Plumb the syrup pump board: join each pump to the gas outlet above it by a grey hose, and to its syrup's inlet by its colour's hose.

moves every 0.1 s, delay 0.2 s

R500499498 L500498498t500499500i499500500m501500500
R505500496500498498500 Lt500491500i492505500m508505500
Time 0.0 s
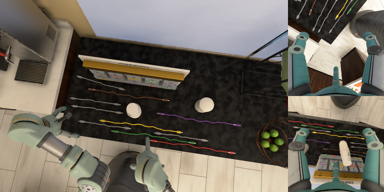C580 R503703213500600500414500551142t500418647i571541647m429541647e539661155 L407691248500600500586500449142t500582647i571459647m429459647e454658203

R512502492500495495500 Lt500488500i490506500m510506500
R521504487500490492500 L501499498t500489500i490506500m510506500
R528506483501486489500 Lt500492500i491505500m509505500
R534507481501483487500 Lt500494500i490506500m510506500
R537508479501482485500 Lt500495500i490506500m510506500
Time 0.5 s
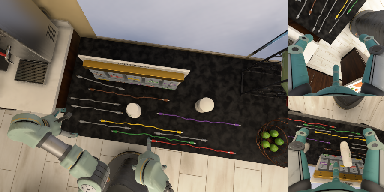C580 R506704211505600500411505545142t500418647i571541647m429541647e542660152 L407691248500600500586500449123t500570647i560465647m440465647e454658203

R537508479500482484500 Lt500495500i491505500m509505500
R537509479500482484500 Lt500493500i490506500m510506500
R537509479500482484500 Lt500492500i490506500m510506500
R538509478500482484500 Lt500492500i490506500m510506500
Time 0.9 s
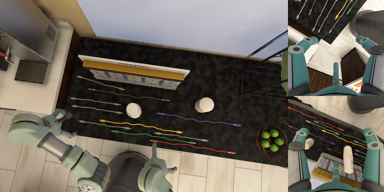C580 R518707205521598503406519527142t500418647i571541647m429541647e549657146 L407691247500600500586500449102t500563647i549472647m451472647e454658203

R537509478500482485500 Lt500492500i490506500m510506500
R538509478500482485500 Lt500492500i490506500m510506500
R537509478500482485500 Lt500491500i489506500m511506500
R537509478500482484500 Lt500490500i489506500m511506500
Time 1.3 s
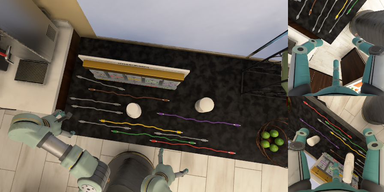C580 R531710198536593509407536508142t500418647i571541647m429541647e556655138 L407691248500600500586500449077t500553647i538478647m462478647e454658203

R537508478500482484500 Lt500488500i489506500m511506500
R537509478500482484500 Lt500488500i489506500m511506500
R538509478500482485500 Lt500487500i495503500m505503500
R538509479500482485500 Lt500487500i495503500m505503500
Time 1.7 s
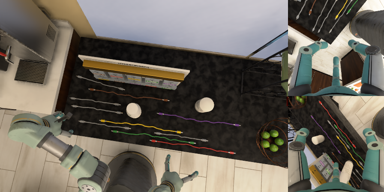C580 R544713191551584519416553488142t500418647i571541647m429541647e563653129 L407691248500600500586500449047t500538647i524486647m476486647e454658203

R538509478500482485500 Lt500487500i496502500m504502500
R537509478500482485500 Lt500498499i495503499m505503499
R533508480501484486500 Lt500495498i491505497m509505497
R528507483501487488500 Lt500497499i498501499m502501499
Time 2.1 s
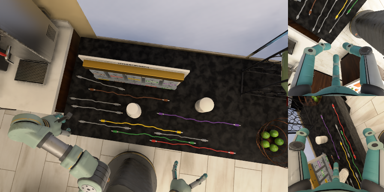C580 R555716186558576529428565474142t500418647i571541647m429541647e571654119 L407691248500600500586500449030t500525647i519489647m481489647e454658203

R519504488500491492500 Lt500493499i495503498m505503498
R510502493 Lt500499501i504498501m496498501
R504500497500498498500 Lt500501500i501500500m499500500
Lt500500501i504498501m496498501
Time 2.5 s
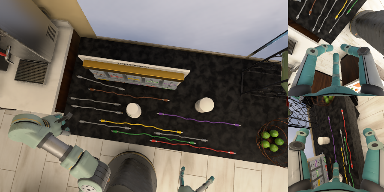C580 R564718181562569538441573465142t500418647i571541647m429541647e575656112 L407691247500600500586500449019t500521646i514492645m486492645e454658203

hold
hold
hold
hold
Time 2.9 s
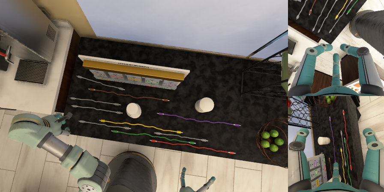C580 R565718181563568539442574465142t500418647i571541647m429541647e576656112 L407691247500600500586500449024t500520647i517490646m482490646e454658203

R499498498 L499498498
L499497497
R499498498
hold
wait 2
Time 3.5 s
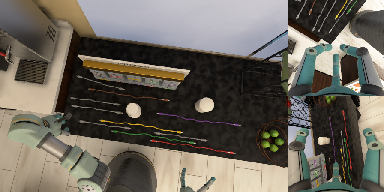C580 R565718181563568538442574465142t500418647i571541647m429541647e576655111 L407691247500600500586500449025t500520647i518490646m482490646e454658203

L490506488497495500500
L480514476494490500500
L470522461491484500500
L465526451489481500500e496509511
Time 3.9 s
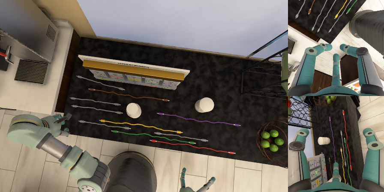C580 R565718181563568538442574465142t500418647i571541647m429541647e576655111 L405693244500600498588499453025t500520647i518490646m482490646e454658203

L464528444487479500500e494510512
L464528439486477500500e491510514
L466527437486477500500e488512517
L468525436486477500500e485514519
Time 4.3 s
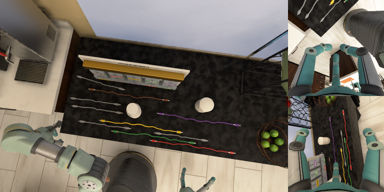C580 R565718181563568538442574465142t500418647i571541647m429541647e576656111 L393702228502599485596494473025t500520647i518490646m482490646e452661207

L471523436486477500500e482515519
L474521435486478500500e478515520
L477517434485478501500e476516520
L480514433485478501500e473516520
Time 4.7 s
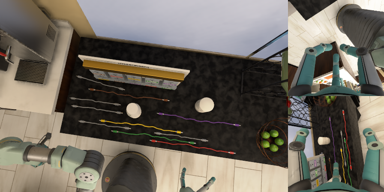C580 R565718181563568538442573465142t500418647i571541647m429541647e576656111 L384710208508596472600491500025t500520647i518490646m482490646e446665212

L484511432485478500500e470515519
L487509432485478500500e466514517
L491505433485478500500e464513515
L495501434485478500500e463513513
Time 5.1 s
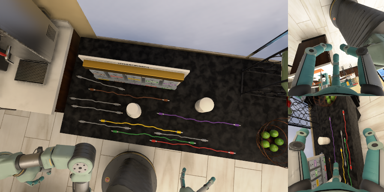C580 R565718181563568538442574465142t500418647i571541647m429541647e576655111 L378714186516590460597494525025t500520647i518490646m482490646e436669218

L500496435485478499500e462512511
L504493436485478499500e460511508
L508488439485478499500e460509506
L512484442485478498500e461507503
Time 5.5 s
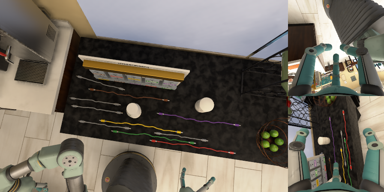C580 R565718181563568538442574465142t500418647i571541647m429541647e576656111 L377714165528583451587499549025t500520647i518490646m482490646e423672222

L516480447485478498500e462505500
L520477451485478498500e464504498
L524473456486478497500e467502497
L528469462486478497500e469501495
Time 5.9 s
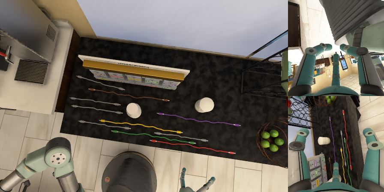C580 R565718181563568538442574465142t500418647i571541647m429541647e576656111 L381708148542574447573507568025t500520647i518490646m482490646e410673222

L531466469487477497500e473500495
L534463476487477498500e477500494
L535462486488476498500e481499494
L535462494489476498500e484500495
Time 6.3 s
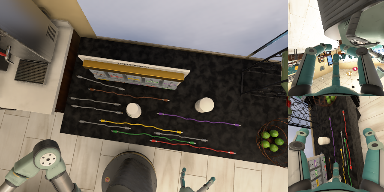C580 R565718181563568538442574465142t500418647i571541647m429541647e576656112 L391698137557565450554517583025t500520647i518490646m482490646e400672220

L533463504490475499500e487500496
L530466513491475500500e488502497
L527469522492475501500e491504500
L527473530494475503500e493507502
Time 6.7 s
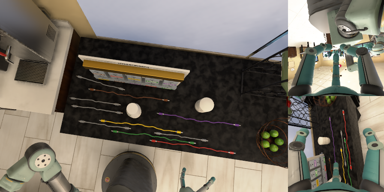C580 R565718181563568538442574465142t500418647i571541647m429541647e576656111 L402686138569560460530527591025t500520647i518490646m482490646e395672218

L531478537495475505500e496512506
L537484542496475506500e500515509
L545491545498477507500e504519512
L552497546499479508500e497526513
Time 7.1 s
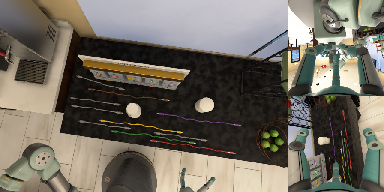C580 R565718181563568538442574465142t500418647i571541647m429541647e576656112 L414678151576562478500534594025t500520647i518490646m482490646e394674219

L557504545502483509500e493530512
L559508544503486511500e496526511
L561511542504489513500e507518510
L564512538504490514500
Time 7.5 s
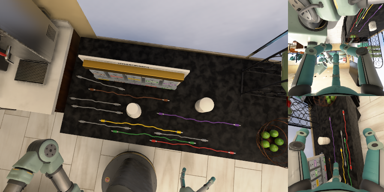C580 R565718181563568538442574465142t500418647i571541647m429541647e576656112 L429679164572568491481533593025t500520647i518490646m482490646e393682223

L567513534505492516500
L570514529506493517500
L571516525508493518500
L570519522511493519500
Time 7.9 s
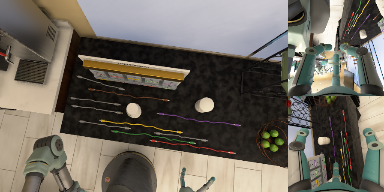C580 R565718181563568538442574465142t500418647i571541647m429541647e576656111 L449683177560580500467524591025t500520647i518490646m482490646e400683225

L565523519514494519500e539472492
L558525518516495519500e537471489
L549527518518496519500
L541528518519497518500
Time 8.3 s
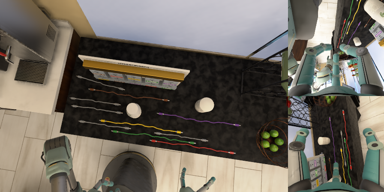C580 R565718181563568538442574465142t500418647i571541647m429541647e576655111 L470690184541590515457504590025t500520647i518490646m482490646e413674223

L534528519520498518500
L528527521521499517500
L522526524521500517500
L516525528521502516500
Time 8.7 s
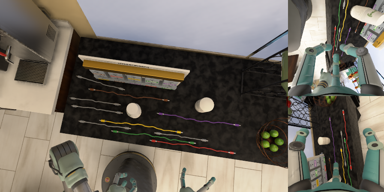C580 R565718181563568538442574465142t500418647i571541647m429541647e576655111 L482700191521591535456477587025t500520647i518490646m482490646e424666219

L511523533520504516500
R499498499 L505521539520505516500
L499520546519508516500
L492518552518510516500
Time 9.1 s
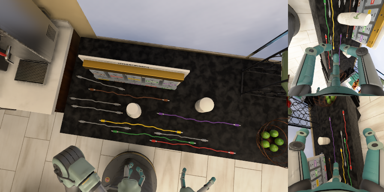C580 R565718181563568538442573465142t500418647i571541647m429541647e576655111 L487707202506583555465450580025t500520647i518490646m482490646e429662215

L485518557515514516500
L478517559513516515500
L475517555510517514500
L475515546508516511500
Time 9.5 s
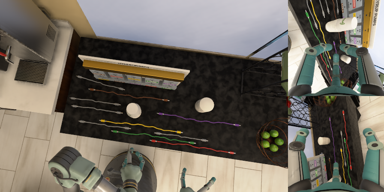C580 R565718181563568539442573465142t500418647i571541647m429541647e576655111 L483713220501573569486432572025t500520647i518490646m482490646e423662215

L482510530505511507500
L490505515503506504500
hold
hold
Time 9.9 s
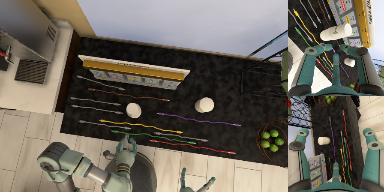C580 R565718181563568538442574465142t500418647i571541647m429541647e576655111 L477717233504568573503427568025t500520647i518490646m482490646e412666218

hold
hold
B501500504
B504500516
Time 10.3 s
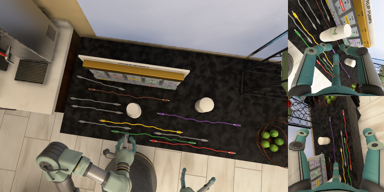C580 R565718181563568539442574465142t500418647i571541647m429541647e576655111 L477717233504568573504426568025t500520647i518490646m482490646e412667218

B509500532
B514501548
B517501560
B519501567
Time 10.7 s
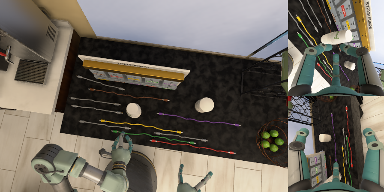C580 R560717191559568544445574460142t500418647i571541647m429541647e576656124 L468717236497568574498426568025t500520647i518490646m482490646e405667217

B520501569
B519502567
B517502559
B513501547
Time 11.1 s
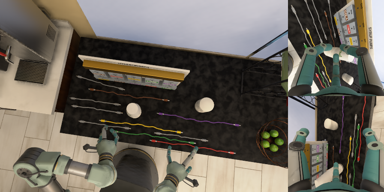C580 R545718217549568554454573450142t500418647i571541647m429541647e574655153 L446718243483568571484427566025t500520647i518490646m482490646e387667211

B509500532
B504500515
hold
hold
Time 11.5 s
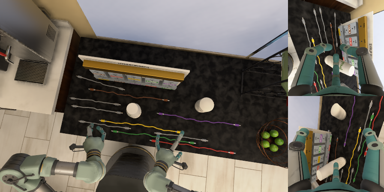C580 R535718229544568559460573445142t500418647i571541647m429541647e571655168 L434718245476568569478427564025t500520647i518490646m482490646e379666206

hold
hold
hold
R500500500 L500500500
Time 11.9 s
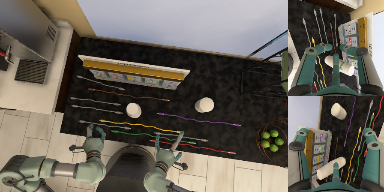C580 R535718228544568559459574446142t500418647i571541647m429541647e571655168 L434717244476568570478426564025t500520647i518490646m482490646e379667206

R500504498e500506501 L500504498e500506501
R500510497e500513501 L500510497e500513501
R500518498e500521501 L500518498e500521501
R500525499e500527503 L500525499e500527502
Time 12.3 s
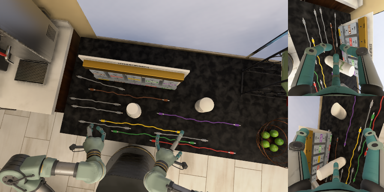C580 R535719228544568559460574446142t500418647i571541647m429541647e571657168 L434719244476568570478426564025t500520647i518490646m482490646e379668206

R500531500e500530505 L500531500e501531503
R500532499e500531505 L500532499e501531503
R500530499e500530503 L500530499e500530502
R499527498e500529502 L500527498e500530501
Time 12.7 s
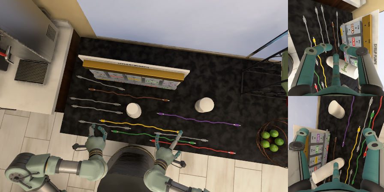C580 R535728228544568559459573446142t500418647i571541647m429541647e571665169 L434728244476568569478427564025t500520647i518490646m482490646e380677207

R499526498e500529501 L500526498e500530501
R499526499e500529501 L500526499e500530501
R500527499e500530501 L499527499e500530501
R500527499e500529501 L499527499e500529501
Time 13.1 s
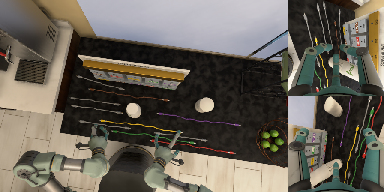C580 R535738228544568559459574446142t500418647i571541647m429541647e571674169 L434738244476568570478426564025t500520647i518490646m482490646e380686207

R500526499e500529501 L500526499e500529501
R500526499e500529501 L500526499e500529501
R500526499e500529501 L500525499e500529500
R500527499e500530501 L500526499e500529501
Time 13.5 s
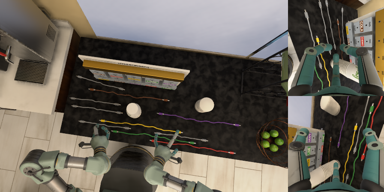C580 R535747228544568559460574446142t500418647i571541647m429541647e571683169 L434747244476568570478426564025t500520647i518490646m482490646e379695207

R500526499e500529501 L500526499e500529500
R500523499e500528499 L500523499e500528499
R500516499e500523498 L500517499e500522498
Le500514499
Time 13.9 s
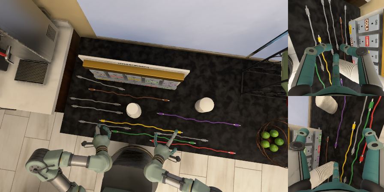C580 R535755228544568559460574446142t500418647i571541647m429541647e571692169 L434755244476568570478426564025t500520647i518490646m482490646e379704207

hold
hold
hold
hold
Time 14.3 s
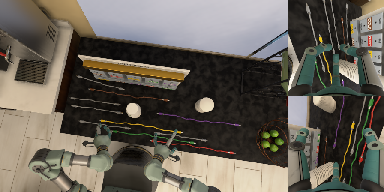C580 R535757228544568559459574446142t500418647i571541647m429541647e571696168 L434757244476568570478426564025t500520647i518490646m482490646e379707206

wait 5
R499500499
L499499499
hold
hold
hold
L500499499
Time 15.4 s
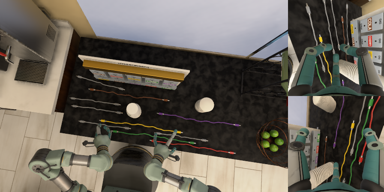C580 R535758228544568559459574446142t500418647i571541647m429541647e571696168 L434758244476568570478426564025t500520647i518490646m482490646e379707206

hold
R498501501500499502500
R494506503501497506500
R488512506501495511500
R483518510501493516500
R479520512501491519500
R477521514501490521500
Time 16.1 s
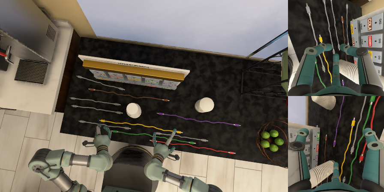C580 R532760230537570561456571445142t500418647i571541647m429541647e574700170 L434758244476568570478426564025t500520647i518490646m482490646e379707206

R476519514502490522500
R476516514502490522500
R477512513502490522500
R477508514502490522500
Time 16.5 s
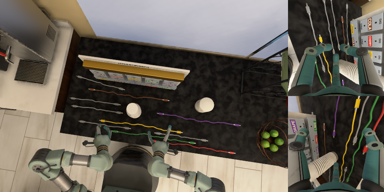C580 R524767235514575564447561441142t500418647i571541647m429541647e582712174 L434758244476568569478426564025t500520647i518490646m482490646e379707206

R477505514502490522500
R477502514502489522500e518537502
R478501514502489522500e516536501
R479501514501490522500e517536500
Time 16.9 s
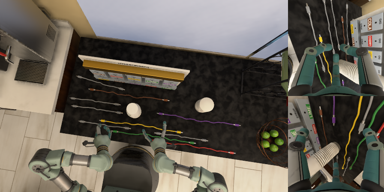C580 R516771239489574566441548435142t500418647i571541647m429541647e589724175 L434758244476568570478426564025t500520647i518490646m482490646e379707206

R480501514501490522500e514537501
R481501514502490522500e513539501
R482501513502490522500e512538500
R484501513502490522500
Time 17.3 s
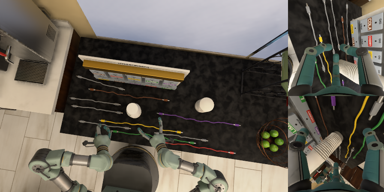C580 R509771244464568564439535429142t500418647i571541647m429541647e593735175 L434758244476568570478426564025t500520647i518490646m482490646e379707206

R486501513502490522500
R488501513502490522500
R490501513502490522500
R492502513502490522500
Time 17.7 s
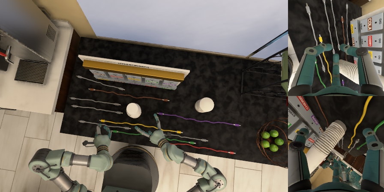C580 R503771249442555560440521423142t500418647i571541647m429541647e596747175 L434758244476568570478426564025t500520647i518490646m482490646e379707206

R494502513502490523500
R495502513502490523500
R497501512502491521500
R497500510501493517500
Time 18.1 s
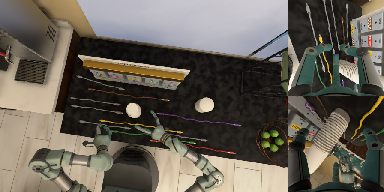C580 R500772253424538553446509416142t500418647i571541647m429541647e597759175 L434758244476568570478426564025t500520647i518490646m482490646e379707206

R498500507501495512500
R498499503501497507500
hold
hold
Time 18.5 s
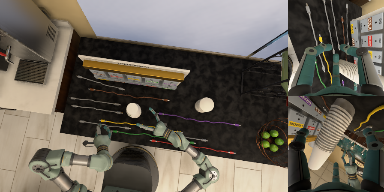C580 R499772256415522547452501413142t500418647i571541647m429541647e595770176 L434758244476568569478426564025t500520647i518490646m482490646e379707206

hold
hold
hold
hold
hold
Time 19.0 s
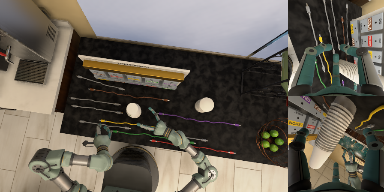C580 R499772256414521547452500412142t500418647i571541647m429541647e595771176 L434758244476568570478426564025t500520647i518490646m482490646e379707206

R499498499
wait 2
R495503501
R490508504
R483513508
R477515512
R473513514
R470510515
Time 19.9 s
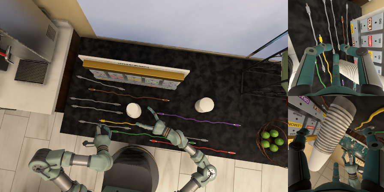C580 R496775258414521547452500412142t500418647i571541647m429541647e593773180 L434758244476568570478426564025t500520647i518490646m482490646e379707206

R469508515
R469506515t500504500i497498500m503498500
R473505513t500512500i490494500m510494500
R478504510i490494500m510494500
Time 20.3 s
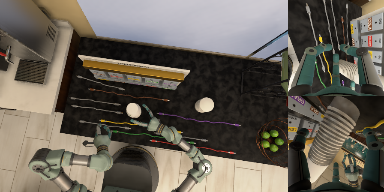C580 R485779264414521547452500412142t500419647i570541647m430541647e586773187 L434758244476568570478426564025t500520647i518490646m482490646e379707206

Rt500510500i491495500m509495500
R493500502t500507500i491495500m509495500
Rt500494500i491495500m509495500
Rt500494500i501500500m501500500
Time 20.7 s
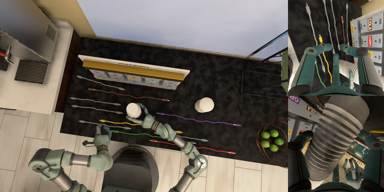C580 R480780267414521547452500412122t500430647i559534647m441534647e582773191 L434758244476568569478426564025t500520647i518490646m482490646e379707206

Rt500502501i497497501m502498501
Rt500511502i490493501m509494501
Rt500519502i479488500m520488500
Rt500517501m518490499
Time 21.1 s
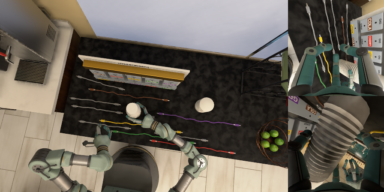C580 R480780267414521547452500412118t500428647i556532647m445532647e581773191 L434758244476568570478426564025t500520647i518490646m482490646e379707206

R499493498t500520500i484487499m514490499e499494502
R499487498t500518500i490487499m507490499
R499481498i492486499m505489500
R502479498i493485499m504488499
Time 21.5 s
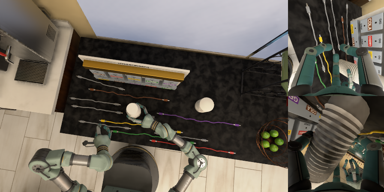C580 R480780267414521547452500412101t500432647i545531647m457530647e582771191 L434758244476568570478426564025t500520647i518490646m482490646e379707206

R514479496500503500500
R527481494500506500500i494484499m503487500
R540486491500510500500
R546492489500511500500
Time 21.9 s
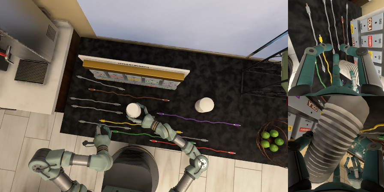C580 R482774267415521548451500413101t500431646i545530647m457529647e584766190 L434758244476568569478426564025t500520647i518490646m482490646e379707206

R549495489500512500500i496485499m502488499
R546497489500511500500 L500499499
R533498492500508500500m501488499
hold
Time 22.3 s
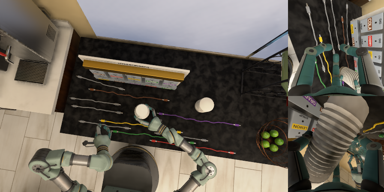C580 R497772264421521558441500420101t500430646i546529647m457528647e594760179 L434758244476568570478426564025t500520647i518490646m482490646e379707206

R506499497i497485499m499488500
hold
hold
hold
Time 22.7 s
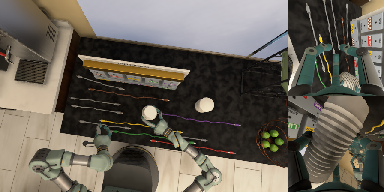C580 R504772263424521562437499423101t500429646i546529647m456527647e597760176 L434758244476568570478426564025t500520647i518490646m482490646e379707206

B500497500
B500489501
B499477501
B498465501
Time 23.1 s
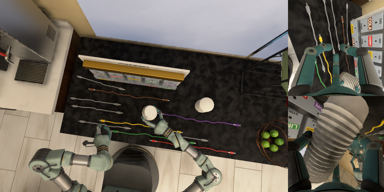C580 R504772263424521562437500423101t500429646i546528647m456527647e599760175 L435758244476568569478427564025t500520647i518490646m482490646e381707206

B498454501
B498446502
B498439502
B498435502
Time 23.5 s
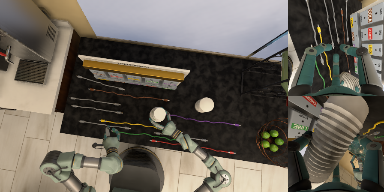C580 R522772259424521562437500422101t500429646i546528647m456527647e616760172 L453758240476568569478426564025t500520647i518490646m482490646e399707202

B498433502
B497434502
B497436502
B498442502
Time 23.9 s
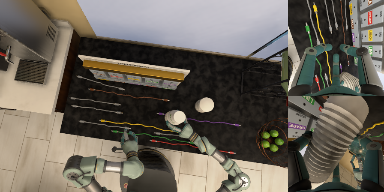C580 R549772255424521561437499422101t500429646i546528647m456527647e643760168 L480758235475568569477426564025t500520647i518490646m482490646e425707197

B498449501
B498459501
B499469501
B500482501
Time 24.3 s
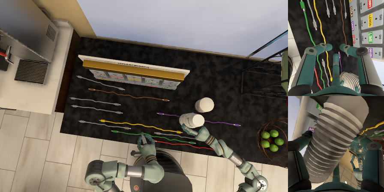C580 R571772251423521561438499422101t500429646i546528647m456527647e664760165 L501758231475568569477426564025t500520647i518490646m482490646e446707192

hold
hold
hold
hold
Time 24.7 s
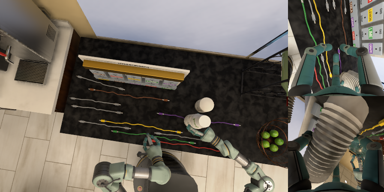C580 R574772250423521561438500422101t500429646i546528647m456527647e669760165 L505758230475568569477426564025t500520647i518490646m482490646e450707191

Rt500521502i497486499m499488499
hold
hold
hold
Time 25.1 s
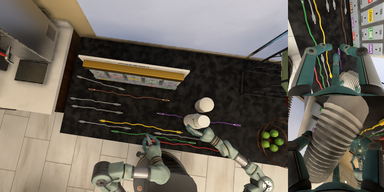C580 R574772250423521561438499422101t500429646i545529647m456527647e669760164 L505758230475568569477426564025t500520647i518490646m482490646e451707191

R510498496500503500500
R524498493500506500500
R541498489501510500500
R552498487501513500500
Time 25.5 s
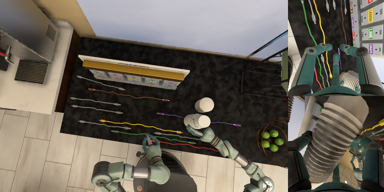C580 R577772250425521563436499423101t500429646i545529647m456527647e670760162 L505758230475568569477426564025t500520647i518490646m482490646e451707191

R559499487501515500500
R562499491500516500500e521502458
R561499502500515499500e515501467
R559498514500515499500e509499479
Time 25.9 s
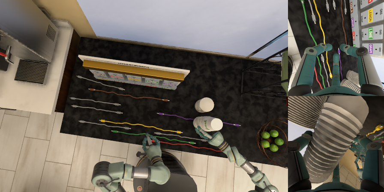C580 R595772246435520573425500434101t500429646i545529647m456527647e678762149 L505758230475568569477426564025t500520647i518490646m482490646e450707191

R556498525500515500500e503500492
R552498533500515500500e499500502
R547498540500516500500e495502512
R540498546500516500500e490504523
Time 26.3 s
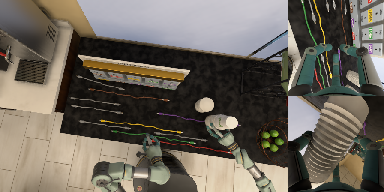C580 R614772253448521583415500447101t500429646i545529647m456527647e680762143 L505758230475568569477426564025t500520647i518490646m482490646e450707191

R533498553500516500500
R527497557501515499500
R523497560501515499500
R520498561500515500500e472507545
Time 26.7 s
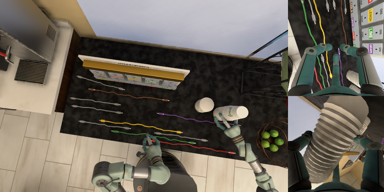C580 R627772269463521590408500462101t500429646i545529647m456527647e677763151 L505758230475568569477426564025t500520647i518490646m482490646e450707191

R519498561500516500500e468505547
R518500560500515500500
R516505554500514500500
R514511545500512500500
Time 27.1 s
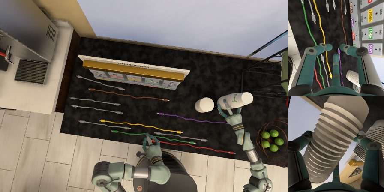C580 R634772289478521595403500477101t500429646i545528647m456527647e668765165 L505758230475568569477426564025t500520647i518490646m482490646e451707191

R509517531
R505519518501505499500
R502516508
R500514502t500516502i496494499m500492499
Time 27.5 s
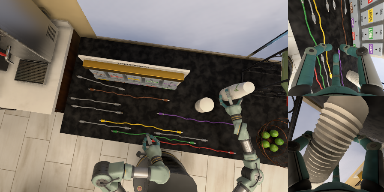C580 R639777301487521597401500487101t500429646i545528647m456527647e660768175 L505758230475568569477426564025t500520647i518490646m482490646e451707191

R499507500500501500500t500505501i499496500m500497500
Rt500499500i501500500m499500500
Rt500498499i503500500m499501500
Rt500497500i504501500m497501500
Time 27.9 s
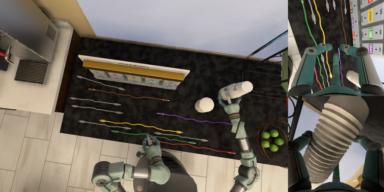C580 R639780302489521597401500488103t500428645i545530647m455527647e658771175 L505758230475568569477426564025t500520647i518490646m482490646e450707191

Rt500497500i505501500m496502500
Rt500494501i516506500m483508500
Rt500490500i522509499m475513498
Rt500494501i520509499m478511499
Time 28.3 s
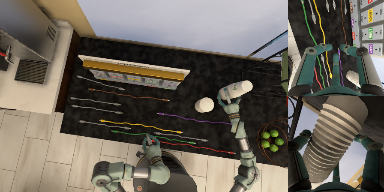C580 R639781302489521597401500489115t500423645i551532647m450530647e658771175 L505758230475568569477426564025t500520647i518490646m482490646e450707191

Rt500497501m488506499
Rt500501501
Rt500502500m501500500
Rt500502500
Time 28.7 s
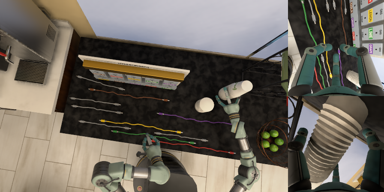C580 R639781302489521597401500489142t500416646i571541646m428541646e658771175 L505758230475568569477426564025t500520647i518490646m482490646e450707191

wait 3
R499498497
R500496490
R501494481
R503492470e520502478
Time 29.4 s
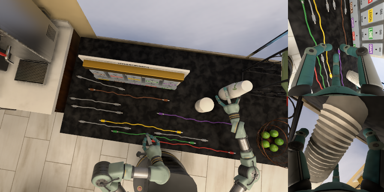C580 R639781302489521597401500489142t500418646i571541646m429541646e659772175 L505758230475568569477426564025t500520647i518490646m482490646e450707191

R504490461e525502471
R505487456e527500467
R504484456e525497468
R503476465
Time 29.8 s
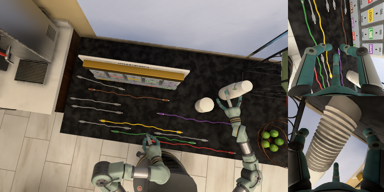C580 R640779293489521597401500489142t500418646i571541646m429541646e666773166 L505758230475568569477426564025t500520647i518490646m482490646e450707191

R502467476
R500464487
R499469493
R498479497
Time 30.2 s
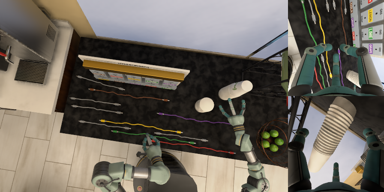C580 R642770282489521597401500489142t500418646i571541646m429541646e671769159 L505758230475568569477426564025t500520647i518490646m482490646e450707191

hold
hold
hold
hold
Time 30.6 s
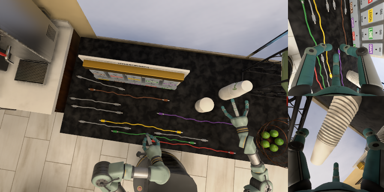C580 R641765281489521597401500489142t500418646i571541646m429541646e672766159 L505758230475568569477426564025t500520647i518490646m482490646e451707191

R490496479498499497500
R481495460496499493500e513489480
R473492447493498488500
R469491446492498484500t500505500i496497500m504497500
R468490452490498482500t500513500i489493500m511493500
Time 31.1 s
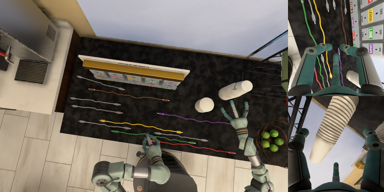C580 R638764275489524596401504488142t500418646i571541646m429541646e675764154 L505758230475568569477426564025t500520647i518490646m482490646e451707191

R468491459489498480500t500513500i489494500
R470491467489497479500t500510500i490494500m510494500
R472493472489497479500t500506500i490494500m510494500
R475494476489497478500t500505500i489494500m511494500
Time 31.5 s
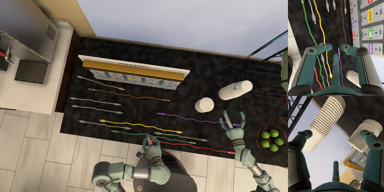C580 R628762260493536593404521485123t500431646i560535647m440535647e676756153 L505758230475568569477426564025t500520647i518490646m482490646e450707191

R477495479489497478500t500505500i490494500m510494500e486465516
R479495480489498478500t500506500i490494500m510494500e485464516
R481495481489498479500t500507500i489494500m511494500e482464517
R482496481489498479500t500508500i489494500m511494500
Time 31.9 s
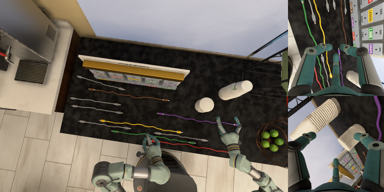C580 R621761252500548588412541478101t500437647i549528647m451528647e673745157 L505758230475568569477426564025t500520647i518490646m482490646e451707191

R483496481489498479500t500509500i489494500m511494500
R483497480489498479500t500509500i490494500m510494500
R484497479489498479500t500509500i490494500m510494500
R484497478489498479500t500511500i490494500m510494500
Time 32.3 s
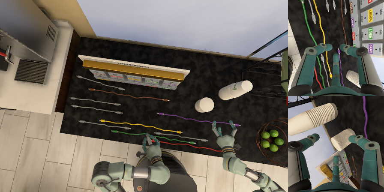C580 R615760247510557582424557470076t500447647i537521647m463521647e667735161 L505758230475568569477426564025t500520647i518490646m482490646e451707191

R485497476489498479500t500512500i489494500m511494500
R485497475489498479500t500512500i489494500m511494500
R486498474489498479500t500512500i494497500m506497500
R486498474489498479500t500512500i495497500m505497500
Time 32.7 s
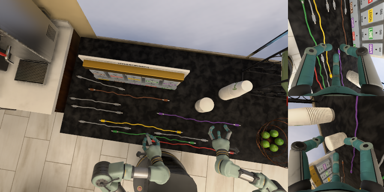C580 R611760239522563575439569460049t500460647i525514647m475514647e660724165 L505758230475568569477426564025t500520647i518490646m482490646e451707191

R487498474489498479500t500512500i497498500m503498500
R488498477490498482500t500503500
R491498481493499486500t500503498i493496497m507496497
R494499487495499491500t500503500i499500500m501500500
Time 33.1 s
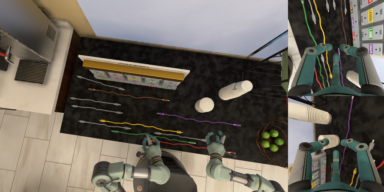C580 R607760231535565568457576450030t500474647i519511647m481511647e650713167 L505758230475568569477426564025t500520647i518490646m482490646e451707191

Rt500503500i498499499m502499499
Rt500505499i496497498m504497498
Rt500502501i502501501m498501501
Rt500501500i499499500m501499500
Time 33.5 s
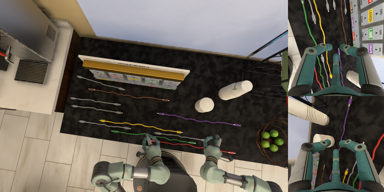C580 R605760227541564565466577445024t500477646i516509646m484509646e646709168 L505758230475568569477426564025t500520647i518490646m482490646e451707191

Rt500504499i496498499m504498499
Rt500501500i502501501m498501501
Ri503502501m497502501
R501498499
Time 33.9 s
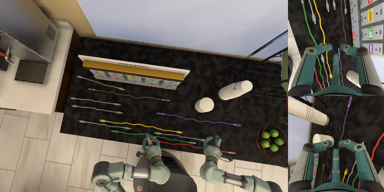C580 R605760227541565564466576445017t500481645i513507645m487507645e646709168 L505758230475568569477426564025t500520647i518490646m482490646e451707191

hold
hold
hold
hold
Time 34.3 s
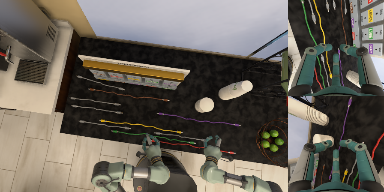C580 R605760227541565565466576445024t500480646i517510646m483510646e646709168 L505758230475568569477426564025t500520647i518490646m482490646e451707191

R500499499 B500502500
B501507500
B502514499
B504522499
B505530500
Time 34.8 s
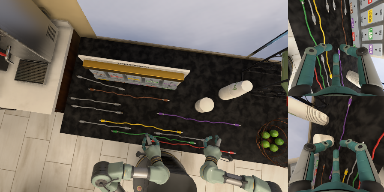C580 R603760228541565565466576445024t500480646i517510646m483510646e644709169 L503758231475568569477426564025t500520647i518490646m482490646e448707192

B506537500
B506543499
B507549499
B509555499
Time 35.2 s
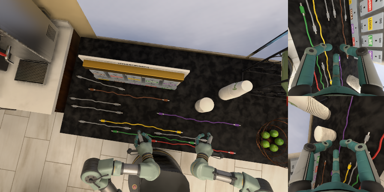C580 R588760233541565564466576445024t500480646i517510647m483510646e629709173 L488758235475568569477426564025t500520647i518490646m482490646e433707197

B510560499
B510564499
B510567499
B511570498
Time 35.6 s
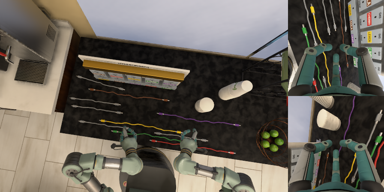C580 R565760240541565564466576445024t500480646i517510647m483510646e606709180 L465758243475568569477426564025t500520647i518490646m482490646e410707204

B511572498
B511573499
B511573499
B512573499
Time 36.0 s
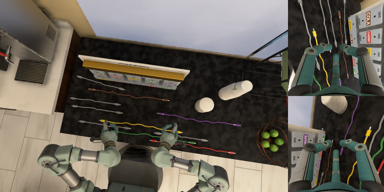C580 R536760248542565564465576446024t500480646i517510647m483510646e577709188 L436758252475568569478426564025t500520647i518490646m482490646e381707214

B511571498
B511568499
B510565499
B510561499
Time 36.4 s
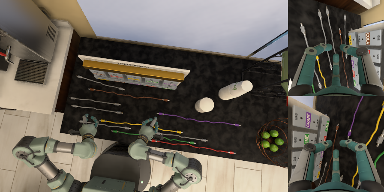C580 R507760257542564564465576446024t500480646i517510647m483510646e548709197 L407758261476568569478427564025t500520647i518490646m482490646e352707223

B509556498
B508551499
B507545499
B506539499
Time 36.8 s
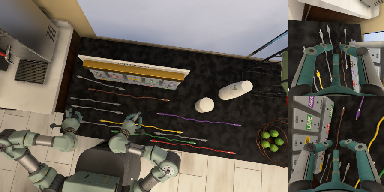C580 R484760264542564564465576446024t500480646i517510647m483510646e525709204 L384758269476568569478427564025t500520647i518490646m482490646e329707231

B505532499
B503524500
B502516500
B501509500
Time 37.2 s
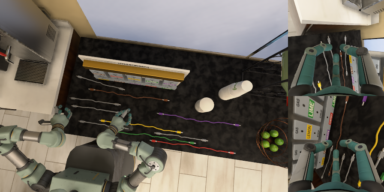C580 R470760269542564564465576446024t500480646i517510647m483510646e512709208 L370758273476568569478427564025t500520647i518490646m482490646e316707235

hold
hold
hold
hold
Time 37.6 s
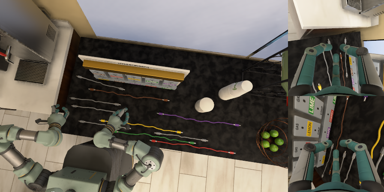C580 R469760269542564564465576446024t500480646i517510647m483510646e509709208 L369758273476568570478426564025t500520647i518490646m482490646e314707236

hold
L503505510501496500500
L507512523501492501500
L513521539502488502500
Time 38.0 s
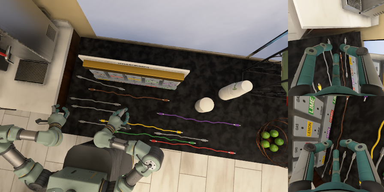C580 R469760269542564564465576446024t500480646i517510647m483510646e509709208 L369758274476568570478426564025t500520647i518490646m482490646e314707236

L516528550503485502500e545513527
L518532556504482502500e553515528
L519533559504481503500
L521533559504481503500e562523526
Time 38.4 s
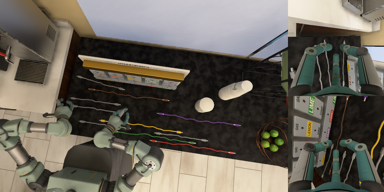C580 R469760269542565564465576446024t500480646i517510647m483510646e509709208 L373766288464566566470425558025t500520647i518490646m482490646e327710244

L522533559504481503500e565527523
L523532559504482502500
L523531558504482502500
L522529554504483502500
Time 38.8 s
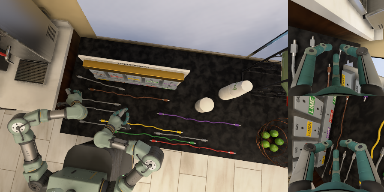C580 R469760269542564564465576446024t500480646i517510647m483510646e509709208 L380777307448562559461422548025t500520647i518490646m482490646e347718251

L520526549504485502500
L518523543503487502500
L516520536503489501500
L513516529503491501500
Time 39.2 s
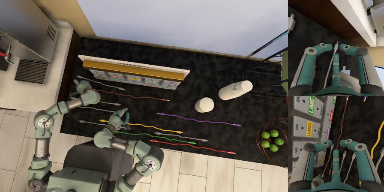C580 R469760269542565564465576446024t500480646i517510647m483510646e509709208 L387786324436559550455419538025t500520647i518490646m482490646e368732255

L509510518
hold
hold
hold
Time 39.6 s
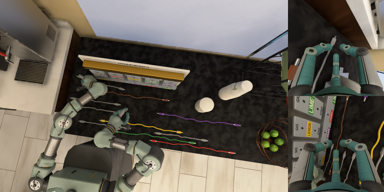C580 R469760269542565564465576446024t500480646i517510647m483510646e509709208 L391791331432557546453418532025t500520647i518490646m482490646e382745253

L499499499500500500500m499500501
L499499499
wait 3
L494504502500499500500
L490510505500498500500
L486515507500497500500
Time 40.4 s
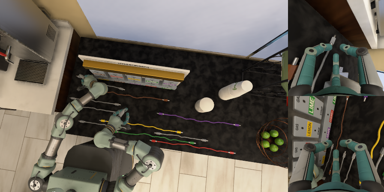C580 R469760269542565564465576446024t500480646i517510647m483510646e509709208 L391791332432557546453418532025t500520647i518490646m483490647e382745253

L486517507
L488519505500498500500
L491520503
L495516500
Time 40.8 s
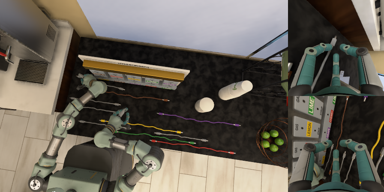C580 R469760269542565564465576446024t500480646i517510647m483510646e509709208 L387796334431557545452418531025t500520647i518490646m482490647e383751254

L498510499t500496500i497501501m504502500
L498509498t500495500i497500501m505500500
L498509498t500495500i496499501
L497509498t500495500i495498501m505499501
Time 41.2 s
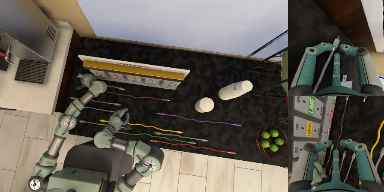C580 R469760268542564564465576446024t500480646i517510647m483510646e509709208 L386799335431557545452418530018t500518647i516495646m484495646e384754254

L497509498t500495500i495497501m505498501
Lt500497500i495497501
Lt500500499i495497501m505498501
Li494497501m505498501
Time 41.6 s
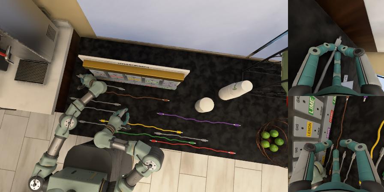C580 R469760268542564564465576446024t500480646i517510647m483510646e509709208 L386800335431557545452418530010t500514648i513499646m488499646e384755254

L497505498i499494501m505498501
L497492498m506498501
L496478498m506498500
L497464498m507499500
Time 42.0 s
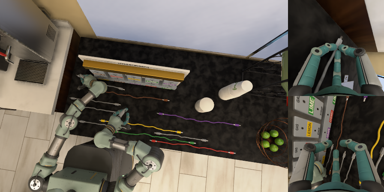C580 R469760269542565564465576446024t500480646i517510647m483510646e509709209 L386800335431557545452418530009t500517647i513501646m492501646e384755254

L497456497i496497500m504501499
L498464496t500496499i491501497m507504496
Lt500497500i493500499m505504498
Lt500496500i492501499m503502498
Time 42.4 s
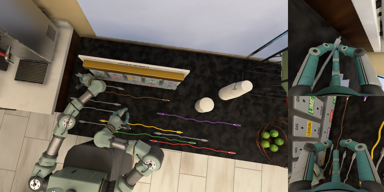C580 R469760269542565564465576446024t500480646i517510647m483510646e509709208 L386791335431557545452418531009t500515646i515495648m494496648e383748254

Lt500497500i497498499
Lt500496501
Lt500496501
Lt500496500
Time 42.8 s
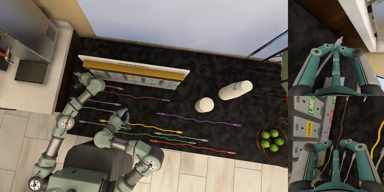C580 R469760269542565564465576446024t500480646i517510647m483510646e509709208 L386788335431557544452418531005t500510646i513496648m493497649e383747253

Lt500494499i496499499
L497498497t500493499
L497497497
L497497497t500498499i495501498m505504497
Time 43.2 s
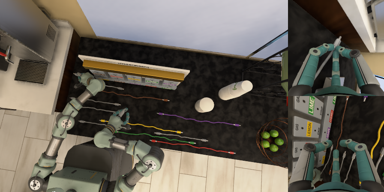C580 R469760269542565564465576446024t500480646i517510647m483510646e509709208 L386788335431557544452418531004t500506647i514494648m494495649e383747253

Lt500495496i490504495m510508494
Lt500491495i486507493m515511491
Lt500490494i484508492m516511490
Lt500493497i489505495m512509493
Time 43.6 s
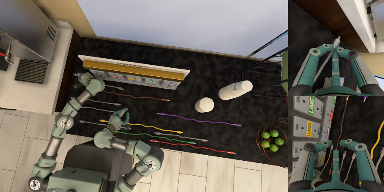C580 R469760269542565564465576446024t500480646i517510647m483510646e509709208 L386788335431557544452418531002t500505647i513494648m494494649e382746254

hold
hold
R511495497499497500500 L503494491500505500500
R525492495497494501500 L509489484500510500500
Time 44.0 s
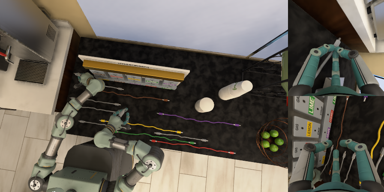C580 R469760269542565564465576446024t500480646i517510647m483510646e509709208 L386788335431557544452418531001t500504647i512495648m494495649e382746254

R543490493496489502500 L516481474500516500500
R555491491494486503500 L522476466500520499500
R564494490494484503500 L525473462500522499500
R565496490493484503500 L526472461500523499500
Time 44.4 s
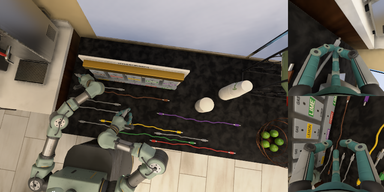C580 R478758268537567564468574441024t500480646i517510647m483510646e522714198 L389785330436557552456418536001t500504647i512495648m494495649e373734254

R557498491495485503500 L528473463499524500500
R544498493496488503500 L530473466499524500500
R527498495 L532474469499524500500
L535473472500524499500
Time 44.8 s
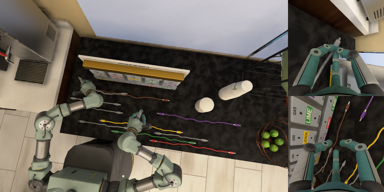C580 R497758265523573565476568431024t500480646i517510647m483510646e537726180 L398776319452557566467418546001t500504647i512495648m494495649e364721251

R504498499 L538473474500524500500
L540473476500524500500
L542474477499524500500
L543473478499525500500
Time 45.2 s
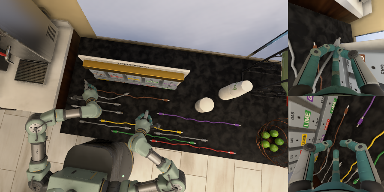C580 R502757264519574565479567429024t500480646i517510647m483510646e539729177 L410768310471557577480418553001t500504647i512495648m494495649e361715248

R499499499 L543474480500525499500
L544474482500525499500
L547475486500524499500
L550476491500524500500
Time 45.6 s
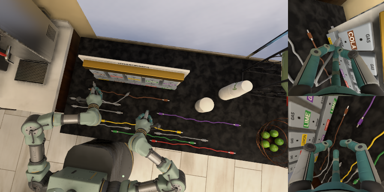C580 R502758264519574564478567429024t500480646i517510647m483510646e539729177 L425760304492558581495418557000t500504647i512495648m494495649e361711247

L552478499500523500500
L550481507500521500500
L540486515500517499500
L527491520500511499500
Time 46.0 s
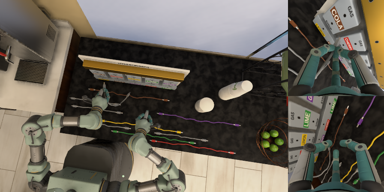C580 R502758264519574564478567429024t500480646i517510647m483510646e539729177 L442753301513558580510418557000t500504647i512495648m494495649e365713247

L515495519
L506498515
L502499509
L500499504501501500500
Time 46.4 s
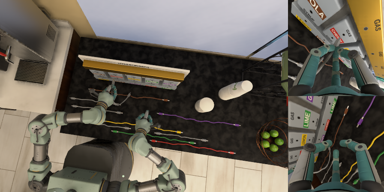C580 R502758264519574564479567429024t500480646i517510647m483510646e539729177 L452751307523558578517419556000t500504647i512495648m494495649e369717248

hold
hold
hold
hold
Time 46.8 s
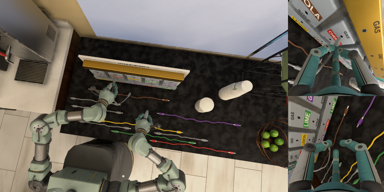C580 R502758264519574564479567429024t500480646i517510647m483510646e539729177 L452751309524558578517418555000t500504647i512495648m494495649e369717248

hold
hold
R498498499 L499499500
hold
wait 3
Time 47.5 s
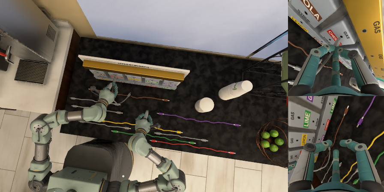C580 R502758264519574564478567429024t500480646i517510647m483510646e539729177 L452751309524558578517418555000t500504647i512495648m494495649e369717249

L501498501
L502497503
L502497504
L501498504
L500498504
L499498504
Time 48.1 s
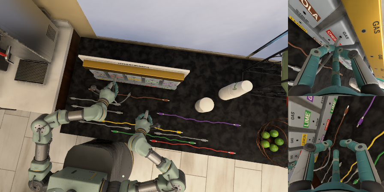C580 R502758264519574564479567429024t500480646i517510647m483510646e539729177 L453750310524558578517418555000t500504647i512495648m494495649e370718249

L499498505
L499499505501501499500
hold
hold
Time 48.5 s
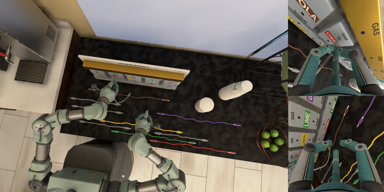C580 R502757264519574564479567429024t500480646i517510647m483510646e539729177 L453750312524558578517418555000t500504647i512495648m494495649e371719249

R499499500
hold
R499499500
hold
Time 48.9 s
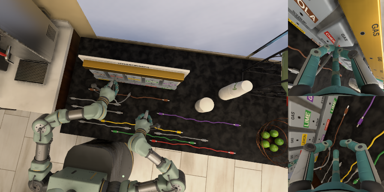C580 R502757264519574565479567429024t500480646i517510647m483510646e539729177 L453750312525557578517418554000t500504647i511495648m494495649e370719249

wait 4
L499499505
L499500509501500500500
L499500512
L498501514
L498500515
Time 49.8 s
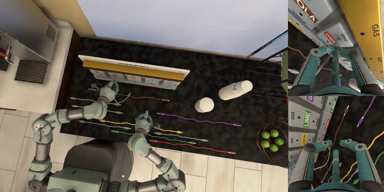C580 R502757264519574565479567429024t500480646i517510647m483510646e539729178 L454750314525557578517418554000t500503647i512494648m494495649e371720249

L498501517501500500500
L498502519i489508494m513511492
L497503521t500497498i488509493m514513491
L498503520t500496498i488511493m516514490
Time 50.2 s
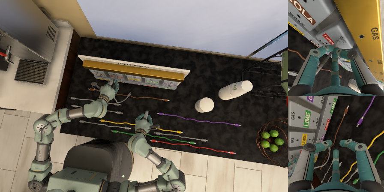C580 R502757263519574565479567429024t500480646i517510647m483510646e539729178 L454750315525557578518418554001t500500644i511490648m494491650e372721249

L498503519t500496498i487512492m517515489
hold
hold
hold
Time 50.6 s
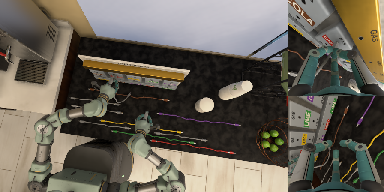C580 R502757263519574565479567429024t500480646i517510647m483510646e539729178 L454750317525557578518418555003t500499644i510489647m493491650e372722250

hold
hold
hold
hold
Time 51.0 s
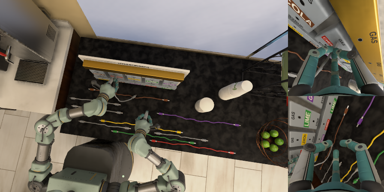C580 R502757263519574565479567429024t500480646i517510647m483510646e539729178 L454750317525557578518418555003t500499644i510489647m493491650e372722250

hold
L498503508
L498501502i487511493m517514489
L499500499t500502500i492509495m511510492
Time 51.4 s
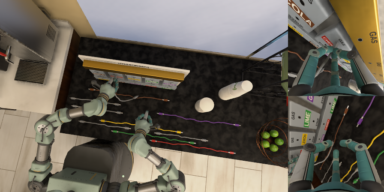C580 R502757263519574565479567429024t500480646i517510647m483510646e539729178 L454750317525557578518418555002t500499644i510489647m493491650e372722250

L499499498t500513502i500504498m499503496
Lt500518502i507500499m490498497
Lt500520502i508499500m489497497
Lt500513501i508498501m490496498
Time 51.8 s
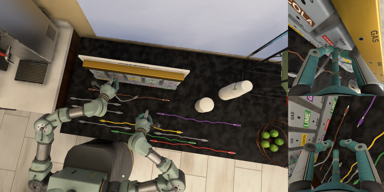C580 R502758265519574564479567429024t500480646i517510647m483510646e539729178 L454750317524557578517418554008t500509646i511491646m490493648e372721249

R497499499 L498496496501500500500t500505500m495498500
R493504505498504501500 L497492487i501499500
R488512512497508502500 L495487475
R482520521495514503500 L493485459
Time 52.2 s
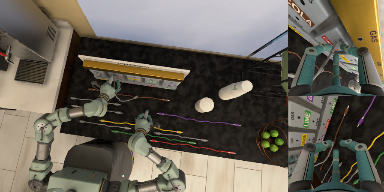C580 R502758264519574564478567429024t500480646i517510647m483510646e539728178 L453749316524556579518417553027t500521646i519489647m481489646e371720249

R476527528495518504500 L490486446
R472531532494521505500 L489491437
R470532534494522505500 L488496434
R468532534494522506500e458498559 L483500434499498500500
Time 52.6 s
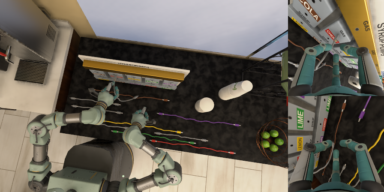C580 R496766272526579556463561430024t500480646i517510647m483510646e532725192 L451745301525556579517417553026t500521646i518489647m482489646e366712246

R467532535494522506500 L477504437499496500500
R465532534494522506500 L464507448499493500500
R465531534494521505500 L452509460498490501500
R468527529495518504500 L442511476498487501500
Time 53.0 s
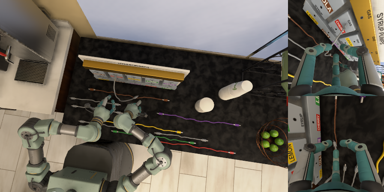C580 R486777283533584542442553438024t500480646i517510647m483510646e518725211 L445746281522556580515417554026t500521646i518489647m482489646e362704242

R474521523496514504500 L436512488497485500500
R483513514498509502500 L435513498497484500500
L435513504497484500500
L435513508498483500500
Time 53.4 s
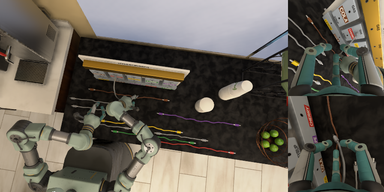C580 R477785292536588531430547447024t500480646i517510647m483510646e506729223 L423751276509558581506419558026t500521646i518489647m482489646e352700240

L434513509498483500500
L434513509498483500500
L436513508498484501500
L445511506498486500500
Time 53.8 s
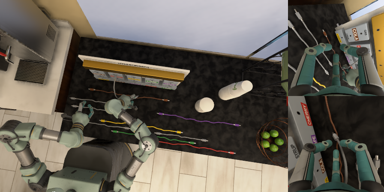C580 R477786292536588531429548448024t500480646i517510647m483510646e505729224 L404755279496559580497420559026t500521646i518489647m482489646e339701240

L456508504498489500500
L472505502499493500500
hold
L495500499
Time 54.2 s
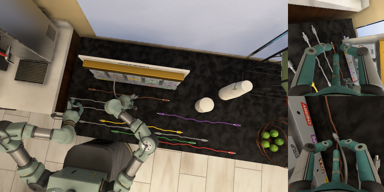C580 R477786292536588531429548448024t500480646i517510647m483510646e505729224 L388758281486561578489421560026t500521646i518489647m482489646e330703239

hold
hold
hold
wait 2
L501499499
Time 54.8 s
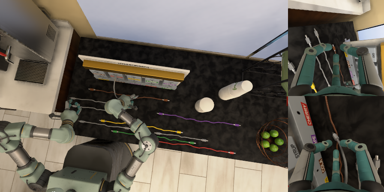C580 R477786292536588531429548448024t500480646i517510647m483510646e505729224 L387759281485561578488421560026t500521646i518489647m482489646e329703239

hold
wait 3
R502504501498501501500
R505510503497502502500
R508515505496502503500
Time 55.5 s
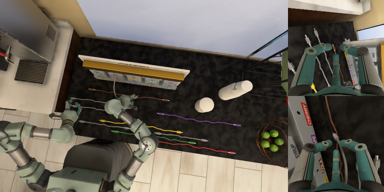C580 R477786292536588531429548448024t500480646i517510647m483510646e505729224 L387759281485561578488421560026t500521646i518489647m482489646e329703239

R509517506495503503500
R507517504496502503500
R503517502497502502500
R501512500
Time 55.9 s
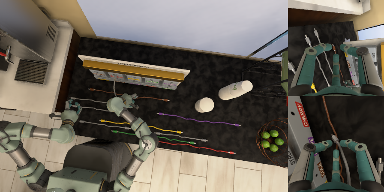C580 R479791294534590526427543447024t500480646i517510647m483510646e505733226 L387759281485561578488421560026t500521646i518489647m482489646e329703239

hold
hold
Rt500504500i497498500m503498500
Ri496498500m504498500
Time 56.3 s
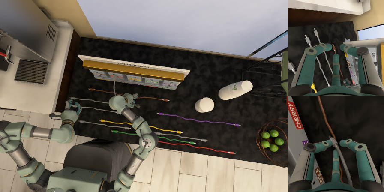C580 R480795294533591524425541448024t500480646i517510647m483510646e505735226 L387759281485561578488421560026t500521646i518489647m482489646e329703239

R499499499t500505500i496498500m504498500
Rt500505500i496497500m504497500
Rt500504500i496497500m504497500
Rt500505500i496497500m504497500
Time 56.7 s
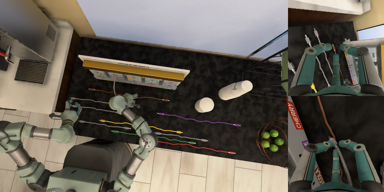C580 R480795294533591524425541448016t500484646i514508647m486508647e505735226 L387759281485561578488421560026t500521646i518489647m482489646e329703239

Rt500499500i495498500m505497500
Ri495498500m505497500
Ri495498500m506496499
Ri494497499m507496498
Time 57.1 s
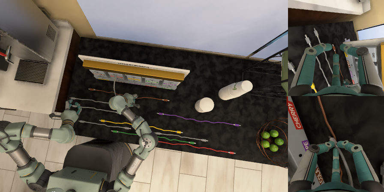C580 R480795294533591524425541448010t500486647i510505647m489507648e505735226 L387759281485561578488421560026t500521646i518489647m482489646e329703239

Ri493497499m508496498
Ri492497499m504499498
Rt500503499i493499497m507497497
Rt500507497i489496493m512495493
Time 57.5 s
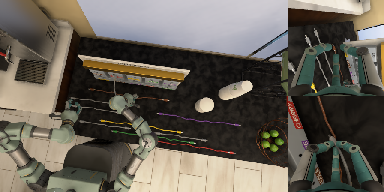C580 R480795294533591524425541448008t500485647i509503649m490504649e505735226 L387759281485561578488421560026t500521646i518489647m482489646e329703239

Rt500508497i489496493m514495493
R500499499t500506498i489496494
hold
hold
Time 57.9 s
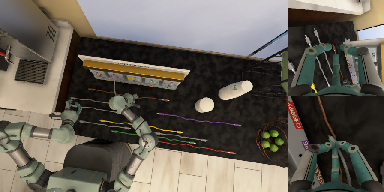C580 R480795294533591524425541448004t500489645i508501648m490503648e505735226 L387759281485561578488421560026t500521646i518489647m482489646e329703239

hold
hold
hold
hold
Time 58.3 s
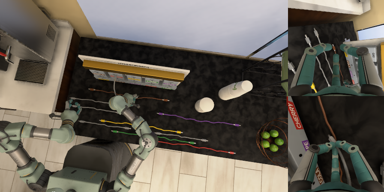C580 R480795294534591524425541448003t500490645i508502648m490503648e505735226 L387759281485561578488421560026t500521646i518489647m482489646e329703239

R500498499
R500489499
R500479499
R499470499
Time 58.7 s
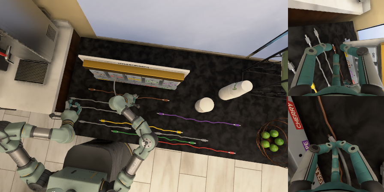C580 R480794294533591524425541448003t500490645i508502648m490503648e505735226 L387759281485561578488421560026t500521646i518489647m482489646e329703239

R499468499 L499498499
R499475499m513496494
hold
hold
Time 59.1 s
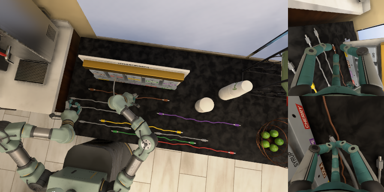C580 R480786294533591524425541448003t500490645i508501648m490503648e504730225 L387759281485561578488421560026t500521646i518489647m482489646e329703239

R500497499
hold
hold
hold
hold
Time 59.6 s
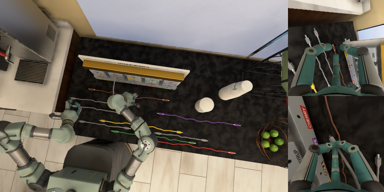C580 R480784294533591524425541448003t500490645i509501648m490503648e504729225 L387759281485561578488421560026t500521646i518489647m482489646e329703239

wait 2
R503491496502496499500
R507483493505492497500
R512473489508487495500
R515466487511484494500
R516462486512482493500
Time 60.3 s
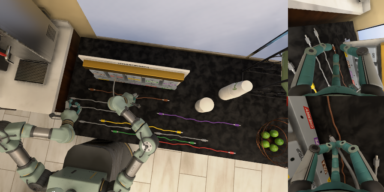C580 R481781293534589530430545444003t500490645i509501648m490503648e507727221 L387759281485561578488421560026t500521646i518489647m482489646e329703239

R517460486513481493500t500503498i487496493m514495493
R516460488513481492500t500504498i486496492m515495492
R515459491513481492500i484495492m516494491
R514458497513481492500t500505498i484495491m517494491
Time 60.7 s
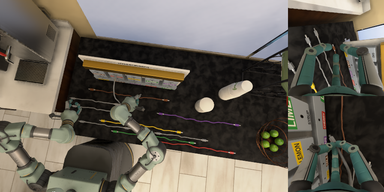C580 R487768290533581548446558439002t500491644i509501648m491502648e517722211 L387759281485561578488421560026t500521646i518489647m482489646e329703239

R512457502512481492500
R511456507513481492500
R509455512513481492500t500502499i487497493m513496493
R508454514513481492500t500501500i489497495m512497495
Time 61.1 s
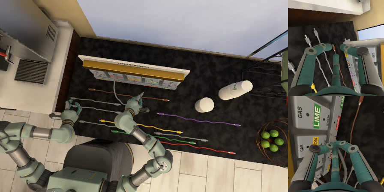C580 R491755290527571565465570438001t500492644i508501648m491502648e524721202 L387759281485561578488421560026t500521646i518489647m482489646e329703239

R503454516513481493500
R489458516512482493500m512496494
R472463515511484494500i487497494
R453473511508489496500t500501500i489497495m511497495
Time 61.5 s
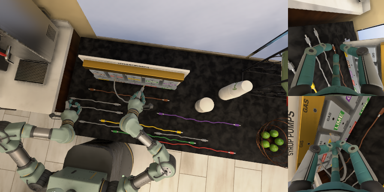C580 R492741296518559579484581443002t500492645i509501648m490502649e527722198 L388759281484561578488421560026t500521646i518489647m482489646e329703239

R440483508
R432491505502497499500e463479529
R430495504
R432497506
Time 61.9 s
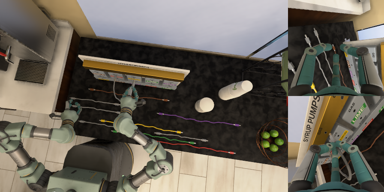C580 R476734300512553584492585448002t500492645i509501649m491502649e520718204 L388759281484561578488421560026t500521646i518489647m482489646e329703239

R438498509
R453499515
R469500519m511497495
R484501518m512497494
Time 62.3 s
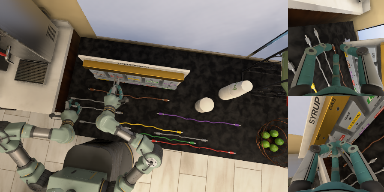C580 R455734304512553584493585448002t500492645i509501649m491502649e506712213 L387759281485561578488421560026t500521646i518489647m482489646e329703239

R494501515i488497494m512496494
hold
Rt500502499i487497494
Rm513496494
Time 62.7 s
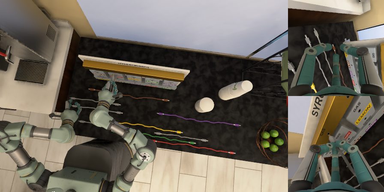C580 R452734308512553584492585448002t500492645i509501649m491502649e501712217 L387759281485561578488421560026t500521646i518489647m482489646e329703239

Ri487496494
hold
Ri486496493m513496493
Rt500503499
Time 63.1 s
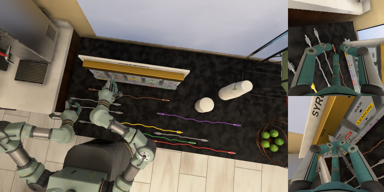C580 R452734309511553584492585448002t500492645i509501649m491502649e501713217 L387759281485561578488421560026t500521646i518489647m482489646e329703239

Rm514495493
R499500501
R499502503t500503498i485496492m514495492
R498503505t500504498i485495492m515495492
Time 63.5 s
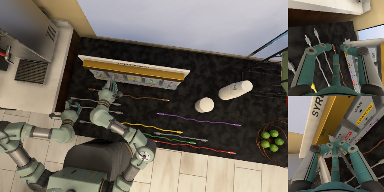C580 R452734309511553584492585448002t500492645i509501649m491502649e501713218 L387759281485561578488421560026t500521646i518489647m482489646e329703239

R499502505
R500500505i484495492
R501499504
R501497504498500500500m516494492
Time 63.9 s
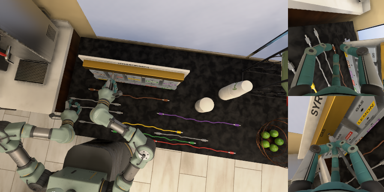C580 R452735311512553584492585448002t500492645i509501649m491502649e500714219 L387759281485561578488421560026t500521646i518489647m482489646e329703239

R501496505496499500500t500505498
R501495505495499501500m516494491
Ri483495491
R501497502498499500500t500505497i482494490m518493490
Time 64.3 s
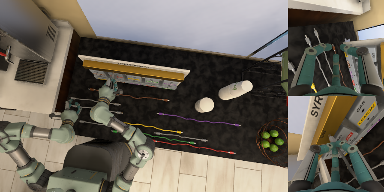C580 R452735312511556582492583445001t500492645i509501649m491502649e499713219 L387759281485561578488421560026t500521646i518489647m482489646e329703239

R500499502t500505497i482493490
hold
R500499501
hold
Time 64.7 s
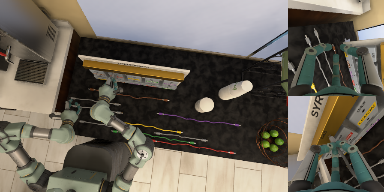C580 R452734312510558581493582443000t500493645i509501649m491502649e499713220 L387759281485561578488421560026t500521646i518489647m482489646e329703239

hold
R501500504
R502500507
R502501510
R503501512
R503501512
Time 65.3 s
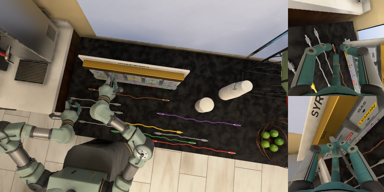C580 R452734313510557581493582443000t500493644i509502649m491502649e498714220 L387759281485561578488421560026t500521646i518489647m482489646e329703239

R504500514t500501500i486495493m514494493
R504502516t500501500i485494492m515493492
R504503517t500501500i483493491m516492491
R503503514t500502500i482492490m517491490
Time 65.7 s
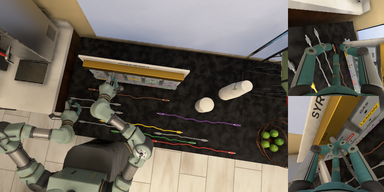C580 R453734315510558581493582443000t500496643i509503649m491504649e497715221 L387758281485561578488421560026t500521646i518489647m482489646e329703239

Rt500498502i486493493m513493493
hold
hold
hold
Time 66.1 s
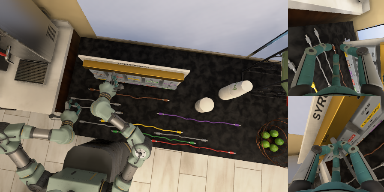C580 R453734316510558581493582443000t500498643i509505649m491506649e496715222 L387758280485561578488421560026t500521646i518489647m482489646e329703239

R502502506 L497504504500495500500
R500500500 L494509506500490501500
R499499497t500493502i492495494m508494494 L491515509500484501500
R499499497t500487503i502501497m498500497 L489518509500480501500
R500498497t500484503i508506497m492505497 L487519509501477501500
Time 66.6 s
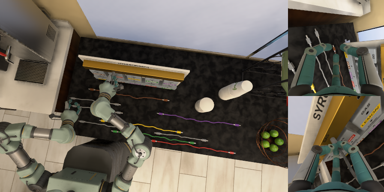C580 R453734316510558581493582443000t500497643i509504649m491506649e497714221 L386760282480561577485421559026t500521646i518489647m482489646e332703240

Rt500484504i509507499m491506498 L487519509501476501500
Rt500483505i509507499m491505499 L488520509501476501500
R500496498t500482505i505503500m496503500 L489521510501476500500
R498492488t500493502i501501500 L491521510501476500500
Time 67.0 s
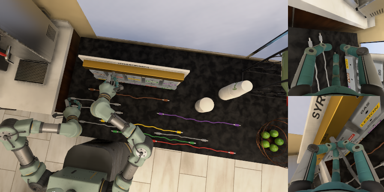C580 R453734315510558581493582443015t500488643i515509646m485509646e498714221 L382767286461560569472420553026t500521646i518489647m482489646e341705243

R496487474t500501500m500500501 L493521509501476501500
R494484456t500505500 L495520508501476501500
R492486443 L496520508501476501500
R491491435t500502500 L499520509501476501500
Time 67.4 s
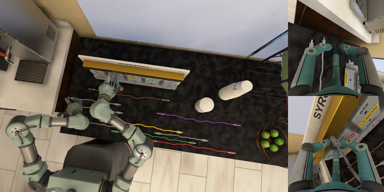C580 R452732311510557581493582443028t500477647i518511646m482511647e499711218 L378774289443560557459420543026t500521646i518489647m482489646e349710247

R491497433500501500500 L501521509501476501500
R492506433499503500500 L504521509501476501500
R494516436499505500500 L505521509501476500500
R500531449498511501500e500490490 L507521509501476500500
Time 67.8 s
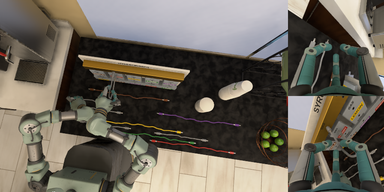C580 R449730291510557582493582444026t500479647i518511646m482510647e505705209 L378781291430558540450419530026t500521646i518489647m482489646e359717250

R506546464497517501500 L508520509501477500500
R510557476496522501500 L508518507501480501500
R511560482496523500500 L507514505501484501500
R510552486497520500500 L504508503500490500500
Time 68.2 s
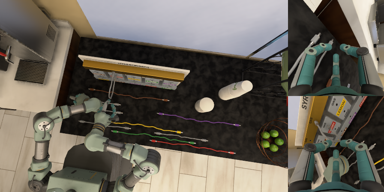C580 R450740276520558579485581444025t500479647i518511646m482510647e503703207 L380788294421558521444418515026t500521646i518489647m482489646e370726252

R508540488497516500500
R504524492498510500500
R502512495
hold
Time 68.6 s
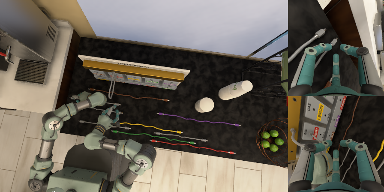C580 R454757271536561571473579446025t500479647i518511646m482510647e498704213 L382791295419558511443418509026t500521646i518489647m482489646e375729252

R500500499500501500500
R499499499
hold
hold
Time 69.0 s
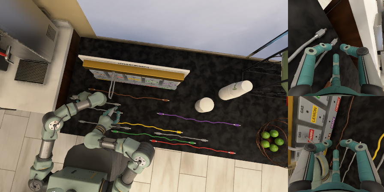C580 R454759271538561569471579446025t500479647i518511646m482510647e498705214 L382791295419558511443418509026t500521646i518489647m482489646e375729252

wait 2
L494504499
L489510500
L484515501
L484517502
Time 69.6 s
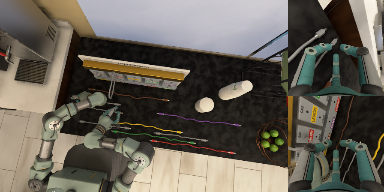C580 R454759271538561569471579446025t500479647i518511646m482510647e497705214 L381791295419558511443418509026t500521646i518489647m482489646e373730253

L487519501500499500500
L491520500
L495516499
L498511499t500496500i497502500m503502500
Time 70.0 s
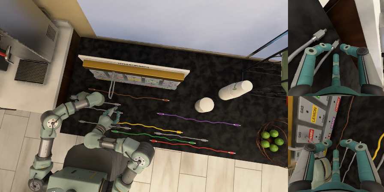C580 R454759271538561569471579446025t500479647i518511646m482510647e497705214 L377797295419558511443418508026t500521646i518489647m482489646e370734255

L498509499500500500500i496499501m503499501
R499499500 L498508499t500496500i496498501m504498501
L497508499t500496500i496497501m504496501
L497508499t500496501i496496502m504496502
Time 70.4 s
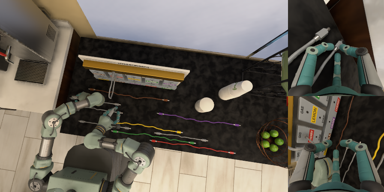C580 R454759270538561569471579446025t500479647i518511646m482510647e497705214 L377800295419557511443418508018t500517646i516497645m484497645e370736255

Lt500496500i495495502m505495502
Lt500501500i495495502m505495502
Li494496501m506496501
L496503499t500500499i494496501m506496501
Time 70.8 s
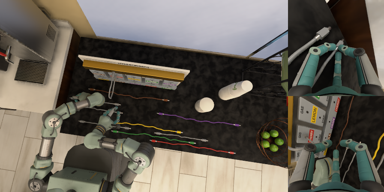C580 R454759270538561569471579446025t500479647i518511646m482510647e497705214 L377801295419557511443418507012t500516648i513500645m487500645e370736255

L496491499i494496501m506496501
L497477499i494496501m506496501
L497464499i493497500m507497500
L499457499i492501499m508501499
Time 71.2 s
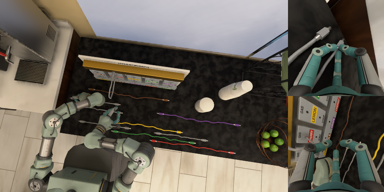C580 R454759271538561569471579446025t500479647i518511646m482510647e497705214 L376800296419557511443418508009t500517647i510499647m490499647e370735255

L499466498i491502498m509502498
Lt500496499i491503496m508503496
Lt500496500i494501497m506501497
Lt500495500
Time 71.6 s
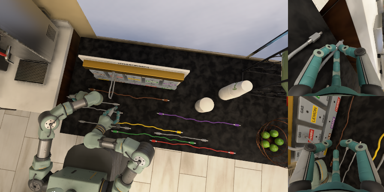C580 R454759271538561569471579446025t500479647i518511646m482510647e497705214 L376789295419558511443418508008t500516647i509497650m491497649e370727253

Lt500496501
Lt500495500
R510497497498497501500 L501496498500503500500t500495500
R528495495493491503500 L503492498500507500500t500494500
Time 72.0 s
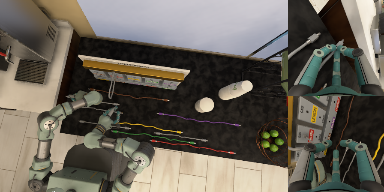C580 R454759271538561569471579446025t500479647i518511646m482510647e497705214 L376788296419558511443418508004t500511647i510498649m491498649e370727252

R547494494489486505500 L505486497500513500500t500494500
R559495492487483506500 L507481496500519500500t500494500
R552496493489484505500 L509478495500523499500t500496499i493502497
R533497495 L509477495500525499500t500494496i488505494m512505494e481480494
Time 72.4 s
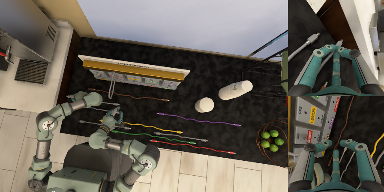C580 R463758270529568567474573437025t500479647i518511646m482510647e514711204 L377786295420557518444418513002t500506648i510496649m491496649e368723251

R514498497 L509476496500525499500t500493496i485507493m514507493e480481494
R503498499499498500500 L509476498500525500500t500493496
L512476500500525500500i486507493
L517476501500525500500
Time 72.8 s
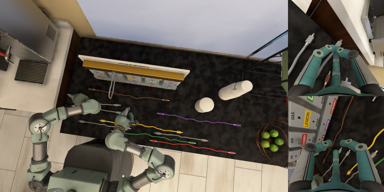C580 R474758268519574565479567429025t500479647i518511646m482510647e524716197 L380779295428558538449418528000t500505647i509496649m491496649e361716249

L522476503500525499500t500492496i485507492m515507492
L525476506500525499500t500491495i484507491m516507491
L527476508500526499500t500490495i483508490m517508490
L529476510500526500500t500490494i482508489m518508489
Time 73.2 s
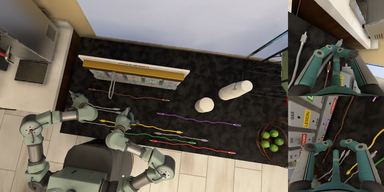C580 R474758268519574565479567429025t500479647i518511646m482510647e524716196 L387771296441558557459419541000t500505647i509497649m491497649e357710247

L530476510500526500500
L530476510500526500500
L530476510500526499500
L530477510500526499500
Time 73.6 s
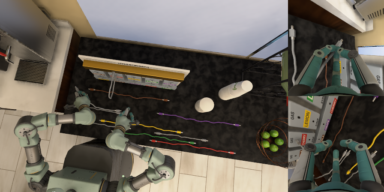C580 R474758268519574565479567429025t500479647i518511646m482510647e524716197 L397764300460558571472419551000t500504647i508497649m491497649e354708245

L532478509500525499500
L533479507500525500500
L535480507500526500500
L536480509500526500500
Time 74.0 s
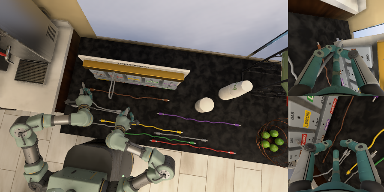C580 R474758268519574565479567429025t500479647i518511646m482510647e524716197 L408757303481559579487419557000t500503646i508497649m491497649e350708245

L532484513500523499500
L525489519500517499500
L517494521500511499500
L510497519
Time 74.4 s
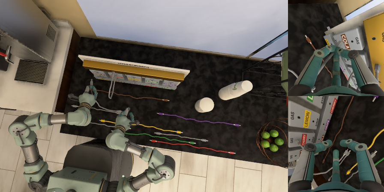C580 R474758268519574565479567429025t500479647i518511646m482510647e524716197 L420752307503559581503419559000t500503646i508497649m491497649e349711247

L505498513
hold
hold
hold
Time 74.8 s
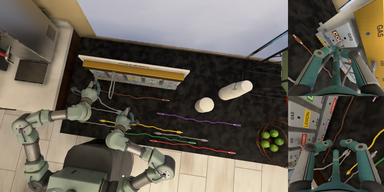C580 R474758268519574565479567429025t500479647i518511646m482510647e524716197 L424751313508559580507420559000t500503646i508497649m491497649e350713249

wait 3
L498498499
L497498499
hold
hold
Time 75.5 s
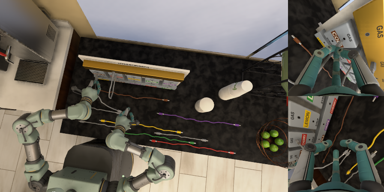C580 R474758268519574565479567429025t500479647i518511646m482510647e524716197 L424751313509559580506419559000t500503646i508497649m491497649e350714249

L499499499
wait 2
L501499501
L502498503
L502498504
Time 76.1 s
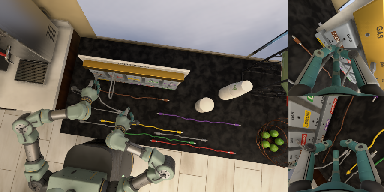C580 R474758268519574565479567429025t500479647i518511646m482510647e524716197 L424751313508559580506419559000t500503646i508497649m491497649e350714249

L501498505
L500499504
L499498504500501500500
L499497505499503500500
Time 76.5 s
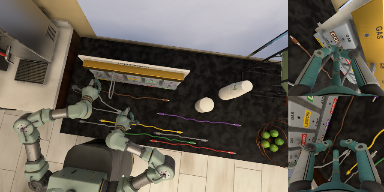C580 R474758268519574565479567429025t500479647i518511646m482510647e524716197 L424751315508559580506419559000t500503646i508497649m491497649e351714249

L498497506498504500500
L498497504
L497497503498502500500
hold
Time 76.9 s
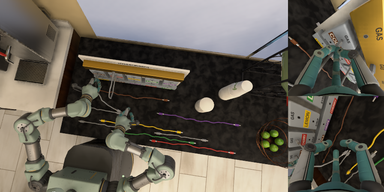C580 R474758268519574565479567429025t500479647i518511646m482510647e524716197 L424751316511561579509420560000t500503646i508496649m491497649e350715250

hold
L499499501
hold
L499499502
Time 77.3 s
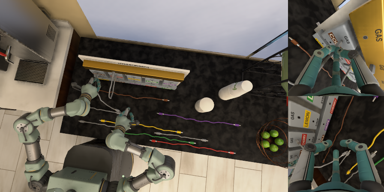C580 R474758268519574565479567429025t500479647i518511646m482510647e524716197 L424751317511562578509421561000t500503646i508496649m491496649e350715250

L499500506
L499500509
L499500512
L499500513
L499499513
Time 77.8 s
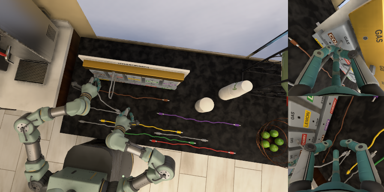C580 R474758268519574565479567429025t500479647i518511646m482510647e524716197 L424751318511562578509421561000t500501645i508495649m492495649e351716250

L499500515
L499500518
R499500501 L499501518t500496498
hold
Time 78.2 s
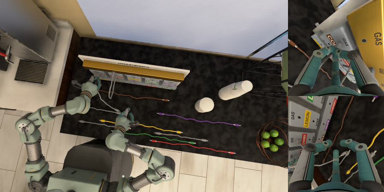C580 R474757267519574565479567429025t500479647i518511646m482510647e524716197 L425750320512562577509422562000t500498643i508493649m492493649e352717251

hold
hold
hold
L498501505
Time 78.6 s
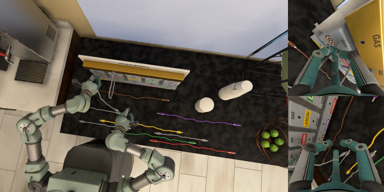C580 R474757267519574565479567429025t500479647i518511646m482510647e524717197 L425750321512563577509422562000t500497643i508492649m492492649e353718251

L498500500i483513490m517513490
L498500497t500503500i489509492m511509492
R499499500500501500500 L499499497t500514502i501502496m499502496
R498500499500505501500 L499498497t500519502i509497497m491496497
R496501498501510502500 Lt500521503i510495498m490495498
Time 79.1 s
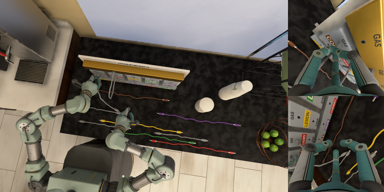C580 R474758268519574564479567429025t500479647i518511646m482510647e524716197 L425751320512562577509422562000t500500644i508494649m492494649e352717251

R495504499502516504500 Lt500522504i509494499m491494499
R494506499503520505500 L498498496t500508502i505497501m495497501
R493507499503523506500 L497493487t500501501i501499501m499499501
R492508499503524506500 L496487476
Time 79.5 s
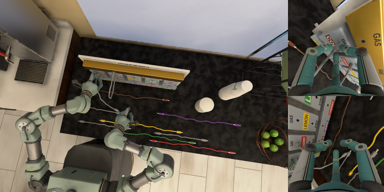C580 R473759268524574563469567433025t500479647i518511646m482510647e521715200 L425750320511562578509421561026t500523646i518490646m482490646e351716250

R492509500504525506500 L494484460t500498500
R492509500504525506500 L492486446
R491510500504525506500 L490491438
R490510501503525506500 L488496434
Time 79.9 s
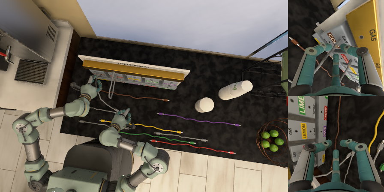C580 R472762268535574558448567446025t500479647i518511646m482510647e514713207 L424747312512561578509421561026t500521647i518490647m482490647e348711247

R489511501503525506500 L483500435500499500500
R488511501503525506500 L477503438500497500500
R488511501504525506500 L465504448500495500500
R487511501504525506500 L453506460499493500500
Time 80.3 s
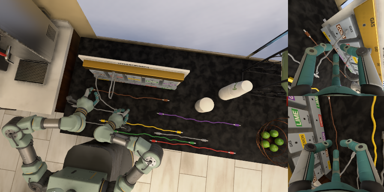C580 R469766268545575549431564465025t500479647i518511646m482510647e506713214 L420746292511561579509421560026t500521647i518490647m482490647e342704242

R486512502503524506500 L443506475499491501500
R484513503503524506500 L437508488499490501500
R482513503503524506500e471504519 L435507498499489500500
R482514503503525506500e470504518 L434508503499489500500
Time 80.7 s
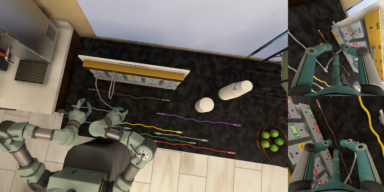C580 R465770269552576539421560488025t500479647i518511646m482510647e498714221 L405748280505561579504421561026t500521647i518490647m482490647e331701238

R481513504504525506500e470505517 L434507506499488500500
R480513504504525506500e472512519 L434507507500488500500
R478514505504525506500e473513518 L435507508500488500500
R477514505503525507500e471512517 L437507508500489500500
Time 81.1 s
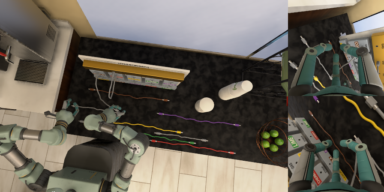C580 R460774270556579527417554513025t500479647i518511646m482510647e489716226 L383751281496561579497421561026t500521647i518490647m482490647e315704234

R475515505503524507500e470512516 L446506507500491500500
R474515506504524506500e470515516 L457505504500493501500
R473515506504524506500 L473502502500495501500
R474515506504524506500
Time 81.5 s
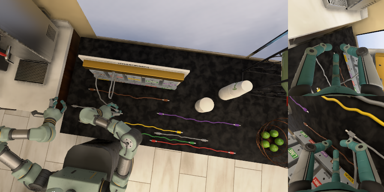C580 R452780272556582514420548537025t500479647i518511646m482510647e479719232 L364753284487562578489421561026t500521647i518490647m482490647e301709229

R477512505503521506500
R482510504502517505500
hold
R495502500
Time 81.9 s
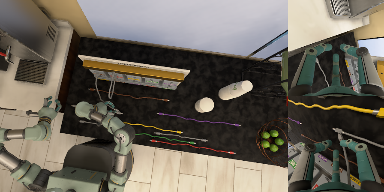C580 R444784274553585503430541558025t500479647i518511646m482510647e472725236 L358754285484561577488421560026t500521647i518490647m482490647e299709228

hold
hold
hold
hold
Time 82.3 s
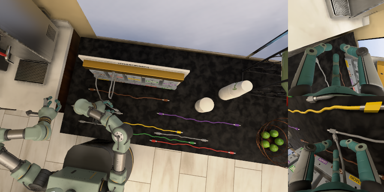C580 R441786274551586500433540563025t500479647i518511646m482510647e470726237 L358754285484561577488421560026t500521647i518490647m482490647e299709228

hold
R501499499 L502499499
R502499499
L503498499
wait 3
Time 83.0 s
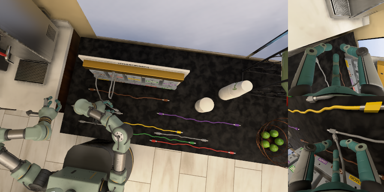C580 R442786274551586501433540563025t500479647i518511646m482510647e471726237 L359754285484561577488421560026t500521647i518490647m482490647e300709228

R505503498502500505500
R510507497504499511500
R515511496505498516500 L501499498
R517512497506498517500
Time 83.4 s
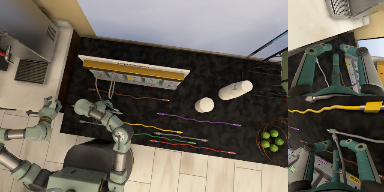C580 R442787274548588502431536563025t500479647i518511646m482510647e474728236 L359754285484561577488421560026t500521647i518490647m482490647e300709228

R513513499505498515500
R508514501504498511500
R503510501502499507500
hold
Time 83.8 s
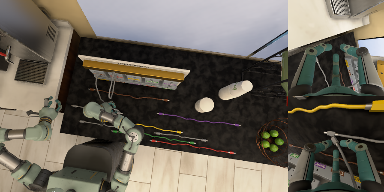C580 R446791274532594508425520563025t500479647i518511646m482510647e489735235 L359754285484561577488421560026t500521647i518490647m482490647e300709228

hold
Rt500505500i497498501m504497500
Rt500506500m505497500
Ri496497500m505497499
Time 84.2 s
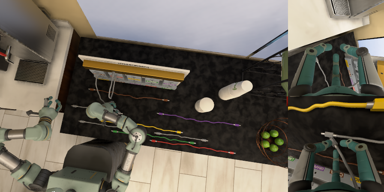C580 R446793275529595509424517563024t500480647i517510646m482510647e490738235 L359754285484561577488421560026t500521647i518490647m482490647e300709228

Rt500506499i495497499m506497499
Rt500506500i495497500m505497500
Rt500506500i495497500
R500499499t500499500i496497500m505497500
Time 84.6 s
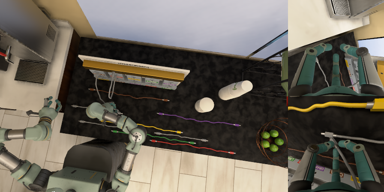C580 R446793275529595509424517563011t500488647i512507647m488507647e490738235 L359754285484561577488421560026t500521647i518490647m482490647e300709228

Ri495497499m506497499
Ri494497499m507496499
Ri493497499m507497499
Ri493497499m508496499
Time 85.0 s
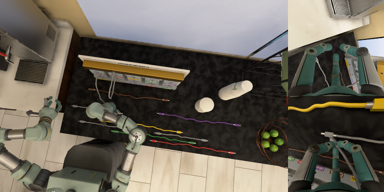C580 R446793275530595509424517563008t500487647i511505648m491505648e490738235 L359754285484561577488421560026t500521647i518490647m482490647e300709228

R500500499i491497498m503499498
Rt500504499i492497496m509497496
Rt500508497i487495493m513494492
hold
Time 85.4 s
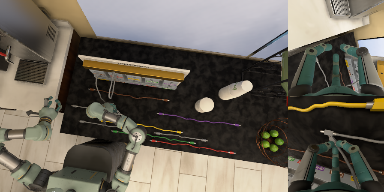C580 R446793275530595509424518563006t500487647i509503649m490503649e490738235 L359754285484561577488421560026t500521647i518490647m482490647e300709228

Rm513495493
R501497499
R501489498t500502499i491497495m510497495
R501479499t500503499i490497495m511496495
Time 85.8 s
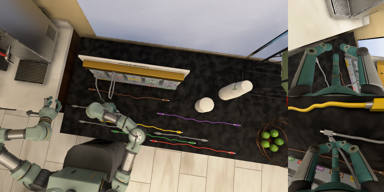C580 R446793275530595509424518563002t500490646i509503648m492502648e490738235 L359754285484561577488421560026t500521647i518490647m482490647e300709228

R501470499i489496494m512496494
R500468499t500504498i487496493m513495493
R500475498t500505497i486495492m514495492
Rt500506497i485494491m515494491
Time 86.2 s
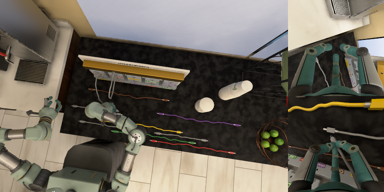C580 R446786275529595509424517563001t500491646i509502648m492502648e490732233 L359754285484561577488421560026t500521647i518490647m482490647e300709228

Rt500503499i488496494m512496494
hold
Rt500502499i489498495m511497495
Rt500501499i490498495m510498495
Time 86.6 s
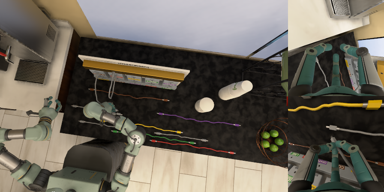C580 R446783274529595509424518563001t500492645i509501648m493501648e489730233 L359754285484561577488421560026t500521647i518490647m482490647e300709228

hold
hold
R504492502500496497500
R509486504499492494500
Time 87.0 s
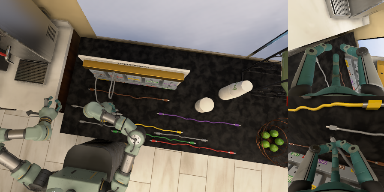C580 R446783274530595509424518563001t500491645i509501648m492501648e489730233 L359754285484561577488421560026t500521647i518490647m482490647e300709228

R514477506499487490500
R517471508498484487500
R519467509498482485500
R519466510498482484500
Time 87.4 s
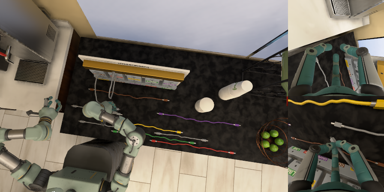C580 R450777276537592512419525554001t500491645i509501648m492501648e487724231 L359754285484561577488421560026t500521647i518490647m482490647e300709228

R520466509498481484500
R521466509499481484500
R521466509499481484500
R520466509498481484500
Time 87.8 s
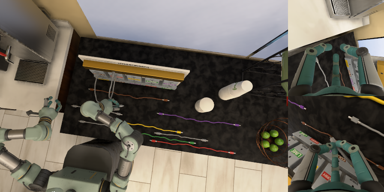C580 R456767280549585518416541535001t500491645i509501648m492501648e484713227 L359754285484561577488421560026t500521647i518490647m482490647e300709228

R519466510498481484500i489498495
R518465511498481484500t500503499i488497494m512497494
R515465511498481484500t500504499i487496494m513496494
R511464512498481484500t500504498i486496493m514495493
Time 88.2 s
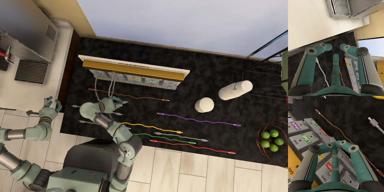C580 R463756284558576528419556517001t500491645i509502648m493501648e482705222 L359754285484561577488421560026t500521647i518490647m482490647e300709228

R507463513499481485500t500505498i485495492m515495492
R504462515499481485500t500506497i483494491m516494491
R502462516499481485500
R501461516499481484500
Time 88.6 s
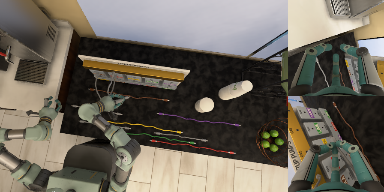C580 R466745289564566539428570499000t500492645i509502648m493501648e480699218 L359754285484561577488421560026t500521647i518490647m482490647e300709228

R500461516499481484500
R500462516499481485500
R501463516498481485500
R500464516498481485500i484494491
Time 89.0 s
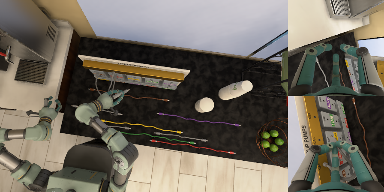C580 R466732294565556552444581483000t500492645i509502648m493501648e478695214 L359754285484561577488421560026t500521647i518490647m482490647e300709228

R496467515499481485500t500503499i488496494m512496494
R489473514499480486500
R476484511500478489500
R464496509500477492500i487495493
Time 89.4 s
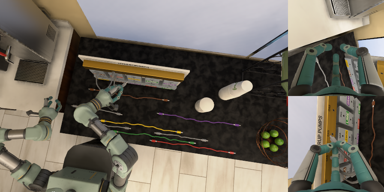C580 R464722300561547564462588471000t500492645i509503649m493502648e478692212 L359754285484561577488421560026t500521647i518490647m482490647e300709228

R451508506500476495500
R443518504500477497500
R438523503500477499500
R437525502500477500500
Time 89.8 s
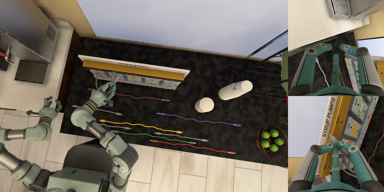C580 R450723304546543578478590463000t500492645i509502649m493501649e478694213 L359754285484561577488421560026t500521647i518490647m482490647e300709228

R440525505500478501500
R445524509500479501500i488496494m512496494
R459519515500484501500t500501500i489496495m511497495
R473514519500489500500t500501499
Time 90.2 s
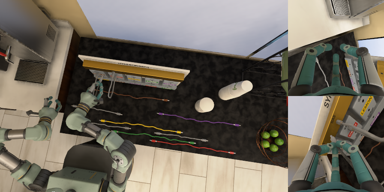C580 R430731306526543587487590459000t500492646i509502649m493501649e475699219 L359754285484561577488421560026t500521647i518490647m482490647e300709228

R486508518500494500500
R495504515t500502499 L501498499
hold
hold
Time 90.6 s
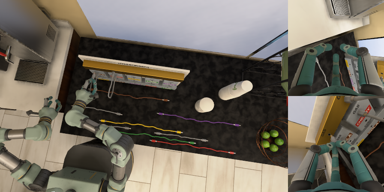C580 R423735312518543588491590458001t500492646i509502649m492501649e473704224 L359754285484561577488421560026t500521647i518490647m482490647e300709228

hold
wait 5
R500497502
R499496504
R499496505
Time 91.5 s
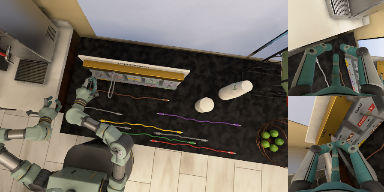C580 R423735313517543589491590458001t500492646i509502649m492501649e473704224 L359754285484561577488421560026t500521647i518490647m482490647e300709228

R500497505
R501498504500499500500
R502498504500498500500
R505498504500495500500
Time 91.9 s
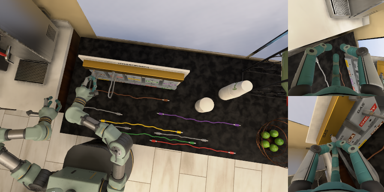C580 R423734315517543589491590458001t500492646i509502649m492501649e472705225 L359754285484561577488421560026t500521647i518490647m482490647e300709228

R507498504500492501500
R507498502500492501500
Rt500503499i487496494m513496494
Rt500504498i486495493m513495493
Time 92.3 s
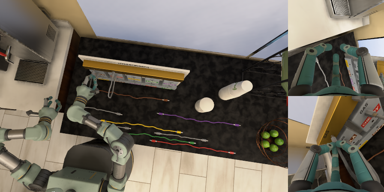C580 R423734316512543589494590457001t500492646i509502649m492501649e476707225 L359754285484561577488421560026t500521647i518490647m482490647e300709228

hold
hold
hold
R502500504
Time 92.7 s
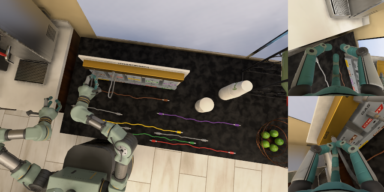C580 R424734317509544590495590457000t500492646i509502649m493501649e477707225 L359754285484561577488421560026t500521647i518490647m482490647e300709228

R503501507
R503501510
R504502512
R505501512m514495492
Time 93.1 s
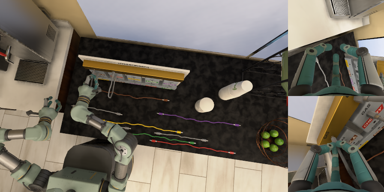C580 R424734318509544590495590457000t500492646i509502649m493501649e477708226 L359754285484561577488421560026t500521647i518490647m482490647e300709228

R506502514t500504498i485494492m515494492
R506503516t500505498i484493491m516493491
R507504517t500506497i483492490m518492490
R506504514
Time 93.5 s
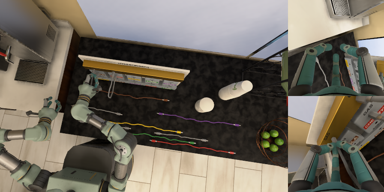C580 R425734319509544590495590457000t500493645i509503649m492502649e477709227 L359754284484561578488421560026t500521647i518490647m482490647e300709228

hold
hold
Ri482491490
hold
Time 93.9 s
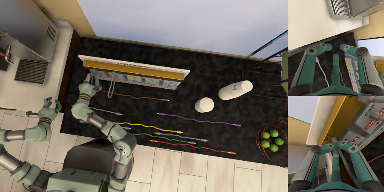C580 R425734320508544589495590456000t500494645i509504649m493503649e477710227 L359753284484561578488421560026t500521647i518490647m482490647e300710228

hold
R504502507
R502500500
R501499497t500500499i489495493m511495493
R501499496t500492501i500501496m499502496
R501498496t500487502i508506498m491507498
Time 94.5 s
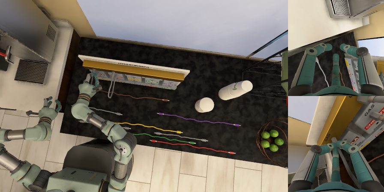C580 R424734320509544589495590456000t500493645i509504649m493503649e477709226 L359754285484561577488421560026t500521647i518490647m482490647e300710229

Rt500486502i509507498m489509498
Ri509507499m490509499
R500496495t500497500i505503500m495504500 L501498497
R499492486i501501500 L503503498501496500500
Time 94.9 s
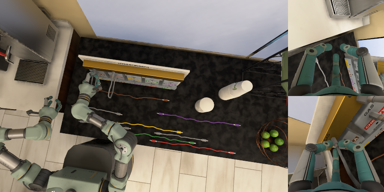C580 R425734319509544590495590457023t500480647i517509646m483510646e477708226 L359754285484561577488421560026t500521647i518490647m482490647e300709228

R498486474m501499501 L506509499501492501500
R496483457 L511516498502486501500
R494484443m501499500 L515519497502482502500
R494489434 L518521496503480502500
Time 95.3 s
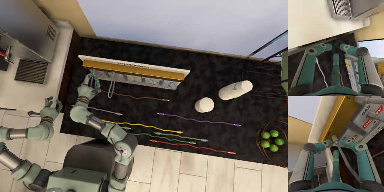C580 R424731313509543590495590457026t500479646i518510646m482511647e478705223 L360756285479561577484420558026t500521647i518490647m482490647e305708231

R497495431499501501500 L520521497503479502500
R505503432498505501500 L522521497503478502500
R516508436498509502500 L522523498503477501500
R531514446497514502500i500500501 L522526497502476501500e565506522
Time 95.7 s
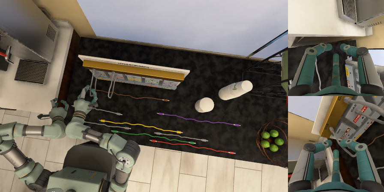C580 R422729292510544589493590457025t500479646i518510646m482510647e482696214 L365764284461558571473418551026t500521647i518490647m482490647e323705238

R543519457497519503500 L520529497502475500500e563508518
R552522468496522503500 L519531496501475500500e560514517
R556524477496524503500 L519532496501474500500
R557525484497525502500 L520533495500474500500
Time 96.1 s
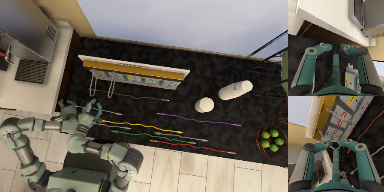C580 R434735277524546585483588456025t500479646i518510647m482510646e485692208 L371773283442556559461417540026t500521647i518490647m482490647e343707244

R556526488497526502500 L522532495500474499500
R555527491497526501500 L525530494500475499500
R554528493497526501500 L526528494500475499500
R550530493497525501500 L525524495500478499500
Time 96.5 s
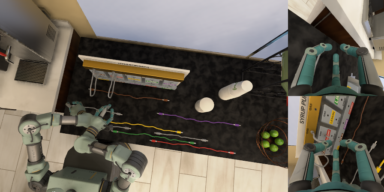C580 R455745272547550572468586461025t500479646i518510647m482510646e489692206 L379784281427557538450418526026t500521647i518490647m482490647e359715249

R547531492498525501500 L522518497499482499500
R544531491498524501500 L515511498499489499500
R543530489498524501500
R542530488498524502500
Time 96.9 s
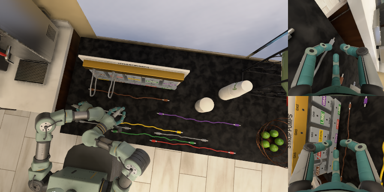C580 R469754269562553558458585468025t500479646i518510647m482510646e491695208 L385790280421557523445418517026t500521647i518490647m482490647e371723251

R541529487498524502500
R540529487498523502500
R538528487498523502500
R537528487498523503500
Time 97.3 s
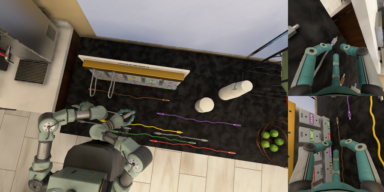C580 R483764265574555539449583478025t500479646i518510647m482510646e495700211 L386791279421558522445418516026t500521647i518490647m482490647e372724251

R535526487498523503500
R530522489498520503500
R523516491498515502500
R514510494499510502500
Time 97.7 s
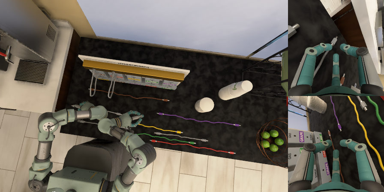C580 R495773261579559519442581490025t500479646i518510647m482510646e499706213 L386791279421558522445418516026t500521647i518490647m482490647e372724251

R506504496499505501500
hold
hold
hold
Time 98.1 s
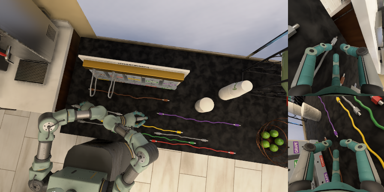C580 R498776259579560511440580494025t500479646i518510647m482510646e501708214 L386791279421558522445418516026t500521647i518490647m482490647e372724251

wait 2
L498499499
R498498500
L497499499
hold
R498498499
hold
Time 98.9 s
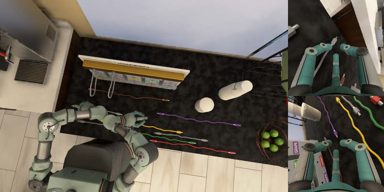C580 R498775259579560511440580494025t500479646i518510647m482510646e501708214 L386791279421558522445418516026t500521647i518490647m482490647e371724251

hold
L494504501501496500500
L488510503501493500500
L484515505500490500500
L483517505500490500500
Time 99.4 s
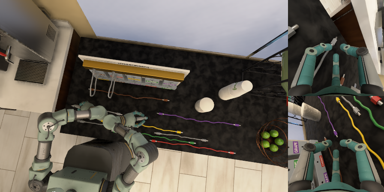C580 R498775259579560511440580494025t500479646i518510647m482510646e501708214 L385791280421557521444418515026t500521647i518490647m482490647e371725251

L486520503500492500500
L490520501
L495517500
L498510500t500495500i496502500m504502500
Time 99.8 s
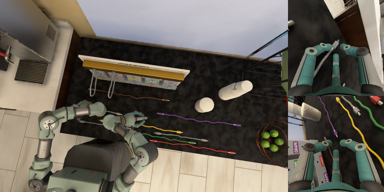C580 R498775259579560511440580494025t500479646i518510647m482510646e501708214 L380797281419557513443418509026t500521647i518490647m482490647e369730254

L499509499t500494500i496499501m504500501
L498508500t500494500i495498501m505498501
L498508500t500494500i495497501m505497501
L497507500t500499499i495496501m505496501
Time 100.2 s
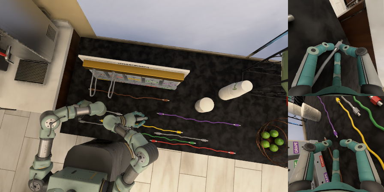C580 R498775259579560511440580494025t500479646i518510647m482510646e501708214 L380800281419557512443418508015t500517647i515498645m485498645e369732255

Lt500499499i495495501m505496501
L497506499i499493501m505496501
Lm505496501
L497503499t500496498i496494500m503494500
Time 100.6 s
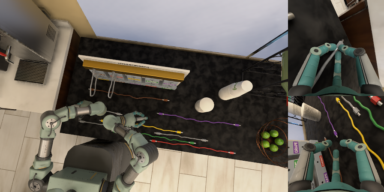C580 R498775259579560511440580494025t500479646i518510647m482510646e501708214 L380801281419557512443418508011t500517647i513501645m490501645e369733255

L497493499t500493497i492496498m506496498
L497481499501500500500t500492497i491497498m507497497
L498471498505503499500
L499466497510506499500t500495498i491501496m509502496e495469490
L500472495514510498500t500496498i489503495m510503495
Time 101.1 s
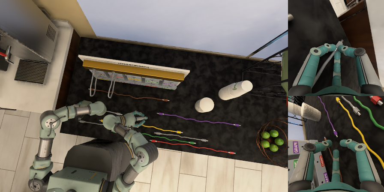C580 R498776259579560511440580494025t500479646i518510647m482510646e501708214 L379798282419557512443418508007t500512645i511497646m490497646e368729254

L500483495517511498500t500495498i488504495m512504495
L500492496518512497500m512504494
L500496496518512497500e496490496
L500496496519512497500i488504494m513504494e499490495
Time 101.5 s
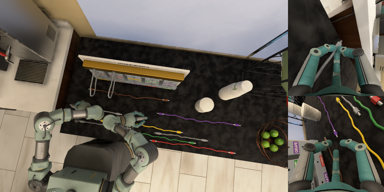C580 R498775259579560511440580494025t500479646i518510647m482510646e501708214 L380790281422556529442418501004t500508644i511497646m490497646e365722251

R497499500 L500496495519512498500t500498499
R486501502500503500500 L500497495519513498500e504492495
R472504505500505499500 L500497495519513498500i487503494m513504493e507491494
R454508509500509499500 L499498496518513497500e509492494
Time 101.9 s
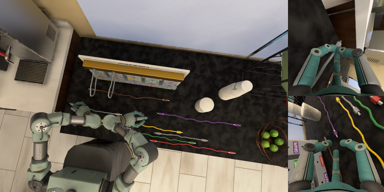C580 R498775259579560511440580494025t500479646i518510647m482510646e500708215 L380789280429549550439421492003t500507643i511498646m490498647e365718250

R440511512500512499500 L499498496518512497500e510495495
R432513514500513499500 L499498496518512497500
R429514514499514499500 L499498496518512497500
R428515514499514499500 L499498496516511498500
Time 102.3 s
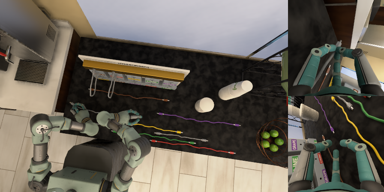C580 R484778262580559503441580500025t500479646i518510647m482510646e484711226 L381789280439539569436425485003t500507643i510498646m490498647e368716248

R429516513499514499500 L500498497513509498500
R430519513500514499500 L500498497
R433520513500513499500
R442519511500511499500
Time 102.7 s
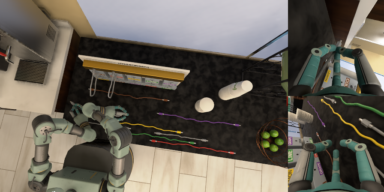C580 R461783267581558489442581508025t500479646i518510647m482510646e460719235 L381788280449527581432430481003t500507643i510498646m490498647e372716246

R454516508500509499500 L500498499501500500500
R472510504
R486505502
R496501500
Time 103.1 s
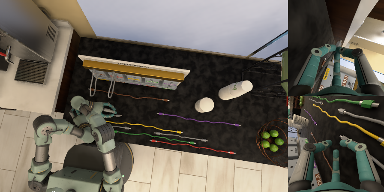C580 R443790271579557479445582515025t500479646i518510647m482510646e441728237 L381788279450526583431430480003t500507643i510498646m490498647e373716246

hold
hold
hold
L500499499
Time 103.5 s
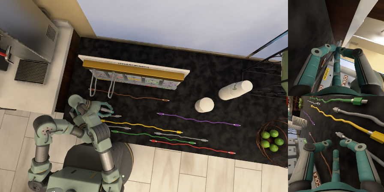C580 R441791271579557478445582515025t500479646i518510647m482510646e439729237 L381788279450526583431430480003t500507643i510498646m490498647e373715246

R502499498
L501499499
hold
R502499499
hold
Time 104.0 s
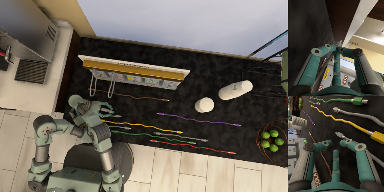C580 R441791271579557478445582515025t500479646i518510647m482510646e440729237 L381788280450526583431430480003t500507643i510498646m490498647e373716246

hold
hold
R504504492
R507509485
R510513479500500501500
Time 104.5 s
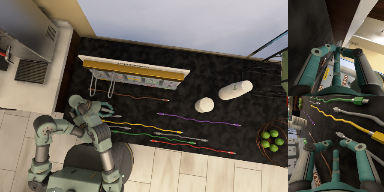C580 R442791271579557478445582516025t500479646i518510647m482510646e440729237 L381788279450526583431430480003t500507643i510498646m490498647e373716246

R511515478
R510519482
R507522488
R504518494
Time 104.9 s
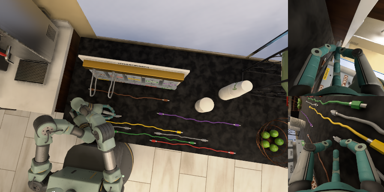C580 R444795265579557478445582515025t500479646i518510647m482510646e448730239 L381788279450526583431430480003t500507643i510498646m490498647e373716246

R501512498
Re504513504
Ri501506501e507516505
Ri502507501m499506502
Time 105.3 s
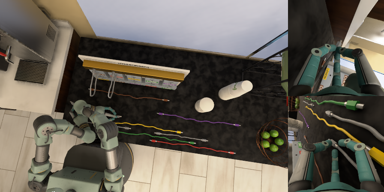C580 R445800264579558478445582516022t500479646i517504645m482505645e449733240 L381788279450526583431430480003t500507643i510498646m490498647e373716246

Rt500501500i499507501m501507502e508515504
R502504498t500505500i496504502m504504502
R502506498
R502507498t500505500i495504501m504504501
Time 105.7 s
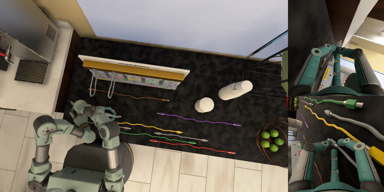C580 R445800264578558478444581516021t500480646i517504645m483504645e452736241 L381788279450526583431430480003t500507643i510498646m490498647e373716246

R502507498t500505500i495504501m505504501
R502506498t500499500i495504501m505505502
Rt500500499i495505502m505505502
Rt500500499i495504501m501507501
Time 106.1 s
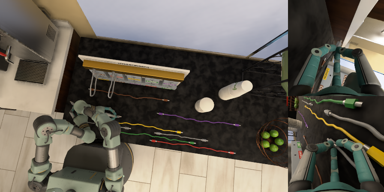C580 R445801264579558478444582516012t500484647i513500645m487500645e452737241 L381788279450526583431430480003t500507643i510498646m490498647e373716246

Ri494505501m500508501
R503494498i494504501
R503480499t500501500i494504501e496480494
R503467499i494503501e492466490
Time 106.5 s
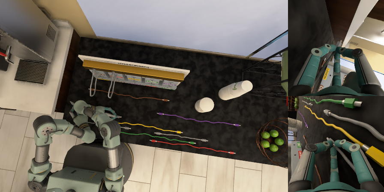C580 R445801263579558478445582516011t500482647i509498645m488499645e452737241 L381788279450526583431430480003t500507643i510498646m490498647e373716246

R501457499i494499500e489459486
R499463498i494496499e490468488
R499477498t500503499i495497497m505500499
Rt500502500i496498498m503501500
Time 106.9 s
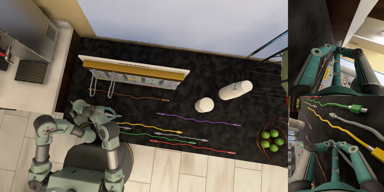C580 R446792264579558478445582516011t500483647i506504648m485505647e450726238 L381788280450526583431430480003t500507643i510498646m490498647e373716246

Rt500506500i496498498m507499500
Ri496498498
R500498499t500505500i496498498m507499499
Rt500506500m508498499
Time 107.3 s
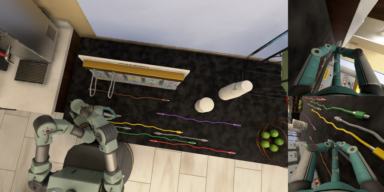C580 R446788263579558478445582515007t500487647i507503649m487505648e449724237 L381788280450526583431430480003t500507643i510498646m490498647e373716246

Rt500505500m508498499
Rt500506499m504500498
Rt500506499
R501498499500499500500t500506499m502500498 L501498499500501501500
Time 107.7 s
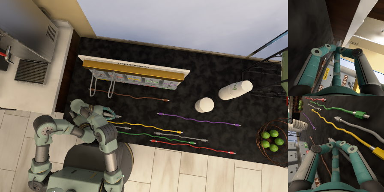C580 R446788263579558478445582516003t500492647i509503650m490504649e449724237 L381788279450526583431430480003t500507643i510498646m490498647e373716246

R503494498500495501500t500506499 L503493499498503502500
R506488497499489502500t500504498i490495495m508496497 L505488499495506504500
R510482496499483503500t500506496i485492492m513493494 L508481499492509506500
R512478496498479503500t500506496 L510477499490511508500
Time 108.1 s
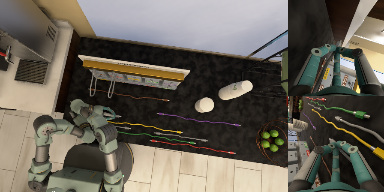C580 R446787264579558480444582514002t500496648i508504650m489506648e451722236 L381787280451526583432429482003t500507643i510498646m490498647e372714246

R513476497498477504500 L512475499489512509500
R513476498497477504500t500507497i485492492 L512474499489513510500
R511476500497477504500t500508496i484492491m513493493 L511474498489513510500
R509476502496478503500i483491490m515493492 L509474496490513510500
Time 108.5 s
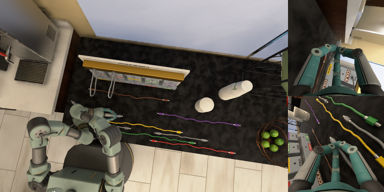C580 R450781263580561497439580499000t500496647i508503650m490505648e459714232 L385781280458531585437422497003t500507643i510498646m490498647e367707242

R506476503496478503500t500509495i482490489m516492491 L507476495491514510500
R505475504496478504500 L506477494491514510500
R503475504496477505500 L505479493491515510500
R502476504497476505500 L506480492492515509500
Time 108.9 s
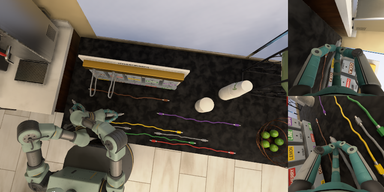C580 R452774265576564513439577480000t500496647i507503650m490505648e467708227 L388773279467537587447417515003t500507643i510498646m490498647e360700238

R501477503499476505500 L504482492492515508500
R500479502501476505500 L504483493492514507500
R498480501502477504500 L502483494492514507500
R496482500503477504500 L501483495491513506500
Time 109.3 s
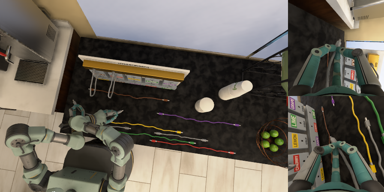C580 R453767267566569530442572462000t500496647i507503650m490505648e476703222 L390768277477542588459414531003t500507643i510498646m490498647e352695234

R495483500503477503500 L500482497490513507500
R494483499504477502500 L500482498490512507500
R494484498504477501500 L500481500489511508500
R494484496505477500500 L500480500489511508500
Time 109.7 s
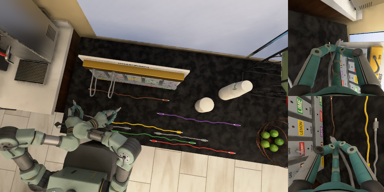C580 R451761268552570550452572450000t500496647i507503650m490505648e485701217 L391762275487551585473415546003t500507643i510498646m489498647e341692231

R496485496504477499500 L500480501489510508500
R497485495504479499500 L499481501489510508500
R500488495504482498500 L499484500491509507500
R501490496503486498500 L500488499493507505500
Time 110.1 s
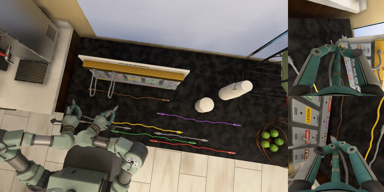C580 R449756267538567564466574442000t500496647i507503650m490504648e493700213 L391757276491560580487420559003t500507643i510498646m489498647e332691228

R501494497502491499500 L500492499
hold
R500498498500498500500 L500498499500501500500
R500499499
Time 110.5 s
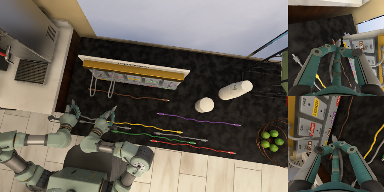C580 R449754267531565570474576441000t500496647i507503650m489504648e498701210 L391754276493564576494423564003t500507643i510498646m489498647e329691227

hold
hold
B500494500
B498480501
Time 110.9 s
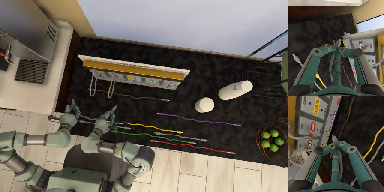C580 R449754267530565570475576441000t500496647i507503650m489504648e498701210 L391754276494564577494423564003t500507643i510498646m489498647e329691227

L502498499 B497465502
B496456502
B496457502
B497468502
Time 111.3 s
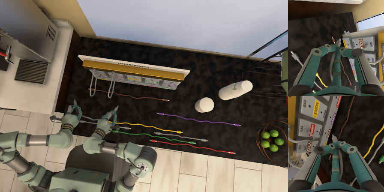C580 R457754265530565570475576440000t500496647i507503650m489504648e510701207 L399754273494564576493423564003t500507643i510498646m489498647e341691224

B499485501
hold
hold
hold
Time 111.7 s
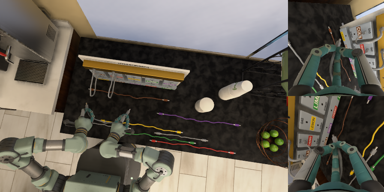C580 R470754262529565570474576440000t500496647i507503650m489504648e517701206 L412754270493564577494423564003t500507643i510498646m489498647e348691221

hold
hold
hold
hold
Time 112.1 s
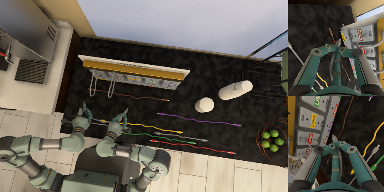C580 R468754262529565570475576440000t500496647i507503650m489504648e518701205 L410754271493564576494423564003t500507643i510498646m489498647e349691222

hold
hold
hold
hold
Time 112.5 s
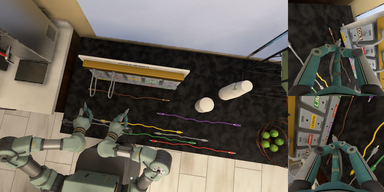C580 R468754262529565570475576440000t500496647i507503650m489504648e518701206 L410754271493564576494423564003t500507643i510498646m489498647e349691221

hold
R509495504502497500500 L514498499501502500500
R519491511504495499500 L529497499503505500500
R536485518507491499500 L548496499505509500500
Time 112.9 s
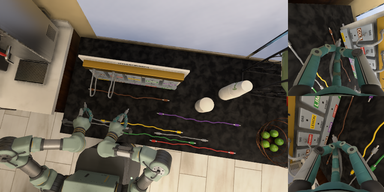C580 R468754262529564571475576440000t500496647i507503650m489504648e518701205 L410754271493564577494423564003t500507643i510498646m489498647e349691222

R548482523509489499500 L559496499506511500500
R556480526510487498500 L566496499507513499500
R557479527510486498500 L569495499507513499500
R556478527510486498500 L569495500507513499500e551504506
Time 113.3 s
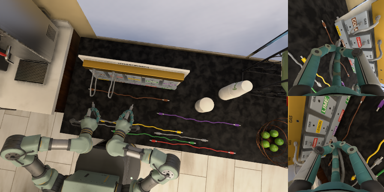C580 R481749269522558578482581444000t500496647i507504650m489504648e533707198 L427753271501559580500420559003t500507643i510498646m489498647e362690224

R555478526510487498500 L570494499507513499500
R554479525510488498500 L570494499507512499500
R553480524510489498500 L569495499506511499500
R553482524509490498500e526531475 L566496500505510499500
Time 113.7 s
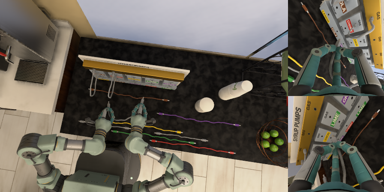C580 R499742278511549586492587451000t500496647i507504650m489504648e549720187 L451751271513553584507415553003t500507643i510498646m489499647e378692225

R553483524508492499500e521526478 L562497504505509499500
R551485523506493499500 L555499515504508500500
R545486522505494499500 L545500529503506500500
R531488518 L529501545502505500500
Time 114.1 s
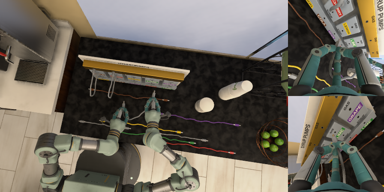C580 R516737286503542591498591458000t500496647i507504650m489504648e557728179 L472751272521549585511413548003t500507643i510497646m489499646e394696226

R516491513 L514501557
R503493509t500506496i485492491m513495493 L503501561502503500500
R497494506500499500500t500505497i487493492m511496494 L498501559
R498496504 L498501550
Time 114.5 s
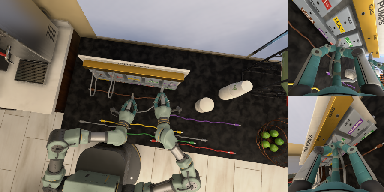C580 R524734291500540592500592460000t500496647i507504650m489504648e558731179 L480751288524548584513412546003t500507643i510497646m489499646e398704232

R500497503500499500500m511495494 L498501540
R501498502t500506497i486492492m512495494 L499500528501501499500
R500498501 L499500518
Ri485492492 L499499510
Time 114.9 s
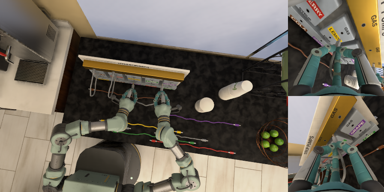C580 R524734293499540592500592460000t500496646i508504650m489504648e557730180 L481752302525547584514412545003t500507643i510497646m489499646e398711237

hold
Rt500507497
R499498499i485492491m513495493
hold
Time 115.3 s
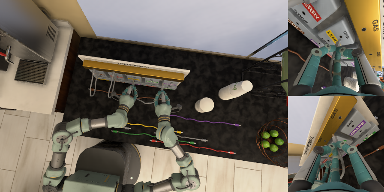C580 R524734293499540592500592460000t500496647i507504650m489504648e557730180 L481752305526547585513412545003t500507643i510497646m489499646e398713238

hold
Rt500504498i488493493m510496495
hold
R497498498 L498498499
hold
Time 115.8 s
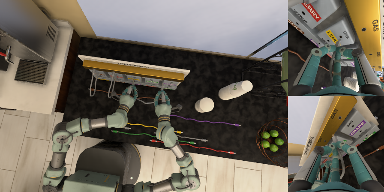C580 R524734293499540592500592460000t500496647i507504650m489504648e557730180 L481752305526547585513412545003t500507643i510497646m489499646e398713238

hold
R498497499
hold
hold
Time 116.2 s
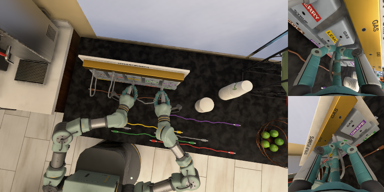C580 R524734293499540592500592460000t500496647i507504650m489504648e557730180 L481752305526547585513412545003t500507643i510497646m489499646e398713238

hold
L498498502
L498497504
L499497506
L499498505
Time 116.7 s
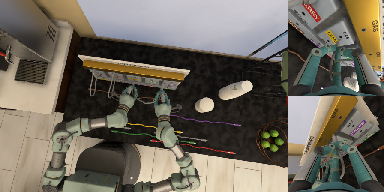C580 R524733293499540592500592460000t500496647i507504650m489504648e557730180 L481752306526547585513412545003t500507643i510497646m489499646e398713238

L500498504
L500498504e504503500
L499498504500501500500
L498499505501502500500
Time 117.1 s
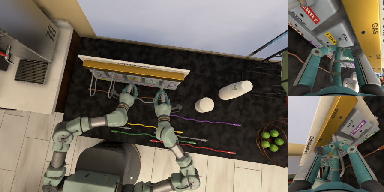C580 R524733293499540592500592460000t500496647i507504650m489504648e557730180 L481752308526547585513412545003t500507643i510497646m489499646e398714238

L498499504
hold
hold
hold
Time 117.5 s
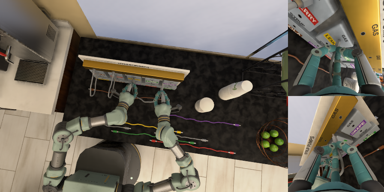C580 R524733293499540592500592460000t500496647i507504650m489504648e557730180 L481752309527546584514411544003t500507643i510497646m489499647e398714238

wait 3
L498499505
L498499508
L498499512500500500500
L498499514
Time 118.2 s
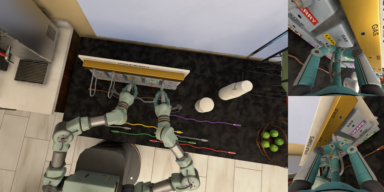C580 R524733293499540592500592460000t500496647i507504650m489504649e557730180 L481752309527546584514411544003t500507643i509497646m489499647e398714239

L498499514
L497500516
L497501519
L497501520
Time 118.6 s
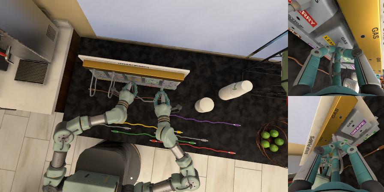C580 R524733293499539592500592461000t500496647i507504650m489504649e557730180 L481751311527547584514412545002t500506643i508495646m488498647e398716239

L497500517
hold
hold
hold
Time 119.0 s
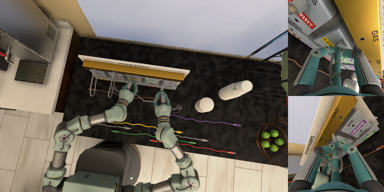C580 R524733292499539592500592461000t500496647i507504650m489504649e557730181 L481751313528547584515412545003t500505642i507493645m487497647e399717240

hold
L498501508
L498500502m516505493
L498499499t500503501i496506497m511502495
L498498498t500510503i505500500m502497498
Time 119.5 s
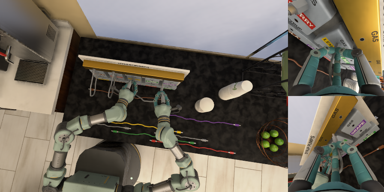C580 R524733293499539592500592461000t500496647i507504650m489504649e557730181 L481751313528547584515412545003t500505642i507493645m486497647e398717240

Lt500514504i510496502m495493500
Lt500513503i511495502m494492500
L497498498t500507502i510496502m494492501
L498497495i505498501m497492501
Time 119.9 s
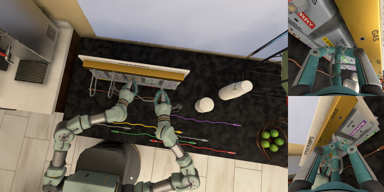C580 R524734294499540592500592460000t500496647i507504650m489504649e557730181 L481751313527547584514412544015t500516646i512492645m485496646e398716239

L497492485i501500500
L496487473m499496500
L494484455
R496498498 L491485441m500498500
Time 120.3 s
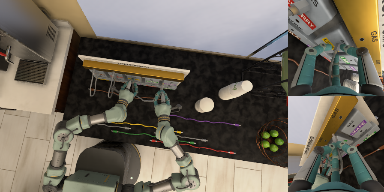C580 R524733294499540592500592460000t500496647i507504650m488504649e557730180 L480750311527546584514411544027t500521647i518489647m481488647e397713238

R485498499499499499500 L489491431e489466478
R470498500499498499500 L485497429499499500500m501499500
R452498502498497499500 L476504434498495500500m501502500
R438497504497497500500e479481527 L465508443496491501500m501503500
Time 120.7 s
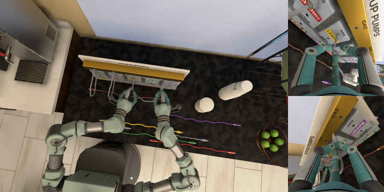C580 R522733293499540592501592460000t500496647i507504650m488504649e556729182 L478746293528546584514411544027t500521647i518490647m481486647e393702232

R430497504497496500500e473477532 L451512460494486501500
R427497504497496500500e469476534 L440514476493482501500
R429498507497496500500e466478535 L433515489492479500500
R433498510497496500500 L431516496492477501500
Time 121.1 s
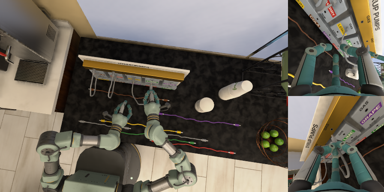C580 R503733295495543590502591458000t500496647i507504650m489504648e549722191 L466749276519549585510413548026t500521647i518490646m482489647e388694226

R448499516 L430516499491477501500
R465500520498498500500 L432516500491477501500
R482501520 L440513500493480501500
R492500516 L453510499494484501500
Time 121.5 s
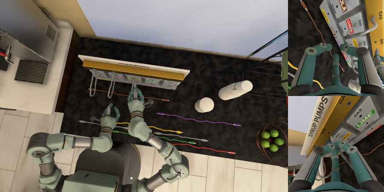C580 R483733299492545589504589455000t500496647i507504650m489504648e538717201 L444755275499557582498418557026t500521647i518490646m482489647e379692226

R497500509 L470506499
L485503499498495500500
L494500499
hold
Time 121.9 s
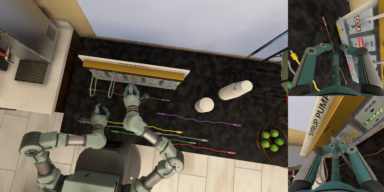C580 R481734304492546588504589454000t500496647i507504650m489504648e536718204 L429759275485562577489421561026t500521647i518490646m482489647e374692227

hold
R500499500500503500500
R501499501500507500500
R502498501500510500500
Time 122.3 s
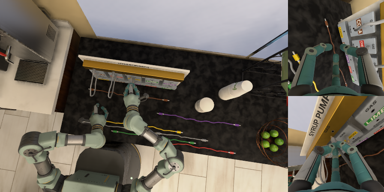C580 R481734304492546588504589454000t500496647i507504650m489504648e536718204 L429759275484562577488422561026t500521647i518490646m482489647e374692227

R502498501500511500500
R502498500500509500500
hold
hold
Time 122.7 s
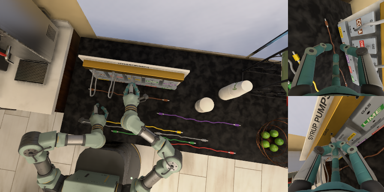C580 R482734305501546589499589454000t500496647i507504650m489504648e533715206 L429759275484562577488422561026t500521647i518490646m482489647e374692227

hold
hold
hold
R500498501
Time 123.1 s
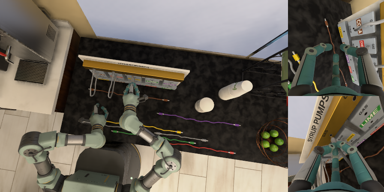C580 R482734305503546589498589454000t500496647i507504650m489504648e532715206 L429759275484562577488421561026t500521647i518490646m482489647e374692227

R500498502
R501499504
R500499504
R500499504
R499498504500501499500
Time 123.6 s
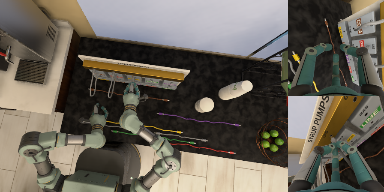C580 R483734306503546589498589454000t500496647i507504650m489504648e532715206 L429759275484562577488421561026t500521647i518490646m482489647e374692227

R497498503499504500500
R495498503499506500500
R494498503499508500500
R494498503499509500500
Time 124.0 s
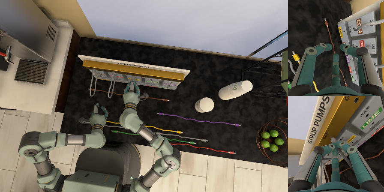C580 R483734307505547588497588453000t500496647i507504650m489504648e530714208 L429759275484562577488421561026t500521647i518490646m482489647e374692227

Ri487493493
R497498502t500506497i486493492m511495494
Ri485492491m513495493
Rt500507496i484491490m514494492
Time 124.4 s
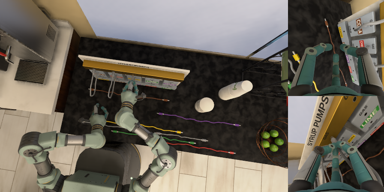C580 R481733308512548587493588452000t500496647i507504650m490504648e525712209 L429759275484562577488421561026t500521647i518490646m482489647e374692227

Rt500508496i483490490m515493492
Rt500509495i482490488m515493491
R500500503
R501501507
R502502511i482489489
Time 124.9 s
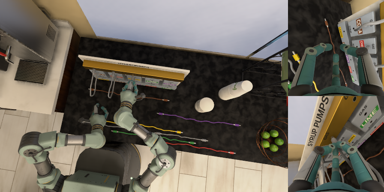C580 R481733308513548587493588452000t500497646i507504650m490504648e525712210 L429759275484562577488421561026t500521647i518490646m482489647e374693227

R503502514
R503503515
R503503517t500507496
R503504517t500505497i483488489m513492492
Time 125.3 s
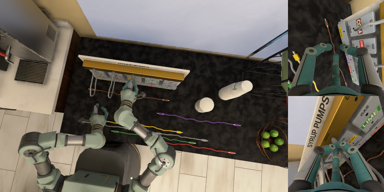C580 R482733310512548587493588452000t500499645i507506650m491505648e524713211 L429759274484562577488421561026t500521647i518490646m482489647e374693227

Rt500503499i486490492m510494495
Rt500502499
hold
hold
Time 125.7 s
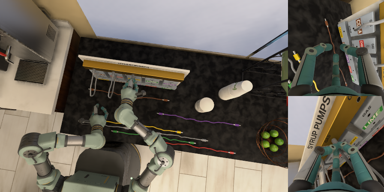C580 R482733312512549587493587452000t500500645i507507650m491506648e523714212 L429758274484562577488421560026t500521647i518490646m482489647e374693227

R501502505 L487500498499498500500
R500500499i487490492 L474501495497496499500
R499499497t500496500i492493494m506496496 L458501490495494498500
R498498496t500487502i503500497m498501498 L447501485494492498500
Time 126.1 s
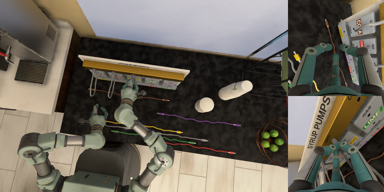C580 R482733312512549587493587452000t500500645i507506650m491506648e524713212 L426759274483562576487422561026t500521647i518490646m482489647e372692227

R498497496t500481502i510504497m492505499 L440500481494491498500
Rt500481503i511506498m491506500 L437499479493491498500e446498486
Ri509506498m492506500 L436499479493491498500e444500484
R499497496t500496500i505503500m496502500 L438500480493491498500e445503483
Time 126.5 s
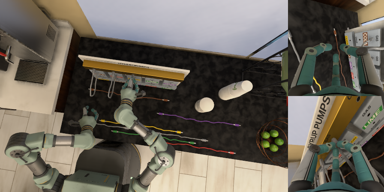C580 R481733311513548587493588452017t500483646i514508646m485508646e524713211 L408760269478568570479427565026t500521647i518490646m482489647e356691225

R498492487i501501500m499501500e501492494 L446500482494491498500e453504485
R496487475t500501500 L458500486495493498500
R494484458 L474499491496495499500
R493486444
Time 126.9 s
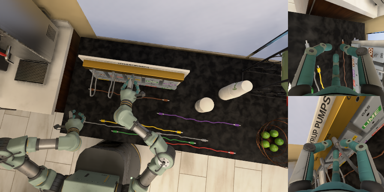C580 R481732308513548587493588453026t500479647i518510646m482511647e525711209 L390760264474573563472432567026t500521647i518490646m482489647e340692219

R492491435
R492498432500501500500 L499499499
R493505432498503500500
R494512434497506501500
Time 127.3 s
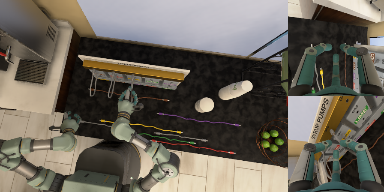C580 R478729289513547587493588453026t500479647i518510646m482511647e529705200 L387760263473575561470433568026t500521647i518490646m482489647e337692218

R498521441494510502500e497484483
R502529451491515504500
R505535459489519505500
R505538465488521505500
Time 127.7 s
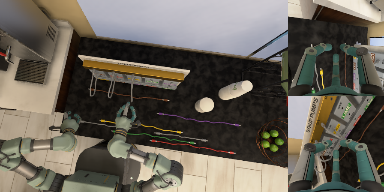C580 R477734270519552583487586450026t500479647i518510646m482511647e530700193 L387760263473575561470433568026t500521647i518490646m482489647e337692218

R504538467487521505500
R503537468488521505500
R501536468488521505500
R500535469488520504500
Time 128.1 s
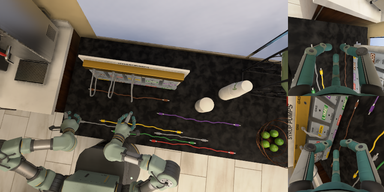C580 R479747259533563570470577444026t500479647i518510646m482511647e525698196 L387760263473575561470433568026t500521647i518490646m482489647e337693218

R499530474490517504500
R499524479492514503500
R500514487495509502500
hold
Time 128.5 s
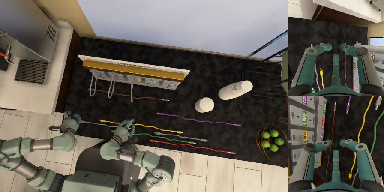C580 R479758250542572555455569444026t500479647i518510646m482511647e520698201 L387760263473575561470433568026t500521647i518490646m482489647e337692218

hold
R500499498
hold
hold
hold
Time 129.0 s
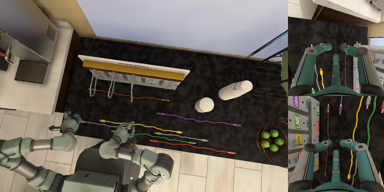C580 R479760248544574551452567444026t500479647i518510646m482511647e519699202 L387760263473575561470433568026t500521647i518490646m482489647e337692218

R500499499
R501499499 L501499499
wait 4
R500499499 B502496500
B508487500
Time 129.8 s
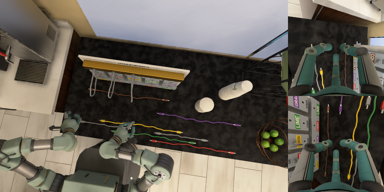C580 R479760248544574551452567444026t500479647i518510646m482511647e519699202 L387760263473575561470433568026t500521647i518490646m482489647e337692218

B517474500
B525462500
B529455500
B530453500
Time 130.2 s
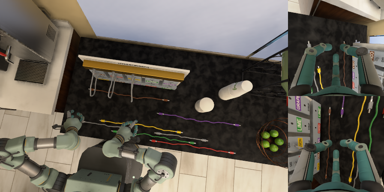C580 R489760253544574551452568444026t500479647i518510646m482511647e530699207 L396760267473575561469433568026t500521647i518490646m482489647e348692223

R499498498500500500500 B527457500
B521467500
B513480500
hold
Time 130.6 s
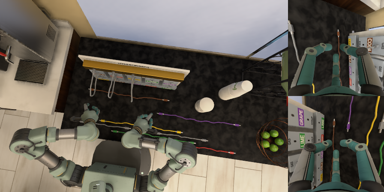C580 R510761262544574551452567444026t500479647i518510646m482511647e549699215 L418760276472574561470433568026t500521647i518490646m482489647e367692231

hold
hold
R500499499
hold
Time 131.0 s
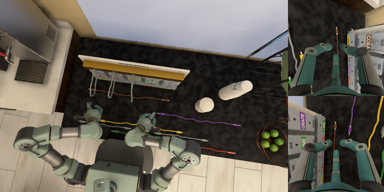C580 R510760262544574551452568444026t500479647i518510646m482511647e551699216 L418760276473575561469433568026t500521647i518490646m482489647e368692232

R502500500
hold
hold
R504506504501504499500 L497506505501496501500
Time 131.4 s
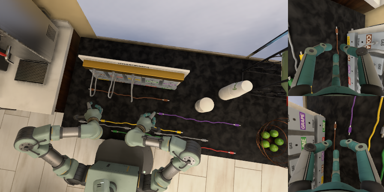C580 R511760263544574551452567444026t500479647i518510646m482511647e551699216 L419760277473575561470433568026t500521647i518490646m482489647e369692232

R510515511502508497500 L495515513503492502500
R516526520503513496500 L492526523504487504500
R520533526504517494500 L489533530505483505500
R522536529504519494500 L488537533506481505500
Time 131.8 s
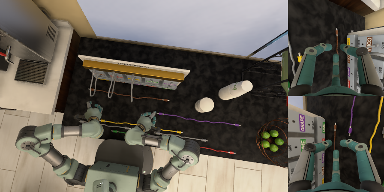C580 R514764265549572549450569448026t500479647i518510646m482511647e549701219 L417764280467573560466431564026t500521647i518490646m482489647e372694236

R523537530505520493500 L488538534507480505500
R522537530505521493500 L489537534507480505500
R521538530505521493500 L490537534507480506500
R519538530505521493500 L492537534507480506500
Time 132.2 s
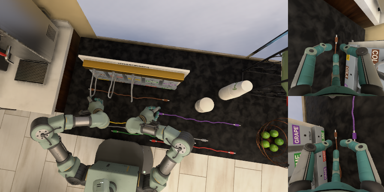C580 R522777276565566538445575465026t500479647i518510646m482511647e543707229 L413778293449566555457425550026t500521647i518490646m482489647e383700246

R518537530505520493500 L493537533506480506500
R515531526504517494500 L495532528506483505500
R512524520503513495500 L496524522505486504500
R507514512503508497500 L497514513
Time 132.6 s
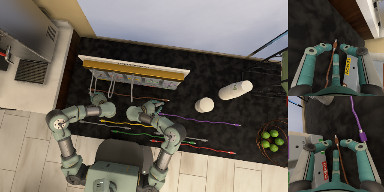C580 R528788285576560526444580479026t500479647i518510646m482511647e536717239 L410788302435560547453420537026t500521647i518490646m482489647e395711256

hold
L499501501
hold
hold
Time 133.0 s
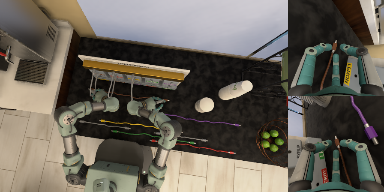C580 R530792287579557522445582485026t500479647i518510646m482511647e533721241 L409792306431557544452418531026t500521647i518490646m482489647e398715258

hold
hold
R502503505 L500503505
R504508510499499500500 L501508511
R505513515 L501512516
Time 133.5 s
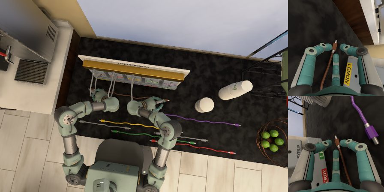C580 R530792288579557522445582485026t500479647i518510646m482511647e533721241 L409792306431557544452418531026t500521647i518490646m482489647e398715258

R505516515499498501500 L501515517
R504518512 L500517513
R504519506 L499519507
R502515502 L498515502
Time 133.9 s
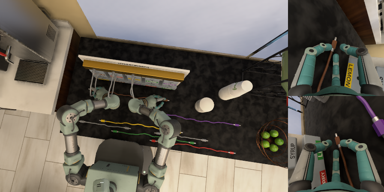C580 R531797293578558522445582483026t500479647i518510646m482511647e533726243 L410797311431557544452418531026t500521647i518490646m482489647e400720261

R501510499t500505499i497498500m503498500 L499510500t500495499i497502500m503501500
R501508499t500506500i497501501m504501501 L498509499t500494500i496499501m504499501
R502508500i497502501m504502501 L498509500m504498501
R502508500t500504500i496503501m504503501 L498509500t500495500i496497501m504497501
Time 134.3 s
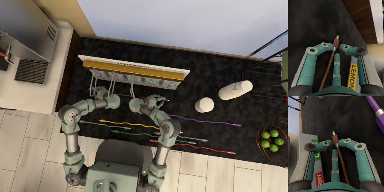C580 R531800293578558524445582484018t500483646i516504645m484504645e534729244 L410800312431557545452418530018t500517646i516496645m484496645e400723262

R502508499t500505500i496504502m504503502 L498508500t500495500i496496502m504497502
Rt500501500i500507502m504504502 L498508500t500499500i499493502m504496502
Rm505504501 L498507500499500500500m505496501
Rm506503501 Lm506497501
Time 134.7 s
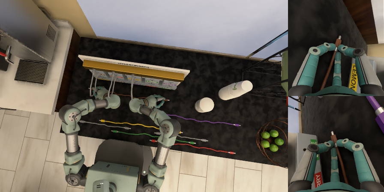C580 R531801293578558524445582484012t500485648i514501645m487501646e533729245 L410800312431557545452418530012t500515648i514499646m487499646e401723262

R502505498t500501499m506503501 L497506499i500492501m506497501
R501499492 L497499493m506497501
R499491486m506502501 L497492486t500498499m507497501
R497484480m507502500 L497484480m507498500
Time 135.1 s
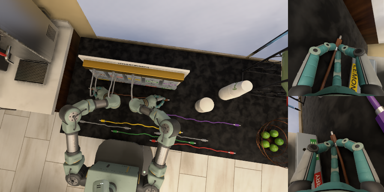C580 R531801293578558524445582483010t500484647i514501645m491500646e533729245 L410800312431557545452418531011t500516648i514500645m490501647e401723262

R495477476m507500500 L498478476m507500500
R495473475t500501500i500502501 L498473475t500498499i499497500m505501498
R495474477t500504498i494497498m506497496 L499474476t500495498i494502498m507504495
R496482484t500508497i490494496m509495494 L499482483t500492496i489505495m510505492
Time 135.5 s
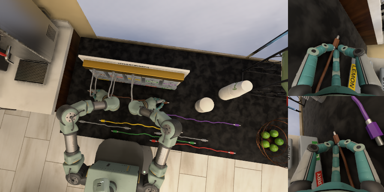C580 R530795287578558523445582483008t500485647i515509647m497502647e535723242 L409795305431557544452418531009t500514647i515492647m495498648e398717259

Rt500510496i488493494m510494492 L500490491t500491496i487506494m512506492
Rt500502501i499500501m501499501
Rt500503501i498499501m497501501 Lt500497499i493503497m508504495
Rt500504500 Lt500498499i495502498m507503496
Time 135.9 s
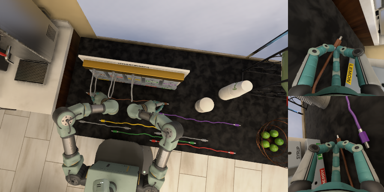C580 R529791283578558523445581483000t500489646i511506645m499501646e535719240 L409791301431557544452418531003t500510645i512494646m496499646e397714257

Rt500506500i496497500
Rt500507500i495497500
Rt500506499i494497499m500499500 Li494502497m508503496
Rt500503498 Lt500497499
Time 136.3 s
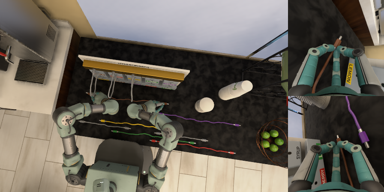C580 R529791283578558523445582483001t500491648i510505648m496504647e535719240 L409791301431557544452418531004t500511645i513494646m495499646e397713257

Rt500506497i494497497m504495497 Li493503497
Ri494497496m505495496 Lt500496498m509503495
Rt500507497i493497496 Lm509504495
hold
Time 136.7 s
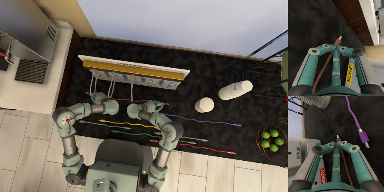C580 R529791283578558523445582483000t500493648i508504648m496504647e535719240 L409791301431557544452418531004t500511646i513494646m496499647e397713257

Ri494497497m505495497 Lt500496498i492503496
Rt500505497 Lm510504494
R500499500501502500500t500500498i498499498m500498498
R500499501501505500500t500492499i505503499m492503499 Lt500495498i491504496
R500500502500508499500t500486499i509506499m487506499 Lm510505494
R500500503500510499500i509506500m487506501
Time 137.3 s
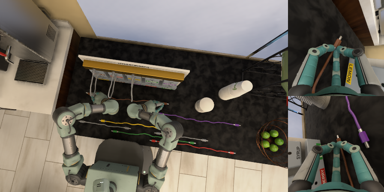C580 R529791283579558522444582484001t500491647i509504647m495505646e534720240 L409791301431557544452418531003t500510645i513494646m496499647e397713257

R500500503500511499500m491505501 Lm511505494
R500500504501511500500 Lt500494497i491504495m511505493
R500500503501509500500m499500500 Li490504495m512505493
R500500503500508500500
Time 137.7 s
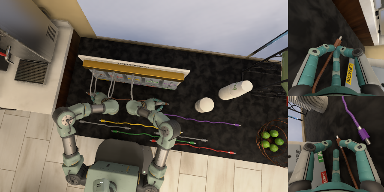C580 R529791284581557513444582491025t500479646i517510647m482511647e531721242 L409791301431557544452418531003t500510645i512494646m496499647e397713257

R500500501500505500500
Li490505495
Li489505495m512506492
hold
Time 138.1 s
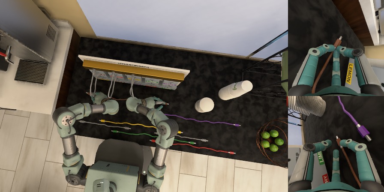C580 R529792285582557507443582495026t500479646i518510647m482510647e529722243 L409791301431557544452418531003t500510645i512494646m496499647e397713257

hold
R501506503
R503515507500499500500 Lt500493497m513506492
R504522507
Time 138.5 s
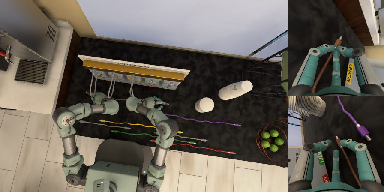C580 R529792285582557507443582495026t500479646i518510647m482510647e529723243 L409791301431557544452418531002t500510645i512495646m496499647e397713257

R504524505
R503519502
R501512500t500504500i496498500m504498500 Li489505494
R501508499
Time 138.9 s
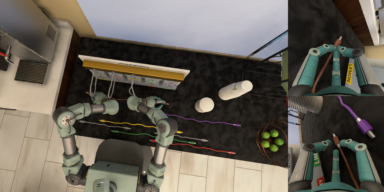C580 R530799287582557508443582495024t500479646i518508646m483508646e529728245 L409791301431557544452418531002t500510646i512494646m496499647e397713257

R502508499t500504500i495502501m504501501
R502507499t500504500i495502501m505502501
R502507499t500504500i495503501m505503501
Rt500504500i495504501m505503501
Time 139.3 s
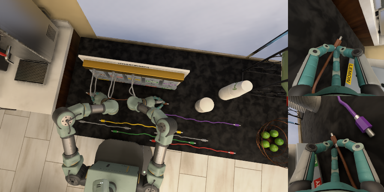C580 R530800287582557508443582495013t500483646i514501645m486502645e529729246 L409791301431557544452418531002t500510646i512494646m496499647e397714257

Rt500499500i499506501m505503501
Rm505503501
R502503498m506503501
R502493494m506503501
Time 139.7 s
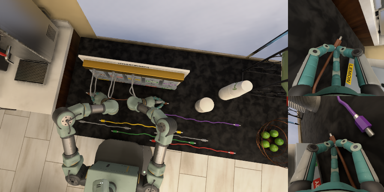C580 R530801287582557508443582495010t500483647i512500645m490499646e529730246 L409791301431557544452418531002t500510646i512494646m496499647e397714257

R501481489m506503501
R500469484m507501500
R499463483m507497499
R499471487t500503499i495500498m505497497
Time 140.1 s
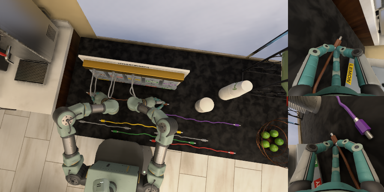C580 R530797285582557508443582494011t500483647i514505647m494504648e530726244 L409791302431557544452418531002t500510646i512494646m496499647e398714257

R499483493t500506498i490498496m509495494
Rt500505500i493499499m503498498
Ri494500500
Rt500503501i499503500m502499499
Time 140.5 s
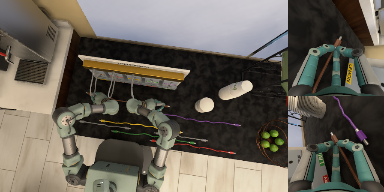C580 R530790282582557508443582495005t500488645i513504646m495502648e531720242 L409791301431557544452418531002t500510646i512494646m496499647e397713257

Rt500504500
Rt500505500
Rt500505500
Rt500505500
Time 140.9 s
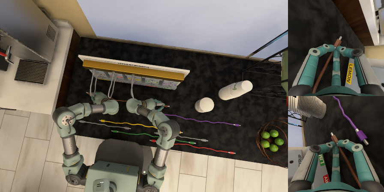C580 R530790282582557508443582495005t500491647i514506647m494504649e531720242 L409791301431557544452418531002t500510645i512494646m496499647e397713257

Rt500505500
Rt500503498i494498498m507495496
R498497497500498500500t500506496i489495495m512492493 L498497497500500499500
R492493491500494500500t500507495i488494494m514490492 L494492491500501498500
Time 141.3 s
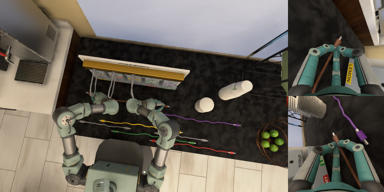C580 R530790282582557508443582495004t500494648i514507647m494505649e530720242 L409791301431557544452418531002t500510645i512494646m496499647e397713257

R485486483500489501500t500505498i492497497m510493495 L489485483500503496500
R476479473500483501500t500504498 L483477474499504495500
R469474467500479501500 L478472467499505493500
R465472464499476500500 L475469464499505492500i490505495
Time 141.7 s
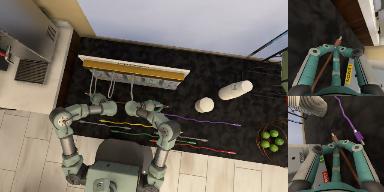C580 R526787279580558516443582489002t500494647i513506647m494505649e531716239 L406788298434560546450420532002t500510645i512494646m496499647e391710255

R464472465499476500500i492497496m510493494 L475470465499505492500t500497498i493502497m509504495
R463475469499476500500 L476474469498505492500
R462480475499476501500 L477478474498504492500t500498499i495502498m507503496
R461486483499475501500 L479484481497502491500i495502498
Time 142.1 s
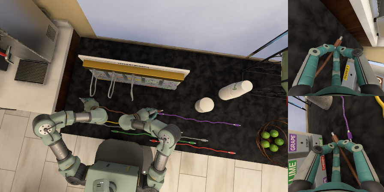C580 R514778269573558536448581474002t500494647i513506647m494504649e529707234 L399779287442566548445425536003t500510645i512494646m495499647e375702245

R459491489499475501500 L480489486496501490500
R458495495499475501500 L481494492496501489500m508503496
R457498498499475501500 L481496494496501489500t500502501i500499500m505501499
R456500500499475501500 L481496496496501490500t500499500i495501498m506501497e459518483
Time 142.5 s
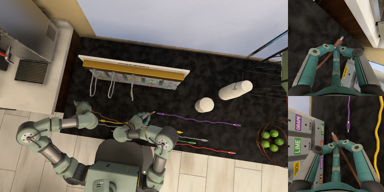C580 R501775265560559554457581460002t500494647i513506647m494504649e525703232 L392775282451573547438433541003t500510645i513494647m495499647e360702237

R455501501499475501500 L482493497497502491500t500498499i492503496m508503495e461519483
R454503502500475501500 L482490498499504493500i492503497m507502496e463519481
R453505503500475501500 L482486499500506494500e464520480
R451507504500475501500 L482483499502508495500e465521478
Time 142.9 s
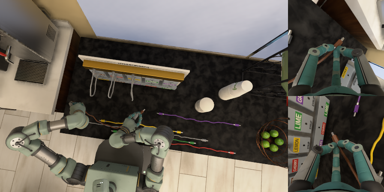C580 R486776266543560568469580449002t500494647i513506647m494504649e520703234 L386774281460580545432441544002t500509645i513494647m496500647e346708231

R449509505499475501500 L481480500503509496500t500499500e466521476
R448511506499474501500 L478477501504511497500e465524473
R447514507499474501500 L473474502506513498500e462531470
R445518508500475501500 L467469502508515499500e458542467
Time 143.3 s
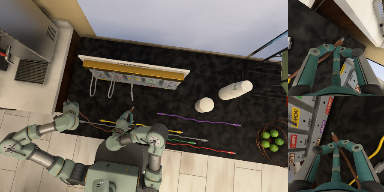C580 R469779269522561576484579441002t500494647i513506647m494504649e514706237 L380769282469581550434444550002t500509645i513494647m496500647e335714223

R447521513500477501500 L464466502510516500500e460547467
R456522527500481501500t500506497i491497495m511493493 L471469501510515500500e469541472
R471518543500486501500t500507497i490496495m512492493 L484475499509512501500e481528481
R489511557500491500500t500508496i489495494m513491491 L500484498506508501500e492512492
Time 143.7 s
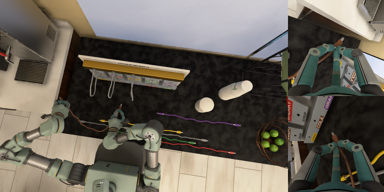C580 R451785273502561579499579439002t500494647i513506647m494504649e509714242 L370759283480576562442440555002t500508645i513494647m496500647e322728213

R502503565t500508496i488495494m514491491 L509491498
R509494566t500509495i487494493m516490490 L510496498t500502501i499500499m502500499
R510490562i486494493 L506498498t500499500i496501498m504501498
R509489551 Lt500496498i492504496m508503495
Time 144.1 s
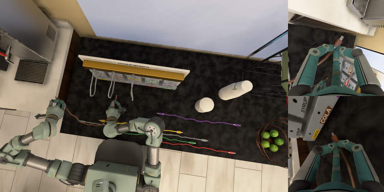C580 R448788292496562579504579439001t500495646i513506647m495504649e515722246 L370755283484572567446437556004t500510646i513493647m495499647e320730211

R507490540i487494493 Lt500496499i492504497m508503496
R506493527
R505495518 Lt500497499
hold
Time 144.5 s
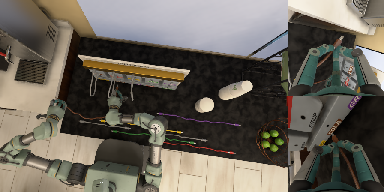C580 R451785308495562579504579439001t500495646i512506647m495504649e518726247 L371755283484572567446437556004t500510646i513493647m495498648e321730211

Lt500496498i493504496m509504495
hold
Li492505496
Li493504496
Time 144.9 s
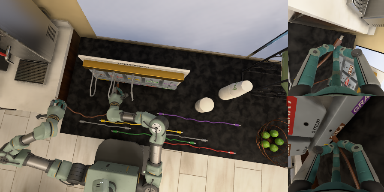C580 R451785310495561579504579439001t500495646i512506647m495504649e519727247 L371755283484572567446437556003t500510646i513493647m495498648e321730211

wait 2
Lm508504496
hold
L502498499
hold
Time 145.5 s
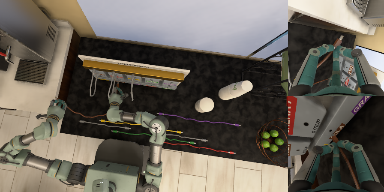C580 R451785310495561579504579439001t500495646i512506647m495504649e519727247 L371755283484572567446437556003t500510646i513493647m496498648e321730211

hold
hold
R503496499 L501498498
R505493500
R507490500
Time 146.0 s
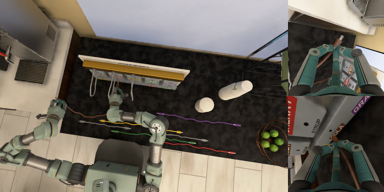C580 R451785310495561579504579439001t500495646i512506647m495504649e519727247 L371755283484572567446437556003t500510646i513493647m496498648e321730211

R507490501
R506492502
R504495503
R502497503501501500500
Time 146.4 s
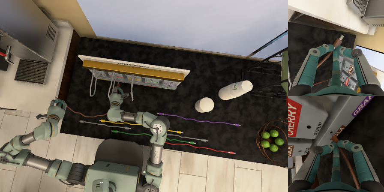C580 R453783310495561579504579439001t500495646i512506647m495504649e521726246 L371755283484572567446437556003t500510646i513493647m496498648e321730211

R501499503502501500500
R500501502504503500500
R499502501506504500500
R498503500508505499500
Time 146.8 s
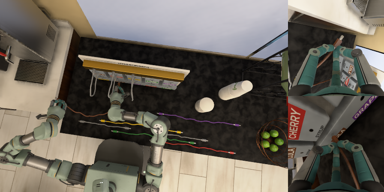C580 R453782311496560580503580440001t500495646i512506647m495504649e520726246 L371755283484572567446437556003t500510646i513493647m496498648e321730211

R497504499510506499500e476497501
R496505500511507498500e469493499
R496505501511507499500e465490497
R498503501508505499500
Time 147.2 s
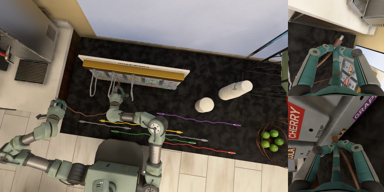C580 R453783312501553585501585447001t500495646i512506647m495504649e514725247 L371755283484572567446437556003t500510646i513493647m496498648e321730211

R500501501
hold
R502499501501501500500
hold
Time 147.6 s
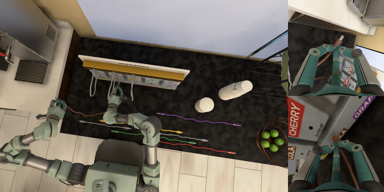C580 R452785312506546589499589454001t500495646i512506647m495505649e508723246 L371755283484572567446437556003t500510646i513493647m496498648e321730211

hold
hold
R502498505
R504497509
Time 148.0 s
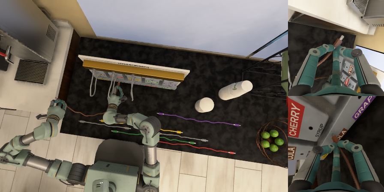C580 R452785312507546589499589454001t500496646i512506647m495505649e507723246 L371755283484572567446437556003t500510646i513493647m496498648e321730211

R505497512
R506496516
R507496519 Lm508504495
R507496522
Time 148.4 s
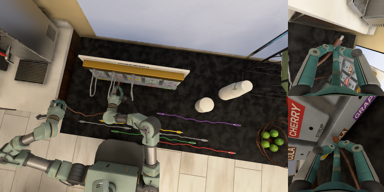C580 R452784312507546588499589454001t500497645i512508647m495507649e508723246 L371755282484572567446436556003t500510646i513493647m496498648e321730211

R508495524 Li492504496m509504495
R510494526
Rt500501500i496488497m513487492
Rt500499501m515486491 Lt500496498i491505496
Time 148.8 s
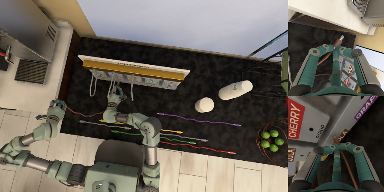C580 R451784314506548588499588452004t500501643i507515645m492510650e508725247 L370755282484572567446437556003t500510646i513493647m496498648e321730211

hold
R513495512 Lt500495498m510505494
Ri496492497m516488491
Rt500505497i494493496m515490490 Lt500497498i493504496m508504495
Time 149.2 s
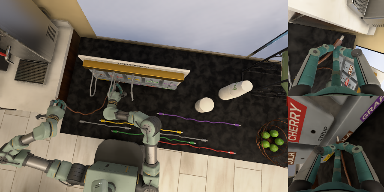C580 R454783321507546588499589454000t500498645i507508645m493506649e511725247 L371755283484573567446437556003t500510646i512493647m496498648e321729212

Rt500506497i493493496m516489490
Rt500507496i493493495m515490489
Rt500504498i496495497m511492492
Rt500500499i500497499m507495494 Lt500496499
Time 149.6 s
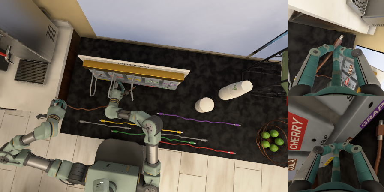C580 R454783320507546589499589454000t500497645i506507645m494505649e510725247 L371755283484572567446437556003t500510646i512493647m495499648e321730211

R503499499m507495495
R502499499i500497499m507496495
hold
hold
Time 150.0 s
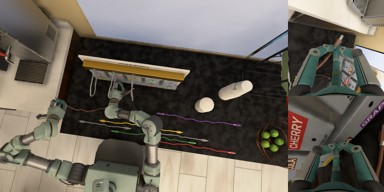C580 R454783320507546589499589454000t500496645i507507645m493505649e510725247 L371755283484572567446437556003t500510646i512493647m495499648e321730211

hold
R501499498t500500499
R501498496m506497496
Rt500496501i502499500m502499498
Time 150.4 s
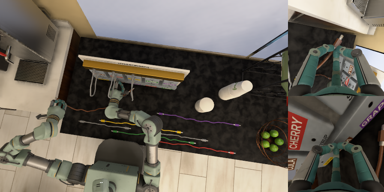C580 R454783320507546589499589454000t500496645i508507645m493505648e510725247 L371755283484572567446437556003t500510646i512493647m495499648e321730211

R501498496t500488502i507502501m494504499
Rt500483501i510504501m488507499
Rt500486501m488507500
hold
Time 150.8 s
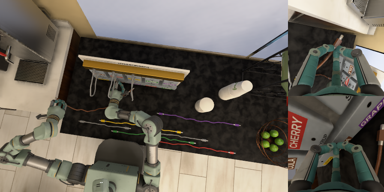C580 R454783320507546589499589454007t500488646i511507646m492506647e510725247 L371755283484572567446437556003t500510646i512493647m495499648e321730211

Rt500498500
Rm499500499
Rt500501500m500499499
hold
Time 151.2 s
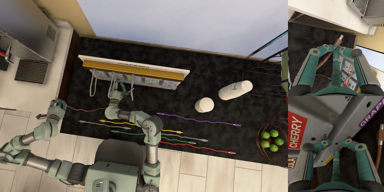C580 R455783319507546589499589454026t500478646i518510646m481511646e510725247 L371755283484572567446437556003t500510646i512493647m495498648e321730211

Rt500501501m501499500
R500500495500502501500
R498502491499504502500
R497503487499506502500
R497503487499507502500
R498502490
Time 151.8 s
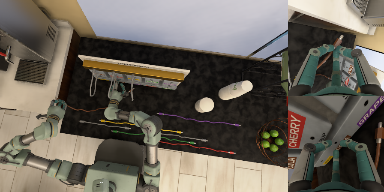C580 R454784318509546588496589454025t500479647i518510646m482510646e509725247 L371755283484572567446437556003t500510646i512493647m495498648e321730211

R499501494
hold
hold
hold
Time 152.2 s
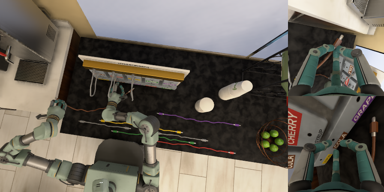C580 R453785315513547587493588454025t500479647i518510646m482510646e506724247 L371755283484572567446437556003t500510646i512493647m495498648e321730211

R502499495499505501500
R504499492499509501500
R507499487498515502500
R509499484498519502500
R510500483497523502500
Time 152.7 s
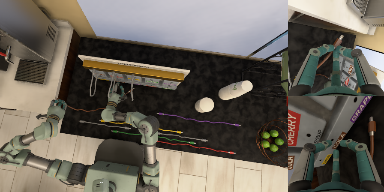C580 R454785314517548586490588453025t500479647i518510646m482510646e503724246 L371755283484572567446437556003t500510646i512493647m495498648e321730211

R510501482497524502500
R511502485497524501500
R512504487497524501500
R512505490497524502500
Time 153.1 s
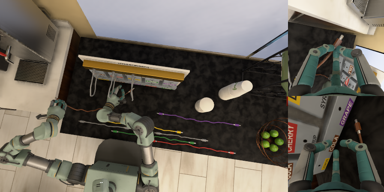C580 R457786309536551578477586455025t500479647i518510646m482510646e495723245 L371755283484572567446437556003t500510646i512493647m495498648e321730211

R512507492497524502500
R512507493497524502500
R512508494497523502500
R511507494497520502500
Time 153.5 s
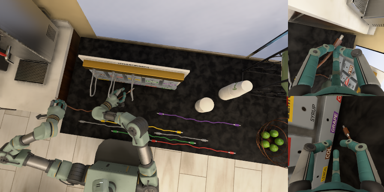C580 R462788305556555562462584461025t500479647i518510646m482510646e488725245 L371755283484572567446437556003t500510646i512493647m495498648e321730211

R509505495498516501500
R506502496499510501500
hold
hold
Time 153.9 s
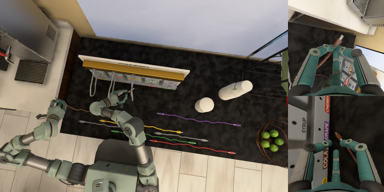C580 R465790304566557550454582466025t500479647i518510646m482510646e484728245 L371755283484572567446437556003t500510646i512493647m496498648e321730211

R501499499500501500500
hold
hold
hold
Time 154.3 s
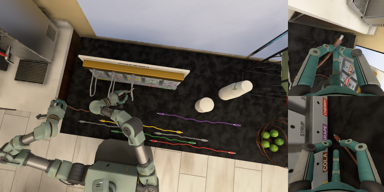C580 R466791303567557548453582468025t500479647i518510646m482510646e483729245 L371755283484572567446437556003t500510646i512493647m496498648e321730211

R505504502500498500500
R510509506500496500500
R514514508499494500500
R515517509499494500500
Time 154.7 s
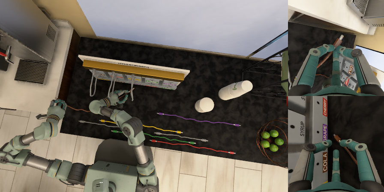C580 R466791304567557548453582467025t500479647i518510646m482510646e485729245 L371755283484572567446437556003t500510646i512493647m496498648e321730211

R512519507
R508520505500497500500 Lt500496498i495502498m509505495
R504516501 Lt500495497i494503497m510506494
R502511500t500505500i497499501m503498500 Lt500494497i493503497m509505494
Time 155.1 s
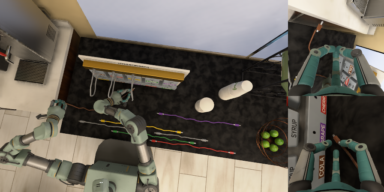C580 R470797307564558551455582464025t500479647i518510646m482510646e489733248 L371755283484572567446437556000t500509646i509495645m496498647e321730211

R502508499m503500501 Lt500494497i492504496m510506493
R502508499t500506500i497502502m504501501 Lt500493496i491504495m511507492
R502508499t500506500i497502502m504502502 Lt500495498i494503497m509505494
Rt500506500i497503502m504503502 Lt500499499i499500499m505502497
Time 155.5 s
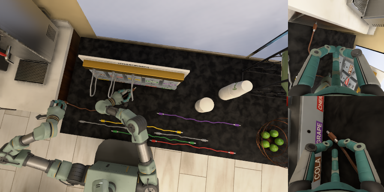C580 R470800307563557552456582464015t500483647i514504645m485504645e489734248 L371755282484572567446437556000t500509646i508496645m496498647e321730211

Rt500506500i496504502m505504502
Rt500506500i496504502m506504501 Lm505502497
R502505500t500506500i496504502m506504501 Li498501499
R502502499t500507499i496504502m506504501
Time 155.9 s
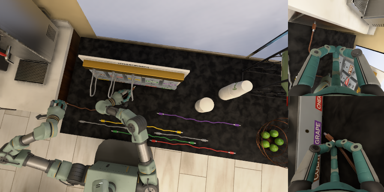C580 R470801307563557552456582464006t500490647i511499645m489499646e489735248 L371755283484572567446437556000t500509646i509495645m496497647e321730211

R503490499t500508499i495504502m506503501
R503477499t500506498i494503501m507503500
R502464500t500503498i493502500m508501499
R501458499i492499499m509497498
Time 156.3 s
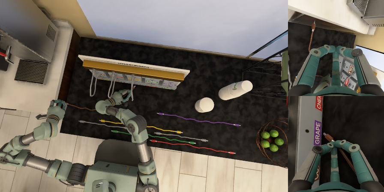C580 R470800307563557552456582463001t500493649i509501647m491502648e490733248 L371755283484572567446437556000t500509646i509495645m496497647e321730211

R500466498t500505498i494499498m506499498
Rt500509496i491497494m510496494
R501492499t500513494i486494491m514494491
Rt500514493i484492490m516492489
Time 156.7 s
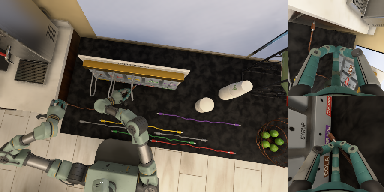C580 R470789307563558552456582463000t500493648i508503649m492503649e490726245 L371755283484572567446437556000t500509646i509495645m496497647e321730211

Rm516492490 Lm504502497
Lt500499499i497501499
hold
hold
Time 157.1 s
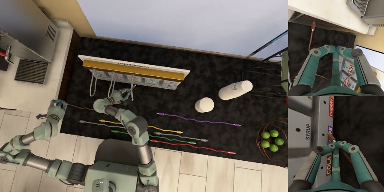C580 R470788307563558552456582463000t500496648i508504648m493504648e490726245 L371755283484572567446437556000t500510645i509495645m496497647e321730211

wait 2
R502505499500499500500
R503512500500498500500
R505519501500497500500
R505521501
R504522500500498500500
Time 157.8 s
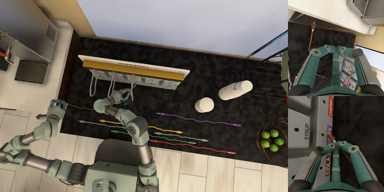C580 R471791308563557553456582462000t500496648i508504648m493504648e491728246 L371755283484572567446437556000t500510645i509495645m496497647e321730211

R502520499t500511494i485492491 Lt500498499
R501514499t500505496i490495493m510495493
R501508499t500493498i501502497m498501497
Rt500484499i509506498m491506498 Lm505502497
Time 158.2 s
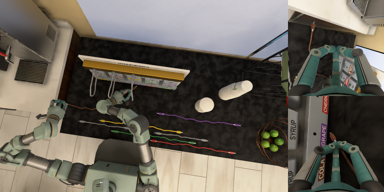C580 R472798308562557554457582462000t500496648i508504648m493504648e492732248 L371755283484572567446437556000t500510645i509495645m496497647e321730211

Ri510507499m490507499
Ri511508500m490507500
Ri505504500m495503500 Lt500498500
Ri503503501m496503501
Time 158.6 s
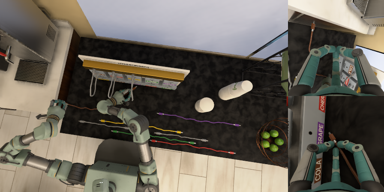C580 R472799308562557554457582462019t500481646i515508646m486508646e492733248 L371755283484572567446437556000t500510645i509495645m496497647e321730211

hold
Ri502502502m497503502
R501500499i502503502
R504502501m497504502
R506504503i502503502
R509505505
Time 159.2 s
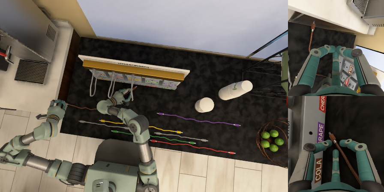C580 R472799308562557554457582462024t500479647i517509646m483509646e492733248 L371755283484572567446437556000t500509646i509495645m496497647e321730211

R510506505t500504500i498501501m502501501
R508507504t500505500i496500501m503500501
R506507502t500505500i496500501m504500501
R504507501t500505500i496501501m504501501
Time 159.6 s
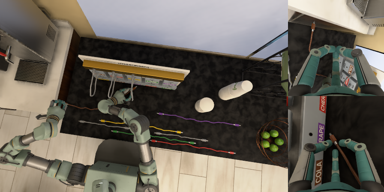C580 R474800310562557554457582462018t500482647i515506646m484506646e493733249 L371755283484572567446437556000t500509646i509495645m496497647e321730211

R503507500t500505500i496502501m504502501
R503507500t500505500i496502501m504503501
Rt500505500i496503501m504503501
Rt500506499i495503501m504503501
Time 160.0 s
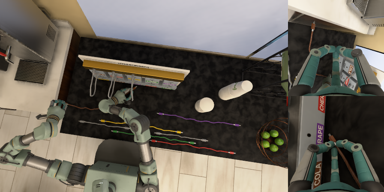C580 R474801310562557554457582462008t500487647i511501645m488501645e493734249 L371755283484572567446437556000t500509646i509495645m496497647e321730211

R503506500t500501499i495502501m505503501
Ri494502501m506502501
R503504500499500501500i493502500
R503491500i497504500m503505500
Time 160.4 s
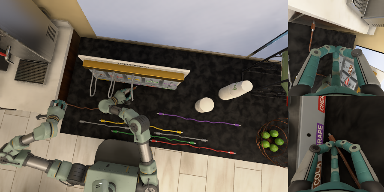C580 R474801310562557554457582462006t500487647i510499647m490499646e493734249 L371755283484572567446437556000t500509646i509495645m496497647e321730211

R503477500t500507497i492502497m507503497
R503464500t500508497i489500495m511500495
R501457499t500507497i488496494m512497494
R500466498t500506497i487496493m513496493
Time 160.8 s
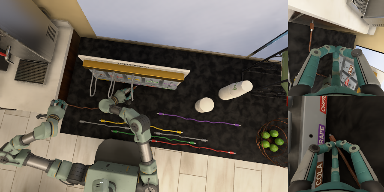C580 R475796310561558554457582462003t500491645i509502647m490502647e494731248 L371755283484573567446437556000t500509646i509495645m496497647e321730211

Rt500502501i497502499m503502499
R501492499t500501502
Rt500502502
Rt500503501m503501499
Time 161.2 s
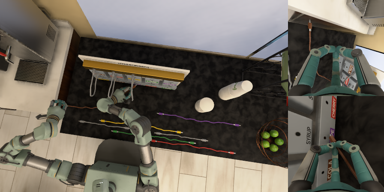C580 R474788310561558554457582462003t500494646i510504648m489504648e495726246 L371755283484572567446437556000t500509646i509495645m496497647e321730211

Rt500504501i496499499
Rt500503500i496499498
Rt500503498i491495496m509496496
Rt500506496i486492492m514493493
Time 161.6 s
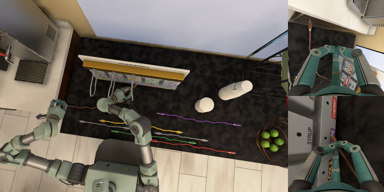C580 R474788310561558554457582462002t500497647i510506649m489506648e495725246 L371755283484572567446437556000t500509646i509495645m496497647e321730211

Rt500508494i484490490m516491491
Rt500509495
Ri485491491
hold
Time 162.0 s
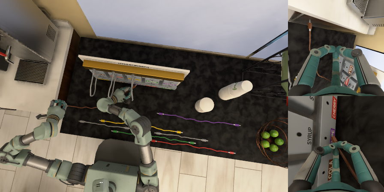C580 R474788310561558554457582462000t500497646i508505648m491505647e495725246 L371755283484572567446437556000t500509646i509495645m496497647e321730211

hold
R503499493 L503504499500496502500t500499499i498501499m504502498
R505499487500499500500 L505510498499491503500t500503500i501499500m499499499
R510498481501497500500 L508517498498485506500t500509501i506496501m491494500
R515499477501494500500 L510521498498482508500t500511501i509495501m487492500
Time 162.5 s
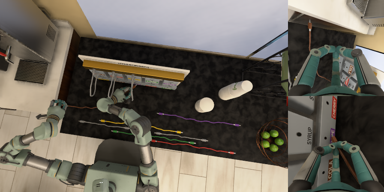C580 R475788309561558554457582462000t500497646i508504648m491505647e495725246 L371756283482572567446436555000t500509646i509495645m496497647e322728212

R520499478501490499500 L511525498498479509500i508495501
R524500481502486498500 L511526497498478509500
R526501484502483498500 L511527497498478509500
R527501485502482498500 L511527497498478510500
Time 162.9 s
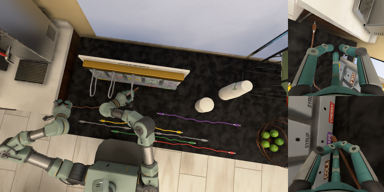C580 R479788303558557559460582460000t500497646i508504648m491505648e504720245 L373763282464572559441433545022t500520647i516491646m484490647e331719223

R523501487502484499500 L511528498498478510500m499501500
R518500489501487499500 L511529498498478510500
R511500493 L511531498498478509500
R506499496 L510533498498478509500e551503542
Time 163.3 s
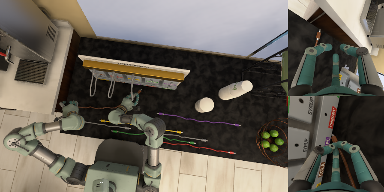C580 R487789299545554571471584455000t500497646i508504648m491505648e517717243 L376774281441567544439427530025t500521647i518490647m482490647e346714236

L510534498497478509500e551507540
R501498499500499500500 L510533498497478509500e549512537
R501499499 L509529498498481508500e540516531
L507522498499485506500
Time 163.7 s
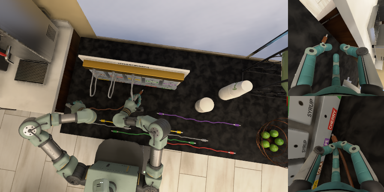C580 R488789298543554572473584454000t500497646i508504648m491505648e519716242 L378783281427562528440422519025t500521647i518490647m482490647e363716249

L504514499
hold
hold
hold
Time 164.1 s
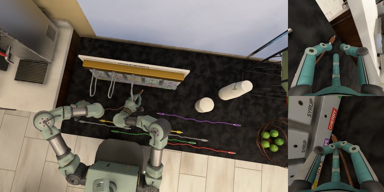C580 R488789298543554573473584454000t500497646i508504648m491505648e519717242 L380790280420558516443418511025t500521647i518490647m482490647e370720254

hold
L496504498500497500500
L490509498500494500500
L485514497500491501500
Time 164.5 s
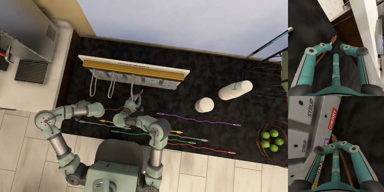C580 R488789298543554573473584454000t500497646i508504648m491505648e519717242 L380791280419558514443418510025t500521647i518490647m482490647e370720255

R501498499501500500500 L484516498500491501500
L487519498
L492520499500496500500
L497516499
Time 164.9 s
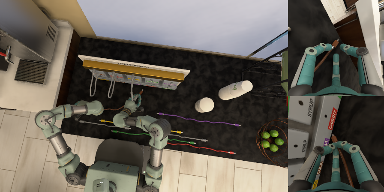C580 R488789298543553573473585454000t500497646i508504648m491505648e519717242 L375796280418557507443418505025t500521647i518490647m482490647e367724256

L500510499t500496500i496502500m504502500
R500499499 L499508499t500495500i496499501m504499501
L499507499t500495500m505497501
L498507499t500495500i495496501m505496501
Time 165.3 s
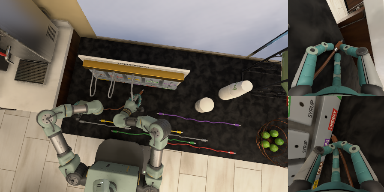C580 R489789298543553573473585454000t500497646i508504648m491505648e519716242 L375800279418557506443418504018t500518647i516497645m484497645e367728257

L498506499t500495500i495496502m505496502
L498506499t500500499m505495502
Lt500500499i494495501m506496501
Li494496501m506496501
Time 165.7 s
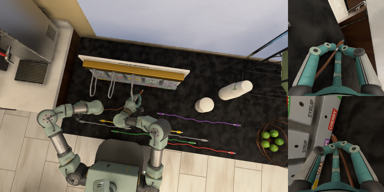C580 R489789298543553573473585454000t500497646i508504648m491505648e519717242 L375801280418557506443418504012t500516648i513501646m488501646e367728257

L497502499i494495501m506496501
L497490499i494495501m506496501
L497476499i493496501m507496501
L498463499i492498500m503495500
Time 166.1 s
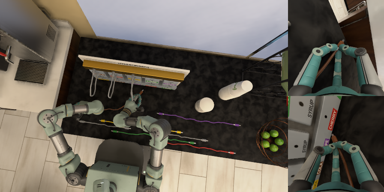C580 R489789298543553573473585454000t500497646i508504648m491505648e519717242 L375801280418557506443418504009t500518647i510501647m490501647e367728257

L500457498i491501499
L501466498t500497499i492502496m508502496
Lt500494497i490505493m514505493
L501492499t500495500i495502498m509502498
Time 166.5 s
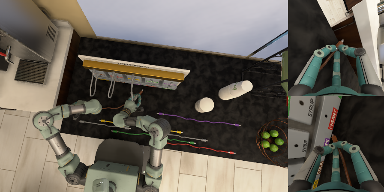C580 R488789298543553573473585454000t500497646i508504648m491505648e519716242 L374790280418557506443418504008t500516647i507497649m488497649e366719253

Lt500499501i496500498m505499498
Lt500501500i491502496m509501496
Lt500496497i484506492m515505492
Lt500493496i483507491m517506491
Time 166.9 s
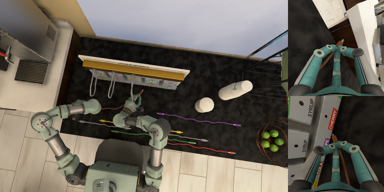C580 R488789298543553573473585454000t500497646i508504648m491505648e519717242 L374788280418557506443418504005t500512646i508498649m490498649e367718252

Lt500495498i485506492m515505492
Lt500497500i487504494m514503494
Lt500504502i495500498m506499498
Lt500501500i490502495m511501495
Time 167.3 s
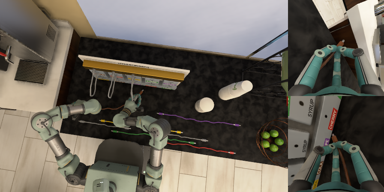C580 R488789298543553573473585454000t500497646i508504648m491505648e519716242 L374788280418557506443418504002t500510645i507499648m490499648e367718252

R499496495500499500500 L500496499500501499500t500497498i486505492m515504492
R493490486500497500500 L498490499501505498500t500494498i484506492m516505492
R485481474501494500500 L496482499502510496500t500494498i484506491m517505491
R476473461501492500500 L495473499503516494500t500497499i487504493m514503493
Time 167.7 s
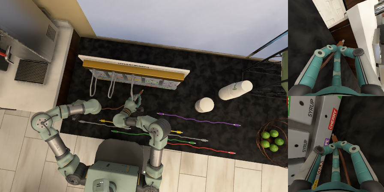C580 R488788297542553573474585454000t500497646i508504648m491505648e519716242 L374787280419558507442418505002t500510645i507499648m491499648e366717252

R470468453502490500500 L495469499503519492500t500498499i487504493m513503493
R467469451502489499500 L496470499503521490500
R466475454502488499500 L496475500502522488500
R467483460502488499500 L496483500501522487500m514503494
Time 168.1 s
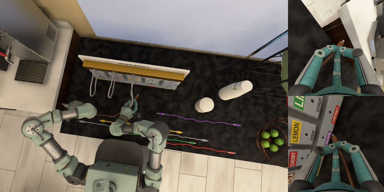C580 R478779284535552578479586453000t500497646i508504648m491505648e515707237 L372779280427564523438423514002t500510645i507499648m490499648e356712243

R467491466502488499500 L495488501501522487500
R466497472502487499500 L495489501501521487500
R464503478501486500500 L494485501501521487500t500497499m514504493
R462510486502485500500 L493476501503521487500t500496498i485505492m515504492
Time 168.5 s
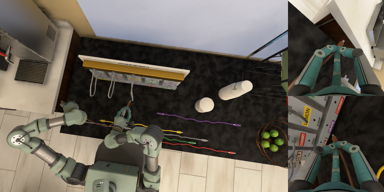C580 R467775273524549584486587453000t500497646i508504648m491505648e506702234 L371775281444573540432432529002t500510645i507499648m491499649e341715232

R461517493502485500500 L492467501505522489500t500495498i484506491m516505491
R463522499502486499500 L490461502507523492500
R469525507501488499500 L491459501508522495500t500498499i487504493m514503493e468529466
R477525521501491500500 L495462501509520497500i488504494m513503494e476527475
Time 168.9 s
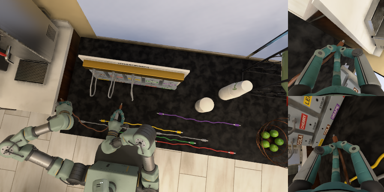C580 R454780270511548587494588453000t500497646i508504648m491505648e498705235 L369767282465577553433440543001t500509645i507499648m491499648e327722219

R487522537501493500500 L502468499508516499500t500499500i489503495m511502495
R497514553 L509479499t500499499i488503494m512502494
R505504562501497501500 L513488498503505500500t500498499i487504494m513503494
R510495565e533518513 L512494498t500497498i485505492m515504492
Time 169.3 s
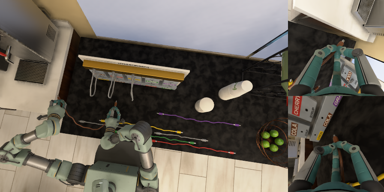C580 R448788283503547588499588453000t500497646i508504648m491505647e497713241 L369756283479573566441437551002t500510645i507499649m491499649e322728212

R511490561502499501500 Lt500496498i484506492m516504492
R510489551 Lt500495498i483506491m517505491
R508491539 L501498498t500497499i487504493m514503493
R506493527 L501498498
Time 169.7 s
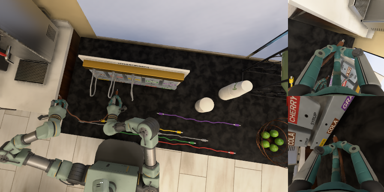C580 R451786300502546589499589454000t500497646i508504648m491505647e506718244 L372755283480572566441437551001t500510645i507500649m490500649e322727213

R504495517 Li487504493
hold
hold
hold
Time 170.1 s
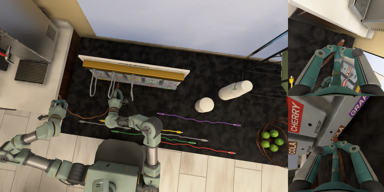C580 R452785308502545589499589455000t500497646i508504648m491505647e510720245 L372755283480572566441437551002t500510645i507499649m490499649e322727213

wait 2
R501496501
R502494502
R502492504
R502491504
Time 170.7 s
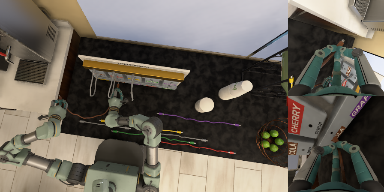C580 R452784308502545589499589455000t500497646i508504648m491505647e510720245 L372755283480572566441437551002t500510645i507499649m490499649e322727213

R502493504
R502495503
R502498503
R501500503
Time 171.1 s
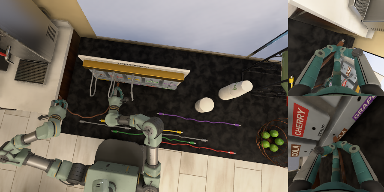C580 R453782310502545589499589455000t500497646i508504648m491505647e511720245 L372755283480572566441437551002t500510645i507499649m490499649e322727213

R501502503
R500503503500501500500
R500505503500502500500
R500505502
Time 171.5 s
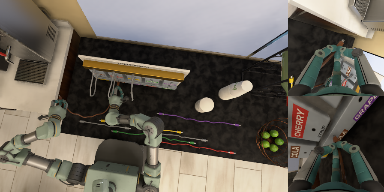C580 R453783311502545589499589455000t500497646i508504648m491505647e511721245 L372755283480572566441437551002t500510645i507499649m490500649e322727213

hold
R501501501
hold
hold
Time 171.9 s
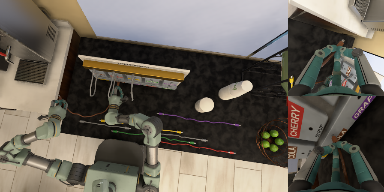C580 R452785311504545589498589455000t500497646i508504648m491505648e510722246 L372755283480572566441437551002t500510645i507499649m490500649e322727213

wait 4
R503498504
R504497508
R505497511501501501500
R505496513
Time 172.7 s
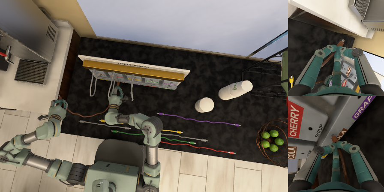C580 R452785312504546589498589454000t500497646i508505648m491505648e510722246 L372755283480572566441437551002t500510645i507499649m490499649e322727213

R505497513
R506496514
R507496516
R507496518501501500500
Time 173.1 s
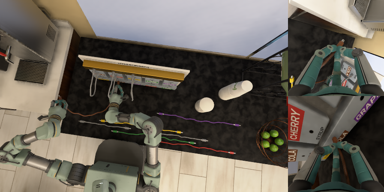C580 R453784314504546589497589455000t500498646i508506648m491506647e511723246 L372755282480572566441437551002t500510645i507499649m490499649e322727213

R507497518e500504501
R507496518
R507497518t500503498i491491495m510494495
hold
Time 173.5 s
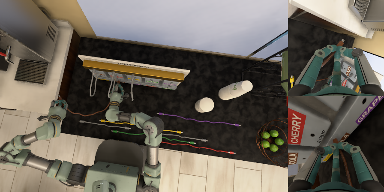C580 R454783316504546589497589454000t500500645i507508647m491506647e511723246 L372755282480572566441437551002t500510645i507499649m490500649e323727213

R506499517
hold
hold
hold
R504499509 L513505501498503500500
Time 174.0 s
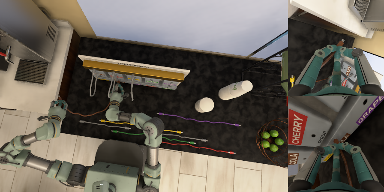C580 R454783316503547588498588453000t500500645i506510647m491507648e512723246 L372755282480572566441437551002t500510645i507499649m490499649e323727213

R503499502i491491495 L526510499497505500500
R502499499t500497500i495493496m506495496 L543516497495509500500
R501499498502501500500t500487501i504498498m498500498 L554520494494511499500
R501498498t500482501i510502499m492504499 L561521491493513499500e525483531
Rt500483502i511503500m491505500 L564523489493514499500
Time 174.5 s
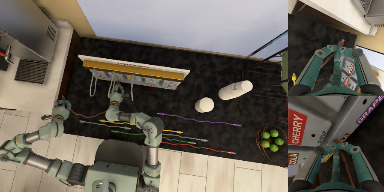C580 R454783316504546589497589454000t500498645i507508647m490506647e511722246 L380759282484574565444439556002t500510645i507499649m490500649e327724219

Rm491505501 L565523490493515499500
R500497495m496503501 L564524492493515498500
R499492488t500499500m499501500 L561525502496516498500
R498487477 L556524514500517498500
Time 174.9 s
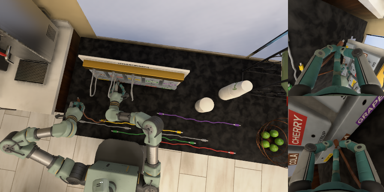C580 R454783316505545589497589455025t500480647i517510646m482510647e511722246 L400766279494579561454444568002t500510645i507499649m490500649e337719230

R496482461m501499500 L542520531506518498500
R494481449 L528512543511518498500e504522518
R492483440 L515502549515518497500e492525507
R492486437 L508493549516517496500
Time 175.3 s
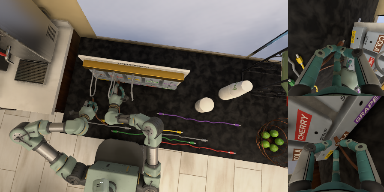C580 R453779308504545589497589455026t500479647i518510647m482511647e510716243 L417774285506579561466444576002t500510645i507499649m491500649e345723240

R495489435499503500500 L504485547517517495500
R500490437498506500500e478474481 L504481544517516495500
R508490446495511501500e482477482 L503482539514512496500
R515489457493516502500 L503486533510508497500
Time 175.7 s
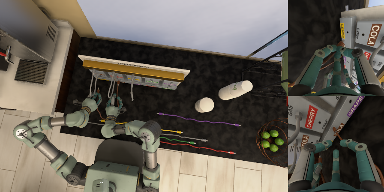C580 R450775288505545589497589455025t500479647i518510647m482510647e504707237 L421772300522567570477433571002t500510645i507499649m491500649e340730240

R522488470492519502500 L503490526506505499500
R525489479491521502500 L503495519
R526489485491521502500 L502497512501501500500
R526490487491521502500
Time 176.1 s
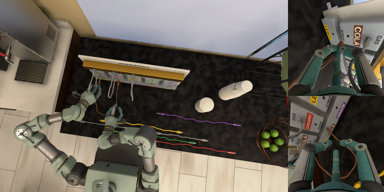C580 R455772275518551584487586450025t500479647i518510647m482510647e501701232 L423768311531558575482426565002t500510645i507499649m491500649e339734241

R522491488492518502500
R517492490494514502500
R511495493496509501500
hold
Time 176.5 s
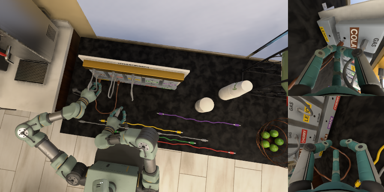C580 R463770271534559573474580447025t500479647i518510647m482510647e504699231 L423768313532557575482425564002t500510645i507499649m491500649e340734241

R503498499
hold
hold
R501499499
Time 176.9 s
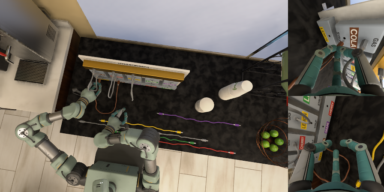C580 R465769269538561569470579446025t500479647i518510647m482510647e504699231 L423768313532557576482425564002t500510645i507499649m491499649e340734241

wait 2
L500500501
L499500504
L499500505
L500500505
L501500505
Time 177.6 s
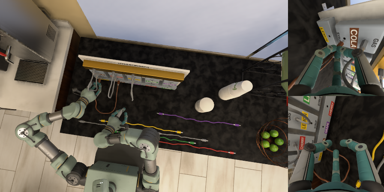C580 R465769269538561569470579446025t500479647i518510647m482510647e504699231 L423768314532557576482425564002t500510645i507499649m491499649e340734241

L502499505
L503498505498497500500
L504498505497495500500
hold
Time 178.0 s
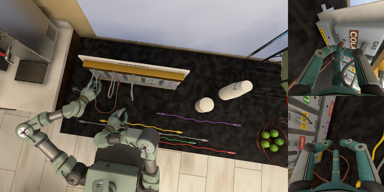C580 R465769269538561569470579446025t500479647i518510647m482510647e504699231 L423768316532557576482426564002t500510645i507499649m490499649e340734242

hold
hold
hold
L501499505
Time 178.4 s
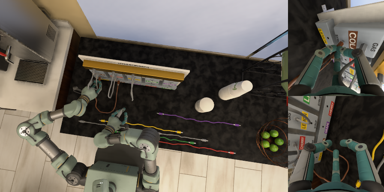C580 R465769269538561569470579446025t500479647i518510647m482510647e504699231 L423768316529558576479426565001t500509645i507499649m491499649e342734243

L502498508e507495504
L502498511
L502498512
L501498514i486506492
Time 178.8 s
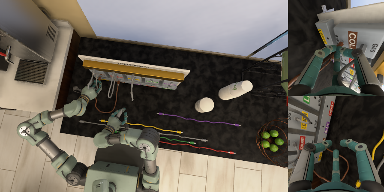C580 R465769269538561569471579446025t500479647i518510647m482510647e504699231 L423767317529558576479427565001t500508645i507498649m491498649e343733244

L501497514t500498499i485507492m515506492
L500497516t500497499i484508491m516507491
L501498517t500496498i483509490m517508490
Lm518509490
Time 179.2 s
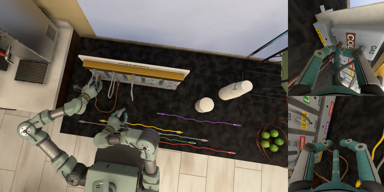C580 R465769269538561569471579446025t500479647i518510647m482510647e504699231 L424767319530559575480427565001t500508644i507497649m491496649e344732244

L501499513
L500499512
hold
hold
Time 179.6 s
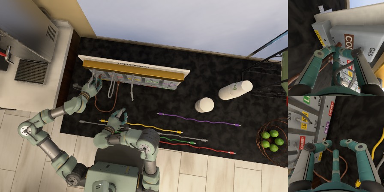C580 R465769269538561569471579446025t500479647i518510647m482510647e504699231 L424767321530559575480427565000t500506644i507495649m492494649e344733245

Li482511489
R507496500500501501500 L500500508
R518490499499502501500 L500500502
R534482497498504502500 L500500498t500500499i485510491m515509491
R548476494496505502500 L501499497t500506501i495504494m505503494
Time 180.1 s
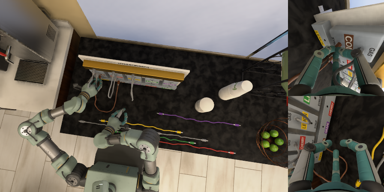C580 R466768269538561569470579447025t500479647i518510647m482510647e506698231 L424767321530559575480427565000t500506643i507495649m492495649e344733245

R559476492496506503500 L501498497t500512502i507496497m495496497
R566481490495507503500 Lt500513503i511493498m491493498
R569488489495508503500 Li510492498m491493499
R571494489495509503500 Li507495500
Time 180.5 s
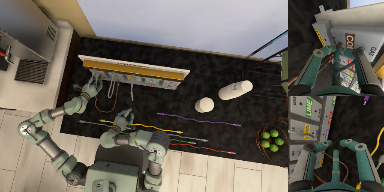C580 R481762268540565565465576445025t500479647i518510647m482510647e524694225 L424767320529559576480427565009t500514645i511495647m489495647e344733245

R571497489495509503500 L499499492i503498500m497498500
R572499490495509504500 L497500481
R566499490495508503500 L496504466
R555499491496506503500 L494509452499499501500e485499485
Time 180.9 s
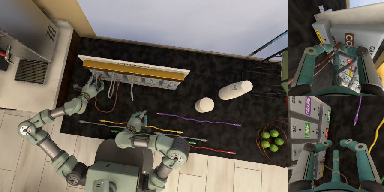C580 R503760264543570557457572445025t500479647i518510647m482510647e545696217 L424767319529558576479427565026t500520647i518489646m482489646e343733244

R539499493497504502500 L493512444496497501500e487496485
L492512441492493502500e492489488
L493508445489490502500
L495504452486487503500
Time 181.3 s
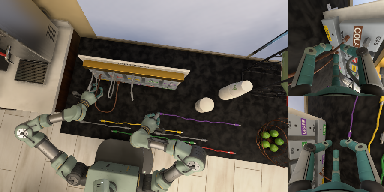C580 R520760261544574551451567445025t500479647i518510647m482510647e559699209 L422770305528560575479428566026t500520647i518489646m482489646e338732239

L496500459484485503500
L497496463483484503500
L497492466483484504500
L496487467484484505500
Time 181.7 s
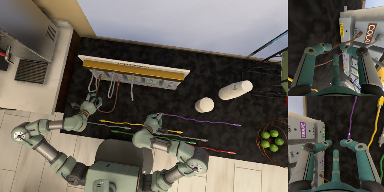C580 R521760261544574551451567444025t500479647i518510647m482510647e559699209 L419772290516571569471437572026t500520647i518489646m482489646e342725239

L494478472488485508500
L492467479493488511500e524458491
L490466487499491515500
L488476493503492518500
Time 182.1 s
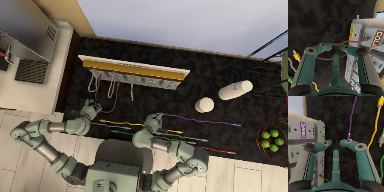C580 R521760261544574551451567445025t500479647i518510647m482510647e559699209 L417768280500582558461447575026t500520647i518489646m482489646e348714238

L489488496505494519500
L490495498505495516500
L493498499503497512500
L496498499502498507500
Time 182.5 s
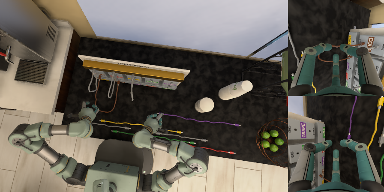C580 R521760261544574551451567445025t500479647i518510647m482510647e559699209 L413761278478577560467437570026t500520647i518489646m482489646e356703235

hold
hold
hold
hold
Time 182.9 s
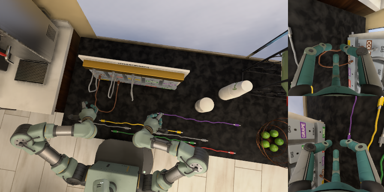C580 R521760261544574551451567445025t500479647i518510647m482510647e559699209 L411760278473575560470434568026t500520647i518489646m482489646e359701235

hold
R500498499 L499499499
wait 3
L500499499
hold
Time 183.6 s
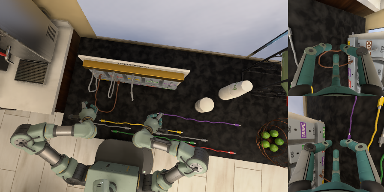C580 R521760261544574551451567445025t500479647i518510647m482510647e559699209 L411760278473575561470434568026t500520647i518489646m482489646e359701235

hold
B499498500
B496491500
B491480500
B485469500
B481460501
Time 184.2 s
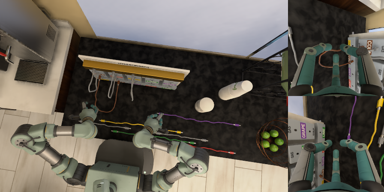C580 R523760260545574550451567444025t500479647i518510647m482510647e563699206 L413761276473575560469434569026t500520647i518489646m482489646e363701233

B477453501
B474447501
B472442501
B471439501
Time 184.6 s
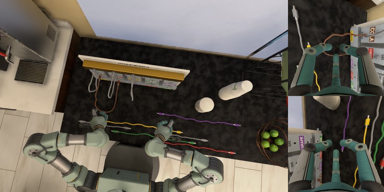C580 R542760247544574551451567445025t500479647i518510647m482510647e580699194 L432760263473575560470434568026t500520647i518489646m482489646e380701221

B471438501
B471439500
B472443500
B475448501
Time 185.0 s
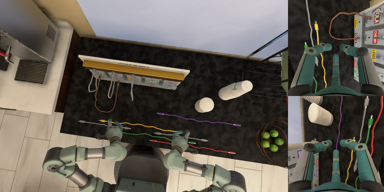C580 R566760231544574551451567444025t500479647i518510647m482510647e604699179 L456760247472575560469434568026t500520647i518489646m482489646e403701205

B478454501
B482462501
B486472500
B492482500
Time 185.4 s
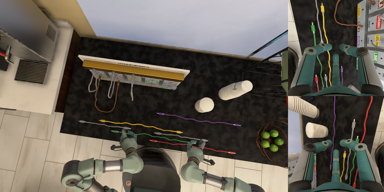C580 R584760219544574551451567444025t500479647i518510647m482510647e622699167 L474760235472575560469433568026t500520647i518489646m482489646e422701192

hold
hold
hold
hold
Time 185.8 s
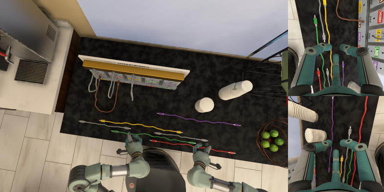C580 R588760217544574551451567444025t500479647i518510647m482510647e626699165 L478760232472575560469434568026t500520647i518489646m482489646e426701190

hold
hold
hold
hold
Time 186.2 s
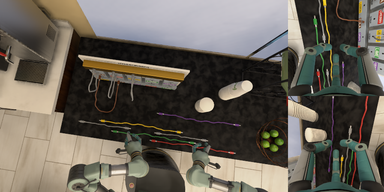C580 R588760217544574551451567444025t500479647i518510647m482510647e626699164 L478760232472575560469434568026t500520647i518489646m482489646e426701190

hold
hold
hold
R509503497500504500500 L505503497501495501500
R520509494500509499500 L509508496501490502500
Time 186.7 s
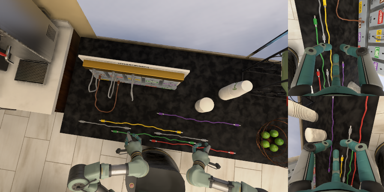C580 R588760217544574551451567444025t500479647i518510647m482510647e626699164 L478760232472575560469434568026t500520647i518489646m482489646e426701190

R534516491500516499500 L516515495502484503500
R544521489499520499500 L521519494503480504500
R551524488499522500500 L525522492503477504500
R555527486498523500500 L527522492503476505500
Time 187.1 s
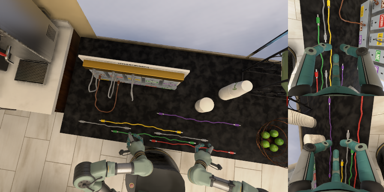C580 R596764215551574544445568451025t500479647i518510647m482510647e629701164 L481764231462573557462432562026t500520647i518489646m482489646e437699195

R556528485499523499500 L528523491503475505500
R556529485500523497500 L529522491503476505500
R551528486502522493500 L531523491503476504500
R546526487503521490500 L532522491503476504500
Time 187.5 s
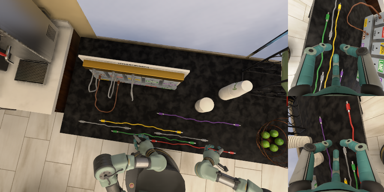C580 R615773210561574529434567466025t500479647i518510647m482510647e637707161 L489772228444569547450427548026t500520647i518489646m482489646e459701203

R540524487504520488500 L535523491503475504500
R538524488504520488500 L537522491503475505500
R537524489504521489500 L540523491503475505500
R537524489503521490500 L542522491503476505500
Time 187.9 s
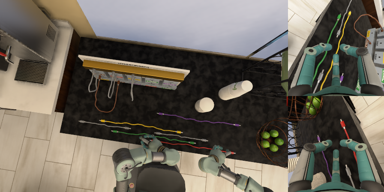C580 R629782206574566516436575483025t500479647i518510647m482510647e639711163 L500779225430564531443423531026t500520647i518489646m482489646e479708208

R532521490503519492500 L544522490504476504500
R525517492502515494500 L544522490504477504500
R515510494 L538519491503480503500
R507504497 L530515493502484502500
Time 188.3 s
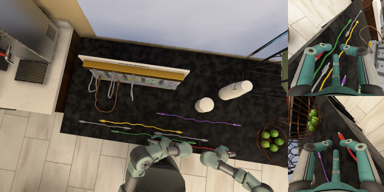C580 R641789202581558501442581499025t500479647i518510647m482510647e640716166 L514786222420559513442419512026t500520647i518489646m482489646e499717208

L519509495501490501500
R499498499500501500500
R499498499
hold
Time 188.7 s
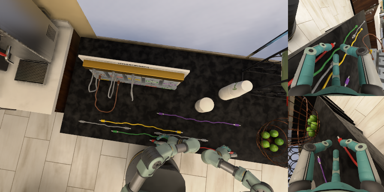C580 R643791201582557498443582501025t500479647i518510647m482510647e640717167 L522790220418557502443418502026t500520647i518489646m482489646e509723206

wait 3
L498499499
R498498499 L497499499
hold
hold
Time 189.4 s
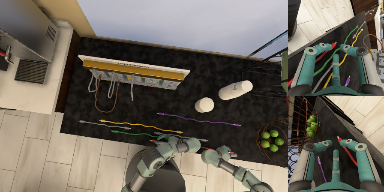C580 R643791201582557498443582501025t500479647i518510647m482510647e640717167 L522791220418557502443418502026t500520647i518489646m482489646e509723206

hold
hold
R499508501500506500500 L497504499500503495500t500497500i497502500m503502500
R500518502500512500500 L496510499500506491500
R501526502500513500500 L494516500500508487500t500499500i499500500m499500500
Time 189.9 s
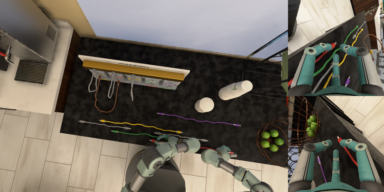C580 R642791201582557498443582502025t500479647i518510647m482510647e640718167 L522791220418557502443418502026t500520647i518489646m482489646e508723207

R501527502500510500500 L495519500500508487500t500496498i496502498m504503498
R501521500 L495520499499506491500t500499500i499501500m501501500
R501513499t500504500i496498500m504498500 L496519499500504495500t500497499i497502499m504502499
R501508498t500505500m504500501 L497514499t500495498i494504497m506503497
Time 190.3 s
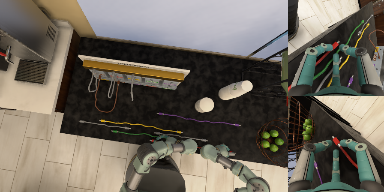C580 R643799202581557487443582509025t500479647i518510646m482510647e639724173 L521796220426567509433426507019t500517646i515491645m484491645e500727212

R502507498500500500500t500505500i496502501m505502501 L499509499t500492496i490505495m510504495
R501507499t500505500i496503501m505503501 L498507500499500500500i492504497m509501497
R501506499t500505500i496504502m505503501 L497506499t500499500i498500500m504497500
Rt500500499i495505502m505504502 L497506499i500499501m501495502
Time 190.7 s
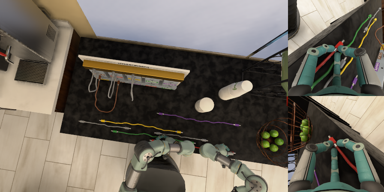C580 R643801202581557487443582510013t500484647i514501645m486501645e639726174 L521800220429570511431428509007t500512644i509495643m488499642e499729214

R502505499t500500499i495505501m505504501 L497508499
Ri494504501m506503501 L497509499t500498500i500499500m502495501
R502502499i494504501m506504501
R501490499m506504501 L496509499
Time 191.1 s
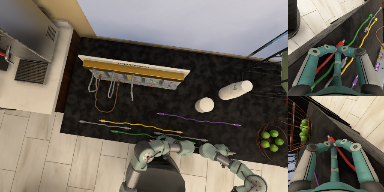C580 R643801202581557487444582510010t500483647i511499645m490499645e639726174 L521800220429570511431428509007t500514645i509496643m489500643e499730214

R500476499i493504501m502506501 L496507499
R498463500t500503499i495504499m505503499 L497495499
R496457500t500506498i490498495m510497495 L497480499
R496466500t500508496i487494492m515493492 L499467499t500496499
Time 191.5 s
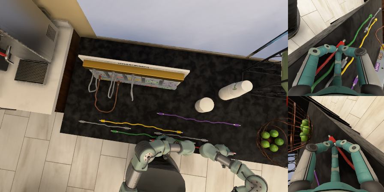C580 R643798202581557486443582510009t500484647i510503648m490503648e639722172 L521800220428569511431428508009t500515645i510498643m489502642e499729213

R497480498t500504501i496500499m504500499 L501459498t500497499i498500500m502497500
Ri497502499 L502467498t500497499i497502499m503500499
Rt500501502m503502499 L501480498t500501502i503498503m498498503
R499498500t500504500 Lt500500502i502499503m498499503
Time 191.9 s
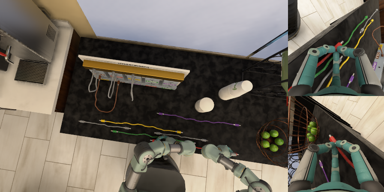C580 R642788202581557487443582509004t500490646i510502648m491502648e638716169 L521791220429569510431428509005t500510644i509495643m491495643e498721210

Rt500506500 Lt500500502i501499503m499499503
Lt500497501i498501501m502501501
Rt500505500 Lt500496501i497502501m503502501
Rt500506499 Lt500496500i496502500m504502500
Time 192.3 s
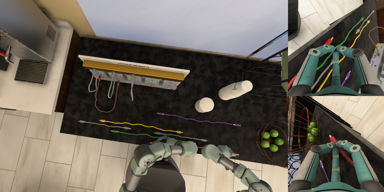C580 R642788202581557486443582509003t500493647i511505648m491504648e637716169 L521788220429569510431428510007t500510646i510494646m489494646e499720209

Rt500504498i492496496m508496496 Lt500496500i496502500m504503500
Rt500507495i487493493m513493493 Li495503500m505503500
Rt500509494i484491491m516490491 Lt500496498i495503497m505503497
Rt500508496i486493493m514492493 Lt500494497i494504496m506504496
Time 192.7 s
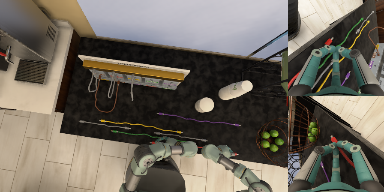C580 R642788202581557487443582509001t500496647i510505648m491505648e637716169 L521788220429569510431428509000t500507647i507495647m492495647e499720209

Rt500507497i489495495m511494495 Li494504496m506504496
Rm511494494
Ri489495494 Lt500494498
hold
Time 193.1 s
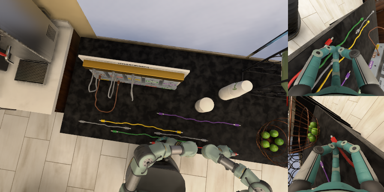C580 R642788202581557487443582509000t500495647i510504648m492504648e637716169 L521788220429569510431428509000t500506647i507496647m493496647e499720209

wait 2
L499500498500499501500t500495497i495504497
L500501497500498503500t500499498i498501498m502502498
L501503496501496506500t500508499i505497499m495497499
L502504495501495508500t500514499i511494499m490494499
L502504494501495509500t500513500i511494500m489494500
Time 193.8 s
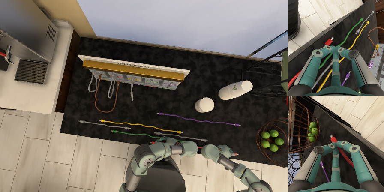C580 R642788202581557487443582509000t500495647i510504648m492504648e637716169 L521789220427568509432427509000t500507647i507495647m493495647e501720209

L502504494501495508500
L501503494501496507500i504499500m496498500
L501503495500497506500i501500500m499500500
hold
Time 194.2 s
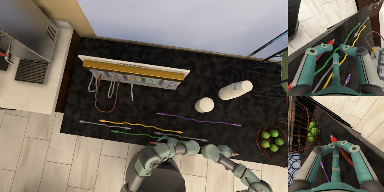C580 R642788202581557486443582509000t500495647i510504648m492504648e637716169 L522790218421561506439421504024t500520647i517489647m483490647e507722207

L500500498500499502500
L499499499
hold
hold
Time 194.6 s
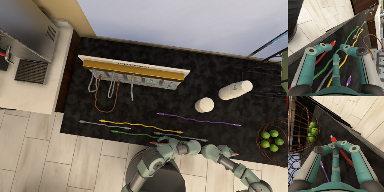C580 R642788202581557487443582509000t500495647i510504648m492504648e637716169 L523791217418557504443418503025t500520647i518490646m482490646e510723206

L497505499500499495500t500498499i499501499m501501499
L496511499500499490500t500495498i494503498m506503498
L494517499499499487500t500499500i499500500m501500500
L494519500500499487500t500497499i496502499m504502499e469521522
L494520499500499491500t500495498i493504497m507504497
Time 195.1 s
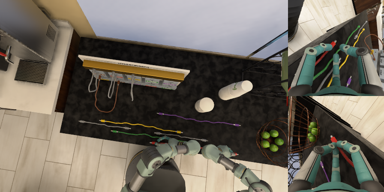C580 R642788202581557487443582509000t500495647i510504648m492504648e637716169 L522793217422562503438421502019t500518646i515491645m485491645e504725209

L496519499t500501500i501500500m499500500
L497514499500500497500t500498500i498501499m502502499
L498508499t500503502i503498502m497499502
L498505500t500498499i498499500m502500500
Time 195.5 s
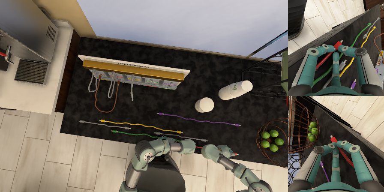C580 R642788202581557487443582509000t500495647i510504648m492504648e637716169 L521800217428569503431428502012t500516645i512494644m488494644e499731214

L497505500t500497499i497499500m503499500
L497506500
L497507500m503498500
L497507500
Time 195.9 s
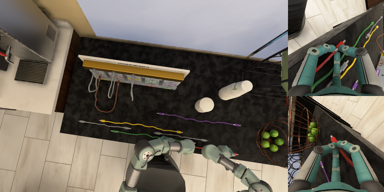C580 R642788202581557487443582510000t500495647i510504648m492504648e637716169 L521800217429570503430429502010t500516645i511497643m489498643e498731214

L497508500
hold
L496505500
L496493500
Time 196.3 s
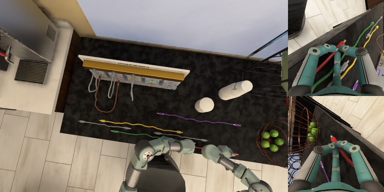C580 R642788202581557487443582510000t500495647i510504648m492504648e637716169 L522801217428570503430428502010t500518646i511499643m490499643e499732214

L496479500
L497466500
L498459498t500497499i497500500m503500499
L499467497
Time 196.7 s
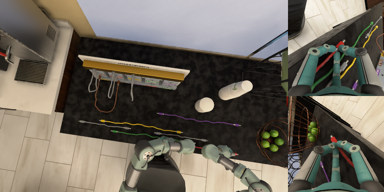C580 R642788202581557486443582509000t500495647i510504648m492504648e637716169 L521798218428570503430428502009t500514645i511495644m490496644e498728213

Li497501499
L499492499t500498500i497501499
Lm504501499
Li497501499
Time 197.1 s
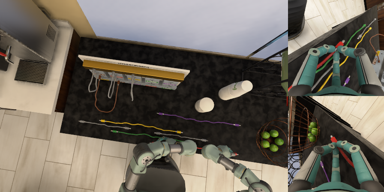C580 R642788202581557487443582509000t500495647i510504648m492504648e637716169 L521789217429570503430429502008t500512644i510495644m490495645e497721211

hold
Lt500498499i496502498m505502498
hold
hold
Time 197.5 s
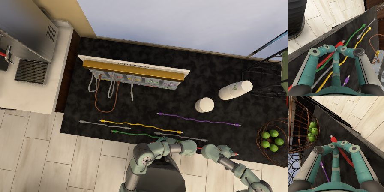C580 R642788202581557486443582509000t500495647i510504648m492504648e637716169 L521788217429570503430429502007t500512645i510495645m490495645e497721211

hold
hold
R492491499500496500500 L492492500500505501500t500499500
R485484500500491501500 L485484501500510501500
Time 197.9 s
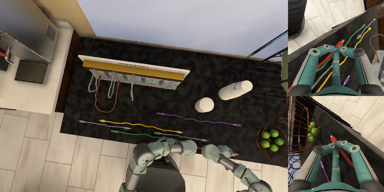C580 R642788202581557487443582509000t500495647i510504648m492504648e637716169 L521788217429570503430429502006t500511644i510495645m490495645e497721211

R475474500500485501500 L475474502501516501500
R468467500500481501500 L468468502501520501500i495502498
R464463500499479501500 L465464502501523501500
R462462501499478502500 L464462503501524501500t500498499
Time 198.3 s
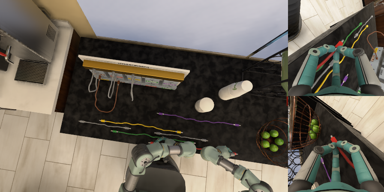C580 R636782203581558497442581502000t500495647i510504648m492504648e635711167 L515782219429569513432428512006t500511645i510495645m491495645e492714209

R462462501499478502500 L464462503501525501500
R462462501499477502500 L465462503501525501500
R462462502499477502500 L465462502501525502500t500499500
R461461502499477502500 L466462502501524502500t500499500i494502498m506502498
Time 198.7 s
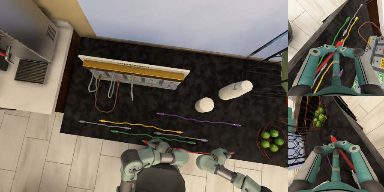C580 R626772204579560514441580488000t500495647i510504648m492504648e631702163 L505772220434568530437427527005t500510644i510495645m490496645e478702203

R459461502499477502500 L468462502501524502500t500498499i493503497m507503497
R457461502500477502500 L470461502501524502500t500497499i492504496m508503496
R455462503500477502500 L473461502501525501500t500496498i490504495m509504495
R452462503500477502500 L476462501501525501500t500497499i491503495
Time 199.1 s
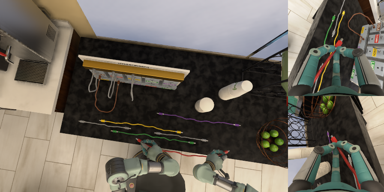C580 R613760206571562533445579473000t500495647i509504648m492504649e628696157 L495760222443567548448426542004t500508644i510496645m491496645e462692195

R450461504499477502500 L479462501501525501500t500501501i495501498m505501498
R450462504499478501500 L481463501501524502500
R456467503499481501500 L485467501501521502500
R465474502500485501500 L488474500501517501500t500499500i494502497m506502497
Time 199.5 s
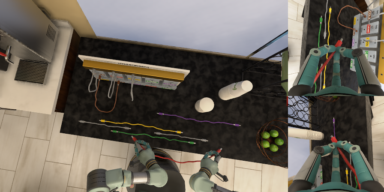C580 R597748208560563549452577459000t500496647i509504648m492504649e624690153 L488748223458566562462425554003t500508644i510496645m490497645e444687185

R478483501500490501500 L493483500i493503497m508502497
L497491500501505500500t500498499i491503496m509503496
Lt500497498i490504495m510504495
L500498499t500498499i492503496m508502496
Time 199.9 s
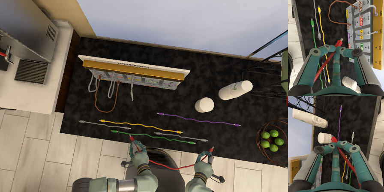C580 R586740209551564558458577451000t500496647i509505648m492504649e622688152 L485741224469565569473424559003t500508644i510496646m491497646e434688179

R500499499 Lt500499500i494502497m506501497
hold
hold
Lm507502497
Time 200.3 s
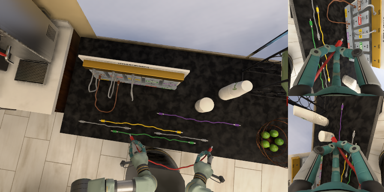C580 R586740209550564558458577451000t500496647i509505648m492504649e622688152 L485740224469564570474424559003t500508644i510496646m491497646e434688179

R501500499 Li493502497
hold
hold
Lt500503502i499499500m501498500
Lt500500501i495501498m505501498
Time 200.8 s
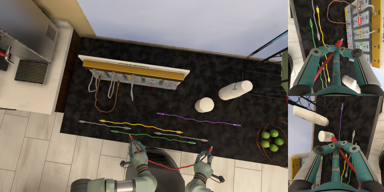C580 R586740209550564558458577451000t500496647i509505648m492504649e622688153 L484740224469565570474424559003t500508644i510496646m491497646e434688179

Lt500498499i493502496m507502496
Lt500496498i491504496m509503496
Lt500495498i490504495m510504495
Lt500498499i492503496m508503496
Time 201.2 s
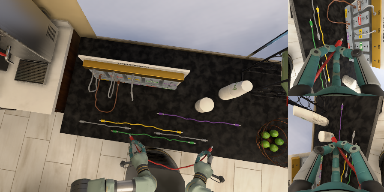C580 R586740209550564558458577451000t500496647i509505648m492504649e622688152 L484740224469565570474424559003t500507645i510496646m491496646e434688179

Li493503497m507502497 B500501500
Lt500502501i499499500m502499500 B500502500
Lt500499500i494502498m506501498 B500504500
Lt500498499i493503496m507502496 B500505500
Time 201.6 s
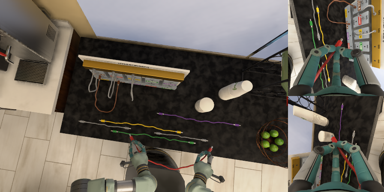C580 R586740209550564558458577451000t500496647i509505648m492504649e621688153 L484740224469564570474424559003t500507645i510496646m490496646e434688179

Lt500496498i491504495m509503495 B500507500
Lt500495498i490504495m510504495 B500508500
Lt500497499i493503496m508502496 B500509500
B499509500
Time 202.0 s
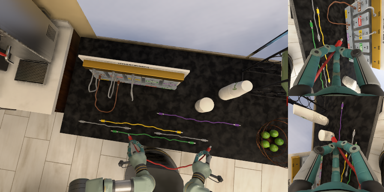C580 R583740209550564558458577451000t500496647i509505648m492504649e619688153 L482740224469564570474424559002t500507645i509496646m491497646e431688180

Lt500502501i498500499m502499499 B499510499
Lt500499499i494502497m506502497 B500510499
Lt500498499i492503496m508503496 B500511500
Lt500497499i491504496m509503496 B500511500
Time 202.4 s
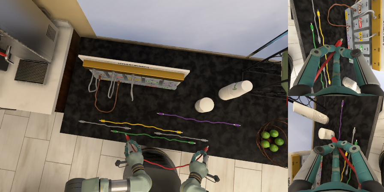C580 R579740209550564558458577451000t500496647i509505648m492504649e615688153 L478740225469564570474424559003t500507645i510495646m490496646e427688180

Li492503496m508503496 B500510500
B500509500
B499509500
B500508500
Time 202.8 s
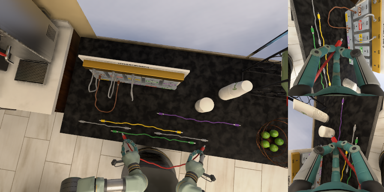C580 R575740210550564558458577451000t500496647i509505648m492504649e611688154 L473740225469565570474424559002t500507645i509496646m490496646e423688181

B500507500
B500506500
R500499499 B500505500
hold
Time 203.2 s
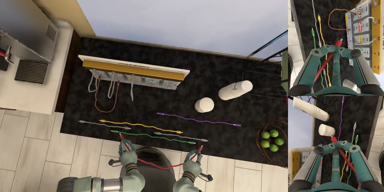C580 R572740211550564558458577451000t500496647i509505648m491504649e607688154 L470740226469565570474424559002t500507645i509496646m490496646e420688181

hold
B500501500
B500503500
B499505500
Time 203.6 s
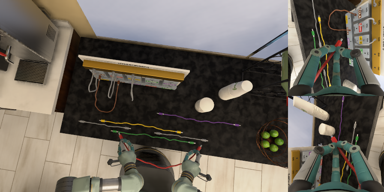C580 R571740211550564558458577451000t500496647i509505648m491504649e607688154 L470740226469564570474424559002t500507645i509496646m490496646e419688181

B499506500
B500508499
B500509499
B500510500
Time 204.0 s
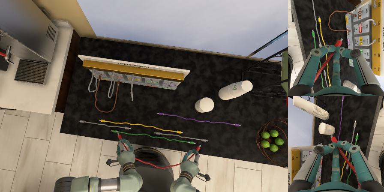C580 R569740211550564558458577451000t500496647i509505648m491504649e604688154 L467740226469564570474424559002t500507645i509496646m490496646e417688181

B500510500
B500510500
B500509500
B500509500
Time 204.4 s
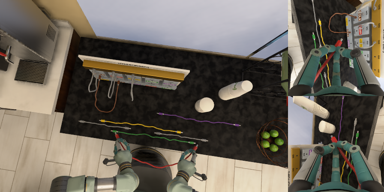C580 R564740211550564558458577451000t500496647i509505648m491504649e600688155 L463740227469565570474424559002t500507645i509496646m490496646e412688182

B500507500
B499506500
hold
B500502500
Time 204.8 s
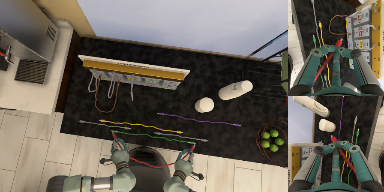C580 R561740212550564558458577451000t500496647i509505648m491504649e597688155 L460740227469565570474424559002t500507645i509496646m490496646e409688182

hold
hold
hold
hold
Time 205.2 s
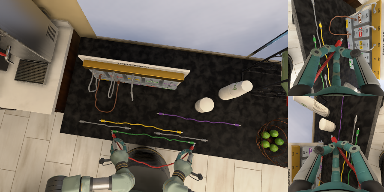C580 R561740212550564558458577451000t500496647i509505648m491504649e596688155 L459740227469565570474424559002t500507645i509496646m490496646e409688182

R493504508501497500500 L496501504501500499500
R486510519502495499500 L492503511502501497500
R476518533503491499500 L487507519503502496500
R469523543503489498500 L483508525504502494500
R465525548504487499500 L481509527505502494500
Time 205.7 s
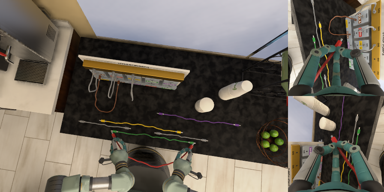C580 R559742215548563560460577451000t500496647i509505648m492504649e594689160 L458741229471564571473423558002t500507645i509496646m490496646e406690183

R464526550504487498500 L480509528505503493500
R463527550505486499500 L480509527505503494500
R463527550505486498500 L480508527505503494500
R463527550505486499500 L481508528505502494500
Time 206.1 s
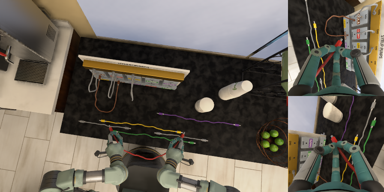C580 R548750231541560568468580449000t500496647i509505648m491504649e587695174 L453744238477563574469423555002t500507645i509496646m490496646e396698186

R463526550505486499500 L481508528505502493500
R463526550504487499500 L481508528505502493500
R463526550504487499500 L480508528505503494500
R463527550504487498500 L480507528505503494500
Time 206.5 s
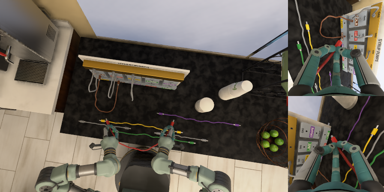C580 R535759248531556577477583449000t500496647i509505648m492504649e580703186 L447747248483560578465422552002t500507645i509496646m490496646e387707187

R464527551505487498500 L480507529505503495500
R466528551504488499500 L480508529504502495500
R467529552504490499500 L479508529504502495500
R469529552503491499500e474541526 L477509530503501496500
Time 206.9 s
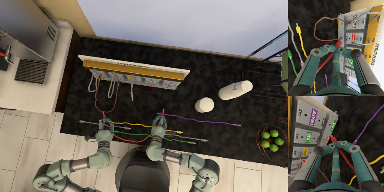C580 R523768265521552582486585450000t500496647i509505648m492504649e573714197 L440750258490557581461422550002t500507645i509496646m490496646e379716187

R470530552503492499500e469536522 L476509530503501496500e484523497
R474528552503493500500e468532519 L477508527503501497500e487521497
R479525550503494500500 L480507523
R487518544 L485504516502501498500
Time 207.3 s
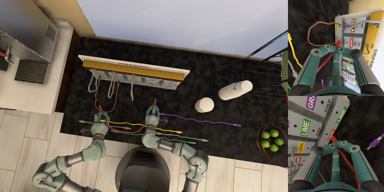C580 R513778282514550586492587451000t500496647i509505648m492504649e564726204 L433753268494555583458423548002t500507645i509496646m490496646e374724186

R494512537 L491502511
R499506527t500507496i488494493m512494493 L496500505
R501502518t500508496i487493493m513493492
R502500510t500508495i486493492m515492491
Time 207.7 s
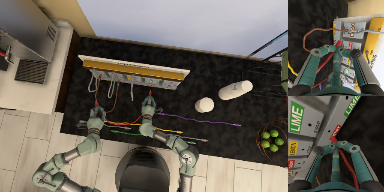C580 R508784297511548587494588452000t500496647i509505648m492504649e557734208 L428755274496554584457423547002t500507645i509496646m490496646e372728185

Rt500509495i485492491m516492491
hold
hold
hold
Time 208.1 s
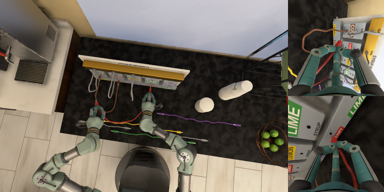C580 R508785300510548587494588452000t500496647i509504648m492504648e557736209 L428755274496554584457423547002t500507645i509496646m490496646e372728185

hold
hold
R502497498 L502498498
L503497498
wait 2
L501498499
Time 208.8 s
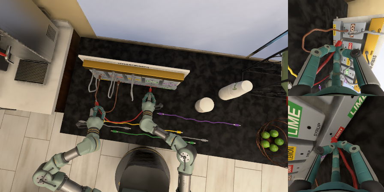C580 R508785300510548587494588453000t500496647i509504648m492504648e557736208 L428755274496554584457423547002t500507645i509496646m490496646e372728186

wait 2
R502498501
R503497503
R503498505
R503498505
R502499504
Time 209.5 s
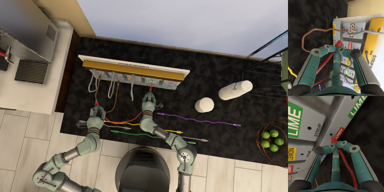C580 R509784301510548587494588453000t500496647i509504648m492504648e557736209 L428755274496554584457423547002t500507645i509496646m490496646e372728186

R501498504
R501499504501500500500
R501499504502500500500
hold
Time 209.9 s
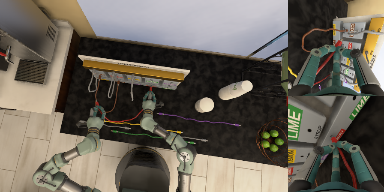C580 R509784303510548587494588452000t500496647i509504648m492504648e556737209 L428755274496554584457423547002t500507645i509496646m490496646e372728186

hold
hold
R501499501501500500500
hold
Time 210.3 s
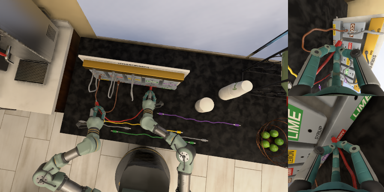C580 R509785304510547588494588454000t500497647i509504648m492504648e556738209 L428755274496554584457423547002t500507645i509496646m490496646e372728186

hold
hold
R503498504
R504497507
R505496511
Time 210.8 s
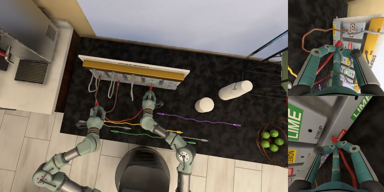C580 R509785304510546588494589454000t500497647i509505648m492504648e556738209 L428755274496554584457423547002t500507645i509496646m490496646e372728186

R506496512
R506496513
R507496515
R508496518
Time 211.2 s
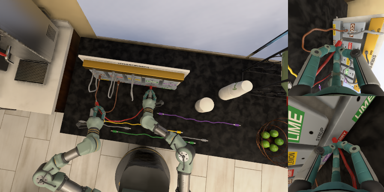C580 R510784306510546588494589454000t500499646i508506648m492506648e556739209 L428755273496554584457423547002t500507645i509496646m490496646e372728186

R509496520
hold
Ri487490492m514489491
Rt500502499i490491494m511490493
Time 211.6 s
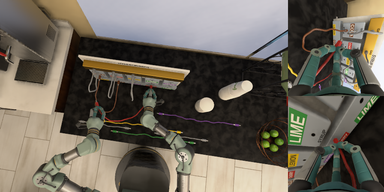C580 R510783308510548587494588453000t500500645i508508648m492508649e555740209 L428755273496554584457423547002t500507645i509496646m490496646e373728186

R508498513
hold
Ri490490495
hold
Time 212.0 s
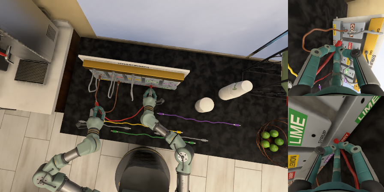C580 R510783308509548587494588452001t500501645i508509648m492509649e555740210 L428755273496553584457423547002t500507645i509496646m490496646e373728186

hold
R505499506 L506505500500504500500
R502499500t500501499i490490495m512489494 L511511499500509500500
R501499497t500496500i495493496m507492495 L518518498500515500500
R501498496t500487501i503498498m498498497 L522522496500520500500
R501497497t500481502i509502499m491502498 L525524495501523500500
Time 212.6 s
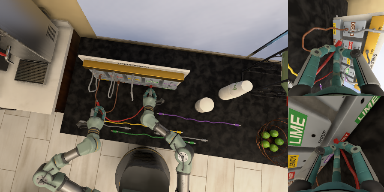C580 R510783308510547587494588453000t500500645i508508648m492508649e555739210 L430757274500554584460423549002t500507645i509496646m490496646e371730186

Ri509504500m490504499 L526525495501524500500
Rt500490501 L527526499501524500500e495518501
R500497495m496503500 L527528507501523500500
R499493487i501501500m499501500 L525526524501518500500
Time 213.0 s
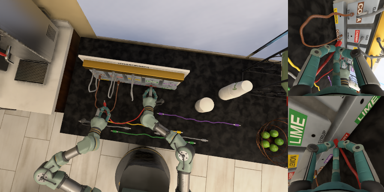C580 R510783307510546588494589454020t500481647i516509647m484509647e555738209 L439765273520553582473422557002t500507645i509496646m490496646e368737185

R498487475 L521521541500513499500
R495482459e509470491 L517508554e528498535
R494480445 L513496559e533491536
R493483435 L510484558501501500500
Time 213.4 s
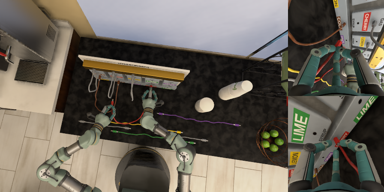C580 R509781303510546588494589454025t500479647i518510647m482510647e558734208 L447774281536553577484423561002t500507645i509496646m490496646e373740192

R493486431499501500500 L508479554
R495488431498505500500 L507480545
R498488435496509501500 L506484535
R503487447493514502500 L504489525
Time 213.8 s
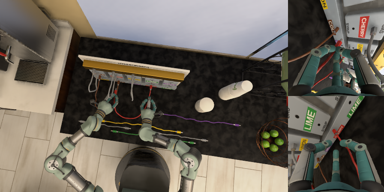C580 R507776283510546588494589455025t500479647i518510647m482510647e560721203 L450770300538553576485423562002t500507645i509496646m490496646e383736202

R508486461491518502500 L502493516
R512487474489521503500 L502497509
R513488482489521503500
R513490487490519503500
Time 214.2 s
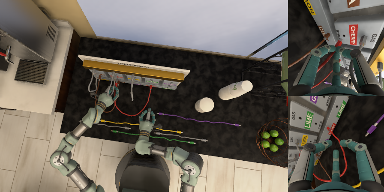C580 R508772267522552583485586450025t500479647i518510647m482510647e556713199 L451767308538552576485422561002t500507645i509496646m490496646e388735205

R510491489492515502500 L502499500
hold
R503496496
R502498498
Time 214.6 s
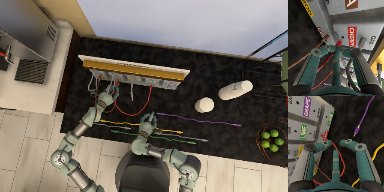C580 R512769263536561571472579446025t500479647i518510647m482510647e553710197 L451767309537552577485422560002t500507645i509496646m490496646e388736206

hold
hold
L502499502
L502500505
L503500506
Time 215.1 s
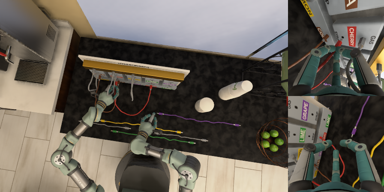C580 R512769262537562569471579445025t500479647i518510647m482510647e553710197 L451767309537552577485422560002t500507645i509496646m490496646e388736206

L503500506
L503500505
L502500505
L503500505498500501500
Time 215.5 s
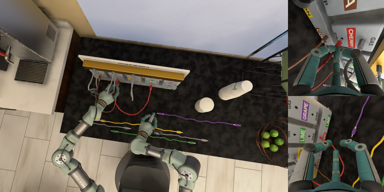C580 R512769262537562569471579446025t500479647i518510647m482510647e553710197 L452767311537552577485422560002t500507645i509496646m490496646e390736207

L503499506
L503499504497500501500
hold
L502500501498500500500
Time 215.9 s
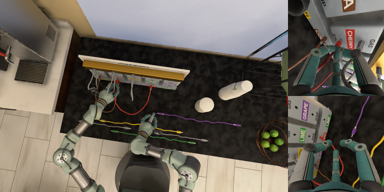C580 R512769262537562569471579446025t500479647i518510647m482510647e553710197 L452767312537552577485422560002t500506645i509496646m491496646e392736208

hold
hold
hold
hold
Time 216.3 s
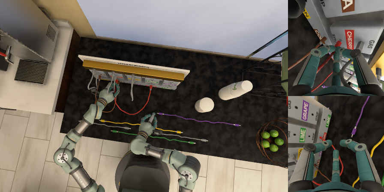C580 R512769262537562569471579446025t500479647i518510647m482510647e553710197 L452767313536552577484422560002t500506645i510495646m491496646e392736208

L502500505
L502499509
L503498513
L503498515
L504499516t500498499i491505496m509504496
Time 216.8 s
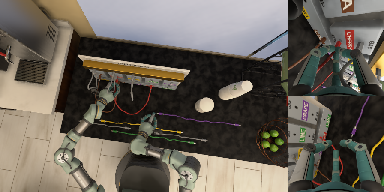C580 R512769262537562569471579446025t500479647i518510647m482510647e553710197 L452766314536552577484422560002t500505645i509495646m491495646e393736209

L503498516
L503499515t500499499i491508494m511507494
Lt500498499i490510494m512509493
Li489512493m513511492
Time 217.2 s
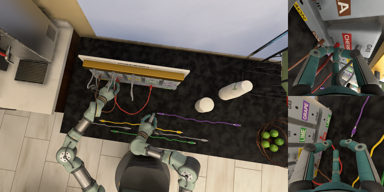C580 R512768261537561570471579446025t500479647i518510647m482510647e553710198 L452765316536553577484423561004t500503644i508490647m490492647e396736211

L504502511
hold
hold
hold
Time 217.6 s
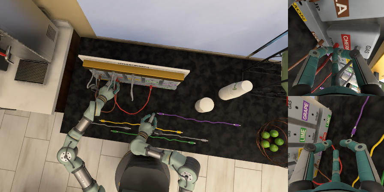C580 R512768261537561570471579446025t500479647i518510647m482510647e553710198 L452765317536553576484423562004t500502643i508489646m490490647e396736211

hold
hold
hold
R512493496500501500500 L502498502
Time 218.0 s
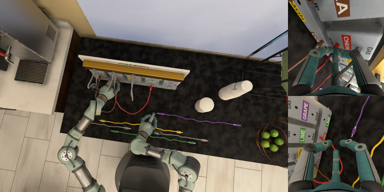C580 R512769262537562569471579446025t500479647i518510647m482510647e553710198 L452766317536554576484423562003t500502643i508490646m490491647e397736212

R523486491 L501498497i489510494m512510493
R539478484499502501500 L501497495t500504501i493508496m508507495
R549475477499502501500 L501497495t500512503i502502499m499501498
R557478472499503501500 L501496495t500517503i509499500m493497499
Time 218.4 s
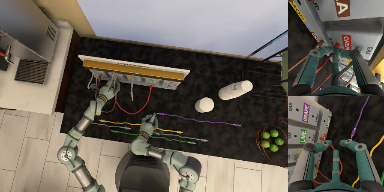C580 R516767261538562569471579446025t500479647i518510647m482510647e558707195 L452766317536553576484423561002t500502643i508491646m490493647e395736211

R562484470499503501500 Lt500515503i510498500m492495500
R564492470499503501500
R565497471499503500500e557494471 L500500497i504498500m496498501e502498501
R565499471499504500500 L499501487t500501500i501499500
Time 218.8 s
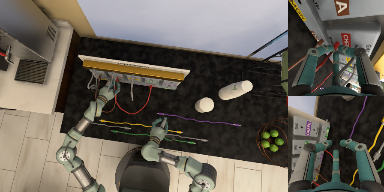C580 R536760251539563567468578446025t500479647i518510647m482510647e576702187 L452765316536552577484422561023t500520647i517490646m483490646e394736210

R564499471498504500500 L497502472
R555499474 L495507455
R543499479499502501500 L494512442
R527499486 L492513433
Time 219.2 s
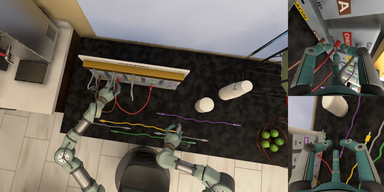C580 R554760243541564565466577446025t500479647i518510647m482510647e593701176 L451766312536553577484422561026t500521647i518490646m482490647e389734206

L491509429
L491503428499500500500e464504462
L491494430499498501500e469499462
R501499499 L492482437498494505500
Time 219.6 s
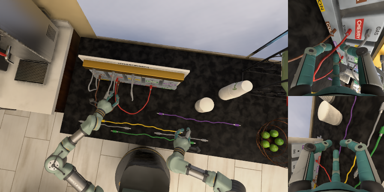C580 R563760239541564565465577446025t500479647i518510647m482510647e600702172 L448770291536553577484422561026t500521647i518490646m482490647e376736194

L493472446497489508500
L494470458495485511500
L494476467495482513500
L493485472494481514500
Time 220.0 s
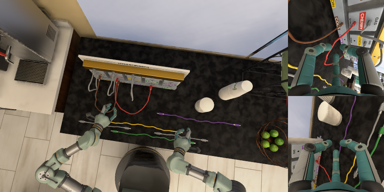C580 R563760239541564564465577446025t500479647i518510647m482510647e600702172 L445765272528556578484423561026t500521647i518490646m482490647e371731186

L493491474495480515500
L493495475495480515500
L494496476495480515500e535458509
L495497479496483513500e533463508
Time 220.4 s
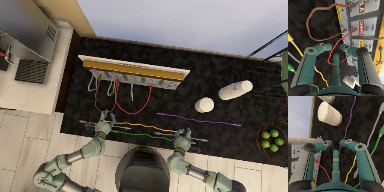C580 R563760239541564564465577446025t500479647i518510647m482510647e600702172 L442761264503563578483424562026t500521647i518490646m482490647e378720187

L496497484497486510500e529470507
L498498489498491506500
L499499494
hold
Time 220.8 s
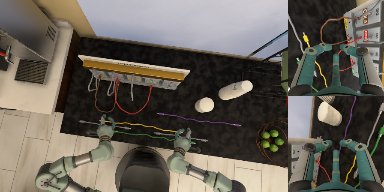C580 R563760239541564564465577446025t500479647i518510647m482510647e600702172 L439760257481565574481424562026t500521647i518490646m482490647e387709189

hold
hold
B500499500
B502492500
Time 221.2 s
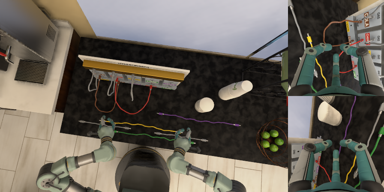C580 R563760239541564564465577446025t500479647i518510647m482510647e600702172 L439760257478565573481424562026t500521647i518490646m482490647e387708189

B505479499
B508464499
B511451499
B513444498
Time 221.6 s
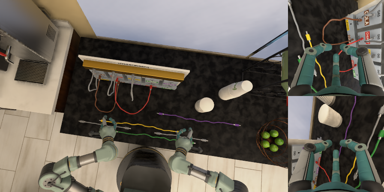C580 R570760239542564564465577446025t500479647i518510647m482510647e608702172 L446761257479565573481424562026t500521647i518490646m482490647e396708190

R502499499500500500500 B513442498
B512446498
B510454499
B508466499
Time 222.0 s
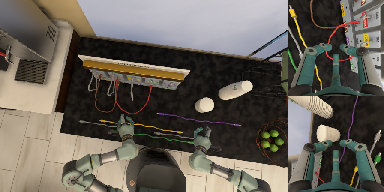C580 R597760241542565564464576446025t500479647i518510647m482510647e632702174 L473760260478565573482424563026t500521647i518490646m482490647e420708192

B504481499
hold
hold
hold
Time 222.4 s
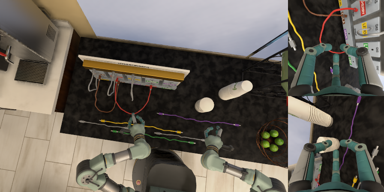C580 R607760241542565564464576446025t500479647i518510647m482510647e642702174 L483760260478565573482424563026t500521647i518490646m482490647e430709193

hold
hold
hold
hold
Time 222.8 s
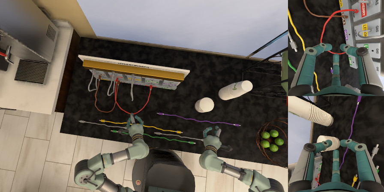C580 R606760241542564564465577446025t500479647i518510647m482510647e642702174 L482760260479565573482424563026t500521647i518490646m482490647e430708193

hold
R509504500500505500500 L507504500501496500500
R521510502501510499500 L516509502501491501500
R535517504501517499500 L528516504501486501500
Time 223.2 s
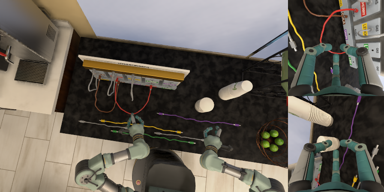C580 R606760241543564564464577447025t500479647i518510647m482510647e642702174 L482761260478565573481424562026t500521647i518490646m482490647e431708193

R545522505501521498500 L536521506501481502500
R549524505501524498500 L540524506502479502500
R550525506501525498500 L542525505502478502500
R548525506501525498500 L543526504502478502500
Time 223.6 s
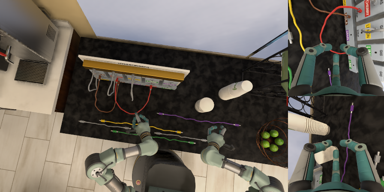C580 R619767242556563554455578456025t500479647i518510647m482510647e643705176 L492767262464564568471423557026t500521647i518490646m482490647e449705204

R546525506501526497500 L544526503502477502500
R544525507501526497500 L546526502502477502500
R541525508502526497500 L547525502502477502500
R539525508502526498500 L549526503502478502500
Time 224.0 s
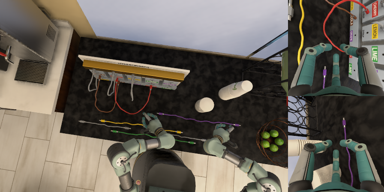C580 R637776245572561534446579472025t500479647i518510647m482510647e643710181 L507776263445561557459421545026t500521647i518490646m482490647e475708215

R536525508502525498500 L551526505503478502500
R534525508501525498500 L553526507503478501500
R532525509501525497500 L553525508502479501500
R526521508501521498500 L547521508502482501500
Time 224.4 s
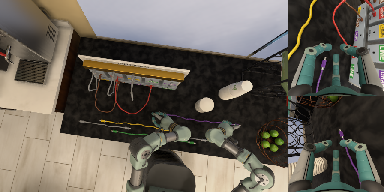C580 R648784246579559516442580488025t500479647i518510647m482510647e641717188 L521784264432559544452419533026t500521647i518490646m482490647e501717219

R520516506501517498500 L537516507502486501500
R511509503 L523509504501491500500
R505503501501505499500
hold
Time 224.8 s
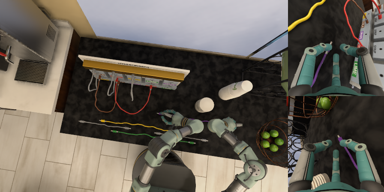C580 R655790248582558499442582500025t500479647i518510647m482510647e638724194 L534790267424557532448418523026t500521647i518490646m482490647e521728218

hold
R499499499 L499499499501500500500
hold
hold
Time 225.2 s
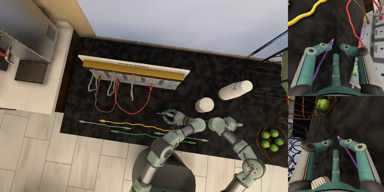C580 R656790249582557498443582502025t500479647i518510647m482510647e638725194 L535790267424557531447418522026t500521647i518490646m482490647e522729217

hold
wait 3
R498498499 L497499499
R497498499
hold
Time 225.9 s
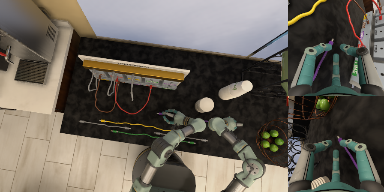C580 R656791249582557498443582502025t500479647i518510647m482510647e638725194 L535790267424557532447418522026t500521647i518490646m482490647e522729217

hold
R499498499
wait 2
R500504499499502500500 L499505500500495500500
R501511500499504500500 L499512501500489500500
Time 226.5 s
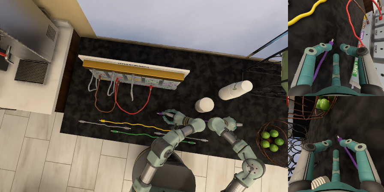C580 R655791249582557498443582502025t500479647i518510647m482510647e638725194 L535791267424557532447418522026t500521647i518490646m482490647e522729217

R501517500499505500500 L499517502499486500500
R502519500500505500500 L499519502499487500500
R501519500 L498519501500491500500e509530502
R501517499 L497519499e503526504
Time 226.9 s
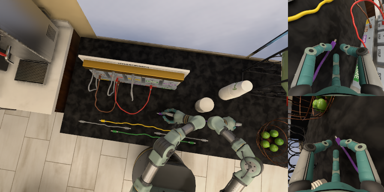C580 R656795249582557494443582503025t500479647i518510647m482510647e637728196 L535795267421557521445418516026t500521647i518490646m482490647e527736217

R500513499500501500500 L497515498
R500508499t500504500i496497500m504498500 L497510498500499500500t500495500i497502500m504502500
R500508499t500505500i495499500 L497508499
R501508499t500505500m505501501 L497508500t500495500i498498502m505498501
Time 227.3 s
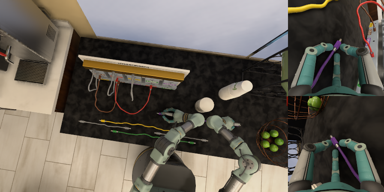C580 R656799249582557493443582505022t500480647i517507646m482507646e637732198 L535799267420557518444418512022t500520647i516494645m482494646e527741218

R501507499t500505500i495501501m505502501 L498508500t500495500i497497502m505497501
R501506499t500505500i495503501m505503501 L498508499t500495500i496496502m504497502
R501506499t500501500i496503501m505503501 Lt500499500i495496502m504496502
Rt500500499i495503501m505503501 Lt500500499i495496501m505497501
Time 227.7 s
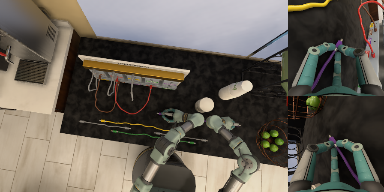C580 R656800249582557493443582505010t500485647i512501646m487501645e637733198 L534800267420557518444418512012t500515647i514499645m487499645e528742218

Rt500500499i495503501m505503501 Li494496501m506497501
R501502499i495503501m505503501 L497504500i494496501m506497501
R500490499i494503501m506503501 L498492500i494496501m506497501
R500476499i493503500m507503500 L499477499i493496501m507497501
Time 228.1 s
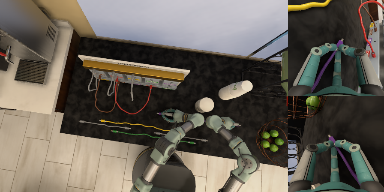C580 R656801249582557493443582505009t500483647i510499646m490499646e636733198 L535801267420557518445418512010t500517647i512501646m491501646e528743218

R498463499i492501500m503504500 L500464499i492497500m503496500
R497456498t500503499i493499497m507499497 L500457498i491501499
R496465497t500506498i489495494m511496494 L500466497t500497499i492502496m508503496
Rt500505500i496499498m506499498 Lt500494497i489505493m514506493
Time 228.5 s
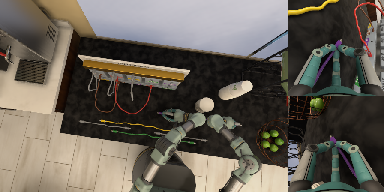C580 R656793249581558493443582504007t500485647i508503649m489504649e636727196 L535793267420557518444418513008t500515647i509496649m490496649e528736217

R499492499 L499492499t500495500i495501498m506501498
Rt500503501 Lt500499501i496500498
Rt500504500m505500498 Lt500501500i491501496m508502496
Rt500505500m505500498 Lt500497498i486505493m514505493
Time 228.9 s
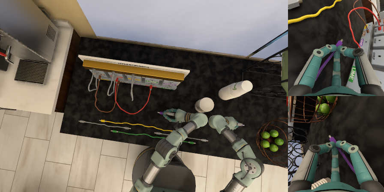C580 R656788249581558492442582504004t500490647i509503649m489503649e635724195 L535788267420557518444418513004t500511646i510498649m491498649e528734216

Rt500505500
Rt500505500
Rt500506500 Lt500496499i486504494m513505494
Rt500503498i492496496m508497496 Lt500496498i485505492m514505492
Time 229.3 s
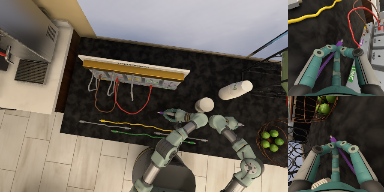C580 R656788249581558493443582504002t500494647i509504649m489505649e635724195 L535788267420557518444418513001t500510645i508499648m492499648e528734216

Rt500506496i487493493m513494493 Li487504493m513504493
Rt500509494i482490490m518491490 Lt500499500i490503495m511503495
Rt500511494m518491490 Lt500499500i489503495
Rt500508496i486492492m515493493 Li488503494m512503494
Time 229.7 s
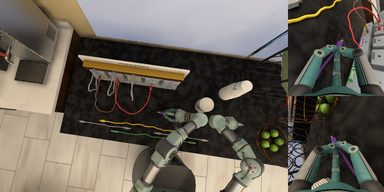C580 R656788249581558492443582504000t500495647i507504649m490504648e635724195 L535788267420557518444418513001t500510645i508499648m492499648e528734216

Rt500507496i487493493m513494493 Lt500497499i487504494m512504494
Lt500497498i486504493m513504493
Rm513494493 Lt500496498i486505492m514505492
R498498499 L498495498500500499500i485505492
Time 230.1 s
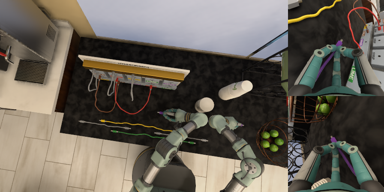C580 R656788249581558492443582504000t500495647i507503649m491503649e635724195 L535788267420557518444418513001t500510645i508499649m492499648e528734216

R496496499501498501500 L496483498499502497500m515505492
R492492500501495502500 L490470498498505495500t500497499i487504494m513504494
R484484501502491502500 L479466496499511495500
R475477503502488501500 L469471492499516496500i487504493
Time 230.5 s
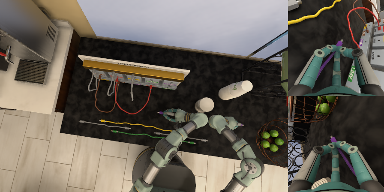C580 R655787249581558494442581504000t500495647i507503649m491503649e636723195 L535784267421559519443419515001t500509645i508499648m492499648e526730216

R467471505502485499500 L461478489500521497500t500496498i485505492m515505492
R462468507501484497500 L458483488501524498500t500495497i484506491m516506491
R459467507501483496500 L458487488501525499500t500496498i486505492m514505492e429475502
R457467508501483496500 L460490489502526500500t500496498i485505492m515505492e432482500
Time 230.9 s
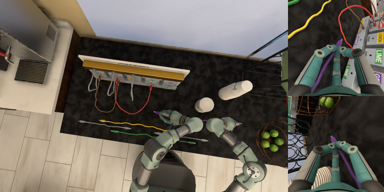C580 R646780251581558507442581497000t500495647i507503649m491503649e634717192 L524777265429562534444421527001t500509645i508499649m492499649e506716217

R455470508501482496500 L464494491502526501500t500497499i486505493m514505493
R453472509501482496500 L467496493502526501500t500499500i489503495m511503495
R451475510501482496500 L470498496501526501500
R450477510501482495500 L472500497501526501500
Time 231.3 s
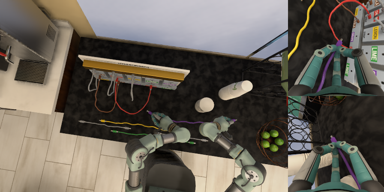C580 R632770255580555524447584487000t500495647i507503649m490503649e627710191 L513774264441560554455420540001t500509645i508499649m492499649e484710217

R448478511501482495500 L473501499500526501500i488503494
R447478512501482496500 L474503499500526501500m512503494
R442477514501481496500 L474505499499526500500
R438476516501481497500 L474507500498526500500
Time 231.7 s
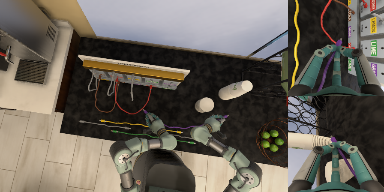C580 R616763259577550540455587478000t500495647i507503649m490503649e618705192 L504775264459559569469420550002t500510646i508499649m492499649e466709214

R434478516501480497500 L473509501496525499500
R432481516501481498500 L472511501496524499500
R432484516501482498500 L469513502497524499500
R432487516500483499500 L466515502499524499500
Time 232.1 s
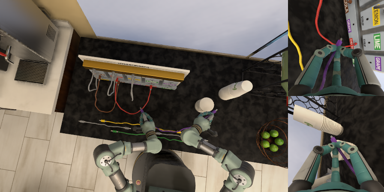C580 R595756265568547556464588470000t500495647i507503649m490503649e608702193 L496778265479562576484422560002t500510646i508499649m492499649e444715209

R432488516500485499500 L460517504502524500500
R432489516500487499500 L456519506505524500500
R434491514500490500500 L458519518506521500500t500497499m513503494
R438494512500492500500 L465518532506518500500i487504494
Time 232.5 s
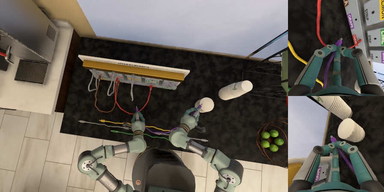C580 R573752271559546567471589464000t500495647i507503649m490503649e595703196 L485783267500562579500421562002t500510646i508499649m492499649e421729198

R451498509500494501500 L480512549504512500500t500498499i488503494m512503494
R466502506 L494506561503507500500t500497498i487504493m513504493
R481505502 L505497567t500496498i486505493m515504493
R490506500500500501500 L509491566t500495498i484505492m516505492
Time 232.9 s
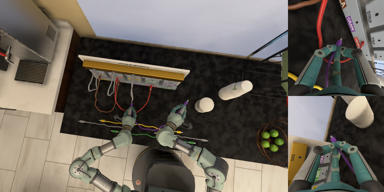C580 R555752275554547570473588462000t500495647i507503649m490503649e582707197 L476789280513558580509419557001t500510646i508499649m492499649e413739193

R496504498 L509488557t500494497i483506491m517506491
R498503497 L508489545i482507490m518506490e528494527
R499502497 L507492532t500495498i485505492m516505492
L505494521t500497499i486504493m514504493
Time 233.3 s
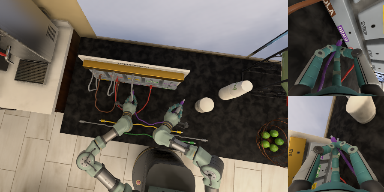C580 R552754276553547570473588462000t500495647i507503649m490503649e579708198 L479787300514558580510418557000t500509645i508499649m492499649e422738203

R501500498500500501500 L503496511
Li486505493
Lt500496498
hold
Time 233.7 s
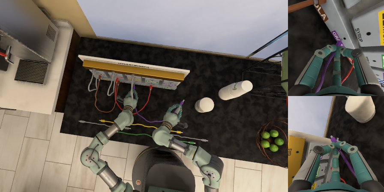C580 R552754275553547570472588462000t500495647i507503649m490503649e579708198 L480786305514557581510418557001t500509646i508499649m492499649e425737206

R501499499
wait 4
R502499498 L503498499
hold
L503498499
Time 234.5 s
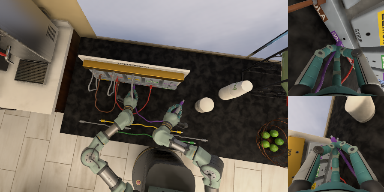C580 R552755276553548570472588462000t500495647i507503649m490503649e579708198 L480786305514557581510418556001t500509646i508499649m492499649e426737206

R502498499
hold
hold
hold
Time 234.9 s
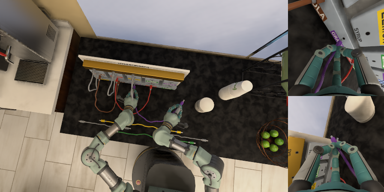C580 R552755275553548570472588462000t500495647i507503649m490503649e580708198 L481785305514557581510418556001t500509646i508499649m492499649e426737206

L502495499
L503493500
L503493501
L502495502
L502497503
L501498504501501500500
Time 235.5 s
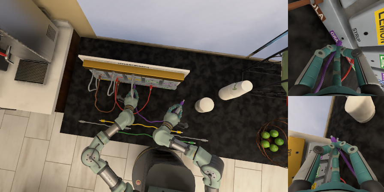C580 R552755275553548570472588462000t500495647i507503649m490503649e580708198 L481784306514557581510418556001t500509646i508499649m492499649e427737207

L500500504504502500500
L499502504507504500500
hold
L500500501504502499500
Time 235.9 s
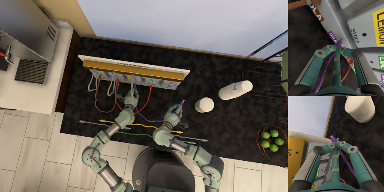C580 R552755275553548570472588462000t500495647i507503649m490503649e580708198 L481784307515556582510417555001t500509646i508499649m492499649e426738207

hold
hold
hold
hold
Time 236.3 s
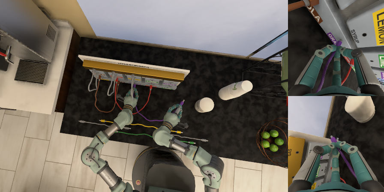C580 R552754275553547570472588462000t500495647i507503649m490503649e580708198 L481785308517552584511415551001t500509646i508499649m492499649e425740206

L501497504
L501495508
L502494512
L503493514m515505492
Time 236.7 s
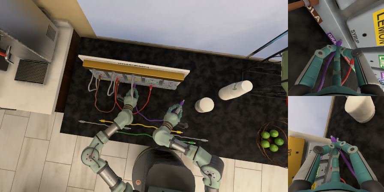C580 R552754275553547570472588462000t500495647i507503649m490503649e580708198 L481785309517552584510415551000t500508645i508498649m492499649e426740207

L503493514t500496498i484506491m516506491
L503492515t500495497i483508490m517507490e513494509
L502493514i482510489m519509489e511496508
Lt500496498m520511489
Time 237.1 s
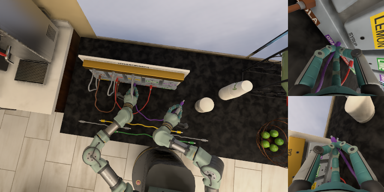C580 R552754275553547570472588462000t500495647i507503649m490503649e580708198 L481784311518553583511415552001t500506644i507495650m491495650e428739208

L502495510
hold
hold
Li482513488
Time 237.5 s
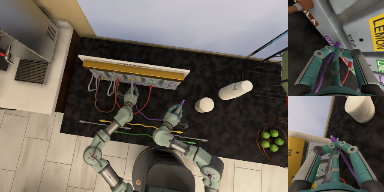C580 R552754275553547570472588462000t500495647i507503649m490503649e580709198 L481783312518553583511415552000t500504643i507493650m491494650e429738209

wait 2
R497503503500495500500 L501497503
R492507507500490500500 L501498498m519513488
R486512513500484500500 L500498496t500503501i489509492m512509492
R482515515500479500500 L500497495t500511502i501501495m500500495
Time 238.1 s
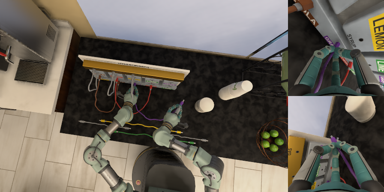C580 R551755276550547572474588460000t500495647i507503649m490503649e581709199 L481784312518553583511415552000t500504643i508495650m492495650e428738209

R478516516500476501500 Lt500515503i509495497m491494497
R477517517500475501500 L501496497t500514503i510493498m490493498
R478517521500475501500 Li509494499m491493499
R479517525500476501500 L500497496i505497500m495497500
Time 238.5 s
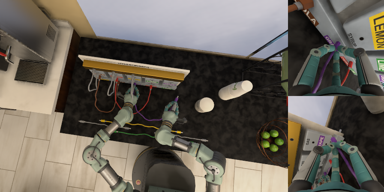C580 R544761283532548582484588455000t500495647i507503649m490503649e586714203 L481783311518552584511415551017t500518646i514493646m486492646e427739208

R485515528500481500500 L499493487i501499500m499499500
R491511528500487500500 L498487475
R497506523500492500500 L495481458e478492476
R500502517 L493479445e472491468
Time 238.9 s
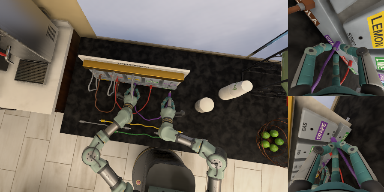C580 R538766291513548587494588452000t500495647i507503649m490503649e591722207 L481782308517552584511415551026t500521647i518489646m482489646e425738206

L492483435
R502499504 L492486432500499500500
L490488432498496500500
L488487437497491500500e480497470
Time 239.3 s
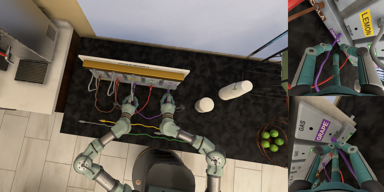C580 R538767296509548587496587452000t500495647i507503649m490503649e591725208 L478777290517552584510414550026t500521647i518489646m482490646e415737194

L487486451495485501500
L486486466494481501500
L486486479493478501500
L487486486493477500500
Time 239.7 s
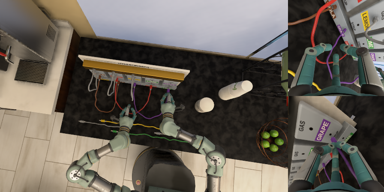C580 R538767296509548587496588452000t500495647i507503649m490503649e591726208 L473773273506555583504416555025t500521647i518489646m482490646e410735187

L489487490494480500500
L491489492495484500500
L494493495497490500500
L497496497498494500500
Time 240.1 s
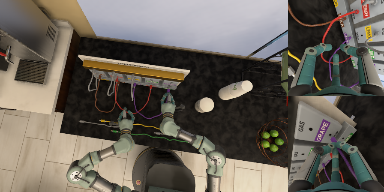C580 R538768296509548587495588452000t500495647i507503649m490503649e591726208 L468769269488560579491420560025t500521647i518489646m482490646e414728189

hold
hold
hold
R501498501
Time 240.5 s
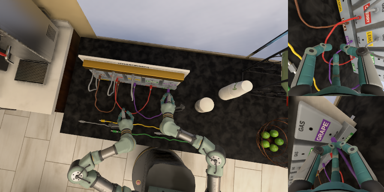C580 R538767296509548587496588452000t500495647i507503649m490503649e591726208 L467769269484562577487421561025t500521647i518489646m482490646e415726190

R501497503
R501498505
R501498504
R501498504
R501498504
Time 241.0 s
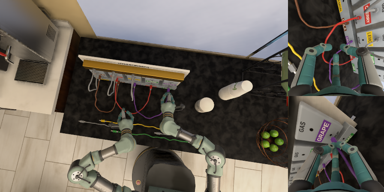C580 R538767297509548587495587452000t500495647i507503649m490503649e591726208 L467769269484562577488421560025t500521647i518489646m482490646e415726190

R501499504
R502499505501500500500
hold
hold
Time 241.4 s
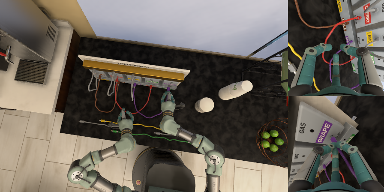C580 R538767299509548587496588452000t500495647i507503649m490503649e590727209 L467769269484562577488421560025t500521647i518489646m482490646e415726190

hold
hold
R502499504
R504498507
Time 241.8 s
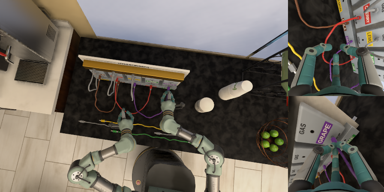C580 R538767300510548587495588452000t500495647i507504649m490503649e590727209 L467769269484562577488421560025t500521647i518489646m482490646e415726190

R505498510
R506498512m514494493
R505498512t500508496i486492492m515493492
R506498513t500508496i485490491m516492491
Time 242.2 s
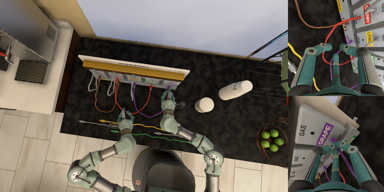C580 R538767301509548587495588452000t500496646i507505649m490504649e590728209 L467769268484562577488421560025t500521647i518489646m482490646e415726190

R507498515t500508496i484489490m517491490
R508498517i483488489
Rm518490489
hold
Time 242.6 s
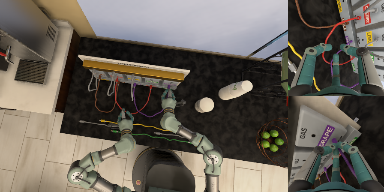C580 R539766303509549587495587452000t500499645i507507649m490506649e589730210 L467769268484562577488421560025t500521647i518489646m482490646e415726190

hold
hold
R504499505502501500500
R502499499i484487490m517488490
R501498496t500499499i490490493m512492493
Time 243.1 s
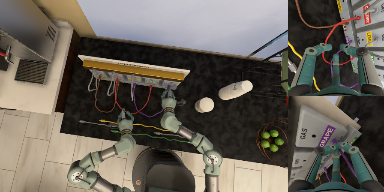C580 R539766303509549587496587451000t500500645i507508649m490507649e589730210 L467769268484562577488421560025t500521647i518489646m482490646e416726190

R500498495t500489501i502498496m501499496
Rt500482501i510503497m493504497
R501496497t500481502i511505498m491506498 L501497497
Rt500488501i510505499m492505498
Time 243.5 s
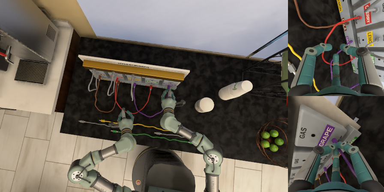C580 R539767303510548587495588452003t500494645i509506648m489506648e589729209 L467769269484562577488421561025t500521647i518490646m482490646e415726190

R501496495i505503500m496503500
R500492486t500499500m499501500
R498486474i500500501
R495481456
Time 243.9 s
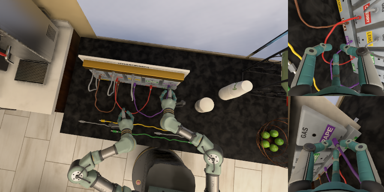C580 R539766302510548587495588453027t500479647i518511646m482511646e590728209 L467769269484562577488421560025t500521647i518489646m482490646e415726190

R493480441
R492483431
R494488428499502500500
R502495428499507500500
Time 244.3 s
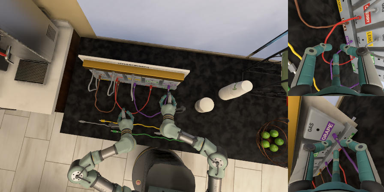C580 R537761289509547588495588453026t500479646i518511647m482511646e593717205 L467769269484562577488421560025t500521647i518489646m482490646e415726190

R511501431499513501500
R521508441499519501500
R529512452499523501500
R534515463498525501500
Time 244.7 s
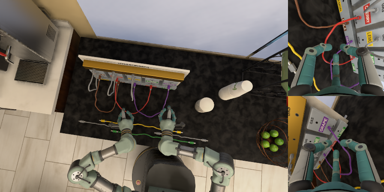C580 R537759266516548586491588453026t500479646i518511647m482511646e592707199 L467769268484562577488421560025t500521647i518489646m482490646e415726190

R536516468498526502500
R535517471498526502500
R535517472498526502500
R533517473499527501500
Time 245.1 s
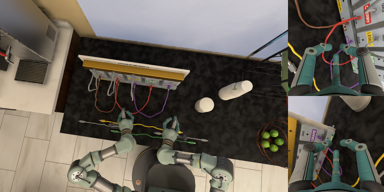C580 R548764254537549579477587456026t500479646i518511647m482511646e588704196 L467769269484562577488421560025t500521647i518489646m482490646e415726190

R532517473499527501500 L500499498
R530517474499526501500 L497502494500496501500
R528517474499526502500 L493506488500490501500
R526517475498526502500 L490510481501484501500e509491506
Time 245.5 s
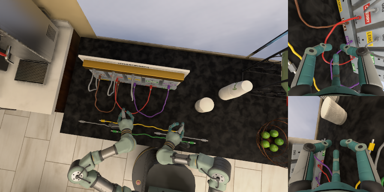C580 R559770245557551564464586464026t500479646i518511647m482511646e585705197 L467769268484562577488421560025t500521647i518490646m482490646e415726190

R524517475498526502500 L487514477501479500500e513488508
R521517476499526501500 L486515474500476500500e516487511
R519517476499526501500 L486516474499475500500
R517517476499526501500 L487515474498475500500
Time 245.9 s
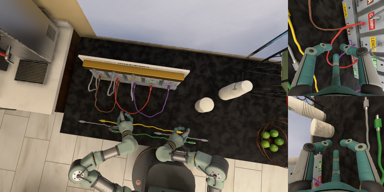C580 R567776237572554545453584474026t500479646i518511647m482511646e584709199 L463773263471561574478421557025t500521647i518489646m482490646e418723192

R514517477499526502500 L488516474498475500500
R512517478499526502500 L489516473498475499500
R509517478499526502500 L490518471498474498500
R506516478499526502500 L492518469499475499500
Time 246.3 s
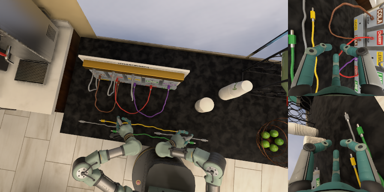C580 R573782229580555522446584488026t500479646i518511647m482511646e584714202 L458778255453562562463422550025t500521647i518489646m482490646e424720196

R505516479499525502500 L495519468500475501500
R504514481498522501500 L498519468501475503500
R503511485499517501500 L500518469503476505500e534498527
R502506490499511501500 L501515474503480506500e533498525
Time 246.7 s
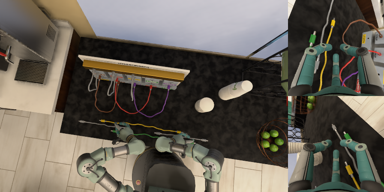C580 R574788222582557499443582503026t500479646i518511647m482511646e585720205 L455785245438563546449423538025t500521647i518489646m482490646e431719202

L501511480503484505500e529498520
R501500497 L501506487502490504500
hold
hold
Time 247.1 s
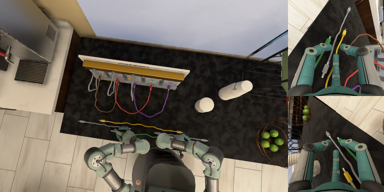C580 R575790218581557488443582509026t500479646i518511647m482511646e586722207 L455790237426558533447419524025t500521647i518489646m482490646e440718209

hold
hold
R502504499501500507500t500504500i497498499m503498500e513503502 L499506500500494499500t500496500i497502500m503502500
R503509499502500514500t500502499i496497498m502498499e528506503 L498512500500489499500t500496499i497502499m503502499
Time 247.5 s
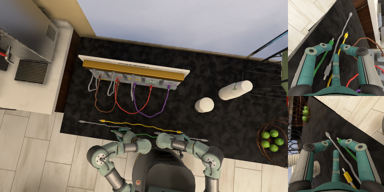C580 R575790218581557488443582509026t500479646i518511647m482511646e586722207 L454790236424557532447418522025t500521647i518489646m482490646e441718209

R504514499503500519500t500506498i492495496m507496497 L497518501500485500500t500497500i498502500m502501500
R505517499503500520500t500501500i499500500m500499500 L497519501500485500500t500497499i497502499m503502499e508517513
R504520498503500516500t500503499i497498499m503498499 L498520501500489500500t500495498i493504497m506504497e508514512
R504521498502500510500t500499501i502501502m499501502 L498519500t500501500i500500501m500500501e505512509
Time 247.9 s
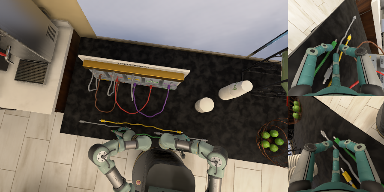C580 R575795218570570489430571510015t500483645i513507644m486508645e596725208 L453795236421558521444418515019t500517646i515491646m485491646e443723212

R502517498t500501500i499499500m501500500 L498514499t500502501m499499501
R501511499t500499501i502501501m499501501 L498510499m497495503
Rt500502499i498500499m502500499 L498508499m496493503
R502506500t500504498i495500498m506500498 L498508500t500496500i498500501m503493502
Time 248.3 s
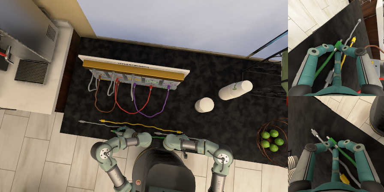C580 R576800218564577491424564512015t500483646i513505645m485505645e602730209 L453799236421558518442419511014t500517647i513494646m486500645e443725214

R502507500i495500499 L498509500t500494500i497499501m506494502
R503507500 L498509500i496499501m507494501
R503508499 L498510499t500495500i495498501m507494501
R503509499i499501500 Lt500499499i496498501m508494501
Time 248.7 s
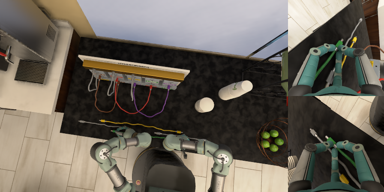C580 R575800218564577492424564513011t500483646i509504643m487502644e602731209 L453800236421559518442419510009t500514647i511498645m488503646e443726214

Rm504503500 L497509499t500499499i495498501
R503506500 L497507499i494498501m508494501
R502495500 L498494498m505492501
R501480500 L499480498t500496498i497496499m507493499
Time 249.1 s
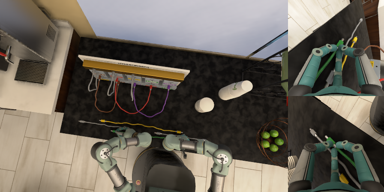C580 R575800218564576492425565513011t500482646i509503643m487502644e601731209 L454801236421559518442419510008t500517648i509501646m491506646e444726215

R500467499t500505499 L500466499t500492496i492499496m511496496
R499458498 L503458498t500492496i490504494m514501493
R499466497i498498499m503500499 L503466496t500493497i488506494m514503493
Rt500501500 L503480497t500500502i499500500m504497499
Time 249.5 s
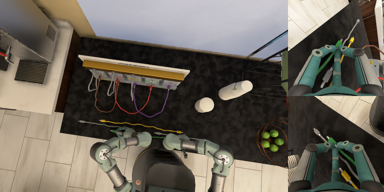C580 R575793219564576491425565512008t500487644i510506644m489505644e602724207 L453793236420558517443419512003t500511645i508496647m492500648e444720211

Lt500499502
Rt500502500i497498499m503500499 Lt500498501
Rm504500499 Lt500495500
Lt500494500
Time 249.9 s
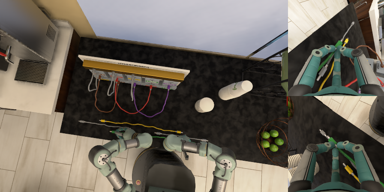C580 R575789219564576491425565512008t500488645i510506644m489505644e601721205 L454789236420558517443418512004t500510647i509494648m491499648e444716210

Ri497497499m504499499 Lt500498499i494504497m508501497
Rt500502499m504499498 Lt500495497i489507494m513505494
Ri496497498 Lt500495496i488508494m514506493
Ri496497498m505499498
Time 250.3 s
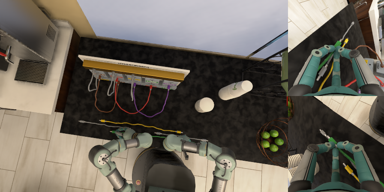C580 R575788219564576491425565512007t500488645i509506645m489505645e601721205 L454788236420558517444418512001t500507647i509494648m492498648e444716210

Lt500494497i488507494m514505493
Lt500495497i489506494m513505493
hold
hold
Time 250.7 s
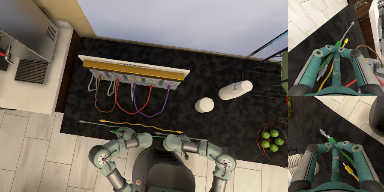C580 R575788219564576491425565512006t500489645i509506645m489504645e601721205 L454789236420558517444418512000t500507646i508496648m492498649e444716210

Lt500495498i490505495m512504494
Lt500496499i492505496m511503495
hold
Lt500496498
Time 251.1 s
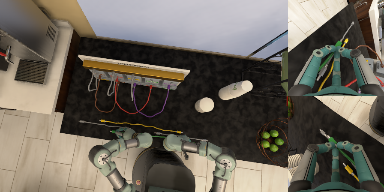C580 R575788219564576491425565512006t500489645i509506645m490504645e601721205 L454789236420558517444418512000t500507646i508496648m492498649e444716210

Lt500495498i491505495m512504494
Lt500494497i489506494m513505493
Li488507493m515505492
Lt500493497m515506492
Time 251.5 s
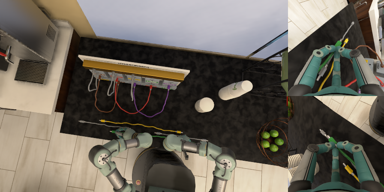C580 R575788219564576491425565512006t500489645i509506645m490504645e601721205 L454789236420558517444418512000t500507647i508496648m492498649e444716210

Lt500493496i488507492
Lt500494497i489506494m513505493
Lm514505493
hold
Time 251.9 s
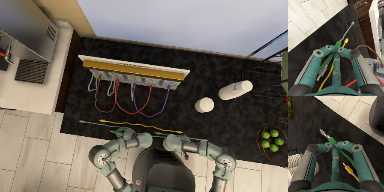C580 R575788219564576491425565512006t500489645i509506645m490504645e601721205 L454789236420558517444418512000t500506646i507496648m492498649e444716210

Lt500494497i488507493m515505492
Lt500493496i487507492m516506491
Lt500492496i486508492m517507491
Lt500495497i489506494m513505493
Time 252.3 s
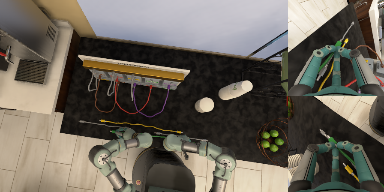C580 R575788219564576491425565512006t500489645i509506645m490504645e601721205 L454789236420558517444418512000t500506646i508496648m492498649e444716210

hold
hold
Lt500494497i489506493m514505492
Lt500493497i488507493m515506492
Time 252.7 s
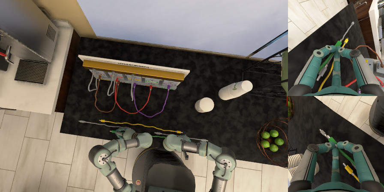C580 R575788219564576491425565512006t500489645i509506645m490504645e601721205 L454789236420558517444418512000t500507646i508496648m492499649e444716210

Lt500492496i487507492m516506491
Lt500494497i489506494m513504493
hold
hold
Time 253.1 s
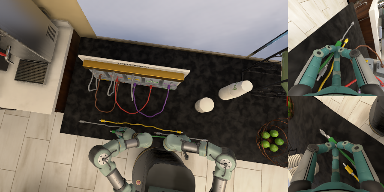C580 R575788219564576491425565512006t500489645i509506645m490504645e601721205 L454789236420558517444418512000t500506646i507496648m492499649e444716210

Li489506493m514505492
Lt500493497i488507493m515506492
Lt500492496i487508492m516506491
Lt500495497i490506494m514505493
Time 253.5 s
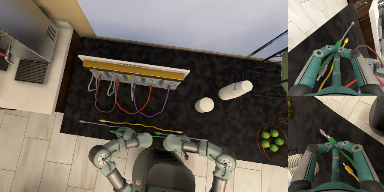C580 R575788219564576491425565512006t500489645i509506645m490504645e601721205 L454789236420558517444418512000t500506646i507496648m492499649e444716210

hold
hold
Lt500494497i488506493
Li489506494
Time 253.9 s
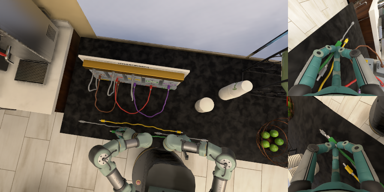C580 R575788219564576491425565512006t500489645i509506645m490504645e601721205 L454789236420558517444418512000t500507646i508496648m492499649e444716210

hold
hold
Li488506493m515505492
Lt500493496i487507492m516506491
Lt500492496i486508491m517506490
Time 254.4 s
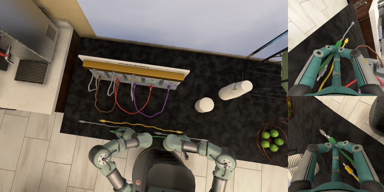C580 R575788219564576491425565512006t500489645i509506645m490504645e601721205 L454789236420558517444418512000t500507646i508496648m492499649e444716210

R500496500501497501500 L500495501500502500500t500494497i488506493m515505492
R499491501502493501500 L499491503500505500500i490506494m513504493
R498485504503487502500 L497485507500509499500
R497480506504482502500 L496480510499512499500
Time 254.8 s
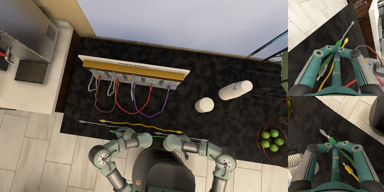C580 R575788219564577493424564510006t500489645i509506645m490504645e601720205 L454788237420558518444418513000t500507646i507496648m492499649e444716209

R497477508505478502500 L495476512499515498500
R497476508506476502500 L495475514499516499500
R496477509506475503500 L495476514499517499500
R495479509506475503500 L496477514499517499500
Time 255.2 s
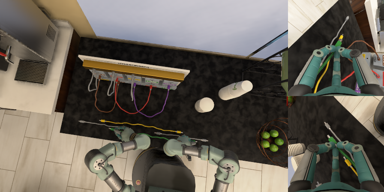C580 R574781222562578510422562496006t500489645i509506645m490504645e602713202 L452782241425560529445420522000t500507646i508496648m492499649e439711203

R493483510506475503500 L497481514499517499500
R490488510506475502500 L497484514499517499500
R487492510506475502500 L498488514499517499500
R486495511506475503500 L499491514499517498500t500496498i491505495m512503494
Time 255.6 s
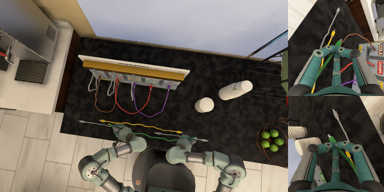C580 R571776226554578532424561479006t500489645i509506645m490504645e606709198 L451776246432561541449421534000t500507646i508496648m492499649e433709197

R485498511505475503500 L499492513499516498500
R485500511505475503500 L500492513499516498500
R483501512506475503500 L500491514499517499500
R482502512506475503500 L501489514499517499500
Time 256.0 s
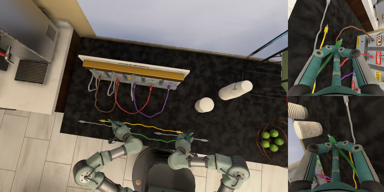C580 R565775231538577551431561460006t500489645i509506645m490504645e609709197 L451773252443563553455423545000t500507646i508496648m492499649e426711191

R480504513506476503500 L502487515499517499500
R478507513506475503500 L504484515499517498500e480517489
R477508514506475503500 L504483515499517498500e481519490
R477508515506475503500 L504481516499517498500e483518491
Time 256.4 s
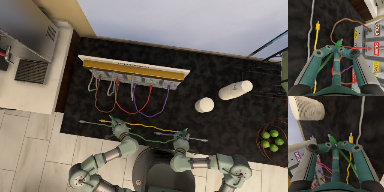C580 R559777236523574563441562448006t500489645i509506645m490504645e613712199 L452770256454565561463424553000t500507646i508496648m492499649e420715187

R478506516506475503500 L502479518499517499500m512504494
R481502519506475503500 L500475521499517499500t500495498
R485500526505476503500 L499472524499516499500
R489498537505477503500 L498469526499515498500m513504494
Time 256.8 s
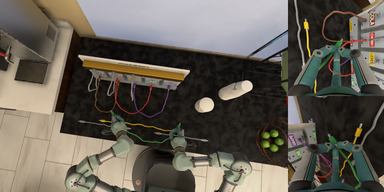C580 R551779241502570571455564438006t500489645i509506645m490504645e617718201 L453764263467567567472425560000t500507646i508496648m492499649e414720184

R495501550505482502500 L502473522499512498500
R502506560 L506481514500508499500t500496498m512503494
R507511566502494501500 L511489506i491505495
R510514569 L513494500
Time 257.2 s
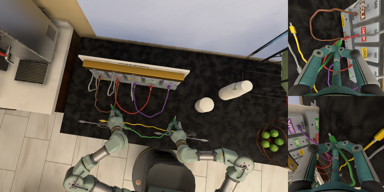C580 R548780256485567573467566432006t500489644i510506645m489504645e625728202 L453756270478568570479427565000t500507646i508496648m492498649e413721183

R511513570 L512497498
R510511571e486526512 L510498497
R499507565
R482504555
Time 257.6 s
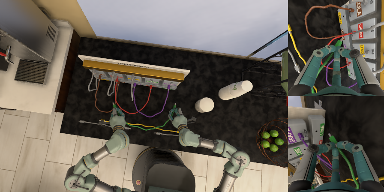C580 R551784278483567572469566432006t500489644i510506645m490504645e624738206 L457755270479568570480426565000t500507646i508496648m491498649e415719184

R469501540
R464500526 Lm512504494
R470498516
R479498511 Lm513504494
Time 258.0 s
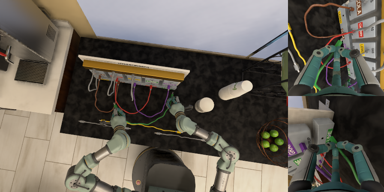C580 R544786294483567572469566432006t500489644i510506645m490504645e611742210 L457755270479568570480426565000t500507646i508496648m491498649e415719184

R489498507 Li490505494
R495499504 Lt500495497i490506494m513504493
hold
hold
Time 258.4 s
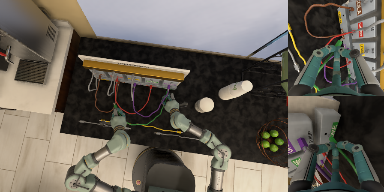C580 R538785297483566573469566432006t500489644i510506645m490504645e605743212 L457755270479568570480426565000t500506646i508496648m492498649e415719184

Li489506494m514505493
hold
hold
hold
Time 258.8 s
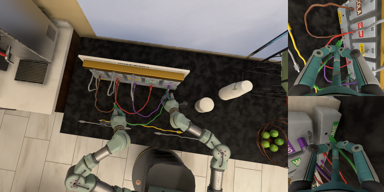C580 R538785297483566573469566432006t500489644i510506645m490504645e605743212 L457755270479568570480426565000t500506646i508496648m492499649e415719184

hold
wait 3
R501496501 L501498499
R500495503 Lt500494497i488507493m515505492
R500495504 Lt500493497i487507492m516506491
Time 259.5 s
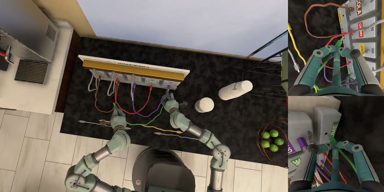C580 R538786297483566573469566432006t500489644i510506645m490504645e605743212 L457755270479568570480426565000t500507646i508496649m492499649e415719184

R501496504
R501497504
R502498504501499500500
R503500504502498500500 Lt500493496i486508491
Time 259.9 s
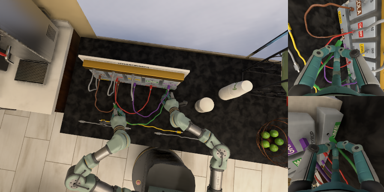C580 R538785299483566573469566432006t500489644i510506645m490504645e603743212 L457755270479568570480426565000t500506646i508496649m492498649e415719184

R504501504503496499500 Lm517506490
R504500502503496499500 Lt500492496m517507490
R503499501t500501500
Li485508491
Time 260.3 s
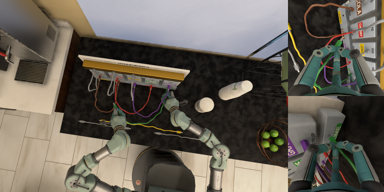C580 R538785301481565574471568433006t500490644i510506645m490504645e605744212 L457755270479568570480426565000t500506646i508496648m492498649e415719184

hold
Rt500501500 Lm518507490
hold
hold
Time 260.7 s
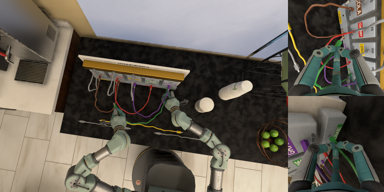C580 R539785301480564574473569433006t500490644i510506645m490505645e605744212 L457755270479568570480426565000t500506646i508495648m492498649e415719184

R503498504 Li485509490
R504497508i495496498
R505496511
R506496513
R507496514
R507496514m505497498
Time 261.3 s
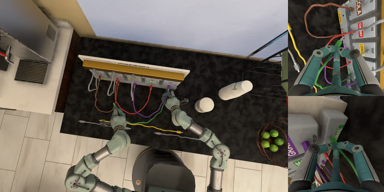C580 R539784303480564574473569433006t500491644i509507645m490506645e604745212 L457755270479568571480426565000t500506646i508495648m492498649e415719184

R507496516t500501500
R508496517
R507497516
hold
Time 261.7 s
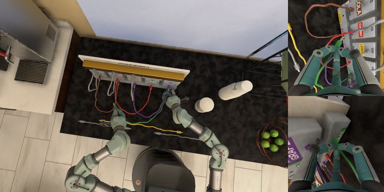C580 R540784305479565573473568432010t500491644i507514645m489510646e602745213 L457755270479568571480426565000t500506646i508495648m492498649e416719185

hold
hold
Ri497487497
hold
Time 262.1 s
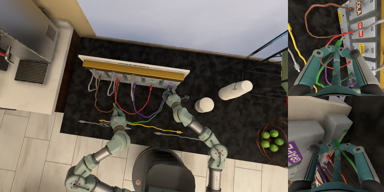C580 R540783306479565573473568432011t500492644i507516646m490512646e602746213 L457755270479568571480426565000t500506646i508495648m492498649e416719185

Rm505491497
hold
hold
R506498509502502500500
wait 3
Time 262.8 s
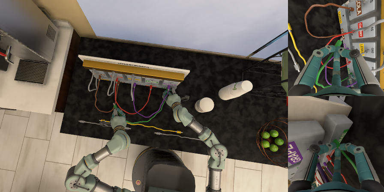C580 R540783306479565573473568432012t500492644i508516645m490512646e602746213 L457755270479568571480426565000t500506646i508496648m492498649e416719185

hold
hold
hold
hold
hold
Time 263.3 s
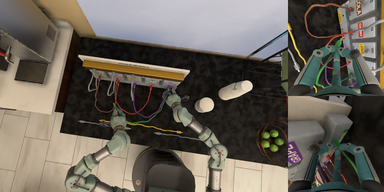C580 R540783306479565573473568432012t500492644i508516645m490512646e602746213 L457755270479568571480426565000t500506646i508496648m492498649e416719185

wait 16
R504498504 L512502499499505500500
R502499499t500499500i496489497m506493497 L525505499499510500500
R501499497t500497501i498491498m503495498 L541509498499516500500
R501498496t500492502i504495500m497498500 L551511496500521500500e508501512
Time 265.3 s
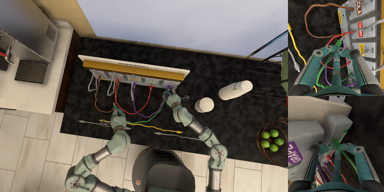C580 R540783306479565573473568432011t500492644i508515646m490512646e602745213 L459755270480568571482427565000t500506646i508496648m492498649e416719185

Rt500489502i508498501m493500501 L558513495500524500500
R501497498i509498501m492501501 L560513494500525500500
Ri508499501m493500501 L561514494500525499500
R499497496i504499500m495501500 L561514497500525499500
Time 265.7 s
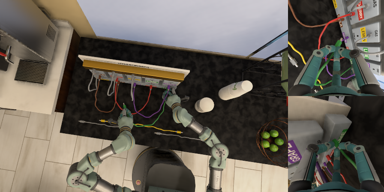C580 R540783306480564574472569433018t500483646i513511646m486510646e603745213 L475760270496568573497427568000t500506646i508496648m492498649e419719189

R498491486t500499500 L560513506500524499500e520505526
R497485472 L557511518500523500500e525504530
R495481455 L547507535500517500500e530504533
R493480441 L534503550500511500500e532506534
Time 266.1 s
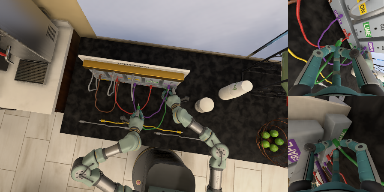C580 R540782304480564574472569433026t500480646i518510646m481511646e605743212 L495765270516569571515427567000t500506646i508496648m492498649e424721197

R491483431 L522500559500506499500e534508533
R492487428m500499500 L514499561e533509531
R496489427499504497500 L509500554e530510527
R501489431499508494500m501499500 L506500544e526508522
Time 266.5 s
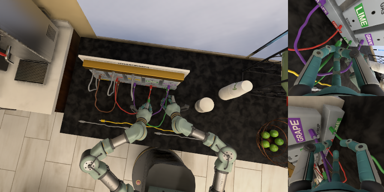C580 R537777286480563575472569434027t500479646i518510646m480511646e612734209 L506766285525569568524428565000t500506646i507496648m492498649e434722207

R509488445499513490500 L504499531
R515488460499517487500m502500500 L503498520
R519489474499519485500 L502498510t500494497i489506493m514505492
R522490481499521484500 L501499504t500497498i491505495m511504494
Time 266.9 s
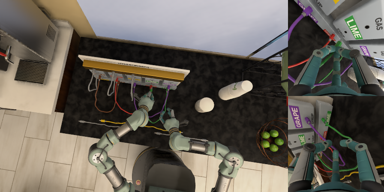C580 R537774266491565576471571436026t500479646i518510646m481510646e609722205 L508767299525569568524428565000t500506646i507496648m492498649e441724212

R522490485499521483500
R522490486500520484500 Li491505495
R519490488500518486500 L501498499
R516492490500514489500
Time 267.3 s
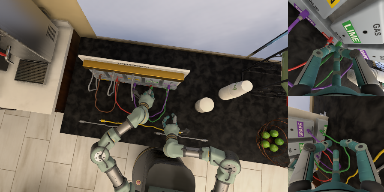C580 R545771259519565574470575442025t500479646i518510646m482510646e598711201 L509767301525569568524427565000t500507646i508496648m492499649e442724213

R510494493500509493500
R506497496
hold
hold
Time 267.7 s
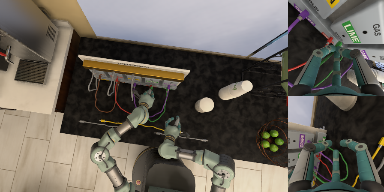C580 R550769257537562570471579446025t500479646i518510646m482510646e592707198 L509767301525569568524427564000t500507646i508496648m492499649e442724213

hold
hold
hold
hold
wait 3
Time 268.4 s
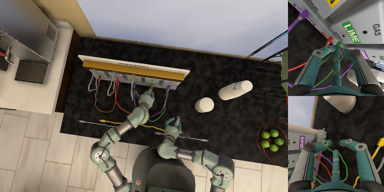C580 R550769256538561570471579446025t500479646i518510646m482510646e591707198 L509767301525569568524427565000t500507646i508496648m492499649e442724213

hold
L499497500
L497496502
L495494504
L495494504
L497495504
L499497504
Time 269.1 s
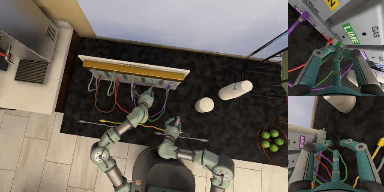C580 R550769256537561570471579446025t500479646i518510646m482510646e591707198 L507766302525569568524427564000t500507646i508496648m492499649e442724213

L501498504501499500500
L502499503501498500500
L504499501502495500500
L504500500502493500500
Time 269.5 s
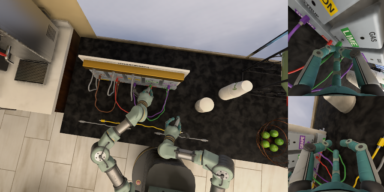C580 R550769256537561570471579446025t500479646i518510646m482510646e591707198 L507765304525568568523427564000t500507646i508496648m492499649e443724213

L506500499504491500500
L507500498504489500500
L508500499505488500500
L508501500505488500500
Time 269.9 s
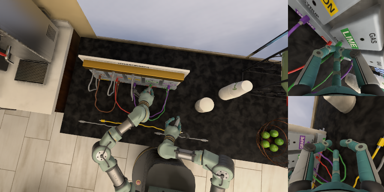C580 R550769256538561570471579446025t500479646i518510646m482510646e591707198 L508766305520567572518425564000t500507646i508496648m491498649e445723214

L506500500
Lt500495498i490506494m513505493
L502498500501498500500i489506494m514505493
hold
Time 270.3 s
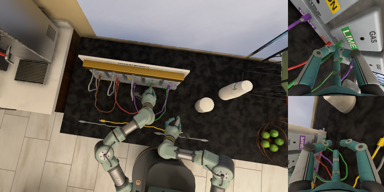C580 R550769256537561570471579446025t500479646i518510646m482510646e591707198 L510766304512563577511422562000t500506646i508496648m492498649e448722215

Lt500495498
hold
hold
L501498504
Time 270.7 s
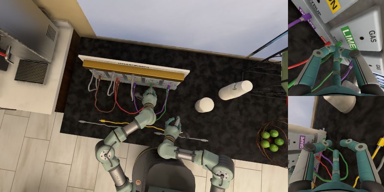C580 R550769256537561570471579446025t500479646i518510646m482510646e591707198 L510766304511563577510422562000t500506646i508495648m492498649e449722215

L501498508
L501497512
L501497515
L501497515
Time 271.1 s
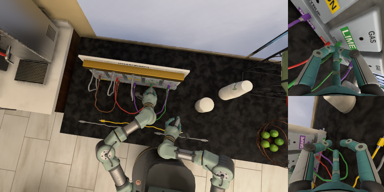C580 R550769256537561570471579446025t500479646i518510646m482510646e591707198 L510766306511563577510422562000t500505646i508495648m492497650e450722216

L501497516m514508492
L501497515
hold
hold
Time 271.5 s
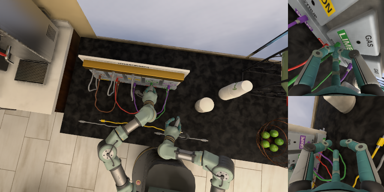C580 R550769256537561570471579446025t500479646i518510646m482510646e591707198 L510765308511564576510423563001t500503645i508492649m492493650e452723217

hold
hold
R513501496500504500500 L500500503
R527502490500508500500 L499499498
R545502483500513499500 L500499496t500503500i493508494m508508493
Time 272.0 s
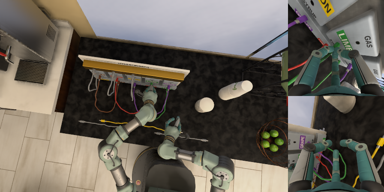C580 R550769256538561570471579446025t500479646i518510646m482510646e591707199 L510765308511564576510423563002t500502645i508491649m492492650e452723217

R557502478500516499500 L500498496t500512501i502502497m498501496
R563502474500518499500 Lt500516502i509497498m491496497
R566503472501519499500 Lt500515502i510496499m491494498
R567504471501519499500
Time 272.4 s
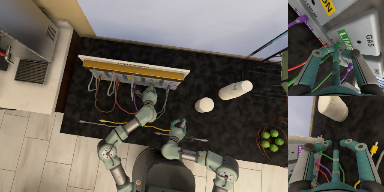C580 R564770251547561564465579450025t500479646i518510646m482510646e600704196 L510766308511563577510423562005t500509645i510493647m491495648e451722217

R567504472501520499500 L500497495t500503500i504498500m496497500
R567504472500520499500 L498492486
R567504472500521499500 L497486474
R567504472500521499500 L495481457e480482480
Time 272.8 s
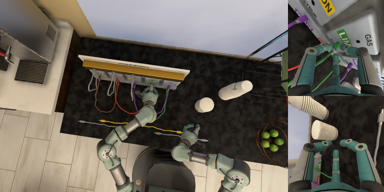C580 R585771242560560553456580460025t500479646i518510646m482510646e611702193 L510765307511563577510422562025t500520647i518490647m482489646e450722216

R566504472501522499500 L493480443e475479474
R566504471501522499500 L492483433e472480471
R566505471500522499500 L492488430500498500500e474482472
R565505471500523499500 L493495429500494500500e483482476
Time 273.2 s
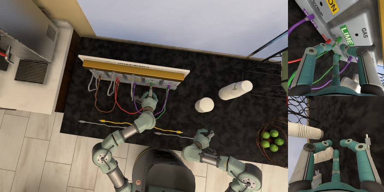C580 R607773233571559538448581471025t500479646i518510646m482510646e623702188 L508760294511562577510422562025t500520647i518490647m482489646e442716208

R565506471501524499500 L496501433500488500500e497479482
R564506471501524500500 L500508444500483501500e515477493
R562506471501524500500 L503513458500478501500
R552505474501521501500 L506516470500476501500
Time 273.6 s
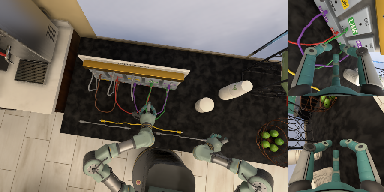C580 R628775223579558520443581486025t500479646i518510646m482510646e635704181 L506758272505562578505421562025t500520647i518490647m482489646e438709201

R539503479501517501500 L507517476500475501500
R523501487501511502500 L508518479501474501500
R510499493 L509518479501474501500
R502499496 L510518479501474501500
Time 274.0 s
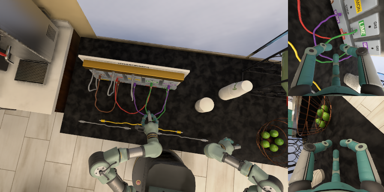C580 R644777215581559502441581499025t500479646i518510646m482510646e644706176 L507764262485562577490421561025t500520647i518490647m482489646e453703205

L511518480501475501500
L513517480501475501500
L515518480501475501500
R498498499 L517518479501474501500
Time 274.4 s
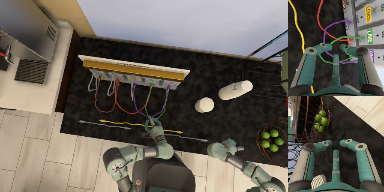C580 R645777214580560500440580502025t500479646i518510646m482510646e645706175 L509770256463560571474420555025t500520647i518490647m482489646e471701209

L519518479501474501500
L520518479501475501500
R499498498500499500500 L522518479501475501500
R500497498 L524518479501475501500
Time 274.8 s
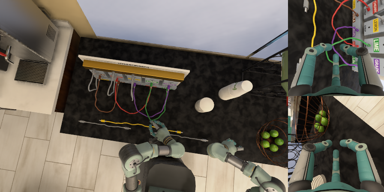C580 R645777214580560500440580502025t500479646i518510646m482510646e645706175 L514776249444559558461419544025t500520647i518490647m482489646e489705213

L526518479501475501500
R501496497501499501500 L529518479501475501500
R502496497 L530518479501475501500
R503495497501499502500 L531519479501475501500
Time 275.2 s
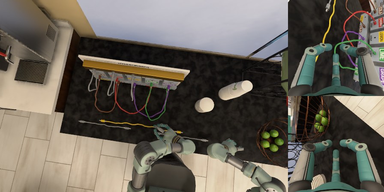C580 R645777213580560500440580501025t500479646i518510646m482510646e646706174 L522782242429558541451418531025t500520647i518490647m482489646e506711215

R504495497501499502500 L530518479501476500500
R504496497 L526515481501479499500
R503496497500499502500 L520511485501484499500
L512507490501490499500
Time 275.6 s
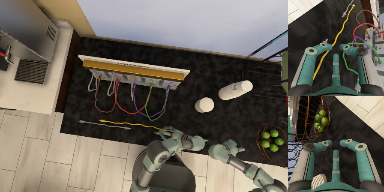C580 R647776213579562502438578501025t500479646i518510646m482510646e648705171 L531788235420557521446418516025t500520647i518490647m482489646e519719214

hold
L502501497500498500500
hold
L499499499
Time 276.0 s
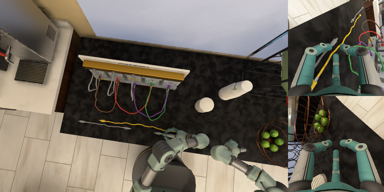C580 R648775212578563502437578501025t500479646i518510646m482510646e649705170 L536791232419557512444418509025t500520647i518490647m482489646e523722214

hold
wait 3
R498498499 L497499500
R497498500
hold
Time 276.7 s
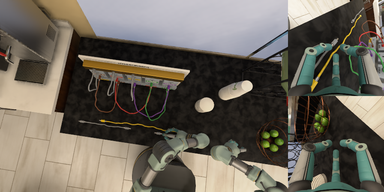C580 R648775212578563502437578501025t500479646i518510646m482510646e649705170 L536791232419557511444418509025t500520647i518490647m482489646e523722214

hold
hold
R499499499
hold
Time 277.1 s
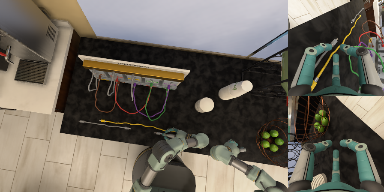C580 R647775212578563502437578501025t500479646i518510646m482510646e649705170 L535791232419557511444418509025t500520647i518490647m482489646e523722214

L497500499500500498500t500499500i499500500m501501500
L491505500499500491500t500496498i495502498m504503498
L486510501498501485500t500497500i497502500m503502500
L481513502498501480500t500497499i497502499m503502499
L482515502498501480500t500501501i501500501m499499501
L486519501499500484500t500499500i499501500m501501500
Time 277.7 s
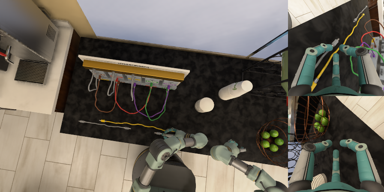C580 R647775212577563502437577501025t500479646i518510646m482510646e649705171 L533793232424565511436424510019t500517646i515491646m485491646e512724219

L492520499t500501501i501500501m499499501
L496516499t500498499i498501499m502501499
Lt500500501i500500501m500499500
L497507499i500497501m500496501
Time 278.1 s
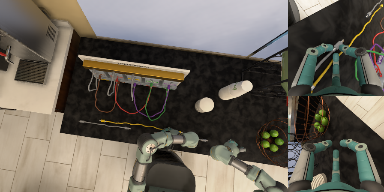C580 R647775212578563502437578501025t500479646i518510646m482510646e649705170 L530799233436576511424435511017t500517646i515493646m485493646e502728224

L497507499t500501500i497498502m503497502
L496508500
L496509500i496498502
L495510499i496498501m505497501
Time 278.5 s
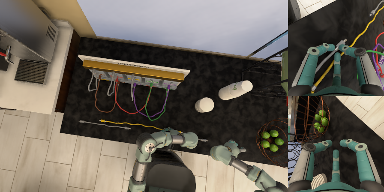C580 R647775212578563502437578501025t500479646i518510646m482510646e649705171 L530800233437577511424436511015t500518647i513497645m485497645e502729224

L495510499i495497501
Lt500499500i495497501m505496501
L494505500t500499500i495497501m506496501
L494494500i499495501m507496501
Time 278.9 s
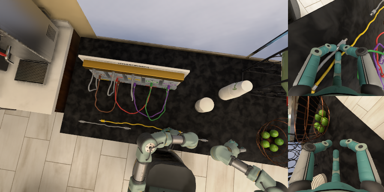C580 R647775212577563502437577501025t500479646i518510646m482510646e648705171 L531800233437577512424436511013t500520647i510500645m487500646e502729224

L494482499500501501500
L495472497505503501500t500497499i496497499m505496499
L498469496511505502500t500494498i490503496m508501496
L501475495516507503500t500499500i497500499m503500499
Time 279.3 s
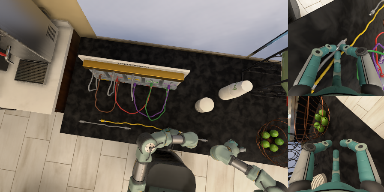C580 R647776213578563502437578501025t500479646i518510646m482510646e648705171 L529798233437577512424436511011t500519647i510496647m490497648e501726223

R496499499500501499500 L502485495519508504500t500496500m503499499
R484502503500504499500 L502493496521509504500t500497501
R468505507500507499500 L501496496521509503500t500496500m503499499
R452509510499510498500 L500497496521510503500t500495500
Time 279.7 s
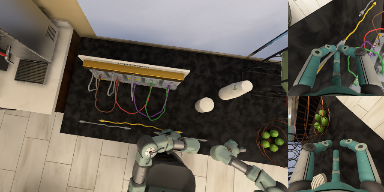C580 R647775212578563502437578501025t500479646i518510646m482510646e647705172 L530791232436571529427432505009t500516646i510496647m489496648e504719220

R440512512499512498500 L500497496521509503500t500498499i495502498m506502498
R433513514499513498500 L500497496521510503500t500496498i491504496m510504495
R431514515499514498500 L501497495521509503500t500496498i490505495m511505495
R430515515499514498500 L501497495521509503500t500495498i489505494m512505494
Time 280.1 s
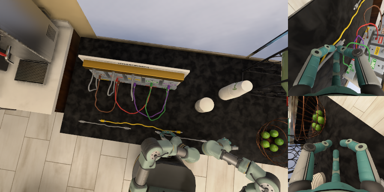C580 R632778216579561493439579507025t500479646i518510646m482510646e633708187 L530790232438559551429429497006t500511646i510495647m490496648e510717216

R431517514499514498500 L501497495521509503500t500497499i490504495m511504495
R431520514499514498500 L500497496521509504500t500498499m510503495
R435521513499514498500 L500498496520509504500
R445520511499511498500 L500498497517508503500
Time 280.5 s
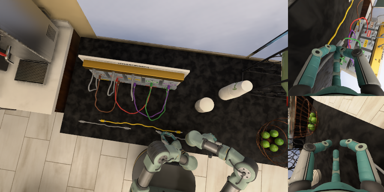C580 R610784221578559480443581515025t500479646i518510646m482510646e612715200 L531789231442543570431429487003t500509645i509497647m491497647e520716212

R459516508500508499500 L500498497513506502500
R476510504500505499500 L500498498508504501500
hold
hold
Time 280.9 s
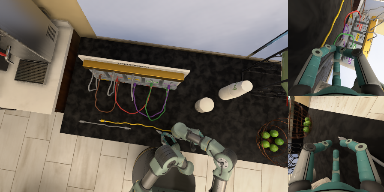C580 R593790225576557469447582522025t500479646i518510646m482510646e597722206 L531788231448527581432430479003t500509645i509497647m491497647e528716208

R499499499
hold
hold
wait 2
R501499499 L500499499
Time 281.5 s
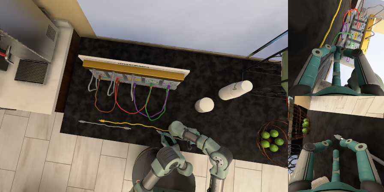C580 R592791225576557468448582522025t500479646i518510646m482510646e596722207 L531788231449526582432430479003t500509645i509497647m491497647e528716208

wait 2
L500499499
hold
L500499499
hold
R501500498500499500500
R504504492500496501500
R507509486500492501500
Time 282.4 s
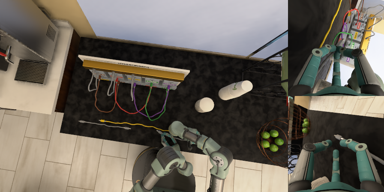C580 R592791225576557469448582522025t500479646i518510646m482510646e597722207 L531788231449526582432430479003t500509645i509497647m491497647e528716208

R509514482500490501500
R509516482500490501500
R508520487500493500500
R505520492500496500500
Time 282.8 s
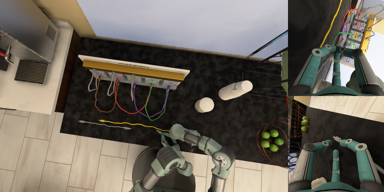C580 R594794221578557475445582518025t500479646i518510646m482510646e602724207 L531788231449526582432430479003t500509645i509497647m491497647e528716208

R503516497500498500500
R501510499t500504500i496498500m504498500
R501507499i497501501
R501507499t500504500
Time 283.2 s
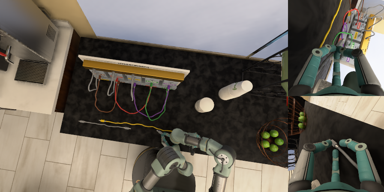C580 R596800219579558479444582515022t500480646i518506645m483506645e604728208 L531788231449526582432430479003t500509645i509497647m491497647e528716208

R502507499t500504500i496504501m504503501
Rt500504500i496504502m504504502
R502506499t500500501m504505502
Rt500499500i495505502m505505502
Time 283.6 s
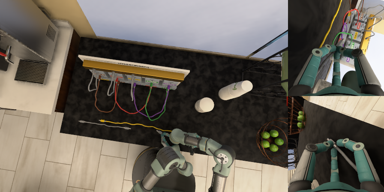C580 R595801219579558479444582515014t500484647i515501645m486501645e604729208 L531788231449526582432430479003t500509645i509497647m491497647e528717208

Ri495505501m506504501
R503500499i494505501
R503487499i494505501m506505501
R503473499m507504501
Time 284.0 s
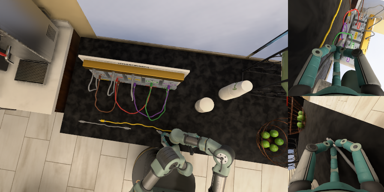C580 R595801219579558479444582515011t500482647i511498645m489498646e604729208 L531788231449526582432430479003t500509645i509497647m491497647e528717208

R501461499i494502500
R499458498i493498500m508498499
R499470498i492498499m509497498
R499483498t500501500i495499498m508497498
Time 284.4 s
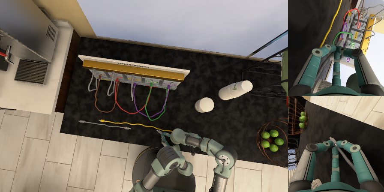C580 R596794219579558479444582515009t500483647i510504648m491503649e604721205 L532788231449526582432430479003t500509645i509497647m491497647e528716208

Rt500506498i490497494m511496494
Rt500506500i493499497m507498497
Rt500505500i494500498m506499497
Rt500504501
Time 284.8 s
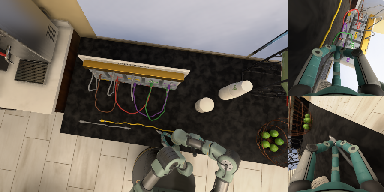C580 R596788219579558479444582515006t500486646i510502648m492502649e603718204 L532788231449526582432430479003t500509645i509497647m491497647e528716208

Rt500505500
R499497499500498500500t500505500 L499497499500501501500
R500493499499494501500t500506499 L499492500497503502500
R500488499498489502500t500506499 L499486500494506504500
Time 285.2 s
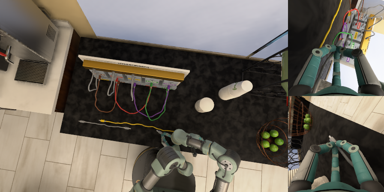C580 R596788219579558479444582515003t500491647i510503649m491503649e603717204 L531788231449526582432430479003t500509645i509497647m491497647e528716208

R501483499497484503500t500506499 L499479501491510505500
R500479499496480504500t500506499 L499475501489512507500
R500477499496479505500t500504498i490495495m511495495 L499472502487513507500
R500477500495478506500t500507496i486493493m515492492 L498471503487513508500
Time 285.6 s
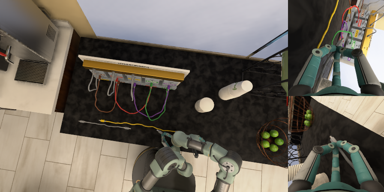C580 R596785219580559487441581506001t500495648i510505649m491504650e605713201 L532784231453529583434426489003t500509645i509497647m491497647e523710207

R499476501495478507500 L496471503487514508500
R497476502495478507500i486493493 L495472503487514508500
R495476504495479508500 L494473501487514507500
R494476504495479508500 L495475501488513507500
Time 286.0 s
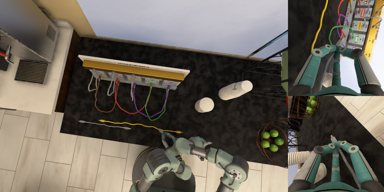C580 R596778220576564503437576486000t500495647i509504649m492503649e610705195 L531775233463538585441420509003t500509645i509497647m491497647e510701205

R493475505496479509500 L495478501488513507500
R493476504498478509500 L496480501489512507500
R493477505500478509500 L496481499489512506500
R492479505501478508500 L495482497490512506500
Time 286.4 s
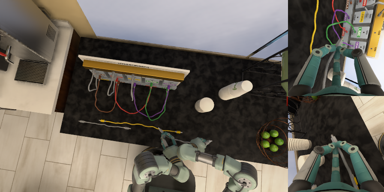C580 R594770222568572517435569467000t500495647i508504649m492503649e616700189 L530768233472547584450418529003t500509645i509497647m490498647e496695204

R491480506503478507500 L494482496489512505500t500498499m511503495
R488481504504477506500 L493483496489512505500t500497499i488503495m512504494
R486482503505477504500 L492483496490512505500t500497498i487504493m513504493
R484483500506477502500 L491484497490512506500t500496498i486505493m514505492
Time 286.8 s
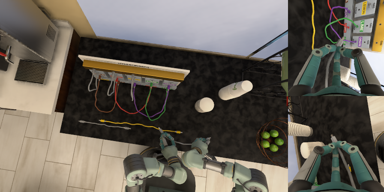C580 R591764224555577533439564453000t500495647i508504649m491503650e623698183 L529763233479555581460420545002t500508645i509498647m490498647e483692202

R484483498506477501500 L489485497490512507500t500496498m515505492
R483484495507478499500 L489485498490511507500
R483484493507478498500 L489485499490510508500
R485485492507480496500 L490486500491509507500
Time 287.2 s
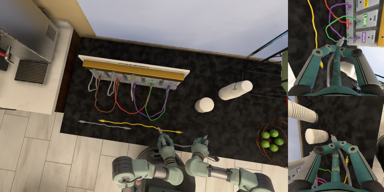C580 R586759225542575550451566443000t500495647i508504649m491503650e627696179 L526759232485563576472423558001t500507644i508499647m490499647e472691200

R490487492506483495500 L492487500492508506500
R494490493505487496500 L495490500494506504500
R497494495503492497500 L497493499
Rm514494493
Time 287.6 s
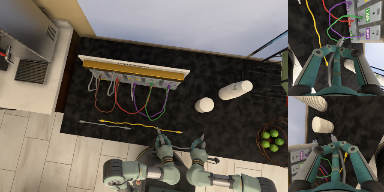C580 R581755224533570564467572439000t500495647i508504649m491503650e628694176 L523755232487569571484428568000t500506644i508499647m490499647e464691197

Rt500506497i489495494m513495494
hold
hold
B500503500
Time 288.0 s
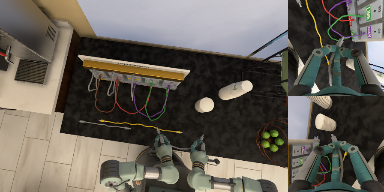C580 R581754223531568566471573439000t500495648i508504649m491503650e629694175 L523754232488571570487429570000t500506644i508499647m490499647e463691197

B500515500
B500531501
B499543501
B499548501
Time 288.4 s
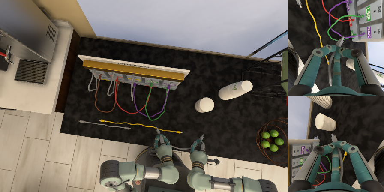C580 R579754223531568566470573439000t500495648i508504649m491503650e623694176 L521754232487571570487429569000t500506644i508499647m490499647e457691198

B499544501
B500531501
B500514500
hold
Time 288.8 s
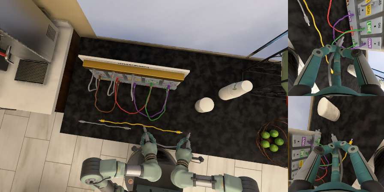C580 R556754226532568566472574438000t500495648i508504649m491503650e605694179 L498754235488571569486430569000t500506644i508499647m490499647e440691200

hold
hold
hold
hold
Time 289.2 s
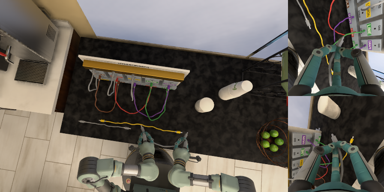C580 R558754226531568566471573439000t500495648i508504649m491503650e605694179 L500754235487571570487429569000t500506644i508499647m490499647e440691200

hold
hold
hold
hold
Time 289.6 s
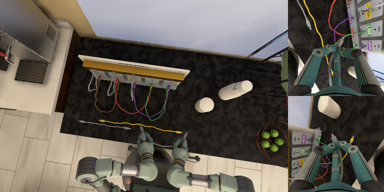C580 R556754227531568566471573438000t500495647i508504649m491503650e604694179 L498754235487571570486429569000t500506644i508499647m490499647e439691200

hold
hold
hold
Rm514495493
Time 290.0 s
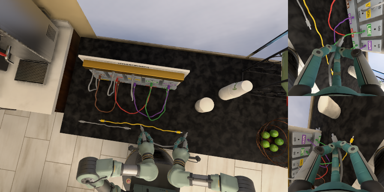C580 R556754226531568566471573438000t500496647i508504649m491502650e605694179 L498754235487571570486429569000t500506644i508499647m490499647e439691200

hold
Ri488494494
hold
Ri489495494
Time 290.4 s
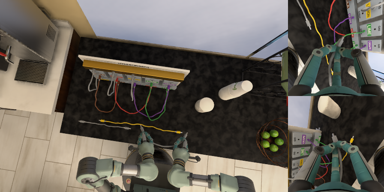C580 R556754226531568566471573438000t500496647i509504649m491502650e605694179 L498754235487571570486429569000t500506644i508499647m490499647e439691200

hold
R499498502500499500500 L500499500500501500500
R498494512502496500500 L502498506501504500500
R498490525504493499500 L504498514501508500500
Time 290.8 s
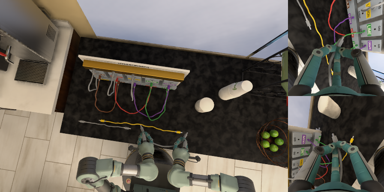C580 R556754226531568566471573438000t500496647i508504649m491502650e605694179 L498754235487571570486429569000t500506644i508499647m490499647e439691200

R498484540506488499500 L506497523502512500500
R498480550508484498500 L507497530502516500500
R497475555510481499500 L508496535503519500500
R496473553511480498500t500506497i488494494m515494493 L508496538503521500500
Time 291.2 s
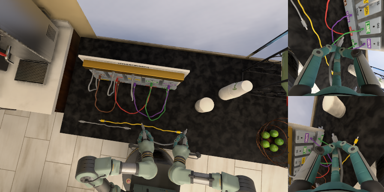C580 R556751235526565571477576439000t500496647i508504649m491502650e608696180 L500754240494570571493429570000t500506644i508499647m490499647e436694202

R495471542511479498500t500507496i487493492m516494491 L508496540503522500500
R494471534511479498500i485493492m517493491 L507496541503521500500
R495475537510482499500t500509495i484492491m518493490 L507496539503518500500
R497480547508486499500i483491490m519492489 L507495534503514500500
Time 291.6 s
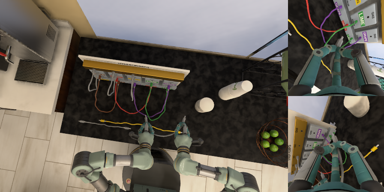C580 R554743252510557582491582444000t500496647i508504649m491502650e615702181 L503753253510568572508427568000t500506644i508499647m490499647e428702206

R499487556506491500500e499520519 L507495527502509500500
R499490561505494500500t500506497i487494493m516494492 L507495524501506500500
R499492561504496500500 L506496528501504500500e506507509
R499493557503497500500 L505497538501504500500
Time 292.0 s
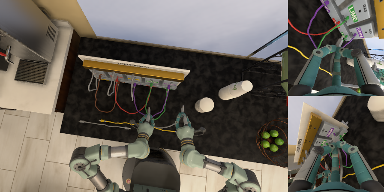C580 R553737267498550587500587450000t500496647i508504649m491502650e616708185 L506752264520567572518426564000t500506644i508499647m490499647e425707209

R498494544502497500500 L502498550
R496495529t500507496i486493492m517493491 L501498558
R495496516t500508496i485492491m518493490 L500500560501502500500
R496496508t500509495i484492490m519492489 L500500557
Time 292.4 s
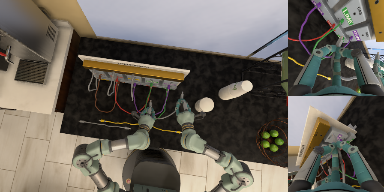C580 R552735285495548588502588452000t500496647i508504649m491502650e611712192 L508751276523567571521426564000t500506644i508499647m490499647e428710213

R498496505t500510494i483491489m520492488 L500500547
R500497503 L500500537501501499500
R502498502t500508496i485492491m518493490 L501500526
R502498501t500506497i487494493m515494492 L501500517
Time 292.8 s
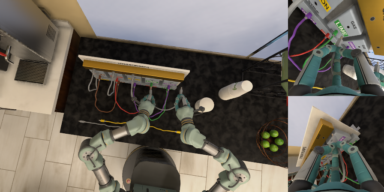C580 R551734288495547588502588453000t500496647i508504649m491502650e610713193 L508752294524567571522426563000t500506644i508499647m490499647e433715218

Rt500505497i489495494m513495493
L501499503501500500500
hold
hold
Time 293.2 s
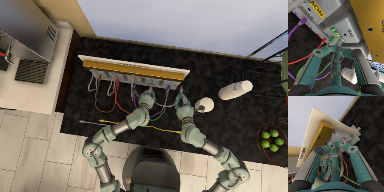C580 R552734289495547588502588453000t500496647i508503649m491502650e610713193 L509752300525566571521425563000t500506644i508499647m490499647e435717220

Rt500505498
hold
hold
R500499498500499499500i489495494 L501496501
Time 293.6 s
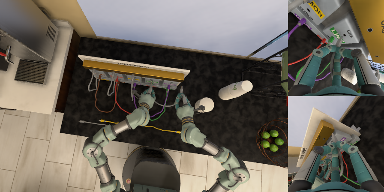C580 R552734289495547588502588453000t500496647i508503649m491502650e610713193 L509752300524566571521425562000t500506644i508499647m490499647e435717220

L503495502
L503495504
R500498499500500500500 L503497504
L501498504
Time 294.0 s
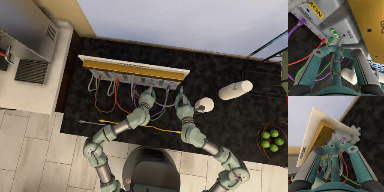C580 R552734289494547588503588453000t500496647i508503649m491502650e610713193 L509751301525566571521425562000t500506644i508499647m490499647e436717220

R500498499 L501498503501501500500
L499499504502503500500
L498500504504505500500
L497500504504505500500
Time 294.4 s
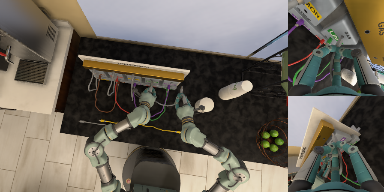C580 R552734289495547588503588453000t500496647i508503649m491502650e610713193 L510751303525566571522425562000t500506644i508499647m490499647e437718221

hold
hold
hold
hold
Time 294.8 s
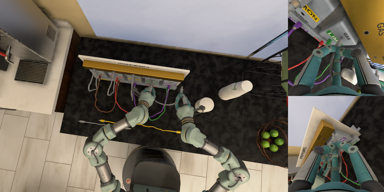C580 R551734289495547588503588453000t500496647i508503649m491502650e610713193 L509751304528563572524423559000t500506644i508498647m490499647e435719221

L500499504
L500500507
L500500510
L500500513
L501500513
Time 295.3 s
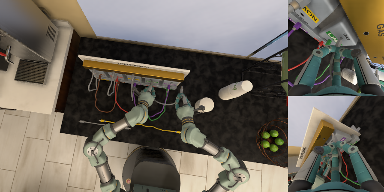C580 R551734289495547588503588453000t500496647i508503649m491502650e610713193 L509751304528563572525423558000t500506644i508498647m490498647e435720222

L501499515
L501501517
L501501518
L502503517
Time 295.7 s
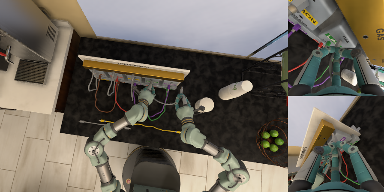C580 R551733288495547588503588453000t500496647i508503649m491502650e609713194 L509751306528564572524423559000t500503642i506493646m490496648e437721222

L501502514501500500500m516507492
Lm517508491
hold
hold
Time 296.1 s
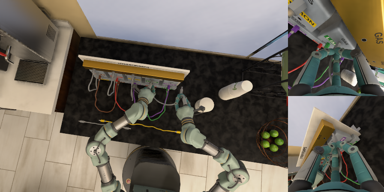C580 R551733288495547588503588453000t500496647i508503649m491502650e609713194 L509751308529565571525424559003t500504643i502489645m488495648e438721223

hold
L501502512
L501501513
L501500513
L501499514
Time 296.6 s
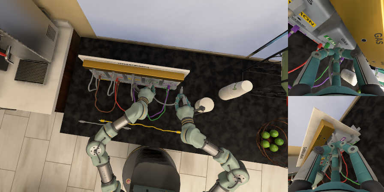C580 R551733289495547588503588453000t500496647i508503649m491502650e609713194 L509751308529565570525424560003t500504643i502488645m488495648e438721223

hold
hold
hold
L500500513
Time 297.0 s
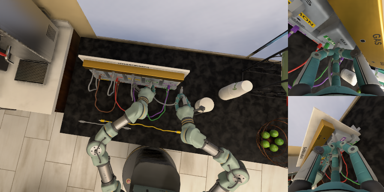C580 R551733289495547588503588453000t500496647i508503649m491502650e609713194 L509750308529565570525424560005t500504643i501486646m488493649e439721223

L500499513
L500498513
L500497514
Li494518494
hold
Li495516495m517509491
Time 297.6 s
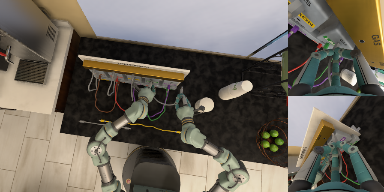C580 R552733289495547588503588453000t500496647i508503649m491502650e609713194 L509749309529565570525424560005t500504643i501486646m487493649e440721223

Li494517494m518510490
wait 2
L500499504
L499499499i493515494
L499499497t500504501i497512496m513506493
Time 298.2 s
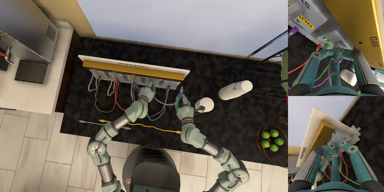C580 R551733289495547588503588453000t500496647i508504649m491502650e609713194 L509749309529565570525424560005t500504643i501486646m487494649e439721223

L499497496t500511503i507505499m502499496
Lt500516504i514499501m495494498
L500496498t500513503i515498502m494492499
Li514499502m493492500
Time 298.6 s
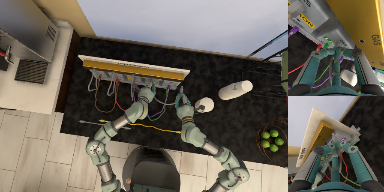C580 R552734290495547588503588453000t500496647i508504649m491502650e610713194 L509750309529564571525423559009t500513645i506490645m487496646e438720222

L500497495i507500501m495494500
L498492486i502501500m498498500e496493495
L497486473m500501500e488487489
L494484455e478482482
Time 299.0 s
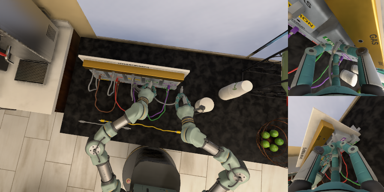C580 R552734289495547588503588453000t500496647i508504649m491502650e610713193 L509749308528563572525423558027t500520647i519489647m481488646e437719222

R498498498 L492486440e471481478
R486498499 L490492431m501501500e467483475
R472498500 L487498428499499500500
R454498502499499500500 L477505433499495500500
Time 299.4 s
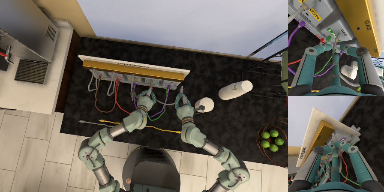C580 R551734289495547588503588453000t500496647i508504649m491502650e609713194 L507745291528563572525422558026t500520647i518489647m482490646e428713215

R441498503 L465510441499490500500
R432498503 L451514458500484500500
R429498503500499500500 L441517475500479500500
R431498506500499500500 L434519488500476500500e472504482
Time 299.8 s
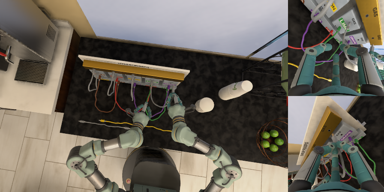C580 R534733290494548588503588452000t500496647i508504649m491502650e596711199 L497747272522563574519422560025t500520647i518489647m482490646e417710207

R437499510t500505497m514495493 L432519495501475499500e475505483
R452500515499499500500i488494493 L432519498501474500500
R468500519t500506497m515495492 L434518498501475500500
R485500518 L443516498501478500500
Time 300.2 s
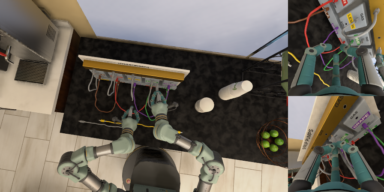C580 R513733294493549587504587452000t500496647i508504649m491502650e576711204 L475754270502562578502422562025t500520647i518489647m482490646e407711200

R495500515 L456512498500482500500
R500500509i487494493m515494492 L472507499
Ri487493493m516494492 L486502499500494501500
L495500499
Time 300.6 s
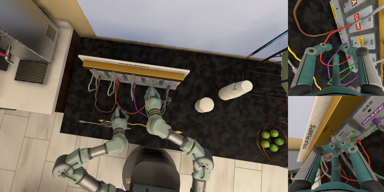C580 R509734299493549587504587451000t500496647i508504649m491502650e570714206 L458758270486562577489421561025t500520647i518489647m482490646e402714197

Rt500507497
Ri486493492m516494491
Rt500507496
Rm517493491
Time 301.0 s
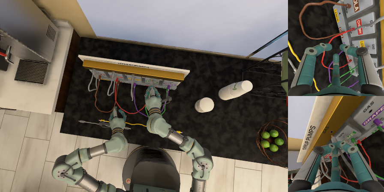C580 R510734300493549587504587451000t500496647i508504649m491502650e570714206 L456759270484562577488421560025t500520647i518489647m482490646e402714197

Rt500507496
Ri485492491
Rt500508496m517493490
Rm518493490 L502497499
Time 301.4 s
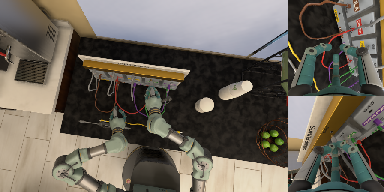C580 R510734300493549587504587451000t500496647i508504649m491502650e570714206 L457759270484562577488421561025t500520647i518489647m482490646e402714197

hold
hold
Ri484492491
Rt500509495i484492490
Rm519492489
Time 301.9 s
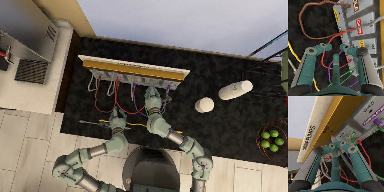C580 R510734300493549587504587451000t500496647i508504649m491502650e570714206 L457759270484562577488421561025t500520647i518489647m482490646e402714197

Ri484491490
hold
R502498499i483491490
R504497501m520492489
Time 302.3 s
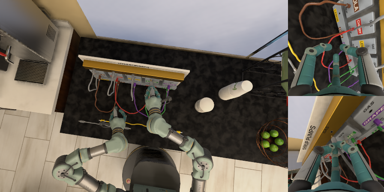C580 R510734300493549587504587451000t500496647i508504649m491502650e570714206 L457759270484562577488421561025t500520647i518489647m482490646e402714197

R506496502
R507496503
R506497504
R504498504t500510495
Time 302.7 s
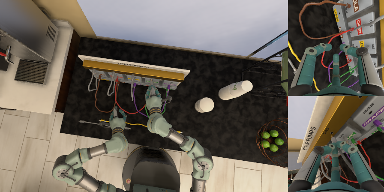C580 R511733301493549587504587451000t500496647i508504649m491502650e570714206 L457759270484562577488421561025t500520647i518489647m482490646e402714197

R503498503
R501499503501501500500
R500499503502504500500i483491489
R497500503503508500500
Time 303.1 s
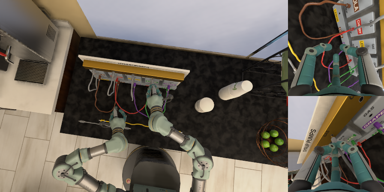C580 R512733302493549587504587451000t500496647i508504649m491502650e570714207 L457759270484562577488421561025t500520647i518489647m482490646e402714197

R495500502503511500500
R493500503503513500500m520491488
R494500503503511500500
Rt500505497i487492492m515493491
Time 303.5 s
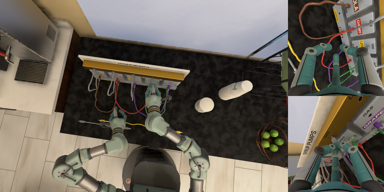C580 R510733303502547588499588453000t500498646i508505649m492503650e563714206 L457758270484562577488421560025t500520647i518489647m482490646e402714197

R501500503502504500500i486492492m516493491
R503500503t500506497i485491491m517492490
Rt500507496i484490490m518491489
Rt500505497i486491491m516492491
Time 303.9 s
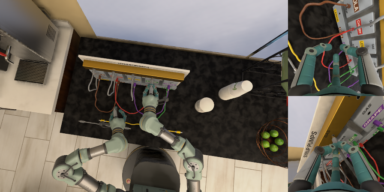C580 R509733303507545589497589455000t500498646i508506649m492504650e559714206 L457758270484562577488421560025t500520647i518489647m482490646e402714197

Rt500504498i487492493m515493492
R503500499500498500500
R504499496499497500500
R504499494499497500500t500505497i486491492m516492491
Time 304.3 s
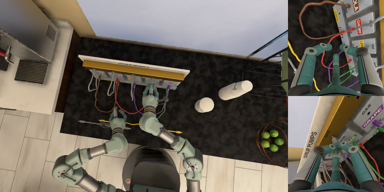C580 R509733303507545589497589455000t500498646i508505649m492504650e559714206 L457758270484562577488421560025t500520647i518489647m482490646e402714197

R502499492t500506496i485491491m517492490
Rt500507496i484491490m519492489
Rt500506497i486492492m516493491
Rt500504498i489494494m513495493
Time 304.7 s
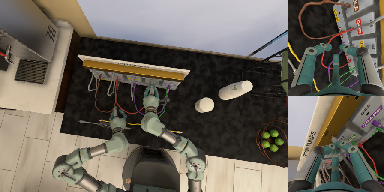C580 R510734302505546589498589454000t500497646i508504649m491502650e562713206 L457759270484562577488421561025t500520647i518489647m482490646e402714197

hold
hold
R502498499
R503497499
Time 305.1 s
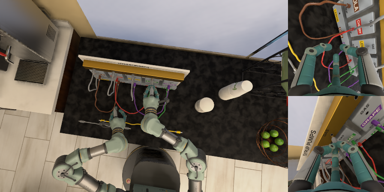C580 R510734301505546589498589454000t500497646i508504649m491502650e562713206 L457759270484562577488421561025t500520647i518489647m482490646e402714197

R503497500
R503497501
R502498502
R501499503501501500500
R499500504502503500500
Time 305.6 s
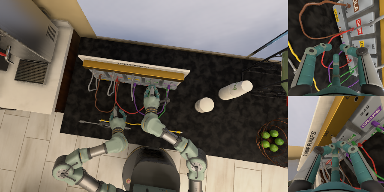C580 R510733302505546589498589454000t500497646i508504649m491502650e562713206 L457759270484562577488421561025t500520647i518489647m482490646e402714197

R498501505504505499500
hold
hold
Rt500505498i488494493m515494492
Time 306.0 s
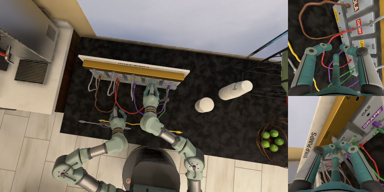C580 R510734303508544590497590457000t500497646i508504649m491502650e559714206 L457759270484562577488421560025t500520647i518489647m482490646e402714197

Rt500506498i487493493m516494492
Rt500507497i485492492m517493491
Rt500507496i484491491m518492490
Rt500508496i483490490m519491489
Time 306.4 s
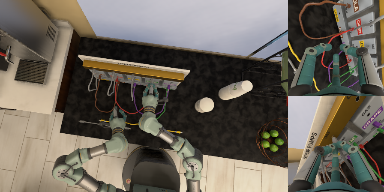C580 R510734304509543590497590457000t500498646i508505649m491503650e559714206 L457759270484562577488421560025t500520647i518489647m482490646e402714197

R502499502t500508495i483490489m520491488
R503499505
R505500509
R505500511
R506501513t500507496i484490490m518491489
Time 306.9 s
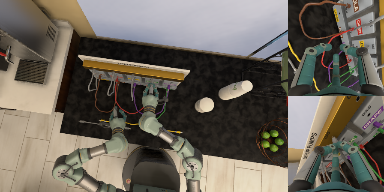C580 R510734304509543590497590457000t500498646i507505649m492503650e558715206 L457758270484562577488421560025t500520647i518489647m482490646e402714197

R506501513t500504498i487492493m515493492
R507501515
R508502517
R508503517
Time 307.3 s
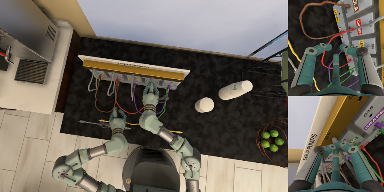C580 R510734306509543590497590457000t500499645i508506649m491504650e557717207 L457758270484561577488421560025t500520647i518489647m482490646e402714197

R508502515501501500500
hold
hold
hold
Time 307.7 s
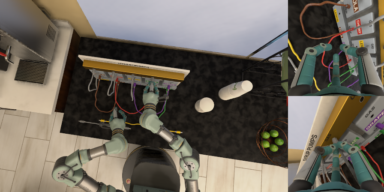C580 R510733307509544589497590456000t500499645i508506649m491505650e555718207 L457758269484561577488421560025t500520647i518489647m482490646e402714198

hold
R506501507
R503500500
R502499497t500497500i493494494m509495494
R501498495t500488501i503500496m499501496
Rt500482501i509504497m492506496
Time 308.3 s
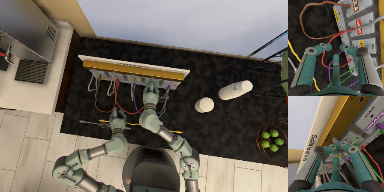C580 R510734307509544590497590456000t500499645i508506649m491504650e556717207 L457759270484562577488421560025t500520647i518489647m482490646e402714198

Rt500481502i510506499m491508498
Ri509506500m491508499
R501496495t500496500i504503500m495504500
R499492487i501501500m498501500
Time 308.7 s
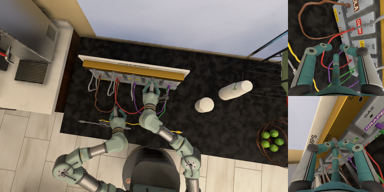C580 R510734307510543590496590457020t500481646i516509646m485509646e557716207 L457759271484562577488421561025t500520647i518489647m482490646e402714197

R498487475t500501500
R495485459
R494486445m501499500
R493491437
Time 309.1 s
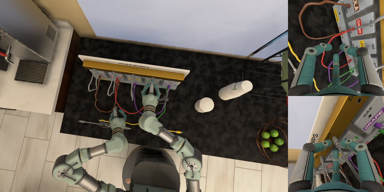C580 R509731302510543590497590458026t500479646i518510646m481511646e560711204 L457759270484562577488421561025t500520647i518489647m482490646e402714197

R494496433
R499503433499502501500e512471477
R506509435498504501500
R519516443496507501500
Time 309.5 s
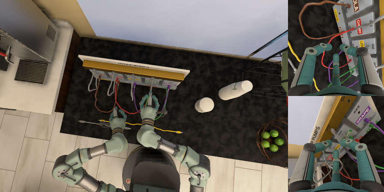C580 R507729283509542590497591458025t500479647i518510647m482510646e565701197 L457758270484562577488421560025t500520647i518489647m482490646e402714197

R532522452494510502500
R544526464493512502500
R551530474492514503500 L504499498
R554531481492515503500 L517500493499498500500
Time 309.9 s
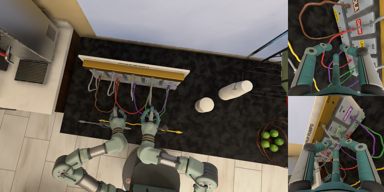C580 R512734265515545588492589455025t500479647i518510647m482510646e571695192 L457759270484562577488421560025t500520647i518489647m482490646e402714197

R555532484492516503500 L533500486499497499500
R556532483492516503500 L545501481498495499500e543477520
R556532481492516503500 L551501479498495500500
R555532479492516503500 L553501478498495500500
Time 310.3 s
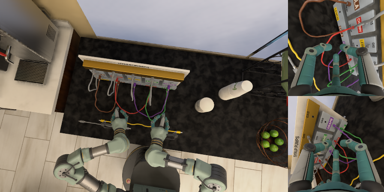C580 R529745259527553580481585450025t500479647i518510647m482510646e580696191 L462759268483562576487422561025t500520647i518489647m482490646e409710201

R552531479492515502500 L550501479498495500500
R545526481493513502500 L536501484
R536521485494511502500
R522512490
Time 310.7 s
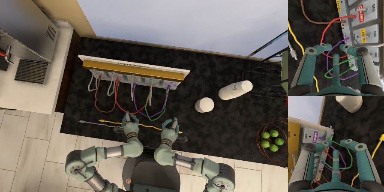C580 R547755252538561570470579447025t500479647i518510647m482510646e589698191 L478760261479564574483423562025t500520647i518489647m482490646e426703206

hold
hold
hold
R501499499 L501498499
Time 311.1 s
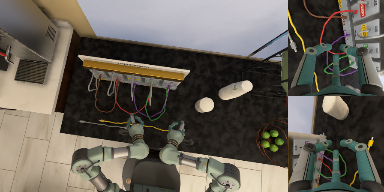C580 R554760249542564564465577447025t500479647i518510647m482510646e593699191 L481760260478564573482423562025t500520647i518489647m482490646e428703207

hold
B500503500
B500510500
B500520500
B500531500
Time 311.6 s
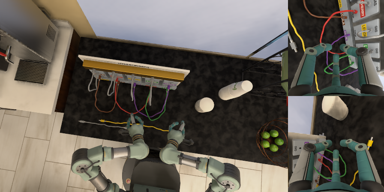C580 R554760249542564564464577447025t500479647i518510647m482510646e591699191 L481760260478564573482423562025t500520647i518489647m482490646e426703207

B500541500
B500550500
B500557500
B500562500
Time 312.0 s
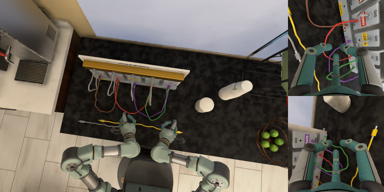C580 R537760252542564564465577446025t500479647i518510647m482510646e575699194 L464760263478564573482423562025t500520647i518489647m482490646e410703209

B500566500
B500569500
B500570500
B500568500
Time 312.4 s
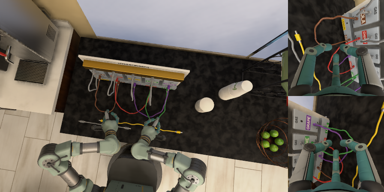C580 R510760256542564564465577447025t500479647i518510647m482510646e548699198 L437760267478564573482423562025t500520647i518489647m482490646e383703214

B500565499
B500560499
B500553500
B500545500
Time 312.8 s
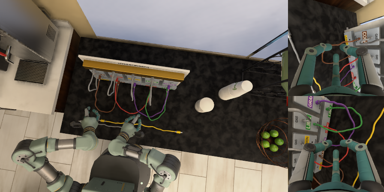C580 R479760260542564564465577447025t500479647i518510647m482510646e521699202 L407760271479564573482424562025t500520647i518489647m482490646e356703218

B500536500
B500526500
B500515500
hold
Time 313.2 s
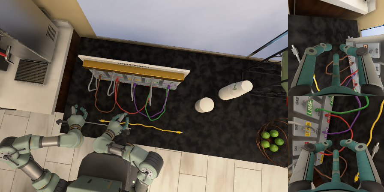C580 R466760262542564564465577447025t500479647i518510647m482510646e506699204 L394760273479564573482424562025t500520647i518489647m482490646e340702220

hold
hold
hold
hold
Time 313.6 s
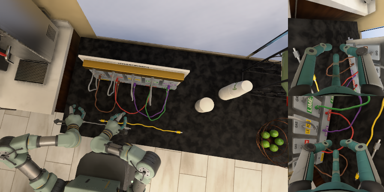C580 R466760262542564564464577447025t500479647i518510647m482510646e504699204 L394760273478564573483423562025t500520647i518489647m482490646e339702221

hold
hold
hold
R510502494500505500500 L500503496500495500500
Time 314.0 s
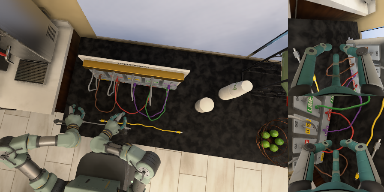C580 R465760262542564564465577447025t500479647i518510647m482510646e504699204 L393760274478564573482423562025t500520647i518489647m482490646e339703221

R520505489501510499500 L499508494501490501500
R533508483501516499500 L498515490501484501500
R542511479501521498500 L498519488501479502500
R547513476501524498500 L498521486501476502500
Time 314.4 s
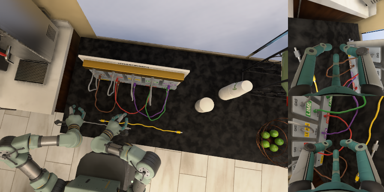C580 R470761260548563561461577450025t500479647i518510647m482510646e505699204 L392762272472564572477423560025t500520647i518489647m482490646e343702222

R548513475501525498500 L499522486502475502500
R547513475501525499500 L500522485502475502500
R545512475501525499500 L501523485502475502500
R544513475501525499500 L502523485501474502500
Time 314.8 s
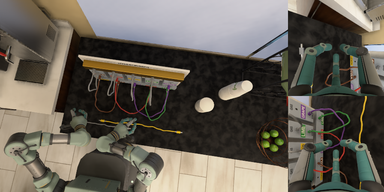C580 R486766252563562547450578463025t500479647i518510647m482510646e508699202 L391770268453562563464422551025t500520647i518489647m482490646e356702226

R543512476501525499500 L504523485501474501500
R540512476501525500500 L506523485501474501500
R538512476501525500500 L508523485501475501500
R536512476501525500500 L511523484501475502500
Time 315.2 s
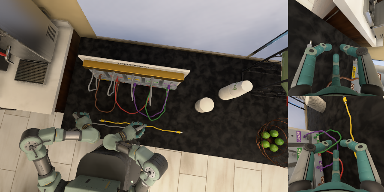C580 R500770244574561528443579478025t500479647i518510647m482510646e513701202 L391777263436561547452420538025t500520647i518489647m482490646e368707231

R534512477500524500500 L514523484501475502500
R528510481500521500500 L517523483502475502500
R522507485500516500500 L519522483502476502500
R513503490500510500500 L518518485502479501500
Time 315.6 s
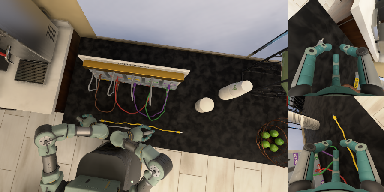C580 R512775236579561507439579496025t500479647i518510647m482510646e518704201 L396786257423558526445419520025t500520647i518489647m482490646e380714235

L515514488501483501500
L509508492
L504504495500495500500
hold
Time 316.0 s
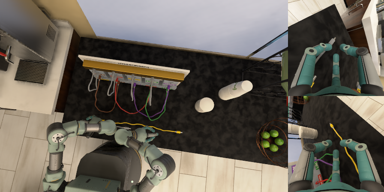C580 R515776234579561502439579500025t500479647i518510647m482510646e520705200 L401790253419557513444418509025t500520647i518489647m482490646e388720237

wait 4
L498499500
R498499499
L497499500
hold
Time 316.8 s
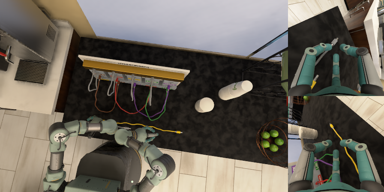C580 R515776234579561501439579500025t500479647i518510647m482510646e520705201 L401791253419557512443418509025t500520647i518489647m482490646e388721238

hold
L499499499
hold
L499500499
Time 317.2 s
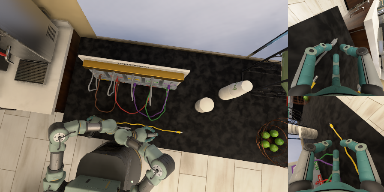C580 R514776234579561502439579500025t500479647i518510647m482510646e520705201 L400791253419557512443418509025t500520647i518489647m482490646e388721238

L494505499
L489510500
L485515500
R499498499 L485517501
L488519500
L492520500
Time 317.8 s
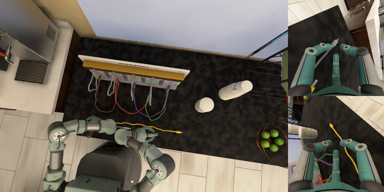C580 R514776234579561502439579500025t500479647i518510647m482510646e520705201 L397794253419557512444418509025t500520647i518489647m482490646e385724240

L496516499
L498511499t500496500i496502500m503502500
L498508500500499500500t500495500i496499501m503498501
L497508500t500495500m504497502
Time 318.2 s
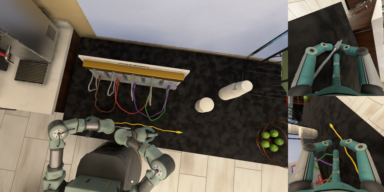C580 R515775234579561502439579500025t500479647i518510647m482510646e520705201 L395799253419557512443418508022t500520647i517495645m482494645e384728241

L497507500t500495500i495496502m504496502
L497507499t500497500i495496502m504495502
L497507500t500500499i495495502m505495502
Lt500500499i494496501m506495501
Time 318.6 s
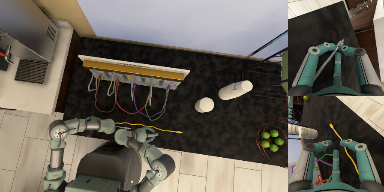C580 R515776233579561502439579500025t500479647i518510647m482510646e520705201 L396800253419557512443418508013t500516647i514500645m486500645e384729242

Li494496501m506495501
L496503499i494495501m506495501
L496491499i493496501m506495501
L496478499501501499500t500499500i497494501m506495501
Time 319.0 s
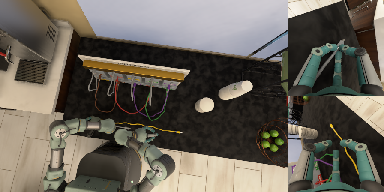C580 R515776233579561502439579500025t500479647i518510647m482510646e520705201 L396801253419557512444418508010t500518647i510503646m489502645e384729242

L497469498506504499500m507497500
L500466496512508498500t500497499i492501497m507500497
L501475495517511498500t500493497i487505494m511504494
R498499499 L501485495520513498500t500494499i493501498m504501498e501481491
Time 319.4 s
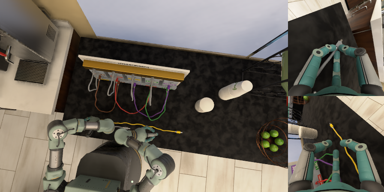C580 R514776234579561501439579500025t500479647i518510647m482510646e520705201 L395795254419557515443418507009t500517647i511497648m491497648e383722239

R486502502500503499500 L500492496521513498500t500496501i496499499m504499499
R471505506500506499500 L500495496521514497500
R453508510500509499500 L500496495521513497500t500497501
R440511513500512498500 L500497495521514497500t500495500i496500498m504500498
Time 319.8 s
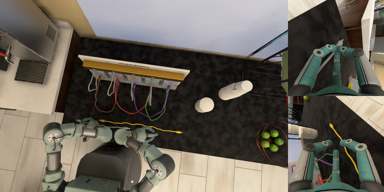C580 R513776234579561500439579501025t500479647i518510647m482510646e517705203 L395790253424553538442419497004t500511646i509497648m490497648e383717237

R431513514500513498500 L500497495522514497500t500495500
R428514514500514498500 L500497495522514498500t500494500
R428515514499514499500 L500497495522513498500t500494499
R428516514499514499500 L500497496521513498500t500495499i495501498
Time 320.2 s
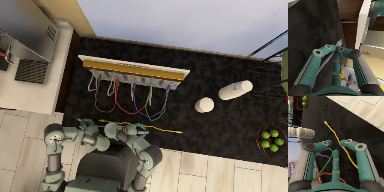C580 R494780238580559490441580509025t500479647i518510647m482510646e498711215 L396789253434544561438423487003t500506647i510496649m490496648e388716235

R429518514499514499500 L500498496518511498500t500496497i490505495m509505495
R432520514500513499500 L500498497514509498500t500493496i486508493m514508493
R442520511500511499500 L500498497509506499500
R454517508501509499500 Lt500493496i488506494m512506494
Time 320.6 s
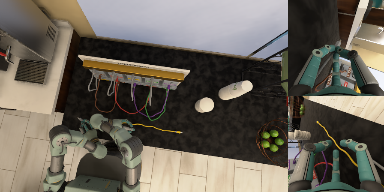C580 R469786244578558475445582517025t500479647i518510647m482510646e474719222 L396788252445528579433429479001t500505647i509496648m491495648e396716233

R472511505
R486505502
hold
hold
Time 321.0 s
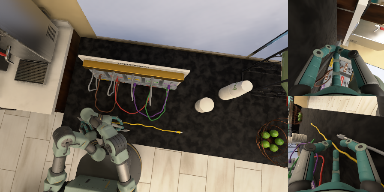C580 R457790246576557469448582522025t500479647i518510647m482510646e460726223 L396788252448525581432430478000t500505647i509496649m491496648e398716232

hold
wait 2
R501499498 L501499499
R502499498
hold
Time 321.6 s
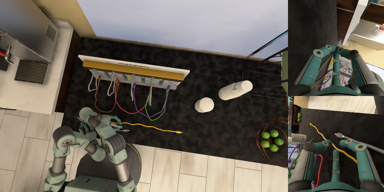C580 R457791246576557469447582522025t500479647i518510647m482510646e460726223 L396788252448525581432430478000t500505647i509496649m491496648e398716232

hold
hold
hold
R504504491499497500500
R507509484499494500500
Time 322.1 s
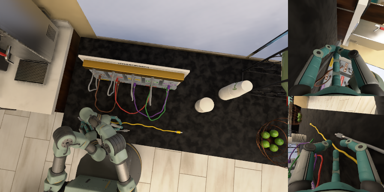C580 R457791246576557469447582522025t500479647i518510647m482510646e461726223 L396788252448525581432430478000t500505647i509496649m491496648e399716232

R509513477499492501500
R510515476500491501500
R509519481500493501500
R507522487500495500500
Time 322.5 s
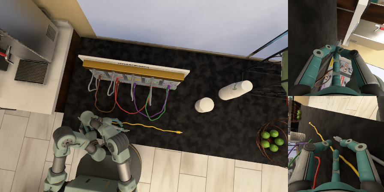C580 R459794241578557475446582518025t500479647i518510647m482510646e467727224 L396788252448525581432430478000t500505647i509496649m491496648e399716232

R504518493
R501512498t500504500i497498500m503499500e504514505
R501508499t500505500i496501501m503501501
R502507499t500505500i496502501m504503501
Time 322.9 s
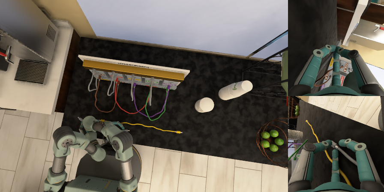C580 R460800238579557478445582515021t500480647i517505645m482505645e469730226 L396788252448525581432430478000t500505647i509496649m491496648e399716232

R503507500t500505500i496504502m504504502
R503507499t500501500i495504502m505504502
Rt500500499m500507502
Rt500500499i494504501
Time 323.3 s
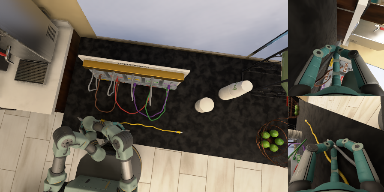C580 R460801238579557478445582516014t500484647i514500645m485500645e470732227 L396788252448525581432430478000t500505647i509496649m491496648e399716232

Ri494504501
R503502499i494504501
R503490499i494504501m499510502
R503476499i494503501
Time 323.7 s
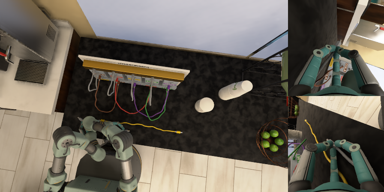C580 R460801238579557478445582516012t500482647i509498646m485499645e470732227 L396788252448525581432430478000t500505647i509496649m491496648e399716232

R503463499i494501501
R501458499i494498499
R500467498t500502499i496499498m503499499
Rt500506498i494497495m508496497
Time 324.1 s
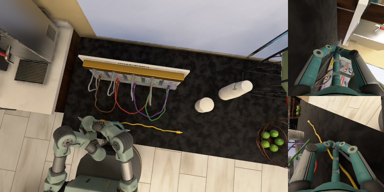C580 R461793238579557478445582515009t500483647i503501647m485509647e470725224 L396788252448525581432430478000t500505647i509496649m491496648e399716232

R500492499t500503500i498499500m503499500
Rt500503501m503498501
Rt500503501i503502502m502499501
Rt500505500m504497500
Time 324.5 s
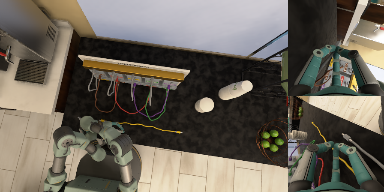C580 R461788238579557478445582515003t500486647i500501646m487507647e469721223 L396788252448525581432430478000t500505647i509496649m491496648e399716232

Rt500506500i503501500m505497500
Rt500506500m506497500
Rt500507499m506497499
Rt500504498i499498499m504498498
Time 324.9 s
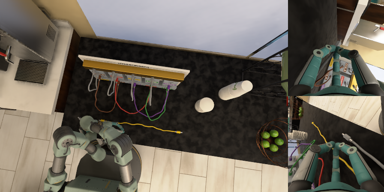C580 R461788238579557478445582515001t500490648i503503647m490506648e469721222 L396788252448525581432430478000t500505647i509496649m491496648e399716232

Rt500506497i495496497m507496496
Rm507496496
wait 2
R498500497500502500500t500504498i497497497m505497497
R495501496500503500500t500497499i504501499m499501498
R491503493500506500500t500490499i512506499m493505499
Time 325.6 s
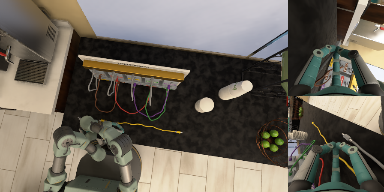C580 R461788238579557478445582515000t500492647i504504647m491504648e469721223 L396788252448525581432430478000t500505647i509497648m491496648e399716232

R489503492500507500500t500488499i514507500m490506499
R487504491500509501500t500490500
R487504491501509500500t500495500m495503500
R488504492501508500500i502501500
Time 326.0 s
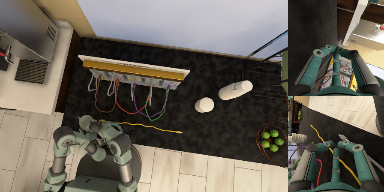C580 R457789236577557472446582519021t500481646i516509646m484509646e467723223 L396788252448525581432430478000t500505647i509497648m491496648e399716232

R491503493501506500500
R494501495500504500500
hold
hold
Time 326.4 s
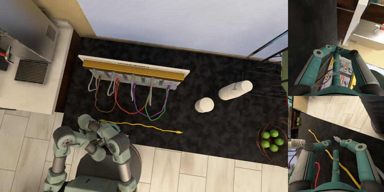C580 R454791234575557467448582524025t500479646i518511647m482510646e466725224 L396788252448525581432430478000t500505647i509497648m491496648e399716232

Li487506493m512506493
Lt500492496i486506492m513507492
Lt500491495i485507491m515507491
Lt500490495i484508491m516508491
hold
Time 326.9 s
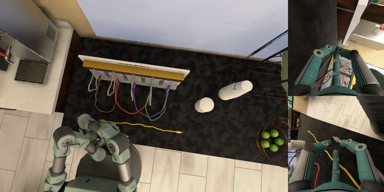C580 R454791234575557466448582524025t500479646i518511647m482510646e465725224 L396788252448525581432430478000t500505647i508497648m491496648e399716232

hold
hold
hold
hold
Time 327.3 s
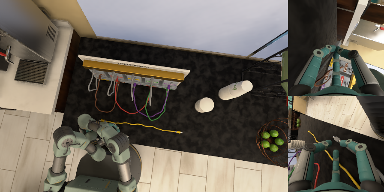C580 R454791234575557466448582524025t500479646i518511647m482510646e465725224 L396788252448525581432430478000t500504647i508497648m491496648e399716232

hold
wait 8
R506505496
R511510493500501501500e512506504
R515515491
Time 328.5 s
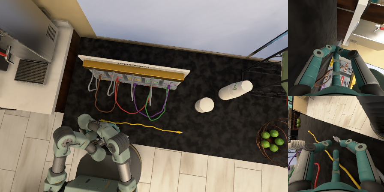C580 R454791233575557466448582524025t500479646i518511647m482510646e465725224 L396788252448525581432430478000t500504647i508497648m491496648e399716232

R515517491500502501500
R512519492
R508521494
R504516496
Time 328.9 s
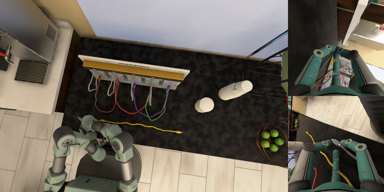C580 R458796231574558465448582525025t500479646i518511647m482510646e471729226 L396788252448525581432430478000t500504647i508497648m491496648e399716232

R501511498t500504500i497498500m503498500
R501508499t500505500i497501501
R502507499i497502502m504503502
R502507499t500505500i496504502m504504502
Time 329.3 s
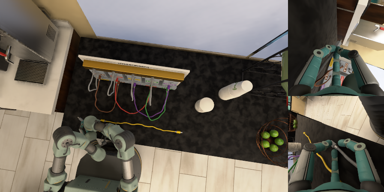C580 R458800230573558465448582525018t500482647i515503645m483503645e472732227 L396788252448525581432430478000t500504647i508497648m491496648e399716232

R503507499t500505500i496504502m505505502
Rt500499500i495504502m501508502
Rt500500499i495505501
Ri494504501
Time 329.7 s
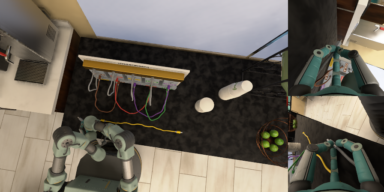C580 R458801230573558465448582525013t500484648i512499645m486500645e472733227 L396788252448525581432430478000t500504647i508497648m491496648e399716232

R503503499i494504501
R503491499
R503477499i494504501
R503464499i494502501
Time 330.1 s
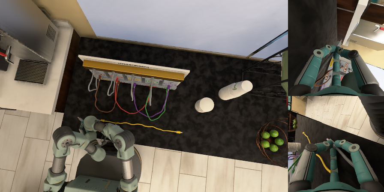C580 R459801231574558465448582525010t500483647i508499646m486500645e472733227 L396788252448525581432430478000t500504647i508497648m491496648e399716232

R501458498500500500500i494498499
R500467498i497498498m502500499
R499480498t500504499i494497496m507496497
Rt500508497i491495493m512494494
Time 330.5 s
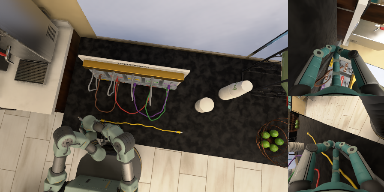C580 R459790230573558465448581525010t500484646i504502647m485508647e472723224 L396788252448525581432430478000t500504647i508497648m491496648e399716232

Rt500509496i488494492m513493493
Rt500505497i490496494m511495495
Rt500504498i489496494m512496495
Rm512495494
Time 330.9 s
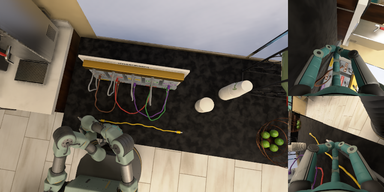C580 R459788231574558465448582525003t500489644i504499646m486505646e471721223 L396788252448525581432430478000t500504647i508497648m491496648e399716232

R501503499
R501510499500501500500i488496493
R502517500500502500500t500503499i490497494m511496495
R502520500t500502499i492498495m509497496
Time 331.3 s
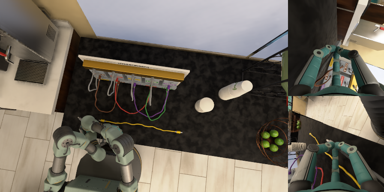C580 R459789230574558465448582525003t500489644i504499646m487505646e472722223 L396788252448525581432430478000t500504647i508497648m491496648e399716232

R502521500500502500500i491498495
R501521499
R500518499t500502499i493498496m508497496
R500512499t500498500i501503498m503500498
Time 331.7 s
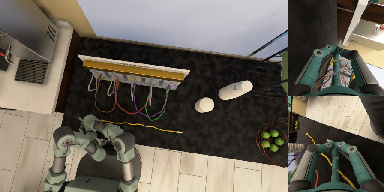C580 R460796231573558463448582526004t500488645i504500646m487505646e472728226 L396788252448525581432430478000t500504647i508497648m491496648e399716232

Rt500493502i511508500m497504500
Rt500491501i513510500m495504500
Rt500493502i513510501m494504501
Ri510508501m494504501
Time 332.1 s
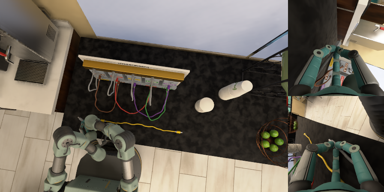C580 R459799231573558463449582526014t500483646i511505645m486508646e472731227 L396788252448525581432430478000t500504647i508497648m491496648e399716232

Ri505504501m495504501
Rm495505502
Ri503504502
Rm496505502
R501501499m495505502
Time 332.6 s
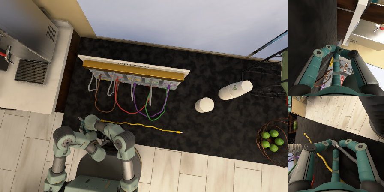C580 R459799231573558463449582526024t500479647i517509645m483509646e472731227 L396788252448525581432430478000t500504647i508497648m491496648e399716232

R501503499i503505502m495506502
R501504499i503505503m495506503
R501506499
R501506499t500506500i498501502m502502502
R502507499500500500500t500506499i497501501m503501501
R502507499t500506499i496502501m504502501
R503507498t500506500i495502501m505503501
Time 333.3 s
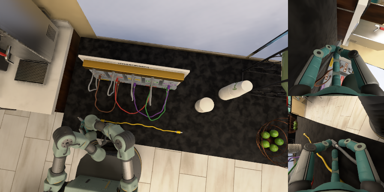C580 R459800231573558463448582526020t500482647i517505646m482505646e472732227 L396788252448525581432430478000t500504647i508497648m491496648e399716232

R503507498t500503500i495503501m505504501
Rt500499500i495504502m505504502
R503507499i495503501m500507501
Rt500500499i495504501
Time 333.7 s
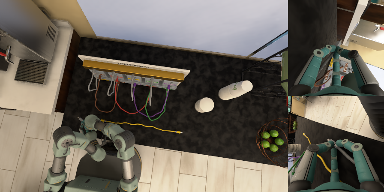C580 R459801231573558463449582526012t500485648i512501645m486501645e472733227 L396788252448525581432430478000t500504647i508497648m491496648e399716232

Ri494504501
Ri494504501m500509502
R503497499i494504501
R503484499i494504501
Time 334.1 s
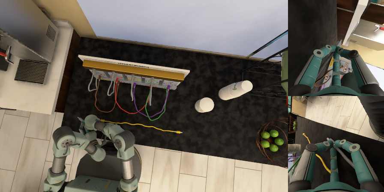C580 R459801231573558463449582527011t500482648i509498646m487499644e472733227 L396788252448525581432430478000t500504647i508497648m491496648e399716232

R503470499t500503499i497505500m501508502
R502459498t500505498i493499497m506502499
R500461497t500508497i489494493m511497496
R500474498t500508497i488493493m511496495
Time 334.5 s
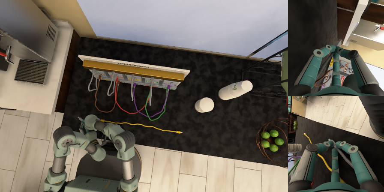C580 R460796231573558463448582526010t500484647i507504648m486506647e472727225 L396788252448525581432430478000t500504647i508497648m491496648e399716232

Rt500506497i487493492m511496494
Rt500502499i491496495m508498497
R500498499t500500501i494497496m505500498
hold
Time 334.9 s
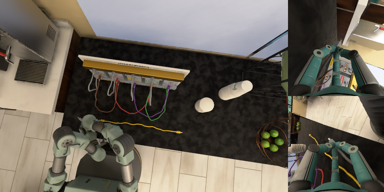C580 R460788231573558463448582526003t500490644i505502647m488503646e472721223 L396788252448525581432430478000t500504647i508497648m491496648e399716232

hold
Rt500501499i492497496m506500498
hold
R499499499
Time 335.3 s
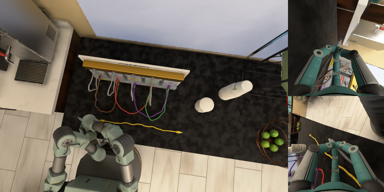C580 R460788231573558463449582526004t500490646i506502647m488504646e472721223 L396788252448525581432430478000t500504647i508497648m491496648e399716232

Rt500501500
hold
R500499499
hold
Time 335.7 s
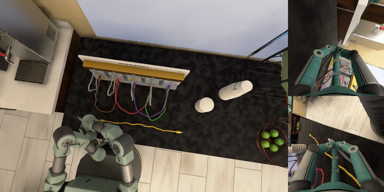C580 R459788231573558463449582526004t500490645i506502647m488504646e471721223 L396788252448525581432430478000t500504647i508497648m491496648e399716232

hold
R505493498499496501500 L505493500498501501500
R509486498498492502500 L509487500496502503500
R514478496497487504500e514480491 L513478500493504505500
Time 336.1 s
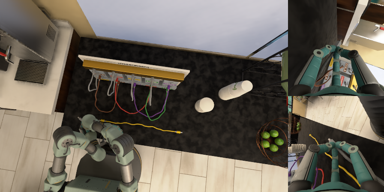C580 R460788231573558463448582525004t500490645i506502647m488504646e472721223 L396788252448526581432430479000t500504647i508497648m491496648e398716232

R517473495496483505500e517475488 L515472498491506507500e489471485
R518470494494481505500e520471485 L516467497489507507500e485464480
R518468494494480506500 L515463495488508507500
R516467496493480507500 L513461493487509507500
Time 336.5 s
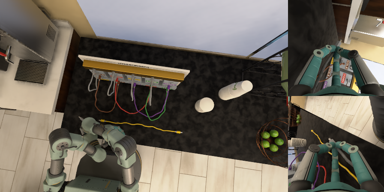C580 R464781230575560473441580513004t500490645i506502647m488504646e477713219 L401781252450530582436424489000t500504647i508497648m491496648e395707228

R513467496493480508500i492496496m507499498 L511460492486510507500
R510467496493480509500i495498497m504501499 L508460491485511506500
R507468495494480510500t500502499i492496495m507499497 L506459491485512505500
R505469493495480512500 L505461489486514504500
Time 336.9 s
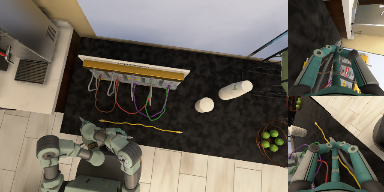C580 R469771229575565485434575493004t500490645i506502647m488504646e484703212 L405769250456539581442419507000t500504647i508497648m491496648e386696221

R503469492497479513500i492497496m506500498 L504463488488515504500
R503470491499479513500 L504467487489515504500
R502471491500478513500 L503470485489515504500
R502471490502478511500 L503473483490514504500e466493488
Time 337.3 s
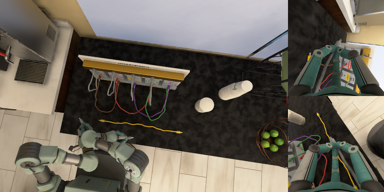C580 R470761228567574499428564474004t500490645i506503647m488504646e493695204 L407757246466549581449419528000t500504647i508497649m491496648e372688214

R501471491503477510500 L502476481491513505500
R499472491505476507500 L501479479492512505500
R498474492506476506500 L500480478492512505500
R496476492507476504500t500501500 L499480477491512505500
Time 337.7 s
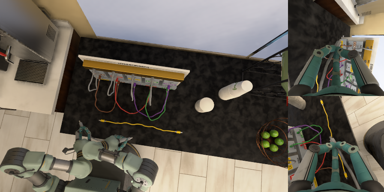C580 R470753226556581516430557457004t500490645i506503648m488504646e503691196 L408750241475556579458420543000t500504647i508497649m491496648e362685210

R494477492508476502500 L498481477491512505500
R493478491509476500500 L498481479491512505500
R492478489509476499500 L498482482491512506500
R492478487509476498500 L498481484491512507500
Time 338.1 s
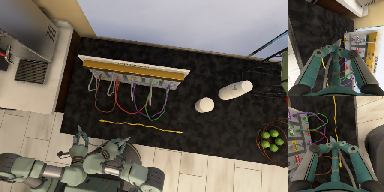C580 R468746224546581537441559445004t500490645i506503648m488504646e509687188 L407744234482562576469423556000t500504647i508496649m491496648e354683205

R492479486509477497500 L498482486491511507500
R495481486508479496500i492496496 L499482488492509506500
R498484487507483496500 L500484491493507505500
R500489491505489497500 L501488494495505503500
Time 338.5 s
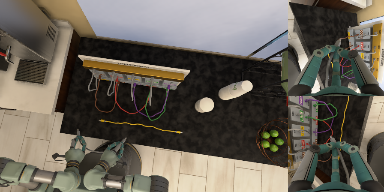C580 R465739221537575555458566438004t500490645i507503648m488504646e513685181 L407739229487568572482427566000t500504647i508496649m491496648e348683201

L501493497
Rt500502499
hold
hold
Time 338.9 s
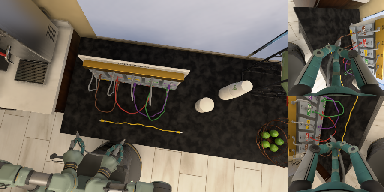C580 R465736219533571562466570437004t500491645i506503648m487504647e515684178 L407736228488571569487430570000t500504647i508496649m491496648e347682200

hold
B501497500
R500499499500499500500 B503489500
B506477501
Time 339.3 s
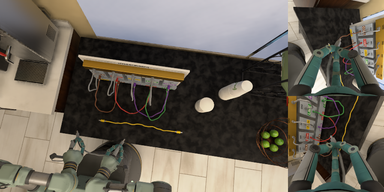C580 R465736219533571562466570437004t500491645i506503648m487504647e515684178 L407736228488571569487430570000t500504647i508496649m491496648e347682200

B509464501
B512454501
B514446501
R501499499500500500500 B516440501
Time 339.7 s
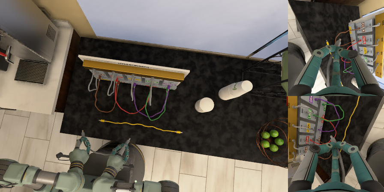C580 R479736220532571562467570437004t500491645i506503648m487504647e530685180 L421736229488571569487430570000t500504647i508496649m491496648e362682202

B517436501
B517436501
B516439501
B515443501
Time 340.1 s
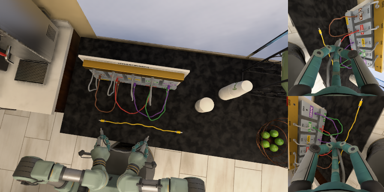C580 R506736224532571562467570437004t500491645i506503648m487504647e556684183 L448736232487571569487430570000t500504647i508496649m491496648e388682204

B513450501
B510460501
Rm507499497 B507472500
B505484500
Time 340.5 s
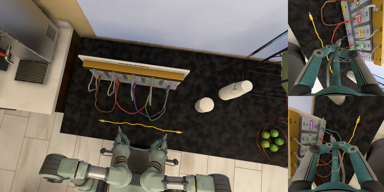C580 R529737226532572562467570437004t500491645i506503648m487504647e578684186 L471736235487571569487430570000t500504647i508496649m491496648e409682206

hold
hold
R498499499
hold
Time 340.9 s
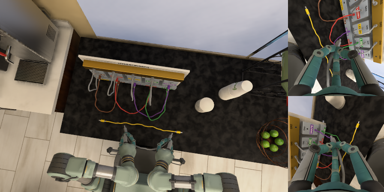C580 R532736227532571562467570437004t500491645i506503648m487504647e581684186 L473736235487571569487430570000t500504647i508496649m491496648e413682207

hold
hold
hold
hold
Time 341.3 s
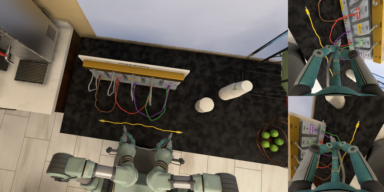C580 R532737227532571562467570437004t500491645i506503648m487504647e582684186 L474736235487571569487430570000t500504647i508496649m491496648e413682207

hold
hold
R509498508502497500500 L511501504502503500500
R518498519503494499500 L522504509504505500500
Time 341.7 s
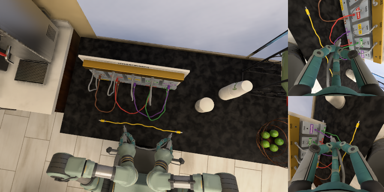C580 R532736227532571562467570437004t500491645i506503648m487504647e582684186 L474736235487571569487430570000t500504647i508497649m491496648e413682207

R531498532505491499500 L537508516506508500500
R540497541507488498500 L547510521507511500500
R546496547508486498500 L554511524508513500500
R548496547509485498500i492496495 L556512526509514500500
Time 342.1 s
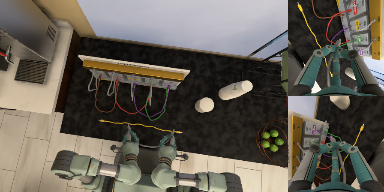C580 R541736237526567569475574438004t500491645i506503648m487504647e592689185 L485739241493567574493426566000t500504647i508497649m491496648e421683211

R549495542509485498500t500503499i490495495m509498497 L558512527510514500500
R550495535509485498500i489495494m510498496 L559513528510514499500
R550495524509485498500t500504498i488494493m511497495 L560513528510515499500
R550496517509485498500i489495493m510498495 L560513528510514499500
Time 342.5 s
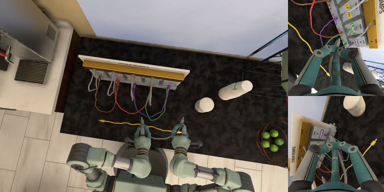C580 R555735250517561577485579440003t500491645i506503648m487504647e610703181 L502742249503560580501420560000t500504647i508497649m491496648e435685217

R546498522508488498500t500501499i492496495m507499497 L555512526509512500500
R541499533507491498500t500501500i492496496 L549511523507509500500
R534501545505494499500t500500502i498500499m502503500e513527501 L542509519505506500500
R529502553503496499500t500502502 L537508517503504499500
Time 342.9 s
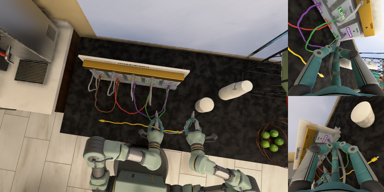C580 R570734257506554584495584446003t500491645i506503648m487504647e624719173 L521746257514552584508415552000t500504647i508497649m491496648e449690223

R525502556503497499500t500503501 L533507522503503499500
R522501554503497499500t500501499i494496497m506499498 L529506531502503499500
R514500543t500504497i489493494m511496495 L521505546502503500500
R506498530501498500500t500505497i488492494m512495495 L512503557
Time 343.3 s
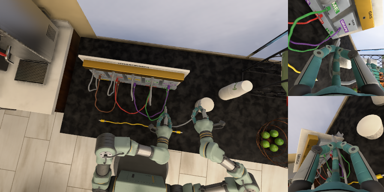C580 R579735275503552585498586448005t500493647i507505648m486507648e625724177 L533749264518550585510413549000t500504647i508496649m491497648e458695226

R499496518 L504502562501503500500
R496495510i488493493m512496495 L500500561
R497496506t500505497i487492492m513495494 L499500552
R499497503t500506497i486491491m514495493 L499500541
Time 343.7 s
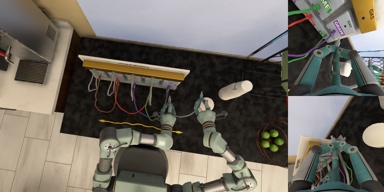C580 R581735283502551586499586449002t500493646i506504648m487505648e623725182 L537751283520549585511413548000t500504647i508496649m491497648e457703233

R500497502t500507496i485491490m514494492 L499501529e501513509
R500497501501499499500 L500500519
L499499510
Rt500504498i488494493m510497495
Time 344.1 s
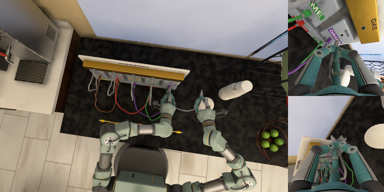C580 R581734285502551586499586449001t500494645i506503648m488504647e623724182 L537751294520549585512413548000t500504647i508496649m491497648e457708237

R499498499500500500500t500502499i491495495m507499496
L499499500501500500500
hold
Rm509498496 L499499499
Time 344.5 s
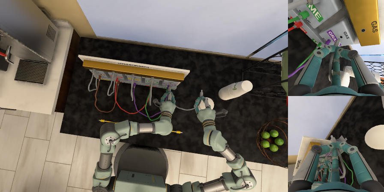C580 R581734285501551586499586449002t500494645i506503648m487504647e623725183 L538751296520549585511413547000t500504647i508496649m491497648e457708237

hold
hold
hold
hold
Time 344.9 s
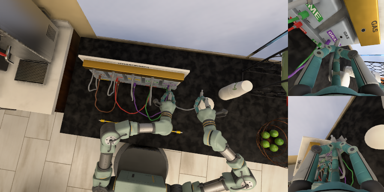C580 R581734285501551586499586449002t500493646i506503648m487505647e623725183 L538751296520548585512413547000t500504647i508496649m491497648e457708237

R498498499 L498498499
hold
hold
L498498499
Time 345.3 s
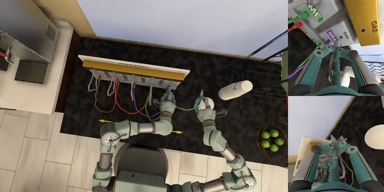C580 R581734285501551586499586449002t500493646i506503648m487505647e623724183 L537751296520548585512413547000t500504647i508497649m491497648e457708237

L499497501
L500496503
L501495505
L501496505
L501497505
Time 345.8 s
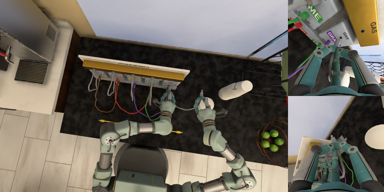C580 R581734285501551586499586449002t500493646i506503648m487505647e623724183 L538751296520548585511413547000t500504647i508497649m491497648e457708237

L500498504
L499499504501502499500
L497500505503505499500
L496501505504506499500
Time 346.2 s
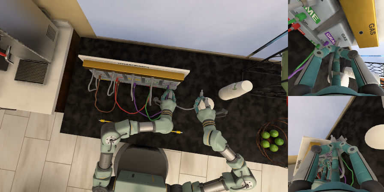C580 R581734285501551586499586449002t500493646i506503648m487505647e623724183 L538750298520549585512413547000t500504647i508497648m491497648e457709237

hold
Lt500494497i489506494m511505494
hold
hold
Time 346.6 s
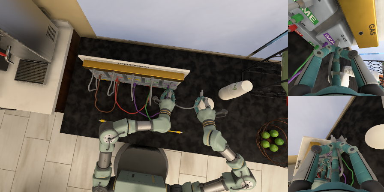C580 R580734285502551586499586449002t500493646i506503648m486505648e623724183 L538751299525546585513411544000t500503647i508496649m491497648e454710239

hold
L498499505
L497499508
L497499511
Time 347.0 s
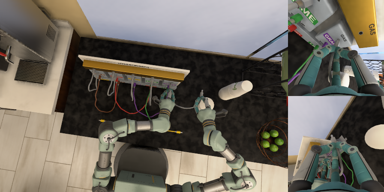C580 R581734285502551586499586449002t500493646i506503648m486505648e623725183 L538751299525545585513411543000t500503647i508496649m491497648e454710239

L497500514
L498500514
L498500515
L498501517
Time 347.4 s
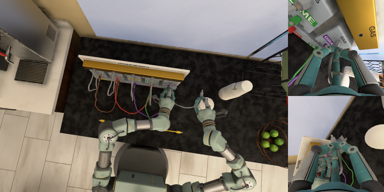C580 R581734285502551586499586449003t500493646i506503648m486505648e623725183 L538750301525546585513411544000t500501646i508495649m491495649e454711240

Rm509498496 L498501519m512507493
Li489509493
hold
L497502514
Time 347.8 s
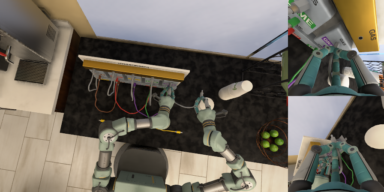C580 R581734284502551586499586449003t500493646i506503648m486505648e623725183 L538750303526546585514411544000t500499644i507492649m490495649e454713241

hold
hold
L497500506
L497499500i490510494
L498498497t500505501i495507496m508505495
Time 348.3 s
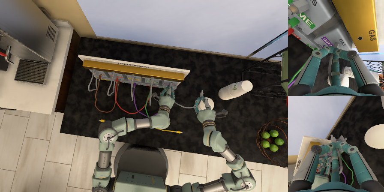C580 R581734284502551586499586449003t500493646i506503648m486505648e623725183 L538750303526546585514411544000t500498644i507492648m490494649e454713241

L498498495t500514502i504502497m499499497
Lt500519502i509498498m493495498
Lt500518503i510496499m493493499
Lt500511501m493493500
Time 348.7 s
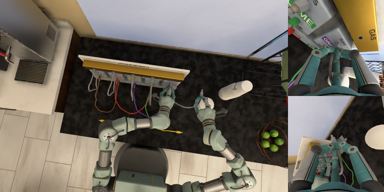C580 R581734285501551586499586449003t500493646i506503648m486505648e623724183 L537750303525546585513411544007t500510646i510494646m488495647e454712240

L498497495i504498501m494494500
L497492486i501499500
L496487473
L494484456
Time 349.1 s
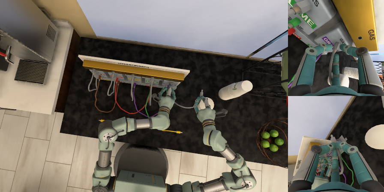C580 R581734285501551586499586449003t500493646i506503648m486505648e623724183 L537750302525545586513411543026t500521647i518490647m481489646e453711240

R496498499 L491485441m500499500
R485498500500499500500 L489491433e496469477
R470498501 L485497431499499500500m501500500
R452498503499498500500e480483523 L476504436498495500500m502502500
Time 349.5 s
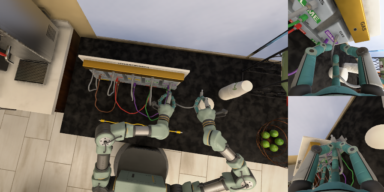C580 R580734285501551586499586449003t500493646i506503648m486505648e622724183 L535746286526545586513411543027t500521647i517490646m480487646e451702234

R439497504499497500500e472479529 L464509445496491500500
R431497504499496500500e466477533 L450512461494486500500
R428497505 L440515477493482500500
R430497508500497500500 L434516490492480500500
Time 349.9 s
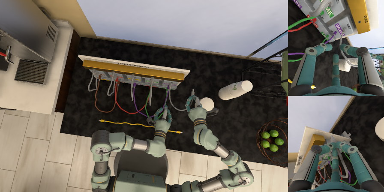C580 R563734286499552586500586448002t500493646i506503648m487505647e615718191 L525748267520547586510412546026t500521647i517490646m481489646e449694227

R435498512500497500500 L431517497491479500500
R450499517500497500500 L431517500491478500500
R466501520 L432517500491479501500
R482500519m509498496 L442515500492481501500
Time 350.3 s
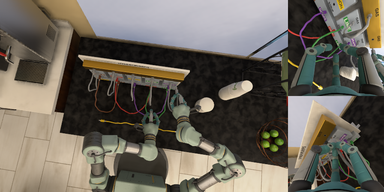C580 R542733290496552585502586448002t500493646i506503648m487505647e603713202 L504754266501555583498417555026t500521647i517490646m482489646e440693227

R492500515t500504498i489494494m510497495 L454511499494485501500
R497499509t500505498i488493493m511496495 L471506499496490500500
R500499504t500506497i487493492m512496494
Ri486492491m513495493
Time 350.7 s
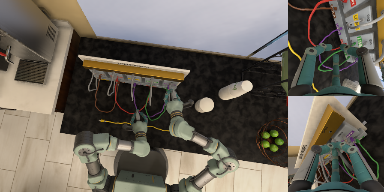C580 R538734296496552585502585448002t500493646i506503648m488504647e598713207 L487758266486561578488421560026t500521647i517490646m482489646e432694227

Rt500506497m513495493
Ri486492491 L499499499
Rt500507497m514495493
Ri485492491
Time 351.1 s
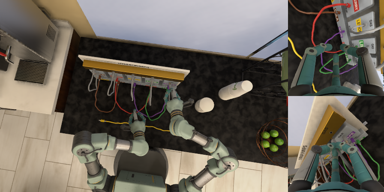C580 R538734296495552585502586448001t500494646i505503648m488504647e598713207 L486759266485562577487421560026t500521647i517490646m482489646e431694227

hold
Rt500507496
hold
L500499499
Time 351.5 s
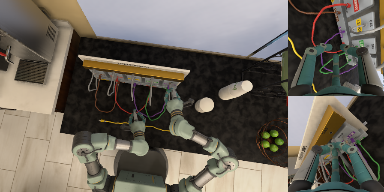C580 R538734297495552585502586448000t500494646i506503648m488504647e598713207 L486759266485562577487421560026t500521647i517490646m482489646e431694227

R500499499
hold
L500499500
hold
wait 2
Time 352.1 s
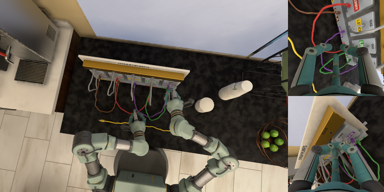C580 R538734297495552585502586448000t500494646i506503648m488504647e598713207 L486759266485562577487421560026t500521647i517490646m482489646e431694227

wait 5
R500498499502503499500
R501497500505506499500
R501497500507508499500
R501496500507508499500
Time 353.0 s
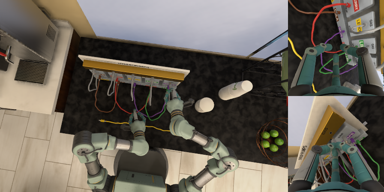C580 R539734297497551586502586449000t500494646i506503648m488504647e598713207 L486759266485562577487421560026t500521647i517490646m482489646e431694227

R501497500505506499500
hold
R500499499
R499499499501501500500
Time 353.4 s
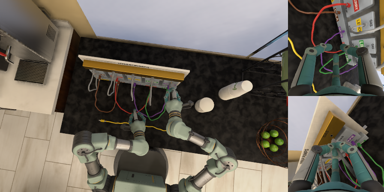C580 R539733297504545589499589455000t500494646i506503648m488504647e596711207 L486759266485562577487421560026t500521647i517490646m482489646e431694227

hold
hold
hold
hold
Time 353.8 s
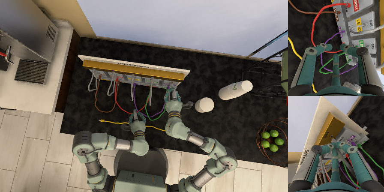C580 R539733297505544590499590456000t500494646i506503648m488504647e596711208 L486759266485562577487421560026t500521647i517490646m482489646e431694227

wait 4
R500498499
R500498501t500506497i486493492m512496494
R501498503
R501499504
R500499504
R500499504
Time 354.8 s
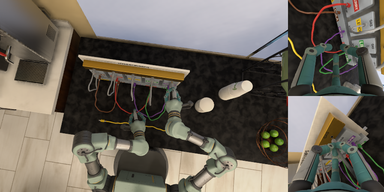C580 R540733298505544589499590456001t500494646i506503648m488504647e596712208 L486759266485562577487421560026t500521647i517490646m482489646e431694227

R499499504501501500500t500505498i488493493m511496495
R498500503503503499500t500503498i489494494m509497496
R497501503505506499500
R496502503506508499500t500504498i488494493m511497495
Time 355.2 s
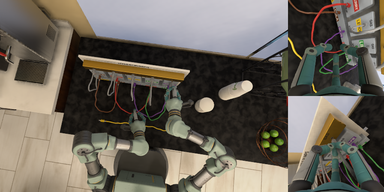C580 R540733299506544590498590456001t500494646i506503648m488504647e595712209 L486759266485562577487421560026t500521647i517490646m482489646e431694227

R496503504506508499500t500506497i487493492m512496494e484494507
R497503504505506499500i486493491m513496493
Rt500507497i485492491m514495493
L500500500
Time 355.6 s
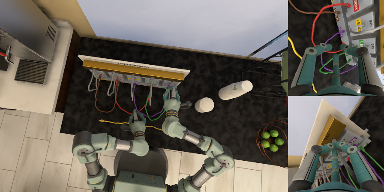C580 R539733299513539591496592462001t500494646i506503648m488504647e591710210 L486758266485562577487421560026t500521647i517490646m482489646e431694227

Rm514495493
hold
hold
R500500501499499500500
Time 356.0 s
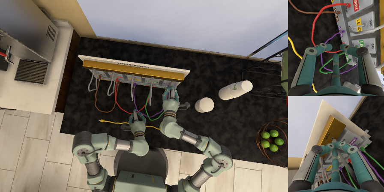C580 R539734299515537592496593463001t500494646i506503648m488504647e590709210 L486759266485562577487421560026t500521647i517490646m482489646e431694227

R500499498498498500500
R500499496t500507496
R500498494
R500498494
Rt500504498i488493493m511497495
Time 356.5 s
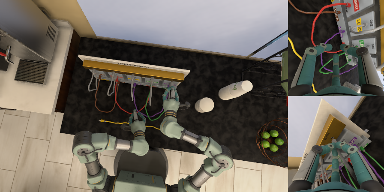C580 R539734299513539591496592461000t500494646i506503648m488504647e591709210 L486759266485562577487421560026t500521647i517490646m482489646e431694227

Rt500502499i491495495m508498497
hold
hold
R499499499
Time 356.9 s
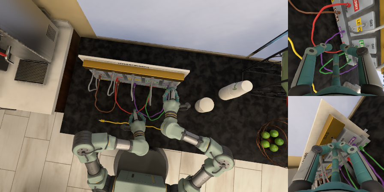C580 R539734298513539591497592462001t500494646i506503648m488504648e592709209 L486759266485562577487421560026t500521647i517490646m482489646e431694227

hold
R499497498
R499494499
R500494500
R500495502
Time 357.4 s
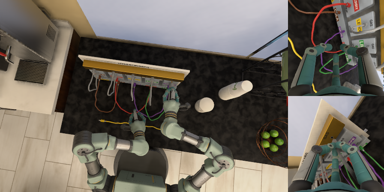C580 R539733298513539591497592461001t500494646i506503648m488504648e592709209 L486759266485562577487421560026t500521647i517490646m482489646e431694227

R500498503501500500500
R500499503
R500501503504501500500
R499503503507502499500
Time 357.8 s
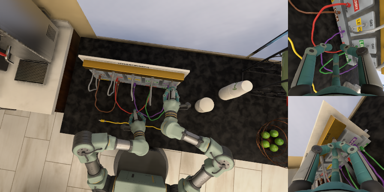C580 R539733299513538591497592462001t500494646i506503648m488504648e592709209 L486759266485562577487421560026t500521647i517490646m482489646e431694227

R498505502509503499500
R498505502510503499500
R498503501508503499500i490495495m509498496
Rt500504498i489494494m510497495
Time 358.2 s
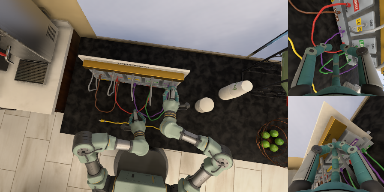C580 R539734300516530594497595470001t500494646i506503648m488504648e591710211 L486759266485562577487421560026t500521647i517490646m482489646e431694227

Rt500505498i487494493m511497495
Rt500506497i486493492m512496494
Ri485493491m513495493
Rt500507496i484492490m514495492
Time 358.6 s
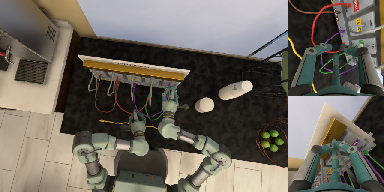C580 R539734300518526595496596474001t500494646i506503648m488504647e590710211 L486759266485562577487421560026t500521647i517490646m482489646e431694227

R500500502
R501500506
R502501510
R503501513
R503503515
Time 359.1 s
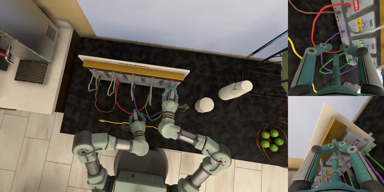C580 R539734300518526595496596474000t500494646i506503648m488504647e590711212 L486759266485562577487421560026t500521647i517490646m482489646e431694227

R503502516
R504503518
hold
hold
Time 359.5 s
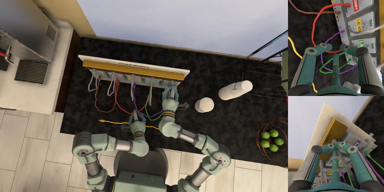C580 R539735303517526595497596474000t500495645i506503648m488504647e589712213 L486758265485561577487421560026t500521647i517490646m482489646e431694227

hold
R502501506
R500500499i485491491m514494493
R499500497t500501498i491495494m509497495
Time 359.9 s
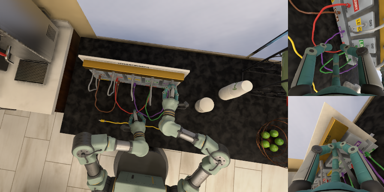C580 R539735303517526595497596474000t500495645i506503648m488505647e589713213 L486758265485561577487421560026t500521647i517490646m482489646e431694228

R499499495t500492500i503502497m501502498
Rt500486502i511507499m495506500
Rt500486502i512508499m493507500
Ri511508500m494507501
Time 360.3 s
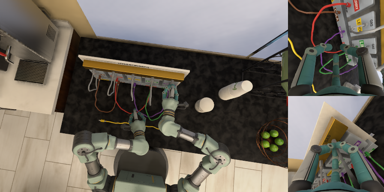C580 R539735303518526595497596474005t500491645i508503647m488504646e589712213 L486759267485562577487421560026t500521647i517490646m482489646e431694228

R499496495t500497500i505504500m496503500
R497492487i501501501m499501501
R494487474m500499500e501485488
R491484457499500501500e501477481
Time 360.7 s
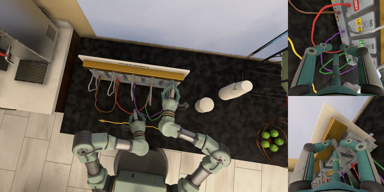C580 R539735302518526595497596474027t500479647i519511646m482511646e590711212 L486759266485562577487421560026t500521647i517490646m482489646e431694227

R488485442
R487490433497501502500
R487496430496501503500
R489505432494503504500
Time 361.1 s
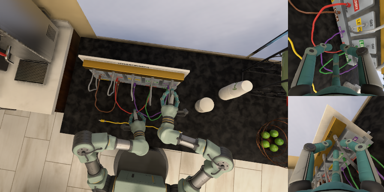C580 R536730288517527595496596473026t500480647i518510647m482510647e590703205 L486759266485562577487421560026t500521647i517490646m482489646e431694227

R492513437491504505500
R498524452487507507500
R505534469484509509500
R510541483481510511500
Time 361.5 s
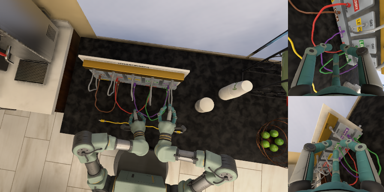C580 R533733267518534592490594467025t500480647i518510647m482510647e588697199 L486759266485562577487421560026t500521647i517490646m482489646e431694227

R512545492480510511500
R512545496479511511500
R511544498479511509500e506523518
R508537498482510508500
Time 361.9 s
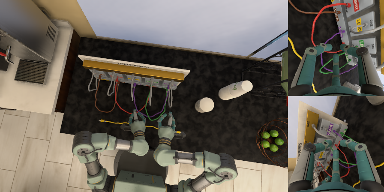C580 R536746261522554581476584451025t500480647i518510647m482510647e591702204 L486759266485562577487421560026t500521647i517490646m482489646e431694227

R505528497486508506500
R503517497491505504500
hold
hold
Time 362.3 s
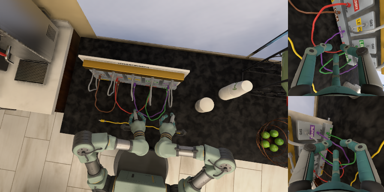C580 R538759260525570567463571440025t500480647i518510647m482510647e592707208 L486759266485562577487421560026t500521647i517490646m482489646e431694227

hold
hold
B499501500
B495508500
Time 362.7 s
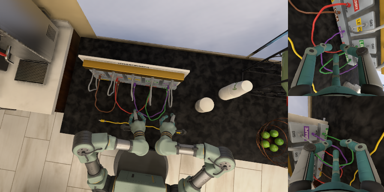C580 R539760260525572565461568438025t500480647i518510647m482510647e592708208 L486759266485562577487421560026t500521647i517490646m482489646e431694227

B489521499
B482533498
B479538498
B482533499
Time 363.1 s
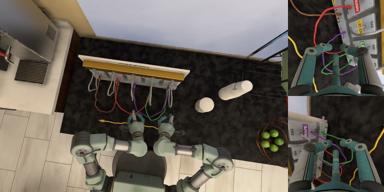C580 R532761257525572564461568438025t500480647i518510647m482510647e584708205 L479759263484562577488421560026t500521647i517490646m482489646e423694224

B489521499
hold
hold
hold
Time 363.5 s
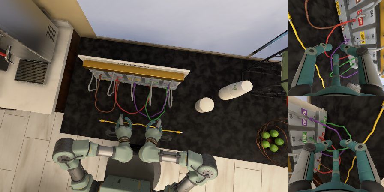C580 R520760253525572564461569438025t500480647i518510647m482510647e574708201 L468759259485562577487421560026t500521647i517490646m482489646e413694221

hold
hold
R496497498
hold
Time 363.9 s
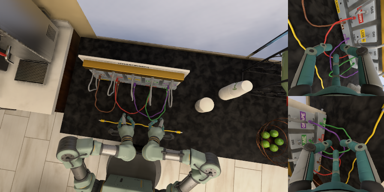C580 R521760253525572564461569438025t500480647i518510647m482510647e574708201 L469759259485562577488421560026t500521647i517490646m482489646e414694221

hold
hold
hold
hold
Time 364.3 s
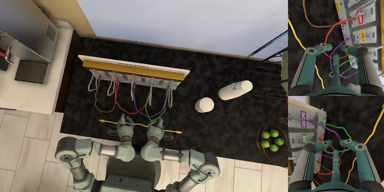C580 R521760253525572564461568438025t500480647i518510647m482510647e574708201 L468759259485562577488421560026t500521647i517490646m482489646e413694221

R505503496500504499500 L492503498500496500500
R512509494500509498500 L485509498500490500500
R520516491501514497500 L475515498501484500500
R525520488501518496500 L469520498501480501500
R528522487501520495500 L465522498501477501500
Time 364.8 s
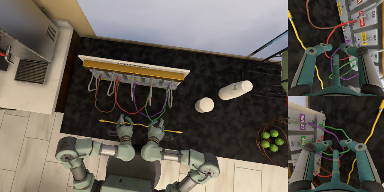C580 R524763252531572562458569441025t500480647i518510647m482510647e574708201 L465761259479562576483421559026t500521647i517490646m482489646e414694222

R529523486501522495500 L464523498501476501500
R528523486501522495500 L465523497501475501500
R527523486501523495500 L466523497501475501500
R526523487501523495500 L469523497500475501500
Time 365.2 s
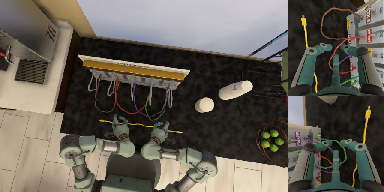C580 R534770247548569554449572453025t500480647i518510647m482510647e571708203 L453769259460561569469420552026t500521647i517490646m482489646e417697224

R525522487501523495500 L470523497500475501500
R523522487501522495500e488506512 L473523497500476501500
R522521487501522495500e487505511 L474523496501476501500
R520522488501522495500e486507513 L477523496501475501500
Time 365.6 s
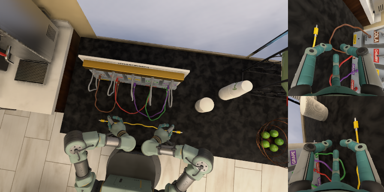C580 R543778243564566541443575467025t500480647i518510647m482510647e568710207 L443776258442560555457420542026t500521647i517490646m482489646e419702229

R519521488500522495500 L479523496501475501500
R516521489500523495500 L483523496501475501500
R514520490500522495500 L485523495501476501500
R510518492501520495500 L489520495501479502500
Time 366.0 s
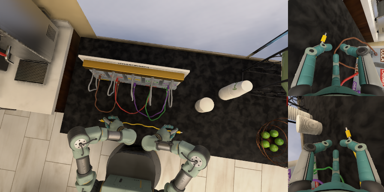C580 R549785239575562524441579482025t500480647i518510647m482510647e564713211 L435784256429559538448419527026t500521647i517490646m482489646e420709234

R507514494501516495500 L493515495501484502500
R503508496 L496509496500490501500
hold
L499501499500498500500
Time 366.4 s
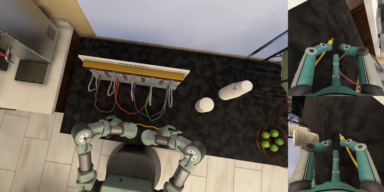C580 R552790237581557509443582494025t500480647i518510647m482510647e561717215 L433790255421557523445418516026t500521647i517490646m482489646e422715237

hold
L500499499
hold
hold
R500505499500505500500 L499505500500496500500
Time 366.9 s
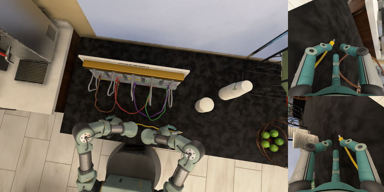C580 R553790236582557508443582494025t500480647i518510647m482510647e560718215 L432791255421557522445418515026t500521647i517490646m482489646e422716237

R500512500500510500500 L498512501500492500500
R501518500499513500500 L498517501500490500500
R501520500499512500500 L498519501500491500500
R502520499500509500500 L498519500500494500500
R502519498 L497518499
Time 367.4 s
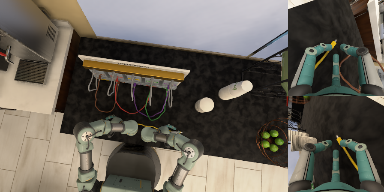C580 R553794236582557500443582500025t500480647i518510647m482510647e560722218 L432794255419557516444418511026t500521647i517490646m482489646e423720240

R501514499 L498514499
R501509499t500504500i496498500m504499500 L498510499500499499500t500496500i497502500m503501501
R501507500t500505500i496501501m504501501 L498508500t500495500i497499501m503499501
R502507500t500505500i496502501m505503501 L498508500t500495500i497498502m504497502
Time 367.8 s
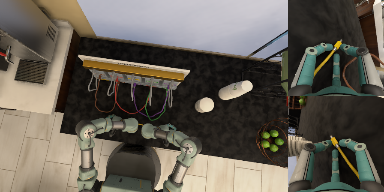C580 R553800236582557495443582504022t500480647i517506646m482506646e560727220 L432799255419557513443418508023t500521647i517494645m482494645e423724241

R501507500t500505500i496503501m504503501 L498507500500500500500t500495500i497497502m504496502
R501507500t500505500i495504501m504504501 L498507500t500495500i496496502m504495502
Rt500500499i495504502m505504502 Lt500500499i495495502m505495502
Rt500500499i495504501 Lt500500499i495495501m506495501
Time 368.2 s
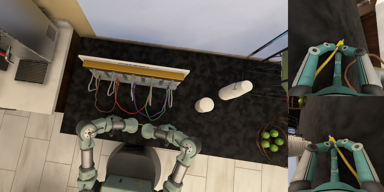C580 R553801236582557495443582504013t500484647i513501645m486501645e560728220 L432800255419558512443418508014t500516647i514500645m485499645e423725242

Ri495504501m505505501 Li494496501m506496501
R502502500i494504501m506505501 L498503500i499493501m506495501
R501490499m506505501 L498491500t500496498i495495499m505495499
R500476500i494504501 L499477500t500492497i490497497m509497497
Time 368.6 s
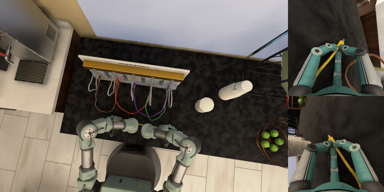C580 R553801236582557495443582504010t500482647i510498645m489498645e559728221 L432801255419557512443418508011t500518647i511502646m489502645e423725242

R499463499i493502500m507503500 L501463499t500491496i488499495m510499495
R497457498t500502500i494500498m506500498 L502457498t500493497i488503494m511503494
R497467497t500506498i490496494m511497495 L502466497i487504494m512503494
R498481498t500505500i496499498m505500498
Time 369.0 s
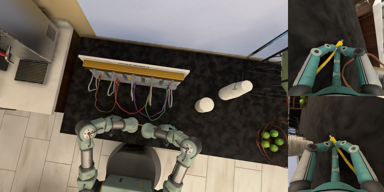C580 R553794237582557495443582503008t500484647i509503649m489503648e559720217 L432794255419558512443418508005t500510644i511498646m490498646e423718239

Rt500504500
Rt500499500i493499497m506499497 Lm512503494
Rt500503498i488495494m512496494 L500498499
R500498499t500504498i487495494m513495494
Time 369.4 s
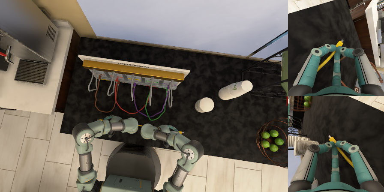C580 R552788236582557495443582503005t500489646i509503648m490503648e559717216 L432788255419558512443418508004t500509643i510498646m489498646e423715237

hold
Rt500503499i488496494m512496494
Rt500504498i487495493m513496493
Ri485494492m515495492
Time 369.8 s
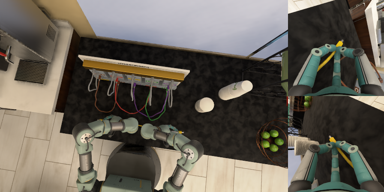C580 R552788236582557495443582503002t500491645i507502648m491502648e559717216 L432788255419558512443418508004t500509643i510498646m489498646e423714237

Rt500505497i484494491m516494491
R498496500501498501500 L496496500500502499500
R495491501502494502500t500502499i488496493m512496494 L490490502500507497500
R489483504504490503500t500500501i490497495m510498496 L482483504500512495500
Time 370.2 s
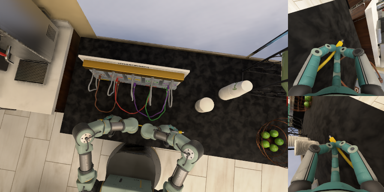C580 R552788237582557495443582503001t500491645i507501648m491501648e559717216 L432788255419558512443418508004t500509643i510498646m489498646e422714237

R483476507505486503500 L476476505500517493500
R477472509506483503500t500501500 L473473506500520492500t500498499
R474472511507482502500t500502499i488496495m512497495 L473472507500522491500
R472475512507481502500t500503498i487496494m513496494 L474476507500523491500
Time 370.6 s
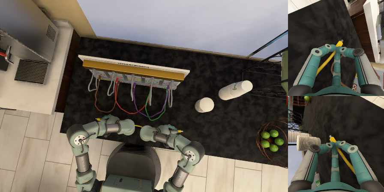C580 R549783239580560506440580500002t500490646i508501648m491502648e558712213 L427783257425562522440421516004t500509643i510498646m489498646e410708232

R470480513507481502500 L476481507500523490500
R468486513507480502500t500503498i487495493 L478487506499523490500
R467490514508480502500 L480492506499523490500
R464490515508479503500 L481497506499523489500
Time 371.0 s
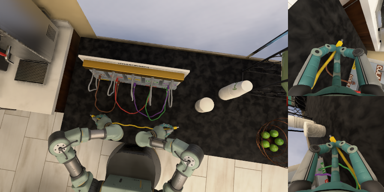C580 R540776243575560527439579493001t500491645i508501649m491501648e554707211 L419776260439569539438428532004t500509643i510498646m489498646e391704224

R461489515508479503500t500504498i486495492m514496492 L482501507498522489500
R458484516508479503500t500505498i485494491m515495492 L483504508497521488500
R455479517508478503500t500506497i483494490m516495491 L483507509496521488500
R454474519508478503500m517495491 L481510509497521488500
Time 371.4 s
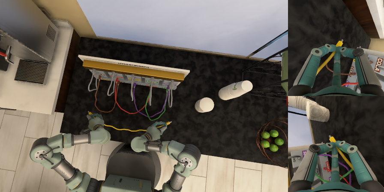C580 R526772250563558551440578485001t500491645i507501648m491501648e550705211 L413776263462577551441438551004t500509643i510498646m489498646e371710216

R454471519507479503500t500505498i485495492m515496492 L479511509499522490500
R457471519507482502500t500502499i488497494m511497494 L475511509502523492500
R462471518506485502500t500501500i490497495m510498495 L472509510506523494500
R468475516505488502500 L472508513509523496500
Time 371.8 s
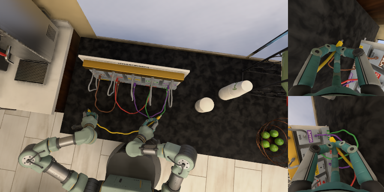C580 R512765256550556567441578478001t500491645i507501648m491501648e546702210 L408779266482582554446445564004t500509643i510498646m489498646e352723207

R472478513503491502500t500502499i488496494m512497494 L476508518512522497500
R477484510502493501500t500503498i487496493m513497493 L482508526514520498500
R481488507t500504498i486495492m514496493 L490508534515519497500
R485493505t500505498i485494492m515495492 L496508542517518497500
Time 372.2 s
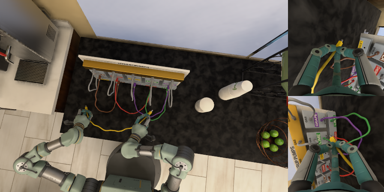C580 R501757262540553575443578475001t500491645i507501648m491501648e543701210 L400783272501577564461442571004t500509643i510498646m489498646e340738195

R487496503501499500500t500503499i487496494m513497494 L501508548518518497500
R488498501 L504508553518517497500
R490499500 L507508559517516497500
R492499500 L512507562513512497500
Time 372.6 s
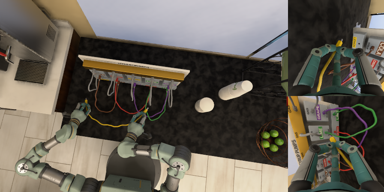C580 R495755264537552577444578474001t500491645i507501649m491501648e539701210 L400786288520562576474429565004t500509643i510498646m489498646e338746194

L519505563509508498500
L531500553
L545496536e533489546
L551493519
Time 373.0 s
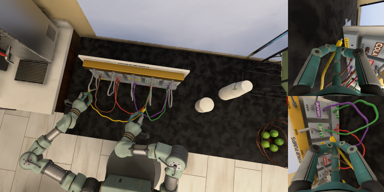C580 R493755265537552577444579474001t500491645i507501649m491501648e537701211 L403788306529553579479422560004t500509643i510498646m489498646e344746206

L548492508
R500498498 L537493504
L526495504
L516498503
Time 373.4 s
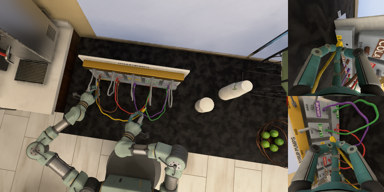C580 R493755264537552577444578474001t500491645i507501649m491501648e537701211 L419786313530552580480422559004t500509643i510498646m489498646e353743216

L509498502
hold
hold
hold
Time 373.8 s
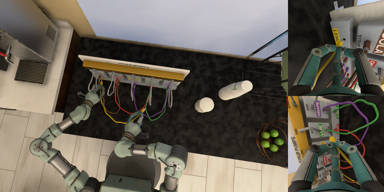C580 R493755265537552577444578474001t500491645i507501649m491501648e537701211 L423786314530552580479422559004t500509643i510498646m489498646e355743219

hold
hold
R502499499 L502498499
hold
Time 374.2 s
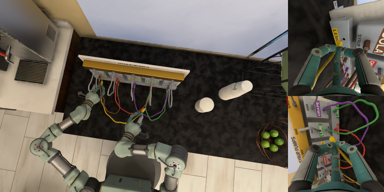C580 R493755264537552577444579474001t500491645i507501649m491501648e537701211 L423786314530552580479422559004t500509643i510498646m489498646e355743219

R502499499 L502498499
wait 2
L503497500
L504495502
L504494503
L503495504
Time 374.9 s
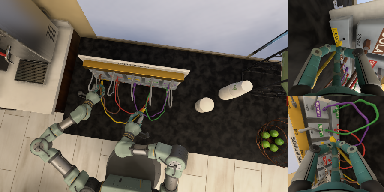C580 R493755265537552577444579474001t500491645i507501649m491501648e537701211 L424786314530552580479422559004t500509643i510498646m489498646e355743219

L502497504500500500500
L501499504500501500500
L500500505502503500500
L499500505503505500500
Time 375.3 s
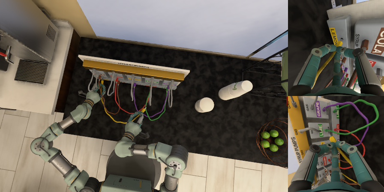C580 R493755265537552577444578474001t500491645i507501649m491501648e537701211 L424785315530552580479422559004t500509643i510498646m489498646e356742220

L499500504503504500500
hold
hold
L501499501501500500500
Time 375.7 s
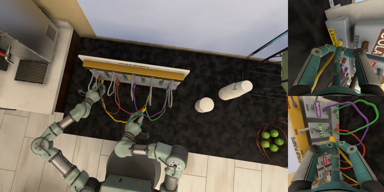C580 R493755264537552577444579474001t500491645i507501649m491501648e537701211 L424785317534550580482420558004t500509643i510498646m489498646e356744220

Ri487495493
hold
hold
L501496504
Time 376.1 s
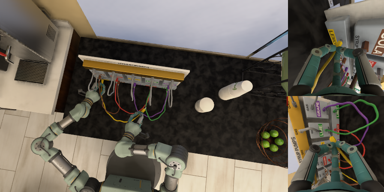C580 R493755264537552577444579474001t500491645i507501649m491501648e537701211 L424785317534549580482420557004t500509643i510498646m489498646e356744220

L501495507
L502494510
L502494512e509494508
L502494512e509495508
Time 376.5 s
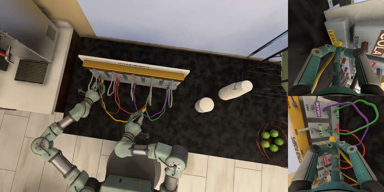C580 R493755264537552577444579474001t500491645i507501649m491501648e537701211 L424785318534549580482420557003t500508643i510498646m489498646e356744220

L501493514e510493508
L502494515501500500500t500499500
L503494516
L503495515
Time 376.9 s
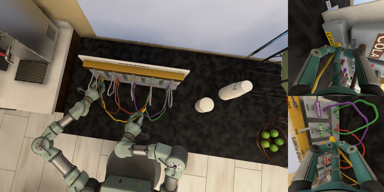C580 R493755264537552577444579474001t500491645i507501649m491501648e537701211 L424784320535550579482420558004t500507643i508493646m488496647e358742221

hold
Li490510494
L503495509m514507493
hold
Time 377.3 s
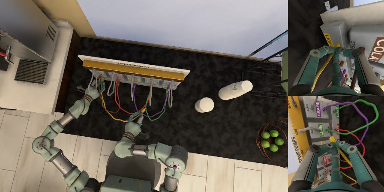C580 R493755264537552577444579474001t500491645i507501649m491501648e537701211 L424784322535550579482421558006t500507643i508491646m488494647e359741222

hold
hold
hold
hold
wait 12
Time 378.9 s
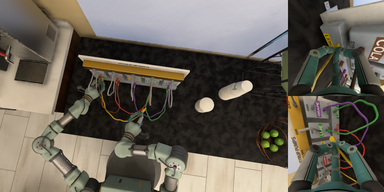C580 R493755264537552577444579474001t500491645i508502649m491501648e537701211 L424784322535550579482421558006t500507643i508490646m488493647e359741222

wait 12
R497504500500495501500 L503497503
R492510501500490501500e505505504 L502498499i489510494
R486517502500483500500e509510507 L501498497t500503501i494507496m509505495
R482520502500478500500e512514509 L501498496t500509503i503502499m500499498
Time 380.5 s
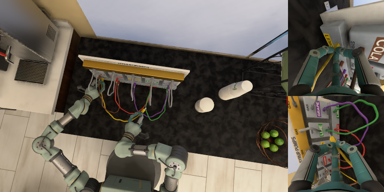C580 R492756264536552578444578473001t500491645i508502649m491501648e538702212 L424784322535550579482421558006t500507643i508491646m488494647e359742222

R479523501500475500500e513514508 L501497497t500513504i509498501m494495500
R478524501500474500500e515516509 Lt500511503i509497501m493494500
R478525502501474500500 Li508496501
R478525506500474500500 L500497496i504498500
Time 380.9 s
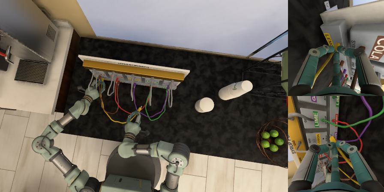C580 R486763266517552584452578461001t500491645i508502649m491501648e542706214 L424784321535549580482420557015t500516646i513492646m487493646e358742222

R482526519500476500500 L499492487i501500500m499499500
R488525535500480501500 L498486474
R497517551500487501500e523540515 L496481457
R504505561e517533511 L493480444e473496467
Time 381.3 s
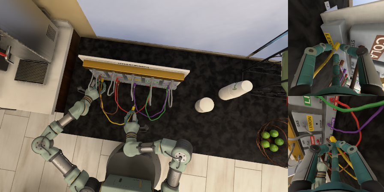C580 R478772272491552585466579448001t500491645i508502649m491501648e548716219 L423782318535549580482420557026t500521647i518490646m482490647e356742219

R508490565501497500500e509522507 L492483434e470499461
R509480562e504515506 L491486431499499501500e471502459
R509478553e500510505 L491488431498497503500e475503462
R508482542e497508504 L490488436497494506500e482499470
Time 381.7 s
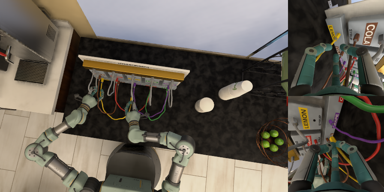C580 R479774289486552584469578446001t500491645i508502649m491501648e552724221 L421777302534549580482420557025t500521647i518490646m482489646e346741207

R506488530 L490487450495490509500m501500500e495488485
R504493520 L491488466493486512500
R503495511 L492488480492483514500
L492488487492482516500
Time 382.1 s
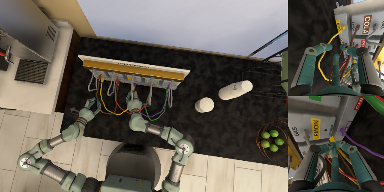C580 R481769302486552584469579446001t500491645i508502649m491501648e552725222 L417774283525553581482420558025t500521647i518490646m482489646e342739200

L492488491492481516500m499500500
L492488492492482516500
L493489493493484513500
L495491494495487511500
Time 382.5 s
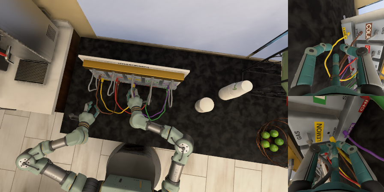C580 R481768304486551585469579447001t500491645i508502649m491501648e552726222 L413771279500562578484423561025t500521647i518490646m483489646e350727206

L497494496
hold
hold
hold
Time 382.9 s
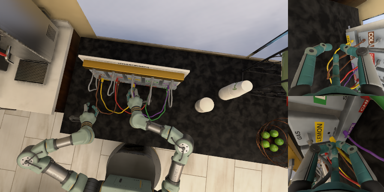C580 R481768304486551585469579447001t500491645i508502649m491501648e551726222 L411769277483565574484424563025t500521647i518490646m482489646e356720209

hold
hold
hold
hold
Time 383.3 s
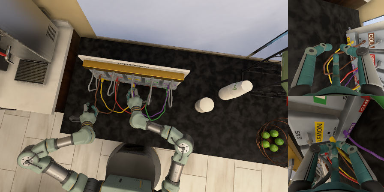C580 R481768304486551585469579447001t500491645i508502649m491501648e551726222 L411769277482565574484424563025t500521647i518490646m482489646e356720209

hold
R503498503
R504498505
R505498506
R504499506
R502499505
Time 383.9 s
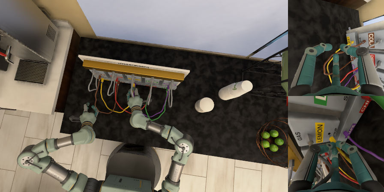C580 R482768306486551585469579447001t500491645i508502649m491501648e552726223 L411769277482565574484424563025t500521647i518490646m482489646e356720209

R501499505499501500500
R498498505499505500500
R497498505498509500500
R497498504
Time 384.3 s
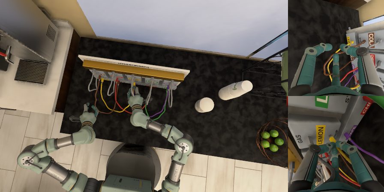C580 R482768307487551585468579448001t500491645i508502649m491501648e551727223 L411769277482565574484424563025t500521647i518490646m482489646e356720209

hold
R500499502499503500500
hold
L501498499
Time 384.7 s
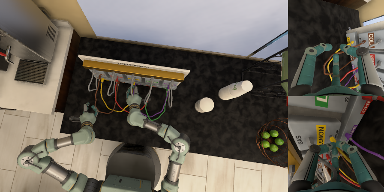C580 R481768308492551585465579449001t500491645i508502649m492501648e547726224 L411769277482565574484424563025t500521647i518490646m482489646e356720209

hold
R502499503
R503498506
R505498509
R506498512
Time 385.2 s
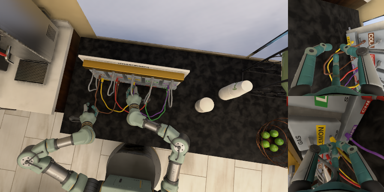C580 R481768308493551586464579450000t500492645i508502649m492501648e546726224 L411769277482565574484424563025t500521647i518490646m482489646e356720209

R506499514
R506498514
R507498516
R508498518
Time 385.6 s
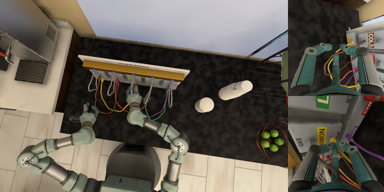C580 R482768310492552585464578449001t500492645i507504649m492503648e546727224 L411769277482565574484424563025t500521647i518490646m482489646e356720209

R508499519
Rt500502499i486491492m513493493
Rt500502499i485490491m514491492
Rt500503499i484488490m516490491
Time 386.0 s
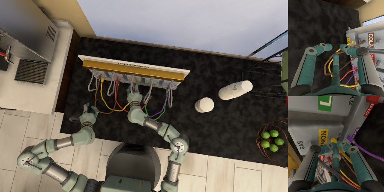C580 R483767312492552585464578449002t500493644i507506649m492505649e546728225 L411768277482565574484424563025t500521647i518490646m482489646e356720209

Rt500503498i483488489m517489490
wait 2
R504500506
R502499500m516490490
R501498498t500498501i489492493m510493493
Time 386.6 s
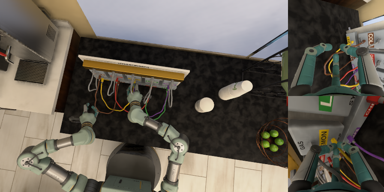C580 R482767312492552585464578449000t500495643i507506649m492505649e546728225 L411768277482565574484424563025t500521647i518490646m482489646e356720209

R501498497t500490502i501500496m499501496
R501497497t500486503i509505498m491506498
Rt500486503i511506498m491507499
Ri510506499m491507500
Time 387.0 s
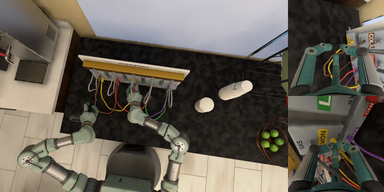C580 R483767312493551585464578450009t500487645i510506647m489505646e547727224 L411769278482565574484424563025t500521647i518490646m482489646e356720209

R500498496i505503500m496503501
R499499486t500499500
R497501473i499500500e502489495
R495506457t500501500m501499500
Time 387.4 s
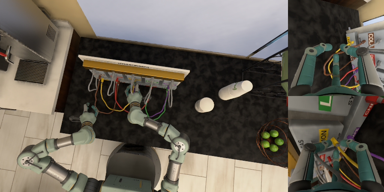C580 R482767310493551586464579450027t500479647i519511646m481511647e547727224 L411769277482565574484424563025t500521647i518490646m482489646e356720209

R493511445
R492512436
R493510433
R494503432e495476490
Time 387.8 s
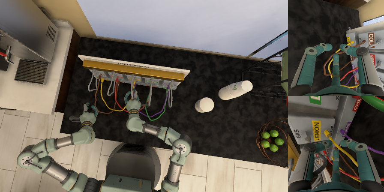C580 R480770295493552585464579449025t500480647i518511646m482510647e548722222 L411769277482565574484424563025t500521647i518490646m482489646e356720209

R497495433499501499500
R506482441497505497500
R518471451495509494500
R533467466493513491500
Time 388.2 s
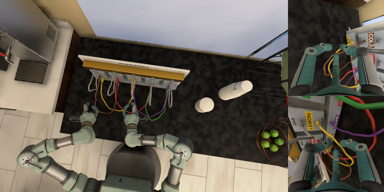C580 R478770275494552585464578449025t500480647i518511646m482510647e547713218 L411769277482565574484424563025t500521647i518490646m482489646e356719209

R543471477491515489500
R550480486490517489500
R552488490489518488500
R552494492489519488500
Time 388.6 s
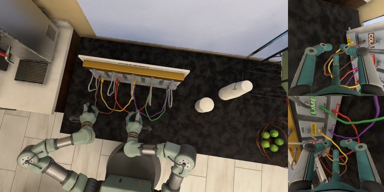C580 R490761266512559580465578448025t500480647i518511646m482510647e549702209 L411769277482565574484424563025t500521647i518490646m482489646e356719209

R551497492490518488500
R544498493492516490500
R535498494493513492500
R522498496
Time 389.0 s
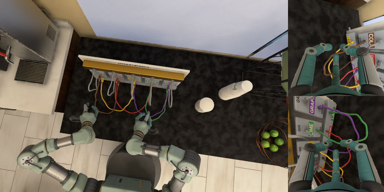C580 R507760263535564568464576446025t500480647i518511646m482510647e550697205 L411769277482565574484424563025t500521647i518490646m482489646e356719209

hold
R505499498
hold
hold
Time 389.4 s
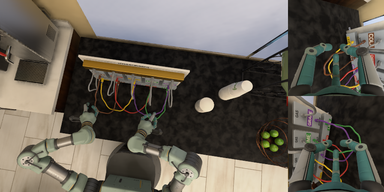C580 R512760262542565563463576446025t500480647i518511646m482510647e550696204 L411769277482565574484424563025t500521647i518490646m482489646e356719209

hold
B500497500
B498488500
B496474501
B495461501
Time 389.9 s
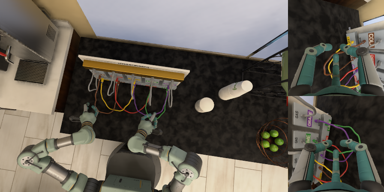C580 R513760262542565563464576446025t500480647i518511646m482510647e552696203 L411769277483565574484424563025t500521647i518490646m482489646e358719209

B493450501
R504499499500500500500 B492443501
R500499499 B491438502
B491437502
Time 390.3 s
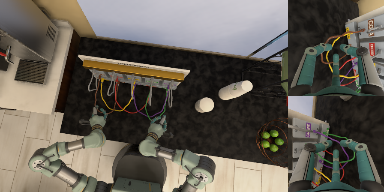C580 R534760256542565563464576446025t500480647i518511646m482510647e572696198 L432769271482565574484424563025t500521647i518490646m482489646e377719203

B492438501
B493443501
B493452501
B494463501
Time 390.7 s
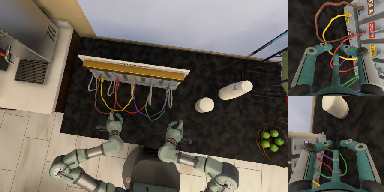C580 R561760248542565563464576445025t500480647i518511646m482510647e595696191 L458769263482565574484424563025t500521647i518490646m482489646e401719195

B496475500
B499488500
hold
hold
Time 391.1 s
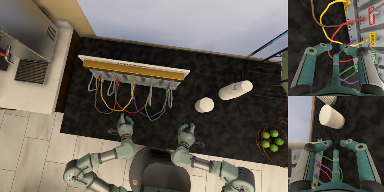C580 R569760245541565563464576446025t500480647i518511646m482510647e606696188 L467768260481565574484424563025t500521647i518490646m482489646e412720191

hold
hold
hold
hold
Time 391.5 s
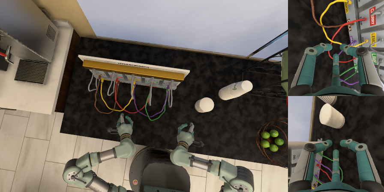C580 R568760246542565563464576445025t500480647i518511646m482510647e606696188 L466769260482565574484424563025t500521647i518490646m482489646e412719192

hold
hold
hold
hold
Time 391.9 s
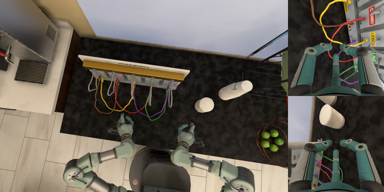C580 R568760246542565563464576445025t500480647i518511646m482510647e606696188 L466769260482565574484424563025t500521647i518490646m482489646e412719192

R509502503503501504500t500497500i503501500m497502500
R517506508505501508500t500488500i510505500m490506500
R528511514508502513500t500480500i517509500m483510500
R535514518511503517500t500475500i522513501m478513500
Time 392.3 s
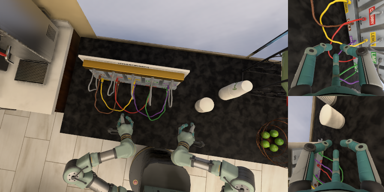C580 R570761247540565564462576447031t500476647i520512646m480512647e609698188 L466769260482565574484424563025t500521647i518490646m482489646e412719192

R540514520512504519500t500473500i524514501m476514500
R542513521513504519500t500473500i525515500m475514500
R543510520513503519500t500473499i525514499m475514499
R544507519514503519500t500475500i525514499m475514499
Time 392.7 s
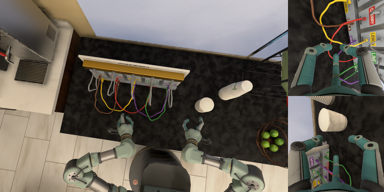C580 R581765253530564571446573458092t500445647i546527648m454527648e626707188 L466769260482565574484424563025t500521647i518490646m482489646e412719192

R546504518514503519500t500485500m483510499
R546501517513503519500t500493500
R547498515513503519500t500495499e550541472
R546496514513502519500t500497499e546540469
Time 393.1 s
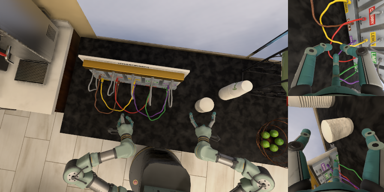C580 R595767260520558579430565470142t500421647i571541647m429541647e645720182 L466769260482565574484424563025t500521647i518490646m482489646e412720191

R544496514513502520500e542541468
R542499515513502521500e536543470
R540502517512502522500e530542473
R539504517511502521500
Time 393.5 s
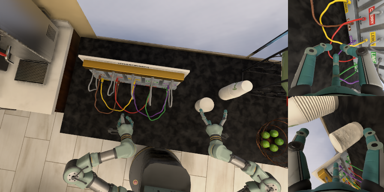C580 R609767265510549586416551481142t500418646i571541647m429541647e659733171 L466769260482565574484424563025t500521647i518490646m482489646e412719191

R539505518511502521500
R539506518511503520500
R539507518511503520500
R539507518511503520500
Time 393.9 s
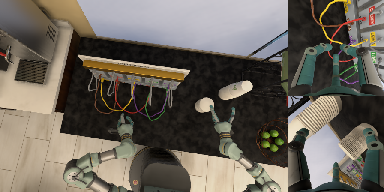C580 R621768271502540592406532488142t500418646i571541647m429541647e666745164 L466769260482565574484424563025t500521647i518490646m482489646e412720191

R539507518511503520500
R538507518511504519500
R533507516510503516500
R528506513508503513500e500526499
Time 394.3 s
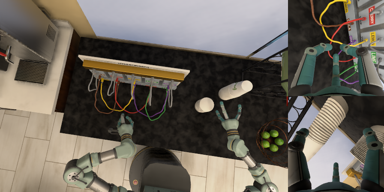C580 R634770278498529596401512494142t500418646i571541647m429541647e669755159 L467769260482565574484424563025t500521647i518490646m482489646e412720191

R518503508506502509500
hold
hold
hold
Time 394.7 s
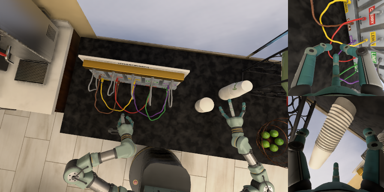C580 R641772281497521598400500497142t500418646i571541647m429541647e669761158 L467769260482565574484424563025t500521647i518490646m482489646e412720191

hold
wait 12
R498498500
hold
hold
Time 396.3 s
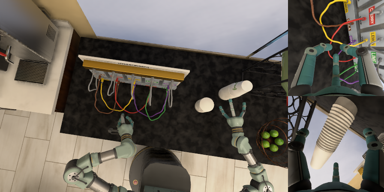C580 R641772281498521598400500498142t500418646i571541647m429541647e669762158 L467769260482565574484424563025t500521647i518490646m482489646e412720191

hold
hold
R499503504
R498508509e494512512
R497513517e491519517
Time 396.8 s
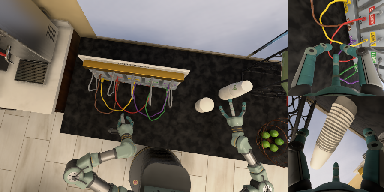C580 R641772282498521598400500498142t500418646i571541647m429541647e669762159 L467769260482565574484424563025t500521647i518490646m482489646e412720191

R497515523e488522521
R498514529e484521528
R498510532e482517530
R498508534e481512530
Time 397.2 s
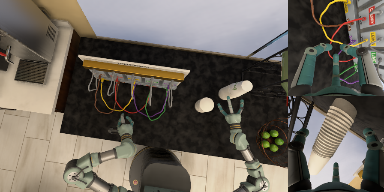C580 R640777289497521598400500497142t500418646i571541647m429541647e666768165 L467769260482565574484424563025t500521647i518490646m482489646e412719192

R498506533t500505500i496498500m504498500e480508531
R498505528t500513500i489494500m511494500
R498503522
R499501513t500510500i491495499m509495499
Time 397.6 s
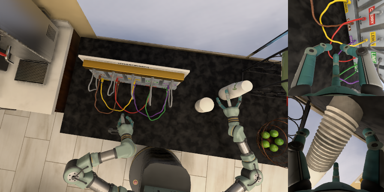C580 R640780299497521598400500497138t500424647i567538647m433539647e660771174 L466769260482565574484424563025t500521647i518490646m482489646e412719192

Ri491495499m509495499
Rt500493500i490494500m510494500
Ri501500500m511493500
R500499500t500501501i498498501m502498501
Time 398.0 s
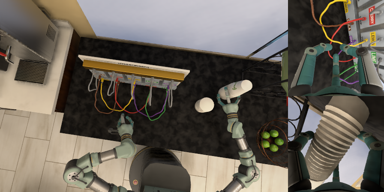C580 R639780303497521598400500497117t500430646i556533646m445533646e658771177 L466769260482565574484424563025t500521647i518490646m482489646e412719191

Rt500510502i491494501m508495501
Rt500517503i481489501m513492501
R499497499t500514502m516490500
R499492499t500520500i483488498m517488498
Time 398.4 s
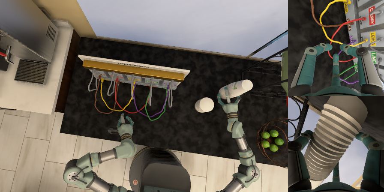C580 R640780303498521598400500498108t500429647i550530647m452529647e658771177 L466769260482565574484424563025t500521647i518490646m482489646e412719191

R499487499t500521500i488488498m513488498
R500481499t500521500i491488498m510487498
R499479497t500519500i494489499m507485498
R496479489500498500500
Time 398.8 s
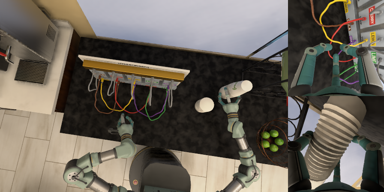C580 R639778303498521598400500498098t500431646i542528647m459529647e658770177 L467769260482565574484424563025t500521647i518490646m482489646e412719191

R493481479500496500500t500519501i495488499m506484498
R488487464500494500500e518493473
R484491451500492500500i496489499m505484499e522494465
R481495443500491500500e524498457
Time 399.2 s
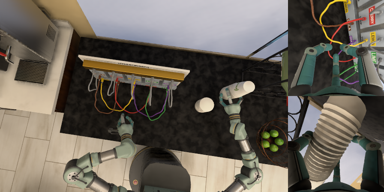C580 R638773298494521598400500494098t500430646i543527647m459528647e661767173 L466769260482565574484424563025t500521647i518490646m482489646e412719191

R480497439500491500500i497489499m504483498e522499456
R479498439500490499500e520496456
R478499439500490499500e518497455
R477499439500490500500i499489499e515495457
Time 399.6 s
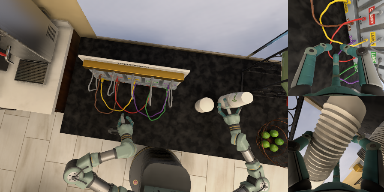C580 R631772280485521597401500485098t500429645i542527647m458527647e669766159 L467769260482565574484424563025t500521647i518490646m482489646e412719191

R476499441500490500500e513496458
R476498451500491500500i500488499e509495468
R477499464500492500500e506498478
R483499478t499521502i500488499m504485498e502500490
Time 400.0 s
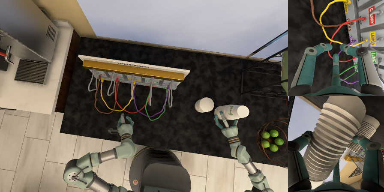C580 R624772262476521595403500475098t500429645i543527647m458527647e673764145 L467769260482565574484424563025t500521647i518490646m482489646e412719192

Re501500496
hold
hold
hold
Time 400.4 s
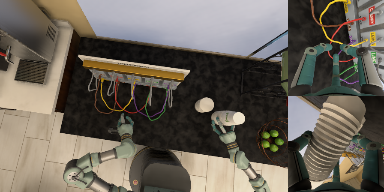C580 R620772257472521594404500471098t500429645i543526646m458527646e674764142 L467769260482565574484424563025t500521647i518490646m482489646e412719192

hold
B498503500
B493511500
B485523499
B478535498
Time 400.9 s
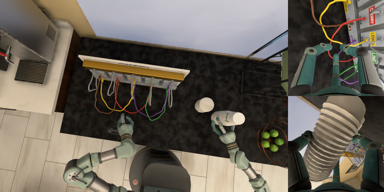C580 R619772256471521593404499471098t500429645i543526646m458527646e672764141 L466769260481565574484424563025t500521647i518490646m482489646e410719191

R494495497501500499500 B472544498
B468550498
B466552498
B467550498
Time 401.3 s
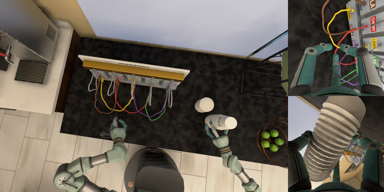C580 R602771248472521594404500471098t500429645i543526646m458527646e654764132 L449769252482565574484424563025t500521647i518490646m482489646e392720182

B470546498
B475539498
B482528499
B490516500
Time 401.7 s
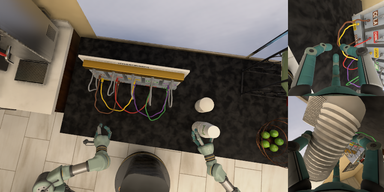C580 R581772237473521594404500472098t500429645i543526646m458527646e632764121 L428769242483565574484424563025t500521647i518490646m482489646e372719174

R504500500
Rt499522502m504485499
hold
hold
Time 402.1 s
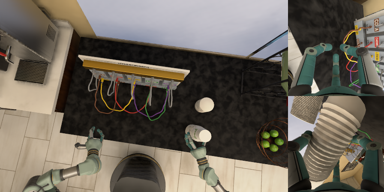C580 R575772235473521594404500472098t500429645i543526646m458527646e628764119 L422769240483565574484424563025t500521647i518490646m482489646e368719172

hold
hold
hold
hold
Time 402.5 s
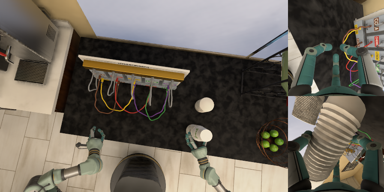C580 R575772234473521594404500472098t500429645i543526646m458527647e628764119 L422769240483565574484424563025t500521647i518490646m482489646e367719172

hold
hold
R487498497500498500500
R473498496500496500500
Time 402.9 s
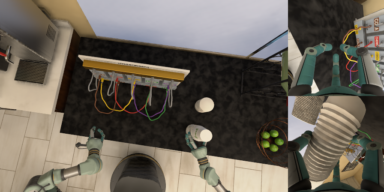C580 R575772235473521594404500472098t500429645i543526646m458527647e628764119 L422769240482565574484424563025t500521647i518490646m482489646e367719172

R455499496500493500500
R444499498501491500500
R436498500501490500500
R433498501500490500500
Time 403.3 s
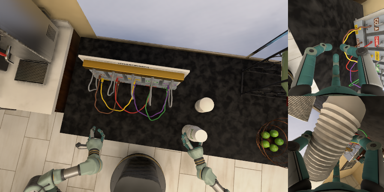C580 R564772234467521592406500466098t500429645i543526646m458527647e627766125 L422769240482565574484424563025t500521647i518490646m482489646e367719172

R432498501500489500500
R432498501500489500500
R432498502500489499500e474510550
R432498502501490499500e472508550
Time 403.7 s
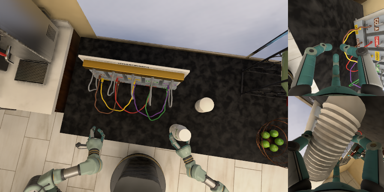C580 R542772235456521588410500455098t500429645i543526646m458527647e622771139 L422769240482565574484424563025t500521647i518490646m482489646e367719172

R432498503501490500500e468506550
R432498503500489500500e466506548
R433498506500489500500e463506547
R434498508500489500500e459505546
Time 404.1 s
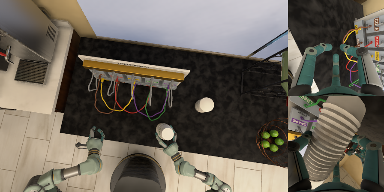C580 R520772236447521582416500446098t500429645i543526646m458527647e612773155 L422769240482565574484424563025t500521647i518490646m482489646e367719172

R435499510500490500500e457504544
R438498510500490500500e457502540
R446499509500492500500e462500533
R456500507501493500500e469501525
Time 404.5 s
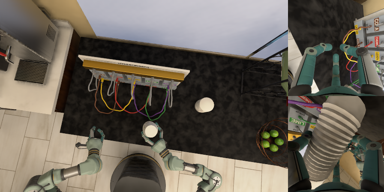C580 R499772240437521575423500436098t500429645i543526646m458527647e599774169 L422769240482565574484424563025t500521647i518490646m482489646e367719172

R467502505501495500500e476502518
R475505503501496500500
R483510503500497500500
R488514503
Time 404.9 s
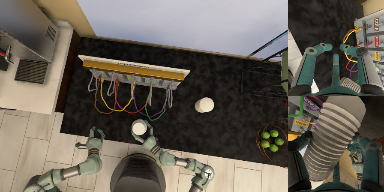C580 R486773242433521571428500431098t500429645i543526646m458527647e590775176 L422769240483565574484424563025t500521647i518490646m482489646e367719172

R493515507
R496514511e490519501
R498510516e490515502
R498505518
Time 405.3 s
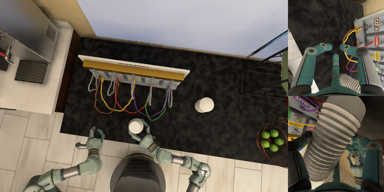C580 R483778244431521570429500430098t500429645i543526646m458527647e587779177 L422769240483565574484424563025t500521647i518490646m482489646e367719172

R499502520
R498500521
R498499522
R498500521
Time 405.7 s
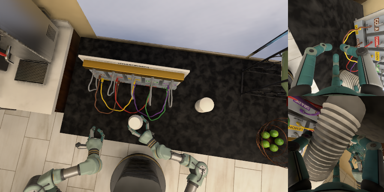C580 R482780251431521570429500430098t500429645i543526646m458527647e584781179 L422769240483565574484424563025t500521647i518490646m482489646e367719172

R499501518
R499502513t499517502i498495500m506493499
Rt500506501i500497500m501496500
Rt500499500i501500500m499500500
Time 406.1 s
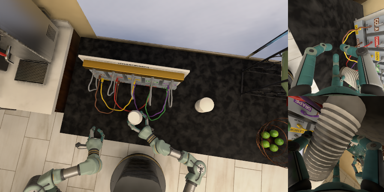C580 R481780257431521570429500430098t500429645i543527646m458527647e581780181 L422769240483565574484424563025t500521647i518490646m482489646e367719172

R501501501t500497500i503499500m498500500
Rt500497500i505500501m498501500
Rt500497500i506500501m497502500
Rt500493500i518506500m483508500
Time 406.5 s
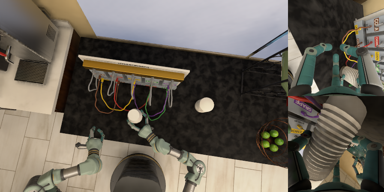C580 R481781258431521570429500430104t500425645i544529646m456528647e581780181 L422769240483565574484424563025t500521647i518490646m482489646e367719172

Rt500490500i527511498m476511499
Rt500494501i532515495m476511499
Ri515508498m486507499
Rt500501501i502502500m495503500
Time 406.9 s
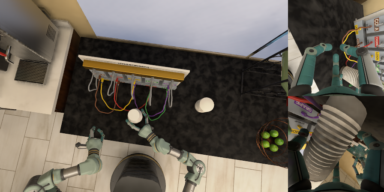C580 R481781258431521570429500430142t500416645i569539646m434539647e581780181 L422769240483565574484424563025t500521647i518490646m482489646e367719172

Rt500502501
hold
Ri498499501m500499500
hold
hold
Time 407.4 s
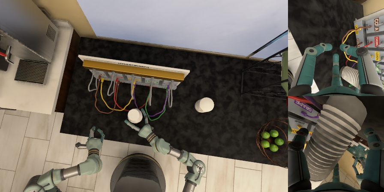C580 R481781258431521570429500430142t500418647i571541646m429541647e581780181 L422769240483565574484424563025t500521647i518490646m482489646e367719172

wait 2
R501498498
R506496493e507496497
R513494486e515495493
R522492478e524495487
R528490472e531495482
R531487469e534493479
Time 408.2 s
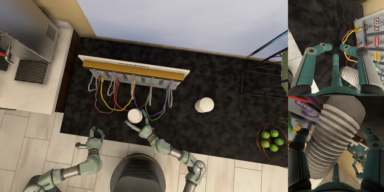C580 R484780256432521570429500430142t500418647i571541646m429541647e585779179 L422769240483565574484424563025t500521647i518490646m482489646e367719172

R531484469
R524475475
R517467482
R509465490
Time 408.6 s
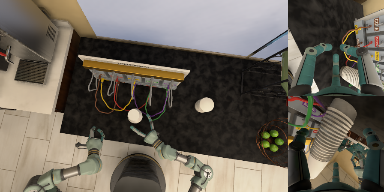C580 R493776247432521570428500430142t500418647i571541646m429541647e595777172 L422769240483565574484424563025t500521647i518490646m482489646e367719172

R504470494e506477500
R501480497e503483501
hold
hold
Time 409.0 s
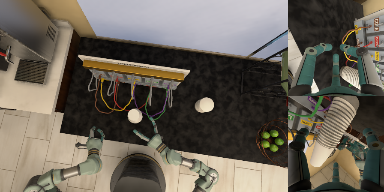C580 R496766243431521570429500430142t500418647i571541646m429541647e597770172 L422769240483565574484424563025t500521647i518490646m482489646e367719172

R501497499
hold
hold
R506495493
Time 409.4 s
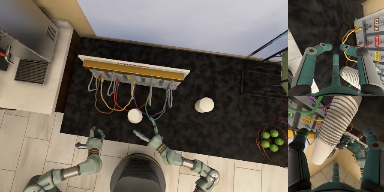C580 R496765243431521570429500430142t500418647i571541646m429541647e598768172 L422769240483565574484424563025t500521647i518490646m482489646e367719172

R512492487
R520486479
R526483473
R529481469e528485473
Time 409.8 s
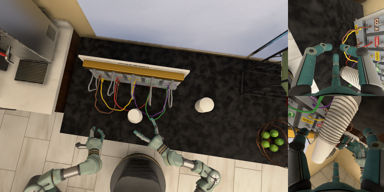C580 R498764241431521570429500430142t500418647i571541646m429541647e601767169 L422769240483565574484424563025t500521647i518490646m482489646e367719172

R530480468e529484470
R530480468e528481468
R529480469
R525482472
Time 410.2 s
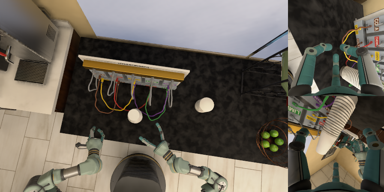C580 R507758232432521570428500430142t500418647i571541646m429541647e610763160 L422769240483565574484424563025t500521647i518490646m482489646e367719172

R520487478
R512491486
hold
R502497496
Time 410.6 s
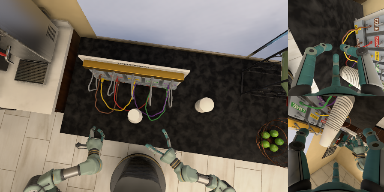C580 R515753224432521570429500430142t500418647i571541646m429541647e616759151 L422769240483565574484424563025t500521647i518490646m482489646e367719172

hold
hold
R500499499
hold
hold
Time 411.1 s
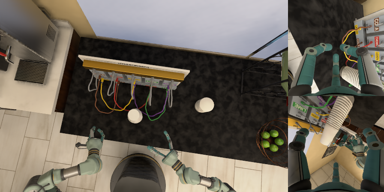C580 R516752223431521570429500430142t500418647i571541646m429541647e616758151 L422769240483565574484424563025t500521647i518490646m482489646e367719172

R500500499
hold
hold
R500499499
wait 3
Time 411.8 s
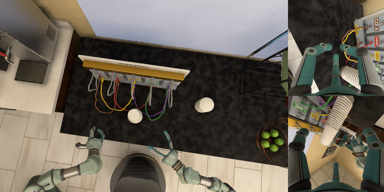C580 R516753223431521570429500430142t500418647i571541646m429541647e616759151 L422769240483565574484424563025t500521647i518490646m482489646e367719172

hold
hold
hold
hold
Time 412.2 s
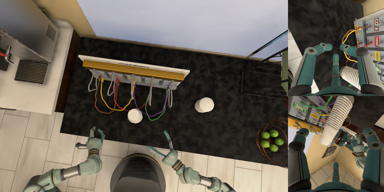C580 R516753223431521570429500430142t500418647i571541646m429541647e616759151 L422769240483565574484424563025t500521647i518490646m482489646e367719172

done
